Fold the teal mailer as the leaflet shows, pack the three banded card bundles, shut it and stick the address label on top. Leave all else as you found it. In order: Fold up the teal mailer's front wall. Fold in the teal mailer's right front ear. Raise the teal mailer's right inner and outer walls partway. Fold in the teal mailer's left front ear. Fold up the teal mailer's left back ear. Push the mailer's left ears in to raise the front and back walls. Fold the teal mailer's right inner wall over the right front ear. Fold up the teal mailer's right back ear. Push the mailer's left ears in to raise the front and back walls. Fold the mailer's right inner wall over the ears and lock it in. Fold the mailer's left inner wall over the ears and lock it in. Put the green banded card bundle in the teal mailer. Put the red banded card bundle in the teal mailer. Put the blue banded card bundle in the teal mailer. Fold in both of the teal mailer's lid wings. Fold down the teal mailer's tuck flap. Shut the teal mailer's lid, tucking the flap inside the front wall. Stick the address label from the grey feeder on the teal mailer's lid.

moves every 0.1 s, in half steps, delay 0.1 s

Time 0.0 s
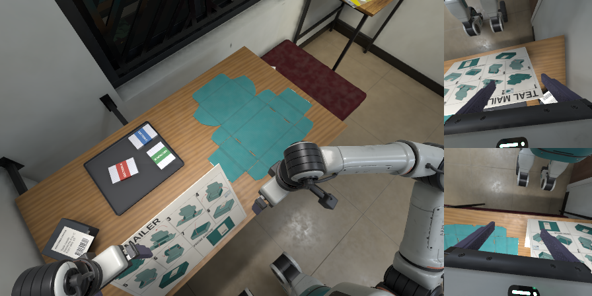C565 R538664287500600500421500438128e611610290 L440660239500600500421500438128e460612170

hold
R500496500 L500496500
R500488500e500488500 L500488500e500488500
R500478500e500476500 L500476500e500476500
R500468500e500466500 L500466500e500466500
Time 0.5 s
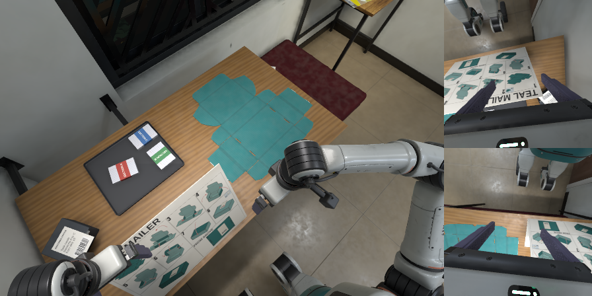C565 R538662287500600500421500438128e611609290 L440658239500600500421500438128e460611170

R500458500e500460500 L500458500e501460501
R500448500e499456499 L500450500e503456503
R500450500e499458499 L500450500e503458503
R500460500e500460500 L500460500e500462500
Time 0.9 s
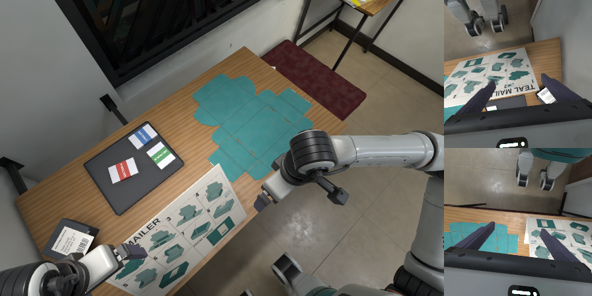C565 R538651287500600500421500438128e611599290 L440646239500600500421500438128e461600170

R500464500e500462500 L500464500e499462499
R500462500e500462500 L500462500e500460500
R500462500e500462500 L500462500e500460500
R500462500e500460500 L500462500e500462500
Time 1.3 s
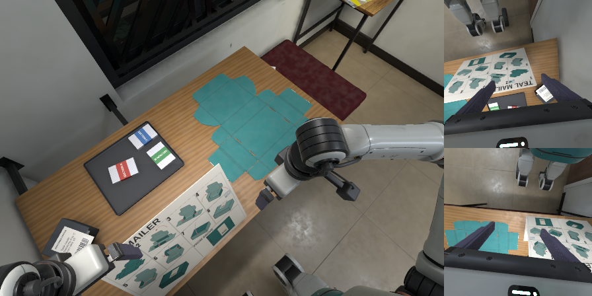C565 R538643287500600500421500438128e611592290 L440639239500600500421500438128e461594170

R500460500e500460500 L500460500e500462500
R500462500e500462500 L500462500e500462500
R500462500e500462500 L500462500e500462500
R500462500e500462500 L500462500e500460500
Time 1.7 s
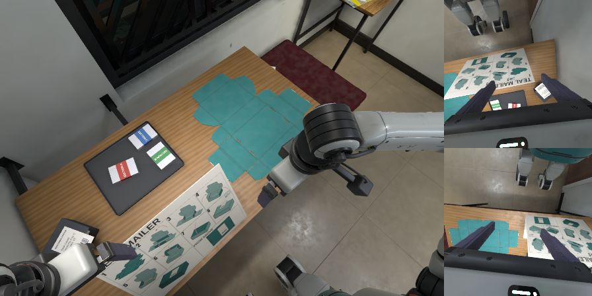C565 R538634287500600500421500438128e611581290 L440629239500600500421500438128e461583170

R500462500e500460500 L500462500e500460500
R500462500e500460500 L500460500e500460500
R500462500e500460500 L500462500e499462499
R500462500e501462501 L500464500e499462499
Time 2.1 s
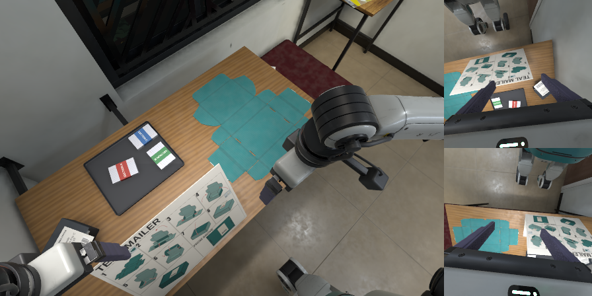C565 R538626287500600500421500438128e611575290 L440621239500600500421500438128e461576170

R500462500e501462501 L500462500e500460500
R500468500e501462501 L500466500e499462499
R500478500e503468503 L500476500e497468497
R500488500e501482501 L500488500e497482497
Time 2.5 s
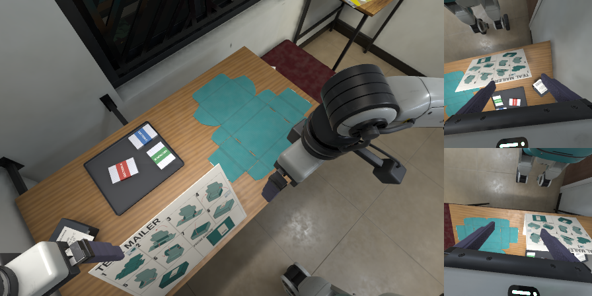C565 R538618287500600500421500438128e611566290 L440614239500600500421500438128e461568170

hold
hold
B500500499
B500500494
B500500484
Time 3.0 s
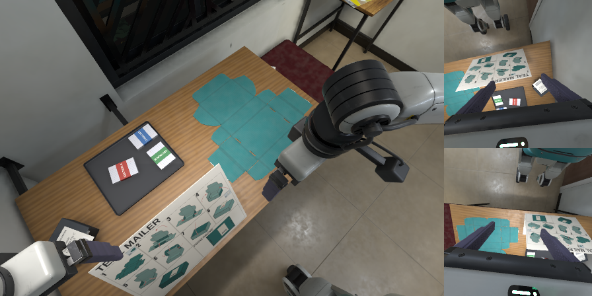C565 R538618287500600500421500438128e612564290 L440613239500600500421500438128e460565170

B500500473
R503500503 L502500504 B500500462
B500500453
B500500445
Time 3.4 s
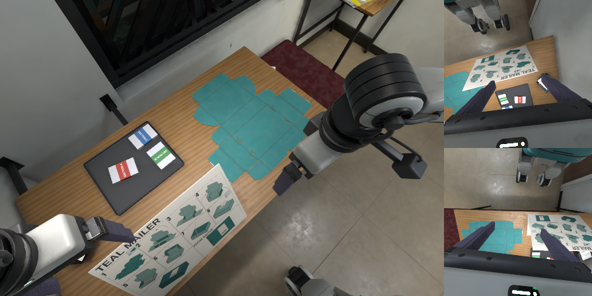C565 R546617290500600500417500445128e620564287 L445613250500600500417500445128e460565179

B500500438
B500500432
L502500501 B499500427
R503500499 B499500424
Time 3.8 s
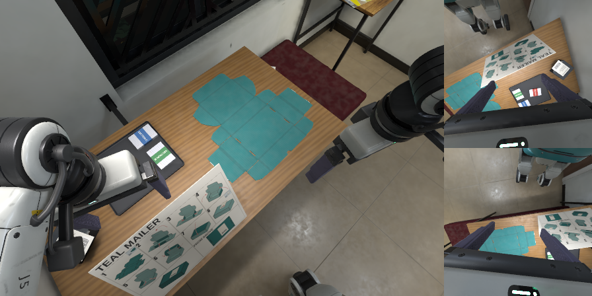C565 R567618294500600500408500461128e639564277 L460613273500600500408500461128e461565201

B500500423
B500500424
B500500425
B500500428
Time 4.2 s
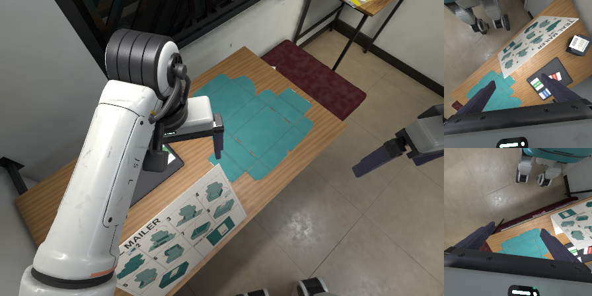C565 R593618292500600500401500484128e659564259 L484613298500600500401500484128e468565227

R500498500 B500500433
B500500440
R498500500 B500500448
B500500456
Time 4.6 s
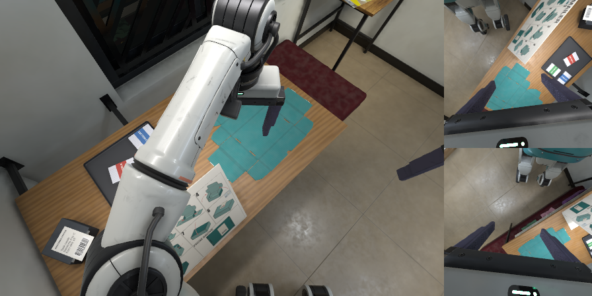C565 R616617286500600500400500505128e673564240 L510613314500600500400500505128e480565248

R498500500 L498500500 B499500465
B499500475
B500500486
R498500500 L496500498 B503500498
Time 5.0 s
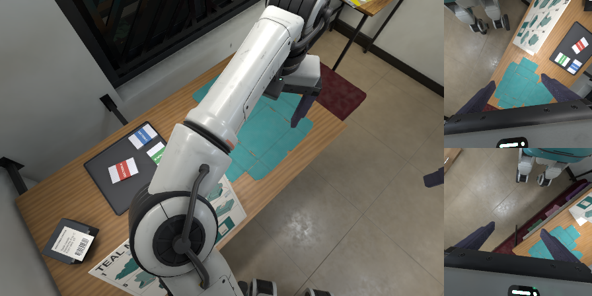C565 R627617280500600500401500517128e679564227 L526613320500600500401500517128e488565259

R498500502 B514500513
B529501527
R499502508 B540501536
L498504508 B540501536
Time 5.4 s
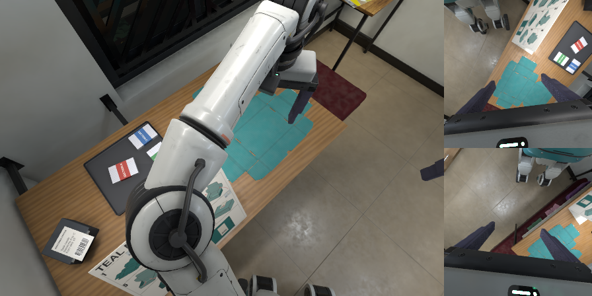C565 R624617288500600501401500513128e678564238 L521612323500600501401500513128e485565261

B530501527
B514500513
hold
L504496494 B499500500
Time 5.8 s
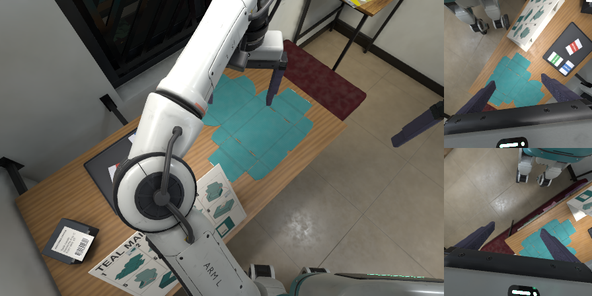C565 R617618306500600500400500505128e674564259 L511613333500600500400500505128e481565267

B501501501
B503500503
B505500504
R502500498 B506500505
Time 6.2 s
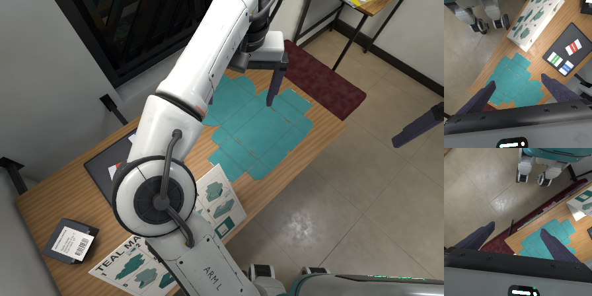C565 R616617306500600500400500504128e674564260 L511613333500600500400500505128e481565267

B507500506
B507500506
B508500507
B508500508
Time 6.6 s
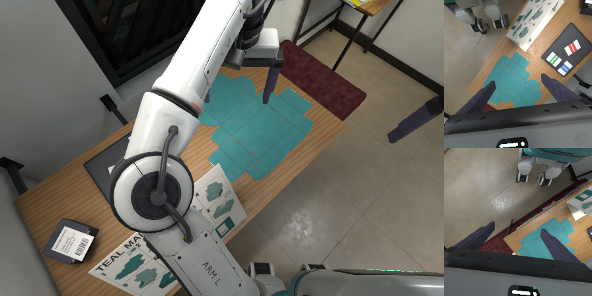C565 R615617309500600500400500503128e673564264 L509613335500600500400500503128e480565268

B509500508
B509500508
B510500509
B510500510
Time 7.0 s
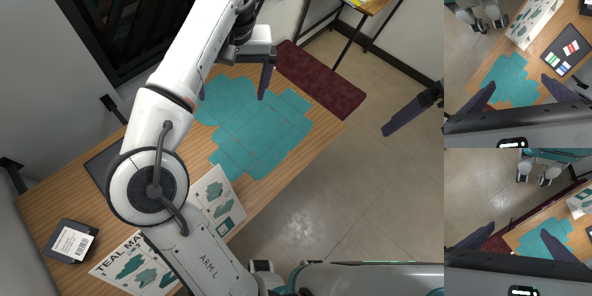C565 R612617314500600500400500500128e672564271 L506613337500600500400500500128e479565269

B511500510
B511500510
B510500509
B510500509
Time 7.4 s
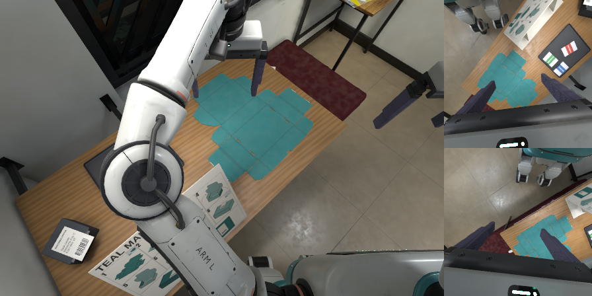C565 R609617320500600500400500497128e670564278 L502613339500600500400500497128e477565271

B510500509
B510500509
B509500509
B509501509
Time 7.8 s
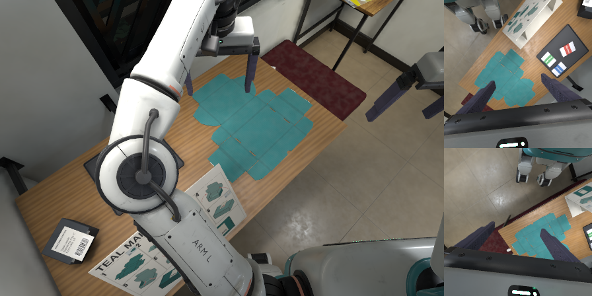C565 R606617325500600500400500494128e668564285 L498613341500600500400500494128e475565273

B509501508
B508500507
B507499506
B506500506
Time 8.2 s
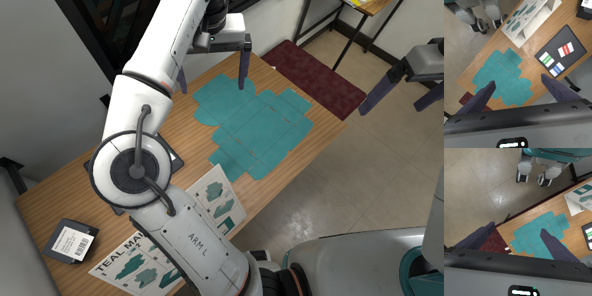C565 R603618330500600500400500492128e666564293 L495613344500600500400500492128e473565274

B505500505
B504500504
B504500503
B503500502
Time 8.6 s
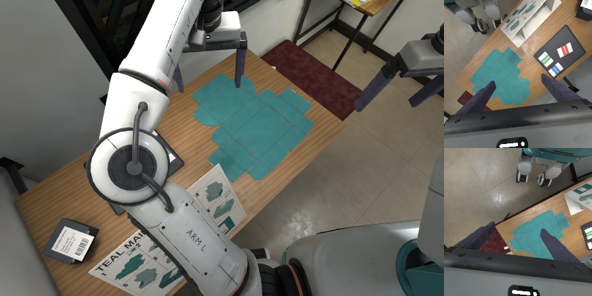C565 R601617333500600500400500490128e664564296 L493613344500600500400500490128e472565275

hold
hold
B500500501
hold
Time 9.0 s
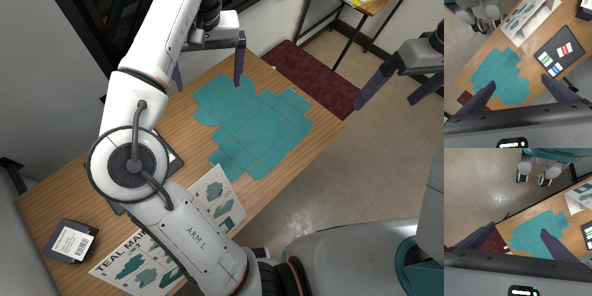C565 R601617333500600500401500490128e664564296 L492613345500600500401500490128e472565275

B501500501
B502500501
B502500502
B502500502
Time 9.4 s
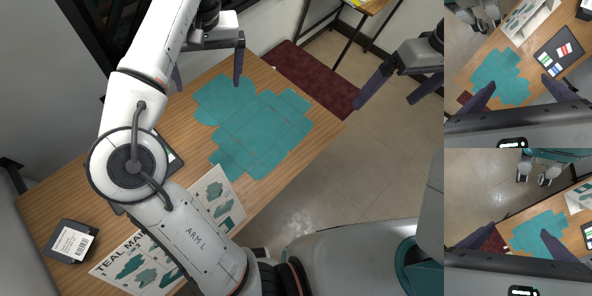C565 R600617334500600500401500490128e664564297 L492613345500600500401500490128e472565275

B503500502
B503500503
B503500503
B504500503
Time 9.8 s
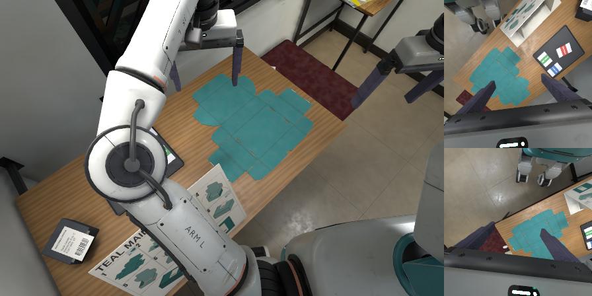C565 R599618335500600500401500489128e663564299 L491613345500600500401500489128e471565276

B504500503
B504500504
B504500504
B505500504
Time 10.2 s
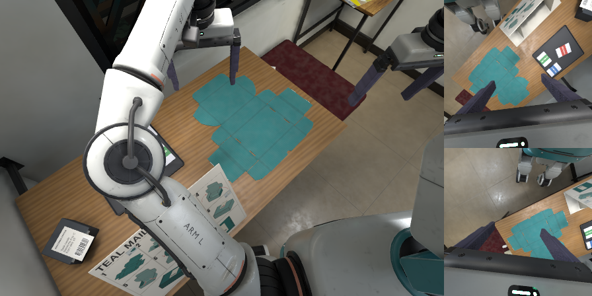C565 R598617337500600500401500488128e663564301 L490613346500600500401500488128e471565276

B505500505
B505500505
B505500505
B505500504
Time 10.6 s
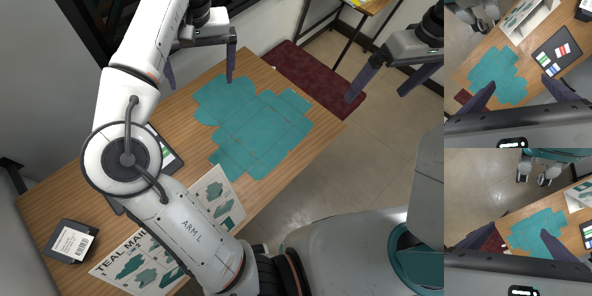C565 R596617340500600500401500486128e661564306 L487613347500600500401500486128e470565277

B505500504
B505500505
B505500505
B505500505
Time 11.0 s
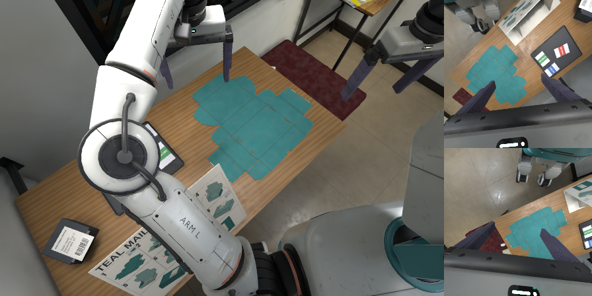C565 R594617342500600500401500485128e660564308 L486613348500600500401500485128e469565277

B506500505
B506500505
B505500505
B505500504
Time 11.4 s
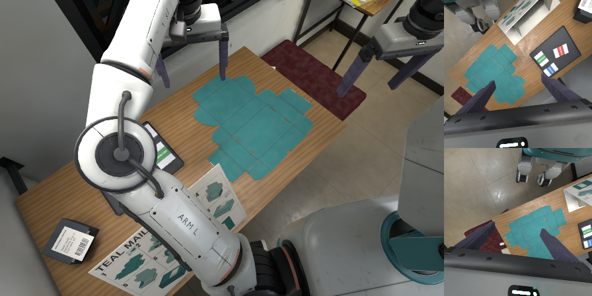C565 R592618345500600500401500483128e658564313 L483613349500600500401500483128e468565278

B505500504
R500500500 B504500504
B504500504
B504500504
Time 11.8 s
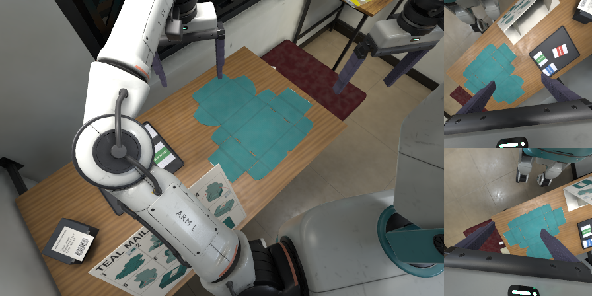C565 R591618347500600500402500482128e657564315 L482613350500600500402500482128e467565279

B504500504
B504500503
B503500503
B503500503
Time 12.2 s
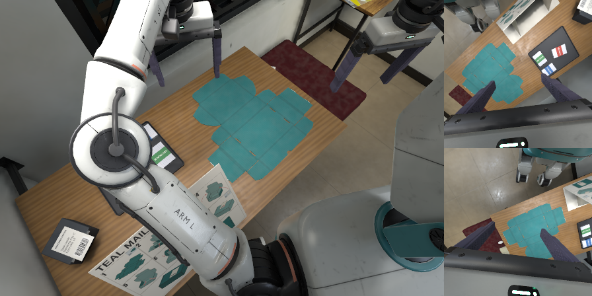C565 R589617349500600500402500481128e656564318 L480613351500600500402500481128e466565279

B503500503
hold
B502500501
B502500501
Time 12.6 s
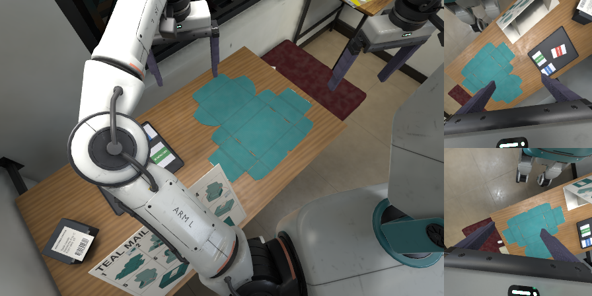C565 R588617350500600500402500480128e655564319 L479613351500600500402500480128e466565280

B501500502
hold
hold
hold
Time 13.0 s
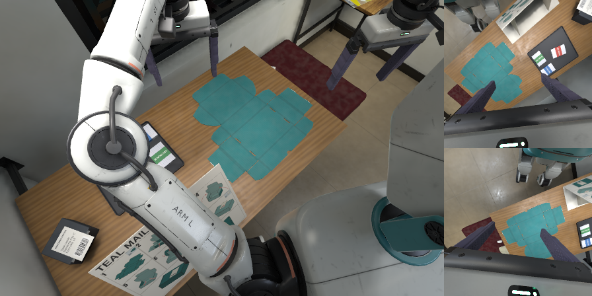C565 R587617351500600500402500480128e655564320 L478613351500600500402500480128e465565280

hold
hold
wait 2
Le489516507
Le483528514
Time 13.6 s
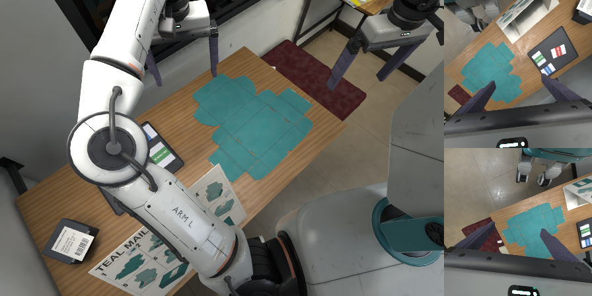C565 R587617351500600500402500480128e655564320 L479613351500600500402500480128e465565280

Le483532514
Le485530514
Le487530515
Le489530516
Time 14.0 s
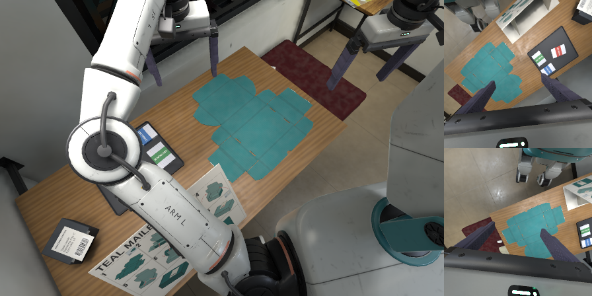C565 R587617351500600500402500480128e655564320 L479613351500600500402500480128e461573283

Le492528514
hold
hold
R500506500499500502481 L504506501500496500485
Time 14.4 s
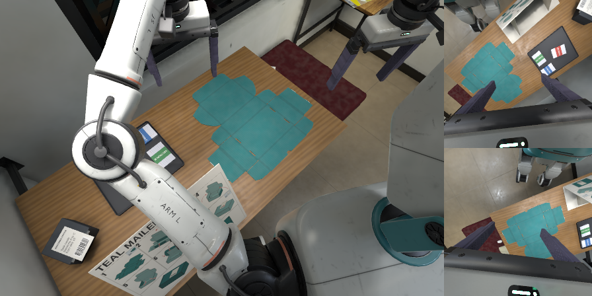C565 R587617351500600500402500480128e655564320 L479613351500600500402500480128e460577285

R496544499494498507500 L526534510505480497500e492500491
R494582498488494513462 L550564521510462495471e486508490
R494600498485494516500 L561578526512454493500e485518494
R494600498484494518460 L563580525513452491462e485522500
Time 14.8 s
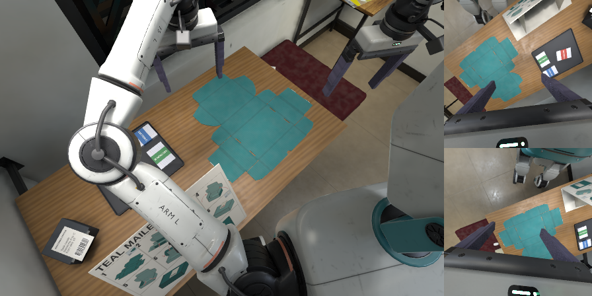C565 R586627350495600495403494478116e658569323 L484620353501600504406503465122e459578284

R493598496484494518477 L562578525513452491500e491520503
R493598496484492518477 L560578524513452491486
R493598496485492516500 L562578525513452491500
R495598496485494516481e516560517 L561576526513452491485
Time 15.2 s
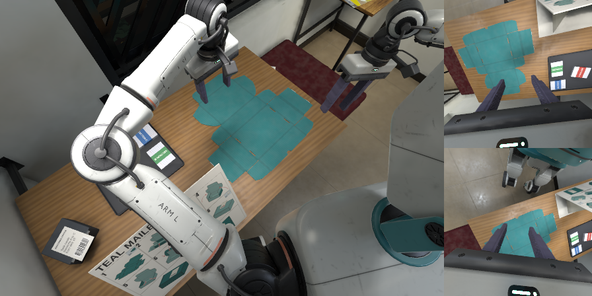C565 R585649350482597482406478475052e664582328 L498638359503599515426512434070e457582285

R494598498487494517500e515556513 L559576526513452491500
R494596498486494519481 L558578523513452491486
R493598496484494518500 L560578524513454491500
R494598498485496516486 L559578526513454491485
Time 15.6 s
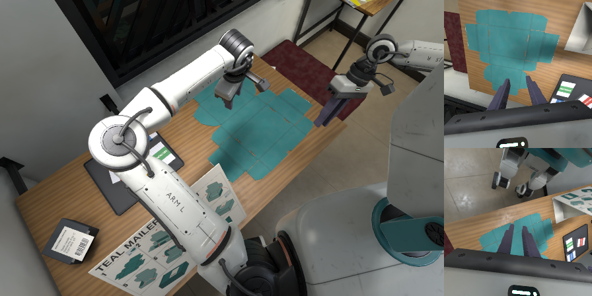C565 R584671349471591470411463473014e667596332 L511655364501597525455523414041e460585291

R496594499488496513500 L557578525515452492500e543512544
R496588499492496512500 L556576523515452492486e553514547
R496584499496498507500e489544509 L556576523513452491500
R498582499e483538508 L556576523513452491488e533514529
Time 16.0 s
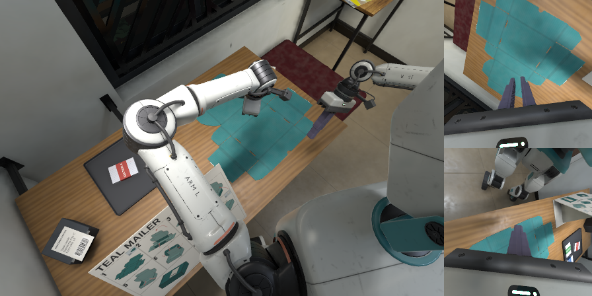C565 R582692348463584460417451475000e666611335 L524673370496594534490534406012e470589301

R500580500500500500500e484540506 L548578521512458493500e564538546
R500574500e487540502 L540580518509464497500
R500544500e494522500 L526580512505478497500
R500514500e495504503 L509578505503490497500
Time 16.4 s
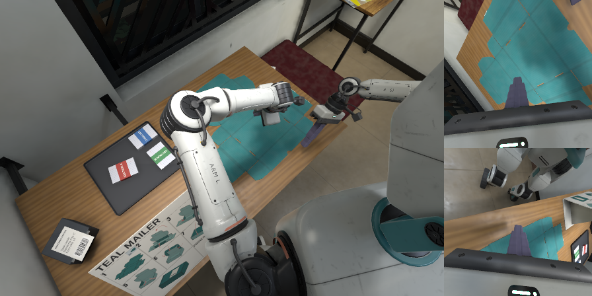C565 R582710348462583458417449475000e662621336 L535691374489591539521541411000e484597312

L500578500
L500574500
L502546501
L499514502502500501500
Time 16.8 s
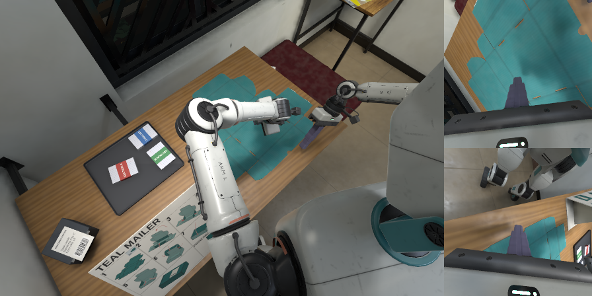C565 R582712348462583459417450475000e662621336 L536708375488591540526541413000e489608315

hold
hold
hold
Re508518494
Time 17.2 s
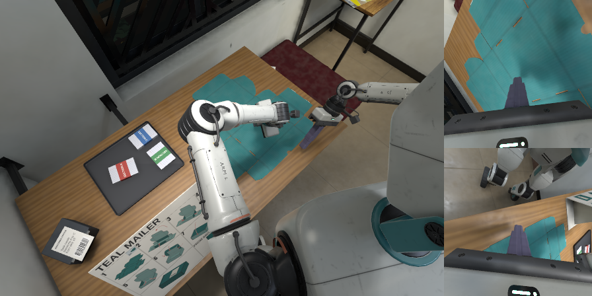C565 R582712348462583459417450475000e662621336 L536710375488591540526542413000e489609315

Re511534491
Re512538489
Re513542485
Re508542486
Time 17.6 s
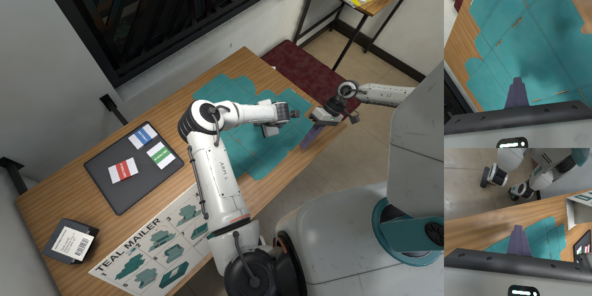C565 R582712348462583459417450475000e664629334 L536710375488591540526542413000e489609315

R500500500e506540485
Re505542485
Re502540486
hold
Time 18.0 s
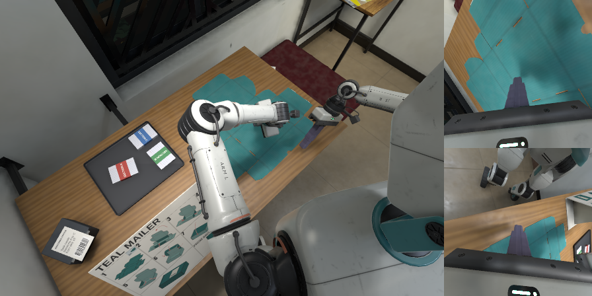C565 R582711348462583459417450475000e665636331 L536710375488591540526542413000e489609315

hold
hold
R497522503 L496528507
R494542507 L492554514
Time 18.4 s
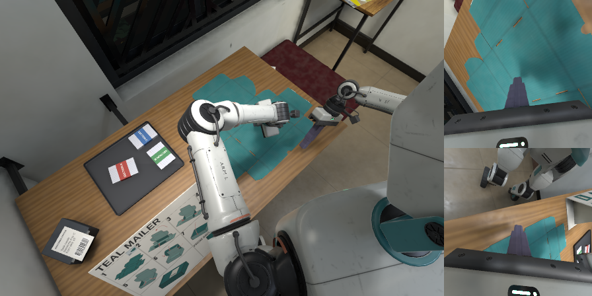C565 R582712348462583459417450475000e665639330 L536710375488591541526542413000e489609315

R491542508 L497560503
R491528508 L505548489
R488514511 L506526487
R485504516 L505522489
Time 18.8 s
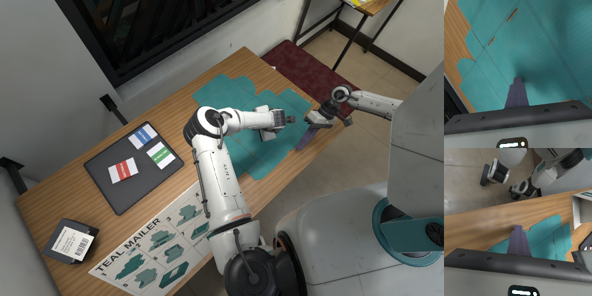C565 R580719350463583458417450475000e660642331 L535720376487590542526544414000e491617316

R485500516
R491494510
R491486510
R488478511
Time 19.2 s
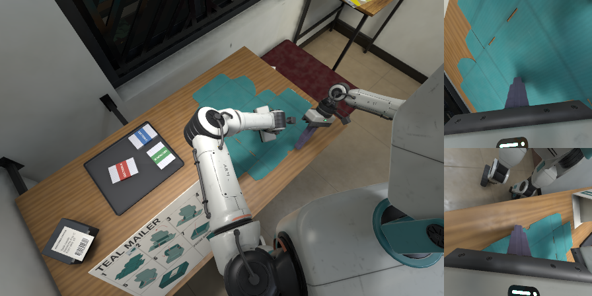C565 R580718351464583458417451475000e659642332 L535720376487590542526544414000e491617316

R485466514
R482458520
R484458518
R481460523
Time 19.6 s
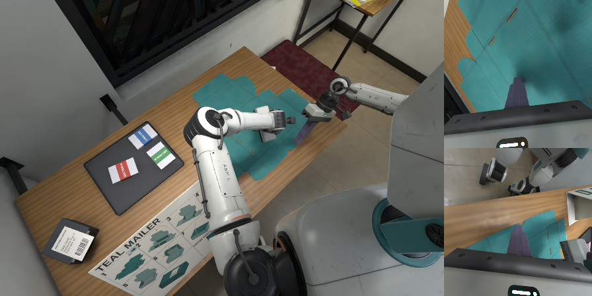C565 R576710354462583459417450474000e657639334 L535720376487590542526544414000e491617316

R473466527
R468472532
R466480536
R466490538
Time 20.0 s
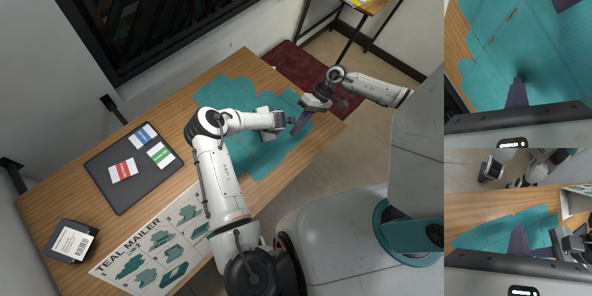C565 R571704360462583459417450475000e652637337 L535720376487590542526544414000e491617316

R463502539
R463510539
R464518537
R471520529499506498500
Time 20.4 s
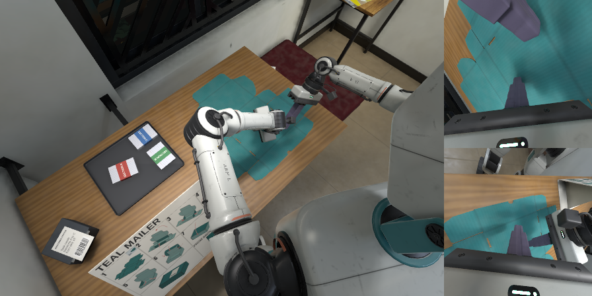C565 R563705368462583458417450475000e638636339 L535720376487590542526544414000e491617316

R491498508486532485500
R515474486474560469500
R529466473471572464500
R532472468473576465517
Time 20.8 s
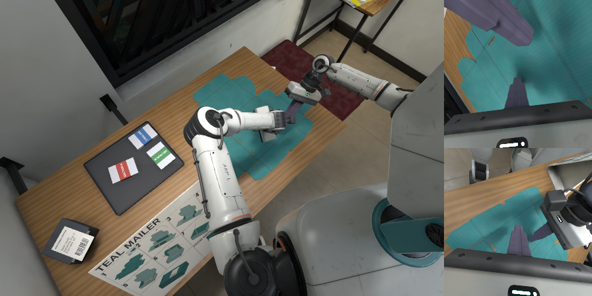C565 R562702368462583459408462508000e635635340 L535720376487590542526544414000e491617316

R529484471484578468500
R524498476500576471540
R520518481513562485540
R515536486518544501540
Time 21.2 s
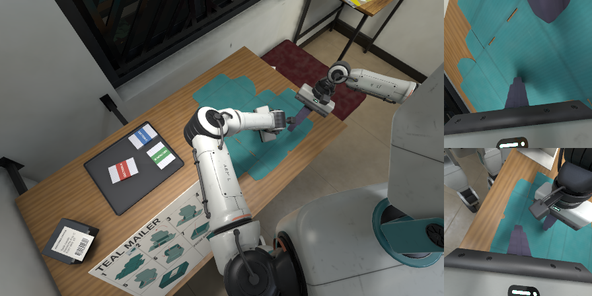C565 R569701361461590481425481563015e659630336 L535720376487590542526544414000e491617316

R506552493511522505531
R494558505503506503484
R488540511
R488512513500500500460
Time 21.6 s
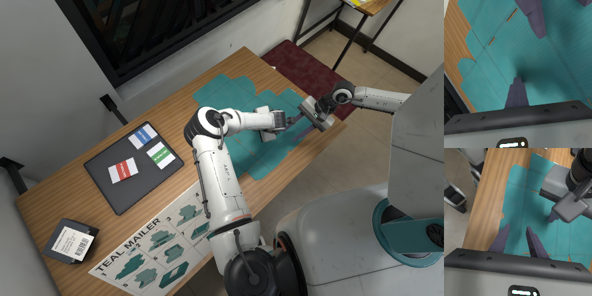C565 R569711361457590490432476569046e662635333 L535720376487590542526544414000e491617316

R487498515500500500460
R488498513500500500463
R493500510
hold
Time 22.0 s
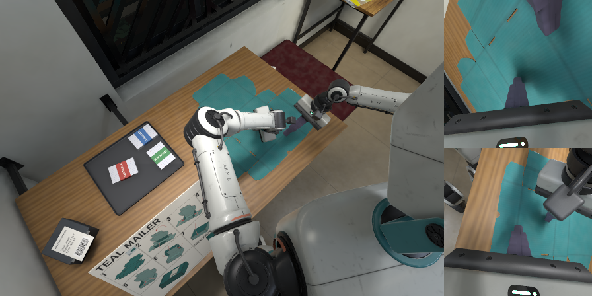C565 R567711363457590490432476570000e660635334 L535720376487590542526544414000e491617316

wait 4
R499502502
R499504504
hold
hold
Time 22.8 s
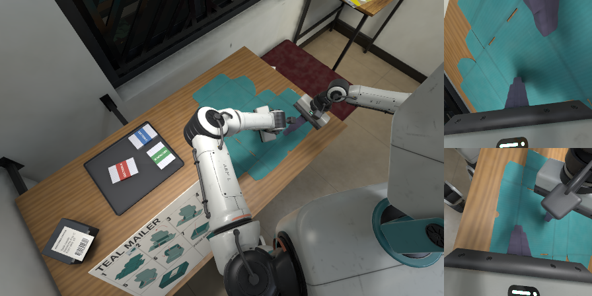C565 R566711364457590490432475569000e659635335 L535720376487590542526544414000e491617316

hold
R512502487507474506500
R526502474514448515500
R531504472516440517500
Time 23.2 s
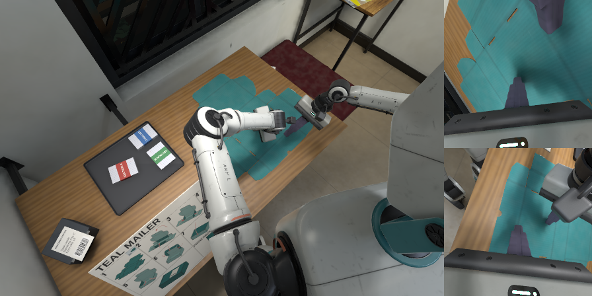C565 R569711361455588487422468554000e663636333 L535720376487590542526544414000e491617316

R529502471516438517500
R529502471516438515500
R531504472516438515500
R530504469516438517500
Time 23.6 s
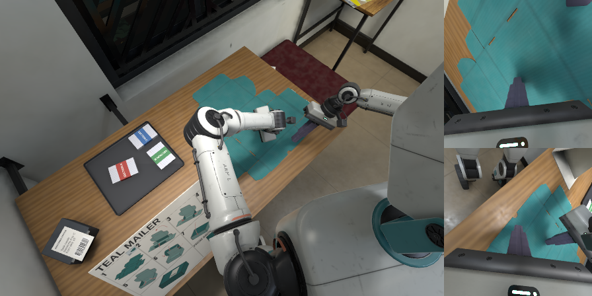C565 R576711354453585476412454508000e668638329 L535720376487590542526544414000e491617316

R531504472516440517500e513502491
R531506472516440515500e510498495
R530510476516442515500
R511524491510462509500
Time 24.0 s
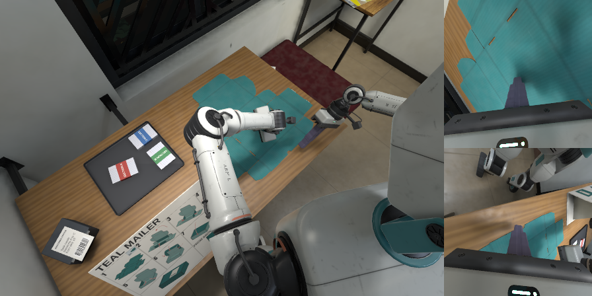C565 R583713348456583466425445463000e671639327 L535720376487590542526544414000e491617316

R493538508503486503500
R488538511500496500500
R493528508
R493514510
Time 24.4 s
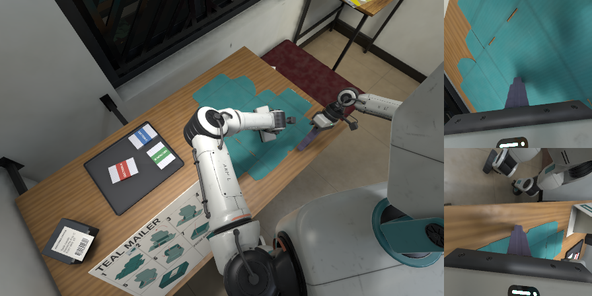C565 R582719349457583464429444458000e667642328 L535720376487590542526544414000e491617316

R490504512
R487506515
R485504514
R488500513
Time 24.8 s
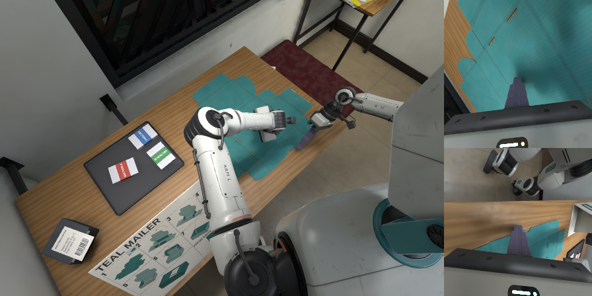C565 R581720350458583463428445458000e664643329 L535720376487590542526544414000e491617316

R491494508
R491486510
R489478509500504500500
R486466512495510496500
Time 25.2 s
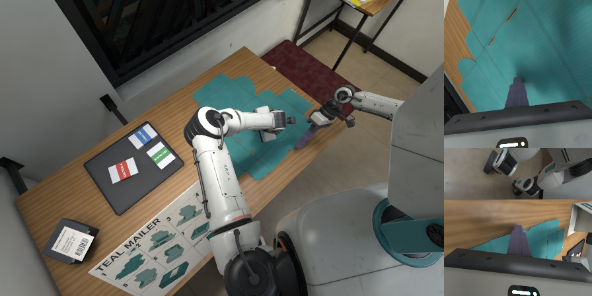C565 R580718351459583463428445458000e663642330 L535720376487590542526544414000e491617316

R480458517490514493500
R474456524488516490500
R472458525490514491500
R475472520495510496500
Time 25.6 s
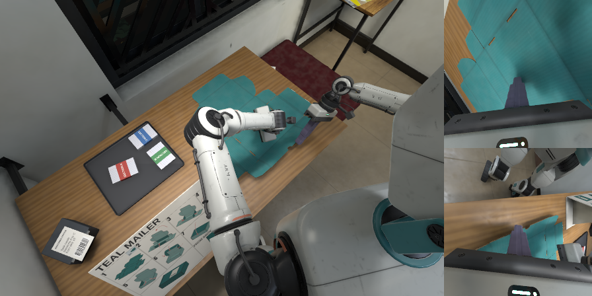C565 R577709354463583459419449471000e658638334 L535720376487590542526544414000e491617316

hold
hold
hold
R477488522501502502500
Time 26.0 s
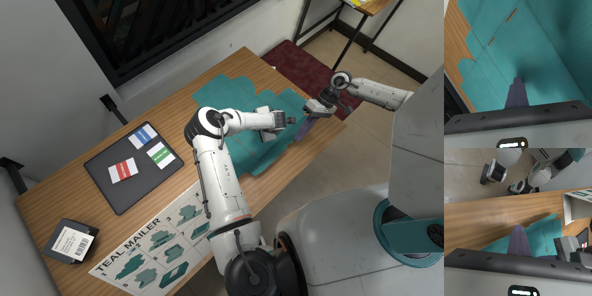C565 R577708354463583458418450473000e657637335 L535720376487590542526544414000e491617316

R464476537500502500500
R453478546
R452490548
R455506547
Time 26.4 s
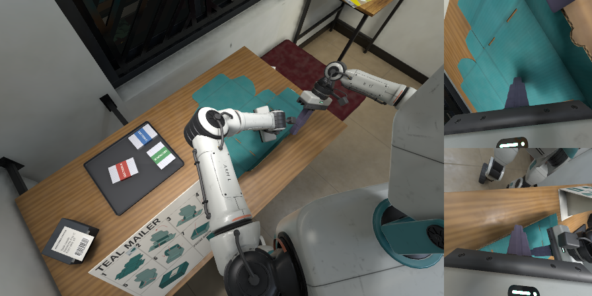C565 R570703361463583458418450473000e649635338 L535720376487590542526545414000e491617316

R457518546
R461532541500502500500
R468536532499508498500
R489510507486534483500
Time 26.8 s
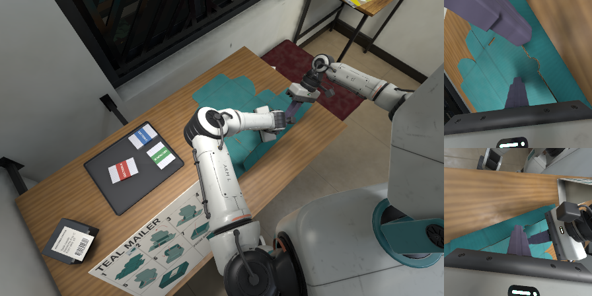C565 R561705370462582458418449475000e633635340 L535720376487590542526544414000e491617316

R513482483474560467500
R528472471470572462500
R532472470473576465517e584472498
R529484473486578469500e595468491 L505520489
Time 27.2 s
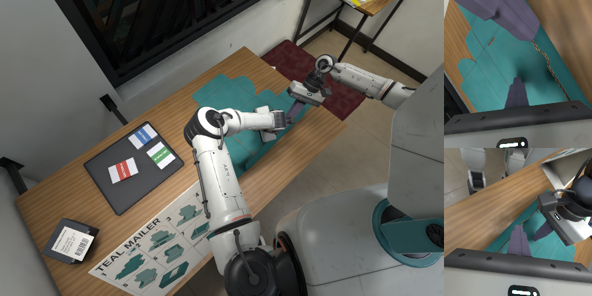C565 R565700365462584461408472529000e643632340 L535720376487590542526544414000e491617316

R526496476500578471540
R520514481511562484540
R517532486519544499540
R509550492513524506527
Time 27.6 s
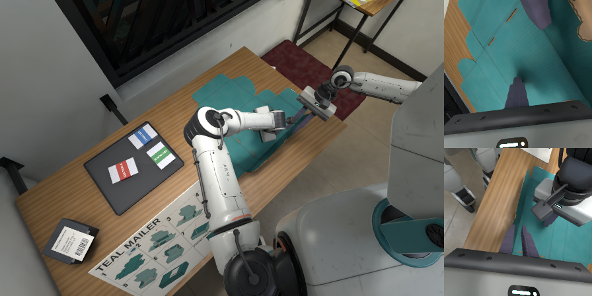C565 R569702361461590483427480565030e658628337 L535720376487590542526544414000e491617316

R497558503503508503480
R488542511
R486516512500500500460
R487502515500500500460
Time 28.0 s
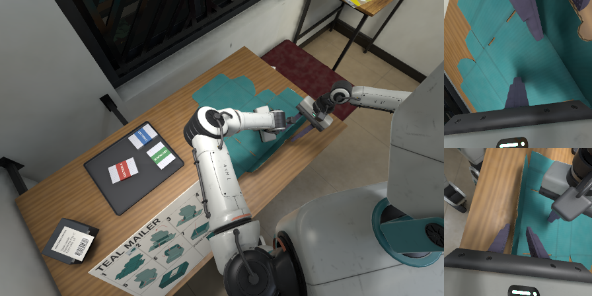C565 R568711362458590490432476569046e661632335 L535720376487590542526544414000e491617316

R487498515500500500460
R493498510500500500471
R496500505
hold
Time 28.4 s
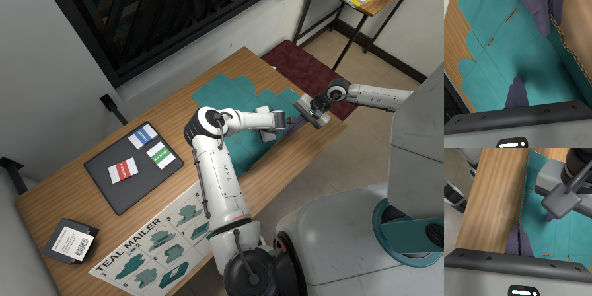C565 R567711363458590489432477569003e659632336 L535720376487590542526544414000e491617316

hold
hold
hold
L505484489
R496500505 L505454489494502498500
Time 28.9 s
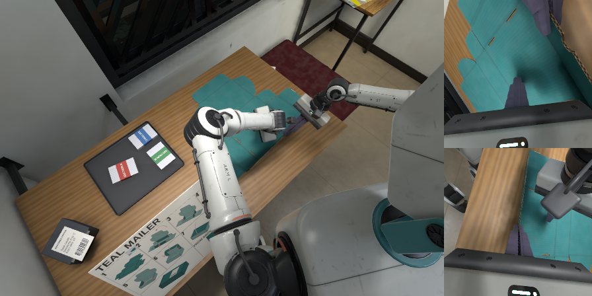C565 R567711363459590489432477569003e658632336 L535720376487590542526544414000e491617316

R498500491501510502500 L504448499498510499500
R501500477500520500500 L508464502498518499500e485466494
R504500474500524500500 L510484501500522500500
R503500476500522500500 L511496499500522500500
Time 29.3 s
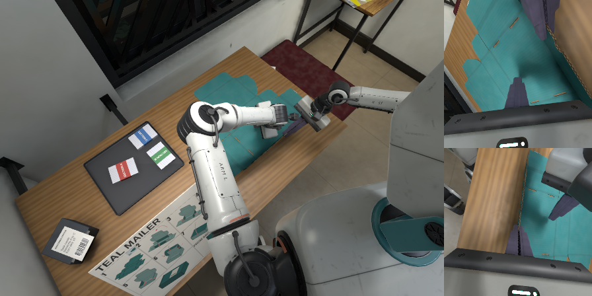C565 R566711362457590493437476574003e661632335 L537711375491591541520542411000e488610315

R500500473498522499500 L511500497500522500500
R498502472498522499500 L512500495500524500500
R496502472498522499500 L509502492500524500500
R490500470498524499500 L507500492500522500500
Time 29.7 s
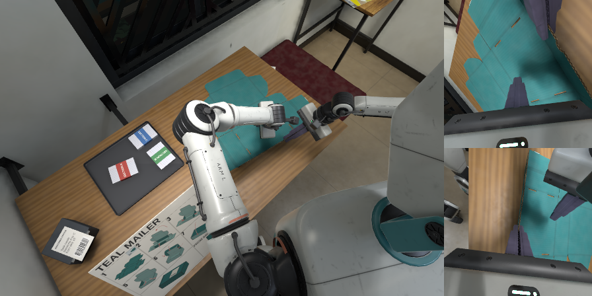C565 R566711356456590501451475584003e665631333 L539710374498591542503542409000e486608314

R487502467500524500500 L503500488498522499500
R485502466500522500500 L502500488498524499500
R482502468498522499500 L502500488500524500500
R484500470498520499500 L504500487500522500500
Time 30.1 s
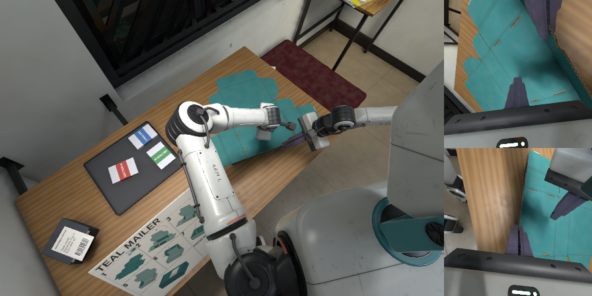C565 R564711349457590509468475591003e665632333 L540710372505591541487542410000e482607313

R491500481498512499500 L500502492500512500500
hold
hold
L500500500
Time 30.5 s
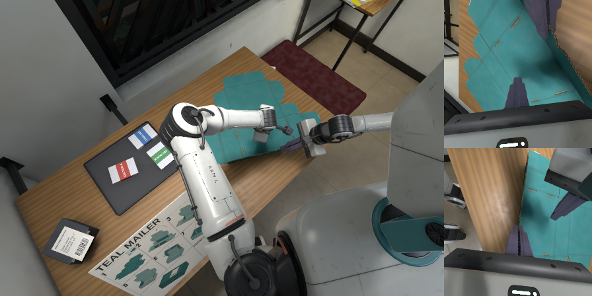C565 R562711345458590513477476594003e663634333 L541710370510591541478542412000e480607312

hold
hold
R501500498
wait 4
B500500498
B500500496
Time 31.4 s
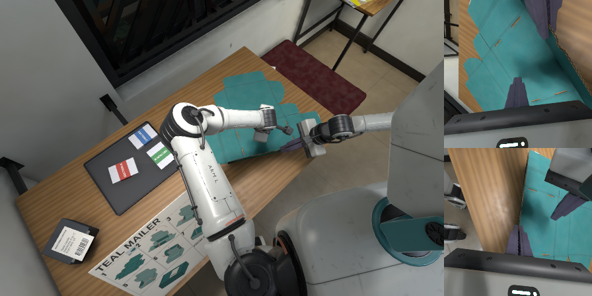C565 R562711345458590513477476594003e663634333 L541710370509591541478542412000e480607312

R500500500500502500500 B500500494
B500500493
B500500491
B500500489
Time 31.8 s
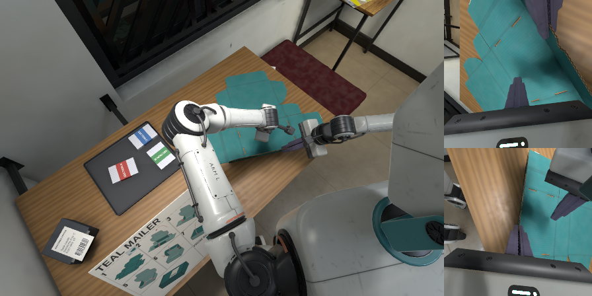C565 R564711345458590514479476595003e665634331 L543710371510591541477542412000e482607314

B500500488
B500500487
B500500485
B500500484
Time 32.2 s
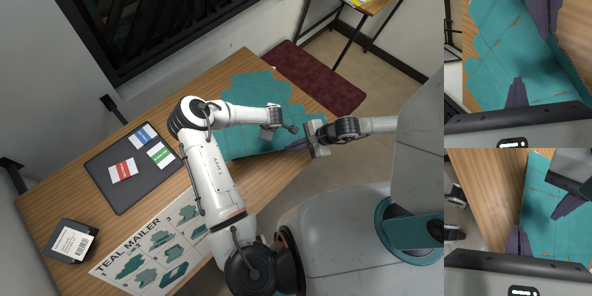C565 R567711345459590515482476595003e668634328 L548710372512591540474542413000e484607316

B500500484
B500500484
B500500483
B500500483
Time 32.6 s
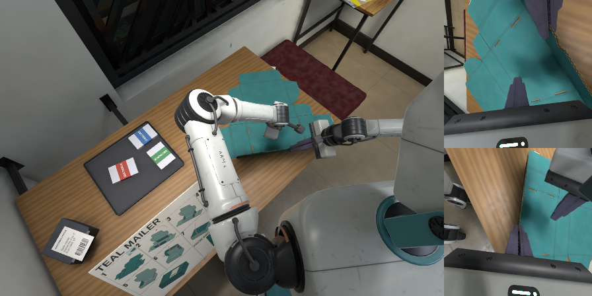C565 R572711345460590517487476596003e672634323 L554710373514591540469542415000e488607321

B500500483
B500500484
B500500484
B500500485
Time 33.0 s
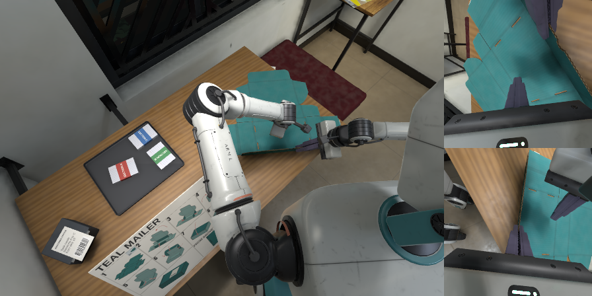C565 R578711345461590519492476597003e677634317 L562710374516591539464542417000e493607326

B500500486
B500500487
B500500489
B500500490
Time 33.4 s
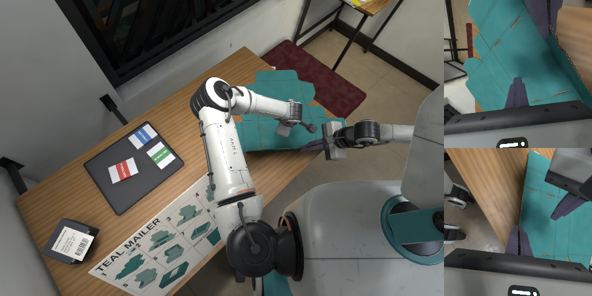C565 R583711345462590521496476597003e680634313 L567710374518591538461542418000e497607329

B500500492
B500500494
B500500496
B500500497
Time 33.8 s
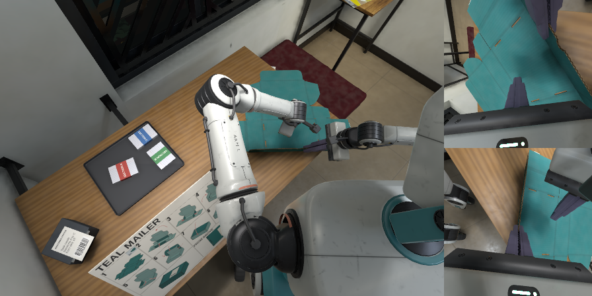C565 R585711345462590522499476597003e682634310 L570710374518591538459542419000e499607331

hold
hold
R500500500500500500540
R500500500500500500540
R500500500500500500540
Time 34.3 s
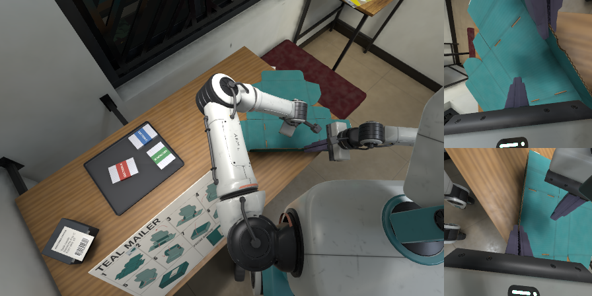C565 R586711345462590522499476597003e682634310 L571710374519591538459542419000e499607331

R500500500500500500540
R500500500500500500538
hold
R500498500
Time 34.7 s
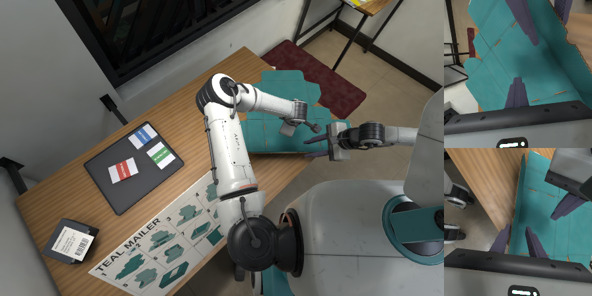C565 R586711345462590522499475597043e682635310 L571710374519591538459542419000e499607331

R501470484
R502430464500500500491
R520424461498490494500
R550444471495478488471
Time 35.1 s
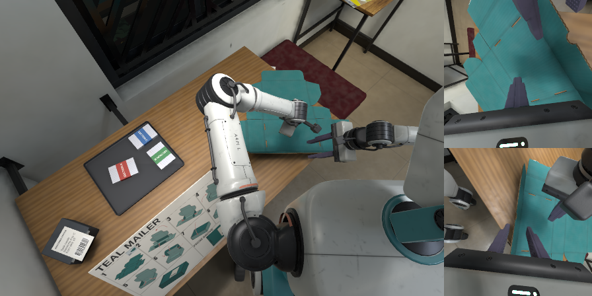C565 R586701340462590522498475597047e684632310 L571710374519591538459542419000e499607331

R577470478493466482500
R599492478491458475482
R611504478490454473500
R611506480488452473500e528472472
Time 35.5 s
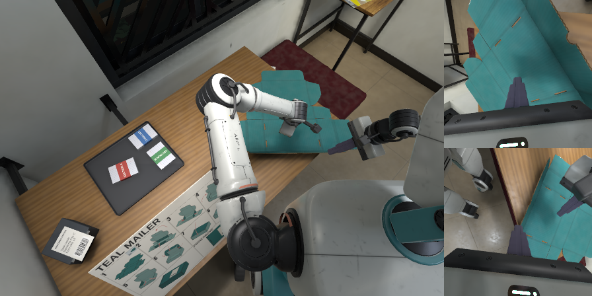C565 R608696334475596507465484592000e694621302 L571710374519591538459542419000e499607331

R579506485491466481500e517480481
R534504494496486492500
R508502498
hold
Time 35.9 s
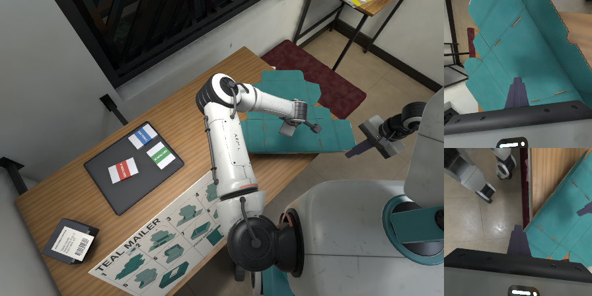C565 R618696332482598500450491586000e697618299 L571710374519591538459542419000e499607331

hold
Le494512500
Le478532497
L500500500e474546496
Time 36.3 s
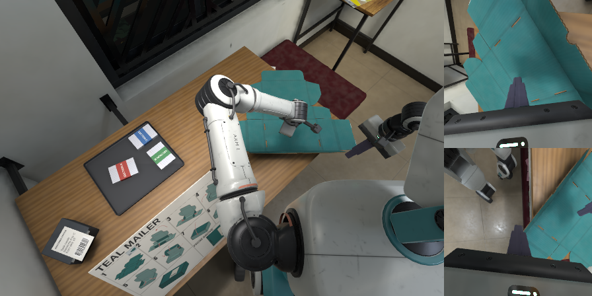C565 R618696332482598500450491586000e696618299 L571710374519591538459542419000e498608331

Le476546495
Le478542493
hold
hold
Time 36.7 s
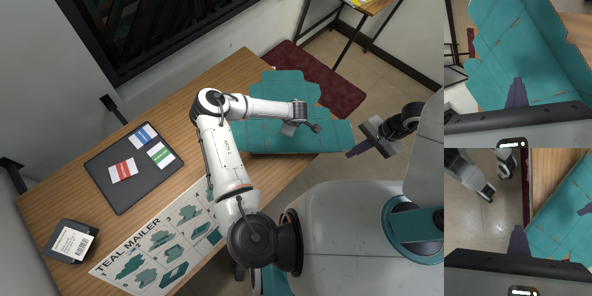C565 R618696332482598500450491586000e696619299 L571710374519591537459542419000e493618330

hold
hold
hold
R500536502 L500526504
R498572506 L500554506
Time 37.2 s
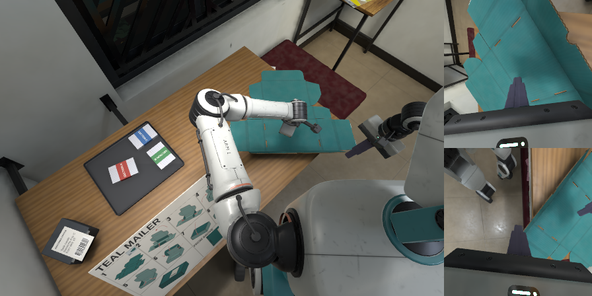C565 R618697333482598500450491586000e696620299 L571711374519591538459542419000e493619330

R495584510 L500558504
R497574514 L500542502
R502536534502498500500 L500522498
R506498560502496502500 L498520498
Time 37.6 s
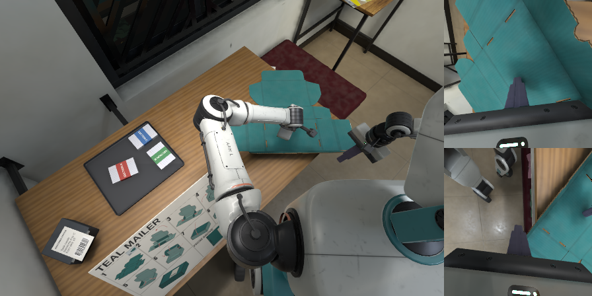C565 R617714335483598499449492586000e693626302 L571720375519590538459543420000e495625330

R500482574502490506500
R490484574504486508500
R468490564505482510500
R449494553505480512500
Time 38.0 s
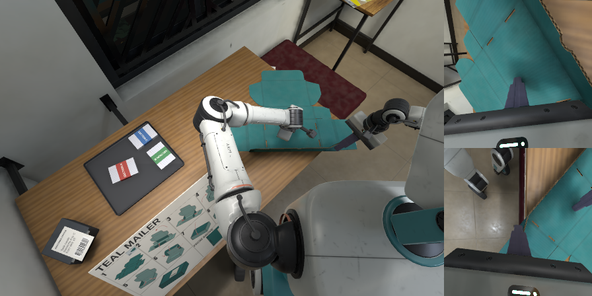C565 R617711348479598500444488582000e690626306 L571720375519590539459543420000e495625330

R432500534505480512500e462508532
R427504518507482510500e464508528
R436510500506488506500e471510520
R447514485502494504500
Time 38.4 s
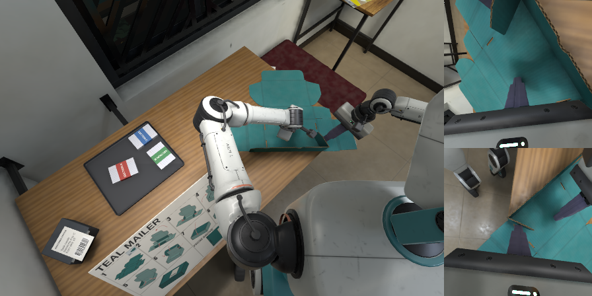C565 R603710356471596500434480572000e681628312 L571720375519590539459543420000e494625330

R457520475
R468516470
R491476475
R515434483
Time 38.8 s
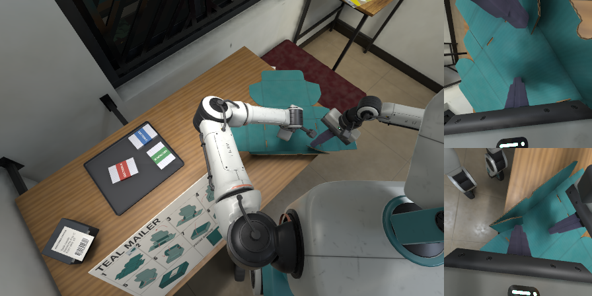C565 R594714351469595500432478570000e677630315 L571720375519590539459543420000e494625330

R525416481
R525418479500496498500
R537438512504482494500
R555462547507466488500
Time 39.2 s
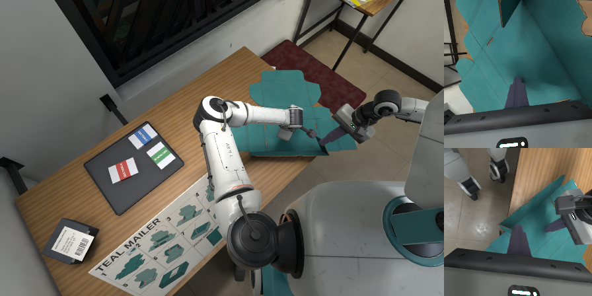C565 R598697346470595500431478569000e684622311 L571720375519590539459543420000e494625330

R571486556507458486500
R579504549507458486500
R586520537507462484500e510490493
R588528531505466484500
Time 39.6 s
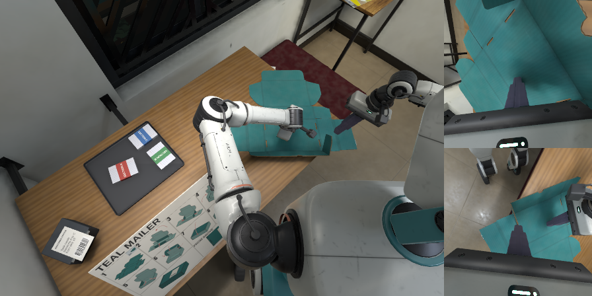C565 R615693357480598498411482542000e686618310 L571720375519590539459543420000e494625330

R588530531505466486500
R590532531505464486500
R588532529505466484500
R584534529505468484500
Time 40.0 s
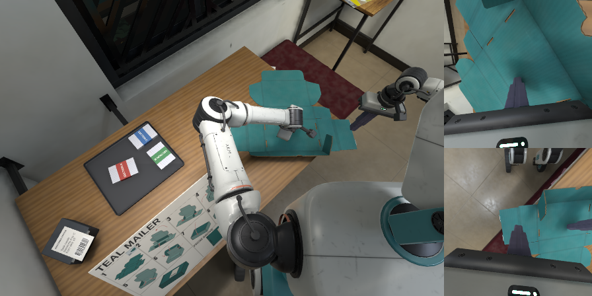C565 R632699363489599498402490520000e688619308 L571720375519590539459543420000e494625330

R569544524505474488500
R549554517502484494500
R532562508502492496500
R518560503
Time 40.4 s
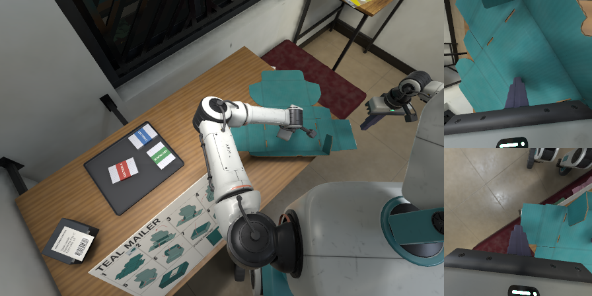C565 R647708367497600499400497500000e689622307 L571720375519590539459543420000e494625330

R506538502
hold
R500502502
hold
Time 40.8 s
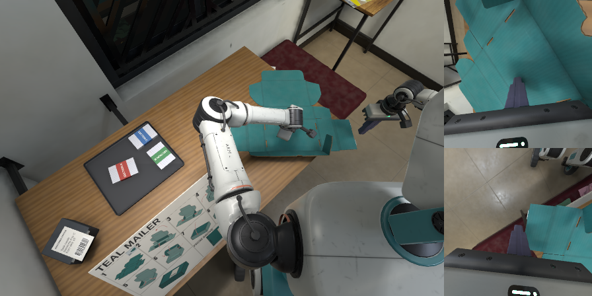C565 R650716368498600500400498499000e688625307 L571720375519590539459543420000e494625330

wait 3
R500502504
hold
hold
R500502502
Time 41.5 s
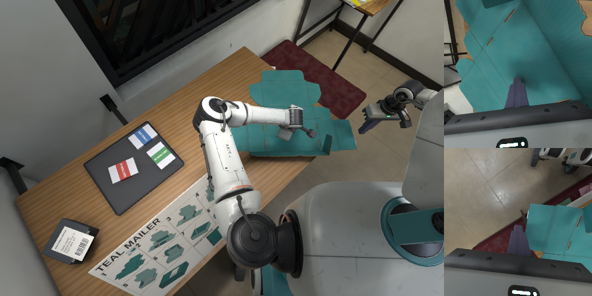C565 R650716368499600501400499499000e688625307 L571720375519590539459543420000e494625330

hold
R500508502
R496518502
R494524502
R494526502
R490522501
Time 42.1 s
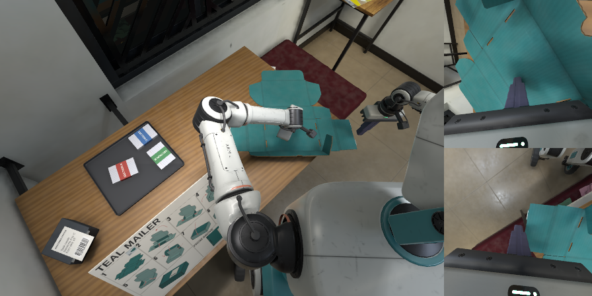C565 R649719368498600500400498499000e687627308 L571720375519590539459543420000e494625330

R480510503
R480500503
R488494501 L498518498498500500500
R492490502
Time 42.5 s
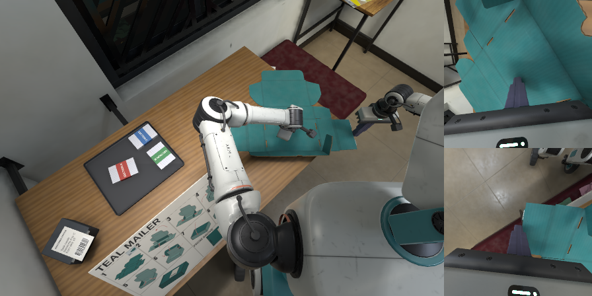C565 R646721368499600500400499499000e686628309 L571720375519590539459543420000e494625330

R492486502
R490484501499500510500
R488480501498500526500
R484478501498500536500
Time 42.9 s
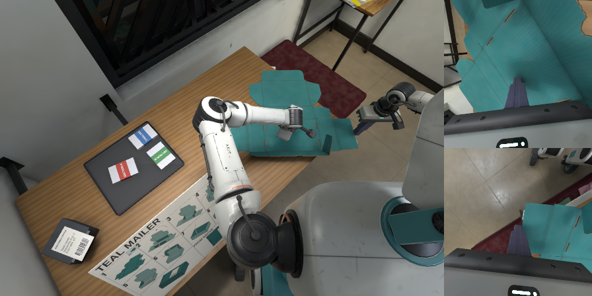C565 R646719368497600500400497499000e687627309 L571720375519590539459543420000e494625330

R482476501500500538500
R476478501500500540500
R472478500500500540500
R470480500500500534500
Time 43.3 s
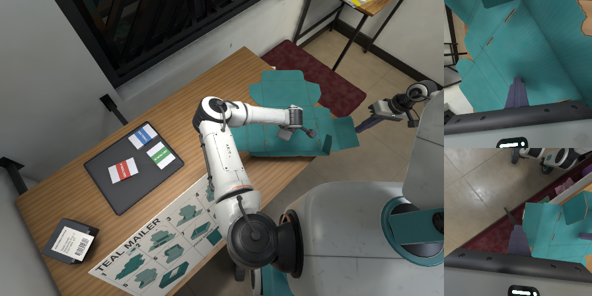C565 R644713368471596500404471500000e692628302 L571720375519590539459543420000e494625330

R468480500500500526500
R468490500499500518500
R472506500
R476518503
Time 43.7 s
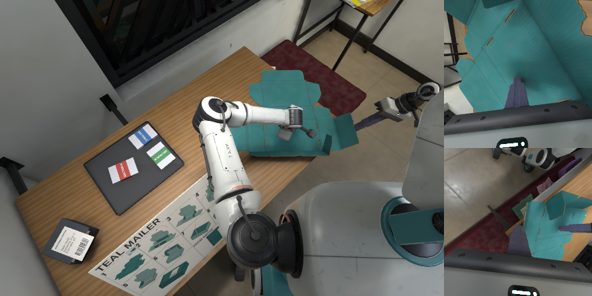C565 R638709368453588500412453500000e694631300 L571720375519590539459543420000e494625330

R478524503500500498500
R478512501
R474488500500500496500
R470468500500500494500
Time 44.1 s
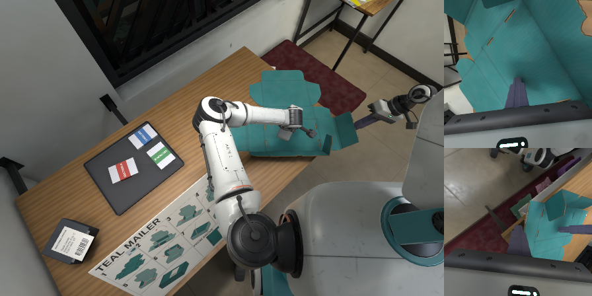C565 R634712368453588500412453500000e692632301 L571720375519590539459543420000e494625330

R462456502
R456452501500498498500e493472516
R450450501
R446458501
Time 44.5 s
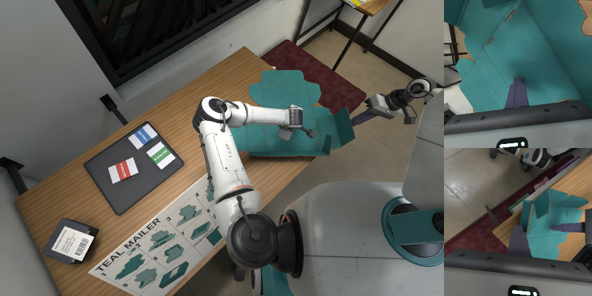C565 R626703368456590500410456499000e691628304 L571720375519590539459543420000e494625330

R444470501498500502500
R440482500500500504500
R434494500500500506500
R470500502
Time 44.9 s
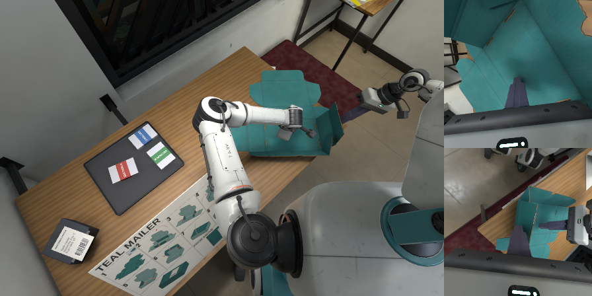C565 R614696368455590500410455499000e688625308 L571720375519590539459543420000e494625330

R538498502498500496500
R584500503501500490500
R594512503500500492500
R590530505500500494500
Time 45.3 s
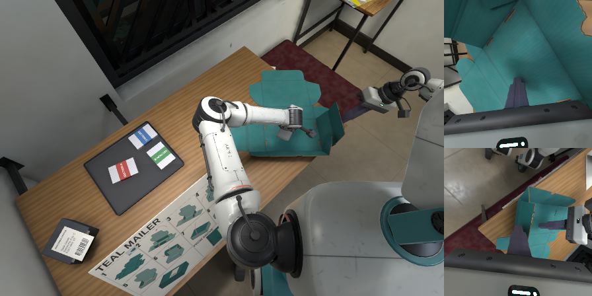C565 R621695368458591500409458499000e691625305 L571720375519590539459543420000e494625330

R586544507
R581544519501500490500
R578536541501500480500e485494517
R558526566506502474500
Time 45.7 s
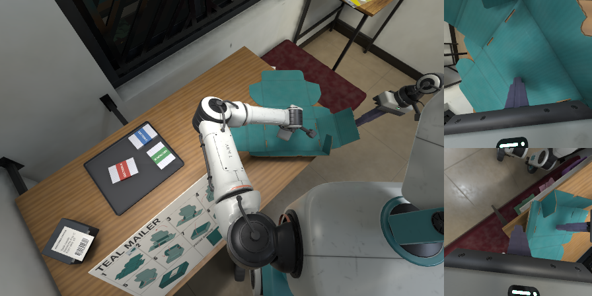C565 R640704370464593500407464499000e692626304 L571720375519590539459543420000e494625330

R529516588510504475500
R506514597513504477500
R492514596515504477500
R476518573513502479500
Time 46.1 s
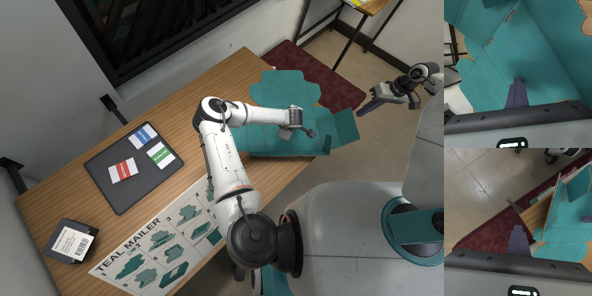C565 R646708389481598508402481499000e678626315 L571720375519590539459543420000e494625330

R454526535507500480500
R439534510503500482500
R436536500501502484500
R450528499501502490500
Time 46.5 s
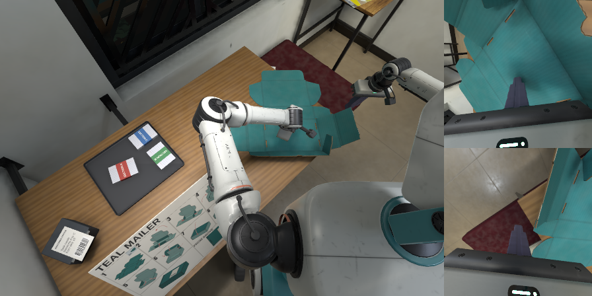C565 R635713395495599512400495499000e666628322 L571720375519590539459543420000e494625330

R476514501500500496500
hold
hold
hold
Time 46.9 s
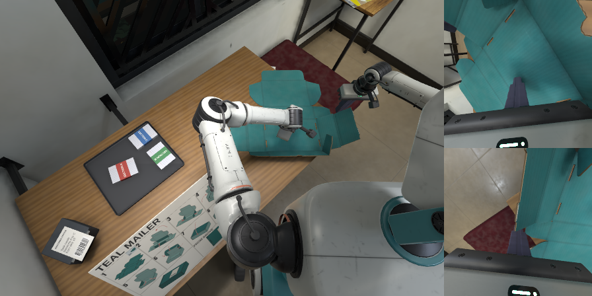C565 R631716395498599512400498499000e664628323 L571720375519590539459543420000e494625330

R498512502
R496524502
R494528502
R492526504
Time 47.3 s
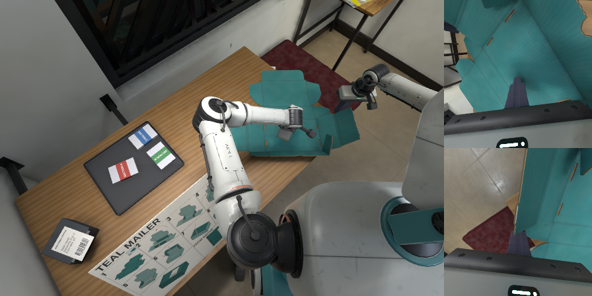C565 R630719395498599512400498499000e663630323 L571720375519590539459543420000e494625330

R486516503
R480506501
R478502501
R476496501
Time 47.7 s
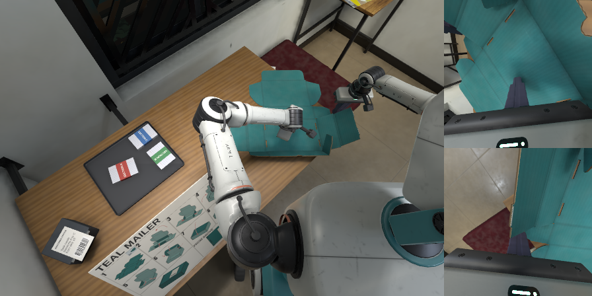C565 R629721395500599512400500500000e661631323 L571720375519590539459543420000e494625330

R476490501
R482484501500498504500
R496482500499500516500
R496480502498500530500
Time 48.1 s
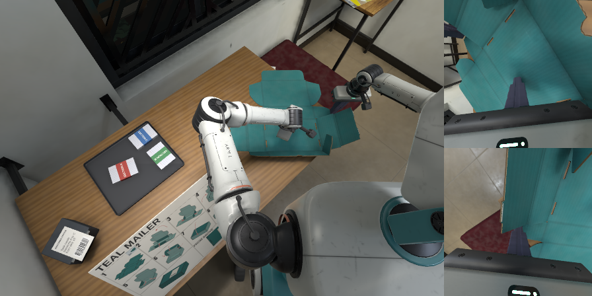C565 R625718395497599512400497499000e660630324 L571720375519590539459543420000e494625330

R492478502498500534500
R484476501496500534500
R470478502496498532500
R460480504494498528500
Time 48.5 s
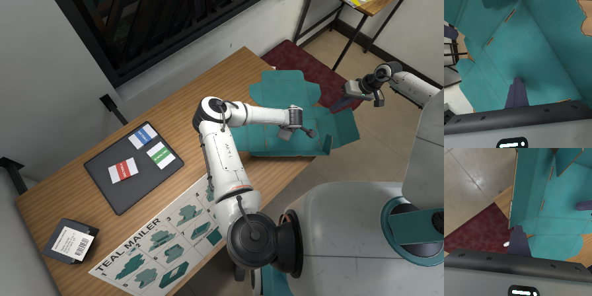C565 R623713395472596510404472499000e667631320 L571720375519590539459543420000e494625330

R448484501
R442486501496500500500
R440486500
R440490500498500496500
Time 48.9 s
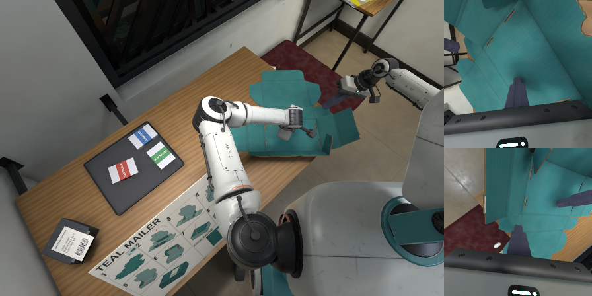C565 R611708395465593507407464499000e664632322 L571720375519590539459543420000e494625330

R440502502
R438514502
R442528501
R450536501
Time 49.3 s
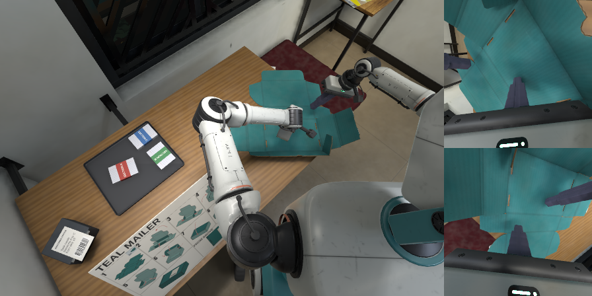C565 R596710395466594506406466499000e652632325 L571720375519590539459543420000e494625330

R464540500
R480536501
R506496502
R528452504
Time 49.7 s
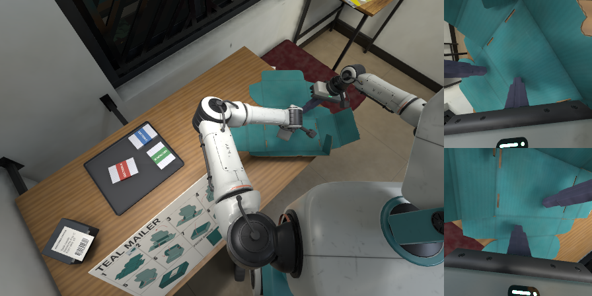C565 R591716395466594506406466499000e647635326 L571720375519590539459543420000e494625330

R540430504
R540432502 L500514498
R544436501 L500486498
R538442498500502502500e543464492 L496452494
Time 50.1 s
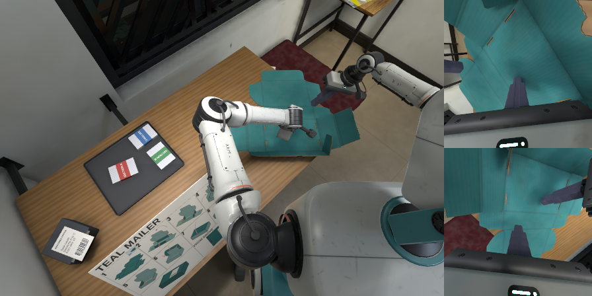C565 R601700395466594507406466499000e659627325 L571719375519591538459542419000e494624330

R497466480500522508500 L481430479494502500500
R454492461501542516500 L462430458488502499500
R435504454501550522500 L453434449486502499500
R433506454501550522500 L453438447484504501500
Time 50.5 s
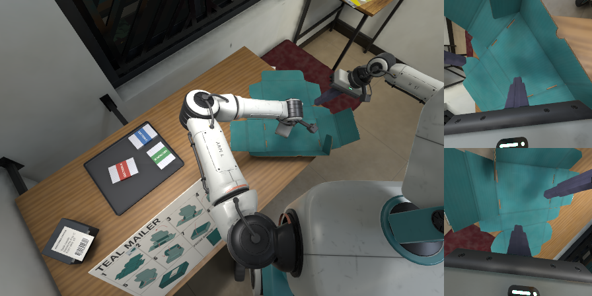C565 R596696390461591516411458519000e668625322 L565705369520592533458538418000e487617328

R432514458501544520500 L449450441482504501500
R434526464501536518500 L446464433482504501500
R435540474499520510500 L444484425482504503500e446480465
R439552482500508504500 L445498419482502503500e448488463
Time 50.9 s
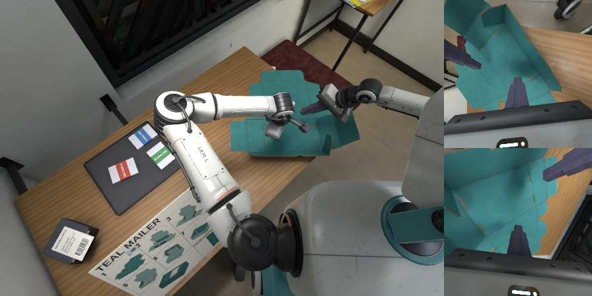C565 R582700381456584530427447543000e672627319 L554695355520596521455528415000e473609321

R447560489 L443504419480502503500e450496461
R454560491 L441504418480504503500
R470556494 L443504419482504503500
R486550497 L448504423482504503500
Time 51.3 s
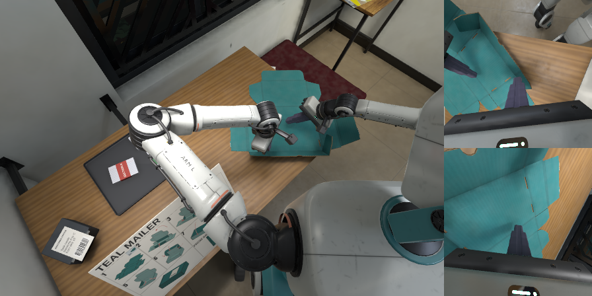C565 R570713379455584530428446544000e663634321 L541696337519598507453516413000e462608312

R496544500 L469502452488502503500
R498538500 L489502483
R500524500
hold
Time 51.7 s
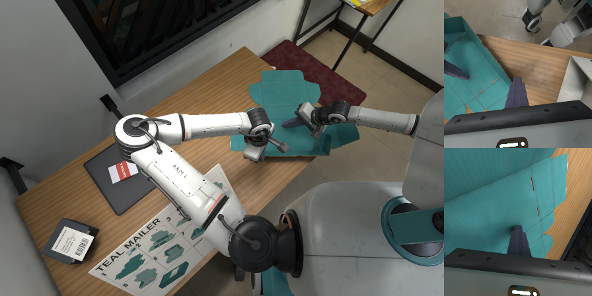C565 R569719379455584531429445544000e660639321 L536696329518598501452509413000e455609306

hold
hold
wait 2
L500502504
L500502506
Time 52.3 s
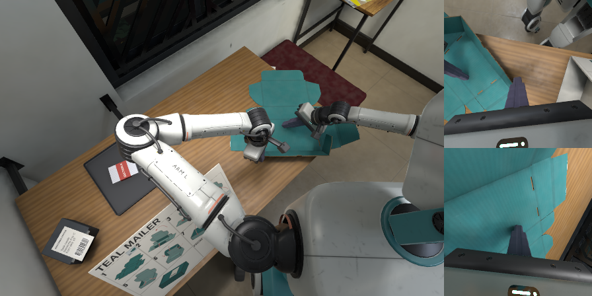C565 R569719379455583531429445543000e660639321 L536696329517598501452509413000e456609306

hold
hold
hold
L500536504
L502572508
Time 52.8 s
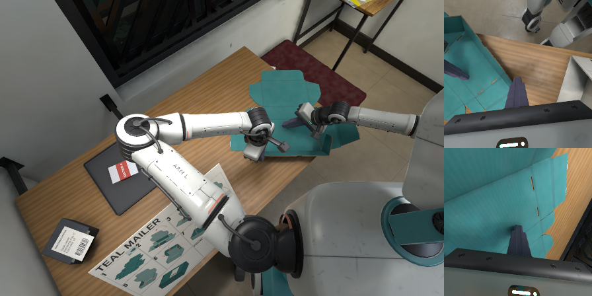C565 R569719379455583531429445544000e660639321 L536696329517598501452509413000e456609306

L504586508e521532523
L501578512
L496542538500502498500
L492506564500504496500
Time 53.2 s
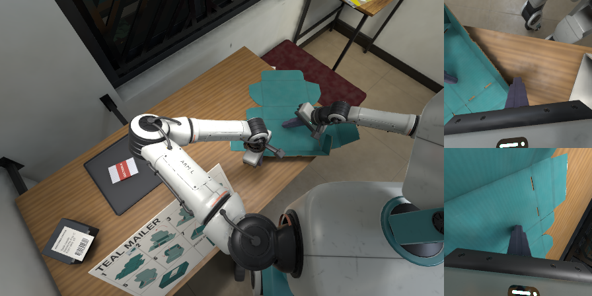C565 R569719379455583531429445544000e660639321 L536713331517599500452509413000e460616310

L500484574502508494500
L510476575504514492500
L528478566505518490500
L547484555505520488500
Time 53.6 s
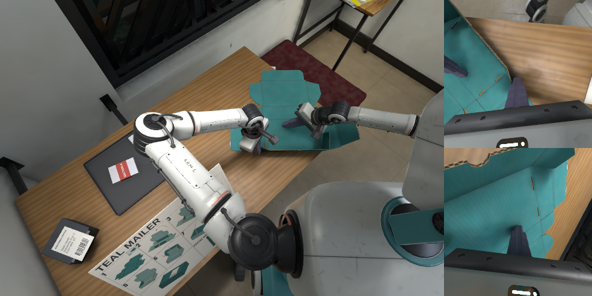C565 R569719379455583531429445544000e660639321 L537711347522598500445513417000e463616314

L566490538507522488500
L573498522509520488500e540506530
L566510504506512492500
L555518491502506496500
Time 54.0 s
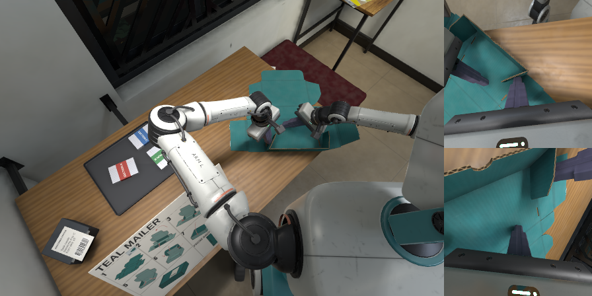C565 R569719379455583531429445544000e660639321 L550709353529596500435520427000e469617319

L545526479
L534522474
L508484472
L484440469
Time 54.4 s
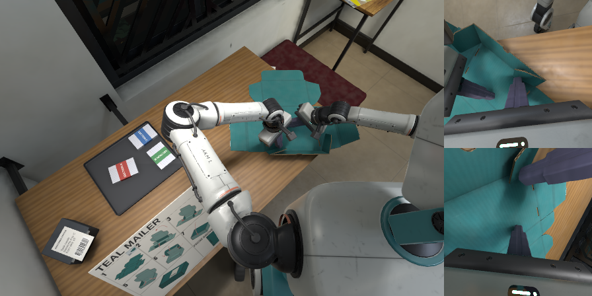C565 R569719379455583531429445544000e660639321 L560713349531595500433522429000e476620322

L476420463
L478426465500502500500
L473442512504516506500e489464489
L462460564507532512500e508474504
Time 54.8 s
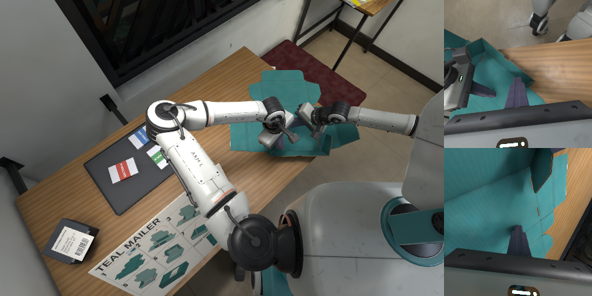C565 R569719379455583531429445543000e660639321 L555696342530595501432523430000e467610317

L451480589509540515500e517482511
L443496591511542517500e519492513
L437510586513542519500e515502511
L433522584515542521500e515506511
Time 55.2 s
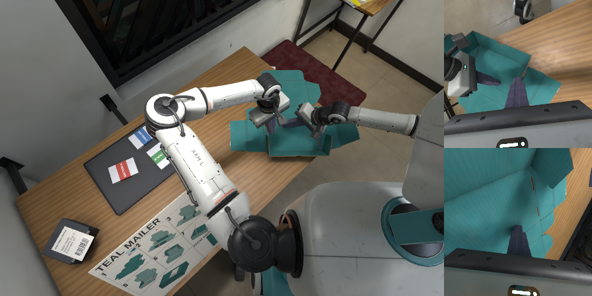C565 R569719379455583531429445543000e660639321 L544692360520598502412518456000e471608319

L431528584515542521500e519504513
L431528584515542521500e519508513
L439534579515536519500e519516513
L450542571511528515500e521520513
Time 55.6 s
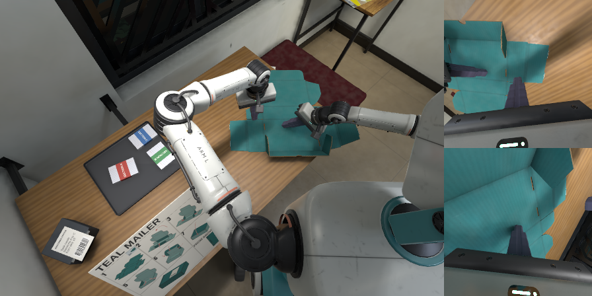C565 R569719379455583531429445543000e660639321 L531697376508599507402509484000e474609321

L466552560508518508500
L481560551504508504500
L489564543
L494560538
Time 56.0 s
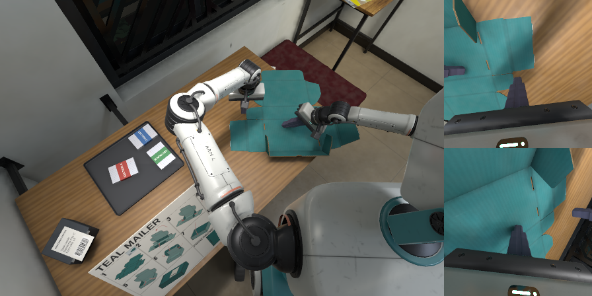C565 R569719379455583531429445543000e660640321 L523708389502599511400502499000e480616325

L497538524
hold
hold
L500502502
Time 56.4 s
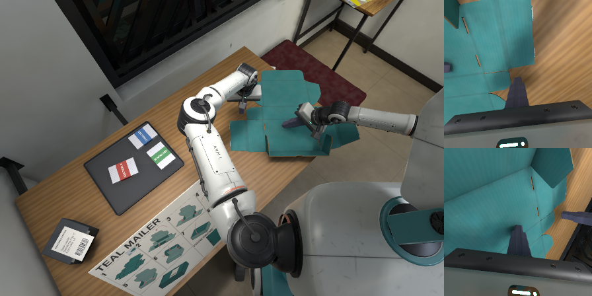C565 R569719379455583531429445543000e660640321 L522716394502599512400502499000e484621327

hold
hold
L500504502
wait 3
L504514500
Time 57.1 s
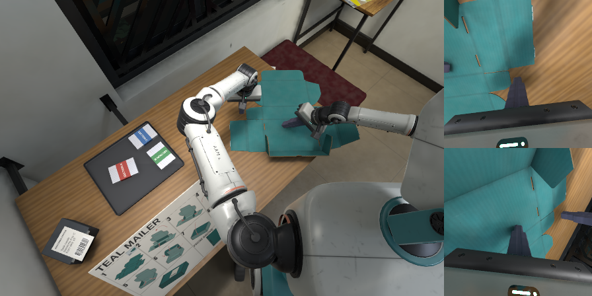C565 R569719379455583531429445543000e660640321 L522716394502599512400502499000e484622327

L506524500
L506528502
L506526502
L514518503
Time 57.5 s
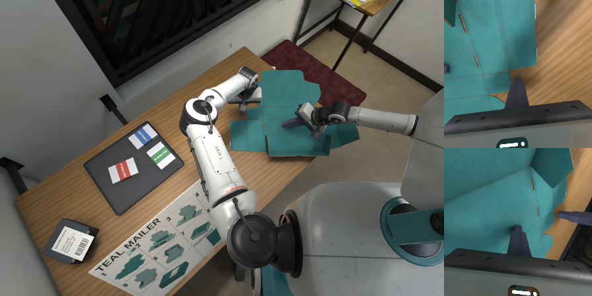C565 R569719379455583531429445543000e660640321 L523719394502599512400502499000e486624327

L520506503
L522504503
L514498501
L508492500
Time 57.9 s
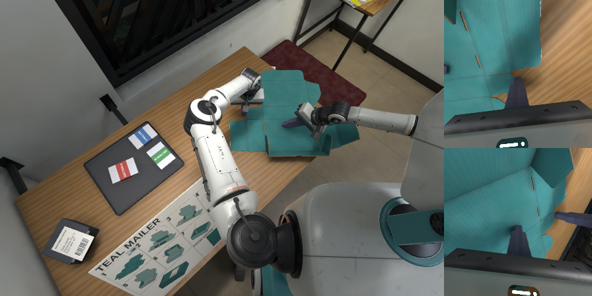C565 R569719379455583531429445543000e660640321 L525721394500599512400501499000e488625328

L510486501500502496500
L512482501501502484500
L516478501500500470500
L520476501498500464500
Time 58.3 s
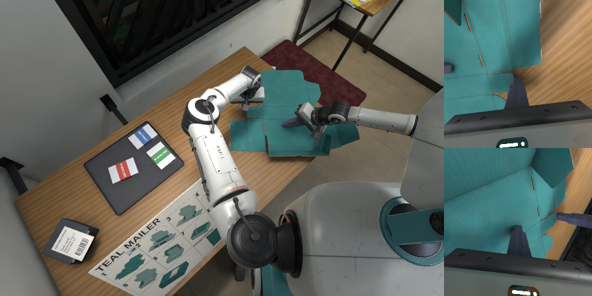C565 R569719379455583531429445543000e660640321 L526718394505599512400505499000e486623327

L526474502496502464500
L540476500496502466500
L554480501496502470500
L570486500495502482500
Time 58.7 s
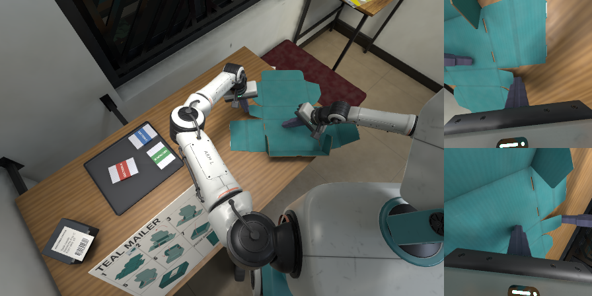C565 R569719379455583532429445543000e660640321 L530711395532594510405532499000e479627323

L564488502496502498500
L562484504498500504500
L560490503
L562500504500500502500
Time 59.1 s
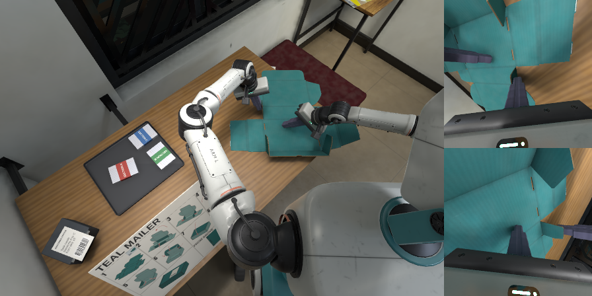C565 R569719379455583531429445543000e660640321 L543708394535594507406535499000e485626326

L562512504e543500513
L560526501e545508511
L552536501e546518509
L536542502
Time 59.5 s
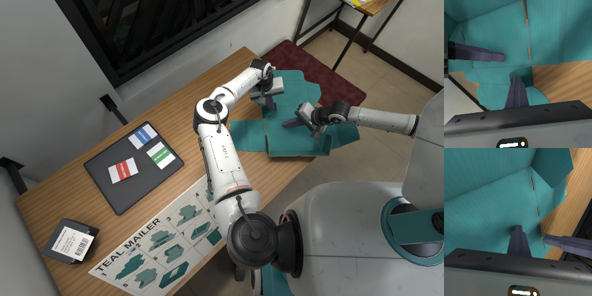C565 R569719379455583531429445544000e660639321 L557710395534594507406534499000e494626329

L520536503
L494496502
L474452500
L460432502
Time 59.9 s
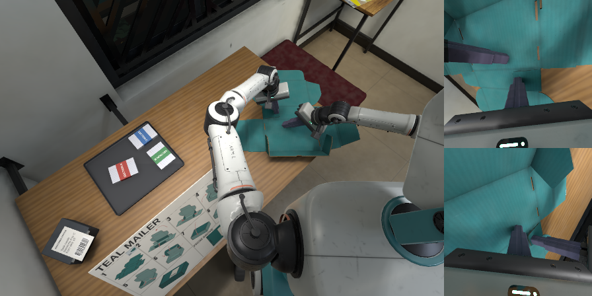C565 R569719379455583531429445544000e660639321 L560713395534594508406534499000e496627330

L458432502
L454436501
L456442501498496500521
L472464500492472500500
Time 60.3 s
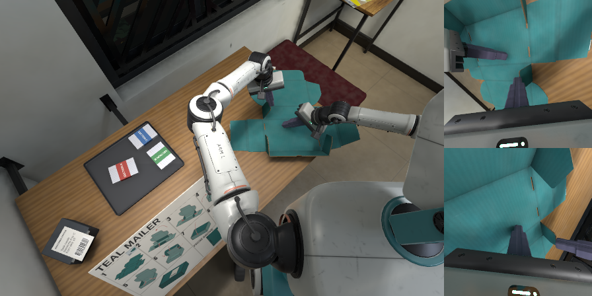C565 R569719379455583531429445544000e660639321 L552700394534594508406534499000e488621328

L488490499484448503540
L494502500482436505540
L496500500482434503540e506476504
L494500498482434503531
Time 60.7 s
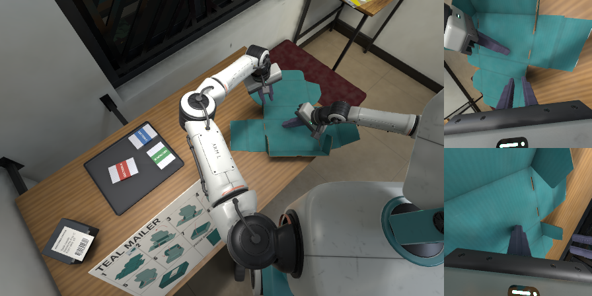C565 R569719379455583531429445544000e660639321 L548695394529595510411530465032e485616327

L494502498482434505534
L494502498484434505500
L494502498484434503522
L496500496482434503500
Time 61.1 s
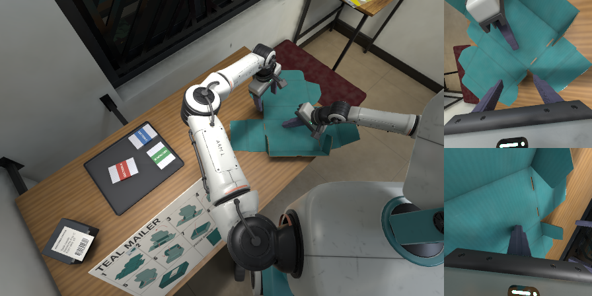C565 R569719379455583531429445544000e660639321 L547695393520597510445520419095e489611329

L494502496482434503521
L496508496484436505500
L494518496484440505500
L498544496490464501500
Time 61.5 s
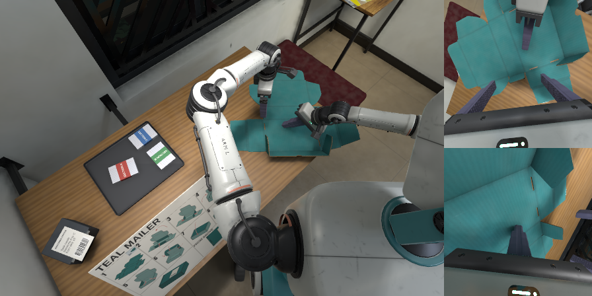C565 R569719379455583531429445543000e660639321 L546695392514599506485508401126e492610330

L498574496496488500500e512530505
L498586498
L500580498
L500550500
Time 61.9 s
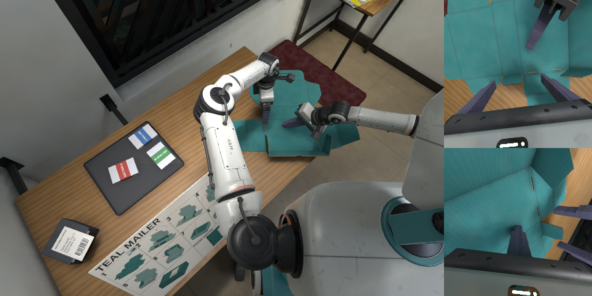C565 R569719379455583531429445543000e660639321 L545708391512599503502503400126e496617331

L500518502
hold
hold
L500498492
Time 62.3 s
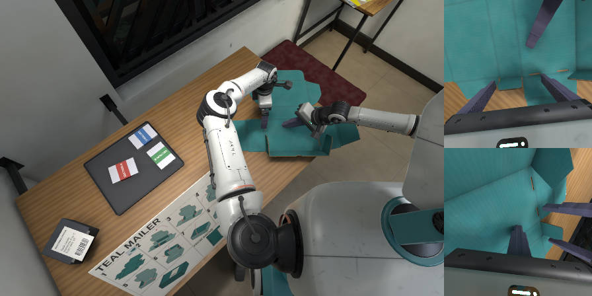C565 R569719379455583531429445543000e660639321 L545715390512599504501503400126e497620331

L503492482
L501482480496502500500
L499472482490502499500
L501468480486502499500
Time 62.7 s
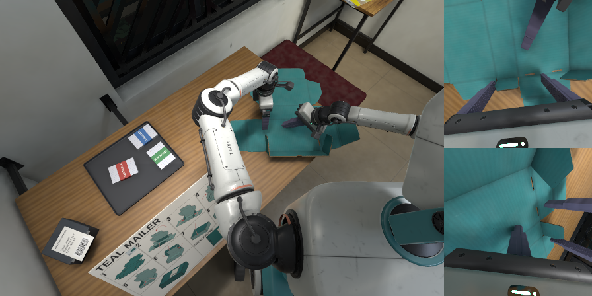C565 R569719379455583531429445544000e660639321 L546710386512599501501501400127e494617330

L501468478482502501500
L502468472480502501500
L502470468480502499500
L498478462484502499500
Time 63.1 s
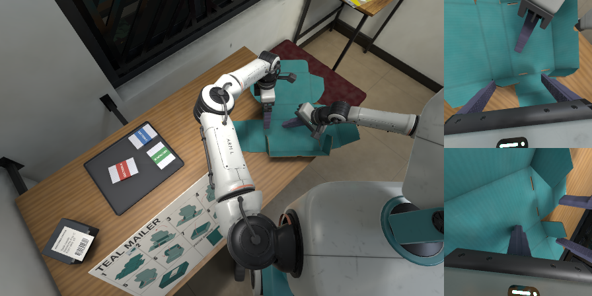C565 R569719379454583531429445543000e660639321 L546703383512599491500491400127e495615331

L498486458486502501500
L501492454
L501500452
L499506452
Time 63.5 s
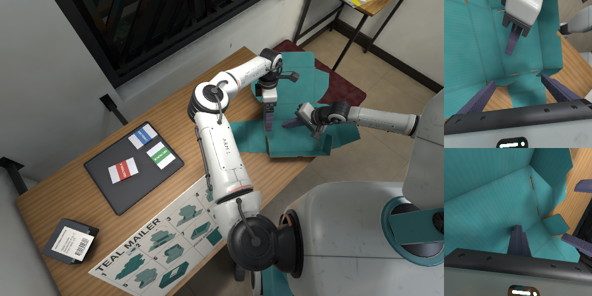C565 R569719379454583531429445543000e660639321 L546698374512598486499486401127e490611329

L497512452
L497520452496500500500
L499526454498500500500
L498524468496500502500
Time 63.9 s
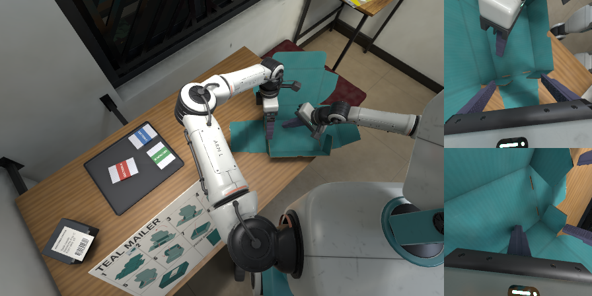C565 R569719379454583531429445543000e660639321 L546699366513599488499488401126e485609327

hold
hold
hold
L496518498496498500495e502498500
L496520502500496500476e500500500
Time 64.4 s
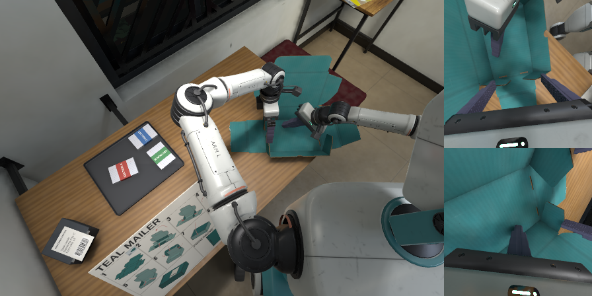C565 R569719379454583531429445543000e660639321 L546699364512599489499489401126e483609326

L496522506502496500500
L498520508504498500467
L498522508506498500500
L498518508506498500484
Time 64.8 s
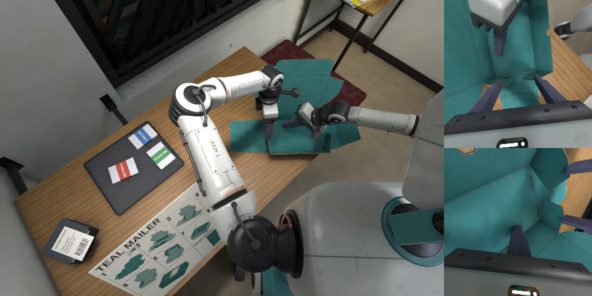C565 R569719379454583531429445543000e660639321 L546701366513599494501494400082e482608326

L498520506504500500500
L498518504506500500485
L498520502506498500500
L498516500506498500488
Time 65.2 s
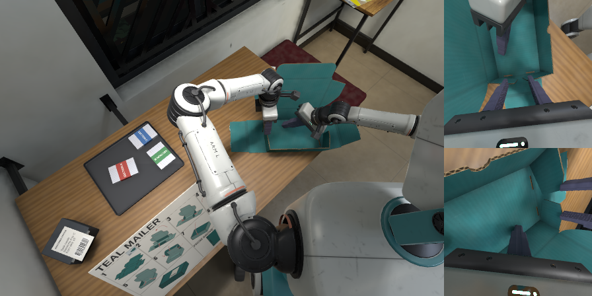C565 R569719379454583531429445543000e660639321 L546703367513599501502500400050e481608325

L498518496
L498518496502500502489
L498522494502500502500
L498520496502500500487
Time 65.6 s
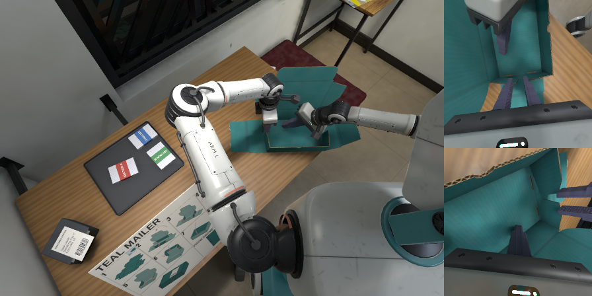C565 R569719379454583531429445543000e660639321 L546704367512599505503505400027e481608325

hold
hold
hold
R504492500 L498514498
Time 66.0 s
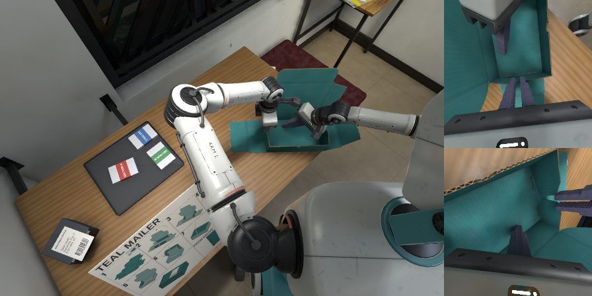C565 R569719379454583531429445543000e660639321 L546705367512599507503507400013e480608325

R508462498 L498516498
R525430491498492494500 L498516498
R545416483499486490500
R559416479497484488500
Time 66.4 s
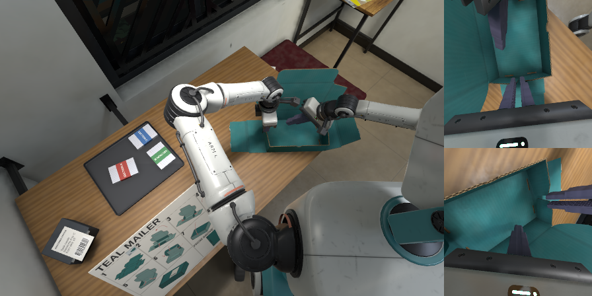C565 R573709377456585529425448541000e664634321 L546705367512599507503507400013e480608325

R565424478497482488500
R579446483497480490500
R595470486495478490500
R605488488494476492500
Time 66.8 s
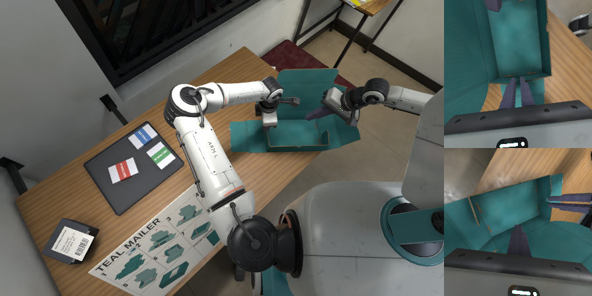C565 R592694372461590521415456530000e679622316 L546705367512599507503507400013e480608325

R607494488494476492500e554488459
R607496488496478492500e546486463
R607496490496478492500e542488462
R607500490494478492500e536494464
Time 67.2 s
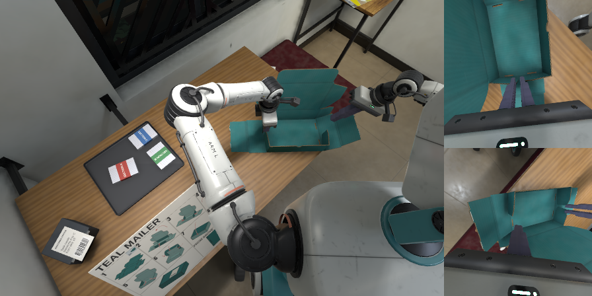C565 R612693370463592513410461517000e688620309 L546705367512599507503507400013e480608325

R605502492494480494500e530498468
R602514496496480498500e524502473
R598526500496482502500
R586542501494484504500
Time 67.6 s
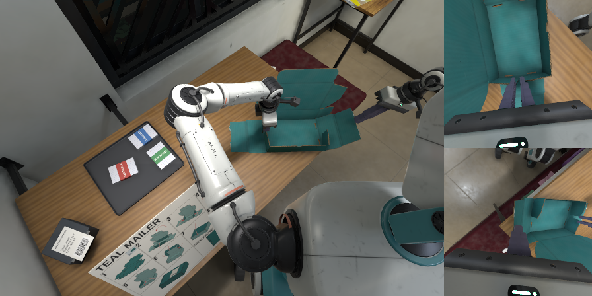C565 R636694368464593504407464504000e695620301 L546705367512599507503507400013e480608325

R564556502496488504500
R522568503498492504500
R484570503500498504500
R456544501
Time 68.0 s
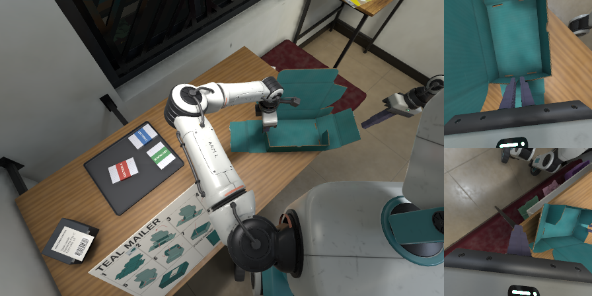C565 R645709368459591499409459498000e694627301 L546705367512599507503507400013e480608325

R440510500
R440486500
R448472499500500500515
R458464500
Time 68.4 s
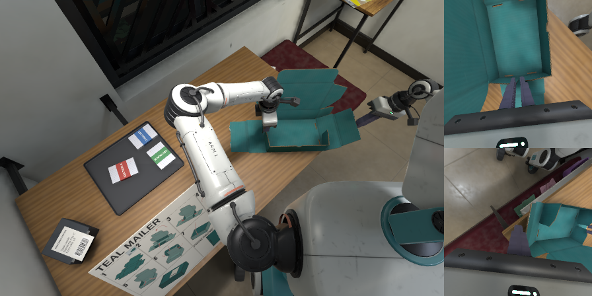C565 R633708368460592499409460498000e692628303 L546705367512599507503507400013e480608325

R460458500500500502532
R460456500500500506500
R458460500500500508522e493484512
R450482501500500508500
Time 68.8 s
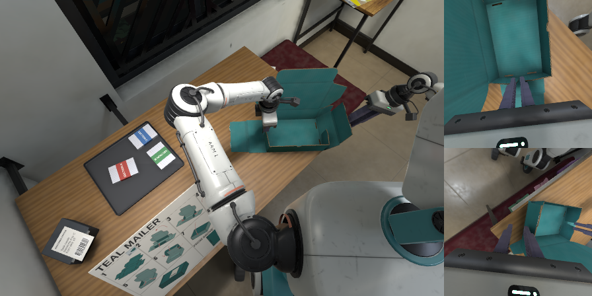C565 R625699368457590499410457498042e691625305 L546705367512599507503507400012e480608325

R444504501499500510510
R442518501499500512500
R444524501499500510500
R446528499500500506500
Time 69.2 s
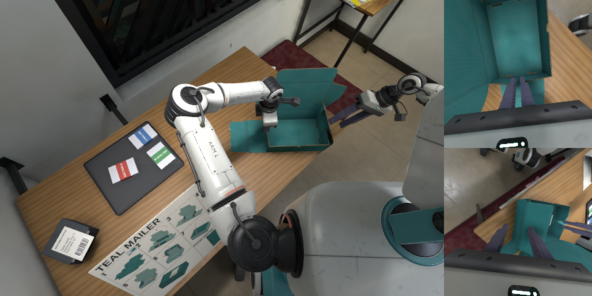C565 R612700368450587499413450498057e687627308 L546705367512599507503507400013e480608325

R448526499500500504493
R464514500500500506500
R482502501500500508471
R494502502500500502500
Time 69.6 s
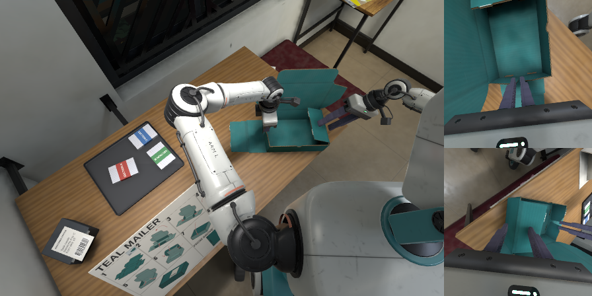C565 R604703367447585499415447498057e684630310 L546705367512599507503507400012e480608325

R502510502500500492475
R502518504501500480500
R500526508502500470500
R499534514504502466500
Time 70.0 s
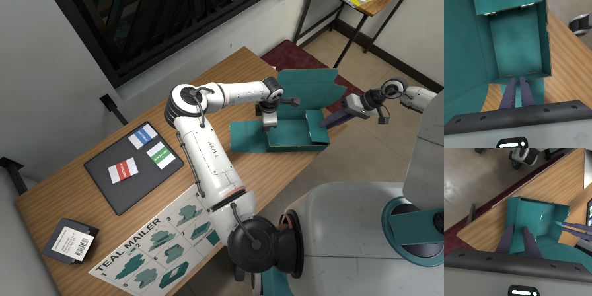C565 R604704368454589500411454498027e683628311 L546705367512599507503507400013e480608325

R501538516506502464500
R501540518508502462500e446480537
R501542516508502460500
R501544520508502460500
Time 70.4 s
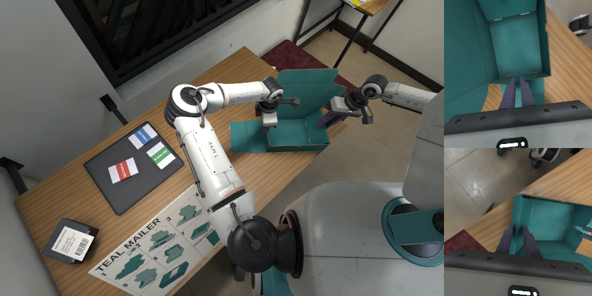C565 R603709370479598504402480497027e673624319 L546705367512599507503507400013e480608325

R503542518508502464495
R507530512507500478500
R512516507502500492483
R516510505
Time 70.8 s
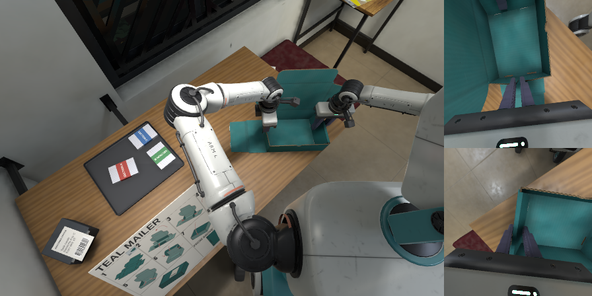C565 R603715373499600508400499497025e661623325 L546705367512599507503507400013e480608325

R518508503 L498508500
L498476500
L504440496500500498494
L537440484507498488500
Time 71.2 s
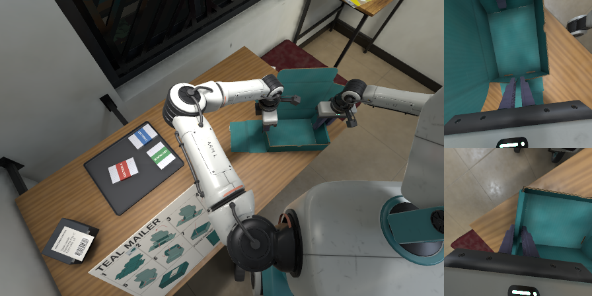C565 R604715373497600508400497497020e662623324 L546701367512599507503506400014e480607324

L570470468513496479487e490480491
L588488469513490475500
L592492475512482473500
L595498484508476472500
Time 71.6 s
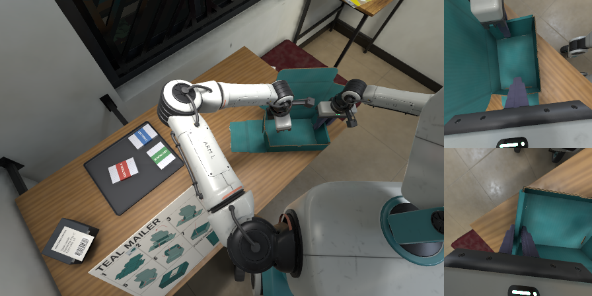C565 R604715373497600508400497497019e662623324 L561694361527595517511514402000e478602323

L597502490506470472500
L595504494504468472500
L595502494504468472500
L593502493504468472500
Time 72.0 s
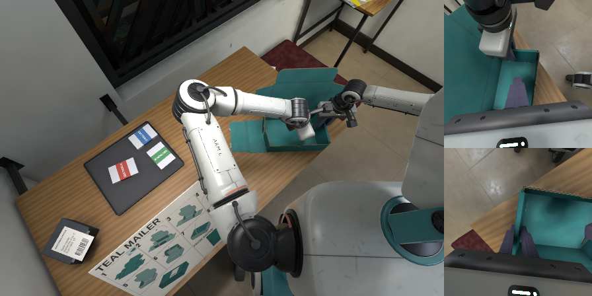C565 R604715373497600508400497497019e662623324 L582694358540587528535514407000e485606327

L593502493504468472500
L592502495506466472500e555572513
L586504497506468474500e558570509
L554518497503480482500e538556502
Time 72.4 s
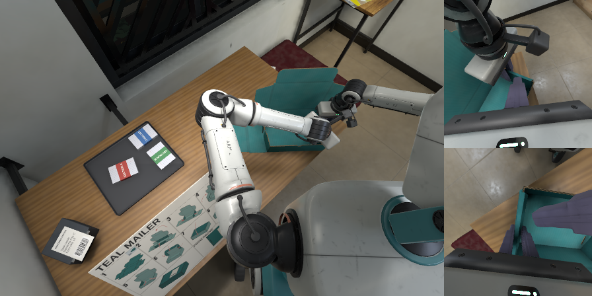C565 R605715373497600508400497497019e662623324 L603694356549577542559507419000e496620331

L518530501
L500520504
hold
hold
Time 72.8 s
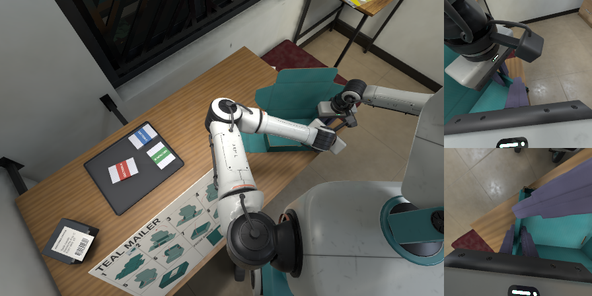C565 R605715373497600508400497497018e662623324 L607698356550574546564505423000e501628331

L500502500
hold
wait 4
R502508500500502494510
R494508502500502494509
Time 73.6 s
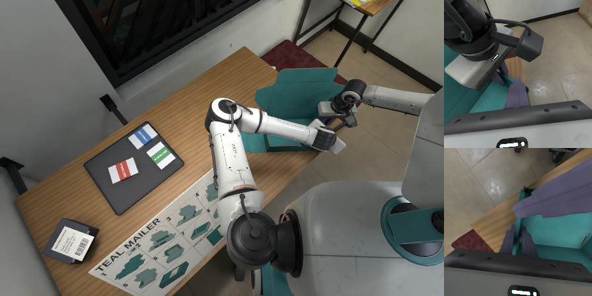C565 R604715373497600508400498497018e662623324 L607698356550574546564505423000e501628331

R494514500
R500520498
R502522498500500494508 L500500500
R504510502
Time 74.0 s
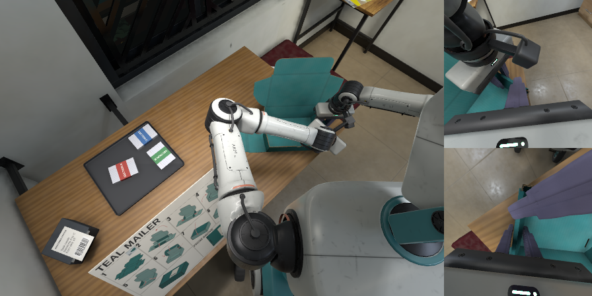C565 R603718373499600508400499498026e661624325 L607699356550574546564505423000e501628331

R504500500500500498496
R506498500
R508498502500502500490
R512496501500502500490
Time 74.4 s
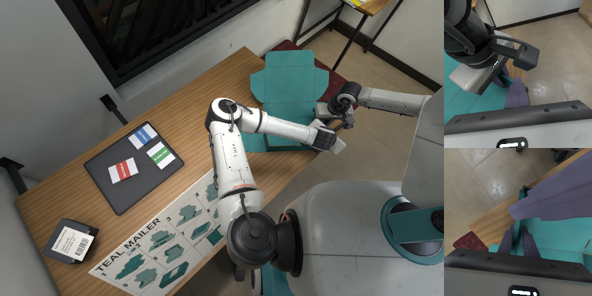C565 R604718373499600508400500498017e660624325 L607698356550574546564504423000e501628331

R510496501500500498492
R504496500
hold
hold
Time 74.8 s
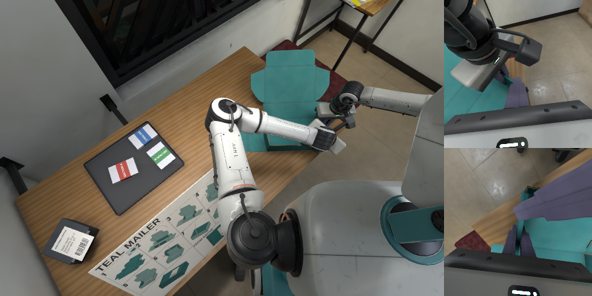C565 R606717373501600508400501498010e661624324 L607698356550574546564504423000e501628331

R500498502500500502497
hold
hold
hold
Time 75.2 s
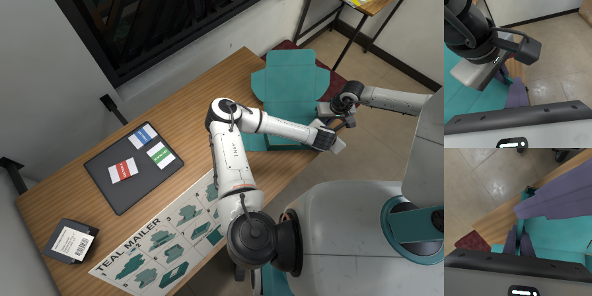C565 R606717373500600508400500498010e661624324 L607698356550574546564504423000e501628331

L500480500
R498500498 L494462502500504504500
R499500490500502500500 L462470504503526516500
R497500484500504500500e506500498 L426488506508548531500e448408495
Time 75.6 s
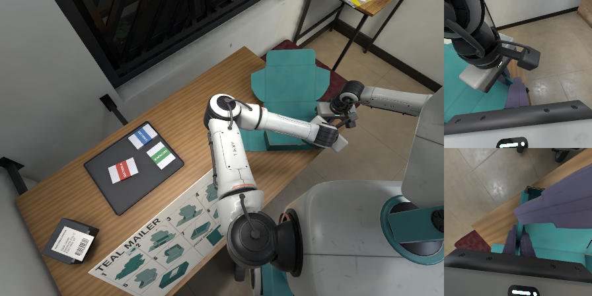C565 R606717373500600508400500498010e661624324 L606693356550575544560507420000e501625331

R497500482e512496495 L407496507508556537500
R497500482500504502500e512496495 L405496508508558539500
R499502488e508496496 L407494511508558539500
L409496515508556537500
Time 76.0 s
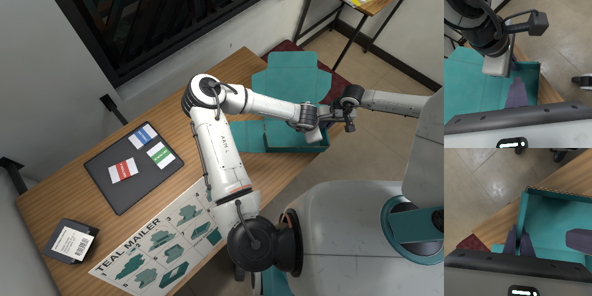C565 R605717369500600508400500501010e663623324 L586692358543585530518524405000e490604329

R500500500500500500500 L426506536510550535500
L446516561516542533500
R500500500 L473524585520532529500
L492530598521522525500
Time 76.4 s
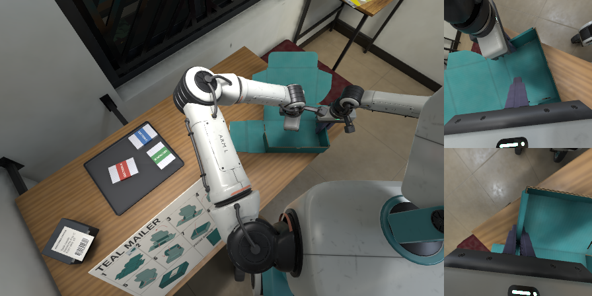C565 R605717369501600508400501501009e663623324 L571694368530592526477533408000e488596326

L500532602523518523500
L501534594523516519500
L500544566515510513500
L500556536508504506500
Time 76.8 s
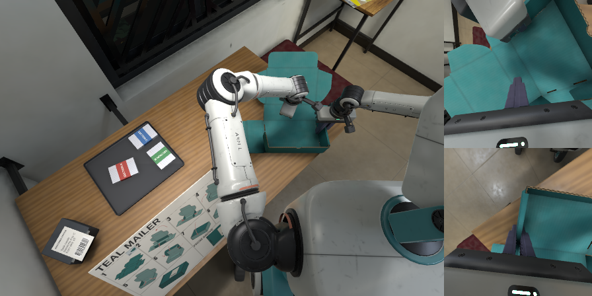C565 R605717369501600508400501501009e663623324 L571701389520591536460541418000e500603331

L499560518
L499558512
Re500500500 L501550510e504548502
L499542510e502546500
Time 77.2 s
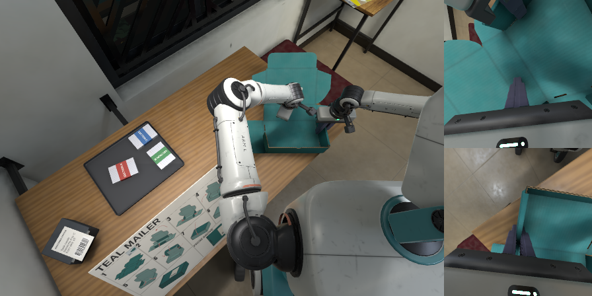C565 R605717369501600508400501501009e662623324 L571715393519591537458542419000e505615333

L500540508e506532498
L500538506
L500526504
hold
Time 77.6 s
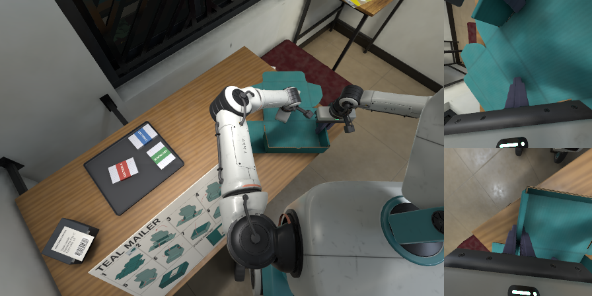C565 R605718369501600508400501501009e662623324 L571720394519590538458543420000e506619332

hold
hold
hold
R494494508502500502514
R491492512502500504516
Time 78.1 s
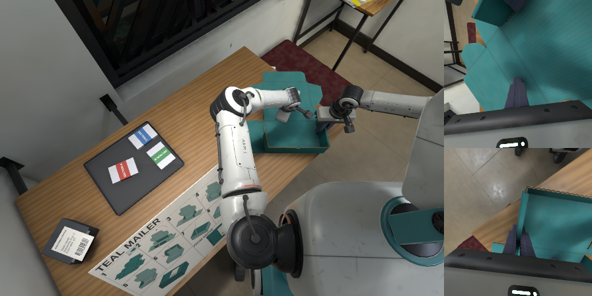C565 R605718369501600507400501501009e662623324 L571720395519591538458542420000e506619332

R489484509503500510500
R490474503503500520517
R490466499502500526500 L498520498
R502476492498500526500
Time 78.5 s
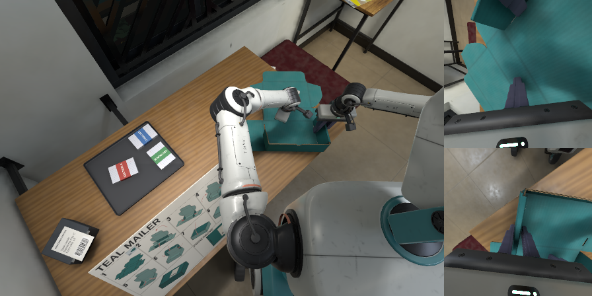C565 R604715369494600507400494501026e665623323 L571720395519590538458543420000e506619333

R501480490496498530500
R501478490494498532500
R503474488494498532500
R503476488494498532500
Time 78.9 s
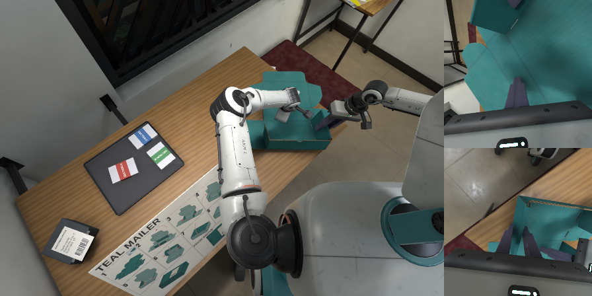C565 R604709367473596505404472501026e676624317 L571720395519590538458543420000e506619332

R502478492494498532500
R502480494496498530528
R500482496497498522500
R500486498497498512532
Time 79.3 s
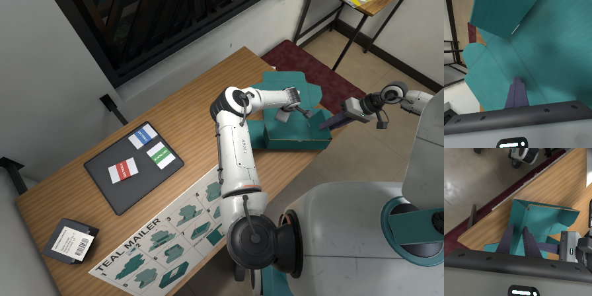C565 R604704365450587502413450501026e686628309 L571720395519590538458543420000e506619332

R506498502500500506500
R518508501500500506529
R552496501499500510500
R584478505499500510478
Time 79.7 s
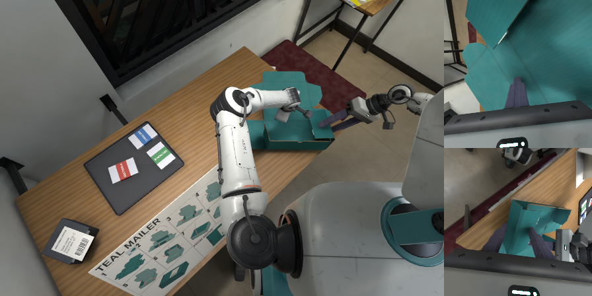C565 R607703364443582501418443501062e690630304 L571720395519590538458543420000e506619332

R597468512500500498500
R595468524499500482460
R571488556504502468460e484464527
R547516587508504460460
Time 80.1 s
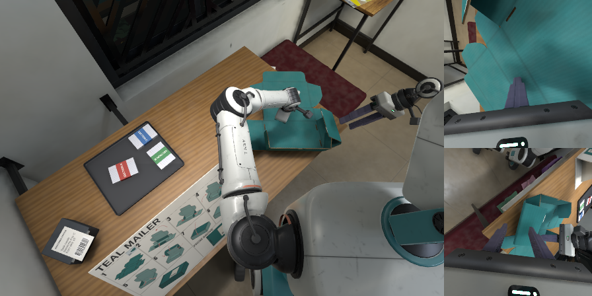C565 R626696367445584501416445501049e695627300 L571720395519590538458543420000e506619333

R534530600510506459473
R528534596510506459500
R510546567508504460500
R492560538506502464500
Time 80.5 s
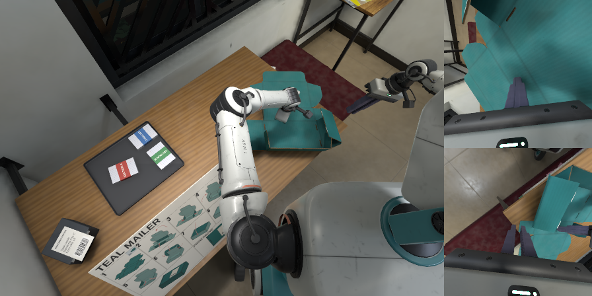C565 R634701386472596509404472501003e683623313 L571720395519590538458543420000e506619333

R483568521504500468500
R481564515504500472500
R487540509503500482500
hold
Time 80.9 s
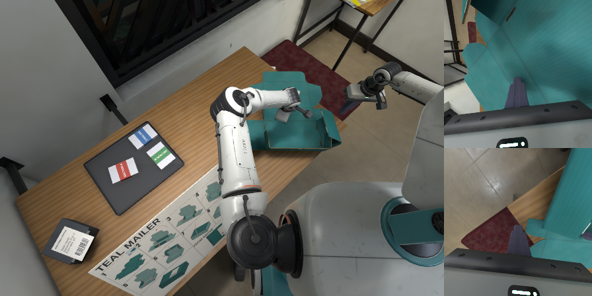C565 R632714391495599511400495501000e669626321 L571720395519590538458543420000e506619332

hold
hold
L500498494498502500500
L501478490496504500515
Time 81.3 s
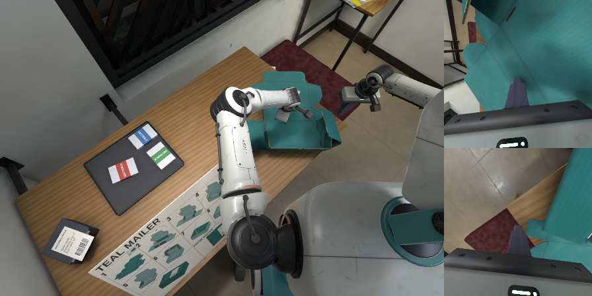C565 R631716392498599512400498501000e668626321 L571720395519590538458543420000e506619332

L501460482486494493500
R498498500 L499454476475482487538
L498474474463472482500
L497492476455468477540
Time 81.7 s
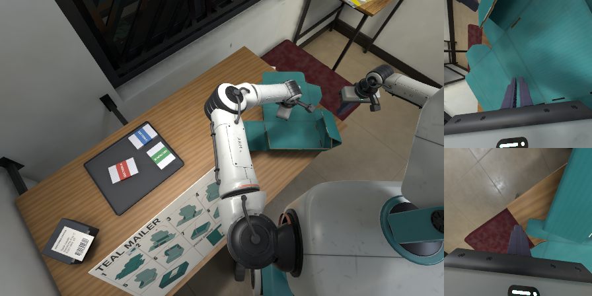C565 R631716392498599512400498501000e667626322 L571712391523593527468534411030e501617332

L500502474451466475522
L499506478455466477505
L501524490469478484500
L500540500484490493500
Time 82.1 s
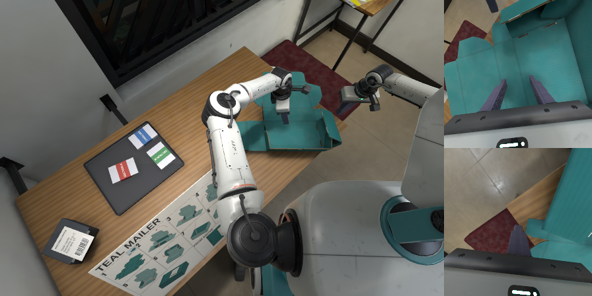C565 R631716392498599512400498501000e667626322 L571712386534594504493507400064e500623331

L500546502
L502540504
L500526504
L498524502500500500500
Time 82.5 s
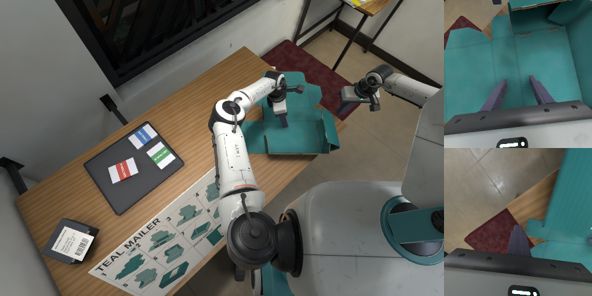C565 R631716392498599512400498501000e667626322 L571719386538593499498500400063e504630331

hold
hold
R498514504
R496526504
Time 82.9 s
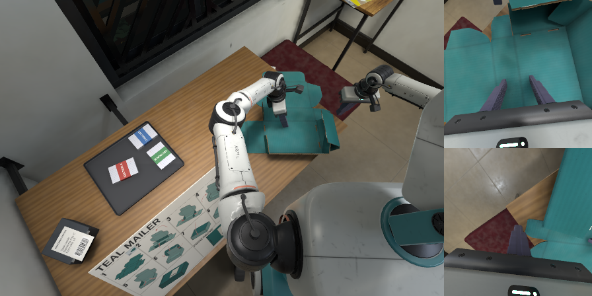C565 R631716392498599512400498501000e667627322 L571719386538592499498500400063e504631331

R494532504
R492528504
R486518503
R480508503
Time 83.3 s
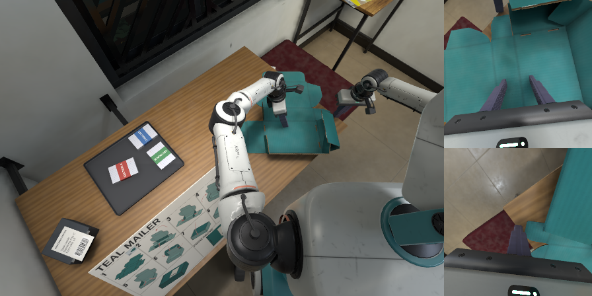C565 R629721392498599512400498501000e665629322 L571719386538592499498500400063e504630331

R478504503
R484500501
R494494502
R494486504500500504500
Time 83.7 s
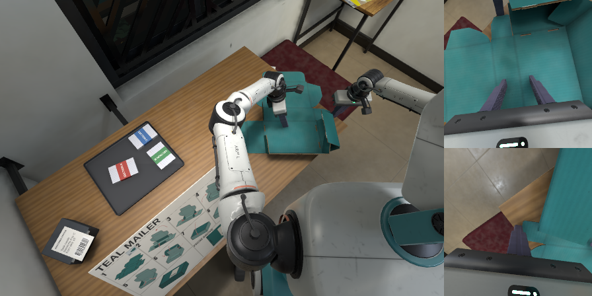C565 R627721392499599512400499501000e663629323 L571719386538592499498500400063e504630331

R490480503499500516500
R488474503500498532500
R484472503498498538500
R480472503498500536500
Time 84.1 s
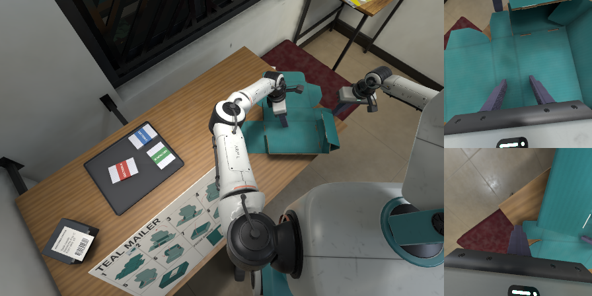C565 R626716392488598512401487501000e668628321 L571719386538592499498500400063e504630331

R484484503499500522500
hold
hold
R486498501499500516500
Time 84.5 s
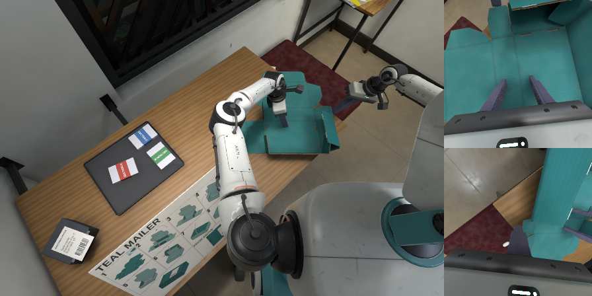C565 R624712392472595511404472501000e672630318 L571719386538592499498500400063e504631331

R476492503498500528500
R462496502495498518500
R446500503494498504500
R438496502496498496500
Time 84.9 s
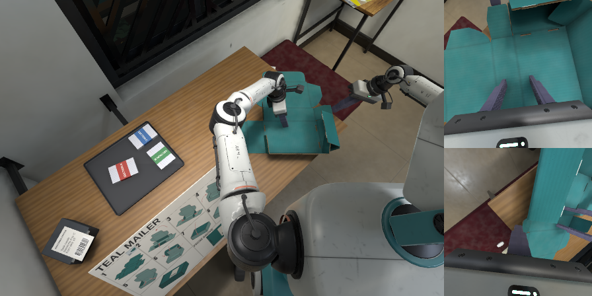C565 R619710392460591509408460501000e670632319 L571719386538593499498500400063e504630331

R448484503499500490500
R450488503498500492500e467478520
R444496505498500496500
R444508505
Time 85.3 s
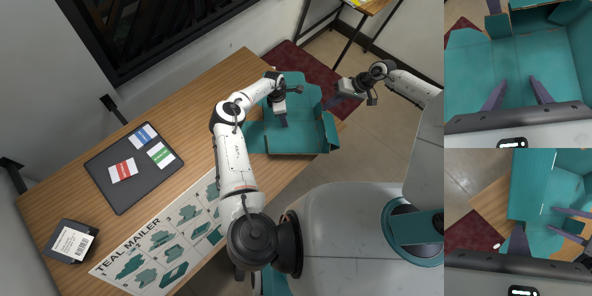C565 R608708392465593508406465501000e665629322 L571719386538592499498500400063e504631331

R444518503
R448528503
R454534503
R466540502
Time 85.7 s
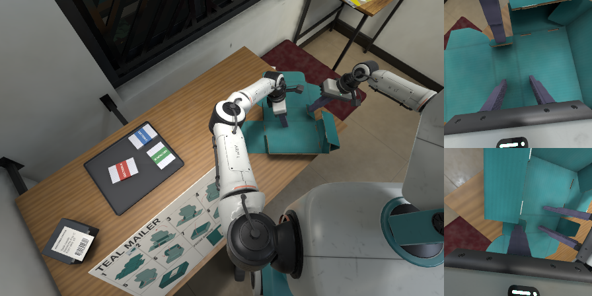C565 R596711392466594507406466501000e656630325 L571719386538592499498500400063e504630331

R482536503
R506496502
R528450504
R542432504
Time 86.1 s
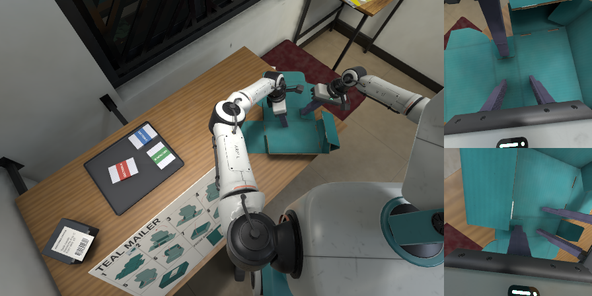C565 R592715392466594507406466501000e652633325 L571719386538592499498500400063e504630331

R542432502
R542434502
R540438502
R526464502
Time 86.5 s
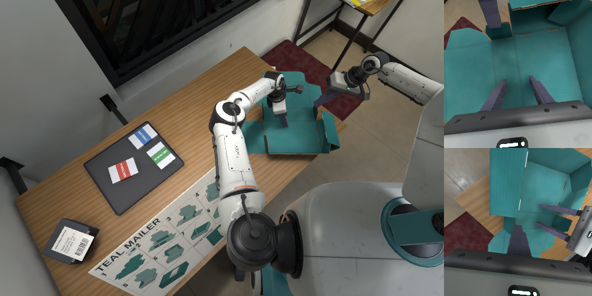C565 R601699392466594508406466501000e662625324 L571719386538592499498500400063e504630331

hold
hold
hold
hold
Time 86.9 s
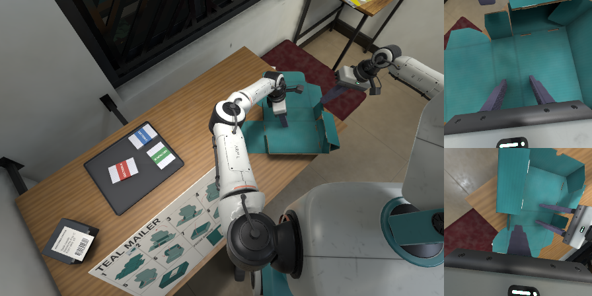C565 R604694392466594507406466501000e665622323 L571719386538592499498500400063e504630331

hold
hold
R502504504
hold
R500504504
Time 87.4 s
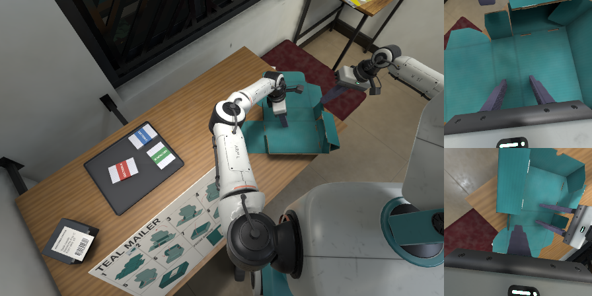C565 R604694392466594507406466501000e665622323 L571719386538592499498500400063e504630331

hold
hold
L500506498
L500486496500498502500
L500460492
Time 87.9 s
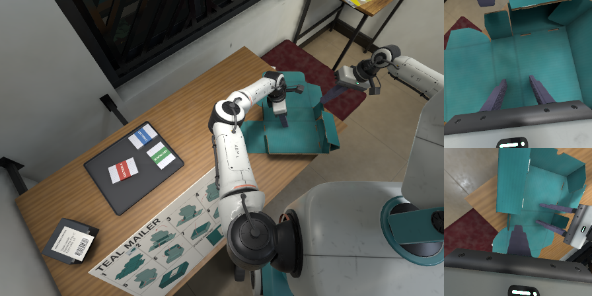C565 R604695393466594507406466501000e665622323 L571719386538593499498500400064e503630331

R494498496 L497440490502498502517
R463494486504506500500 L479430489500500508500
R431492476508512500500 L458426494497502514539
R420496469512516501500 L440426495495502518500
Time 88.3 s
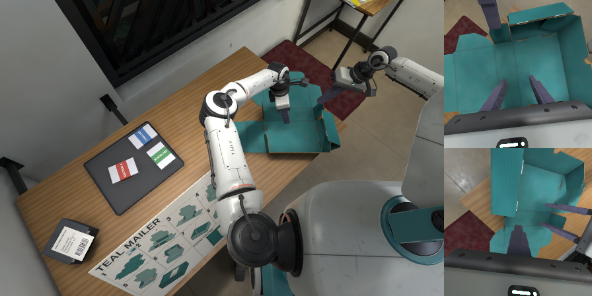C565 R599694391466594510406466503000e665622323 L568706384533594499499500400067e498621331

R418506467512516503500 L428434492493502522540e486442497
R420518465512518503500 L412458493490502525526
R422526463514518503500 L408482495489502525500
R428538466512516503500 L438496496491502518500
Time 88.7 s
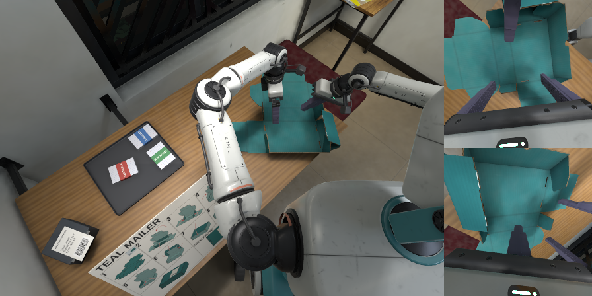C565 R578697382467591525408463513000e662620324 L548694382515599493498493400126e493609330

R436548470508514502500
R447562479504508502500
R463574486502502502500 L500502500
R478568493e476532501
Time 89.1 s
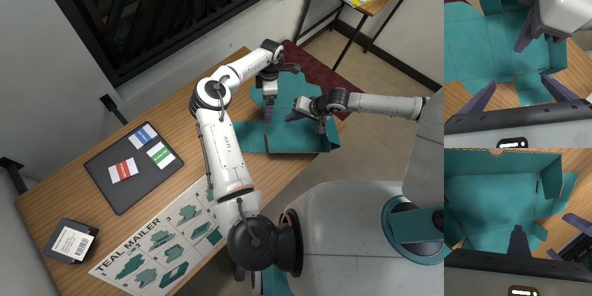C565 R567708377468590531409462517000e655625326 L546693382512599491498491400126e494609330

R490556495 L500500500
R496548500
R498542500
R502524500
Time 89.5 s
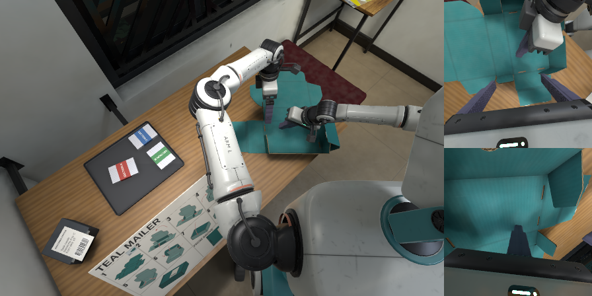C565 R565719377468589531409461517000e650632326 L546693382512599491498491400126e493609330

hold
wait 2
L500502502
hold
L498504504
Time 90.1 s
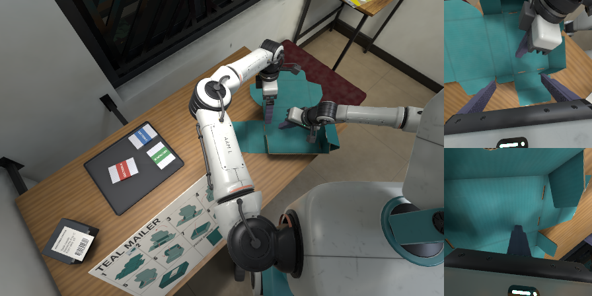C565 R565719377467589532410460517000e650632326 L546693382512599491498491400126e494609330

hold
L500502502
hold
L500504506502500500500
L498526526514498499500
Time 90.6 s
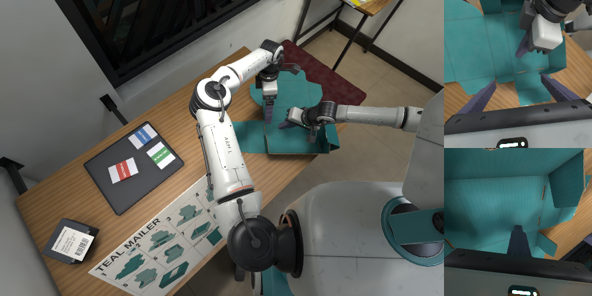C565 R565719377467589532410460517000e650632326 L546693382512599491498491400126e494609330

L497548544522498499500
L498560532516498499500
L499562514
L498564502502500500500
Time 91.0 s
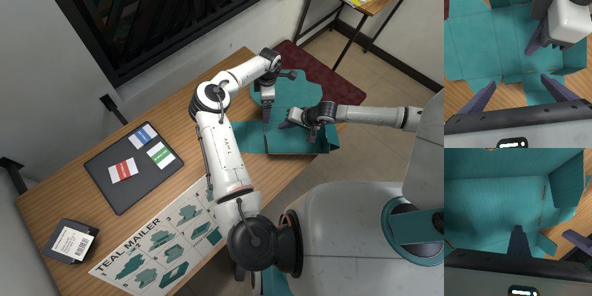C565 R565719377467589532410460517000e650632326 L545704388512599503499503400126e493615330

L498560498
L501534490
L501504482
L499484480494500500500
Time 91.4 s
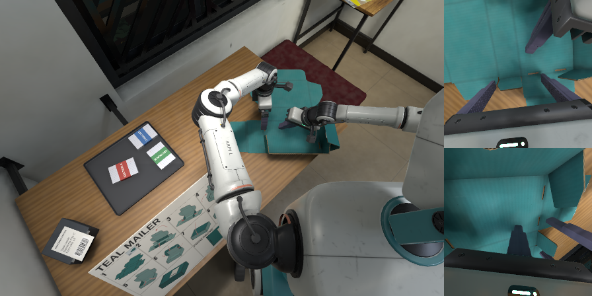C565 R565719377467589532410460517000e650632326 L545713387512599503499504400126e494619330

L499476482488500499500
L501474484486502501500
L501476482486502501500
Re494508500 L499478482486502499500e508486502
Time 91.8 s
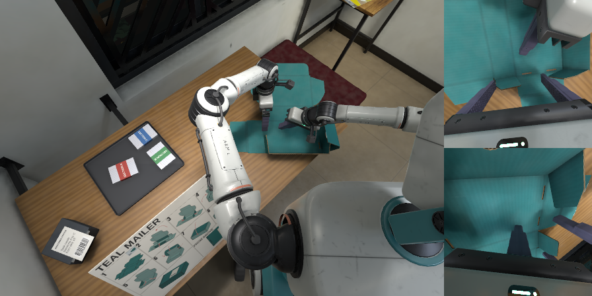C565 R565719377467589532410460517000e650632326 L545707383512599496498496400126e493616330

L499478482486502499500e508488502
L499480480486502501500
L499482480488502501500
L499486476492502500500
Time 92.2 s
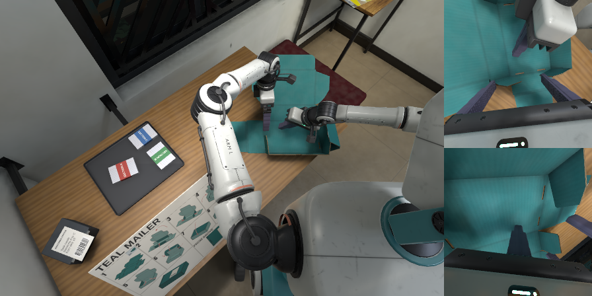C565 R565719377467589532410460517000e650632326 L545703379512598487497487401126e494614330

L500488472494500500500
L500492468
L498494466
L498500462
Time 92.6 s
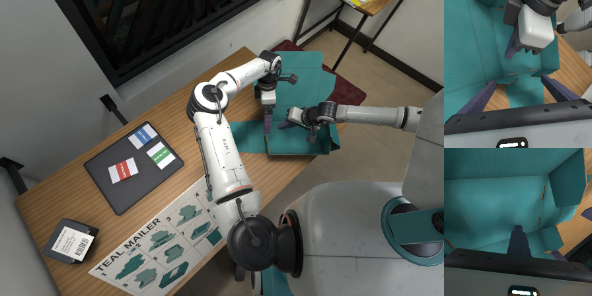C565 R565719377467589532410460517000e650632326 L545700373512598483497484401126e491611329

L498504460
L498510460502500500500
L498516464504500500500
L499512478
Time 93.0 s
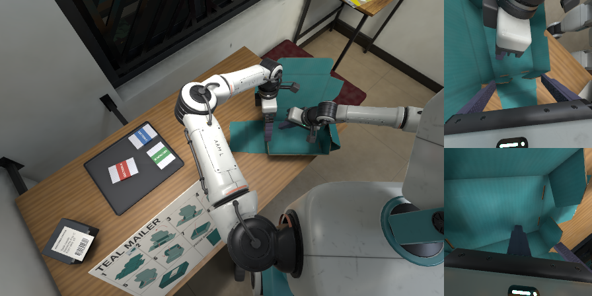C565 R565719377467589532410460517000e650632326 L545700364512598485497486401126e484609327

L500506494498500500500
hold
hold
hold
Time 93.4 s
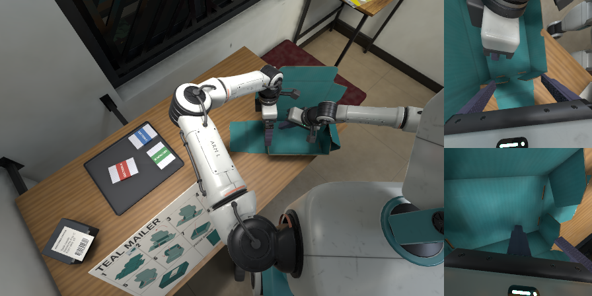C565 R565719377467589532410460517000e650632326 L545701361512598487497487401126e482608326

L500506506502500500495
L501508514506498500476
L501510516506498500500
L499514516506500498460
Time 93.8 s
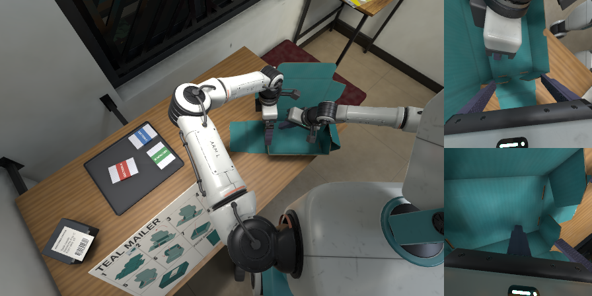C565 R565719377467589532410460517000e650632326 L545701364512599492498492400118e482608326

R502520498 L499516514506500498463
L499514512508498500469
L499512510508498500500
L500510508508500500485
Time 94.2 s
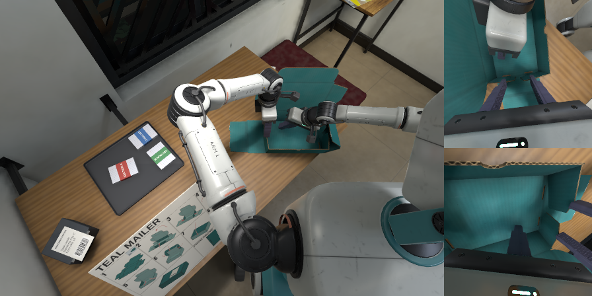C565 R565719377467589532410460517000e650632326 L545703365512599497499497400065e482608326

L500514506508500500500
L500512504506498498488e496496498
L498514500504498500500e496498498
L498514500504500500489e500498500
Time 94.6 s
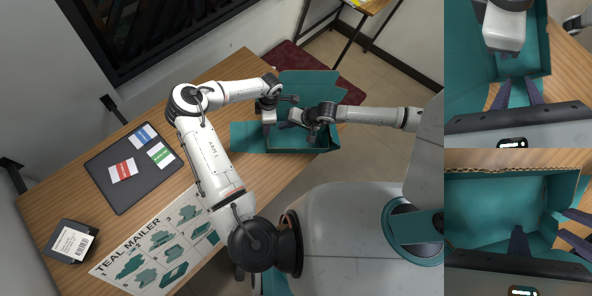C565 R565719377467589532410460517000e650632326 L545704366513599503500503400038e481607325

L500518498502500500500
L500516500502500500487
hold
hold
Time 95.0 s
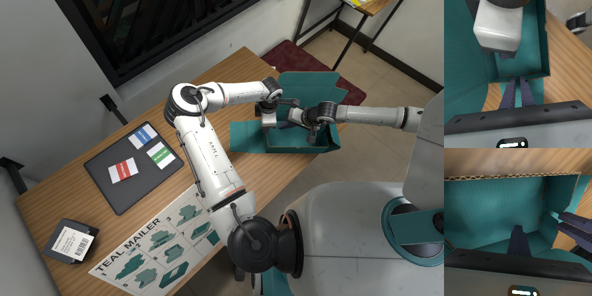C565 R565719377467589532410460517000e650632326 L545705366512599506500506400013e480607325

hold
R516480495496498496500
R533440492494494494500
R547416491494492498500 L498508500
R559418485490492499500
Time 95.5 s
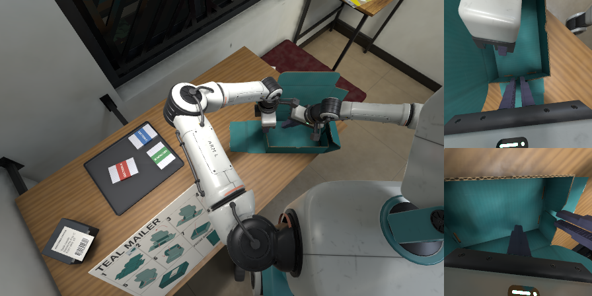C565 R569711376468590529408463515000e657625326 L545706366512599506500506400013e480607325

R565422482488490499500
R567428482490488501516
R577444482490488505500
R589460481487486509534
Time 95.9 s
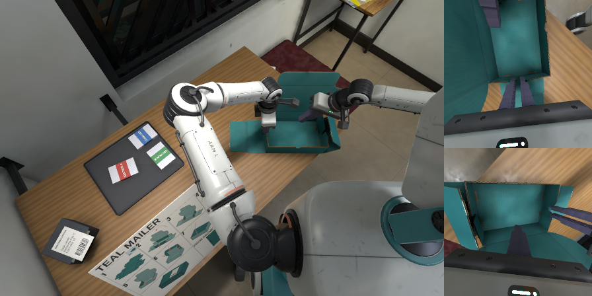C565 R582697372466592521408464512000e668618322 L545706366513599506500506400013e480607325

R593472481485484511500
R593480481487486513540
R585498483489486515540
R575520484491488518540
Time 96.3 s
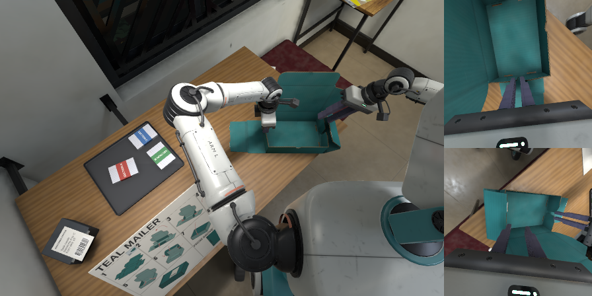C565 R602690368457590510410457506046e685619311 L545706366513599506500506400013e480607325

R549540489493490518529
R523556491495492514500
R492562496498496508500e492526504
R470556500500498504500
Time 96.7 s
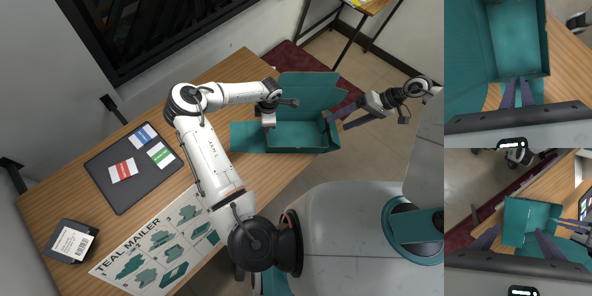C565 R613697365446584501416446501096e692626304 L545705366512599506500506400013e480607325

R470530502
R478504501
R480490501
R476486501
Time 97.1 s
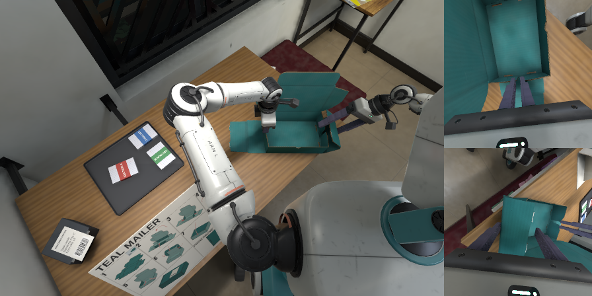C565 R608704365444583500417444500096e688629306 L545706366512599506500506400013e480607325

R474486502
R474490500500500500492
R482498501
R490504501500500500470
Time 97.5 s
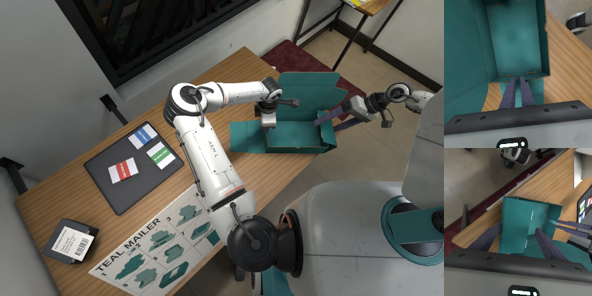C565 R602701365444583501417444500096e686628309 L545706366512599506500506400013e480607325

R502508500
R512512501500500498460
R512508501498500498477
R506504500498500498473
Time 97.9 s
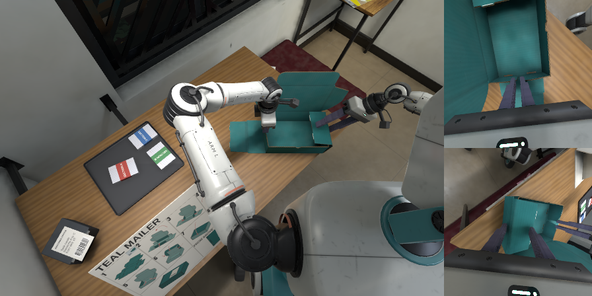C565 R603703365445584501416445500050e686628309 L545706366512599506500506400013e480607325

R502504500500500496500
R502506500500500492496
R500514504501500482500
R500522508502502472500
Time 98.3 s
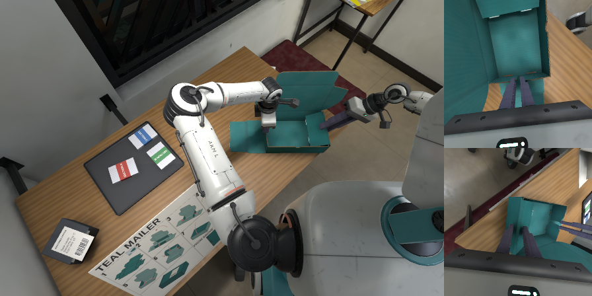C565 R604704365450587500413450501026e684627311 L545706366512599506500506400013e480607325

R499524512504502466500
R501528514506502462500
R501530516506502462500
R499530516506502464500
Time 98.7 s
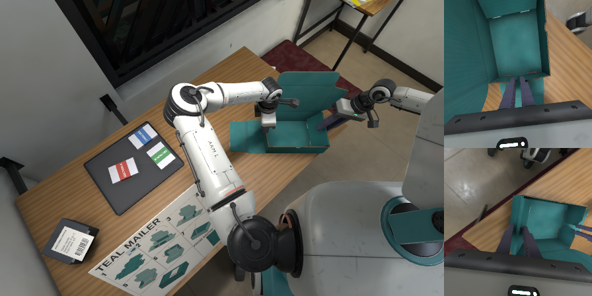C565 R604709367474596504404474501026e674622319 L545706366512599506500506400013e480607325

R499532516506502464500
R499532516506502466500
R501526510505500478500
R502518504502500492496
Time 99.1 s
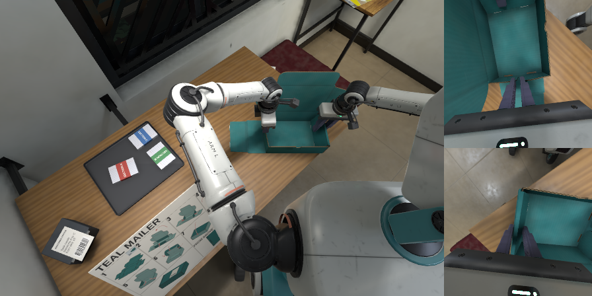C565 R603715370497600507400497501026e663622324 L545706366512599506500506400013e480607325

R504512500
R508504500500500500484
R510500501
R510498501500500500488
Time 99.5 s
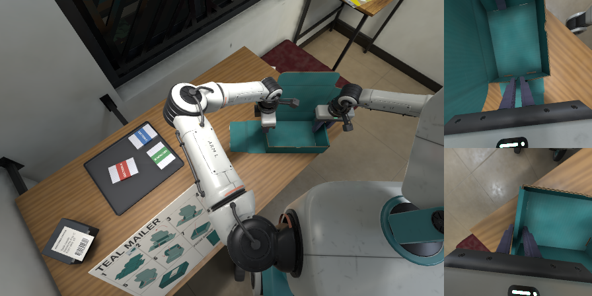C565 R604717371500600509400500501020e661622325 L545706366512599506500506400013e480607325

R504498500
R502496500
hold
R502498502500500500497
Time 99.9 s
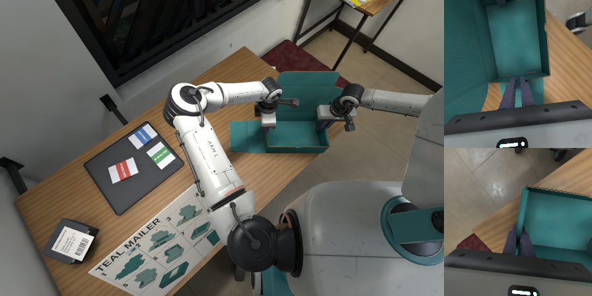C565 R605717370500600509400500501009e662622324 L545706366512599506499506400013e480607325

hold
hold
L500468502
L506432498500500498494
L539438484509498488500
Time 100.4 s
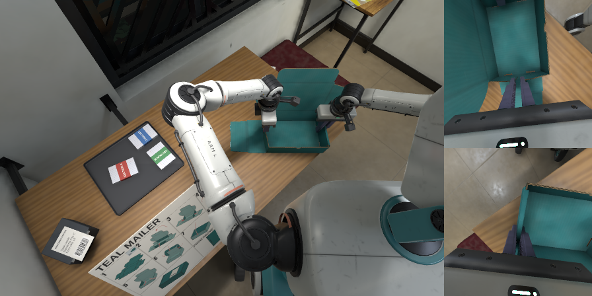C565 R606717371501600509400501501009e662622324 L545701366513599506500506400014e479606324

L570470468513494479486
R498500500 L586486469514488473500
L592492475512482471500
L593498479508474472500e523506513
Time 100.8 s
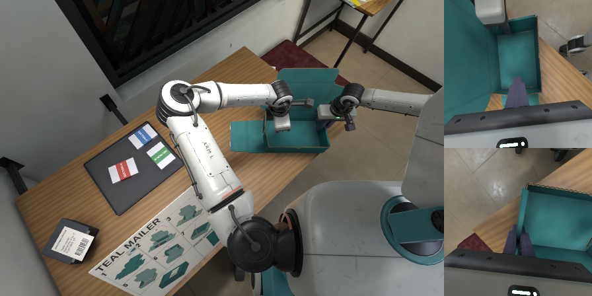C565 R606717371501600509400501501009e662622324 L560694360527595516508514401000e477602322

Re500494500 L595500486504470472500e537514520
L595502490504468472500e539528522
L593504489504468472500e537540520
L593502489504468472500e543552521
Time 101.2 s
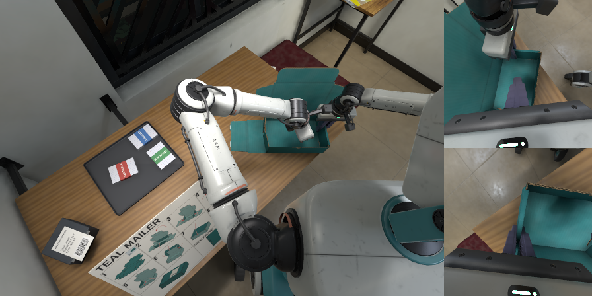C565 R606717371501600509400501501009e662621324 L581694357541587527533514407000e484605326

Re500498500 L593500491504468472500e545566519
L593500491504468472500e551572515
L585506491504468474500e556580509
L554514497503480482500e538560502
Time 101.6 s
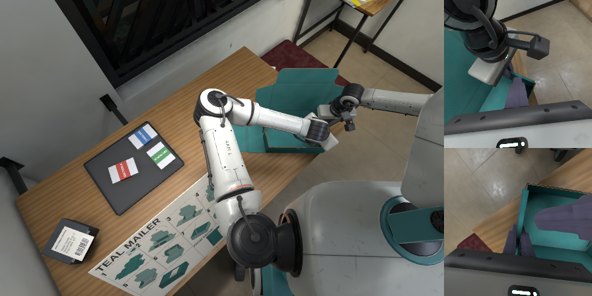C565 R606717371501600509400501501009e662621324 L604695354550576542559506419000e498623331

L520526499
L500522500
L498508502
hold
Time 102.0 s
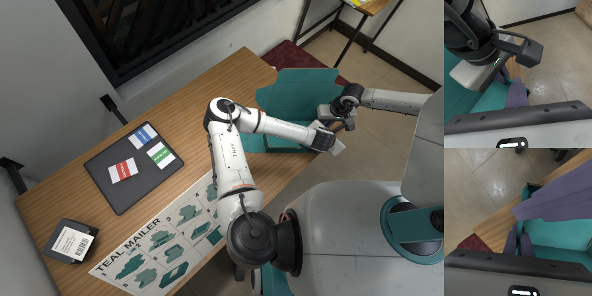C565 R606717371501600509400501501009e662621324 L607698354551574544561504421000e500628331

hold
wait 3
L500498498
hold
hold
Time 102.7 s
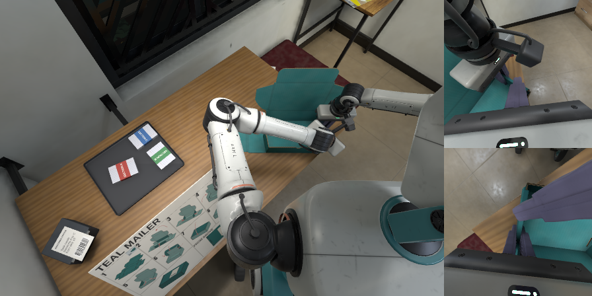C565 R606717371501600509400501501009e662621324 L607698354551574544561504421000e500628331

hold
R500500502 L500508500
R500500504500498502500 L498516500
R500502504 L494522498
R500504502 L490526497
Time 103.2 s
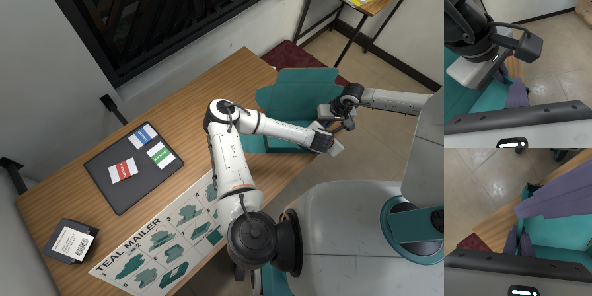C565 R606717371500600508400500500009e662622324 L607700354552574544561504421000e500629330

R500504500 L486536495
R500508500 L482548495
R500510500 L478556495e496520494
R500512500 L476564495e500516496
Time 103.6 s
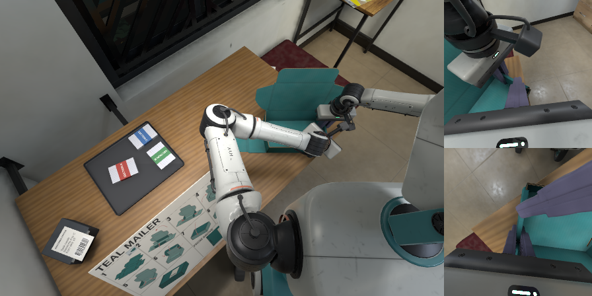C565 R606717371500600509400500500009e662622324 L606701354555570546561505421000e498632329

R500514500 L474570492
R500514500500500502506 L474572493
hold
L474570494
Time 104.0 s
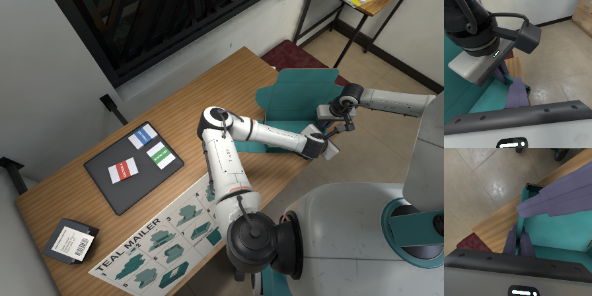C565 R606718371501600509400501500009e661622325 L606701354557568547560505420000e496634328

R502510500 L480556495
R502506500498500500510 L488538497
R502502500498500500506 L494524498
R498494502 L498512498
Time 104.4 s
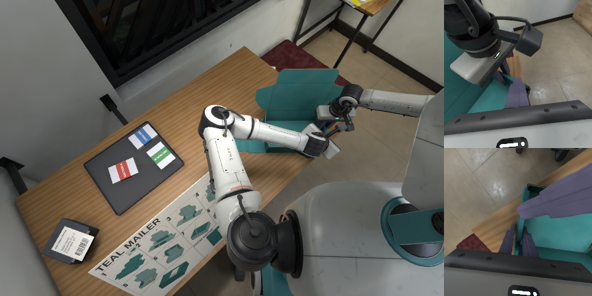C565 R606718371501600508400501500019e661622325 L606701354554571545561504421000e497632329

R500494502 L500510498
hold
hold
hold
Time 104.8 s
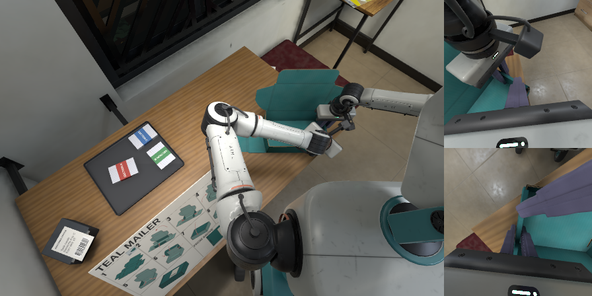C565 R606717371501600508400500500015e661622325 L606701354552573545561504421000e499631330

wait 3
R500500500
R500500498
R500498498
hold
hold
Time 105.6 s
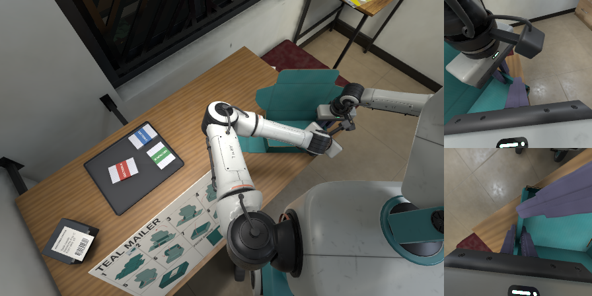C565 R606717371501600508400500500015e662622324 L606701354552573545561504421000e499631330

R500502500
R500502500500500500519 L498506500
L500484500
L494460502500504504500e498460506
L464462506505524516500e476422505
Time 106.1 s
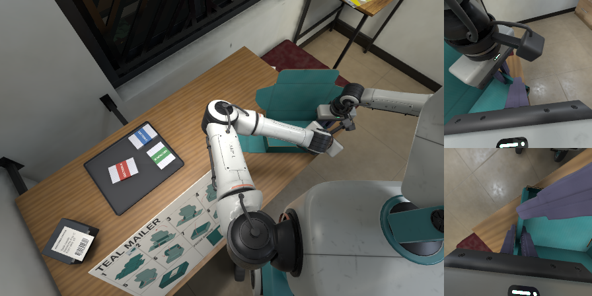C565 R606717371501600508400500500030e662622324 L605697354551574544560505420000e498627330

L427482510508546533500
L411490513508556539500
L409490513508558539500
L409488513508558537500
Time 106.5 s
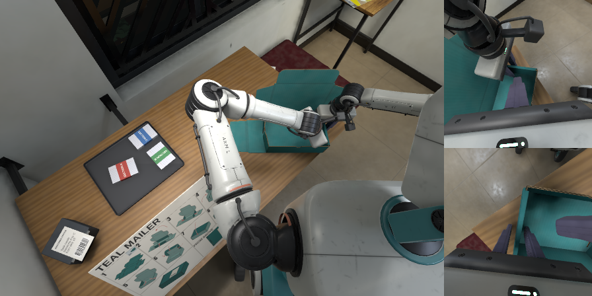C565 R606717371500600508400500500034e662621324 L588693357545584530522522405000e490604328

L407490513508558537500
L405494512508560535500
L405498510508562533500
L405502508506564528500
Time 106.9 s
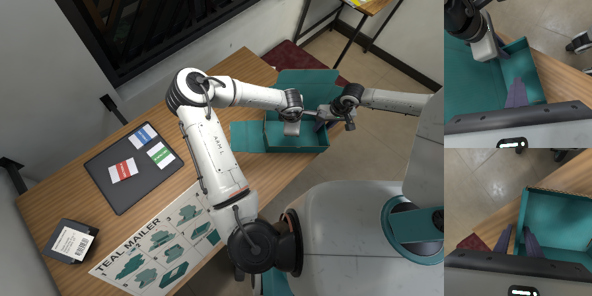C565 R606717371500600508400500500034e662621324 L570692359535592520479528407000e484595324

L405504506504564526500
L403506506505566524500
L403506506505566524500
L403508508507566524500e475500483
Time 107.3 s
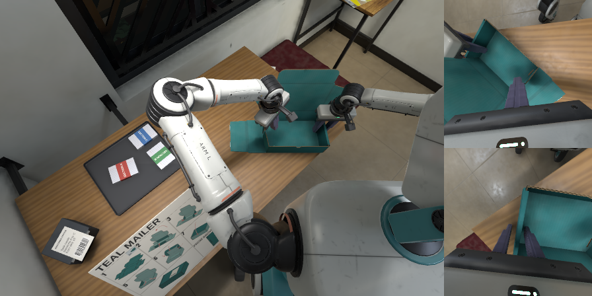C565 R606717371500600508400500500034e662621324 L548692361524597509432524430000e474597319

L401508510507564524500
L399516510503560522500
L399528512501554518500
L403538512499546516500
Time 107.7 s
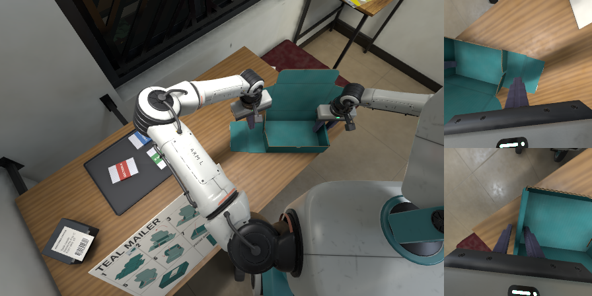C565 R606717371500600508400500500034e662622324 L524696363510599504404511475000e466600314

L407542513497538514500e479532489
L419550509497530510500e481540491
L433560508498522508500e490536497
L458566506500514506500e504528506
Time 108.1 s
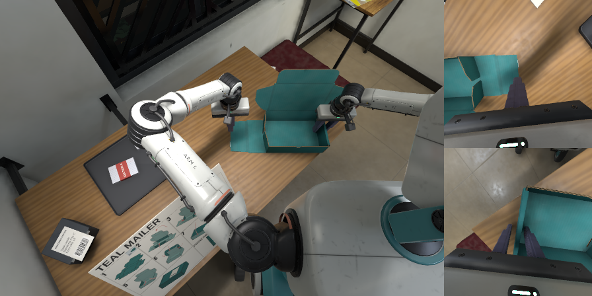C565 R606717371500600508400500500034e662621324 L507705365504600500400504496000e462605312

L482564503
L494540500
hold
hold
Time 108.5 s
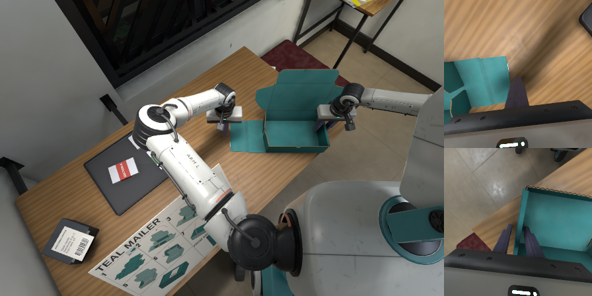C565 R606717371500600508400500500034e662622324 L503716366502600500400502501000e463611313

hold
R500500502500500500478 L504510500
R502498504500498500466 L506522500
L508526500
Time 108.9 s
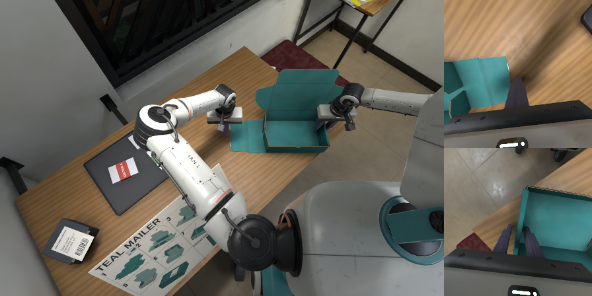C565 R606717371500600508400500500033e662622324 L504719365502600500400502500000e464612314

L510522501500498500500
L516514501
L522504501
L522500501
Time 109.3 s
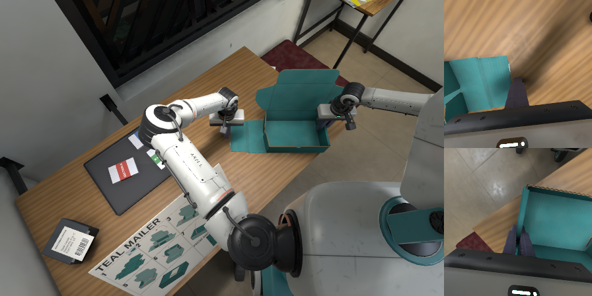C565 R606717371500600508400500499009e662622324 L506721366500600500400500499000e466614316

L514494499
L506488498
L506484500500500494500
L508480500499500482500
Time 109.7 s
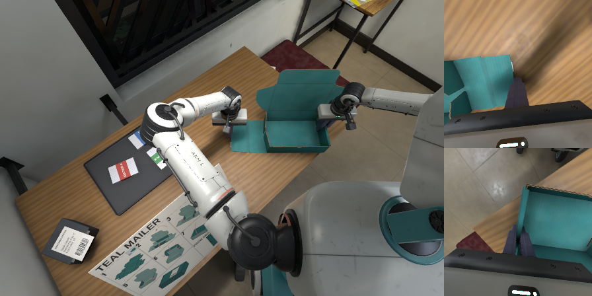C565 R606717371501600508400501499009e662622324 L508719365502600500400502499000e465613316

L510476501500500470500
L514476501500500464500
L518474501500500462500
L522474501500500460500
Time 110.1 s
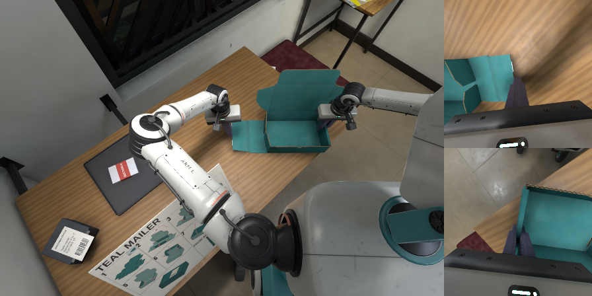C565 R607717371501600508400501499009e662622324 L509715365522597500403522499000e459615310

L526474502502500462500
L530478500502500470500
L532482500501500478500
L530494500501500486500
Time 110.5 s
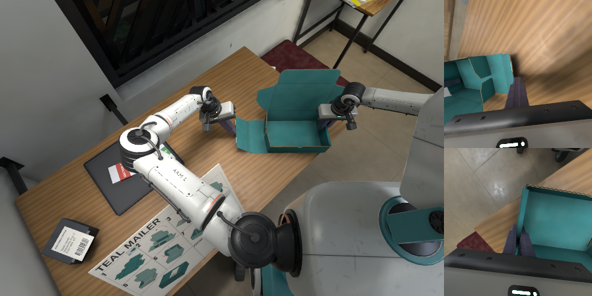C565 R607717371501600508400501500009e662622324 L513710366545589500411545500000e454619304

L530510500e508502508
L528526500498502500500
L520522501500500504500
L522500499500500504500
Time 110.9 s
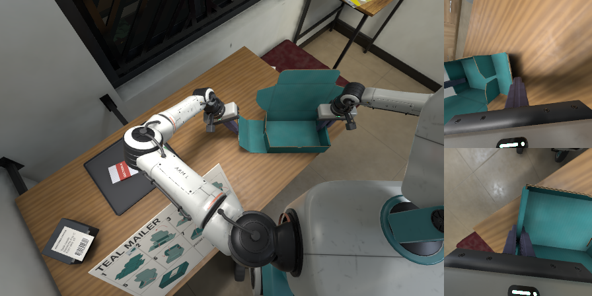C565 R606717371501600508400501499009e662621324 L518712366547588500412547500000e455620305

L528472500500500504511
L526454500502500508500
L524446499501500510529
L530446500500500504500
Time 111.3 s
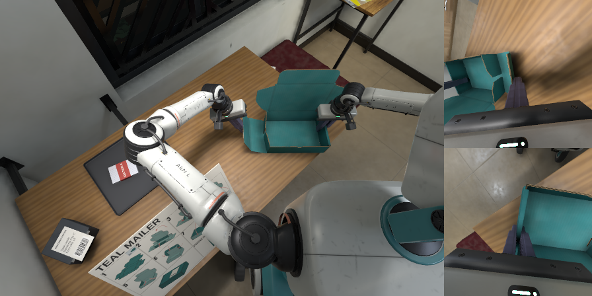C565 R606717371501600508400501499009e662621324 L523706366543590501410543500001e456617307

L542452500498500496533
L552472501498500492500
L556492501501500490511e517498517
L558510499501500488500
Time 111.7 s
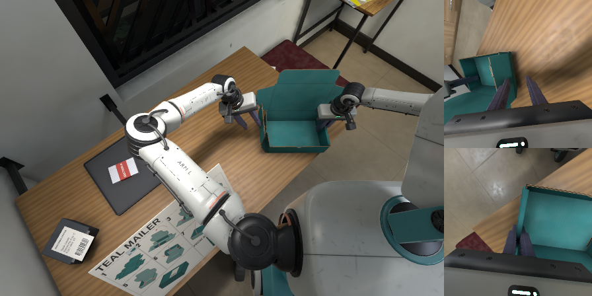C565 R606717371500600508400500499009e662622324 L534698366546589500411546499056e459613310

L560518500501502490500
L556528499500502492500
L552528501500500494494
L536514500500500494500
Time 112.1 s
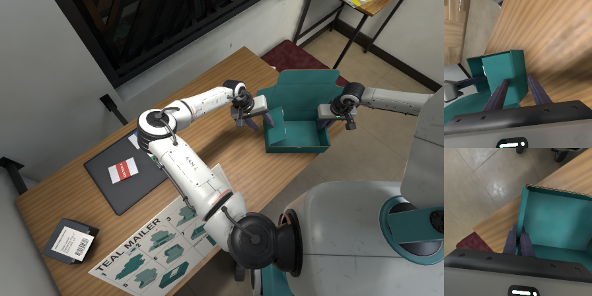C565 R606717371501600508400501499009e662622324 L545702366551586500414551500056e463616314

L520500499500500494472
L506500500500500498500
L500508500500500506471
L496518504501500520500
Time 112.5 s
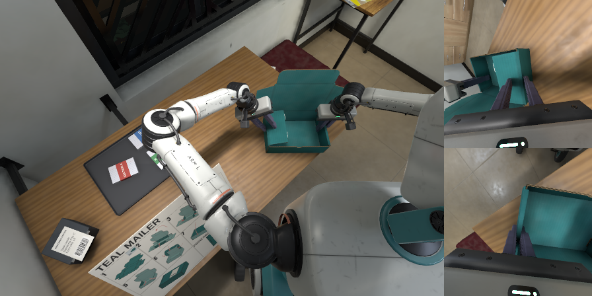C565 R606717371500600508400501500009e662622324 L549703366552585500415552500027e465617315

L498526506502498530500
L497534510504498534500
L497536514504498536500e566468540
L497534518506498538500
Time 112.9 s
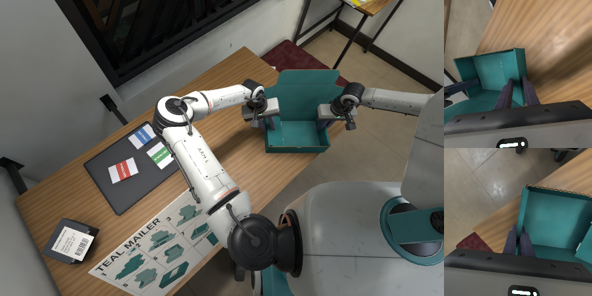C565 R606717371500600508400500500009e662622324 L549707367534594502406534500026e472613320

L497536518508498539500
L497536518508498539500
L497534518508498537500
L497528512507498522500
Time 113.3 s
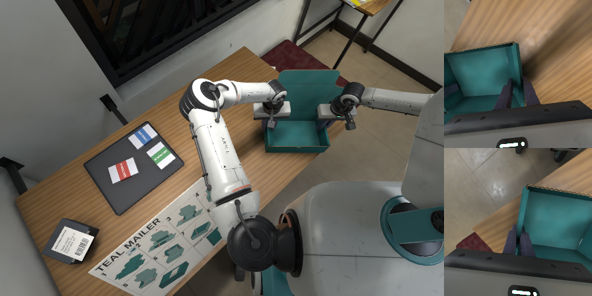C565 R606717371500600508400500500009e662622324 L549714371504600507400504500026e494608330

L496522506504500508495
L492516502e496512500
L488512501500500500490e492512500
L484508501500500502490e490504497
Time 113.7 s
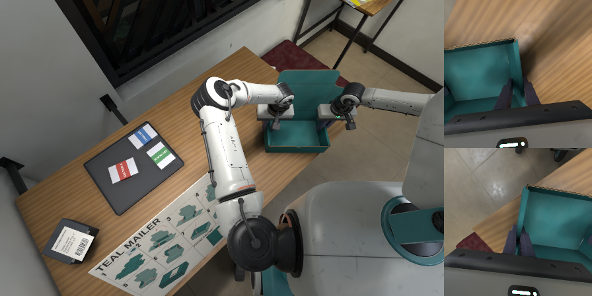C565 R606717371500600508400500500009e662622324 L549716371501600509400501500027e496609331

L482508501500500502490
L484506501500500504490
L488506499500498506490
L488506499500498506490
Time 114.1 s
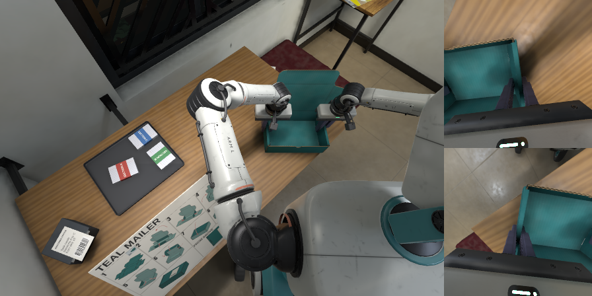C565 R606717371500600508400500500009e662622324 L548716371503600508400503500022e493609330

L488506499500500506490
L490506501500500506490
L492506502500500506490
hold
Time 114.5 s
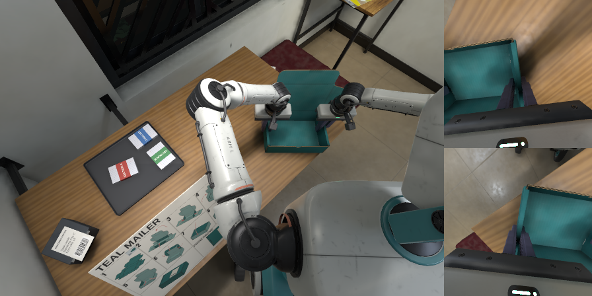C565 R606717371500600508400500500009e662622324 L548716371503600508400503500019e493609330

L492506500
hold
hold
hold
L492506500500498500500
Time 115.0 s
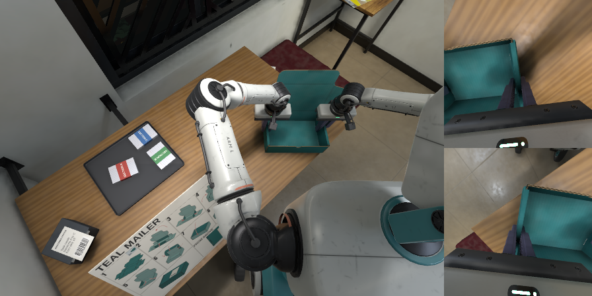C565 R606717371500600508400500500009e662622324 L548715371503600509400503500017e493609330

L492506502500498494500
L492506502501500490500
L492506502501500490500
L492506502500498494495
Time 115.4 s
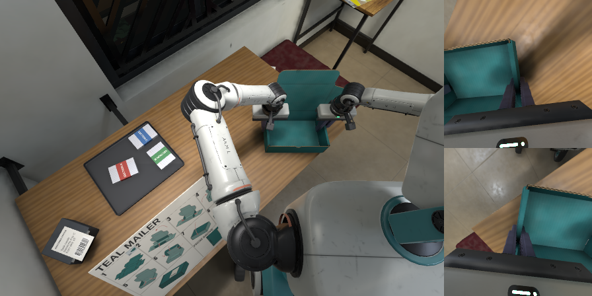C565 R606717371500600508400500500009e662622324 L547715371508599509400508500013e489610329

L492506500500498498495
R502504500 L494506500500498504500
L496506500500498508500
L496506500499500512500
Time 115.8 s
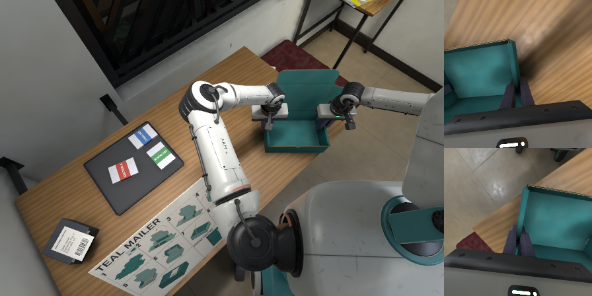C565 R606717371500600508400500500009e662621325 L547715371508599509400508500012e489610329

L496506502499500514500
hold
L496504502500498504500
L498504500
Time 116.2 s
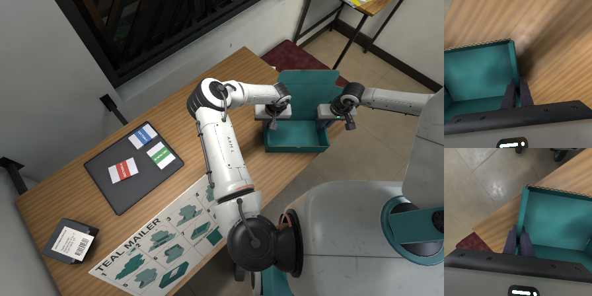C565 R606717371500600508400500500009e662622324 L547716371501600509400501500010e493609330

hold
R502500500500500500521
hold
hold
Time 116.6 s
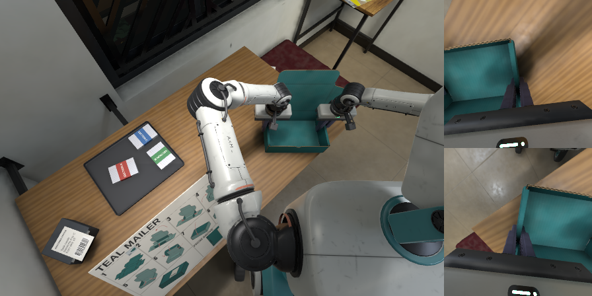C565 R606717371500600508400500500009e662622324 L547716371500600509400500500010e493609330

hold
hold
hold
R498500500
R498496496
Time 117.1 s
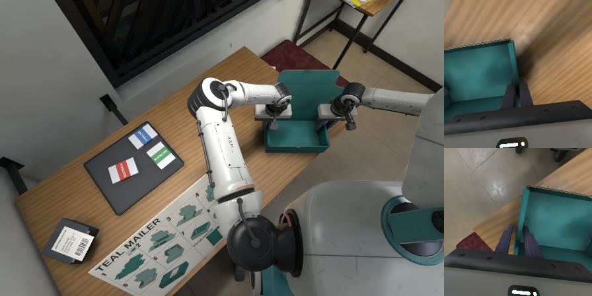C565 R606717371500600508400500500030e662622324 L547716371500600509400500500009e494609330

R498484494500502500500
R500454496
R500424498
R500412500
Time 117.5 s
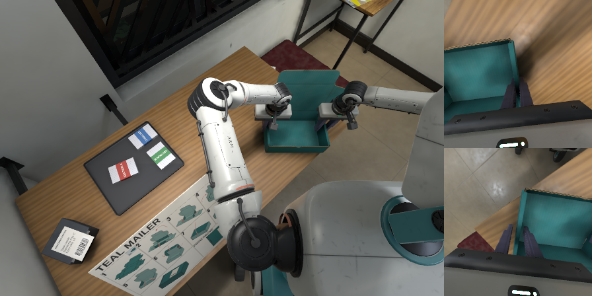C565 R606712370500600509400500501030e663619324 L547716371500600509400500500009e494609330

R496418498498504502495
R481446489499526510500
R465476480501550520489
R459490476501560524500e519496491
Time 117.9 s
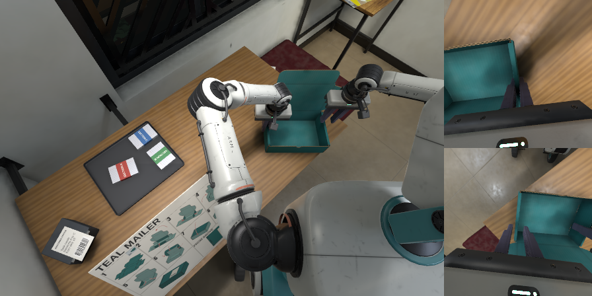C565 R604695369498600509401497509025e667611323 L547716371500600509400500500009e494609330

R459492474498562526495
R457490475500562526500
R457490477500562526496
R453492477496562528500
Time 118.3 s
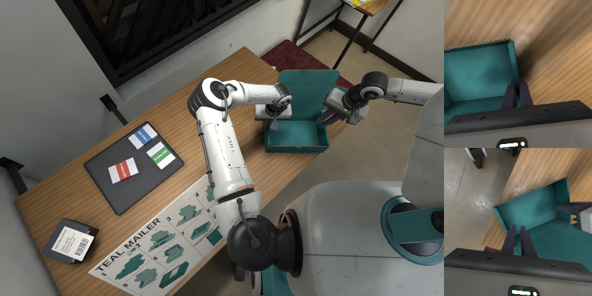C565 R594692363482597516422477558010e672611320 L547716371500600509400500500009e494609330

R447496481494560530500
R439502484492558532500
R431504486488556533500
R427506488486556533500
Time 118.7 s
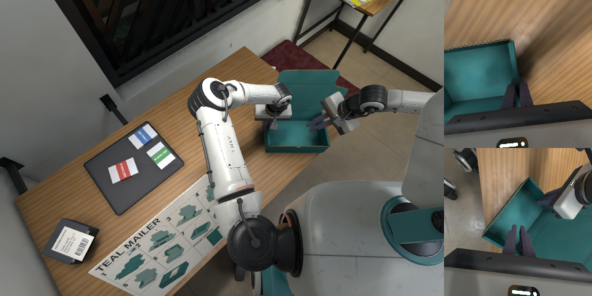C565 R583691359471593522456467584010e672614320 L547716371500600509400500500009e494609330

R426506490486556535497
R428506492488556535500
R430506492488556535490e476542507
R428506492488556535500
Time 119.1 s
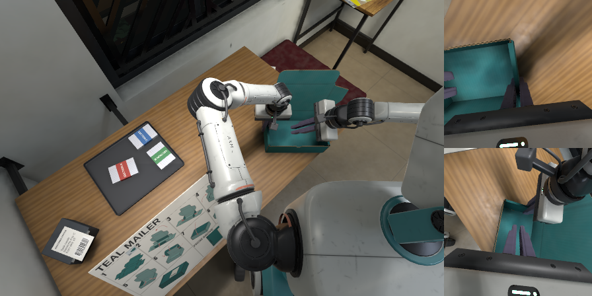C565 R565693356457585529510472596000e666624322 L547716371500600509400500500009e494609330

R428506492488556535500
R430506492488556535500
R436508492488552533500
R460518496493534522500
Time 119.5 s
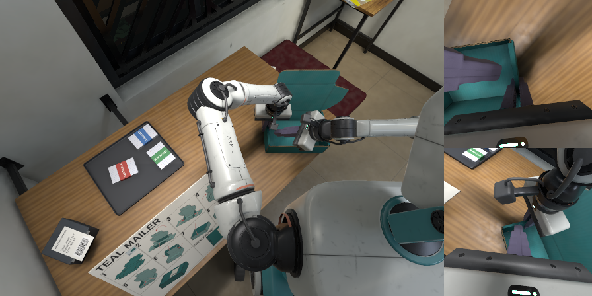C565 R551694355451577540549487586000e659636323 L547716371500600509400500500009e494609330

R486528499
R498520502
R500508502
hold
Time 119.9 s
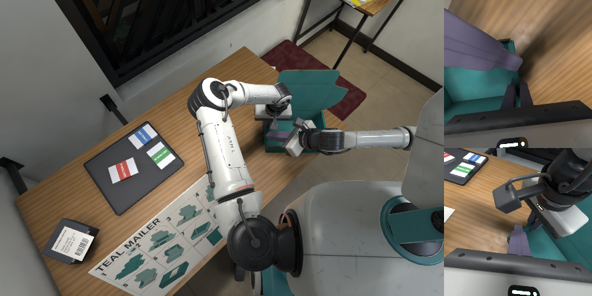C565 R546698354450574545563495578000e655644321 L547716371500600509400500500009e494609330

hold
R502506500 L498506500500500500500
R502514500 L498506498500502500500
R506522500 L498508498
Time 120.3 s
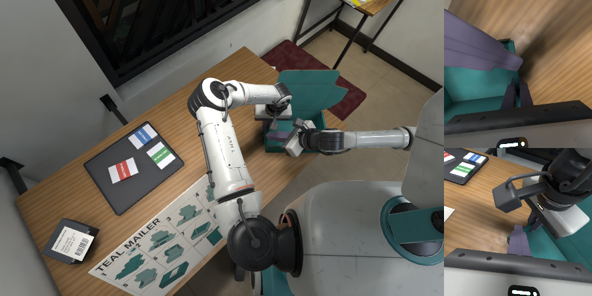C565 R546699354450574545562495578000e655645321 L547716371500600509400500500009e494609330

R510526499 L500510498
R514536497 L500514498
R518546495 L498514498
R520556495 L498516498
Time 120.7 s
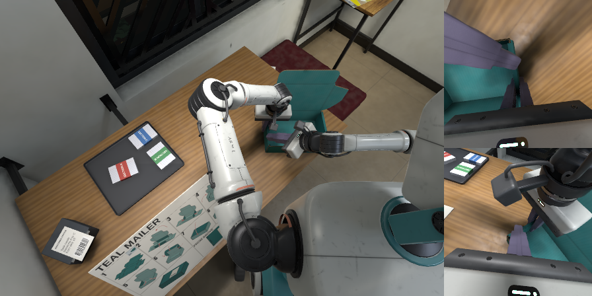C565 R546701354448572546562495578000e656647319 L547716371500600509400499501009e494609330

R522562493e506512492 L498516498
R524566493 L498518498
R524570493
R524570493 L498520498
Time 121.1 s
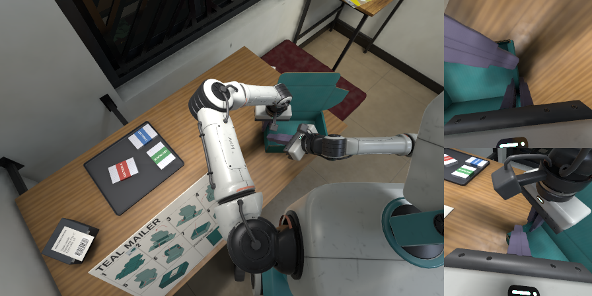C565 R547701354445568548562495579000e659649317 L547716371500600510400499501009e494610330

R522566493 L498518498
R516552495 L498516498
R510536497 L498512498496500498506
R504522498 L498508498
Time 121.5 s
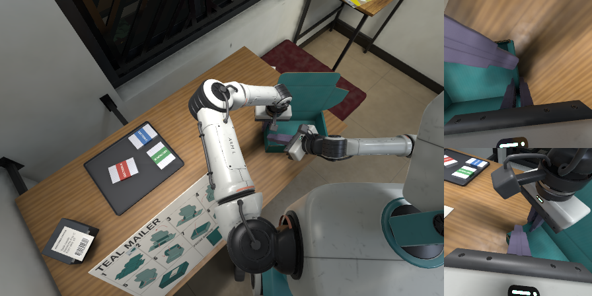C565 R547701354445569548562495578000e659649317 L547716371500600510400499501009e494610330

R500512500 L498506498
R500508500 L498504498
hold
L500500502500500500500
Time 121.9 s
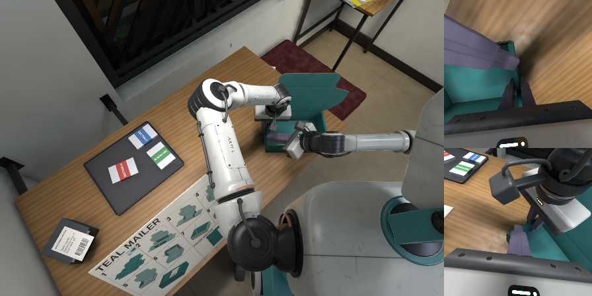C565 R547701354449573545562495578000e656647319 L547717371500600509400500501016e493610330

hold
hold
hold
R498484500 L500502500500500500519
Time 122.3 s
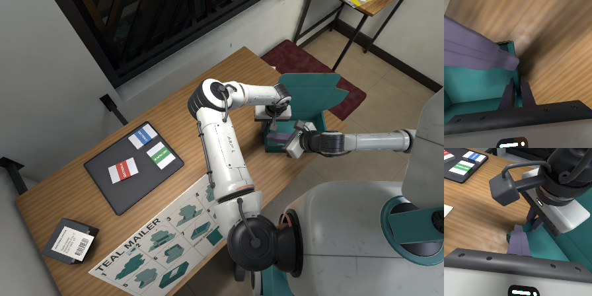C565 R547701354449573545562495578000e656646320 L547717371500600509400500501016e494610330

R504460502498496496500e501464514
R534460506503476484500e529434516
R572480508508454470500e554414509 L500500500
R587490511508444464500
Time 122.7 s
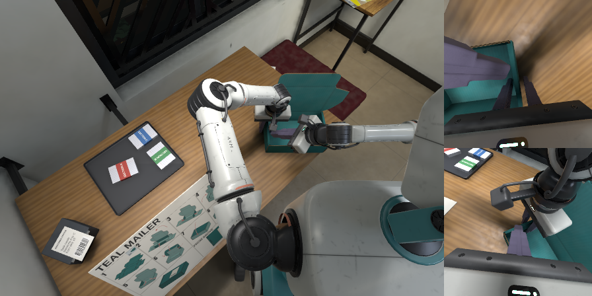C565 R552695355451577540551489585000e658639322 L547717371500600509400500501035e494610330

R591490513508442462500
R593490513508442460500
R593486511506444462510
R593474515502452464509
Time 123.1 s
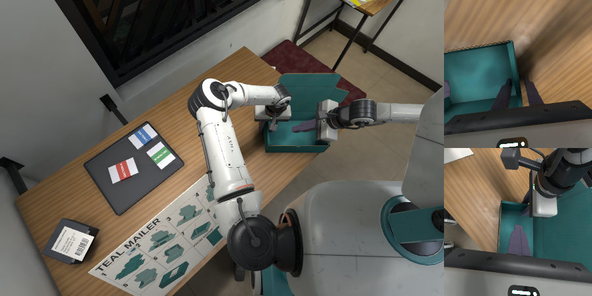C565 R575692358461589524500473596000e672618320 L547717371500600509400500501035e494610330

R593460517496460466519
R587446517492470467500
R581436517488480471520
R579432517488486473500
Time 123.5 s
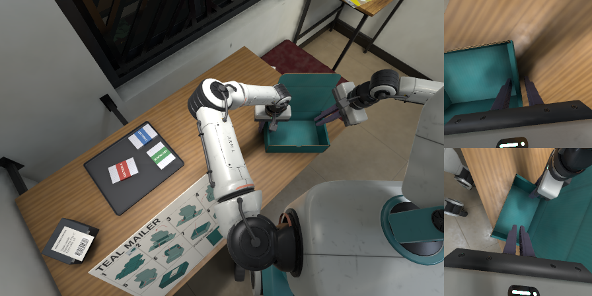C565 R592682361477596514473480594008e675610319 L547717371500600509400500501035e494610330

R575434520488488473528
R566446534488500473500
R553462549491514475500
R537478558493528480500
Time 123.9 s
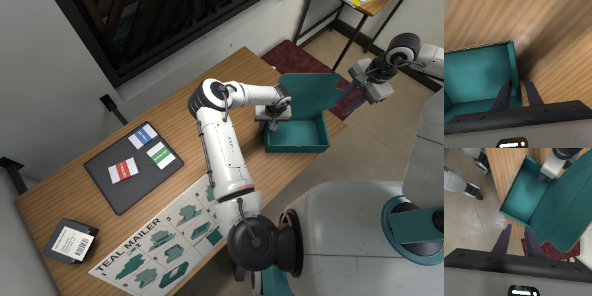C565 R608669368494600504467494594036e672601319 L547717371500600509400500501035e494610330

R522490563497538482500
R516496567499540484500
R514498563499538486500
R508500539501524490500
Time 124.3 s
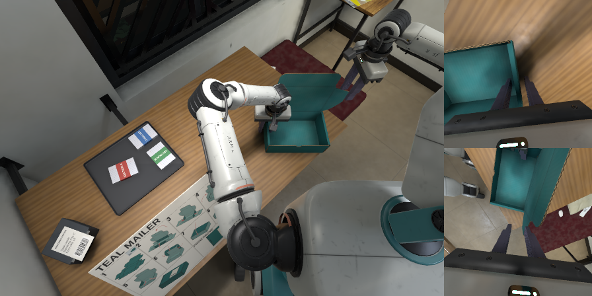C565 R613666383508600499497501600036e655599325 L547717371500600509400500501035e494610330

hold
R502500502502502498500
R502500500
hold
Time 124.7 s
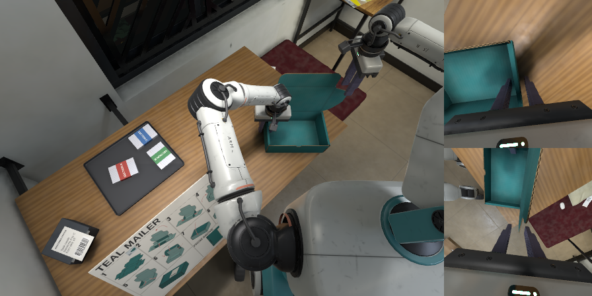C565 R613666385511599500501500600036e653599326 L547717371500600509400500501035e494610330

Le488518497
Le478536497
Re500500500 Le476542493
Le480544493
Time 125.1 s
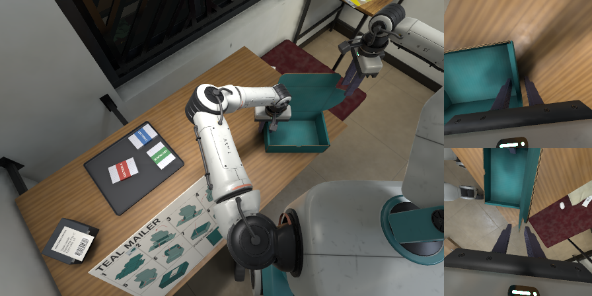C565 R613666385511599500501500600036e653599326 L547717371500600509400500501035e490616329

Le481542491
Le486542491
hold
hold
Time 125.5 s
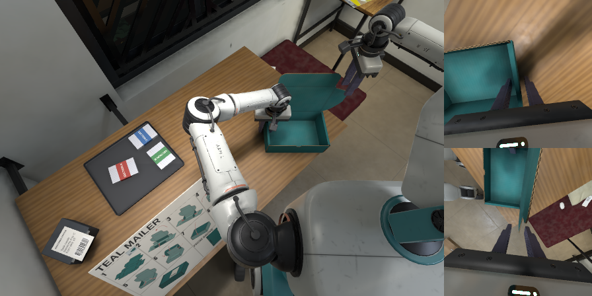C565 R613666385511599500501500600036e653599326 L547717371500600509400500501035e487624328

hold
hold
L500492500
L500456500
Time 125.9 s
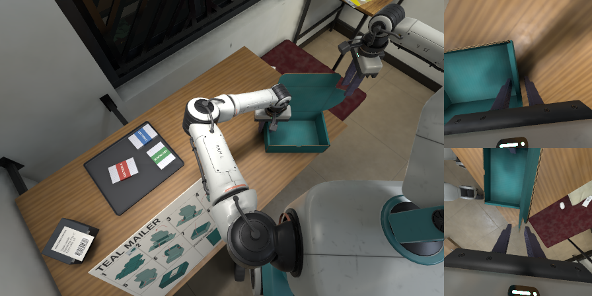C565 R613666385511599500501500600036e653599326 L547716371500600509400500501035e487623328

L498418500500500500503
L488406497500494500500
L474414492498484500510
L443450485498466498500
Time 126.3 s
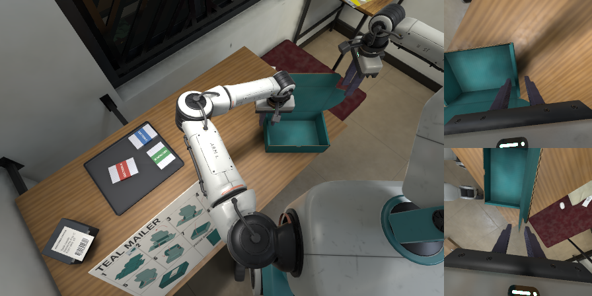C565 R613666385511599500501500600036e653599326 L545700371500600509400500497045e484616327

L417488477498450498509
L403510474498442498500
L401514474498440498509
L401514474498442498500
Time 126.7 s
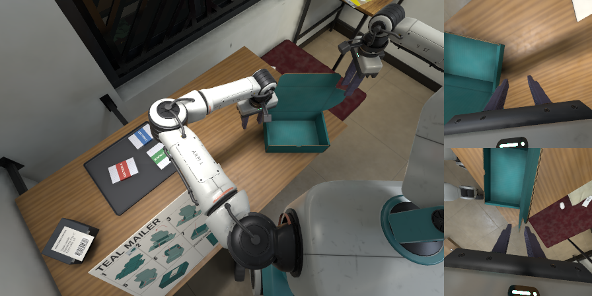C565 R613666385511599500501500600036e653599326 L527697366499600508408502460062e470613319

L403514474498442498509
L403514474498442498500
L403514474498442498508
L403514474498442498500e455500443
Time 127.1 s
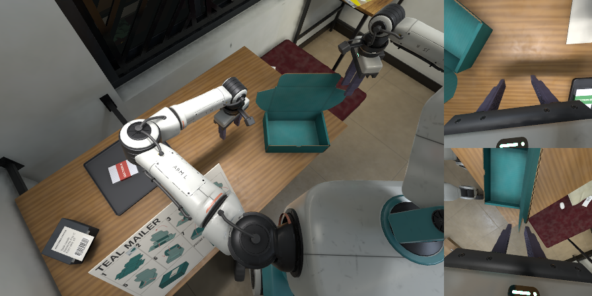C565 R613666385511599500501500600036e653599326 L505700360498600506435503424079e456615306

L403514474496442498509e459498442
L403512474498442498500e465504442
L403512474498442498509e467502442
L403514474498442498500
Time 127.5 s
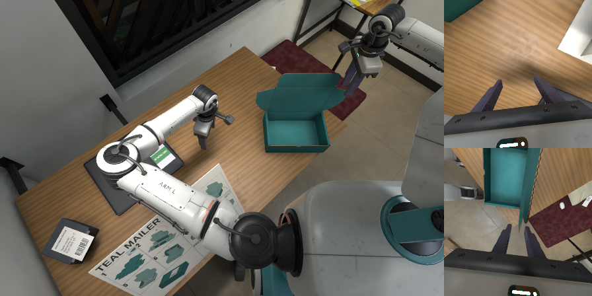C565 R613666385511599500501500600036e653599326 L483703354498600504476503403097e446615293

L405514474498442498508
L405512474498442498500
L403512476498442500509
L403514476500442500500
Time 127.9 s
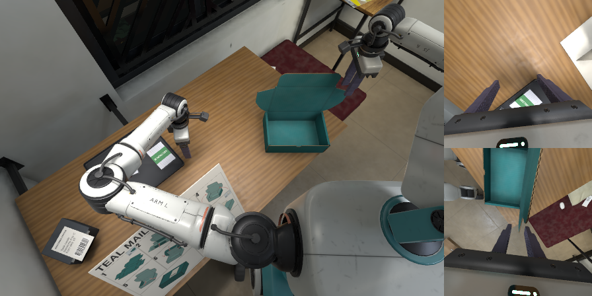C565 R613666385511599500501500600036e653599326 L462706349499600501521502402114e441616280

L405514474500442498509
L403514474498442498500
L411512477498446498500
L445506485500468500500
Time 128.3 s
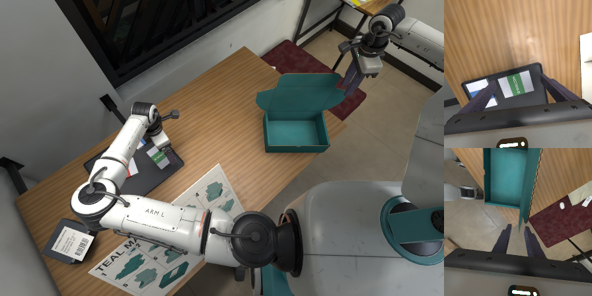C565 R613666385511599500501500600036e653599326 L441709343500600500561500421123e439617272

hold
L500500502500500502500
hold
L500504500
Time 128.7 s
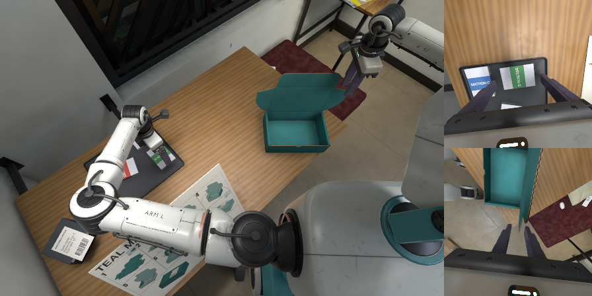C565 R613666385511599500501500600036e653599326 L436709342500600500569500427123e438617271

L502522500
L504542502
L502546502
L500536500500500500468
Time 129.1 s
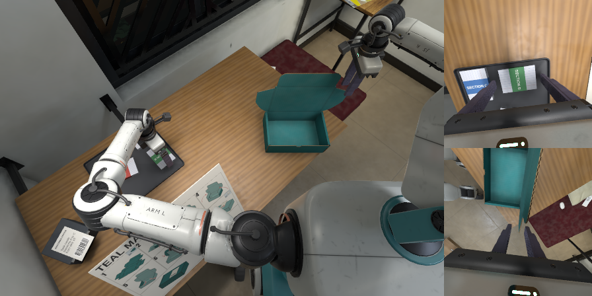C565 R613666385511599500501500600036e653599326 L437715342500600500568500427123e439618273

L500520500
L502508500
L500502500
hold
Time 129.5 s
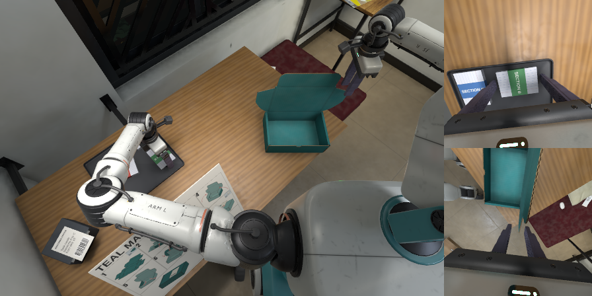C565 R613666385511599500501500600036e653599326 L437720342500600500568500427104e439619275

L500500500
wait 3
L500470500
L506442502500504500500
L532440508500524500500
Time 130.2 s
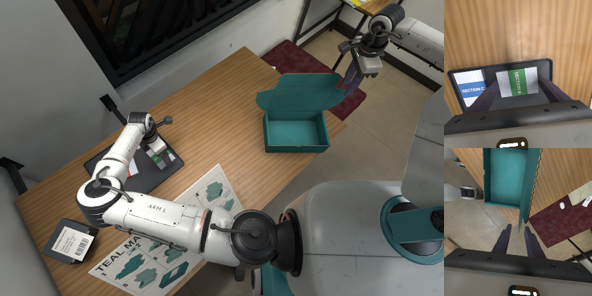C565 R613666385511599500501500600036e653599326 L437717342500600500568500427104e439618274

L557454515500548500500
L575470520498562500500e503492522
L583480525498566500500e508494533
L585484525500568500500e508494537
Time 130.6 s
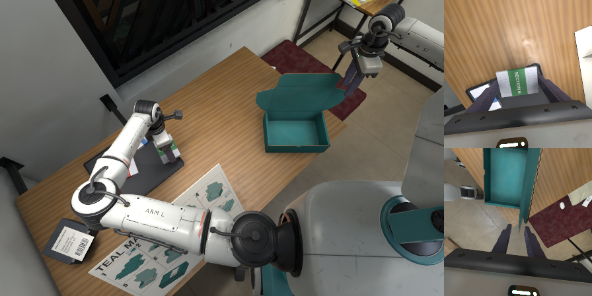C565 R613666385511599500501500600036e653599326 L448707345500600500542500409104e439617274

L585486523500570498500
L585486523500570498500
L587486523500568498500
L585486523500568500500
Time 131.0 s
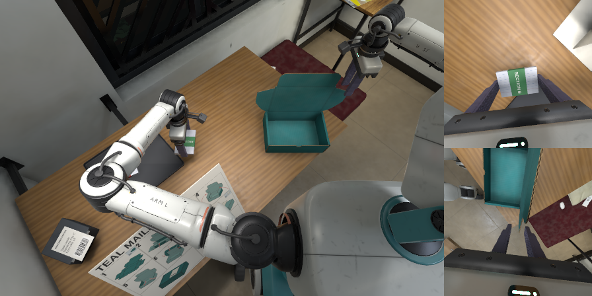C565 R613666385511599500501500600036e653599326 L467703350500600500489500401104e442616282

L585486523500568500500
L585486525500568500500
L585486525500570500500e531490558
L585486523500570498500e537488554
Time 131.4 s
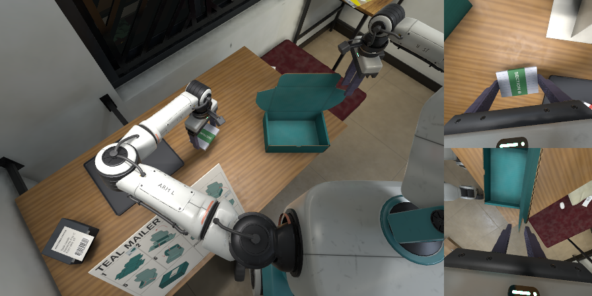C565 R613666385511599500501500600036e653599326 L486700356500600500440500420104e447615294

L585486523500568498500
L585486523500568500500
L585484525500568500500
L591486521500560500500
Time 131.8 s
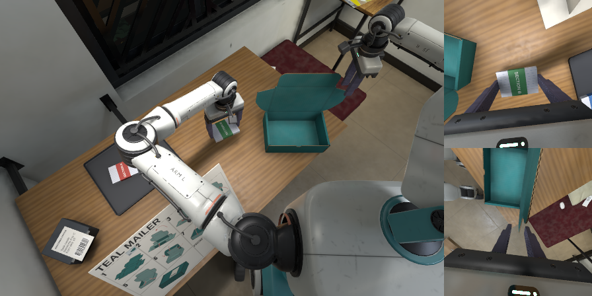C565 R613666385511599500501500600036e653599326 L505697361500600500408500462104e456614306

L597490518500550500500
L602492510502532500500
L604496504502512498500e567494548
L604498502500502498500
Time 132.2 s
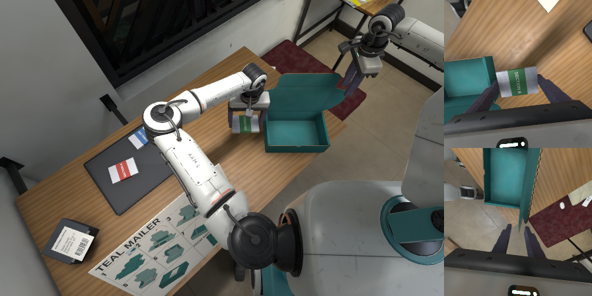C565 R613666385511599500501500600036e653599326 L526695365499600500400499499104e469613318

L602496500
L602496500
L604498500
L604498500
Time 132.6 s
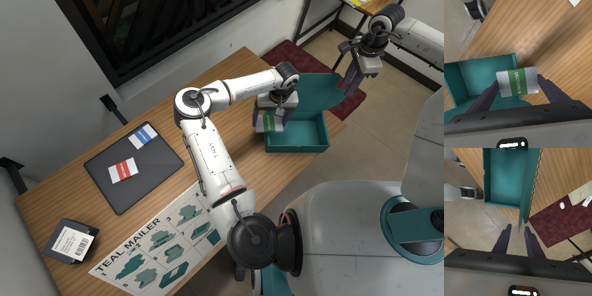C565 R613666385511599500501500600036e653599326 L549694365500600500400500500104e485613327

L602502500
L590518499
L574540500
L542562500
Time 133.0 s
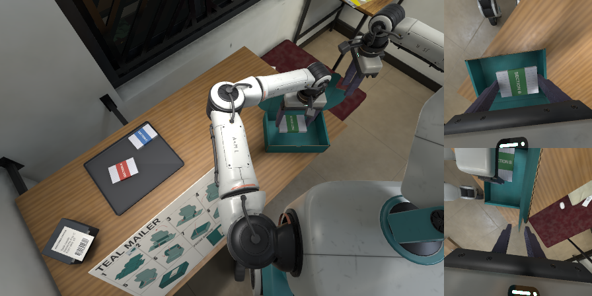C565 R613666385511599500501500600036e653599326 L571696365500600499400500500104e505615332

L514576501
L500578502
L500568500
L500550500
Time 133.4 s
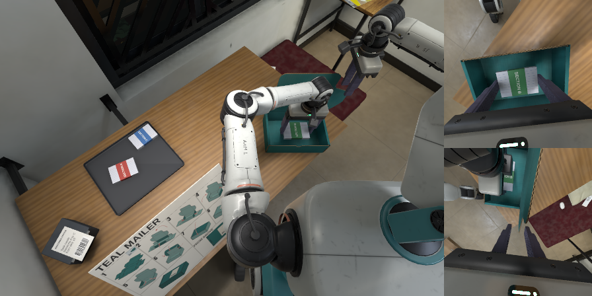C565 R613666385511599500501500600036e653599326 L577711365500600500400500499104e512624332

L500534500
L498518500
L498508500500500500519
hold
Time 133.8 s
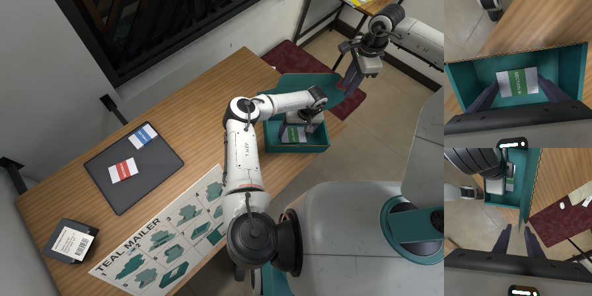C565 R613666385511599500501500600036e653599326 L577720365500600500400500500104e513629332

hold
hold
L500500500
hold
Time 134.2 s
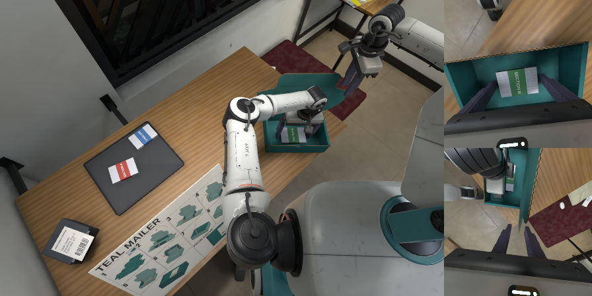C565 R613666385511599500501500600036e653599326 L577720365500600500400500500123e513629332

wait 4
R500498500
hold
hold
hold
L500456500
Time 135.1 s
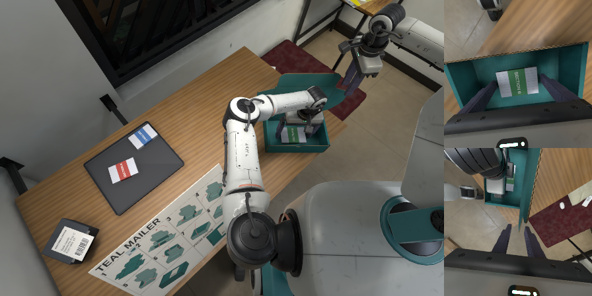C565 R613666385511599500501500600036e653599326 L577720365500600500400500500123e513629332

L500412500
L496396502
L486404499500500500492
Re500498500 L454432499e452454497
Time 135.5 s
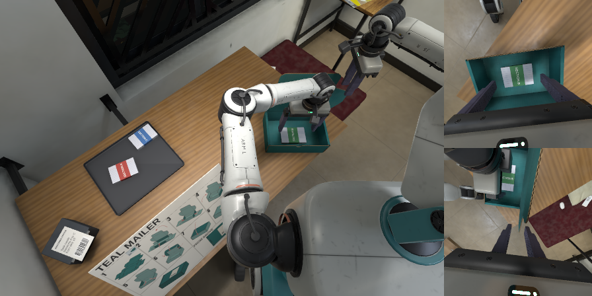C565 R613666385511599500501500600036e653599326 L576702365501600500400501500123e510621333

L420464499498502502485
R498500500 L402486500
L398498500498500500492
L398500500
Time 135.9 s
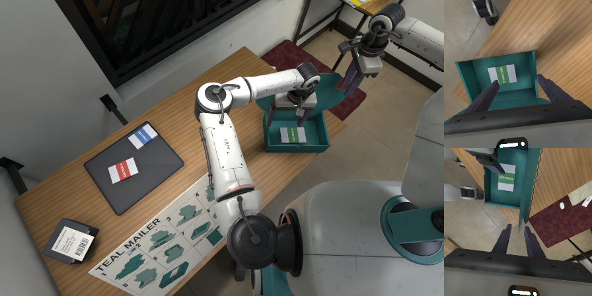C565 R613666385511599500501500600036e653599326 L558694365500600500400500500100e495614331

L396502500500500500494
L396502498500498502500
L398502496500494502500
L401506488498482502500
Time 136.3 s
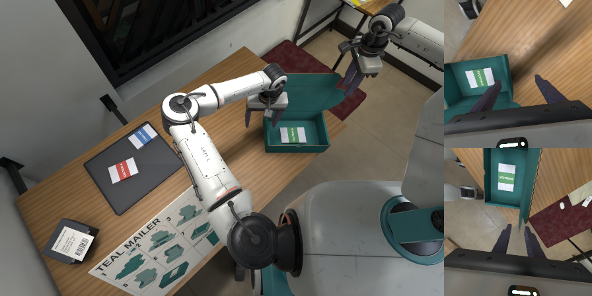C565 R613666385511599500501500600036e653599326 L532695364500600501400500498094e472613321

L401508480498470500500
L401510474500462500500e435496444
L402512470500458502497
L402510470500456502500
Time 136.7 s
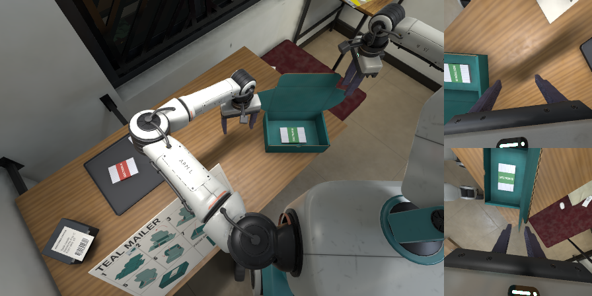C565 R613666385511599500501500600036e653599326 L513697360500600501403501475094e461613311

L402512470498456500500
L404512470498456500500
L404512470500456500500
L402510470500456502500
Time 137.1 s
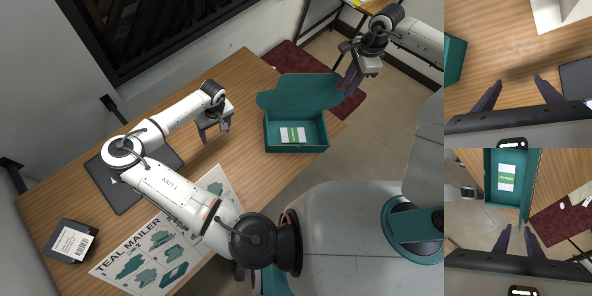C565 R613666385511599500501500600036e653599326 L489699352501600501420501441091e446615292

L402510470498456502500
L404510470498456500500
L404512470500456500500
L402512470500456502500
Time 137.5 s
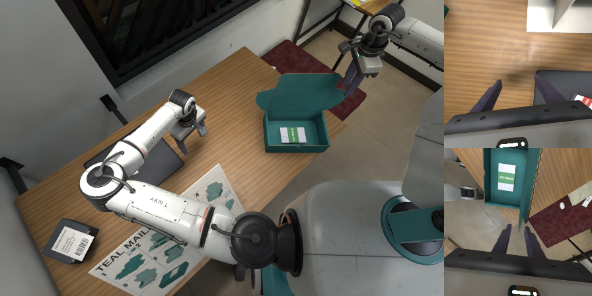C565 R613666385511599500501500600036e653599326 L467702346501600500444500417091e440616278

L402510470500456502500
L403510472500456500500
L403512472500458500500
L402512470500456502500
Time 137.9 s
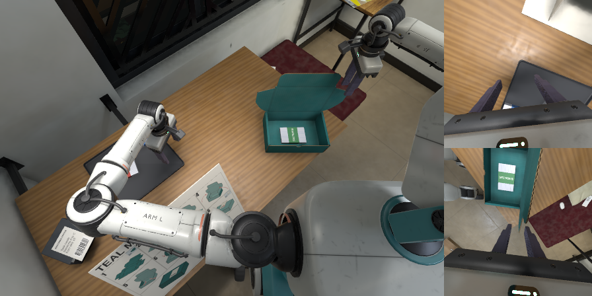C565 R613666385511599500501500600036e653599326 L448704340501600500471500404091e438616269

L402510468500456502500
L404510470500456500500
L403510472500456500500
L402512470500456502500
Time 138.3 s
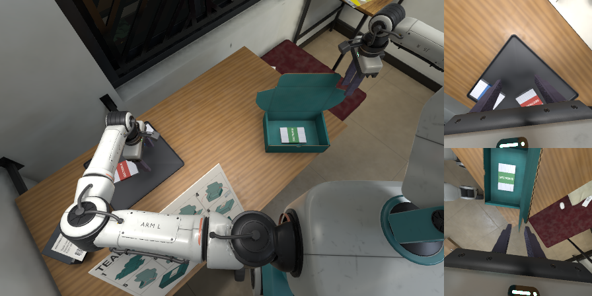C565 R613666385511599500501500600036e653599326 L426706333501600500505500400091e437616263

L402512470500458502500
L402512470500458502500
L409510475500460502500
L445506483500474502500
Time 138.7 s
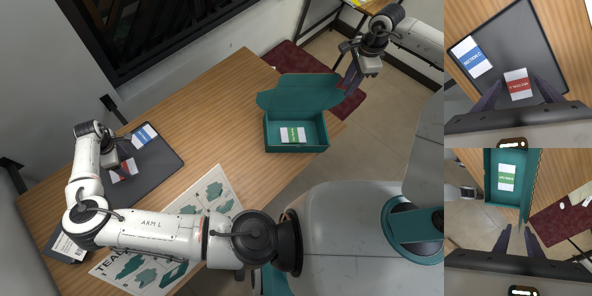C565 R613666385511599500501500600036e653599326 L402709326501600500541500409091e437617265

hold
hold
L500498500
L500504500
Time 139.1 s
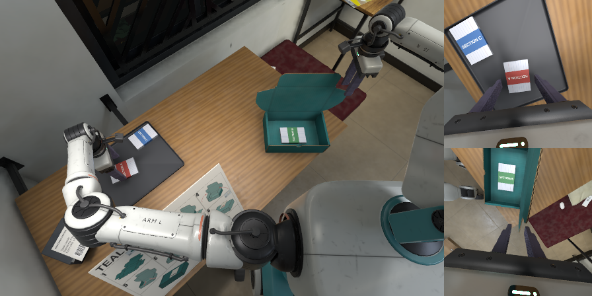C565 R613666385511599500501500600036e653599326 L400709325500600500545500410091e437617265

L500524500
L502544502
L502544502
L502534500500500500469
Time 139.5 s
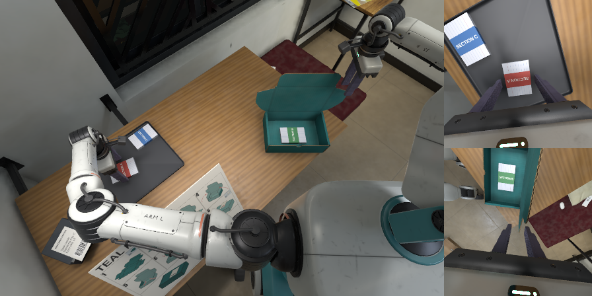C565 R613666385511599500501500600036e653599326 L400716326500600500544500410091e438618267

L500520498
L500510500
hold
hold
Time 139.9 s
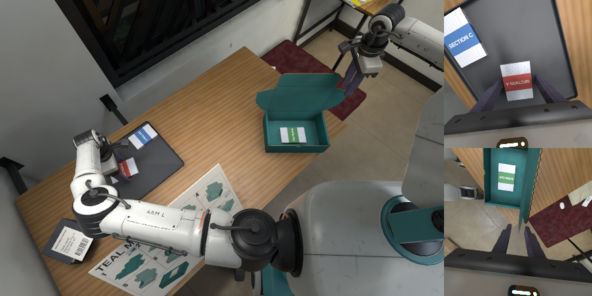C565 R613666385511599500501500600036e653599326 L400720325500600500544500410074e438619270

hold
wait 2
L500468502
L506440502500504500500
L533442510500516500500
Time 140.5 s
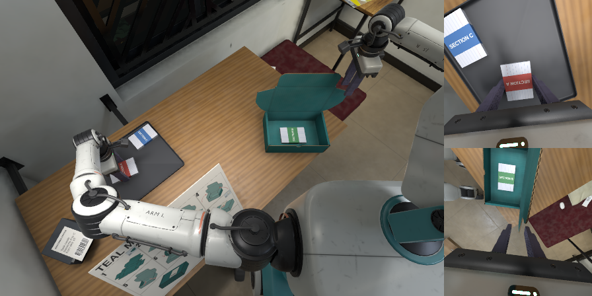C565 R613666385511599500501500600036e653599326 L400715326500600500544500410074e438618266

L563458520500530500500
L585472527500540498500
L594484530500544498500
L598490530498546498500
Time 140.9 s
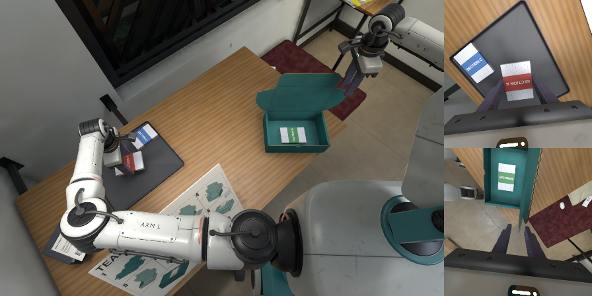C565 R613666385511599500501500600036e653599326 L412707330500600500525501403074e437616262

L600490532498546498500
L600490532500546500500
L598488532500546500500
L598488530500544498500
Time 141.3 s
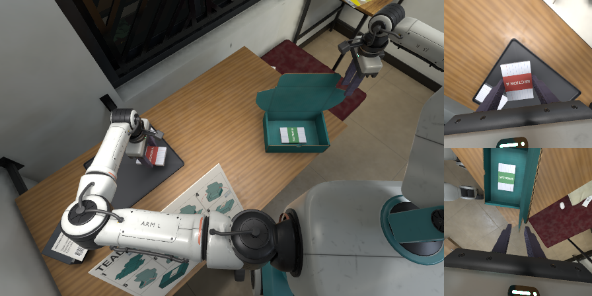C565 R613666385511599500501500600036e653599326 L437704337499600500485500401074e437616266

L598490532500544498500
L598490530500546498500
L598490530500546500500e511500553
L598488532500546500500e515498557
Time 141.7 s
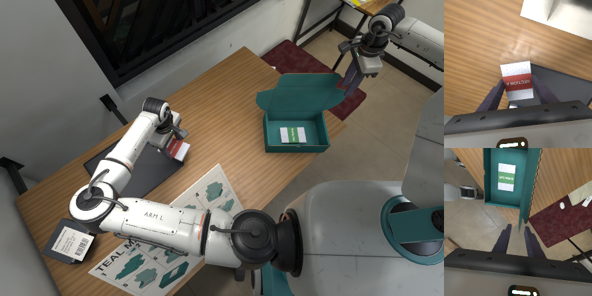C565 R613666385511599500501500600036e653599326 L456702343500600500456500410074e439617272

L598488532500546498500e519500559
L598490530500546498500e524500566
L598490532500546500500e528500566
L598488532500546500500
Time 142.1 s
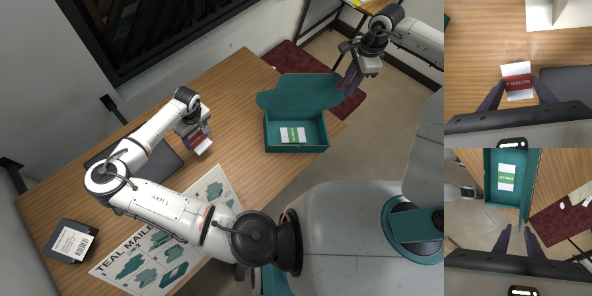C565 R613666385511599500501500600036e653599326 L478700350500600500427500432074e443617285

L598488530500546498500
L598488532500546498500
L598490532500544500500
L598490532500544500500
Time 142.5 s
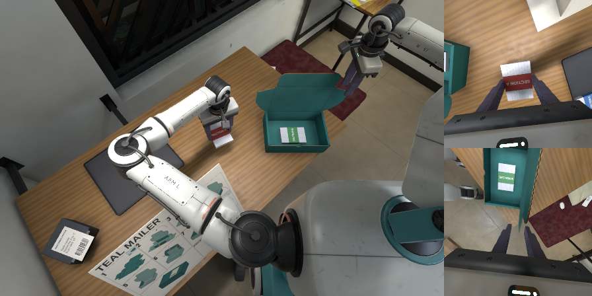C565 R613666385511599500501500600036e653599326 L503697358500600500406500466074e455618305

L598488530502544498500
L601490524502538498500e565492560
L601492518500528500500
L602494510500514500500
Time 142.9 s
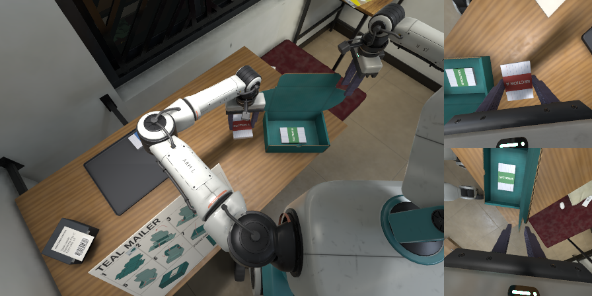C565 R613666385511599500501500600036e653599326 L525695364500600500400500496074e469617319

L604496504
L602498500
L602498500
L604498500
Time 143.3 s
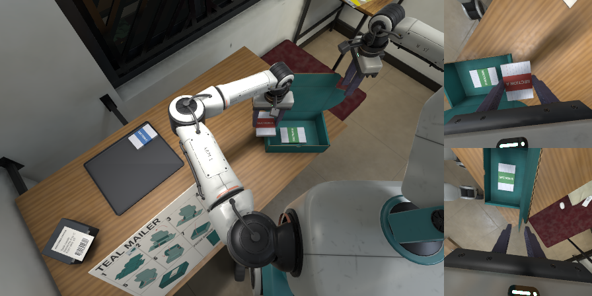C565 R613666385511599500501500600036e653599326 L545694365500600500400500500074e482618326

L604498500
L600506500
L590518501
L560546502
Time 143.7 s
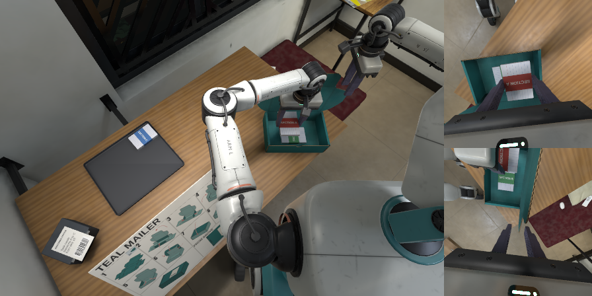C565 R613666385511599500501500600036e653599326 L568695365500600499400500499074e501619332

L528570502
L508576500
L502566500
L500550500
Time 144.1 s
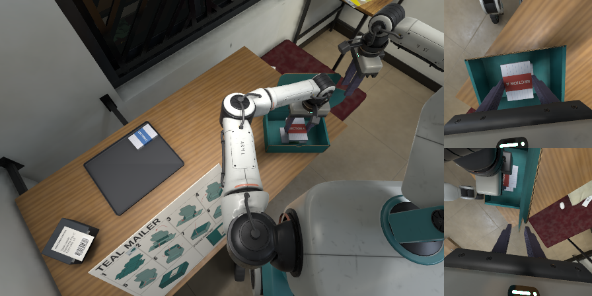C565 R613666385511599500501500600036e653599326 L577708365500600499400500499074e511626332

L500536500502502500500
L500518500
L500506500500500500518
hold
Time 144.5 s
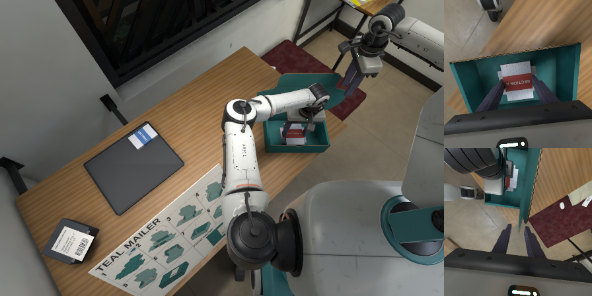C565 R613666385511599500501500600036e653599326 L577716365500600500400500500074e512631331

hold
hold
hold
hold
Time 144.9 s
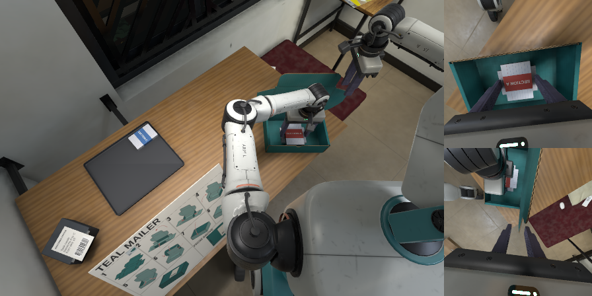C565 R613666385511599500501500600036e653599326 L577716365500600500400500500092e512631331

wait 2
L500456500
L498414500
L486400499
L468414498
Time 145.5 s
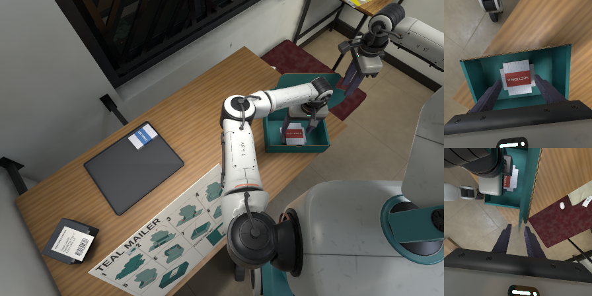C565 R613666385511599500501500600036e653599326 L577707365500600500400500500092e510626332

L438446500
L410480501
L398498500
L398502500498500500497
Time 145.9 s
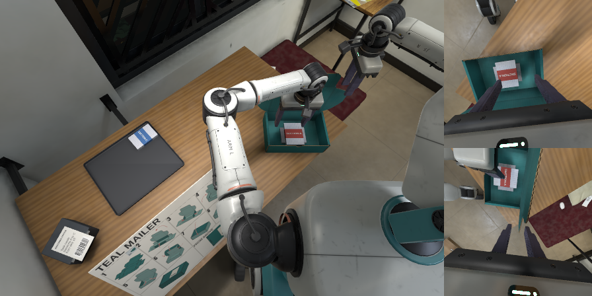C565 R613666385511599500501500600036e653599326 L564694365500600501400500500092e497619331

L398502500
L398502498
L398504498500494502500
L398504500500486502500e432492458
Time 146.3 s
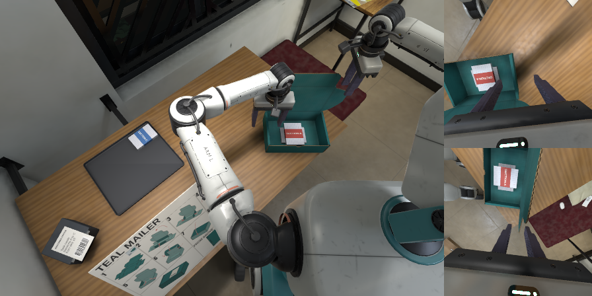C565 R613666385511599500501500600036e653599326 L538695365501600500400501499089e474619321

L400508500500470502500e440492458
L400510500500454500500
L398512500500444500500
L398512498500442500500
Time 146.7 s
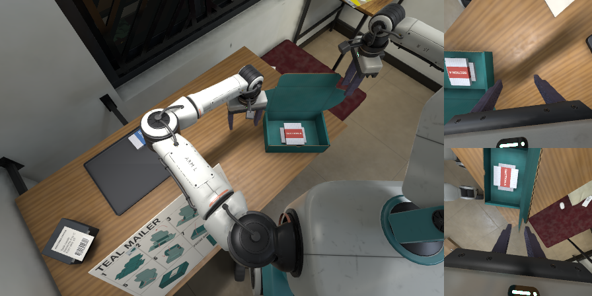C565 R613666385511599500501500600036e653599326 L518696365500600501403501478089e463618314

L400514498500442500500
L400512500502440500500
L398512500502440500500
L398514500500442500500
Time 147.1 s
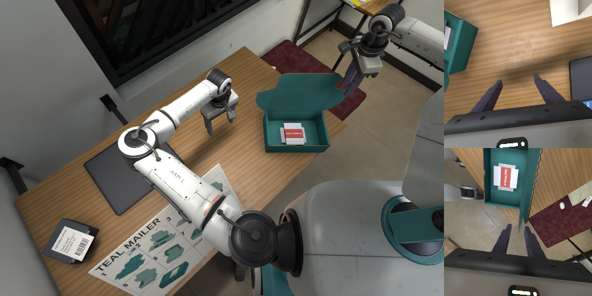C565 R613666385511599500501500600036e653599326 L496699365501600502422502437089e453619303

L398514500500442500500
L400512500500442500500
L400512498502442500500
L400512500502442502500
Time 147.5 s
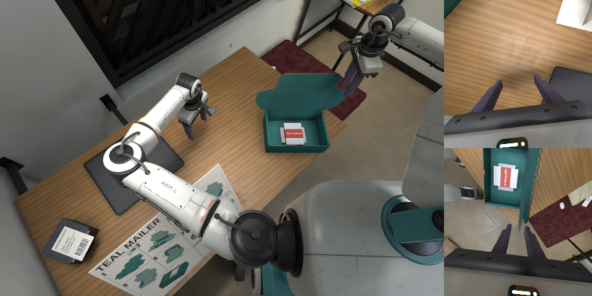C565 R613666385511599500501500600036e653599326 L473702364501600502458502409089e447620294

L398512500500440502500e491496481
L398514500500442500500e495498488
L398512500502442500500e496502494
L400514498502442502500e500504500
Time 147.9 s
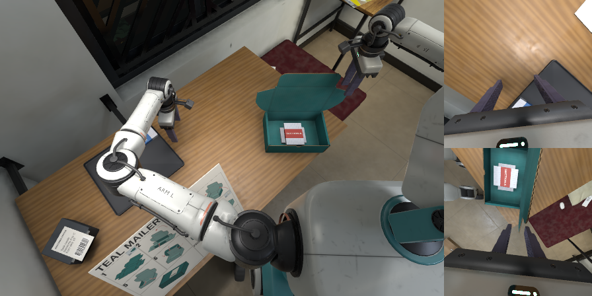C565 R613666385511599500501500600036e653599326 L450705364500600502503502400089e445620290

L400512500502442502500
L400512500502442500500
L400514498502442500500
L406512499502446502500
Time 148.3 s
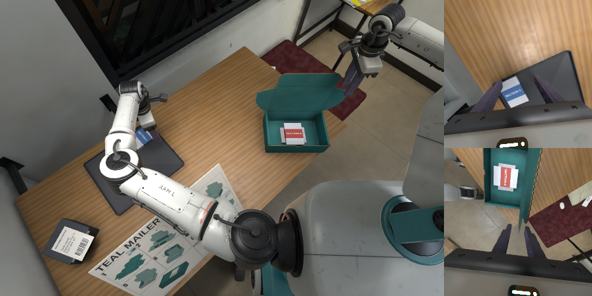C565 R613666385511599500501500600036e653599326 L428708364499600502547503412089e446621292

L440506500500466502500
hold
L498500502
hold
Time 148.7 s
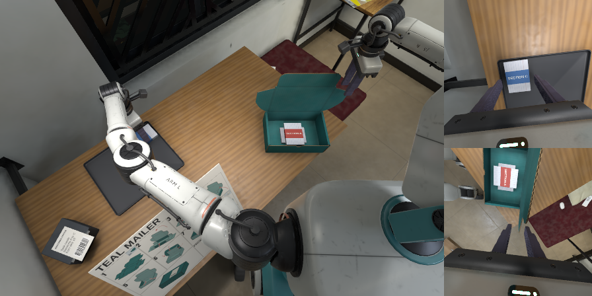C565 R613666385511599500501500600036e653599326 L415709364499600502568503427089e450624298

L500504500502500502497
L502522500
L504540498500502500500
L502544500
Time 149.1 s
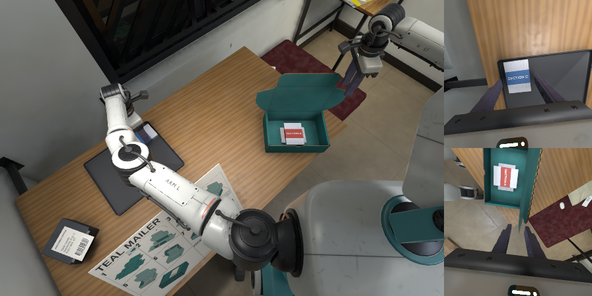C565 R613666385511599500501500600036e653599326 L415711364497600503568504427089e450625297

L502536500500500500474
L500520500
L502516498
hold
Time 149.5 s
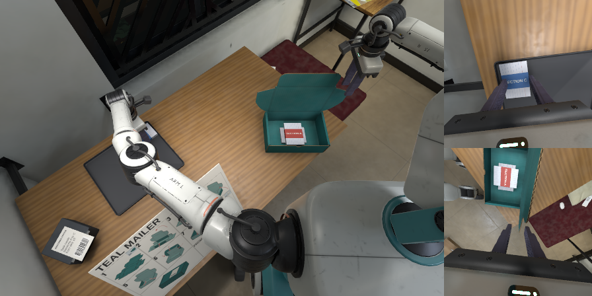C565 R614666384510599500501500600036e653599326 L415717364497600504568505427061e452628299

hold
L500512496
L502508496
L509506488
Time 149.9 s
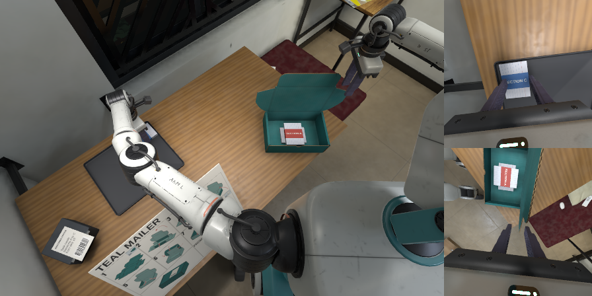C565 R613666384511599500501500600036e653599326 L415717364497600504568505427061e452628299

L517506479
L522506473
L521504475
L515492483
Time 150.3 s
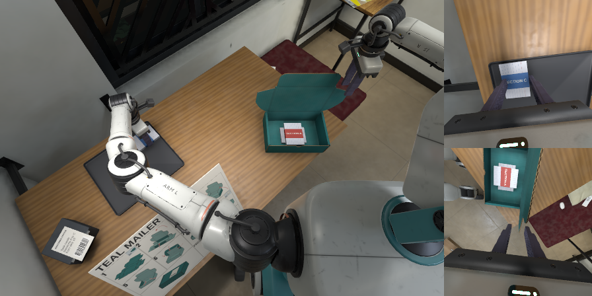C565 R613666384511599500501500600036e653599326 L419717360496600504568505427060e446625291

L504478492496500498532
L496476506494500496500
L493482512494500494500
L497492510
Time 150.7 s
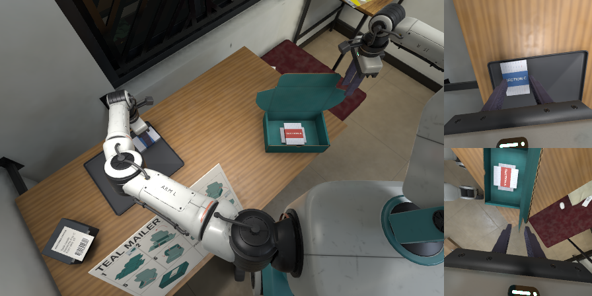C565 R613666385511599500501500600036e653599326 L418713360499600501568501427079e448625294

hold
hold
hold
hold
L498514500
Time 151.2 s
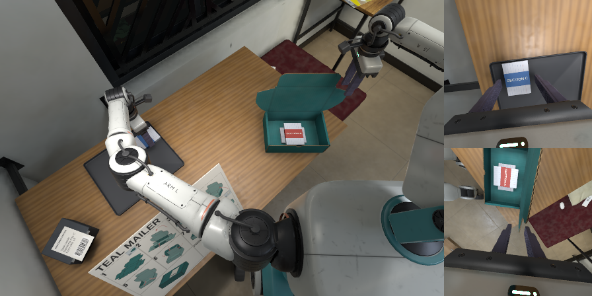C565 R613666385511599500501500600036e653599326 L418713361500600500568500427092e448625295

L498526500
L498530502
L498526502
L500518500
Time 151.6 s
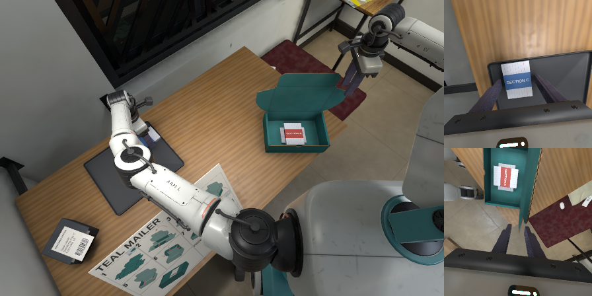C565 R613666385511599500501500600036e653599326 L418719361500600500568500427092e450628297

L500508502
hold
hold
L500500500500500500468
hold
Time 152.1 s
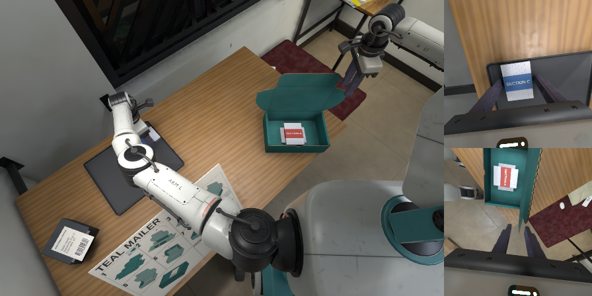C565 R613666385511599500501500600036e653599326 L418720361500600500568500427092e451628298

hold
hold
hold
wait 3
L500470500
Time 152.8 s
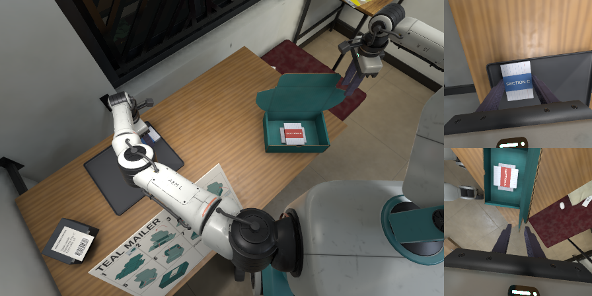C565 R613666385511599500501500600036e653599326 L418720361500600500568500427074e451629298

L506442498500504500500
L532440500500520500500
L564454502500540498500
L586470503498554498500
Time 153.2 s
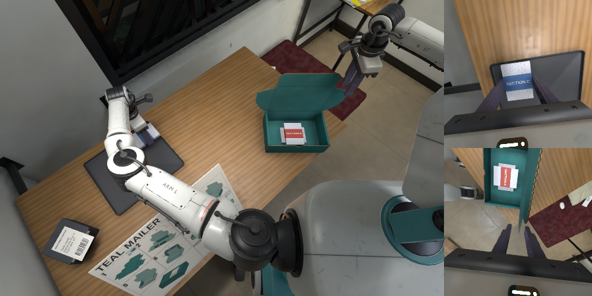C565 R613666385511599500501500600036e653599326 L421710361499600501563501422074e447623293

L596482504498560500500
L602486504498562500500e496486496
L602486504500562498500e498486500
L602486504500562498500
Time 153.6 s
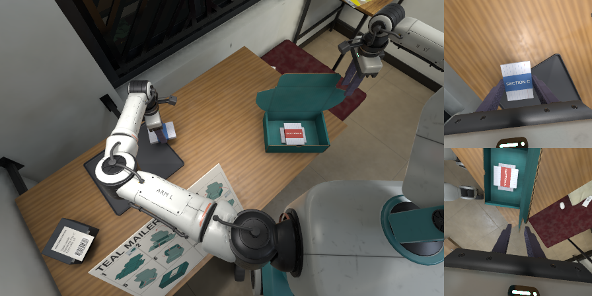C565 R613666385511599500501500600036e653599326 L441705362499600500523500403074e445620289

L600488502498562498500
L602488504498562498500
L602488504500564500500
L600486504500564500500
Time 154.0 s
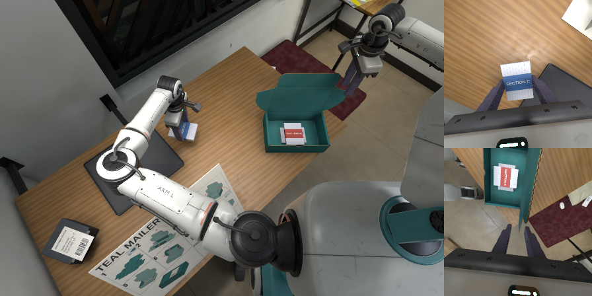C565 R613666385511599500501500600036e653599326 L464703363500600500475500403074e446619291

L602486504498562498500
L602488504498562498500
L600488504500562500500
L600486504500562500500e532492542
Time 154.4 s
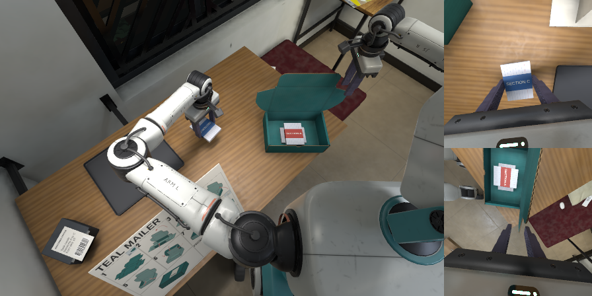C565 R613666385511599500501500600036e653599326 L489699364500600500428500431074e452619301

L600486502500562498500e537494546
L602488502500562498500e543498549
L600488504500560500500e547498549
L602486506500554500500e555494551
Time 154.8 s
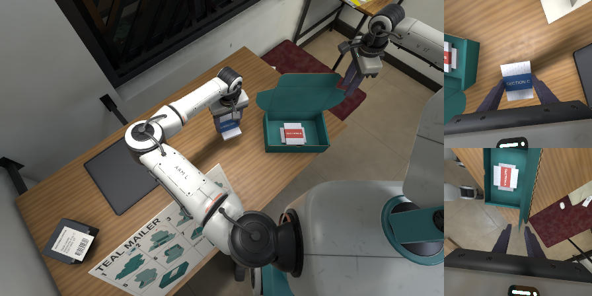C565 R613666384511599500501500600036e653599326 L509697364500600500406500467074e459618309

L602490502500542498500
L600494502500524498500
L600496500500510500500
L602498500
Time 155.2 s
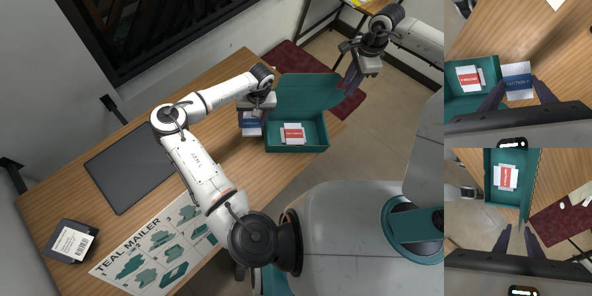C565 R613666385511599500501500600036e653599326 L531695365500600500400500498074e472618320

L602498502
L602498500
L600498500
L600498500
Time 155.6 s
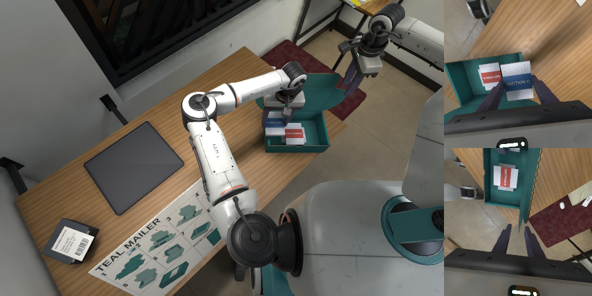C565 R613666385511599500501500600036e653599326 L557694365500600499400500499074e494619330

L596504500
L574530500
L544556501
L520566501
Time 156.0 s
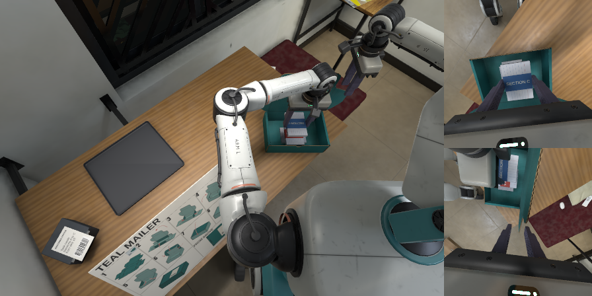C565 R613666385511599500501500600036e653599326 L574697365499600499400499499074e507621332

L504562502
L500550500
L500534500
L498518500
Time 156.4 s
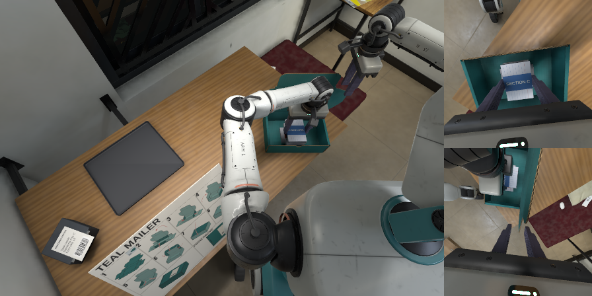C565 R613666385511599500501500600036e653599326 L577710365500600500400500499074e511628332

L498508500500502500518
L500502500
hold
hold
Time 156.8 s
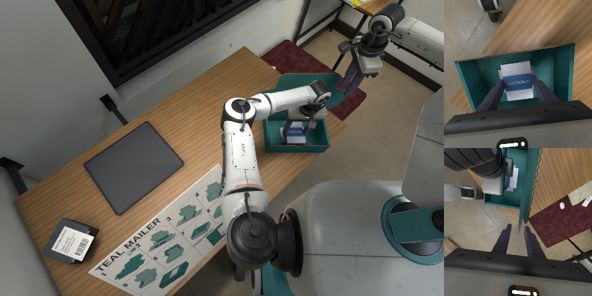C565 R613666385511599500501500600036e653599326 L577713365500600500400500500074e511629332

hold
hold
L500492500
L500456500
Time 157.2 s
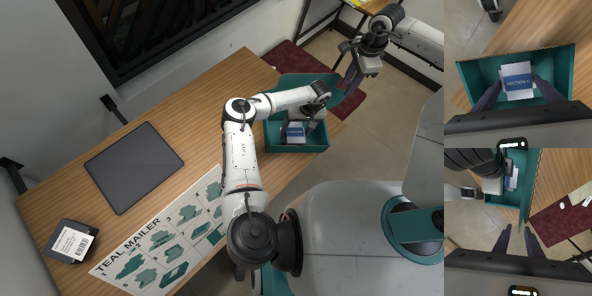C565 R613666385511599500501500600036e653599326 L577712365500600500400500500092e511629332

L498418500500498500495
L484402501500488500500
L468406502500474500481
L448418503500456500500
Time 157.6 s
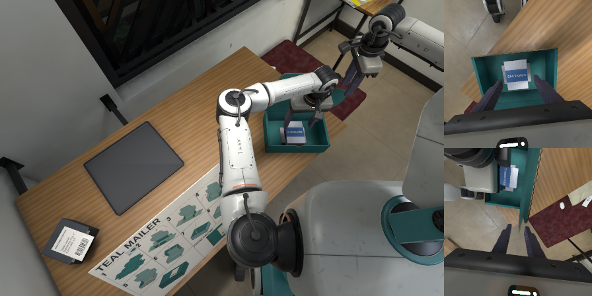C565 R613666385511599500501500600036e653599326 L573693365500600501400500490073e505619332

L430430504498442500487
L420438503498434500500
L418440505498432502486e433462480
L420438505498432502500
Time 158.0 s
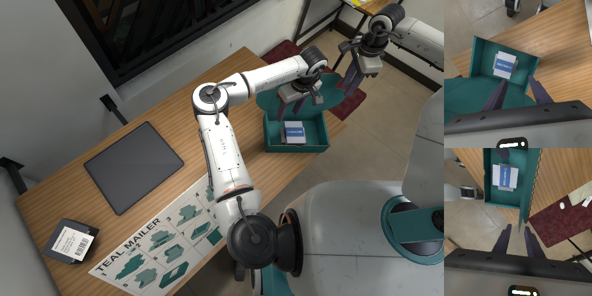C565 R613666385511599500501500600036e653599326 L559680366501600501413501450049e494613330

L419440507498432502491
L431450516500432502500
L444460531502434504500
L467478548502438508500
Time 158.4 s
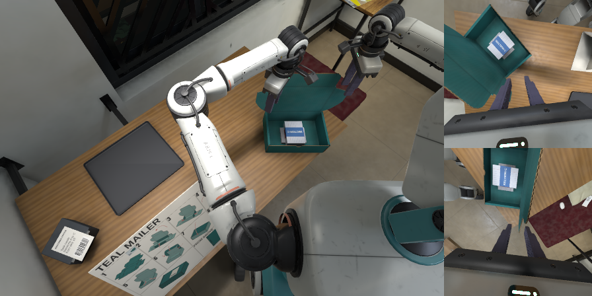C565 R613666384511599500501500600036e653599326 L541666370499600501455500411037e481605325

L488494561501442510500
L500504568503446512500
L502506564503452512500
L502504538504470508500
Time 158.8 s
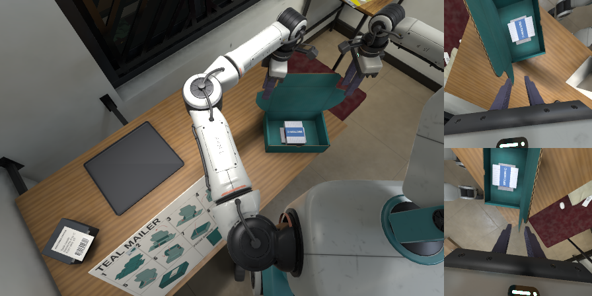C565 R613666385511599500501500600036e653599326 L540666382492600500492499400037e490604329

hold
L500500502
hold
hold
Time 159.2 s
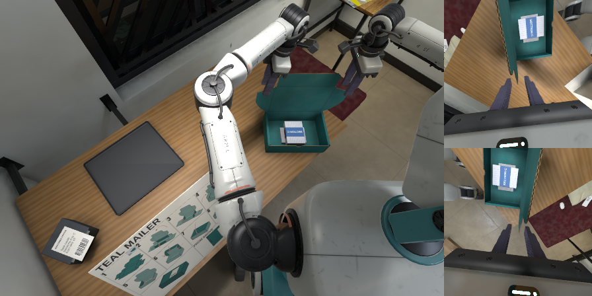C565 R613666385511599500501500600036e653599326 L540666385489599500500500400037e496604330

hold
L502500502
hold
L502502500
hold
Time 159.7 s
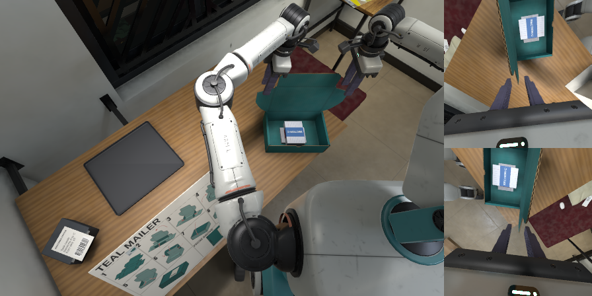C565 R613666385511599500501500600036e653599326 L540666386489599500500500400037e496604330

hold
hold
R502520502500500500497 L498520500500500500496
R504540504500498500500 L496540500500500500493
R506548506 L494548500
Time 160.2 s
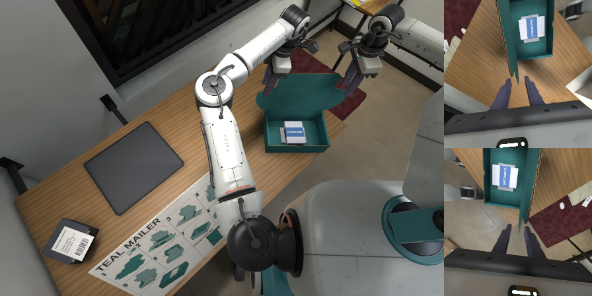C565 R613668385511599500501500600036e653600326 L540668386489599500500500400037e496605330

R506544504 L494544500
R504526502500500500467 L496528500500500500465
hold
hold
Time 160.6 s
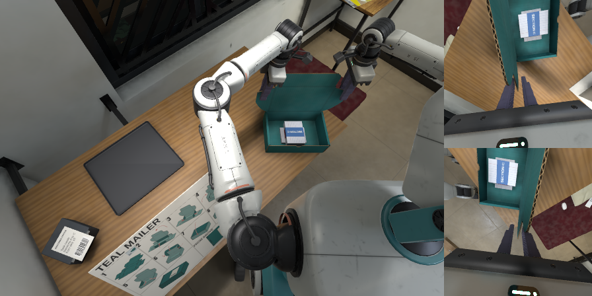C565 R615677386511599499500500600012e653604327 L539677386489599500500500400009e495609330

hold
hold
R500500498500502500500 L500500498500496500500
R498500492500522500500 L503500490500476500500
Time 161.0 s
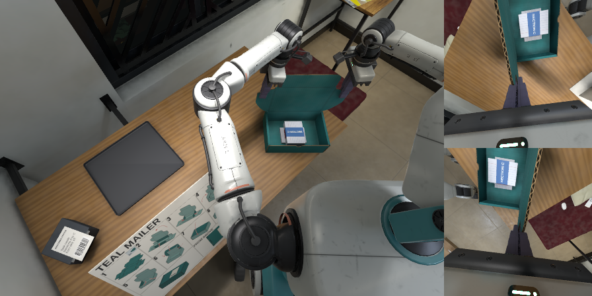C565 R614677386511599500500500600002e653604327 L539677386489599500501500400002e495609330

R495500484500544500500 L505500484500456500500
R493500482500554500500 L507500482500448500500
R491500481500554500500 L509500481500446500500
R489500481500554502500 L511500481500446498500
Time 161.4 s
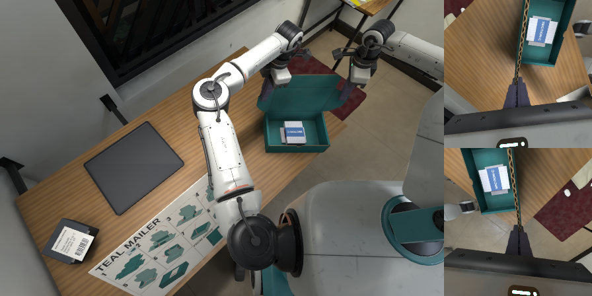C565 R614677382510599497532500595002e654604326 L539677382490599497532500405002e494609330

R487500481502556502500 L511500481502446498500
R485500481504556502500 L515500481504444498500
R485502481504554502500 L517500481504444498500
R483502481504554502500 L517502483504446496500
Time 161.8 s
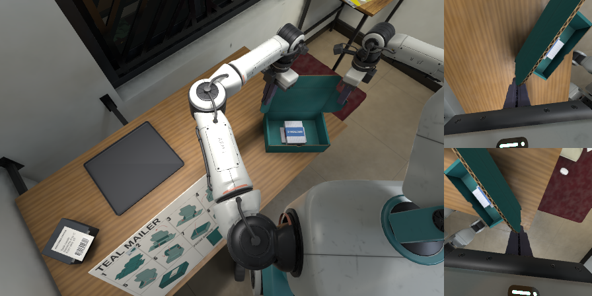C565 R611677378508600495571498570002e657603326 L542677377492600495572502431002e492610330

R481502481504556502500 L517502483506446496500e490494497
R481502483506554504500 L519502485506446496500
R481502485506554504500e510488495 L521502487506446494500
R479502489506554506500 L521502489508446494500
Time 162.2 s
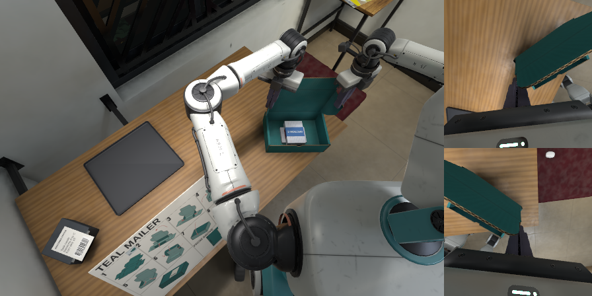C565 R608677374504600497592497540002e659603325 L545677374496600497592503461002e490609329

R479504489508552506500 L521504489508446492500
R481506485512550507500 L521506487512450493500
R483510481518544507500 L517510483518456493500
R492520473532526504500 L510520473532474496500
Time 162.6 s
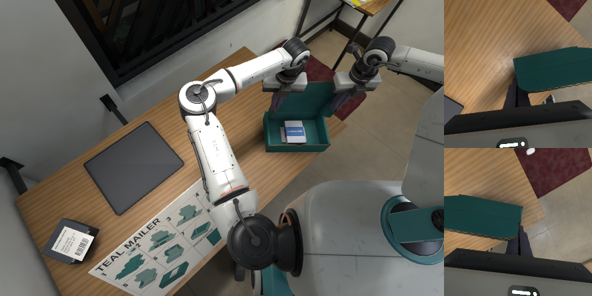C565 R604679372500600505600500501002e662600323 L549679371500600505600500499002e487609328

R498530464546510501500 L502530464546492499500
R502538460552502499500 L498538460552498501500
R502542462550500499500 L498542462550498501500
R504546468550502499500 L498546468550500501500
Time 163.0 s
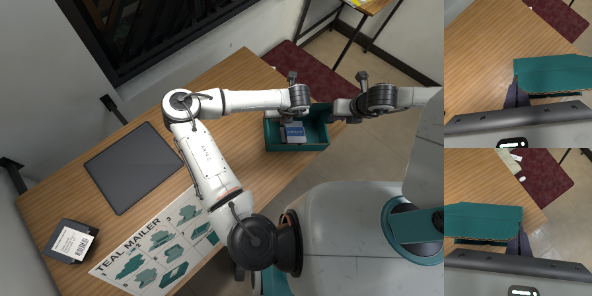C565 R603685364499591541600503495002e672598318 L550685364500592540600497506002e477610324

R502542474548502501500 L500542474548500501500
R499526484528502502500 L501526484530498498500
hold
R500500502498500500500
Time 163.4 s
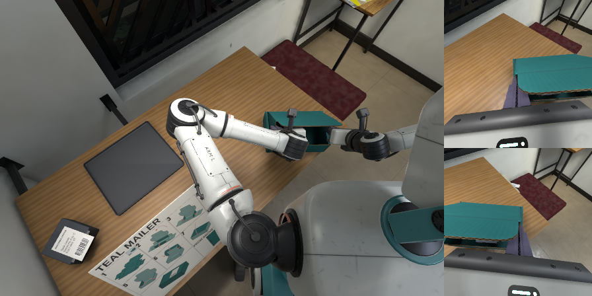C565 R603692359499576565600505495002e671607320 L550692359501577564600495505002e478619324

hold
L500500502500500500518
hold
hold
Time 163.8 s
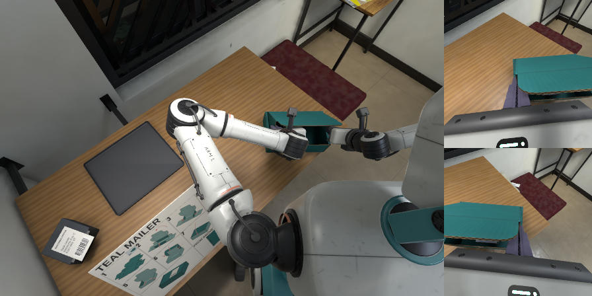C565 R603692359499577564600505496002e671607320 L550692359500577564600495505012e478619324

hold
L500496494498500500500
L500476462478502501500e494468498
Re502500500 L494456432460506504500e479444489
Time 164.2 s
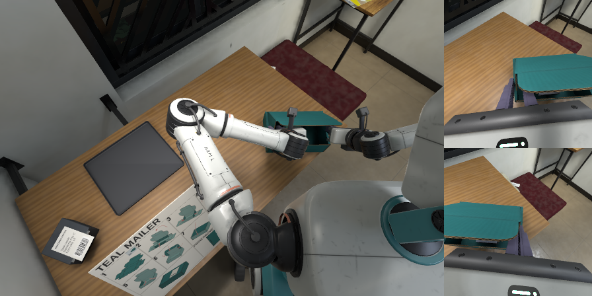C565 R603692359499577564600505496002e671607320 L550692357500579561600495505020e478619324

L467458444464512506500e448454469
L443470479478520507492e427466450
L457468512485538511500
L488458533487556517488
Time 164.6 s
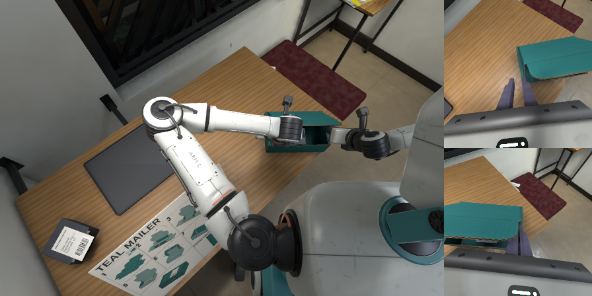C565 R603692359499577564600505496002e671607320 L542683349503590543600500493020e468609317

L504454540489564521500
L506456540489566521491
L512462541489566521500
L522470539491566519500e531474520
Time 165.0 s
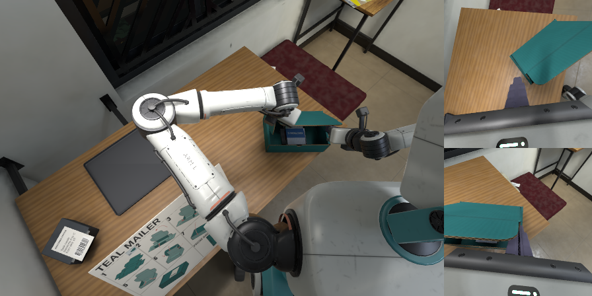C565 R603692359499577564600505496002e671607320 L543672359507595530580513442000e467602316

L544492537495568518500
L564516534499568518500
L574528532501568518500
L574526532501568516500
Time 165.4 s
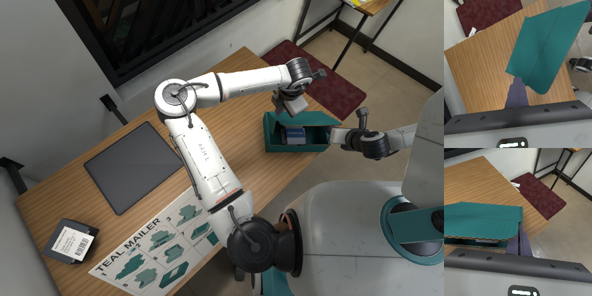C565 R603692359499577564600505496002e671606320 L556674367507597524538519410000e481601324

L565528522499560514500
L551530511501548512500
L528530494502528506500
L509526482
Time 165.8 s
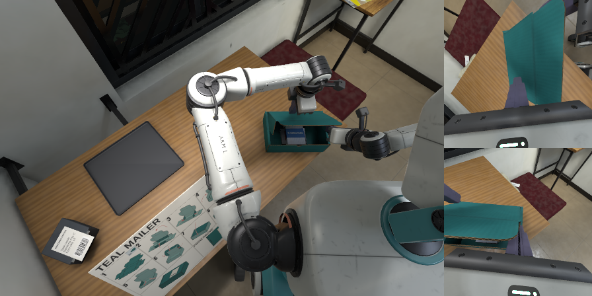C565 R603692359499577564600505496002e671606320 L567680369506598521502520402000e493604329

L501516486
R500500500500500500518
hold
L500502498
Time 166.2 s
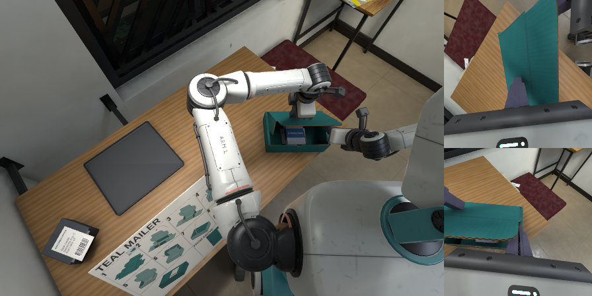C565 R603692359499577564600504496010e671607320 L567682367507598521502521402000e492605329

hold
R500496494496500500500
R502476462476498499500
R510456430458494498500
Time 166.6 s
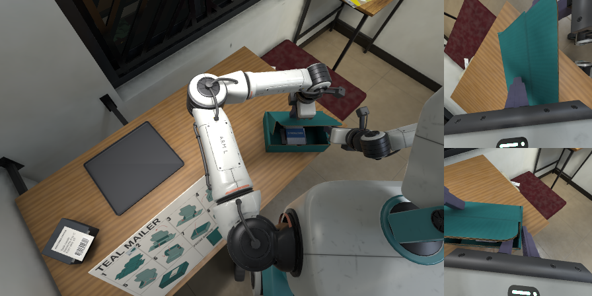C565 R604691357499579561600504496020e671606320 L567682367507598521502521402000e492605329

R541460442466496502500e561452449
R568480470477498509503e590478427
R553494487474502529500e603508412
R520494495467506550506
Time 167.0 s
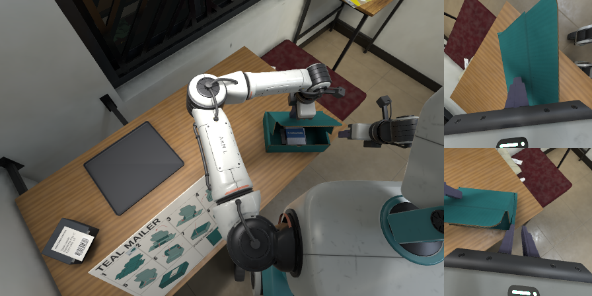C565 R614685347489592538599513496023e690598304 L567682367507598521502521402000e492605329

R502488502464508560500
R496486502464510560503
R494484502464510560500
R494482502464508560503
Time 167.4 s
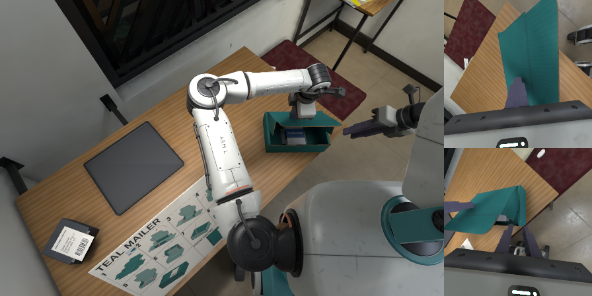C565 R614682347455587518586548483029e701605291 L567682367507598521502521402000e492605329

R496480502466508562500
R496478504466508562503
R496476504464508560500
R496472506464508562503
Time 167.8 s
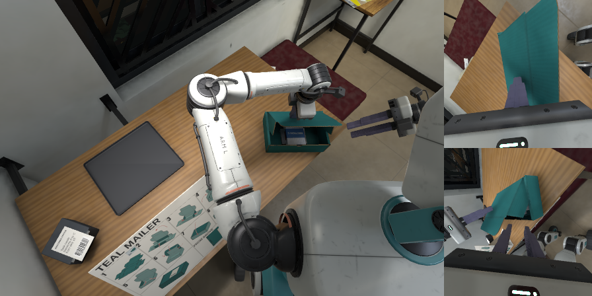C565 R613678348420560502555574461035e705616285 L567682367507598521502521402000e492605329

R500472506466508562500
R502472508466508560500
R489472509469508556500
R479476509473508549500
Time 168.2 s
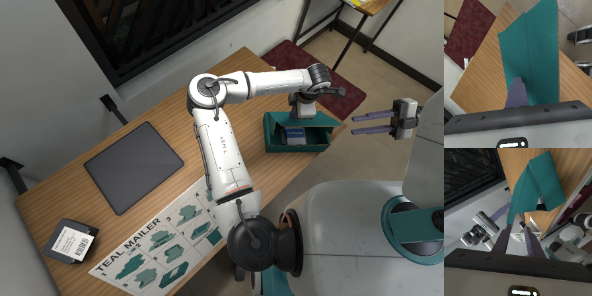C565 R614672350402519498516577438038e703627287 L567682367507598521502521402000e492605329

R486486503484504529500e487524511
R496496500493502510503
hold
R498500500500500500500
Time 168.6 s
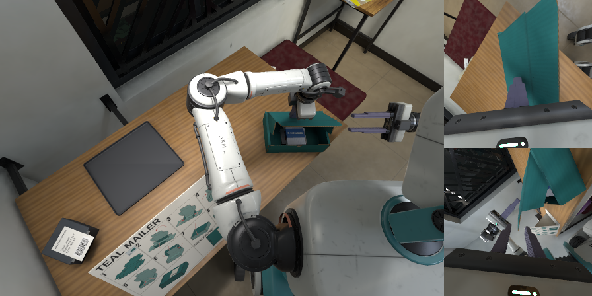C565 R611669351400500500500572430038e700633289 L567682367507598521502521402000e492605329

hold
hold
hold
hold
R474502498502500500495
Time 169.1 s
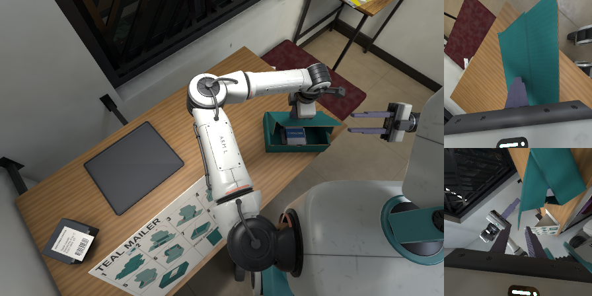C565 R611669351400500500500572430041e700633289 L567682367507598521502521402000e492605329

R448502497502500500491
R438502496
R444504499502500500460
R466502498
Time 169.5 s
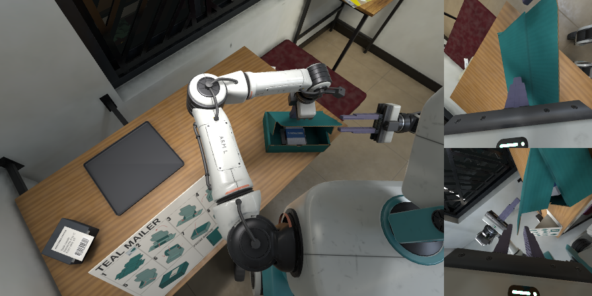C565 R600670350400500499500573431022e699634291 L567682367507598521502521402000e492605329

R490500499
hold
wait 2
R498502500504500498500 L502498504
R498508496522500499500 L501476524
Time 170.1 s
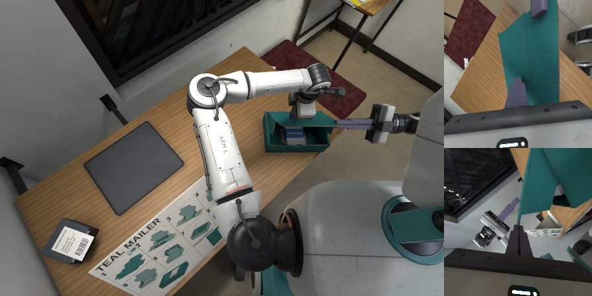C565 R598670350400500499500573432002e698635293 L567682367507598521502521402000e492605329

R499518490542500500500 L500456540
R499522486552500499500 L500468530
R501524488554500499500e500512492 L499490510
R501524490554500499500
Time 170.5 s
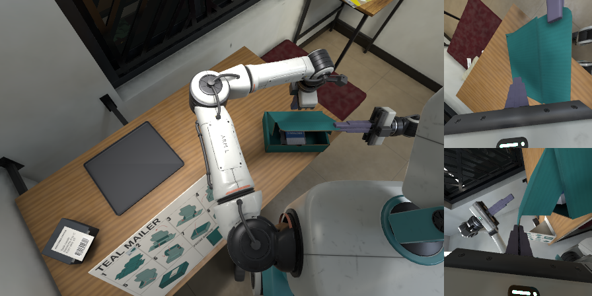C565 R597673348400500499500591458002e698639291 L567676373507598521502521402000e494603329

R500522492554500499500
R500522494554500499500
R500524496554500499500
R500524498554500499500
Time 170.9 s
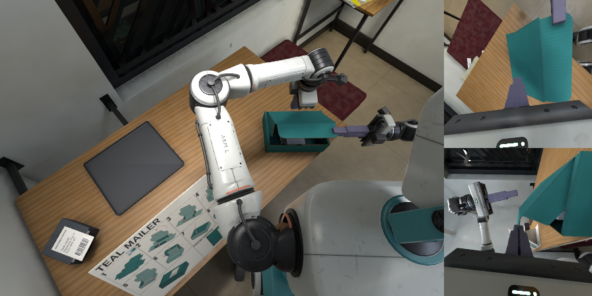C565 R597678346400500499500600497002e697643289 L567676373507598521502521402000e494603329

R500524500554502501500 L500500496502500500530
R500524502554502501500 L510494475514500503500
R500522504554502499500 L521488449526498508540
R500520504554500499500e492514502 L526486437530498508540
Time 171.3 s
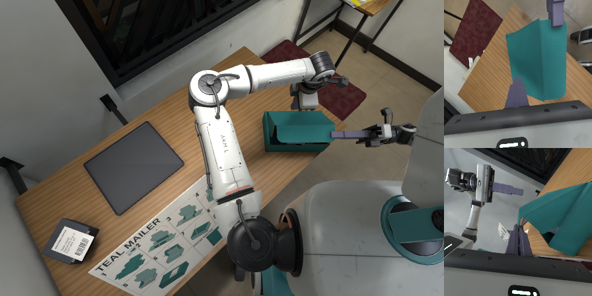C565 R597683346400500499499595532002e695647288 L568675371506597525502525403004e493601329

R500520506554500499500e492514504 L524492439528500508538e532468502
R500520508554500501500e490516501 L517512451520500505500e536482504
R500520508554500501500 L510532467514498505494
R499516510554502501500 L505544480
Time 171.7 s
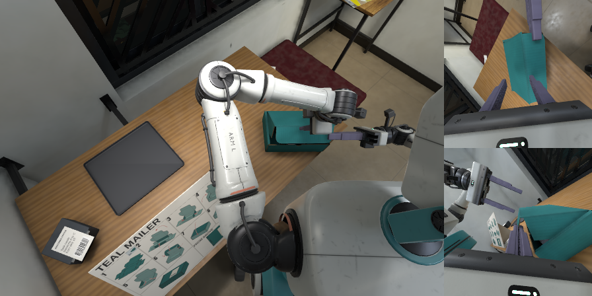C565 R597687347400500499499574567002e693651289 L573674358501590545501545410063e499595329

R499514510550502501500 L503546490500500500488
R500510506530502500500 L500546494
R500504502510500501500 L500542494
L500526496
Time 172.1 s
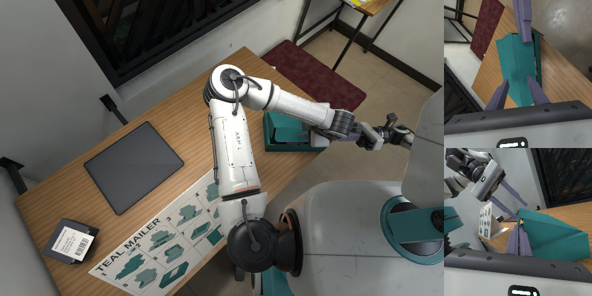C565 R597690349400500499499548588002e691654289 L573686355500588547501547412051e503602331

R500500500502500500500
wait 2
L500500500
L500500500500500500497
L498500502
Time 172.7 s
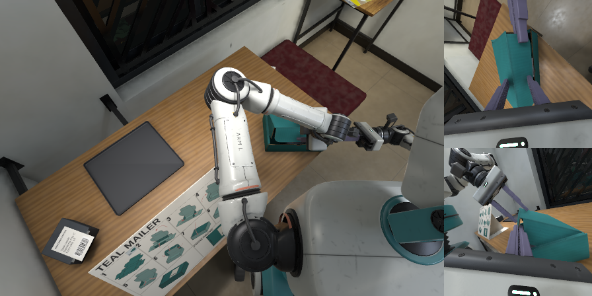C565 R597690349400500499499547588002e691654289 L573688354500588547501547412051e503602331

R500500500502500500510 L498502504500502500500
L498502504
hold
L498500504
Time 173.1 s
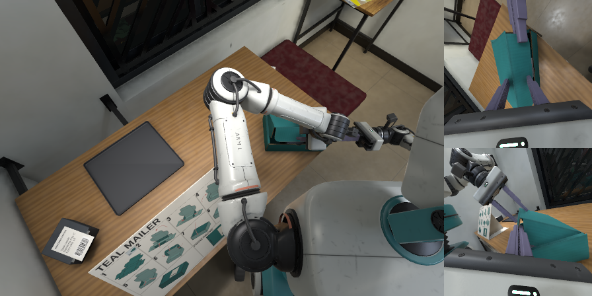C565 R597690349400500500500547588003e690654289 L573688354501589546500546411049e503602331

R500500500500500500500
hold
R508500500
R544500501
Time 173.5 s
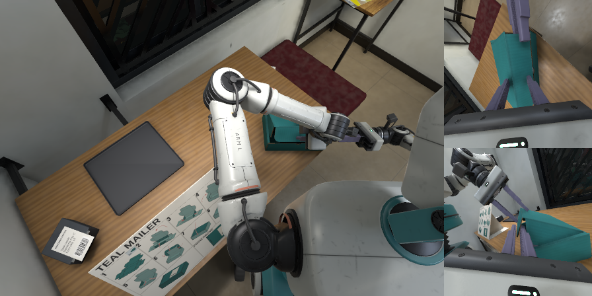C565 R598690349400500499499547588012e691654289 L573688355500589547500547411049e502602331

R582500505502500498503
R585502525509498488500
R565504550519494479496
R538508574530492468500
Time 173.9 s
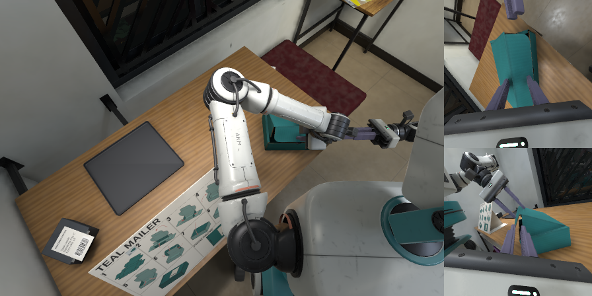C565 R613691353400506499501542591015e693651288 L573688355500588547500547412049e502602331

R514508595539490458485
R508508605543490454500e457456580
R504510604541490454500e452452575
R483516593531492454500
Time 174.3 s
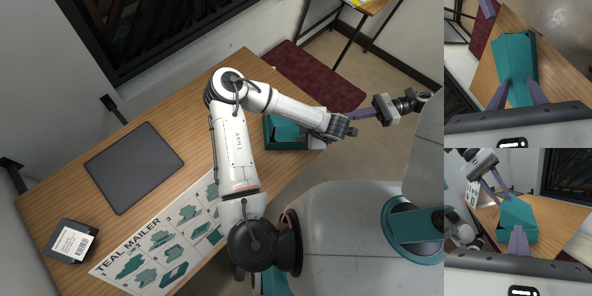C565 R618693376409540497502510599000e683642307 L573688355500588547500547412049e503602331

R455522578521494453500
R434526562511498455500
R421530549505500456500
R415532541502500458500
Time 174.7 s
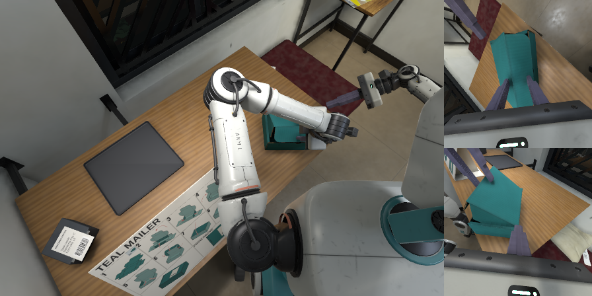C565 R607697389425566499500500600000e673636316 L573688355500588547500547412049e503602331

R414530537500502462500
R411532519501502476500
R408536499501502488500
R415536485
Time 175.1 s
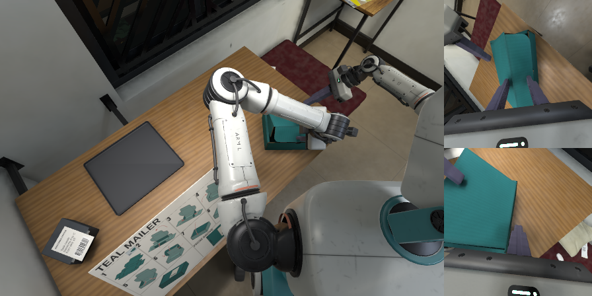C565 R587704395441581500500500600000e653631326 L573688355500588547500547412049e503602331

R425528480
R457518473
R486506473 L500504502502500500493
R497502478 L501510512
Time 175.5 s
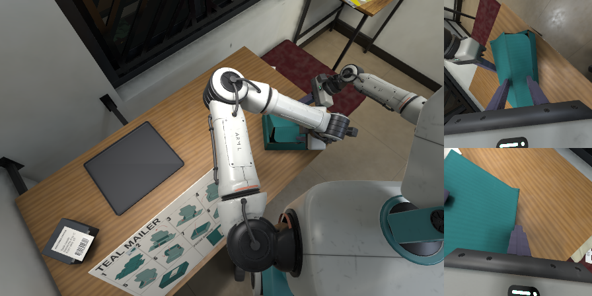C565 R575709391443582501501499600000e647634326 L573688355500589546500546411049e503602331

R499502486498498500500 L501516520
L499522514502500500500
L500528502504500500500
L500532494504500500500
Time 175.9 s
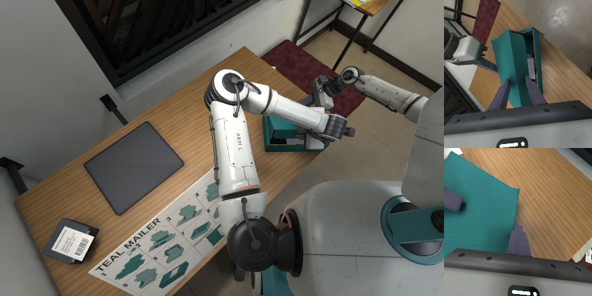C565 R575709389443582501501499600000e650633326 L573691357500588548500548412043e503604332

L500530494504500500500
L500520496
L500512500
hold
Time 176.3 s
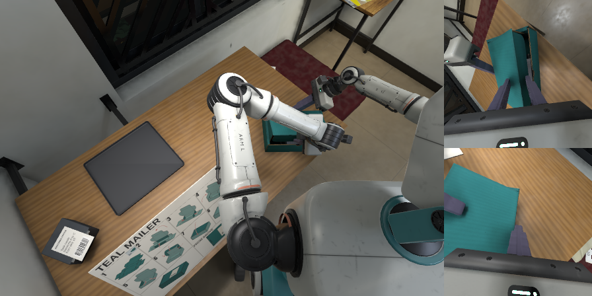C565 R575709389443582501501499600000e650633326 L573695355500586550500550414043e505607332

hold
L498516492484500501512
L497528482470498500521
L497532478464498500500
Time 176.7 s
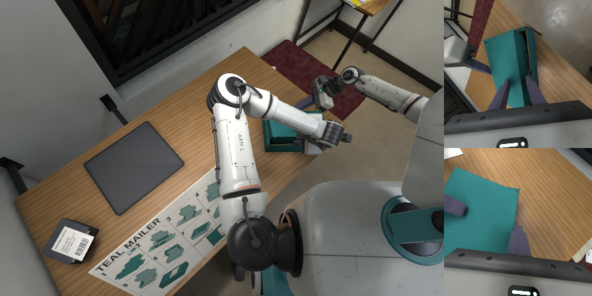C565 R575709389443582501501499600000e650633326 L573697354500590544500544410043e504608332

L499528478462500500517
L499526482460500500500
L501526488464500498500
L500518492478500499500
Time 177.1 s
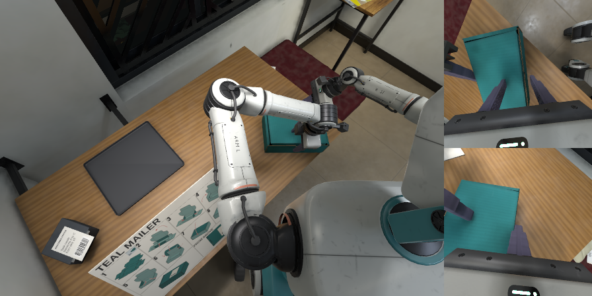C565 R574709388443582500500500600000e650633326 L573703350500599514501514401067e502613332

R500496504 L500500496
R499470522 L500460496e498470498
R498438538502500500500e473468510 L496420500
R513422521502498498500e502452508 L480414501500498504500
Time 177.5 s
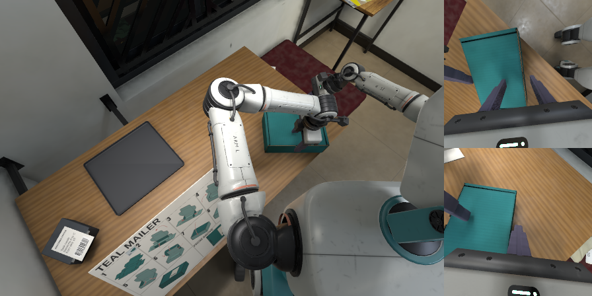C565 R574705391443582500500500600000e648633326 L573698349500599511501511401066e501611332

R534422496500498496500e540448502 L458430502500492506500
R564446476496498494500e571458488 L430460500501486510500
R586466467494498492500 L406484500503482514500
R594474463494498492500 L394496502503482514500
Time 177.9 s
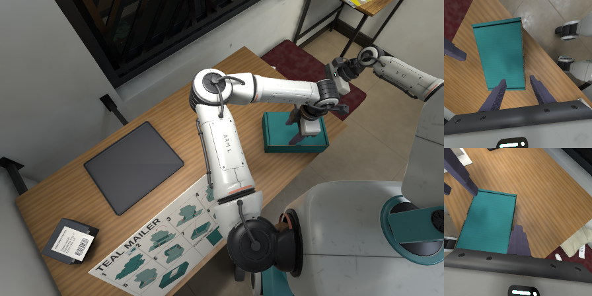C565 R587690389447585499499501600000e660621325 L558685350492599512509513401066e491600328

R596476462496498492500 L392498502503482514497
R597476460495496490500 L394498502503480516497
R588476463494496492500 L396498500503480516500
R553486479 L394496500503482516500
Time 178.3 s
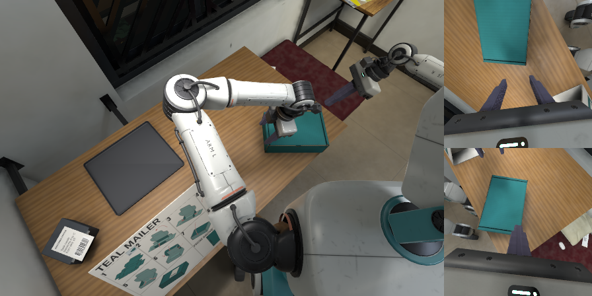C565 R605685381452587496498503600000e672616320 L537685350481597513521517404063e481599324

R518496493498498498500 L394496502503482516500
L394496502503480516500
L394496502503480516500
L396496498503482516500e456496463
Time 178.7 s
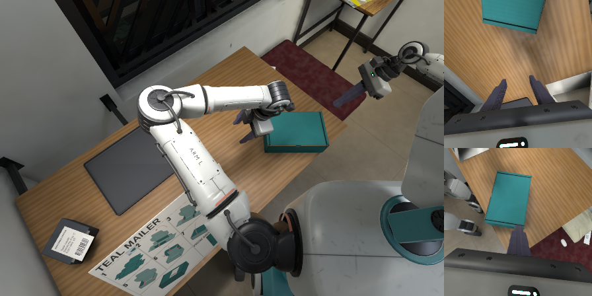C565 R610684380453588495497504600000e677615317 L513684350469594512532522408063e469599316

L396496500503482514500e458498461
L394496500503480514500e458502459
L394496500503480516500e462506462
L396494500503482516500e468506464
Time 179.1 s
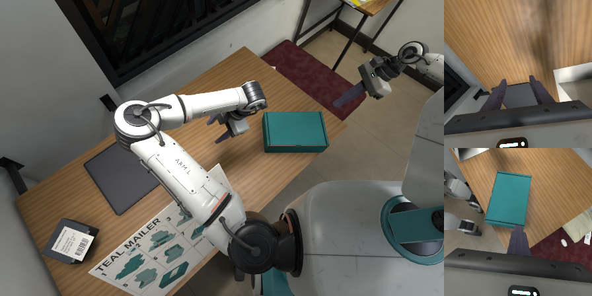C565 R610684380453588494497505600000e677615317 L489683350457590509543528414063e459599307

L396494500503482516500e470506464
L396494500505480516500e474506466
L396496498505480514500
L396496498503482514500
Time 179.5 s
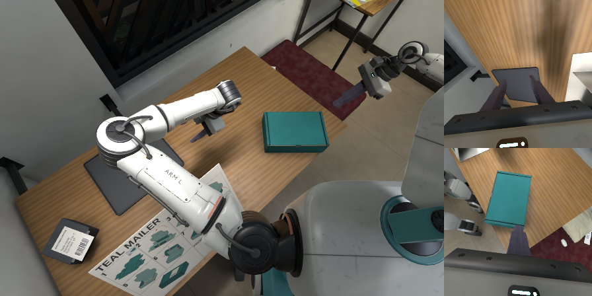C565 R610684380453588494497505600000e677615317 L463682350446584503552537423063e450601297

L396494498503482516497
L398494500503482516500
L398494498503482516500e485522479
L396494498505480516500e487522481
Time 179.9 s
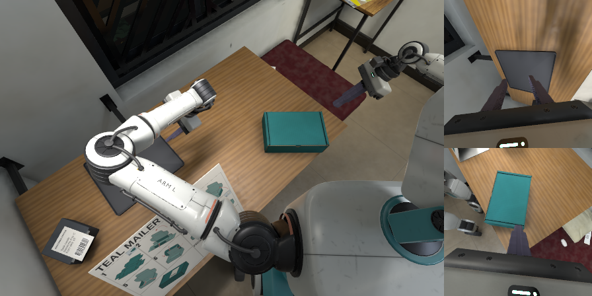C565 R610684380453588494497504600000e677615317 L443681349437578497557544431060e447603292

L402496496505482514500e491508483
L442498499502490508500e496504494
L482498501e500500500
hold
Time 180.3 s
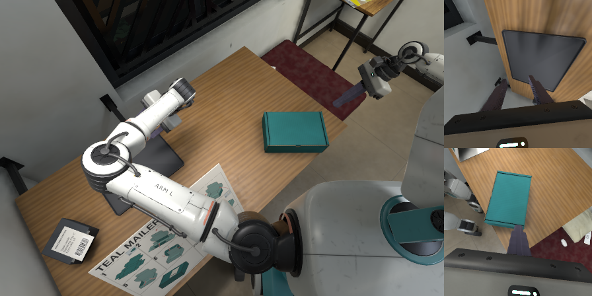C565 R610683380453588494497504600000e677615317 L426680349432573491561549438060e445606289

hold
hold
B500500501
B500500503
B500500506
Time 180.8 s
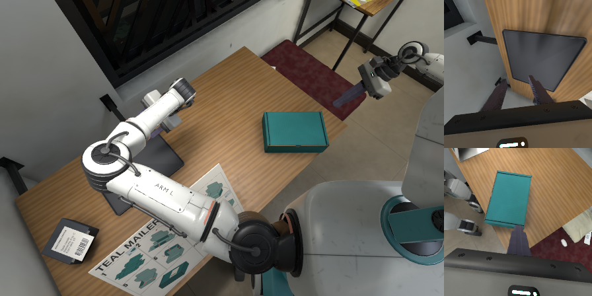C565 R610684380453588494497505600000e676615318 L426680349432573492561550438060e445606289

B500500509
B500500511
B500500512
B500500514
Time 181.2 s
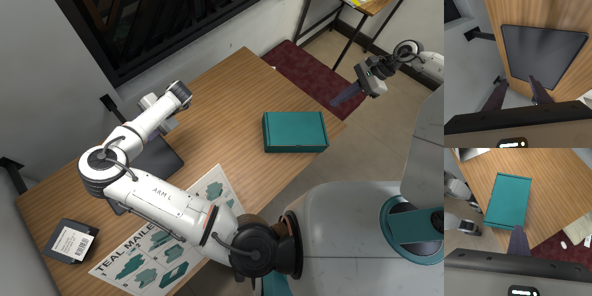C565 R606684381453588493494505600000e674615321 L423680344432573490562550440060e443606284

B500500515
L500500500 B500500516
B500500516
B500500517
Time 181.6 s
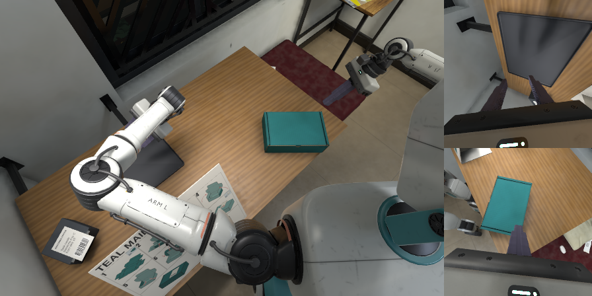C565 R600684382454588491489505599000e671615325 L419680338433573487565550442060e442606279

B500500516
B500500515
B500500514
B500500513
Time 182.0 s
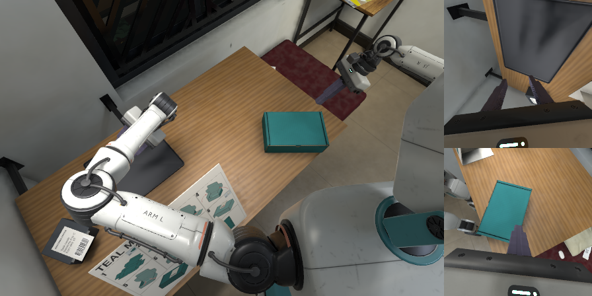C565 R593684383454588489484505599000e666615329 L415680330434573484568550446060e440606273

B500500511
B500500508
B500500506
B500500504
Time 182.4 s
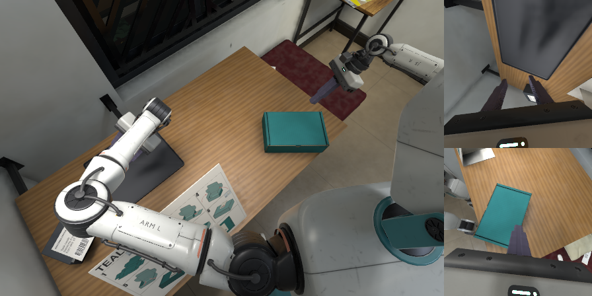C565 R588684383455588487481505598000e663615332 L412680325434573481569550448060e439606268

B500500503
B500500510
B500500525
R496500499 L499500498 B500500542
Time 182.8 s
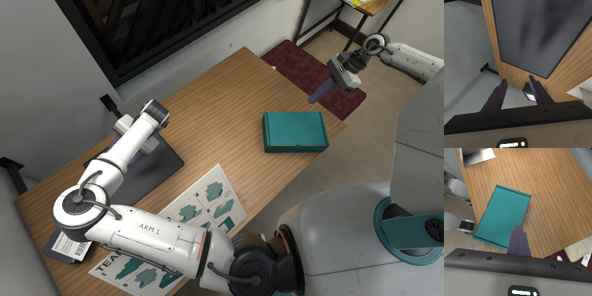C565 R586684384455588486479505598000e662615334 L410680322434573480570550449060e439606266

L497502495 B500500555
B500500563
R500500500 B500500565
L500498500 B500500562
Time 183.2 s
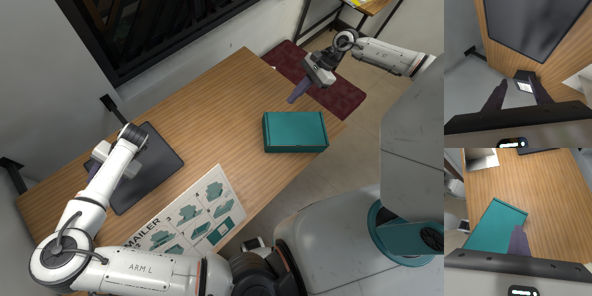C565 R562684384457588479464505593000e646615347 L399680294438573470578550461060e436606244

B500500554
B500500543
L501500503 B500500528
R502500501 B500500511
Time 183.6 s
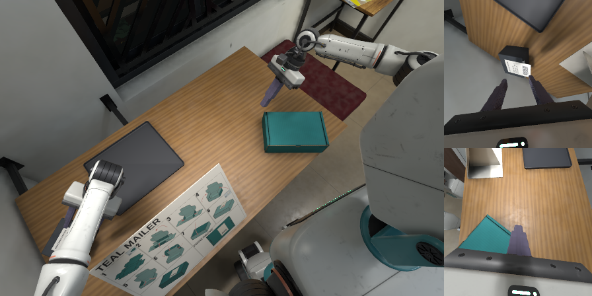C565 R538684379462588472449505586000e627615357 L393680264444573460583550475060e438606220

R503500502 L501500506
hold
hold
L499500497
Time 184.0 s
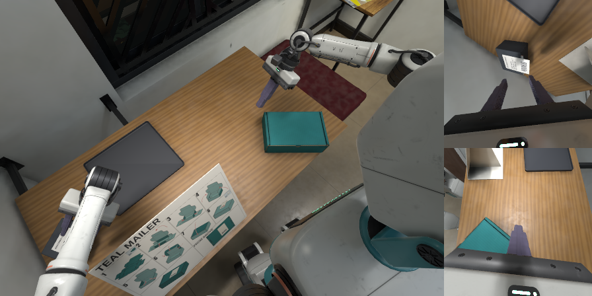C565 R536684379462588472447505585000e625615358 L393680261445573459583550476060e438606218

hold
hold
hold
L493530496500502500500e498518499
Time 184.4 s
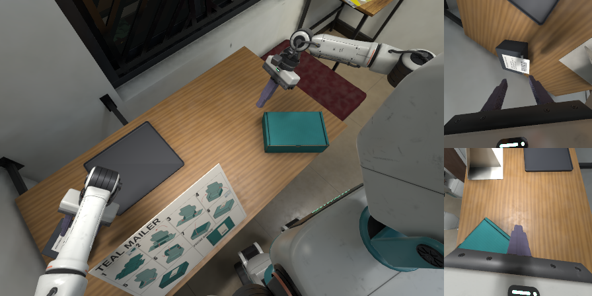C565 R536684379462588472447504585000e625615358 L393680261445573459583550476060e438606218

L487562491e497530501
L484574487500504500500e498528503
L485566490e498526499
L492538495e498524499
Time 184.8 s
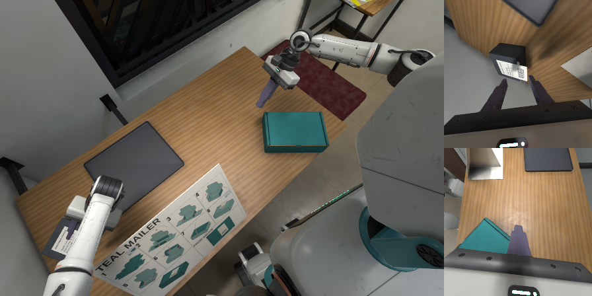C565 R536684379462588472447505585000e625615358 L389694259444573460583550474060e438612219

L498512499e501508496
L500500500
hold
hold
hold
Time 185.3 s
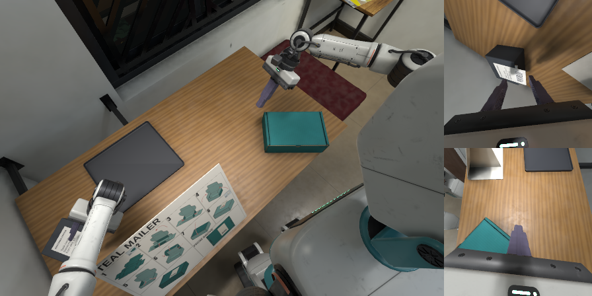C565 R536684379462588472447504585000e625615358 L389695259444573460583550474060e438614219

L483520489
L471540479
L473538480
L482524488
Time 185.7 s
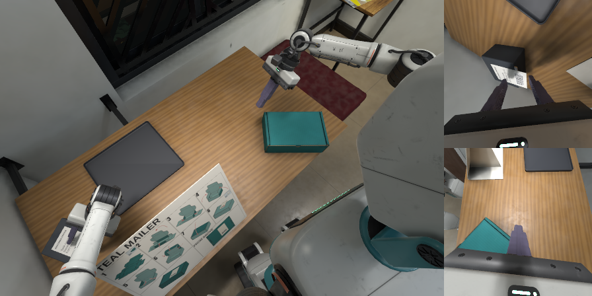C565 R536684379462588472447505585000e625615358 L385701256444573460583549474060e438615219

L492510495
L499500497502500501491
L502488497
L504474498500500500483
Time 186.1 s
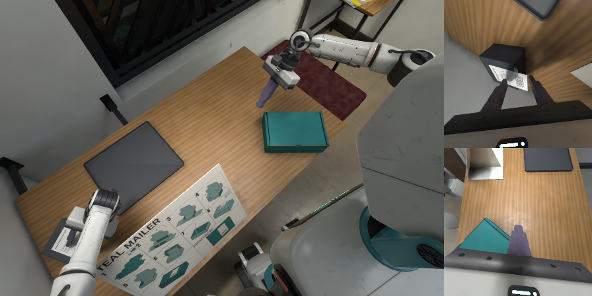C565 R536684379462588472447505585000e625615358 L383703254444573461583550475060e438616218

L504468498
L504470498
L499484497
hold
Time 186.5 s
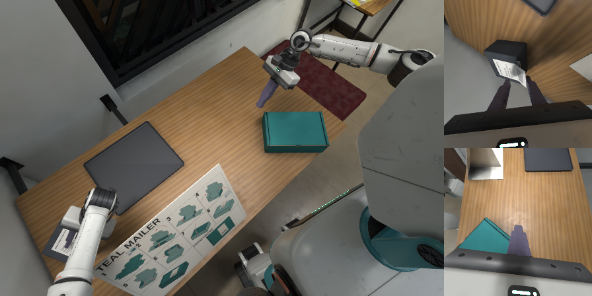C565 R536684379462588472447505585000e625615358 L384696254444573461583550474043e438614215

L500500500
L499500502499500502460
L500500500500500500460
L500500500500500500460
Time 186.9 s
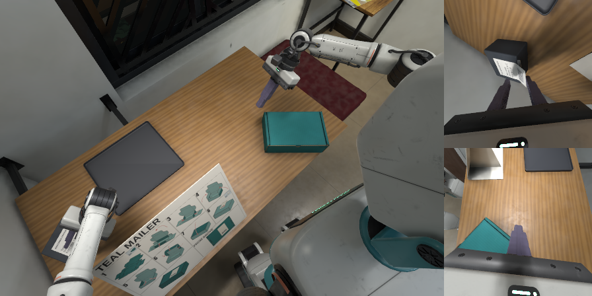C565 R536684379462588472447505585000e625615358 L384696254444572460583550474043e438614215

L499500502500500500460
hold
hold
L494508501
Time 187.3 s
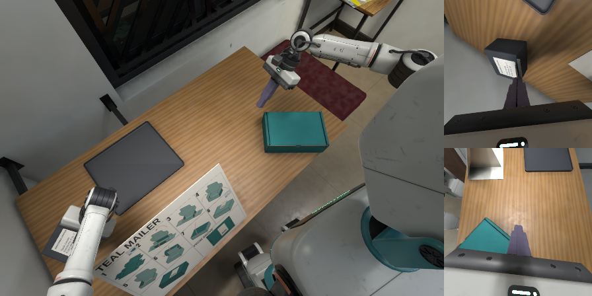C565 R536684379462588472447504585000e625615358 L385695254444572460583550474000e438614215

hold
L494506501
L494498501
L494486501
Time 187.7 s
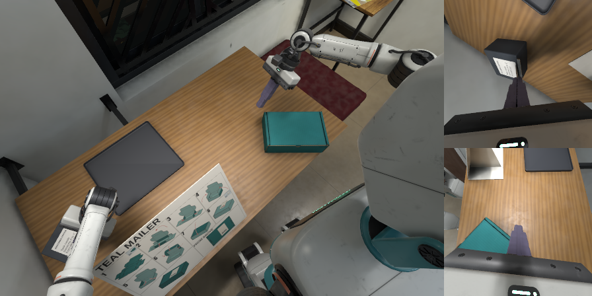C565 R536684379462588472447504585000e625615358 L385695254444572460583549474000e438614215

L491466503
L486452503
L486436503
L489422502
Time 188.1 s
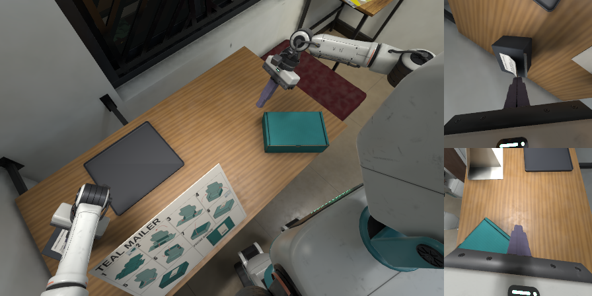C565 R536684379462588472447505585000e625615358 L383687254444573460583550474000e438613213

L497416501
L503420499e504480486
L503452499
hold
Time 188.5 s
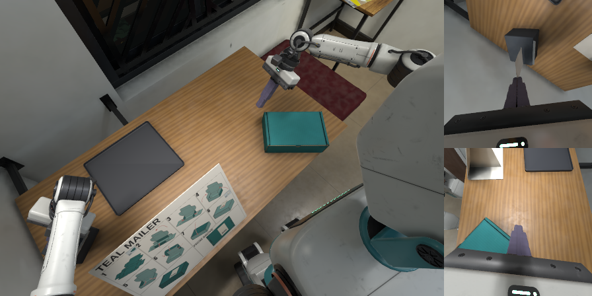C565 R536684379462588472447505585000e625615358 L382669254444573461583550474000e439609209

L500500500
hold
hold
hold
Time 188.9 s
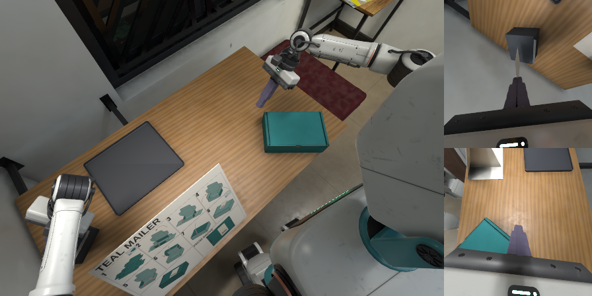C565 R536684379462588472447505585000e625615358 L382669254444573460583550474000e439609209

B500500499
B500500498
B500500497
B500500497
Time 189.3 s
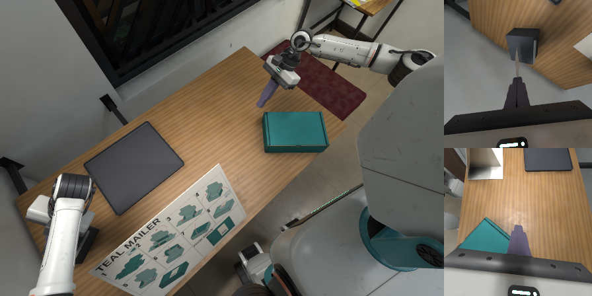C565 R537684379462588472448504585000e625615358 L382669255444573460583550474000e439609210

B500500497
B500500496
B500500495
B500500494
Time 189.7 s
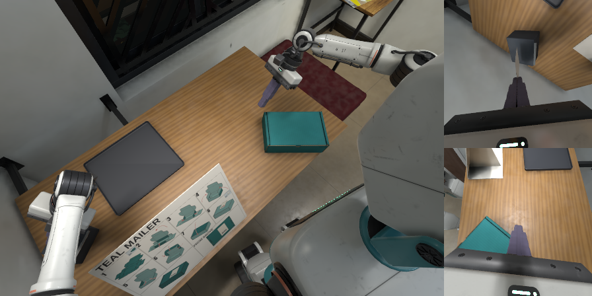C565 R539684380462588472449504586000e627615357 L382669258443573461582550473000e439609212

B500500494
B500500494
B500500493
B500500492
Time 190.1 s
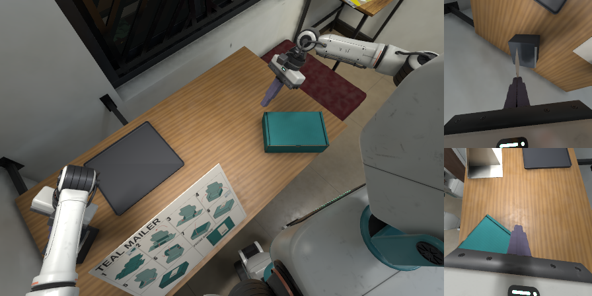C565 R541684380461588473451504587000e629615356 L383669262443573462582550471000e438609215

B500500492
B500500492
B500500492
B500500492
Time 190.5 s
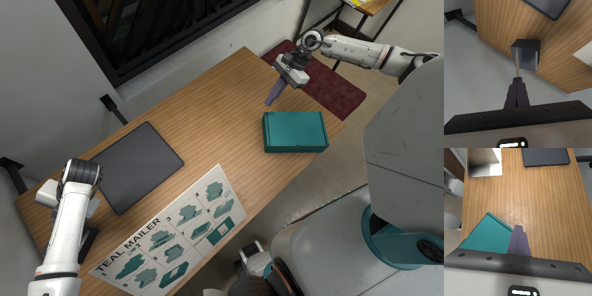C565 R545684381460588474453504588000e631615355 L383669266442573464581550469000e438609217

B500500492
B500500491
B500500491
B500500491
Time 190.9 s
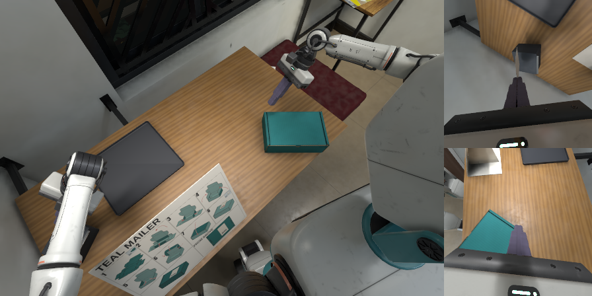C565 R548684382460588475455504589000e634615354 L384669271441573465580550467000e437609221

B500500492
B500500492
B500500492
B500500492
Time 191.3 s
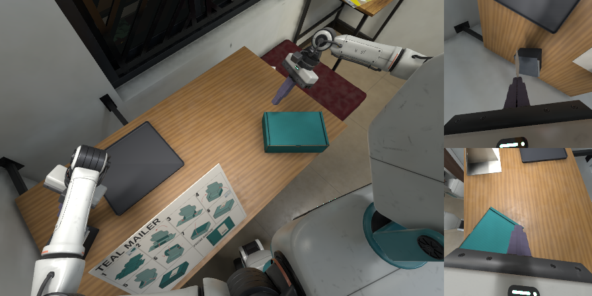C565 R552684382459588476457504590000e637615352 L385669276440573467579550465000e437609224

B500500492
B500500492
B500500493
B500500494
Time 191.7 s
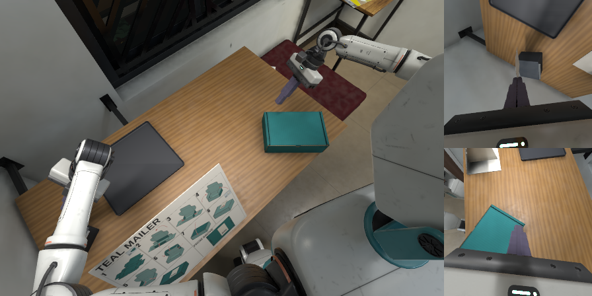C565 R555684383459588477459504591000e640615350 L386669281439573468579550463000e436609228

B500500494
B500500494
B500500495
B500500496
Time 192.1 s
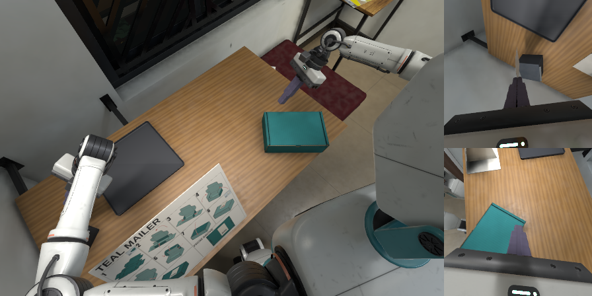C565 R558684383458588478461504592000e642615349 L387669284439573469578550462000e436609230

B500500496
B500500497
B500500497
hold
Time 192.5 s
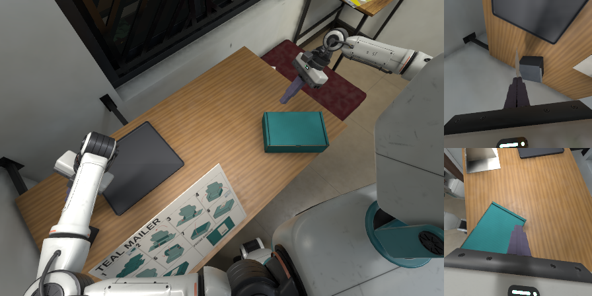C565 R560684383458588478462504592000e644615348 L387669286438573470577550461000e436609232

hold
B500500499
hold
B500500497
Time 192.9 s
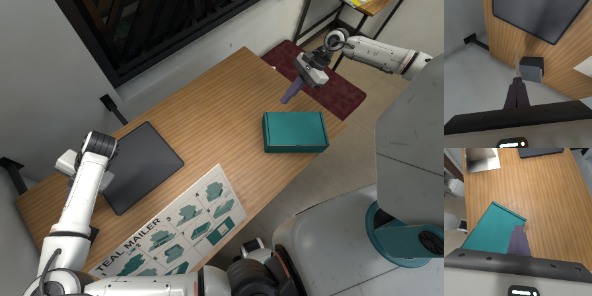C565 R560684383458588479462505593000e644615348 L387669287438573470577550461000e436609233

B500500494
B500500491
B500500489
B500500488
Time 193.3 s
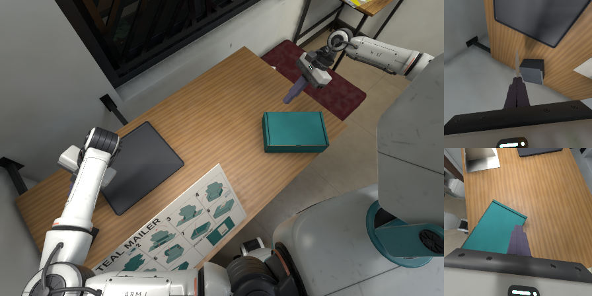C565 R564684384457588480465505593000e647615346 L388669291437573472576550459000e436609236

B500500487
B500500485
B500500484
B500500483
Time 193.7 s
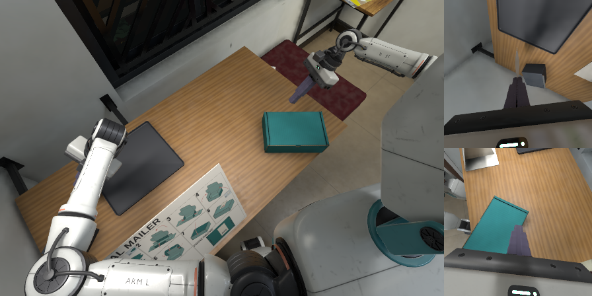C565 R569684384457588481468504595000e650615344 L391669299436573474575550456000e435609241

B500500484
B500500484
B500500485
B500500486
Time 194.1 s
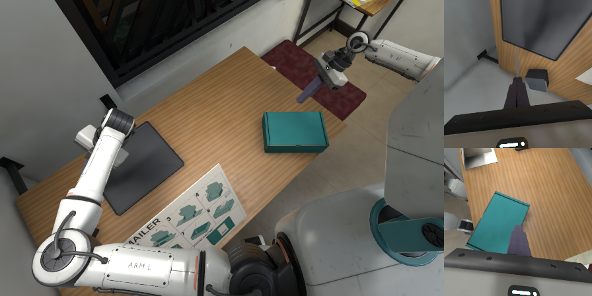C565 R576684384456588484473504596000e655615340 L394669308435573477572550452000e436609248

B500500488
B500500489
B500500491
B500500494
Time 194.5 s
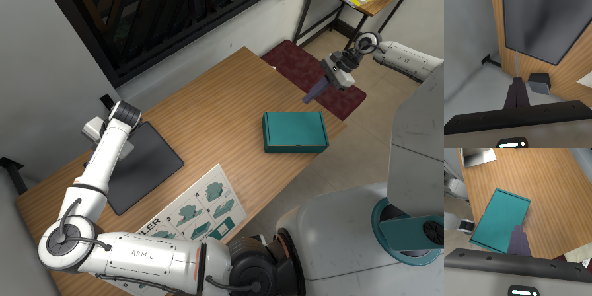C565 R582684384455588485477504597000e660615336 L397669315434573480570550449000e436609254

B500500496
hold
B500500498
B500500497
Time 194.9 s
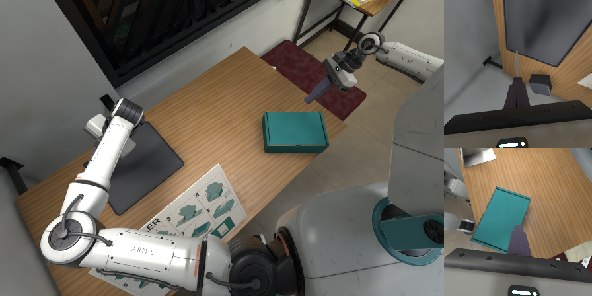C565 R583684384455588486478505597000e660615335 L397669317434573481570550449000e436609255

B500500494
B500500491
B500500489
B500500487
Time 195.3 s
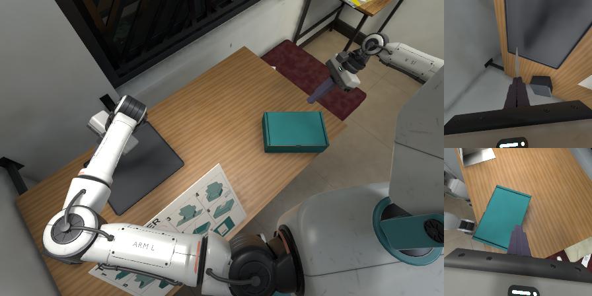C565 R587684384455588487480505598000e663615333 L399669321434573482569550447000e437609259

B500500486
B500500485
B500500484
B500500483
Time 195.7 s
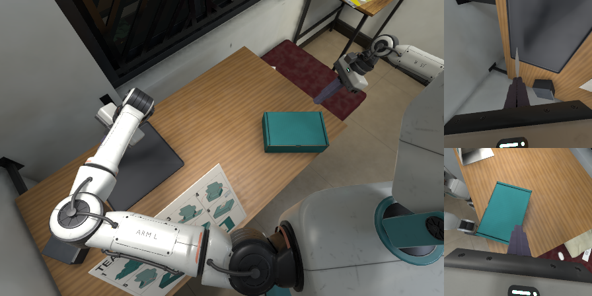C565 R593684383454588489484504599000e666615330 L402669328433573485566550444000e437609264

B500500484
B500500484
B500500485
B500500487
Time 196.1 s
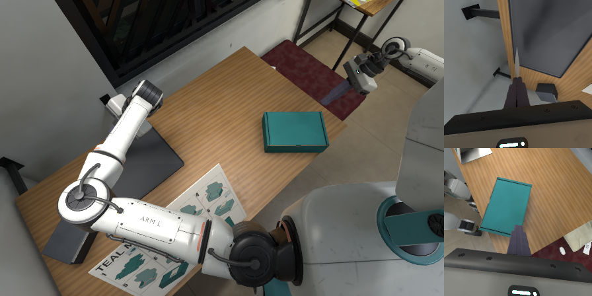C565 R600684382454588491489504599000e670615325 L407669337432573488563550441000e439609271

B500500489
B500500490
B500500492
B500500495
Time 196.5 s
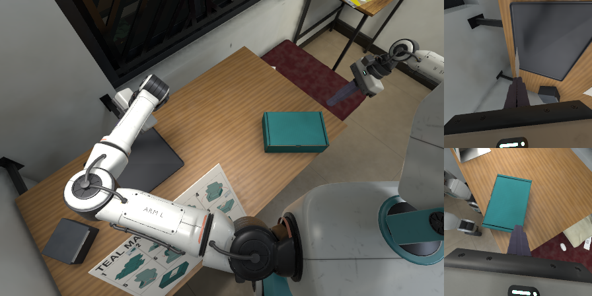C565 R605684381453588493493504600000e673615322 L410669342432573491561550439000e440609276

B500500497
B500500495
B500500486
B500500478
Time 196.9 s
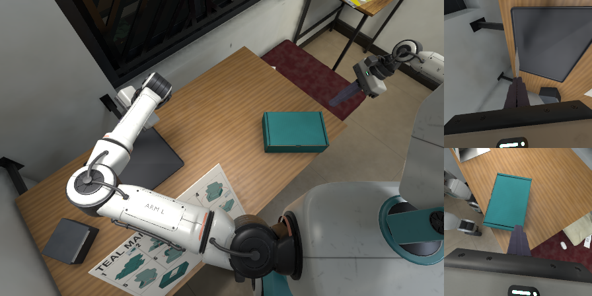C565 R607684380453588493494505600000e674615320 L412669345432573492560550438000e440609277

B500500481
hold
hold
hold
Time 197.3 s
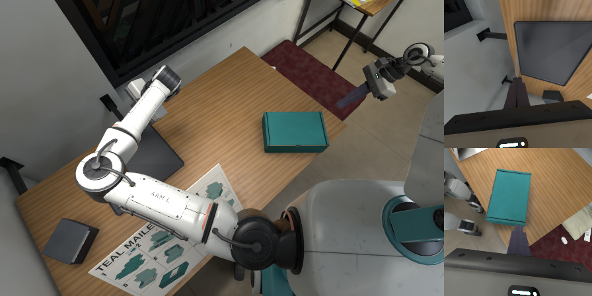C565 R613684379453588496499504600000e678615315 L417669352431573495558550435000e442609284

hold
hold
hold
hold
R500500508500498500500 L544502504502506500500
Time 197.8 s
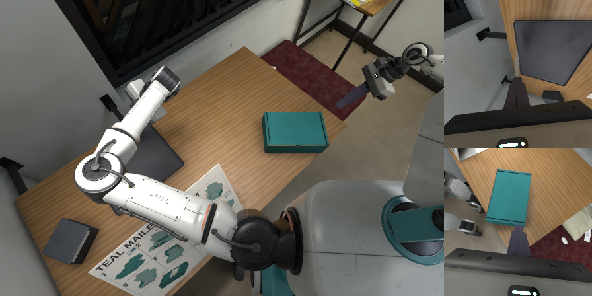C565 R613684379453588495499505600000e678615315 L417669352432573495558550435000e442609284

R499500514500496500500 L588502509502512500500
R500502510 L602502512502514502500
L602504512502512502500
L602504510502512500500
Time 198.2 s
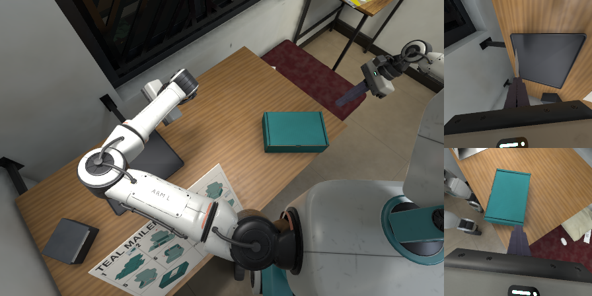C565 R613684381453588494497505600000e676616317 L432670353431572501552551432000e444608287

L602504510502512500500e524486545
L600504510502512500500e530482549
L600504510502512500500
L602504510502514500500
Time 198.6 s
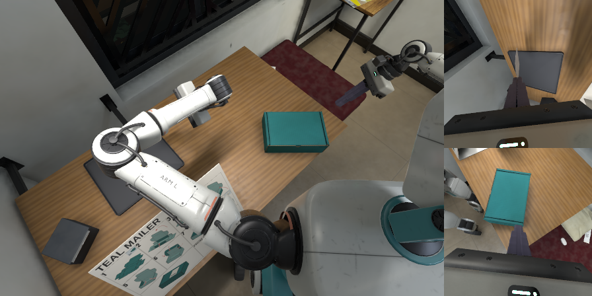C565 R613684381453588495497505600000e676616317 L454670356431571509545553428000e449605297

L602504512502514500500e550484560
L602504510500514500500e558472560
L602504510502512500500e566464559
L600504510502512500500e576470557
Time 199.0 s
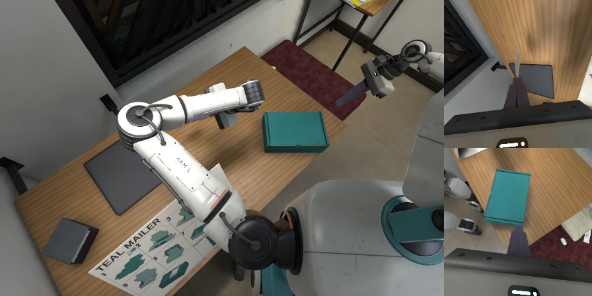C565 R613684381453588495497505600000e676616317 L477671358431571518537555425000e460602311

L602502512502514500500e580468551
L602504512502514498500e580476545
L602504510502512498500e588480541
L602504510502512500500e591480535
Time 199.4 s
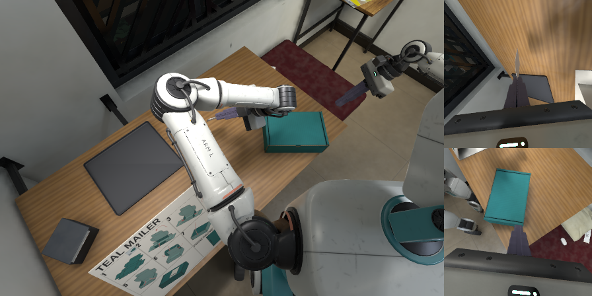C565 R613684381453588495497505600000e676616317 L500672360433570526529556423000e478595323

L600502512502514500500e589490529
L602502510502514500500e591488521
L602504510502514500500e595486516
L602502510502514500500e592496511
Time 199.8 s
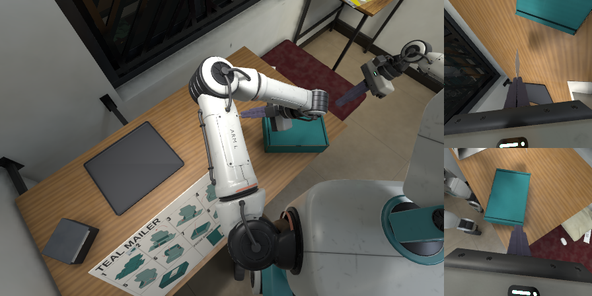C565 R613684381453588495497505600000e676616317 L522673362436569534521558421000e499592329

L602502510502514500500
L602504512504514500500
L602504512504514500500
L602502510502514500500
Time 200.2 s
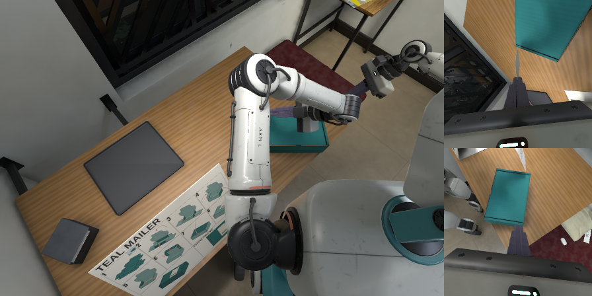C565 R613684381453588495497505600000e676615317 L548673365439567542511560421000e524594331

L602504510502516500500
L602504510504516500500
L596502510504514498500
L560502506
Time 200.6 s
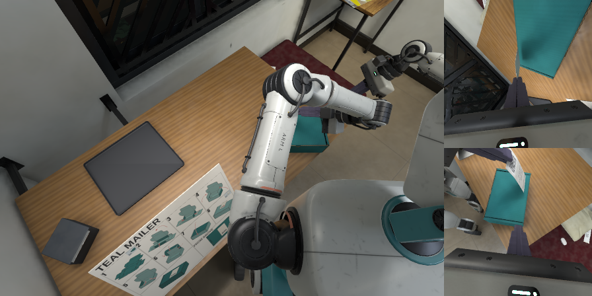C565 R613684381453588495497505600000e676615317 L568674367443566549503561421000e538598329

hold
L500500502500502500500
hold
hold
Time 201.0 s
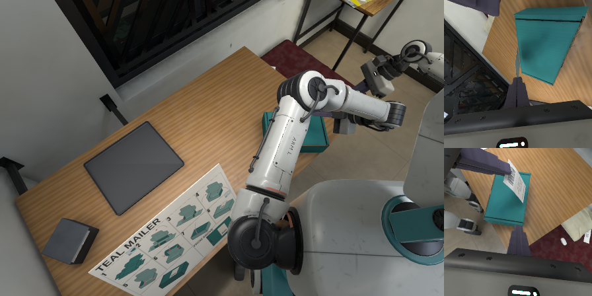C565 R613684381453588495497505600000e676615317 L575674368445566551501561421000e544599327

R500500500 L496518496
L494536490
L495540478
L499534468
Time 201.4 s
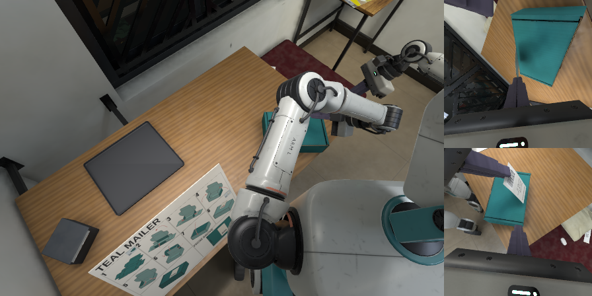C565 R613684381453588495497505600000e676615317 L575679366445566551500561421000e544602328

L501534464
R492500498496502500500 L499536468
R456508488482514497500 L499538474e502530502
R417514479468528495500 L499542478e500544504
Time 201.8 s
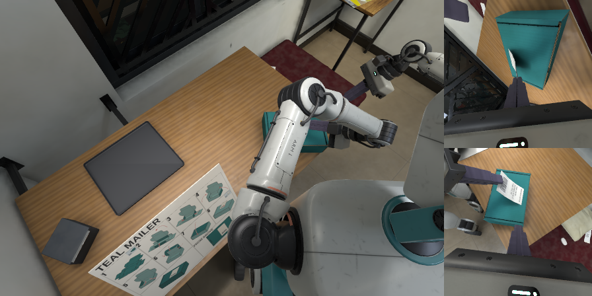C565 R611684380453588493499508600000e673616319 L575687359445566552500562421000e546607328

R397516474462536495500 L499544484e500540502
R395516474462536495500 L500542490e506532498
R399516474462534495500 L502526496
R403516472464534495500 L502508500
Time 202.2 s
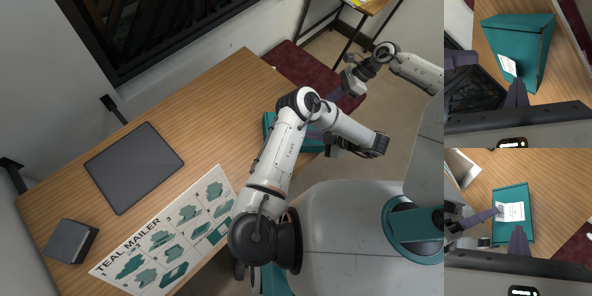C565 R591687375453587482522531592000e661617324 L574695356445566551500562421000e546614328

R425528469476524497500
R455538468490510500500 L500500500
R477542473498504500500
R489542482
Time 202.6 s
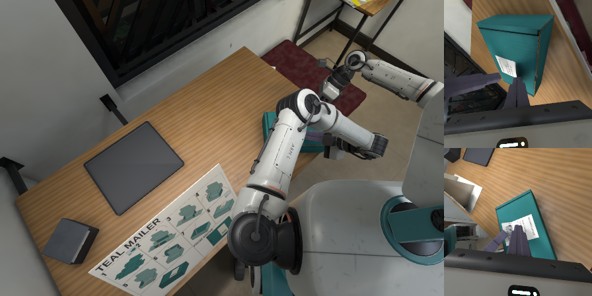C565 R575693369452584473538547580000e650622327 L575696356445566551500562421000e547615327

R496538490
R500530496
R500516500
R500508500 L500500500500500500514
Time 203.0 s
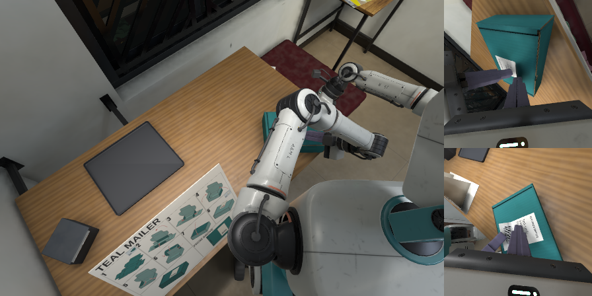C565 R574701366452584474539547579000e650625326 L575696356445566551500561421000e547615327

hold
hold
hold
hold
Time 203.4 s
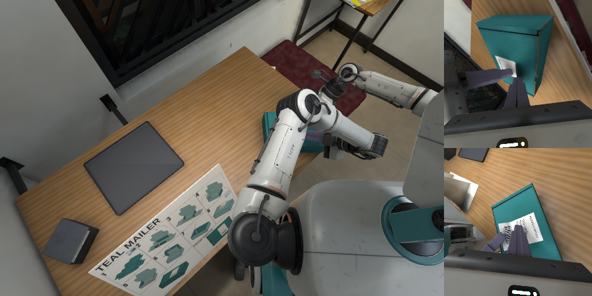C565 R574701366452584474539547579000e650626326 L575696356445566551500561421001e547615327

hold
L502494496
L507468480e496494502
L507440464498500500500
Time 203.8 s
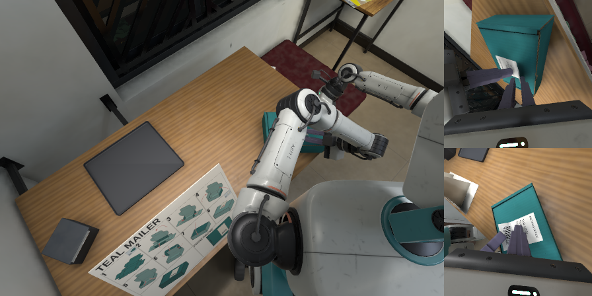C565 R573701366452584474539547579000e650626326 L575696355445566551500561421014e547614327

L477436469496500500500e476446507
R500502500 L441446484494500500504e450426512
R500486502 L416462497492498500500e438422510
R500468500502498500512 L406474502492498502507e430426505
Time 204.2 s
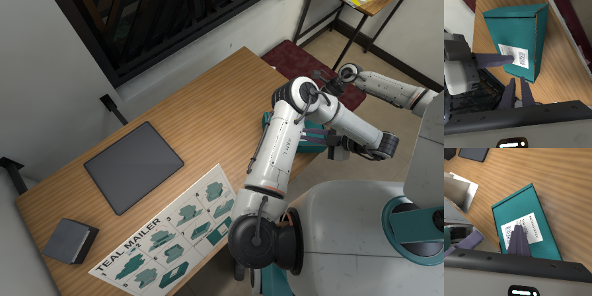C565 R573701366452584474539547579000e650626326 L570683349446568550500559420014e540604329

R500460498512490502500 L402478504492498502500e420442503
R500464498522482505534 L404478506490498502503
R500476500530476505500 L405478514488498502500
R500488502536470505540 L405478520488498500503
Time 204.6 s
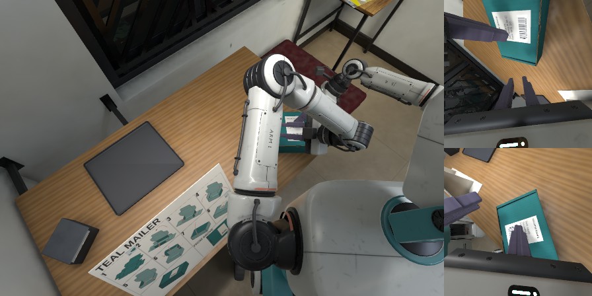C565 R573694366452585478532540586000e654621326 L549678350446571546500554416024e522591330

R500498500538468505540 L407478524488500500500
R500504500536470503524e530488489 L409478529488500502503
R502514500532474501500 L411478529488500502500
R500520500528476501500 L417480527488498502500e419482471
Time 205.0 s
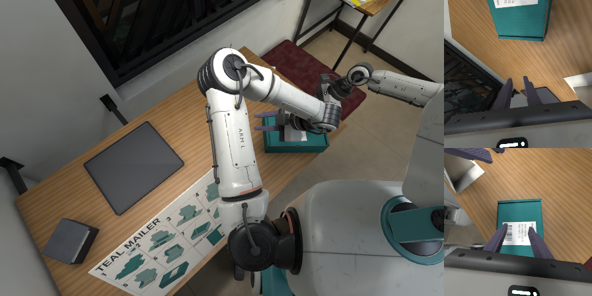C565 R573693366453588492510515598058e661618324 L528673355446575539500546411030e499586327

R500526500516486501500 L449488516492498502500
R500530500 L484496503
R502532500 L500500500
R500528500
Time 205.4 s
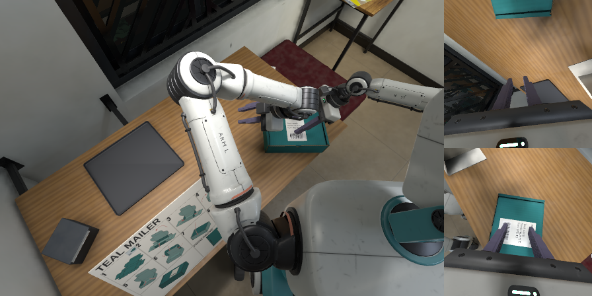C565 R573699366453588498498501600058e663619323 L517670359446577534501540409030e488583323

R500518500
R500508498502500500500
R500508500510506498500
R500508500516510499500
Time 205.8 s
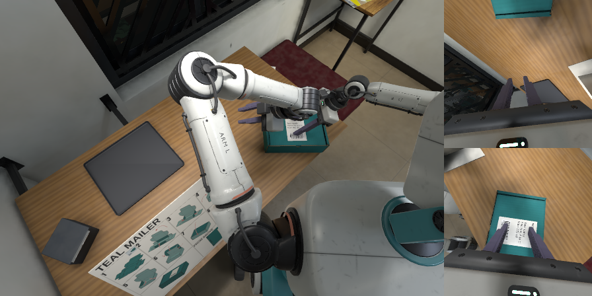C565 R574701366453588499499500600058e663621323 L517670359445576534501541409030e488583323

R502506498510506500500
R502500498
R506468498496498498500
R516430499496496498500
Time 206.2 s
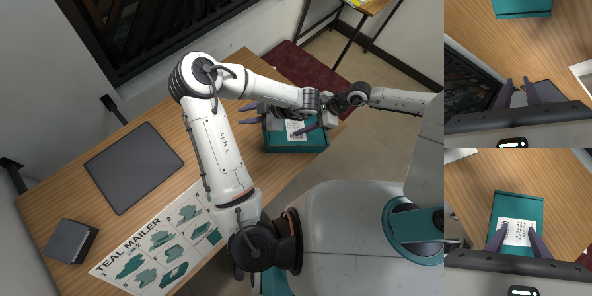C565 R574701366453588508503492600058e665618322 L517670359445576534501541409030e488584323

R544424496500494496500
R574444495502492492500
R590456495504490490500
R592460495504490490500e553468464
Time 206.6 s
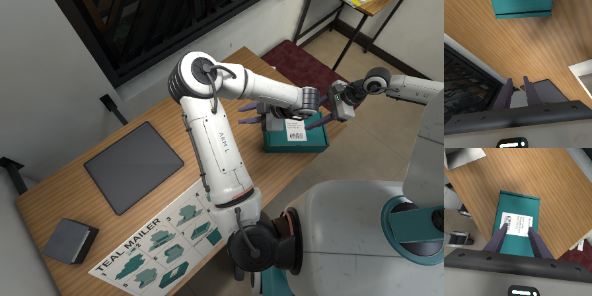C565 R583687365456590506499492600058e673611319 L517670359445576534501541409030e488583323

R592462493506490490500
R592462493506490490500
R592462495504492490500
R586466495504492490500
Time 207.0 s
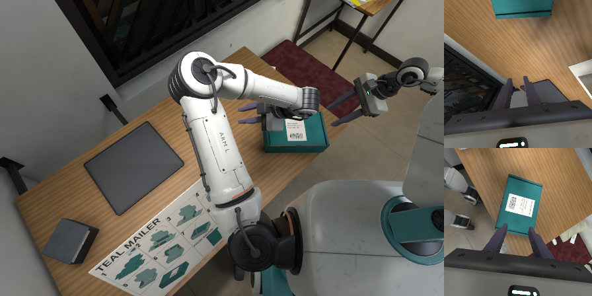C565 R606677364463592508490487599058e688605307 L517670359445576534501541409030e488584323

R552478496
R518494499
hold
hold
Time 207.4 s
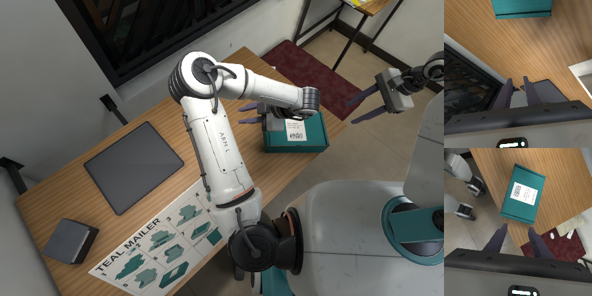C565 R616674363465593509486486598058e691604303 L517670359445576534501541409030e488584323

hold
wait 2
L498500500
hold
hold
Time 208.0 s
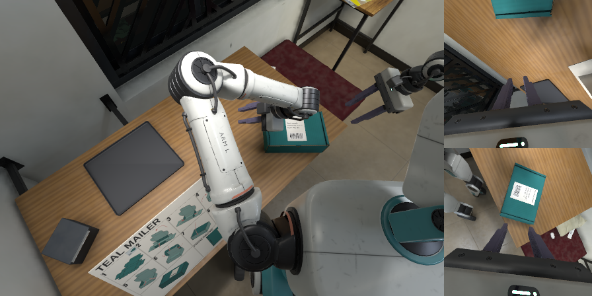C565 R616674363466593508486486598058e691604304 L517670359445576534501541409030e488584323

hold
hold
hold
hold
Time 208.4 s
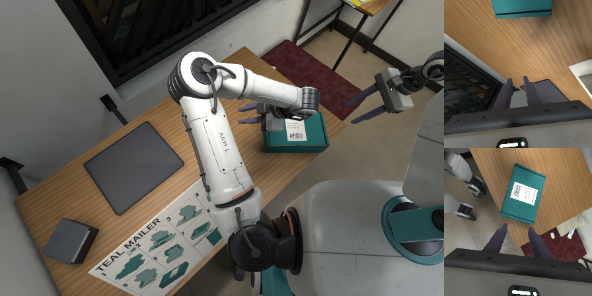C565 R616674363466593508486486598058e691604304 L516670359445576534501541409030e488584323

hold
hold
hold
hold
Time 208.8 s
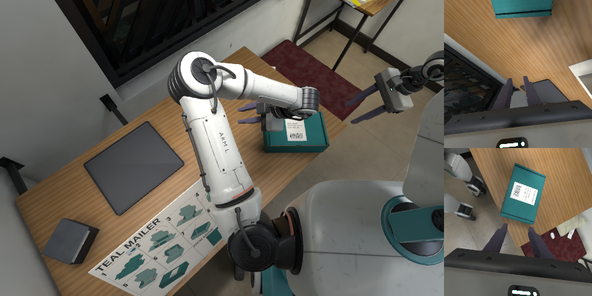C565 R616674363466593508486486598058e691604304 L516670359445576534501541409030e488584323

done
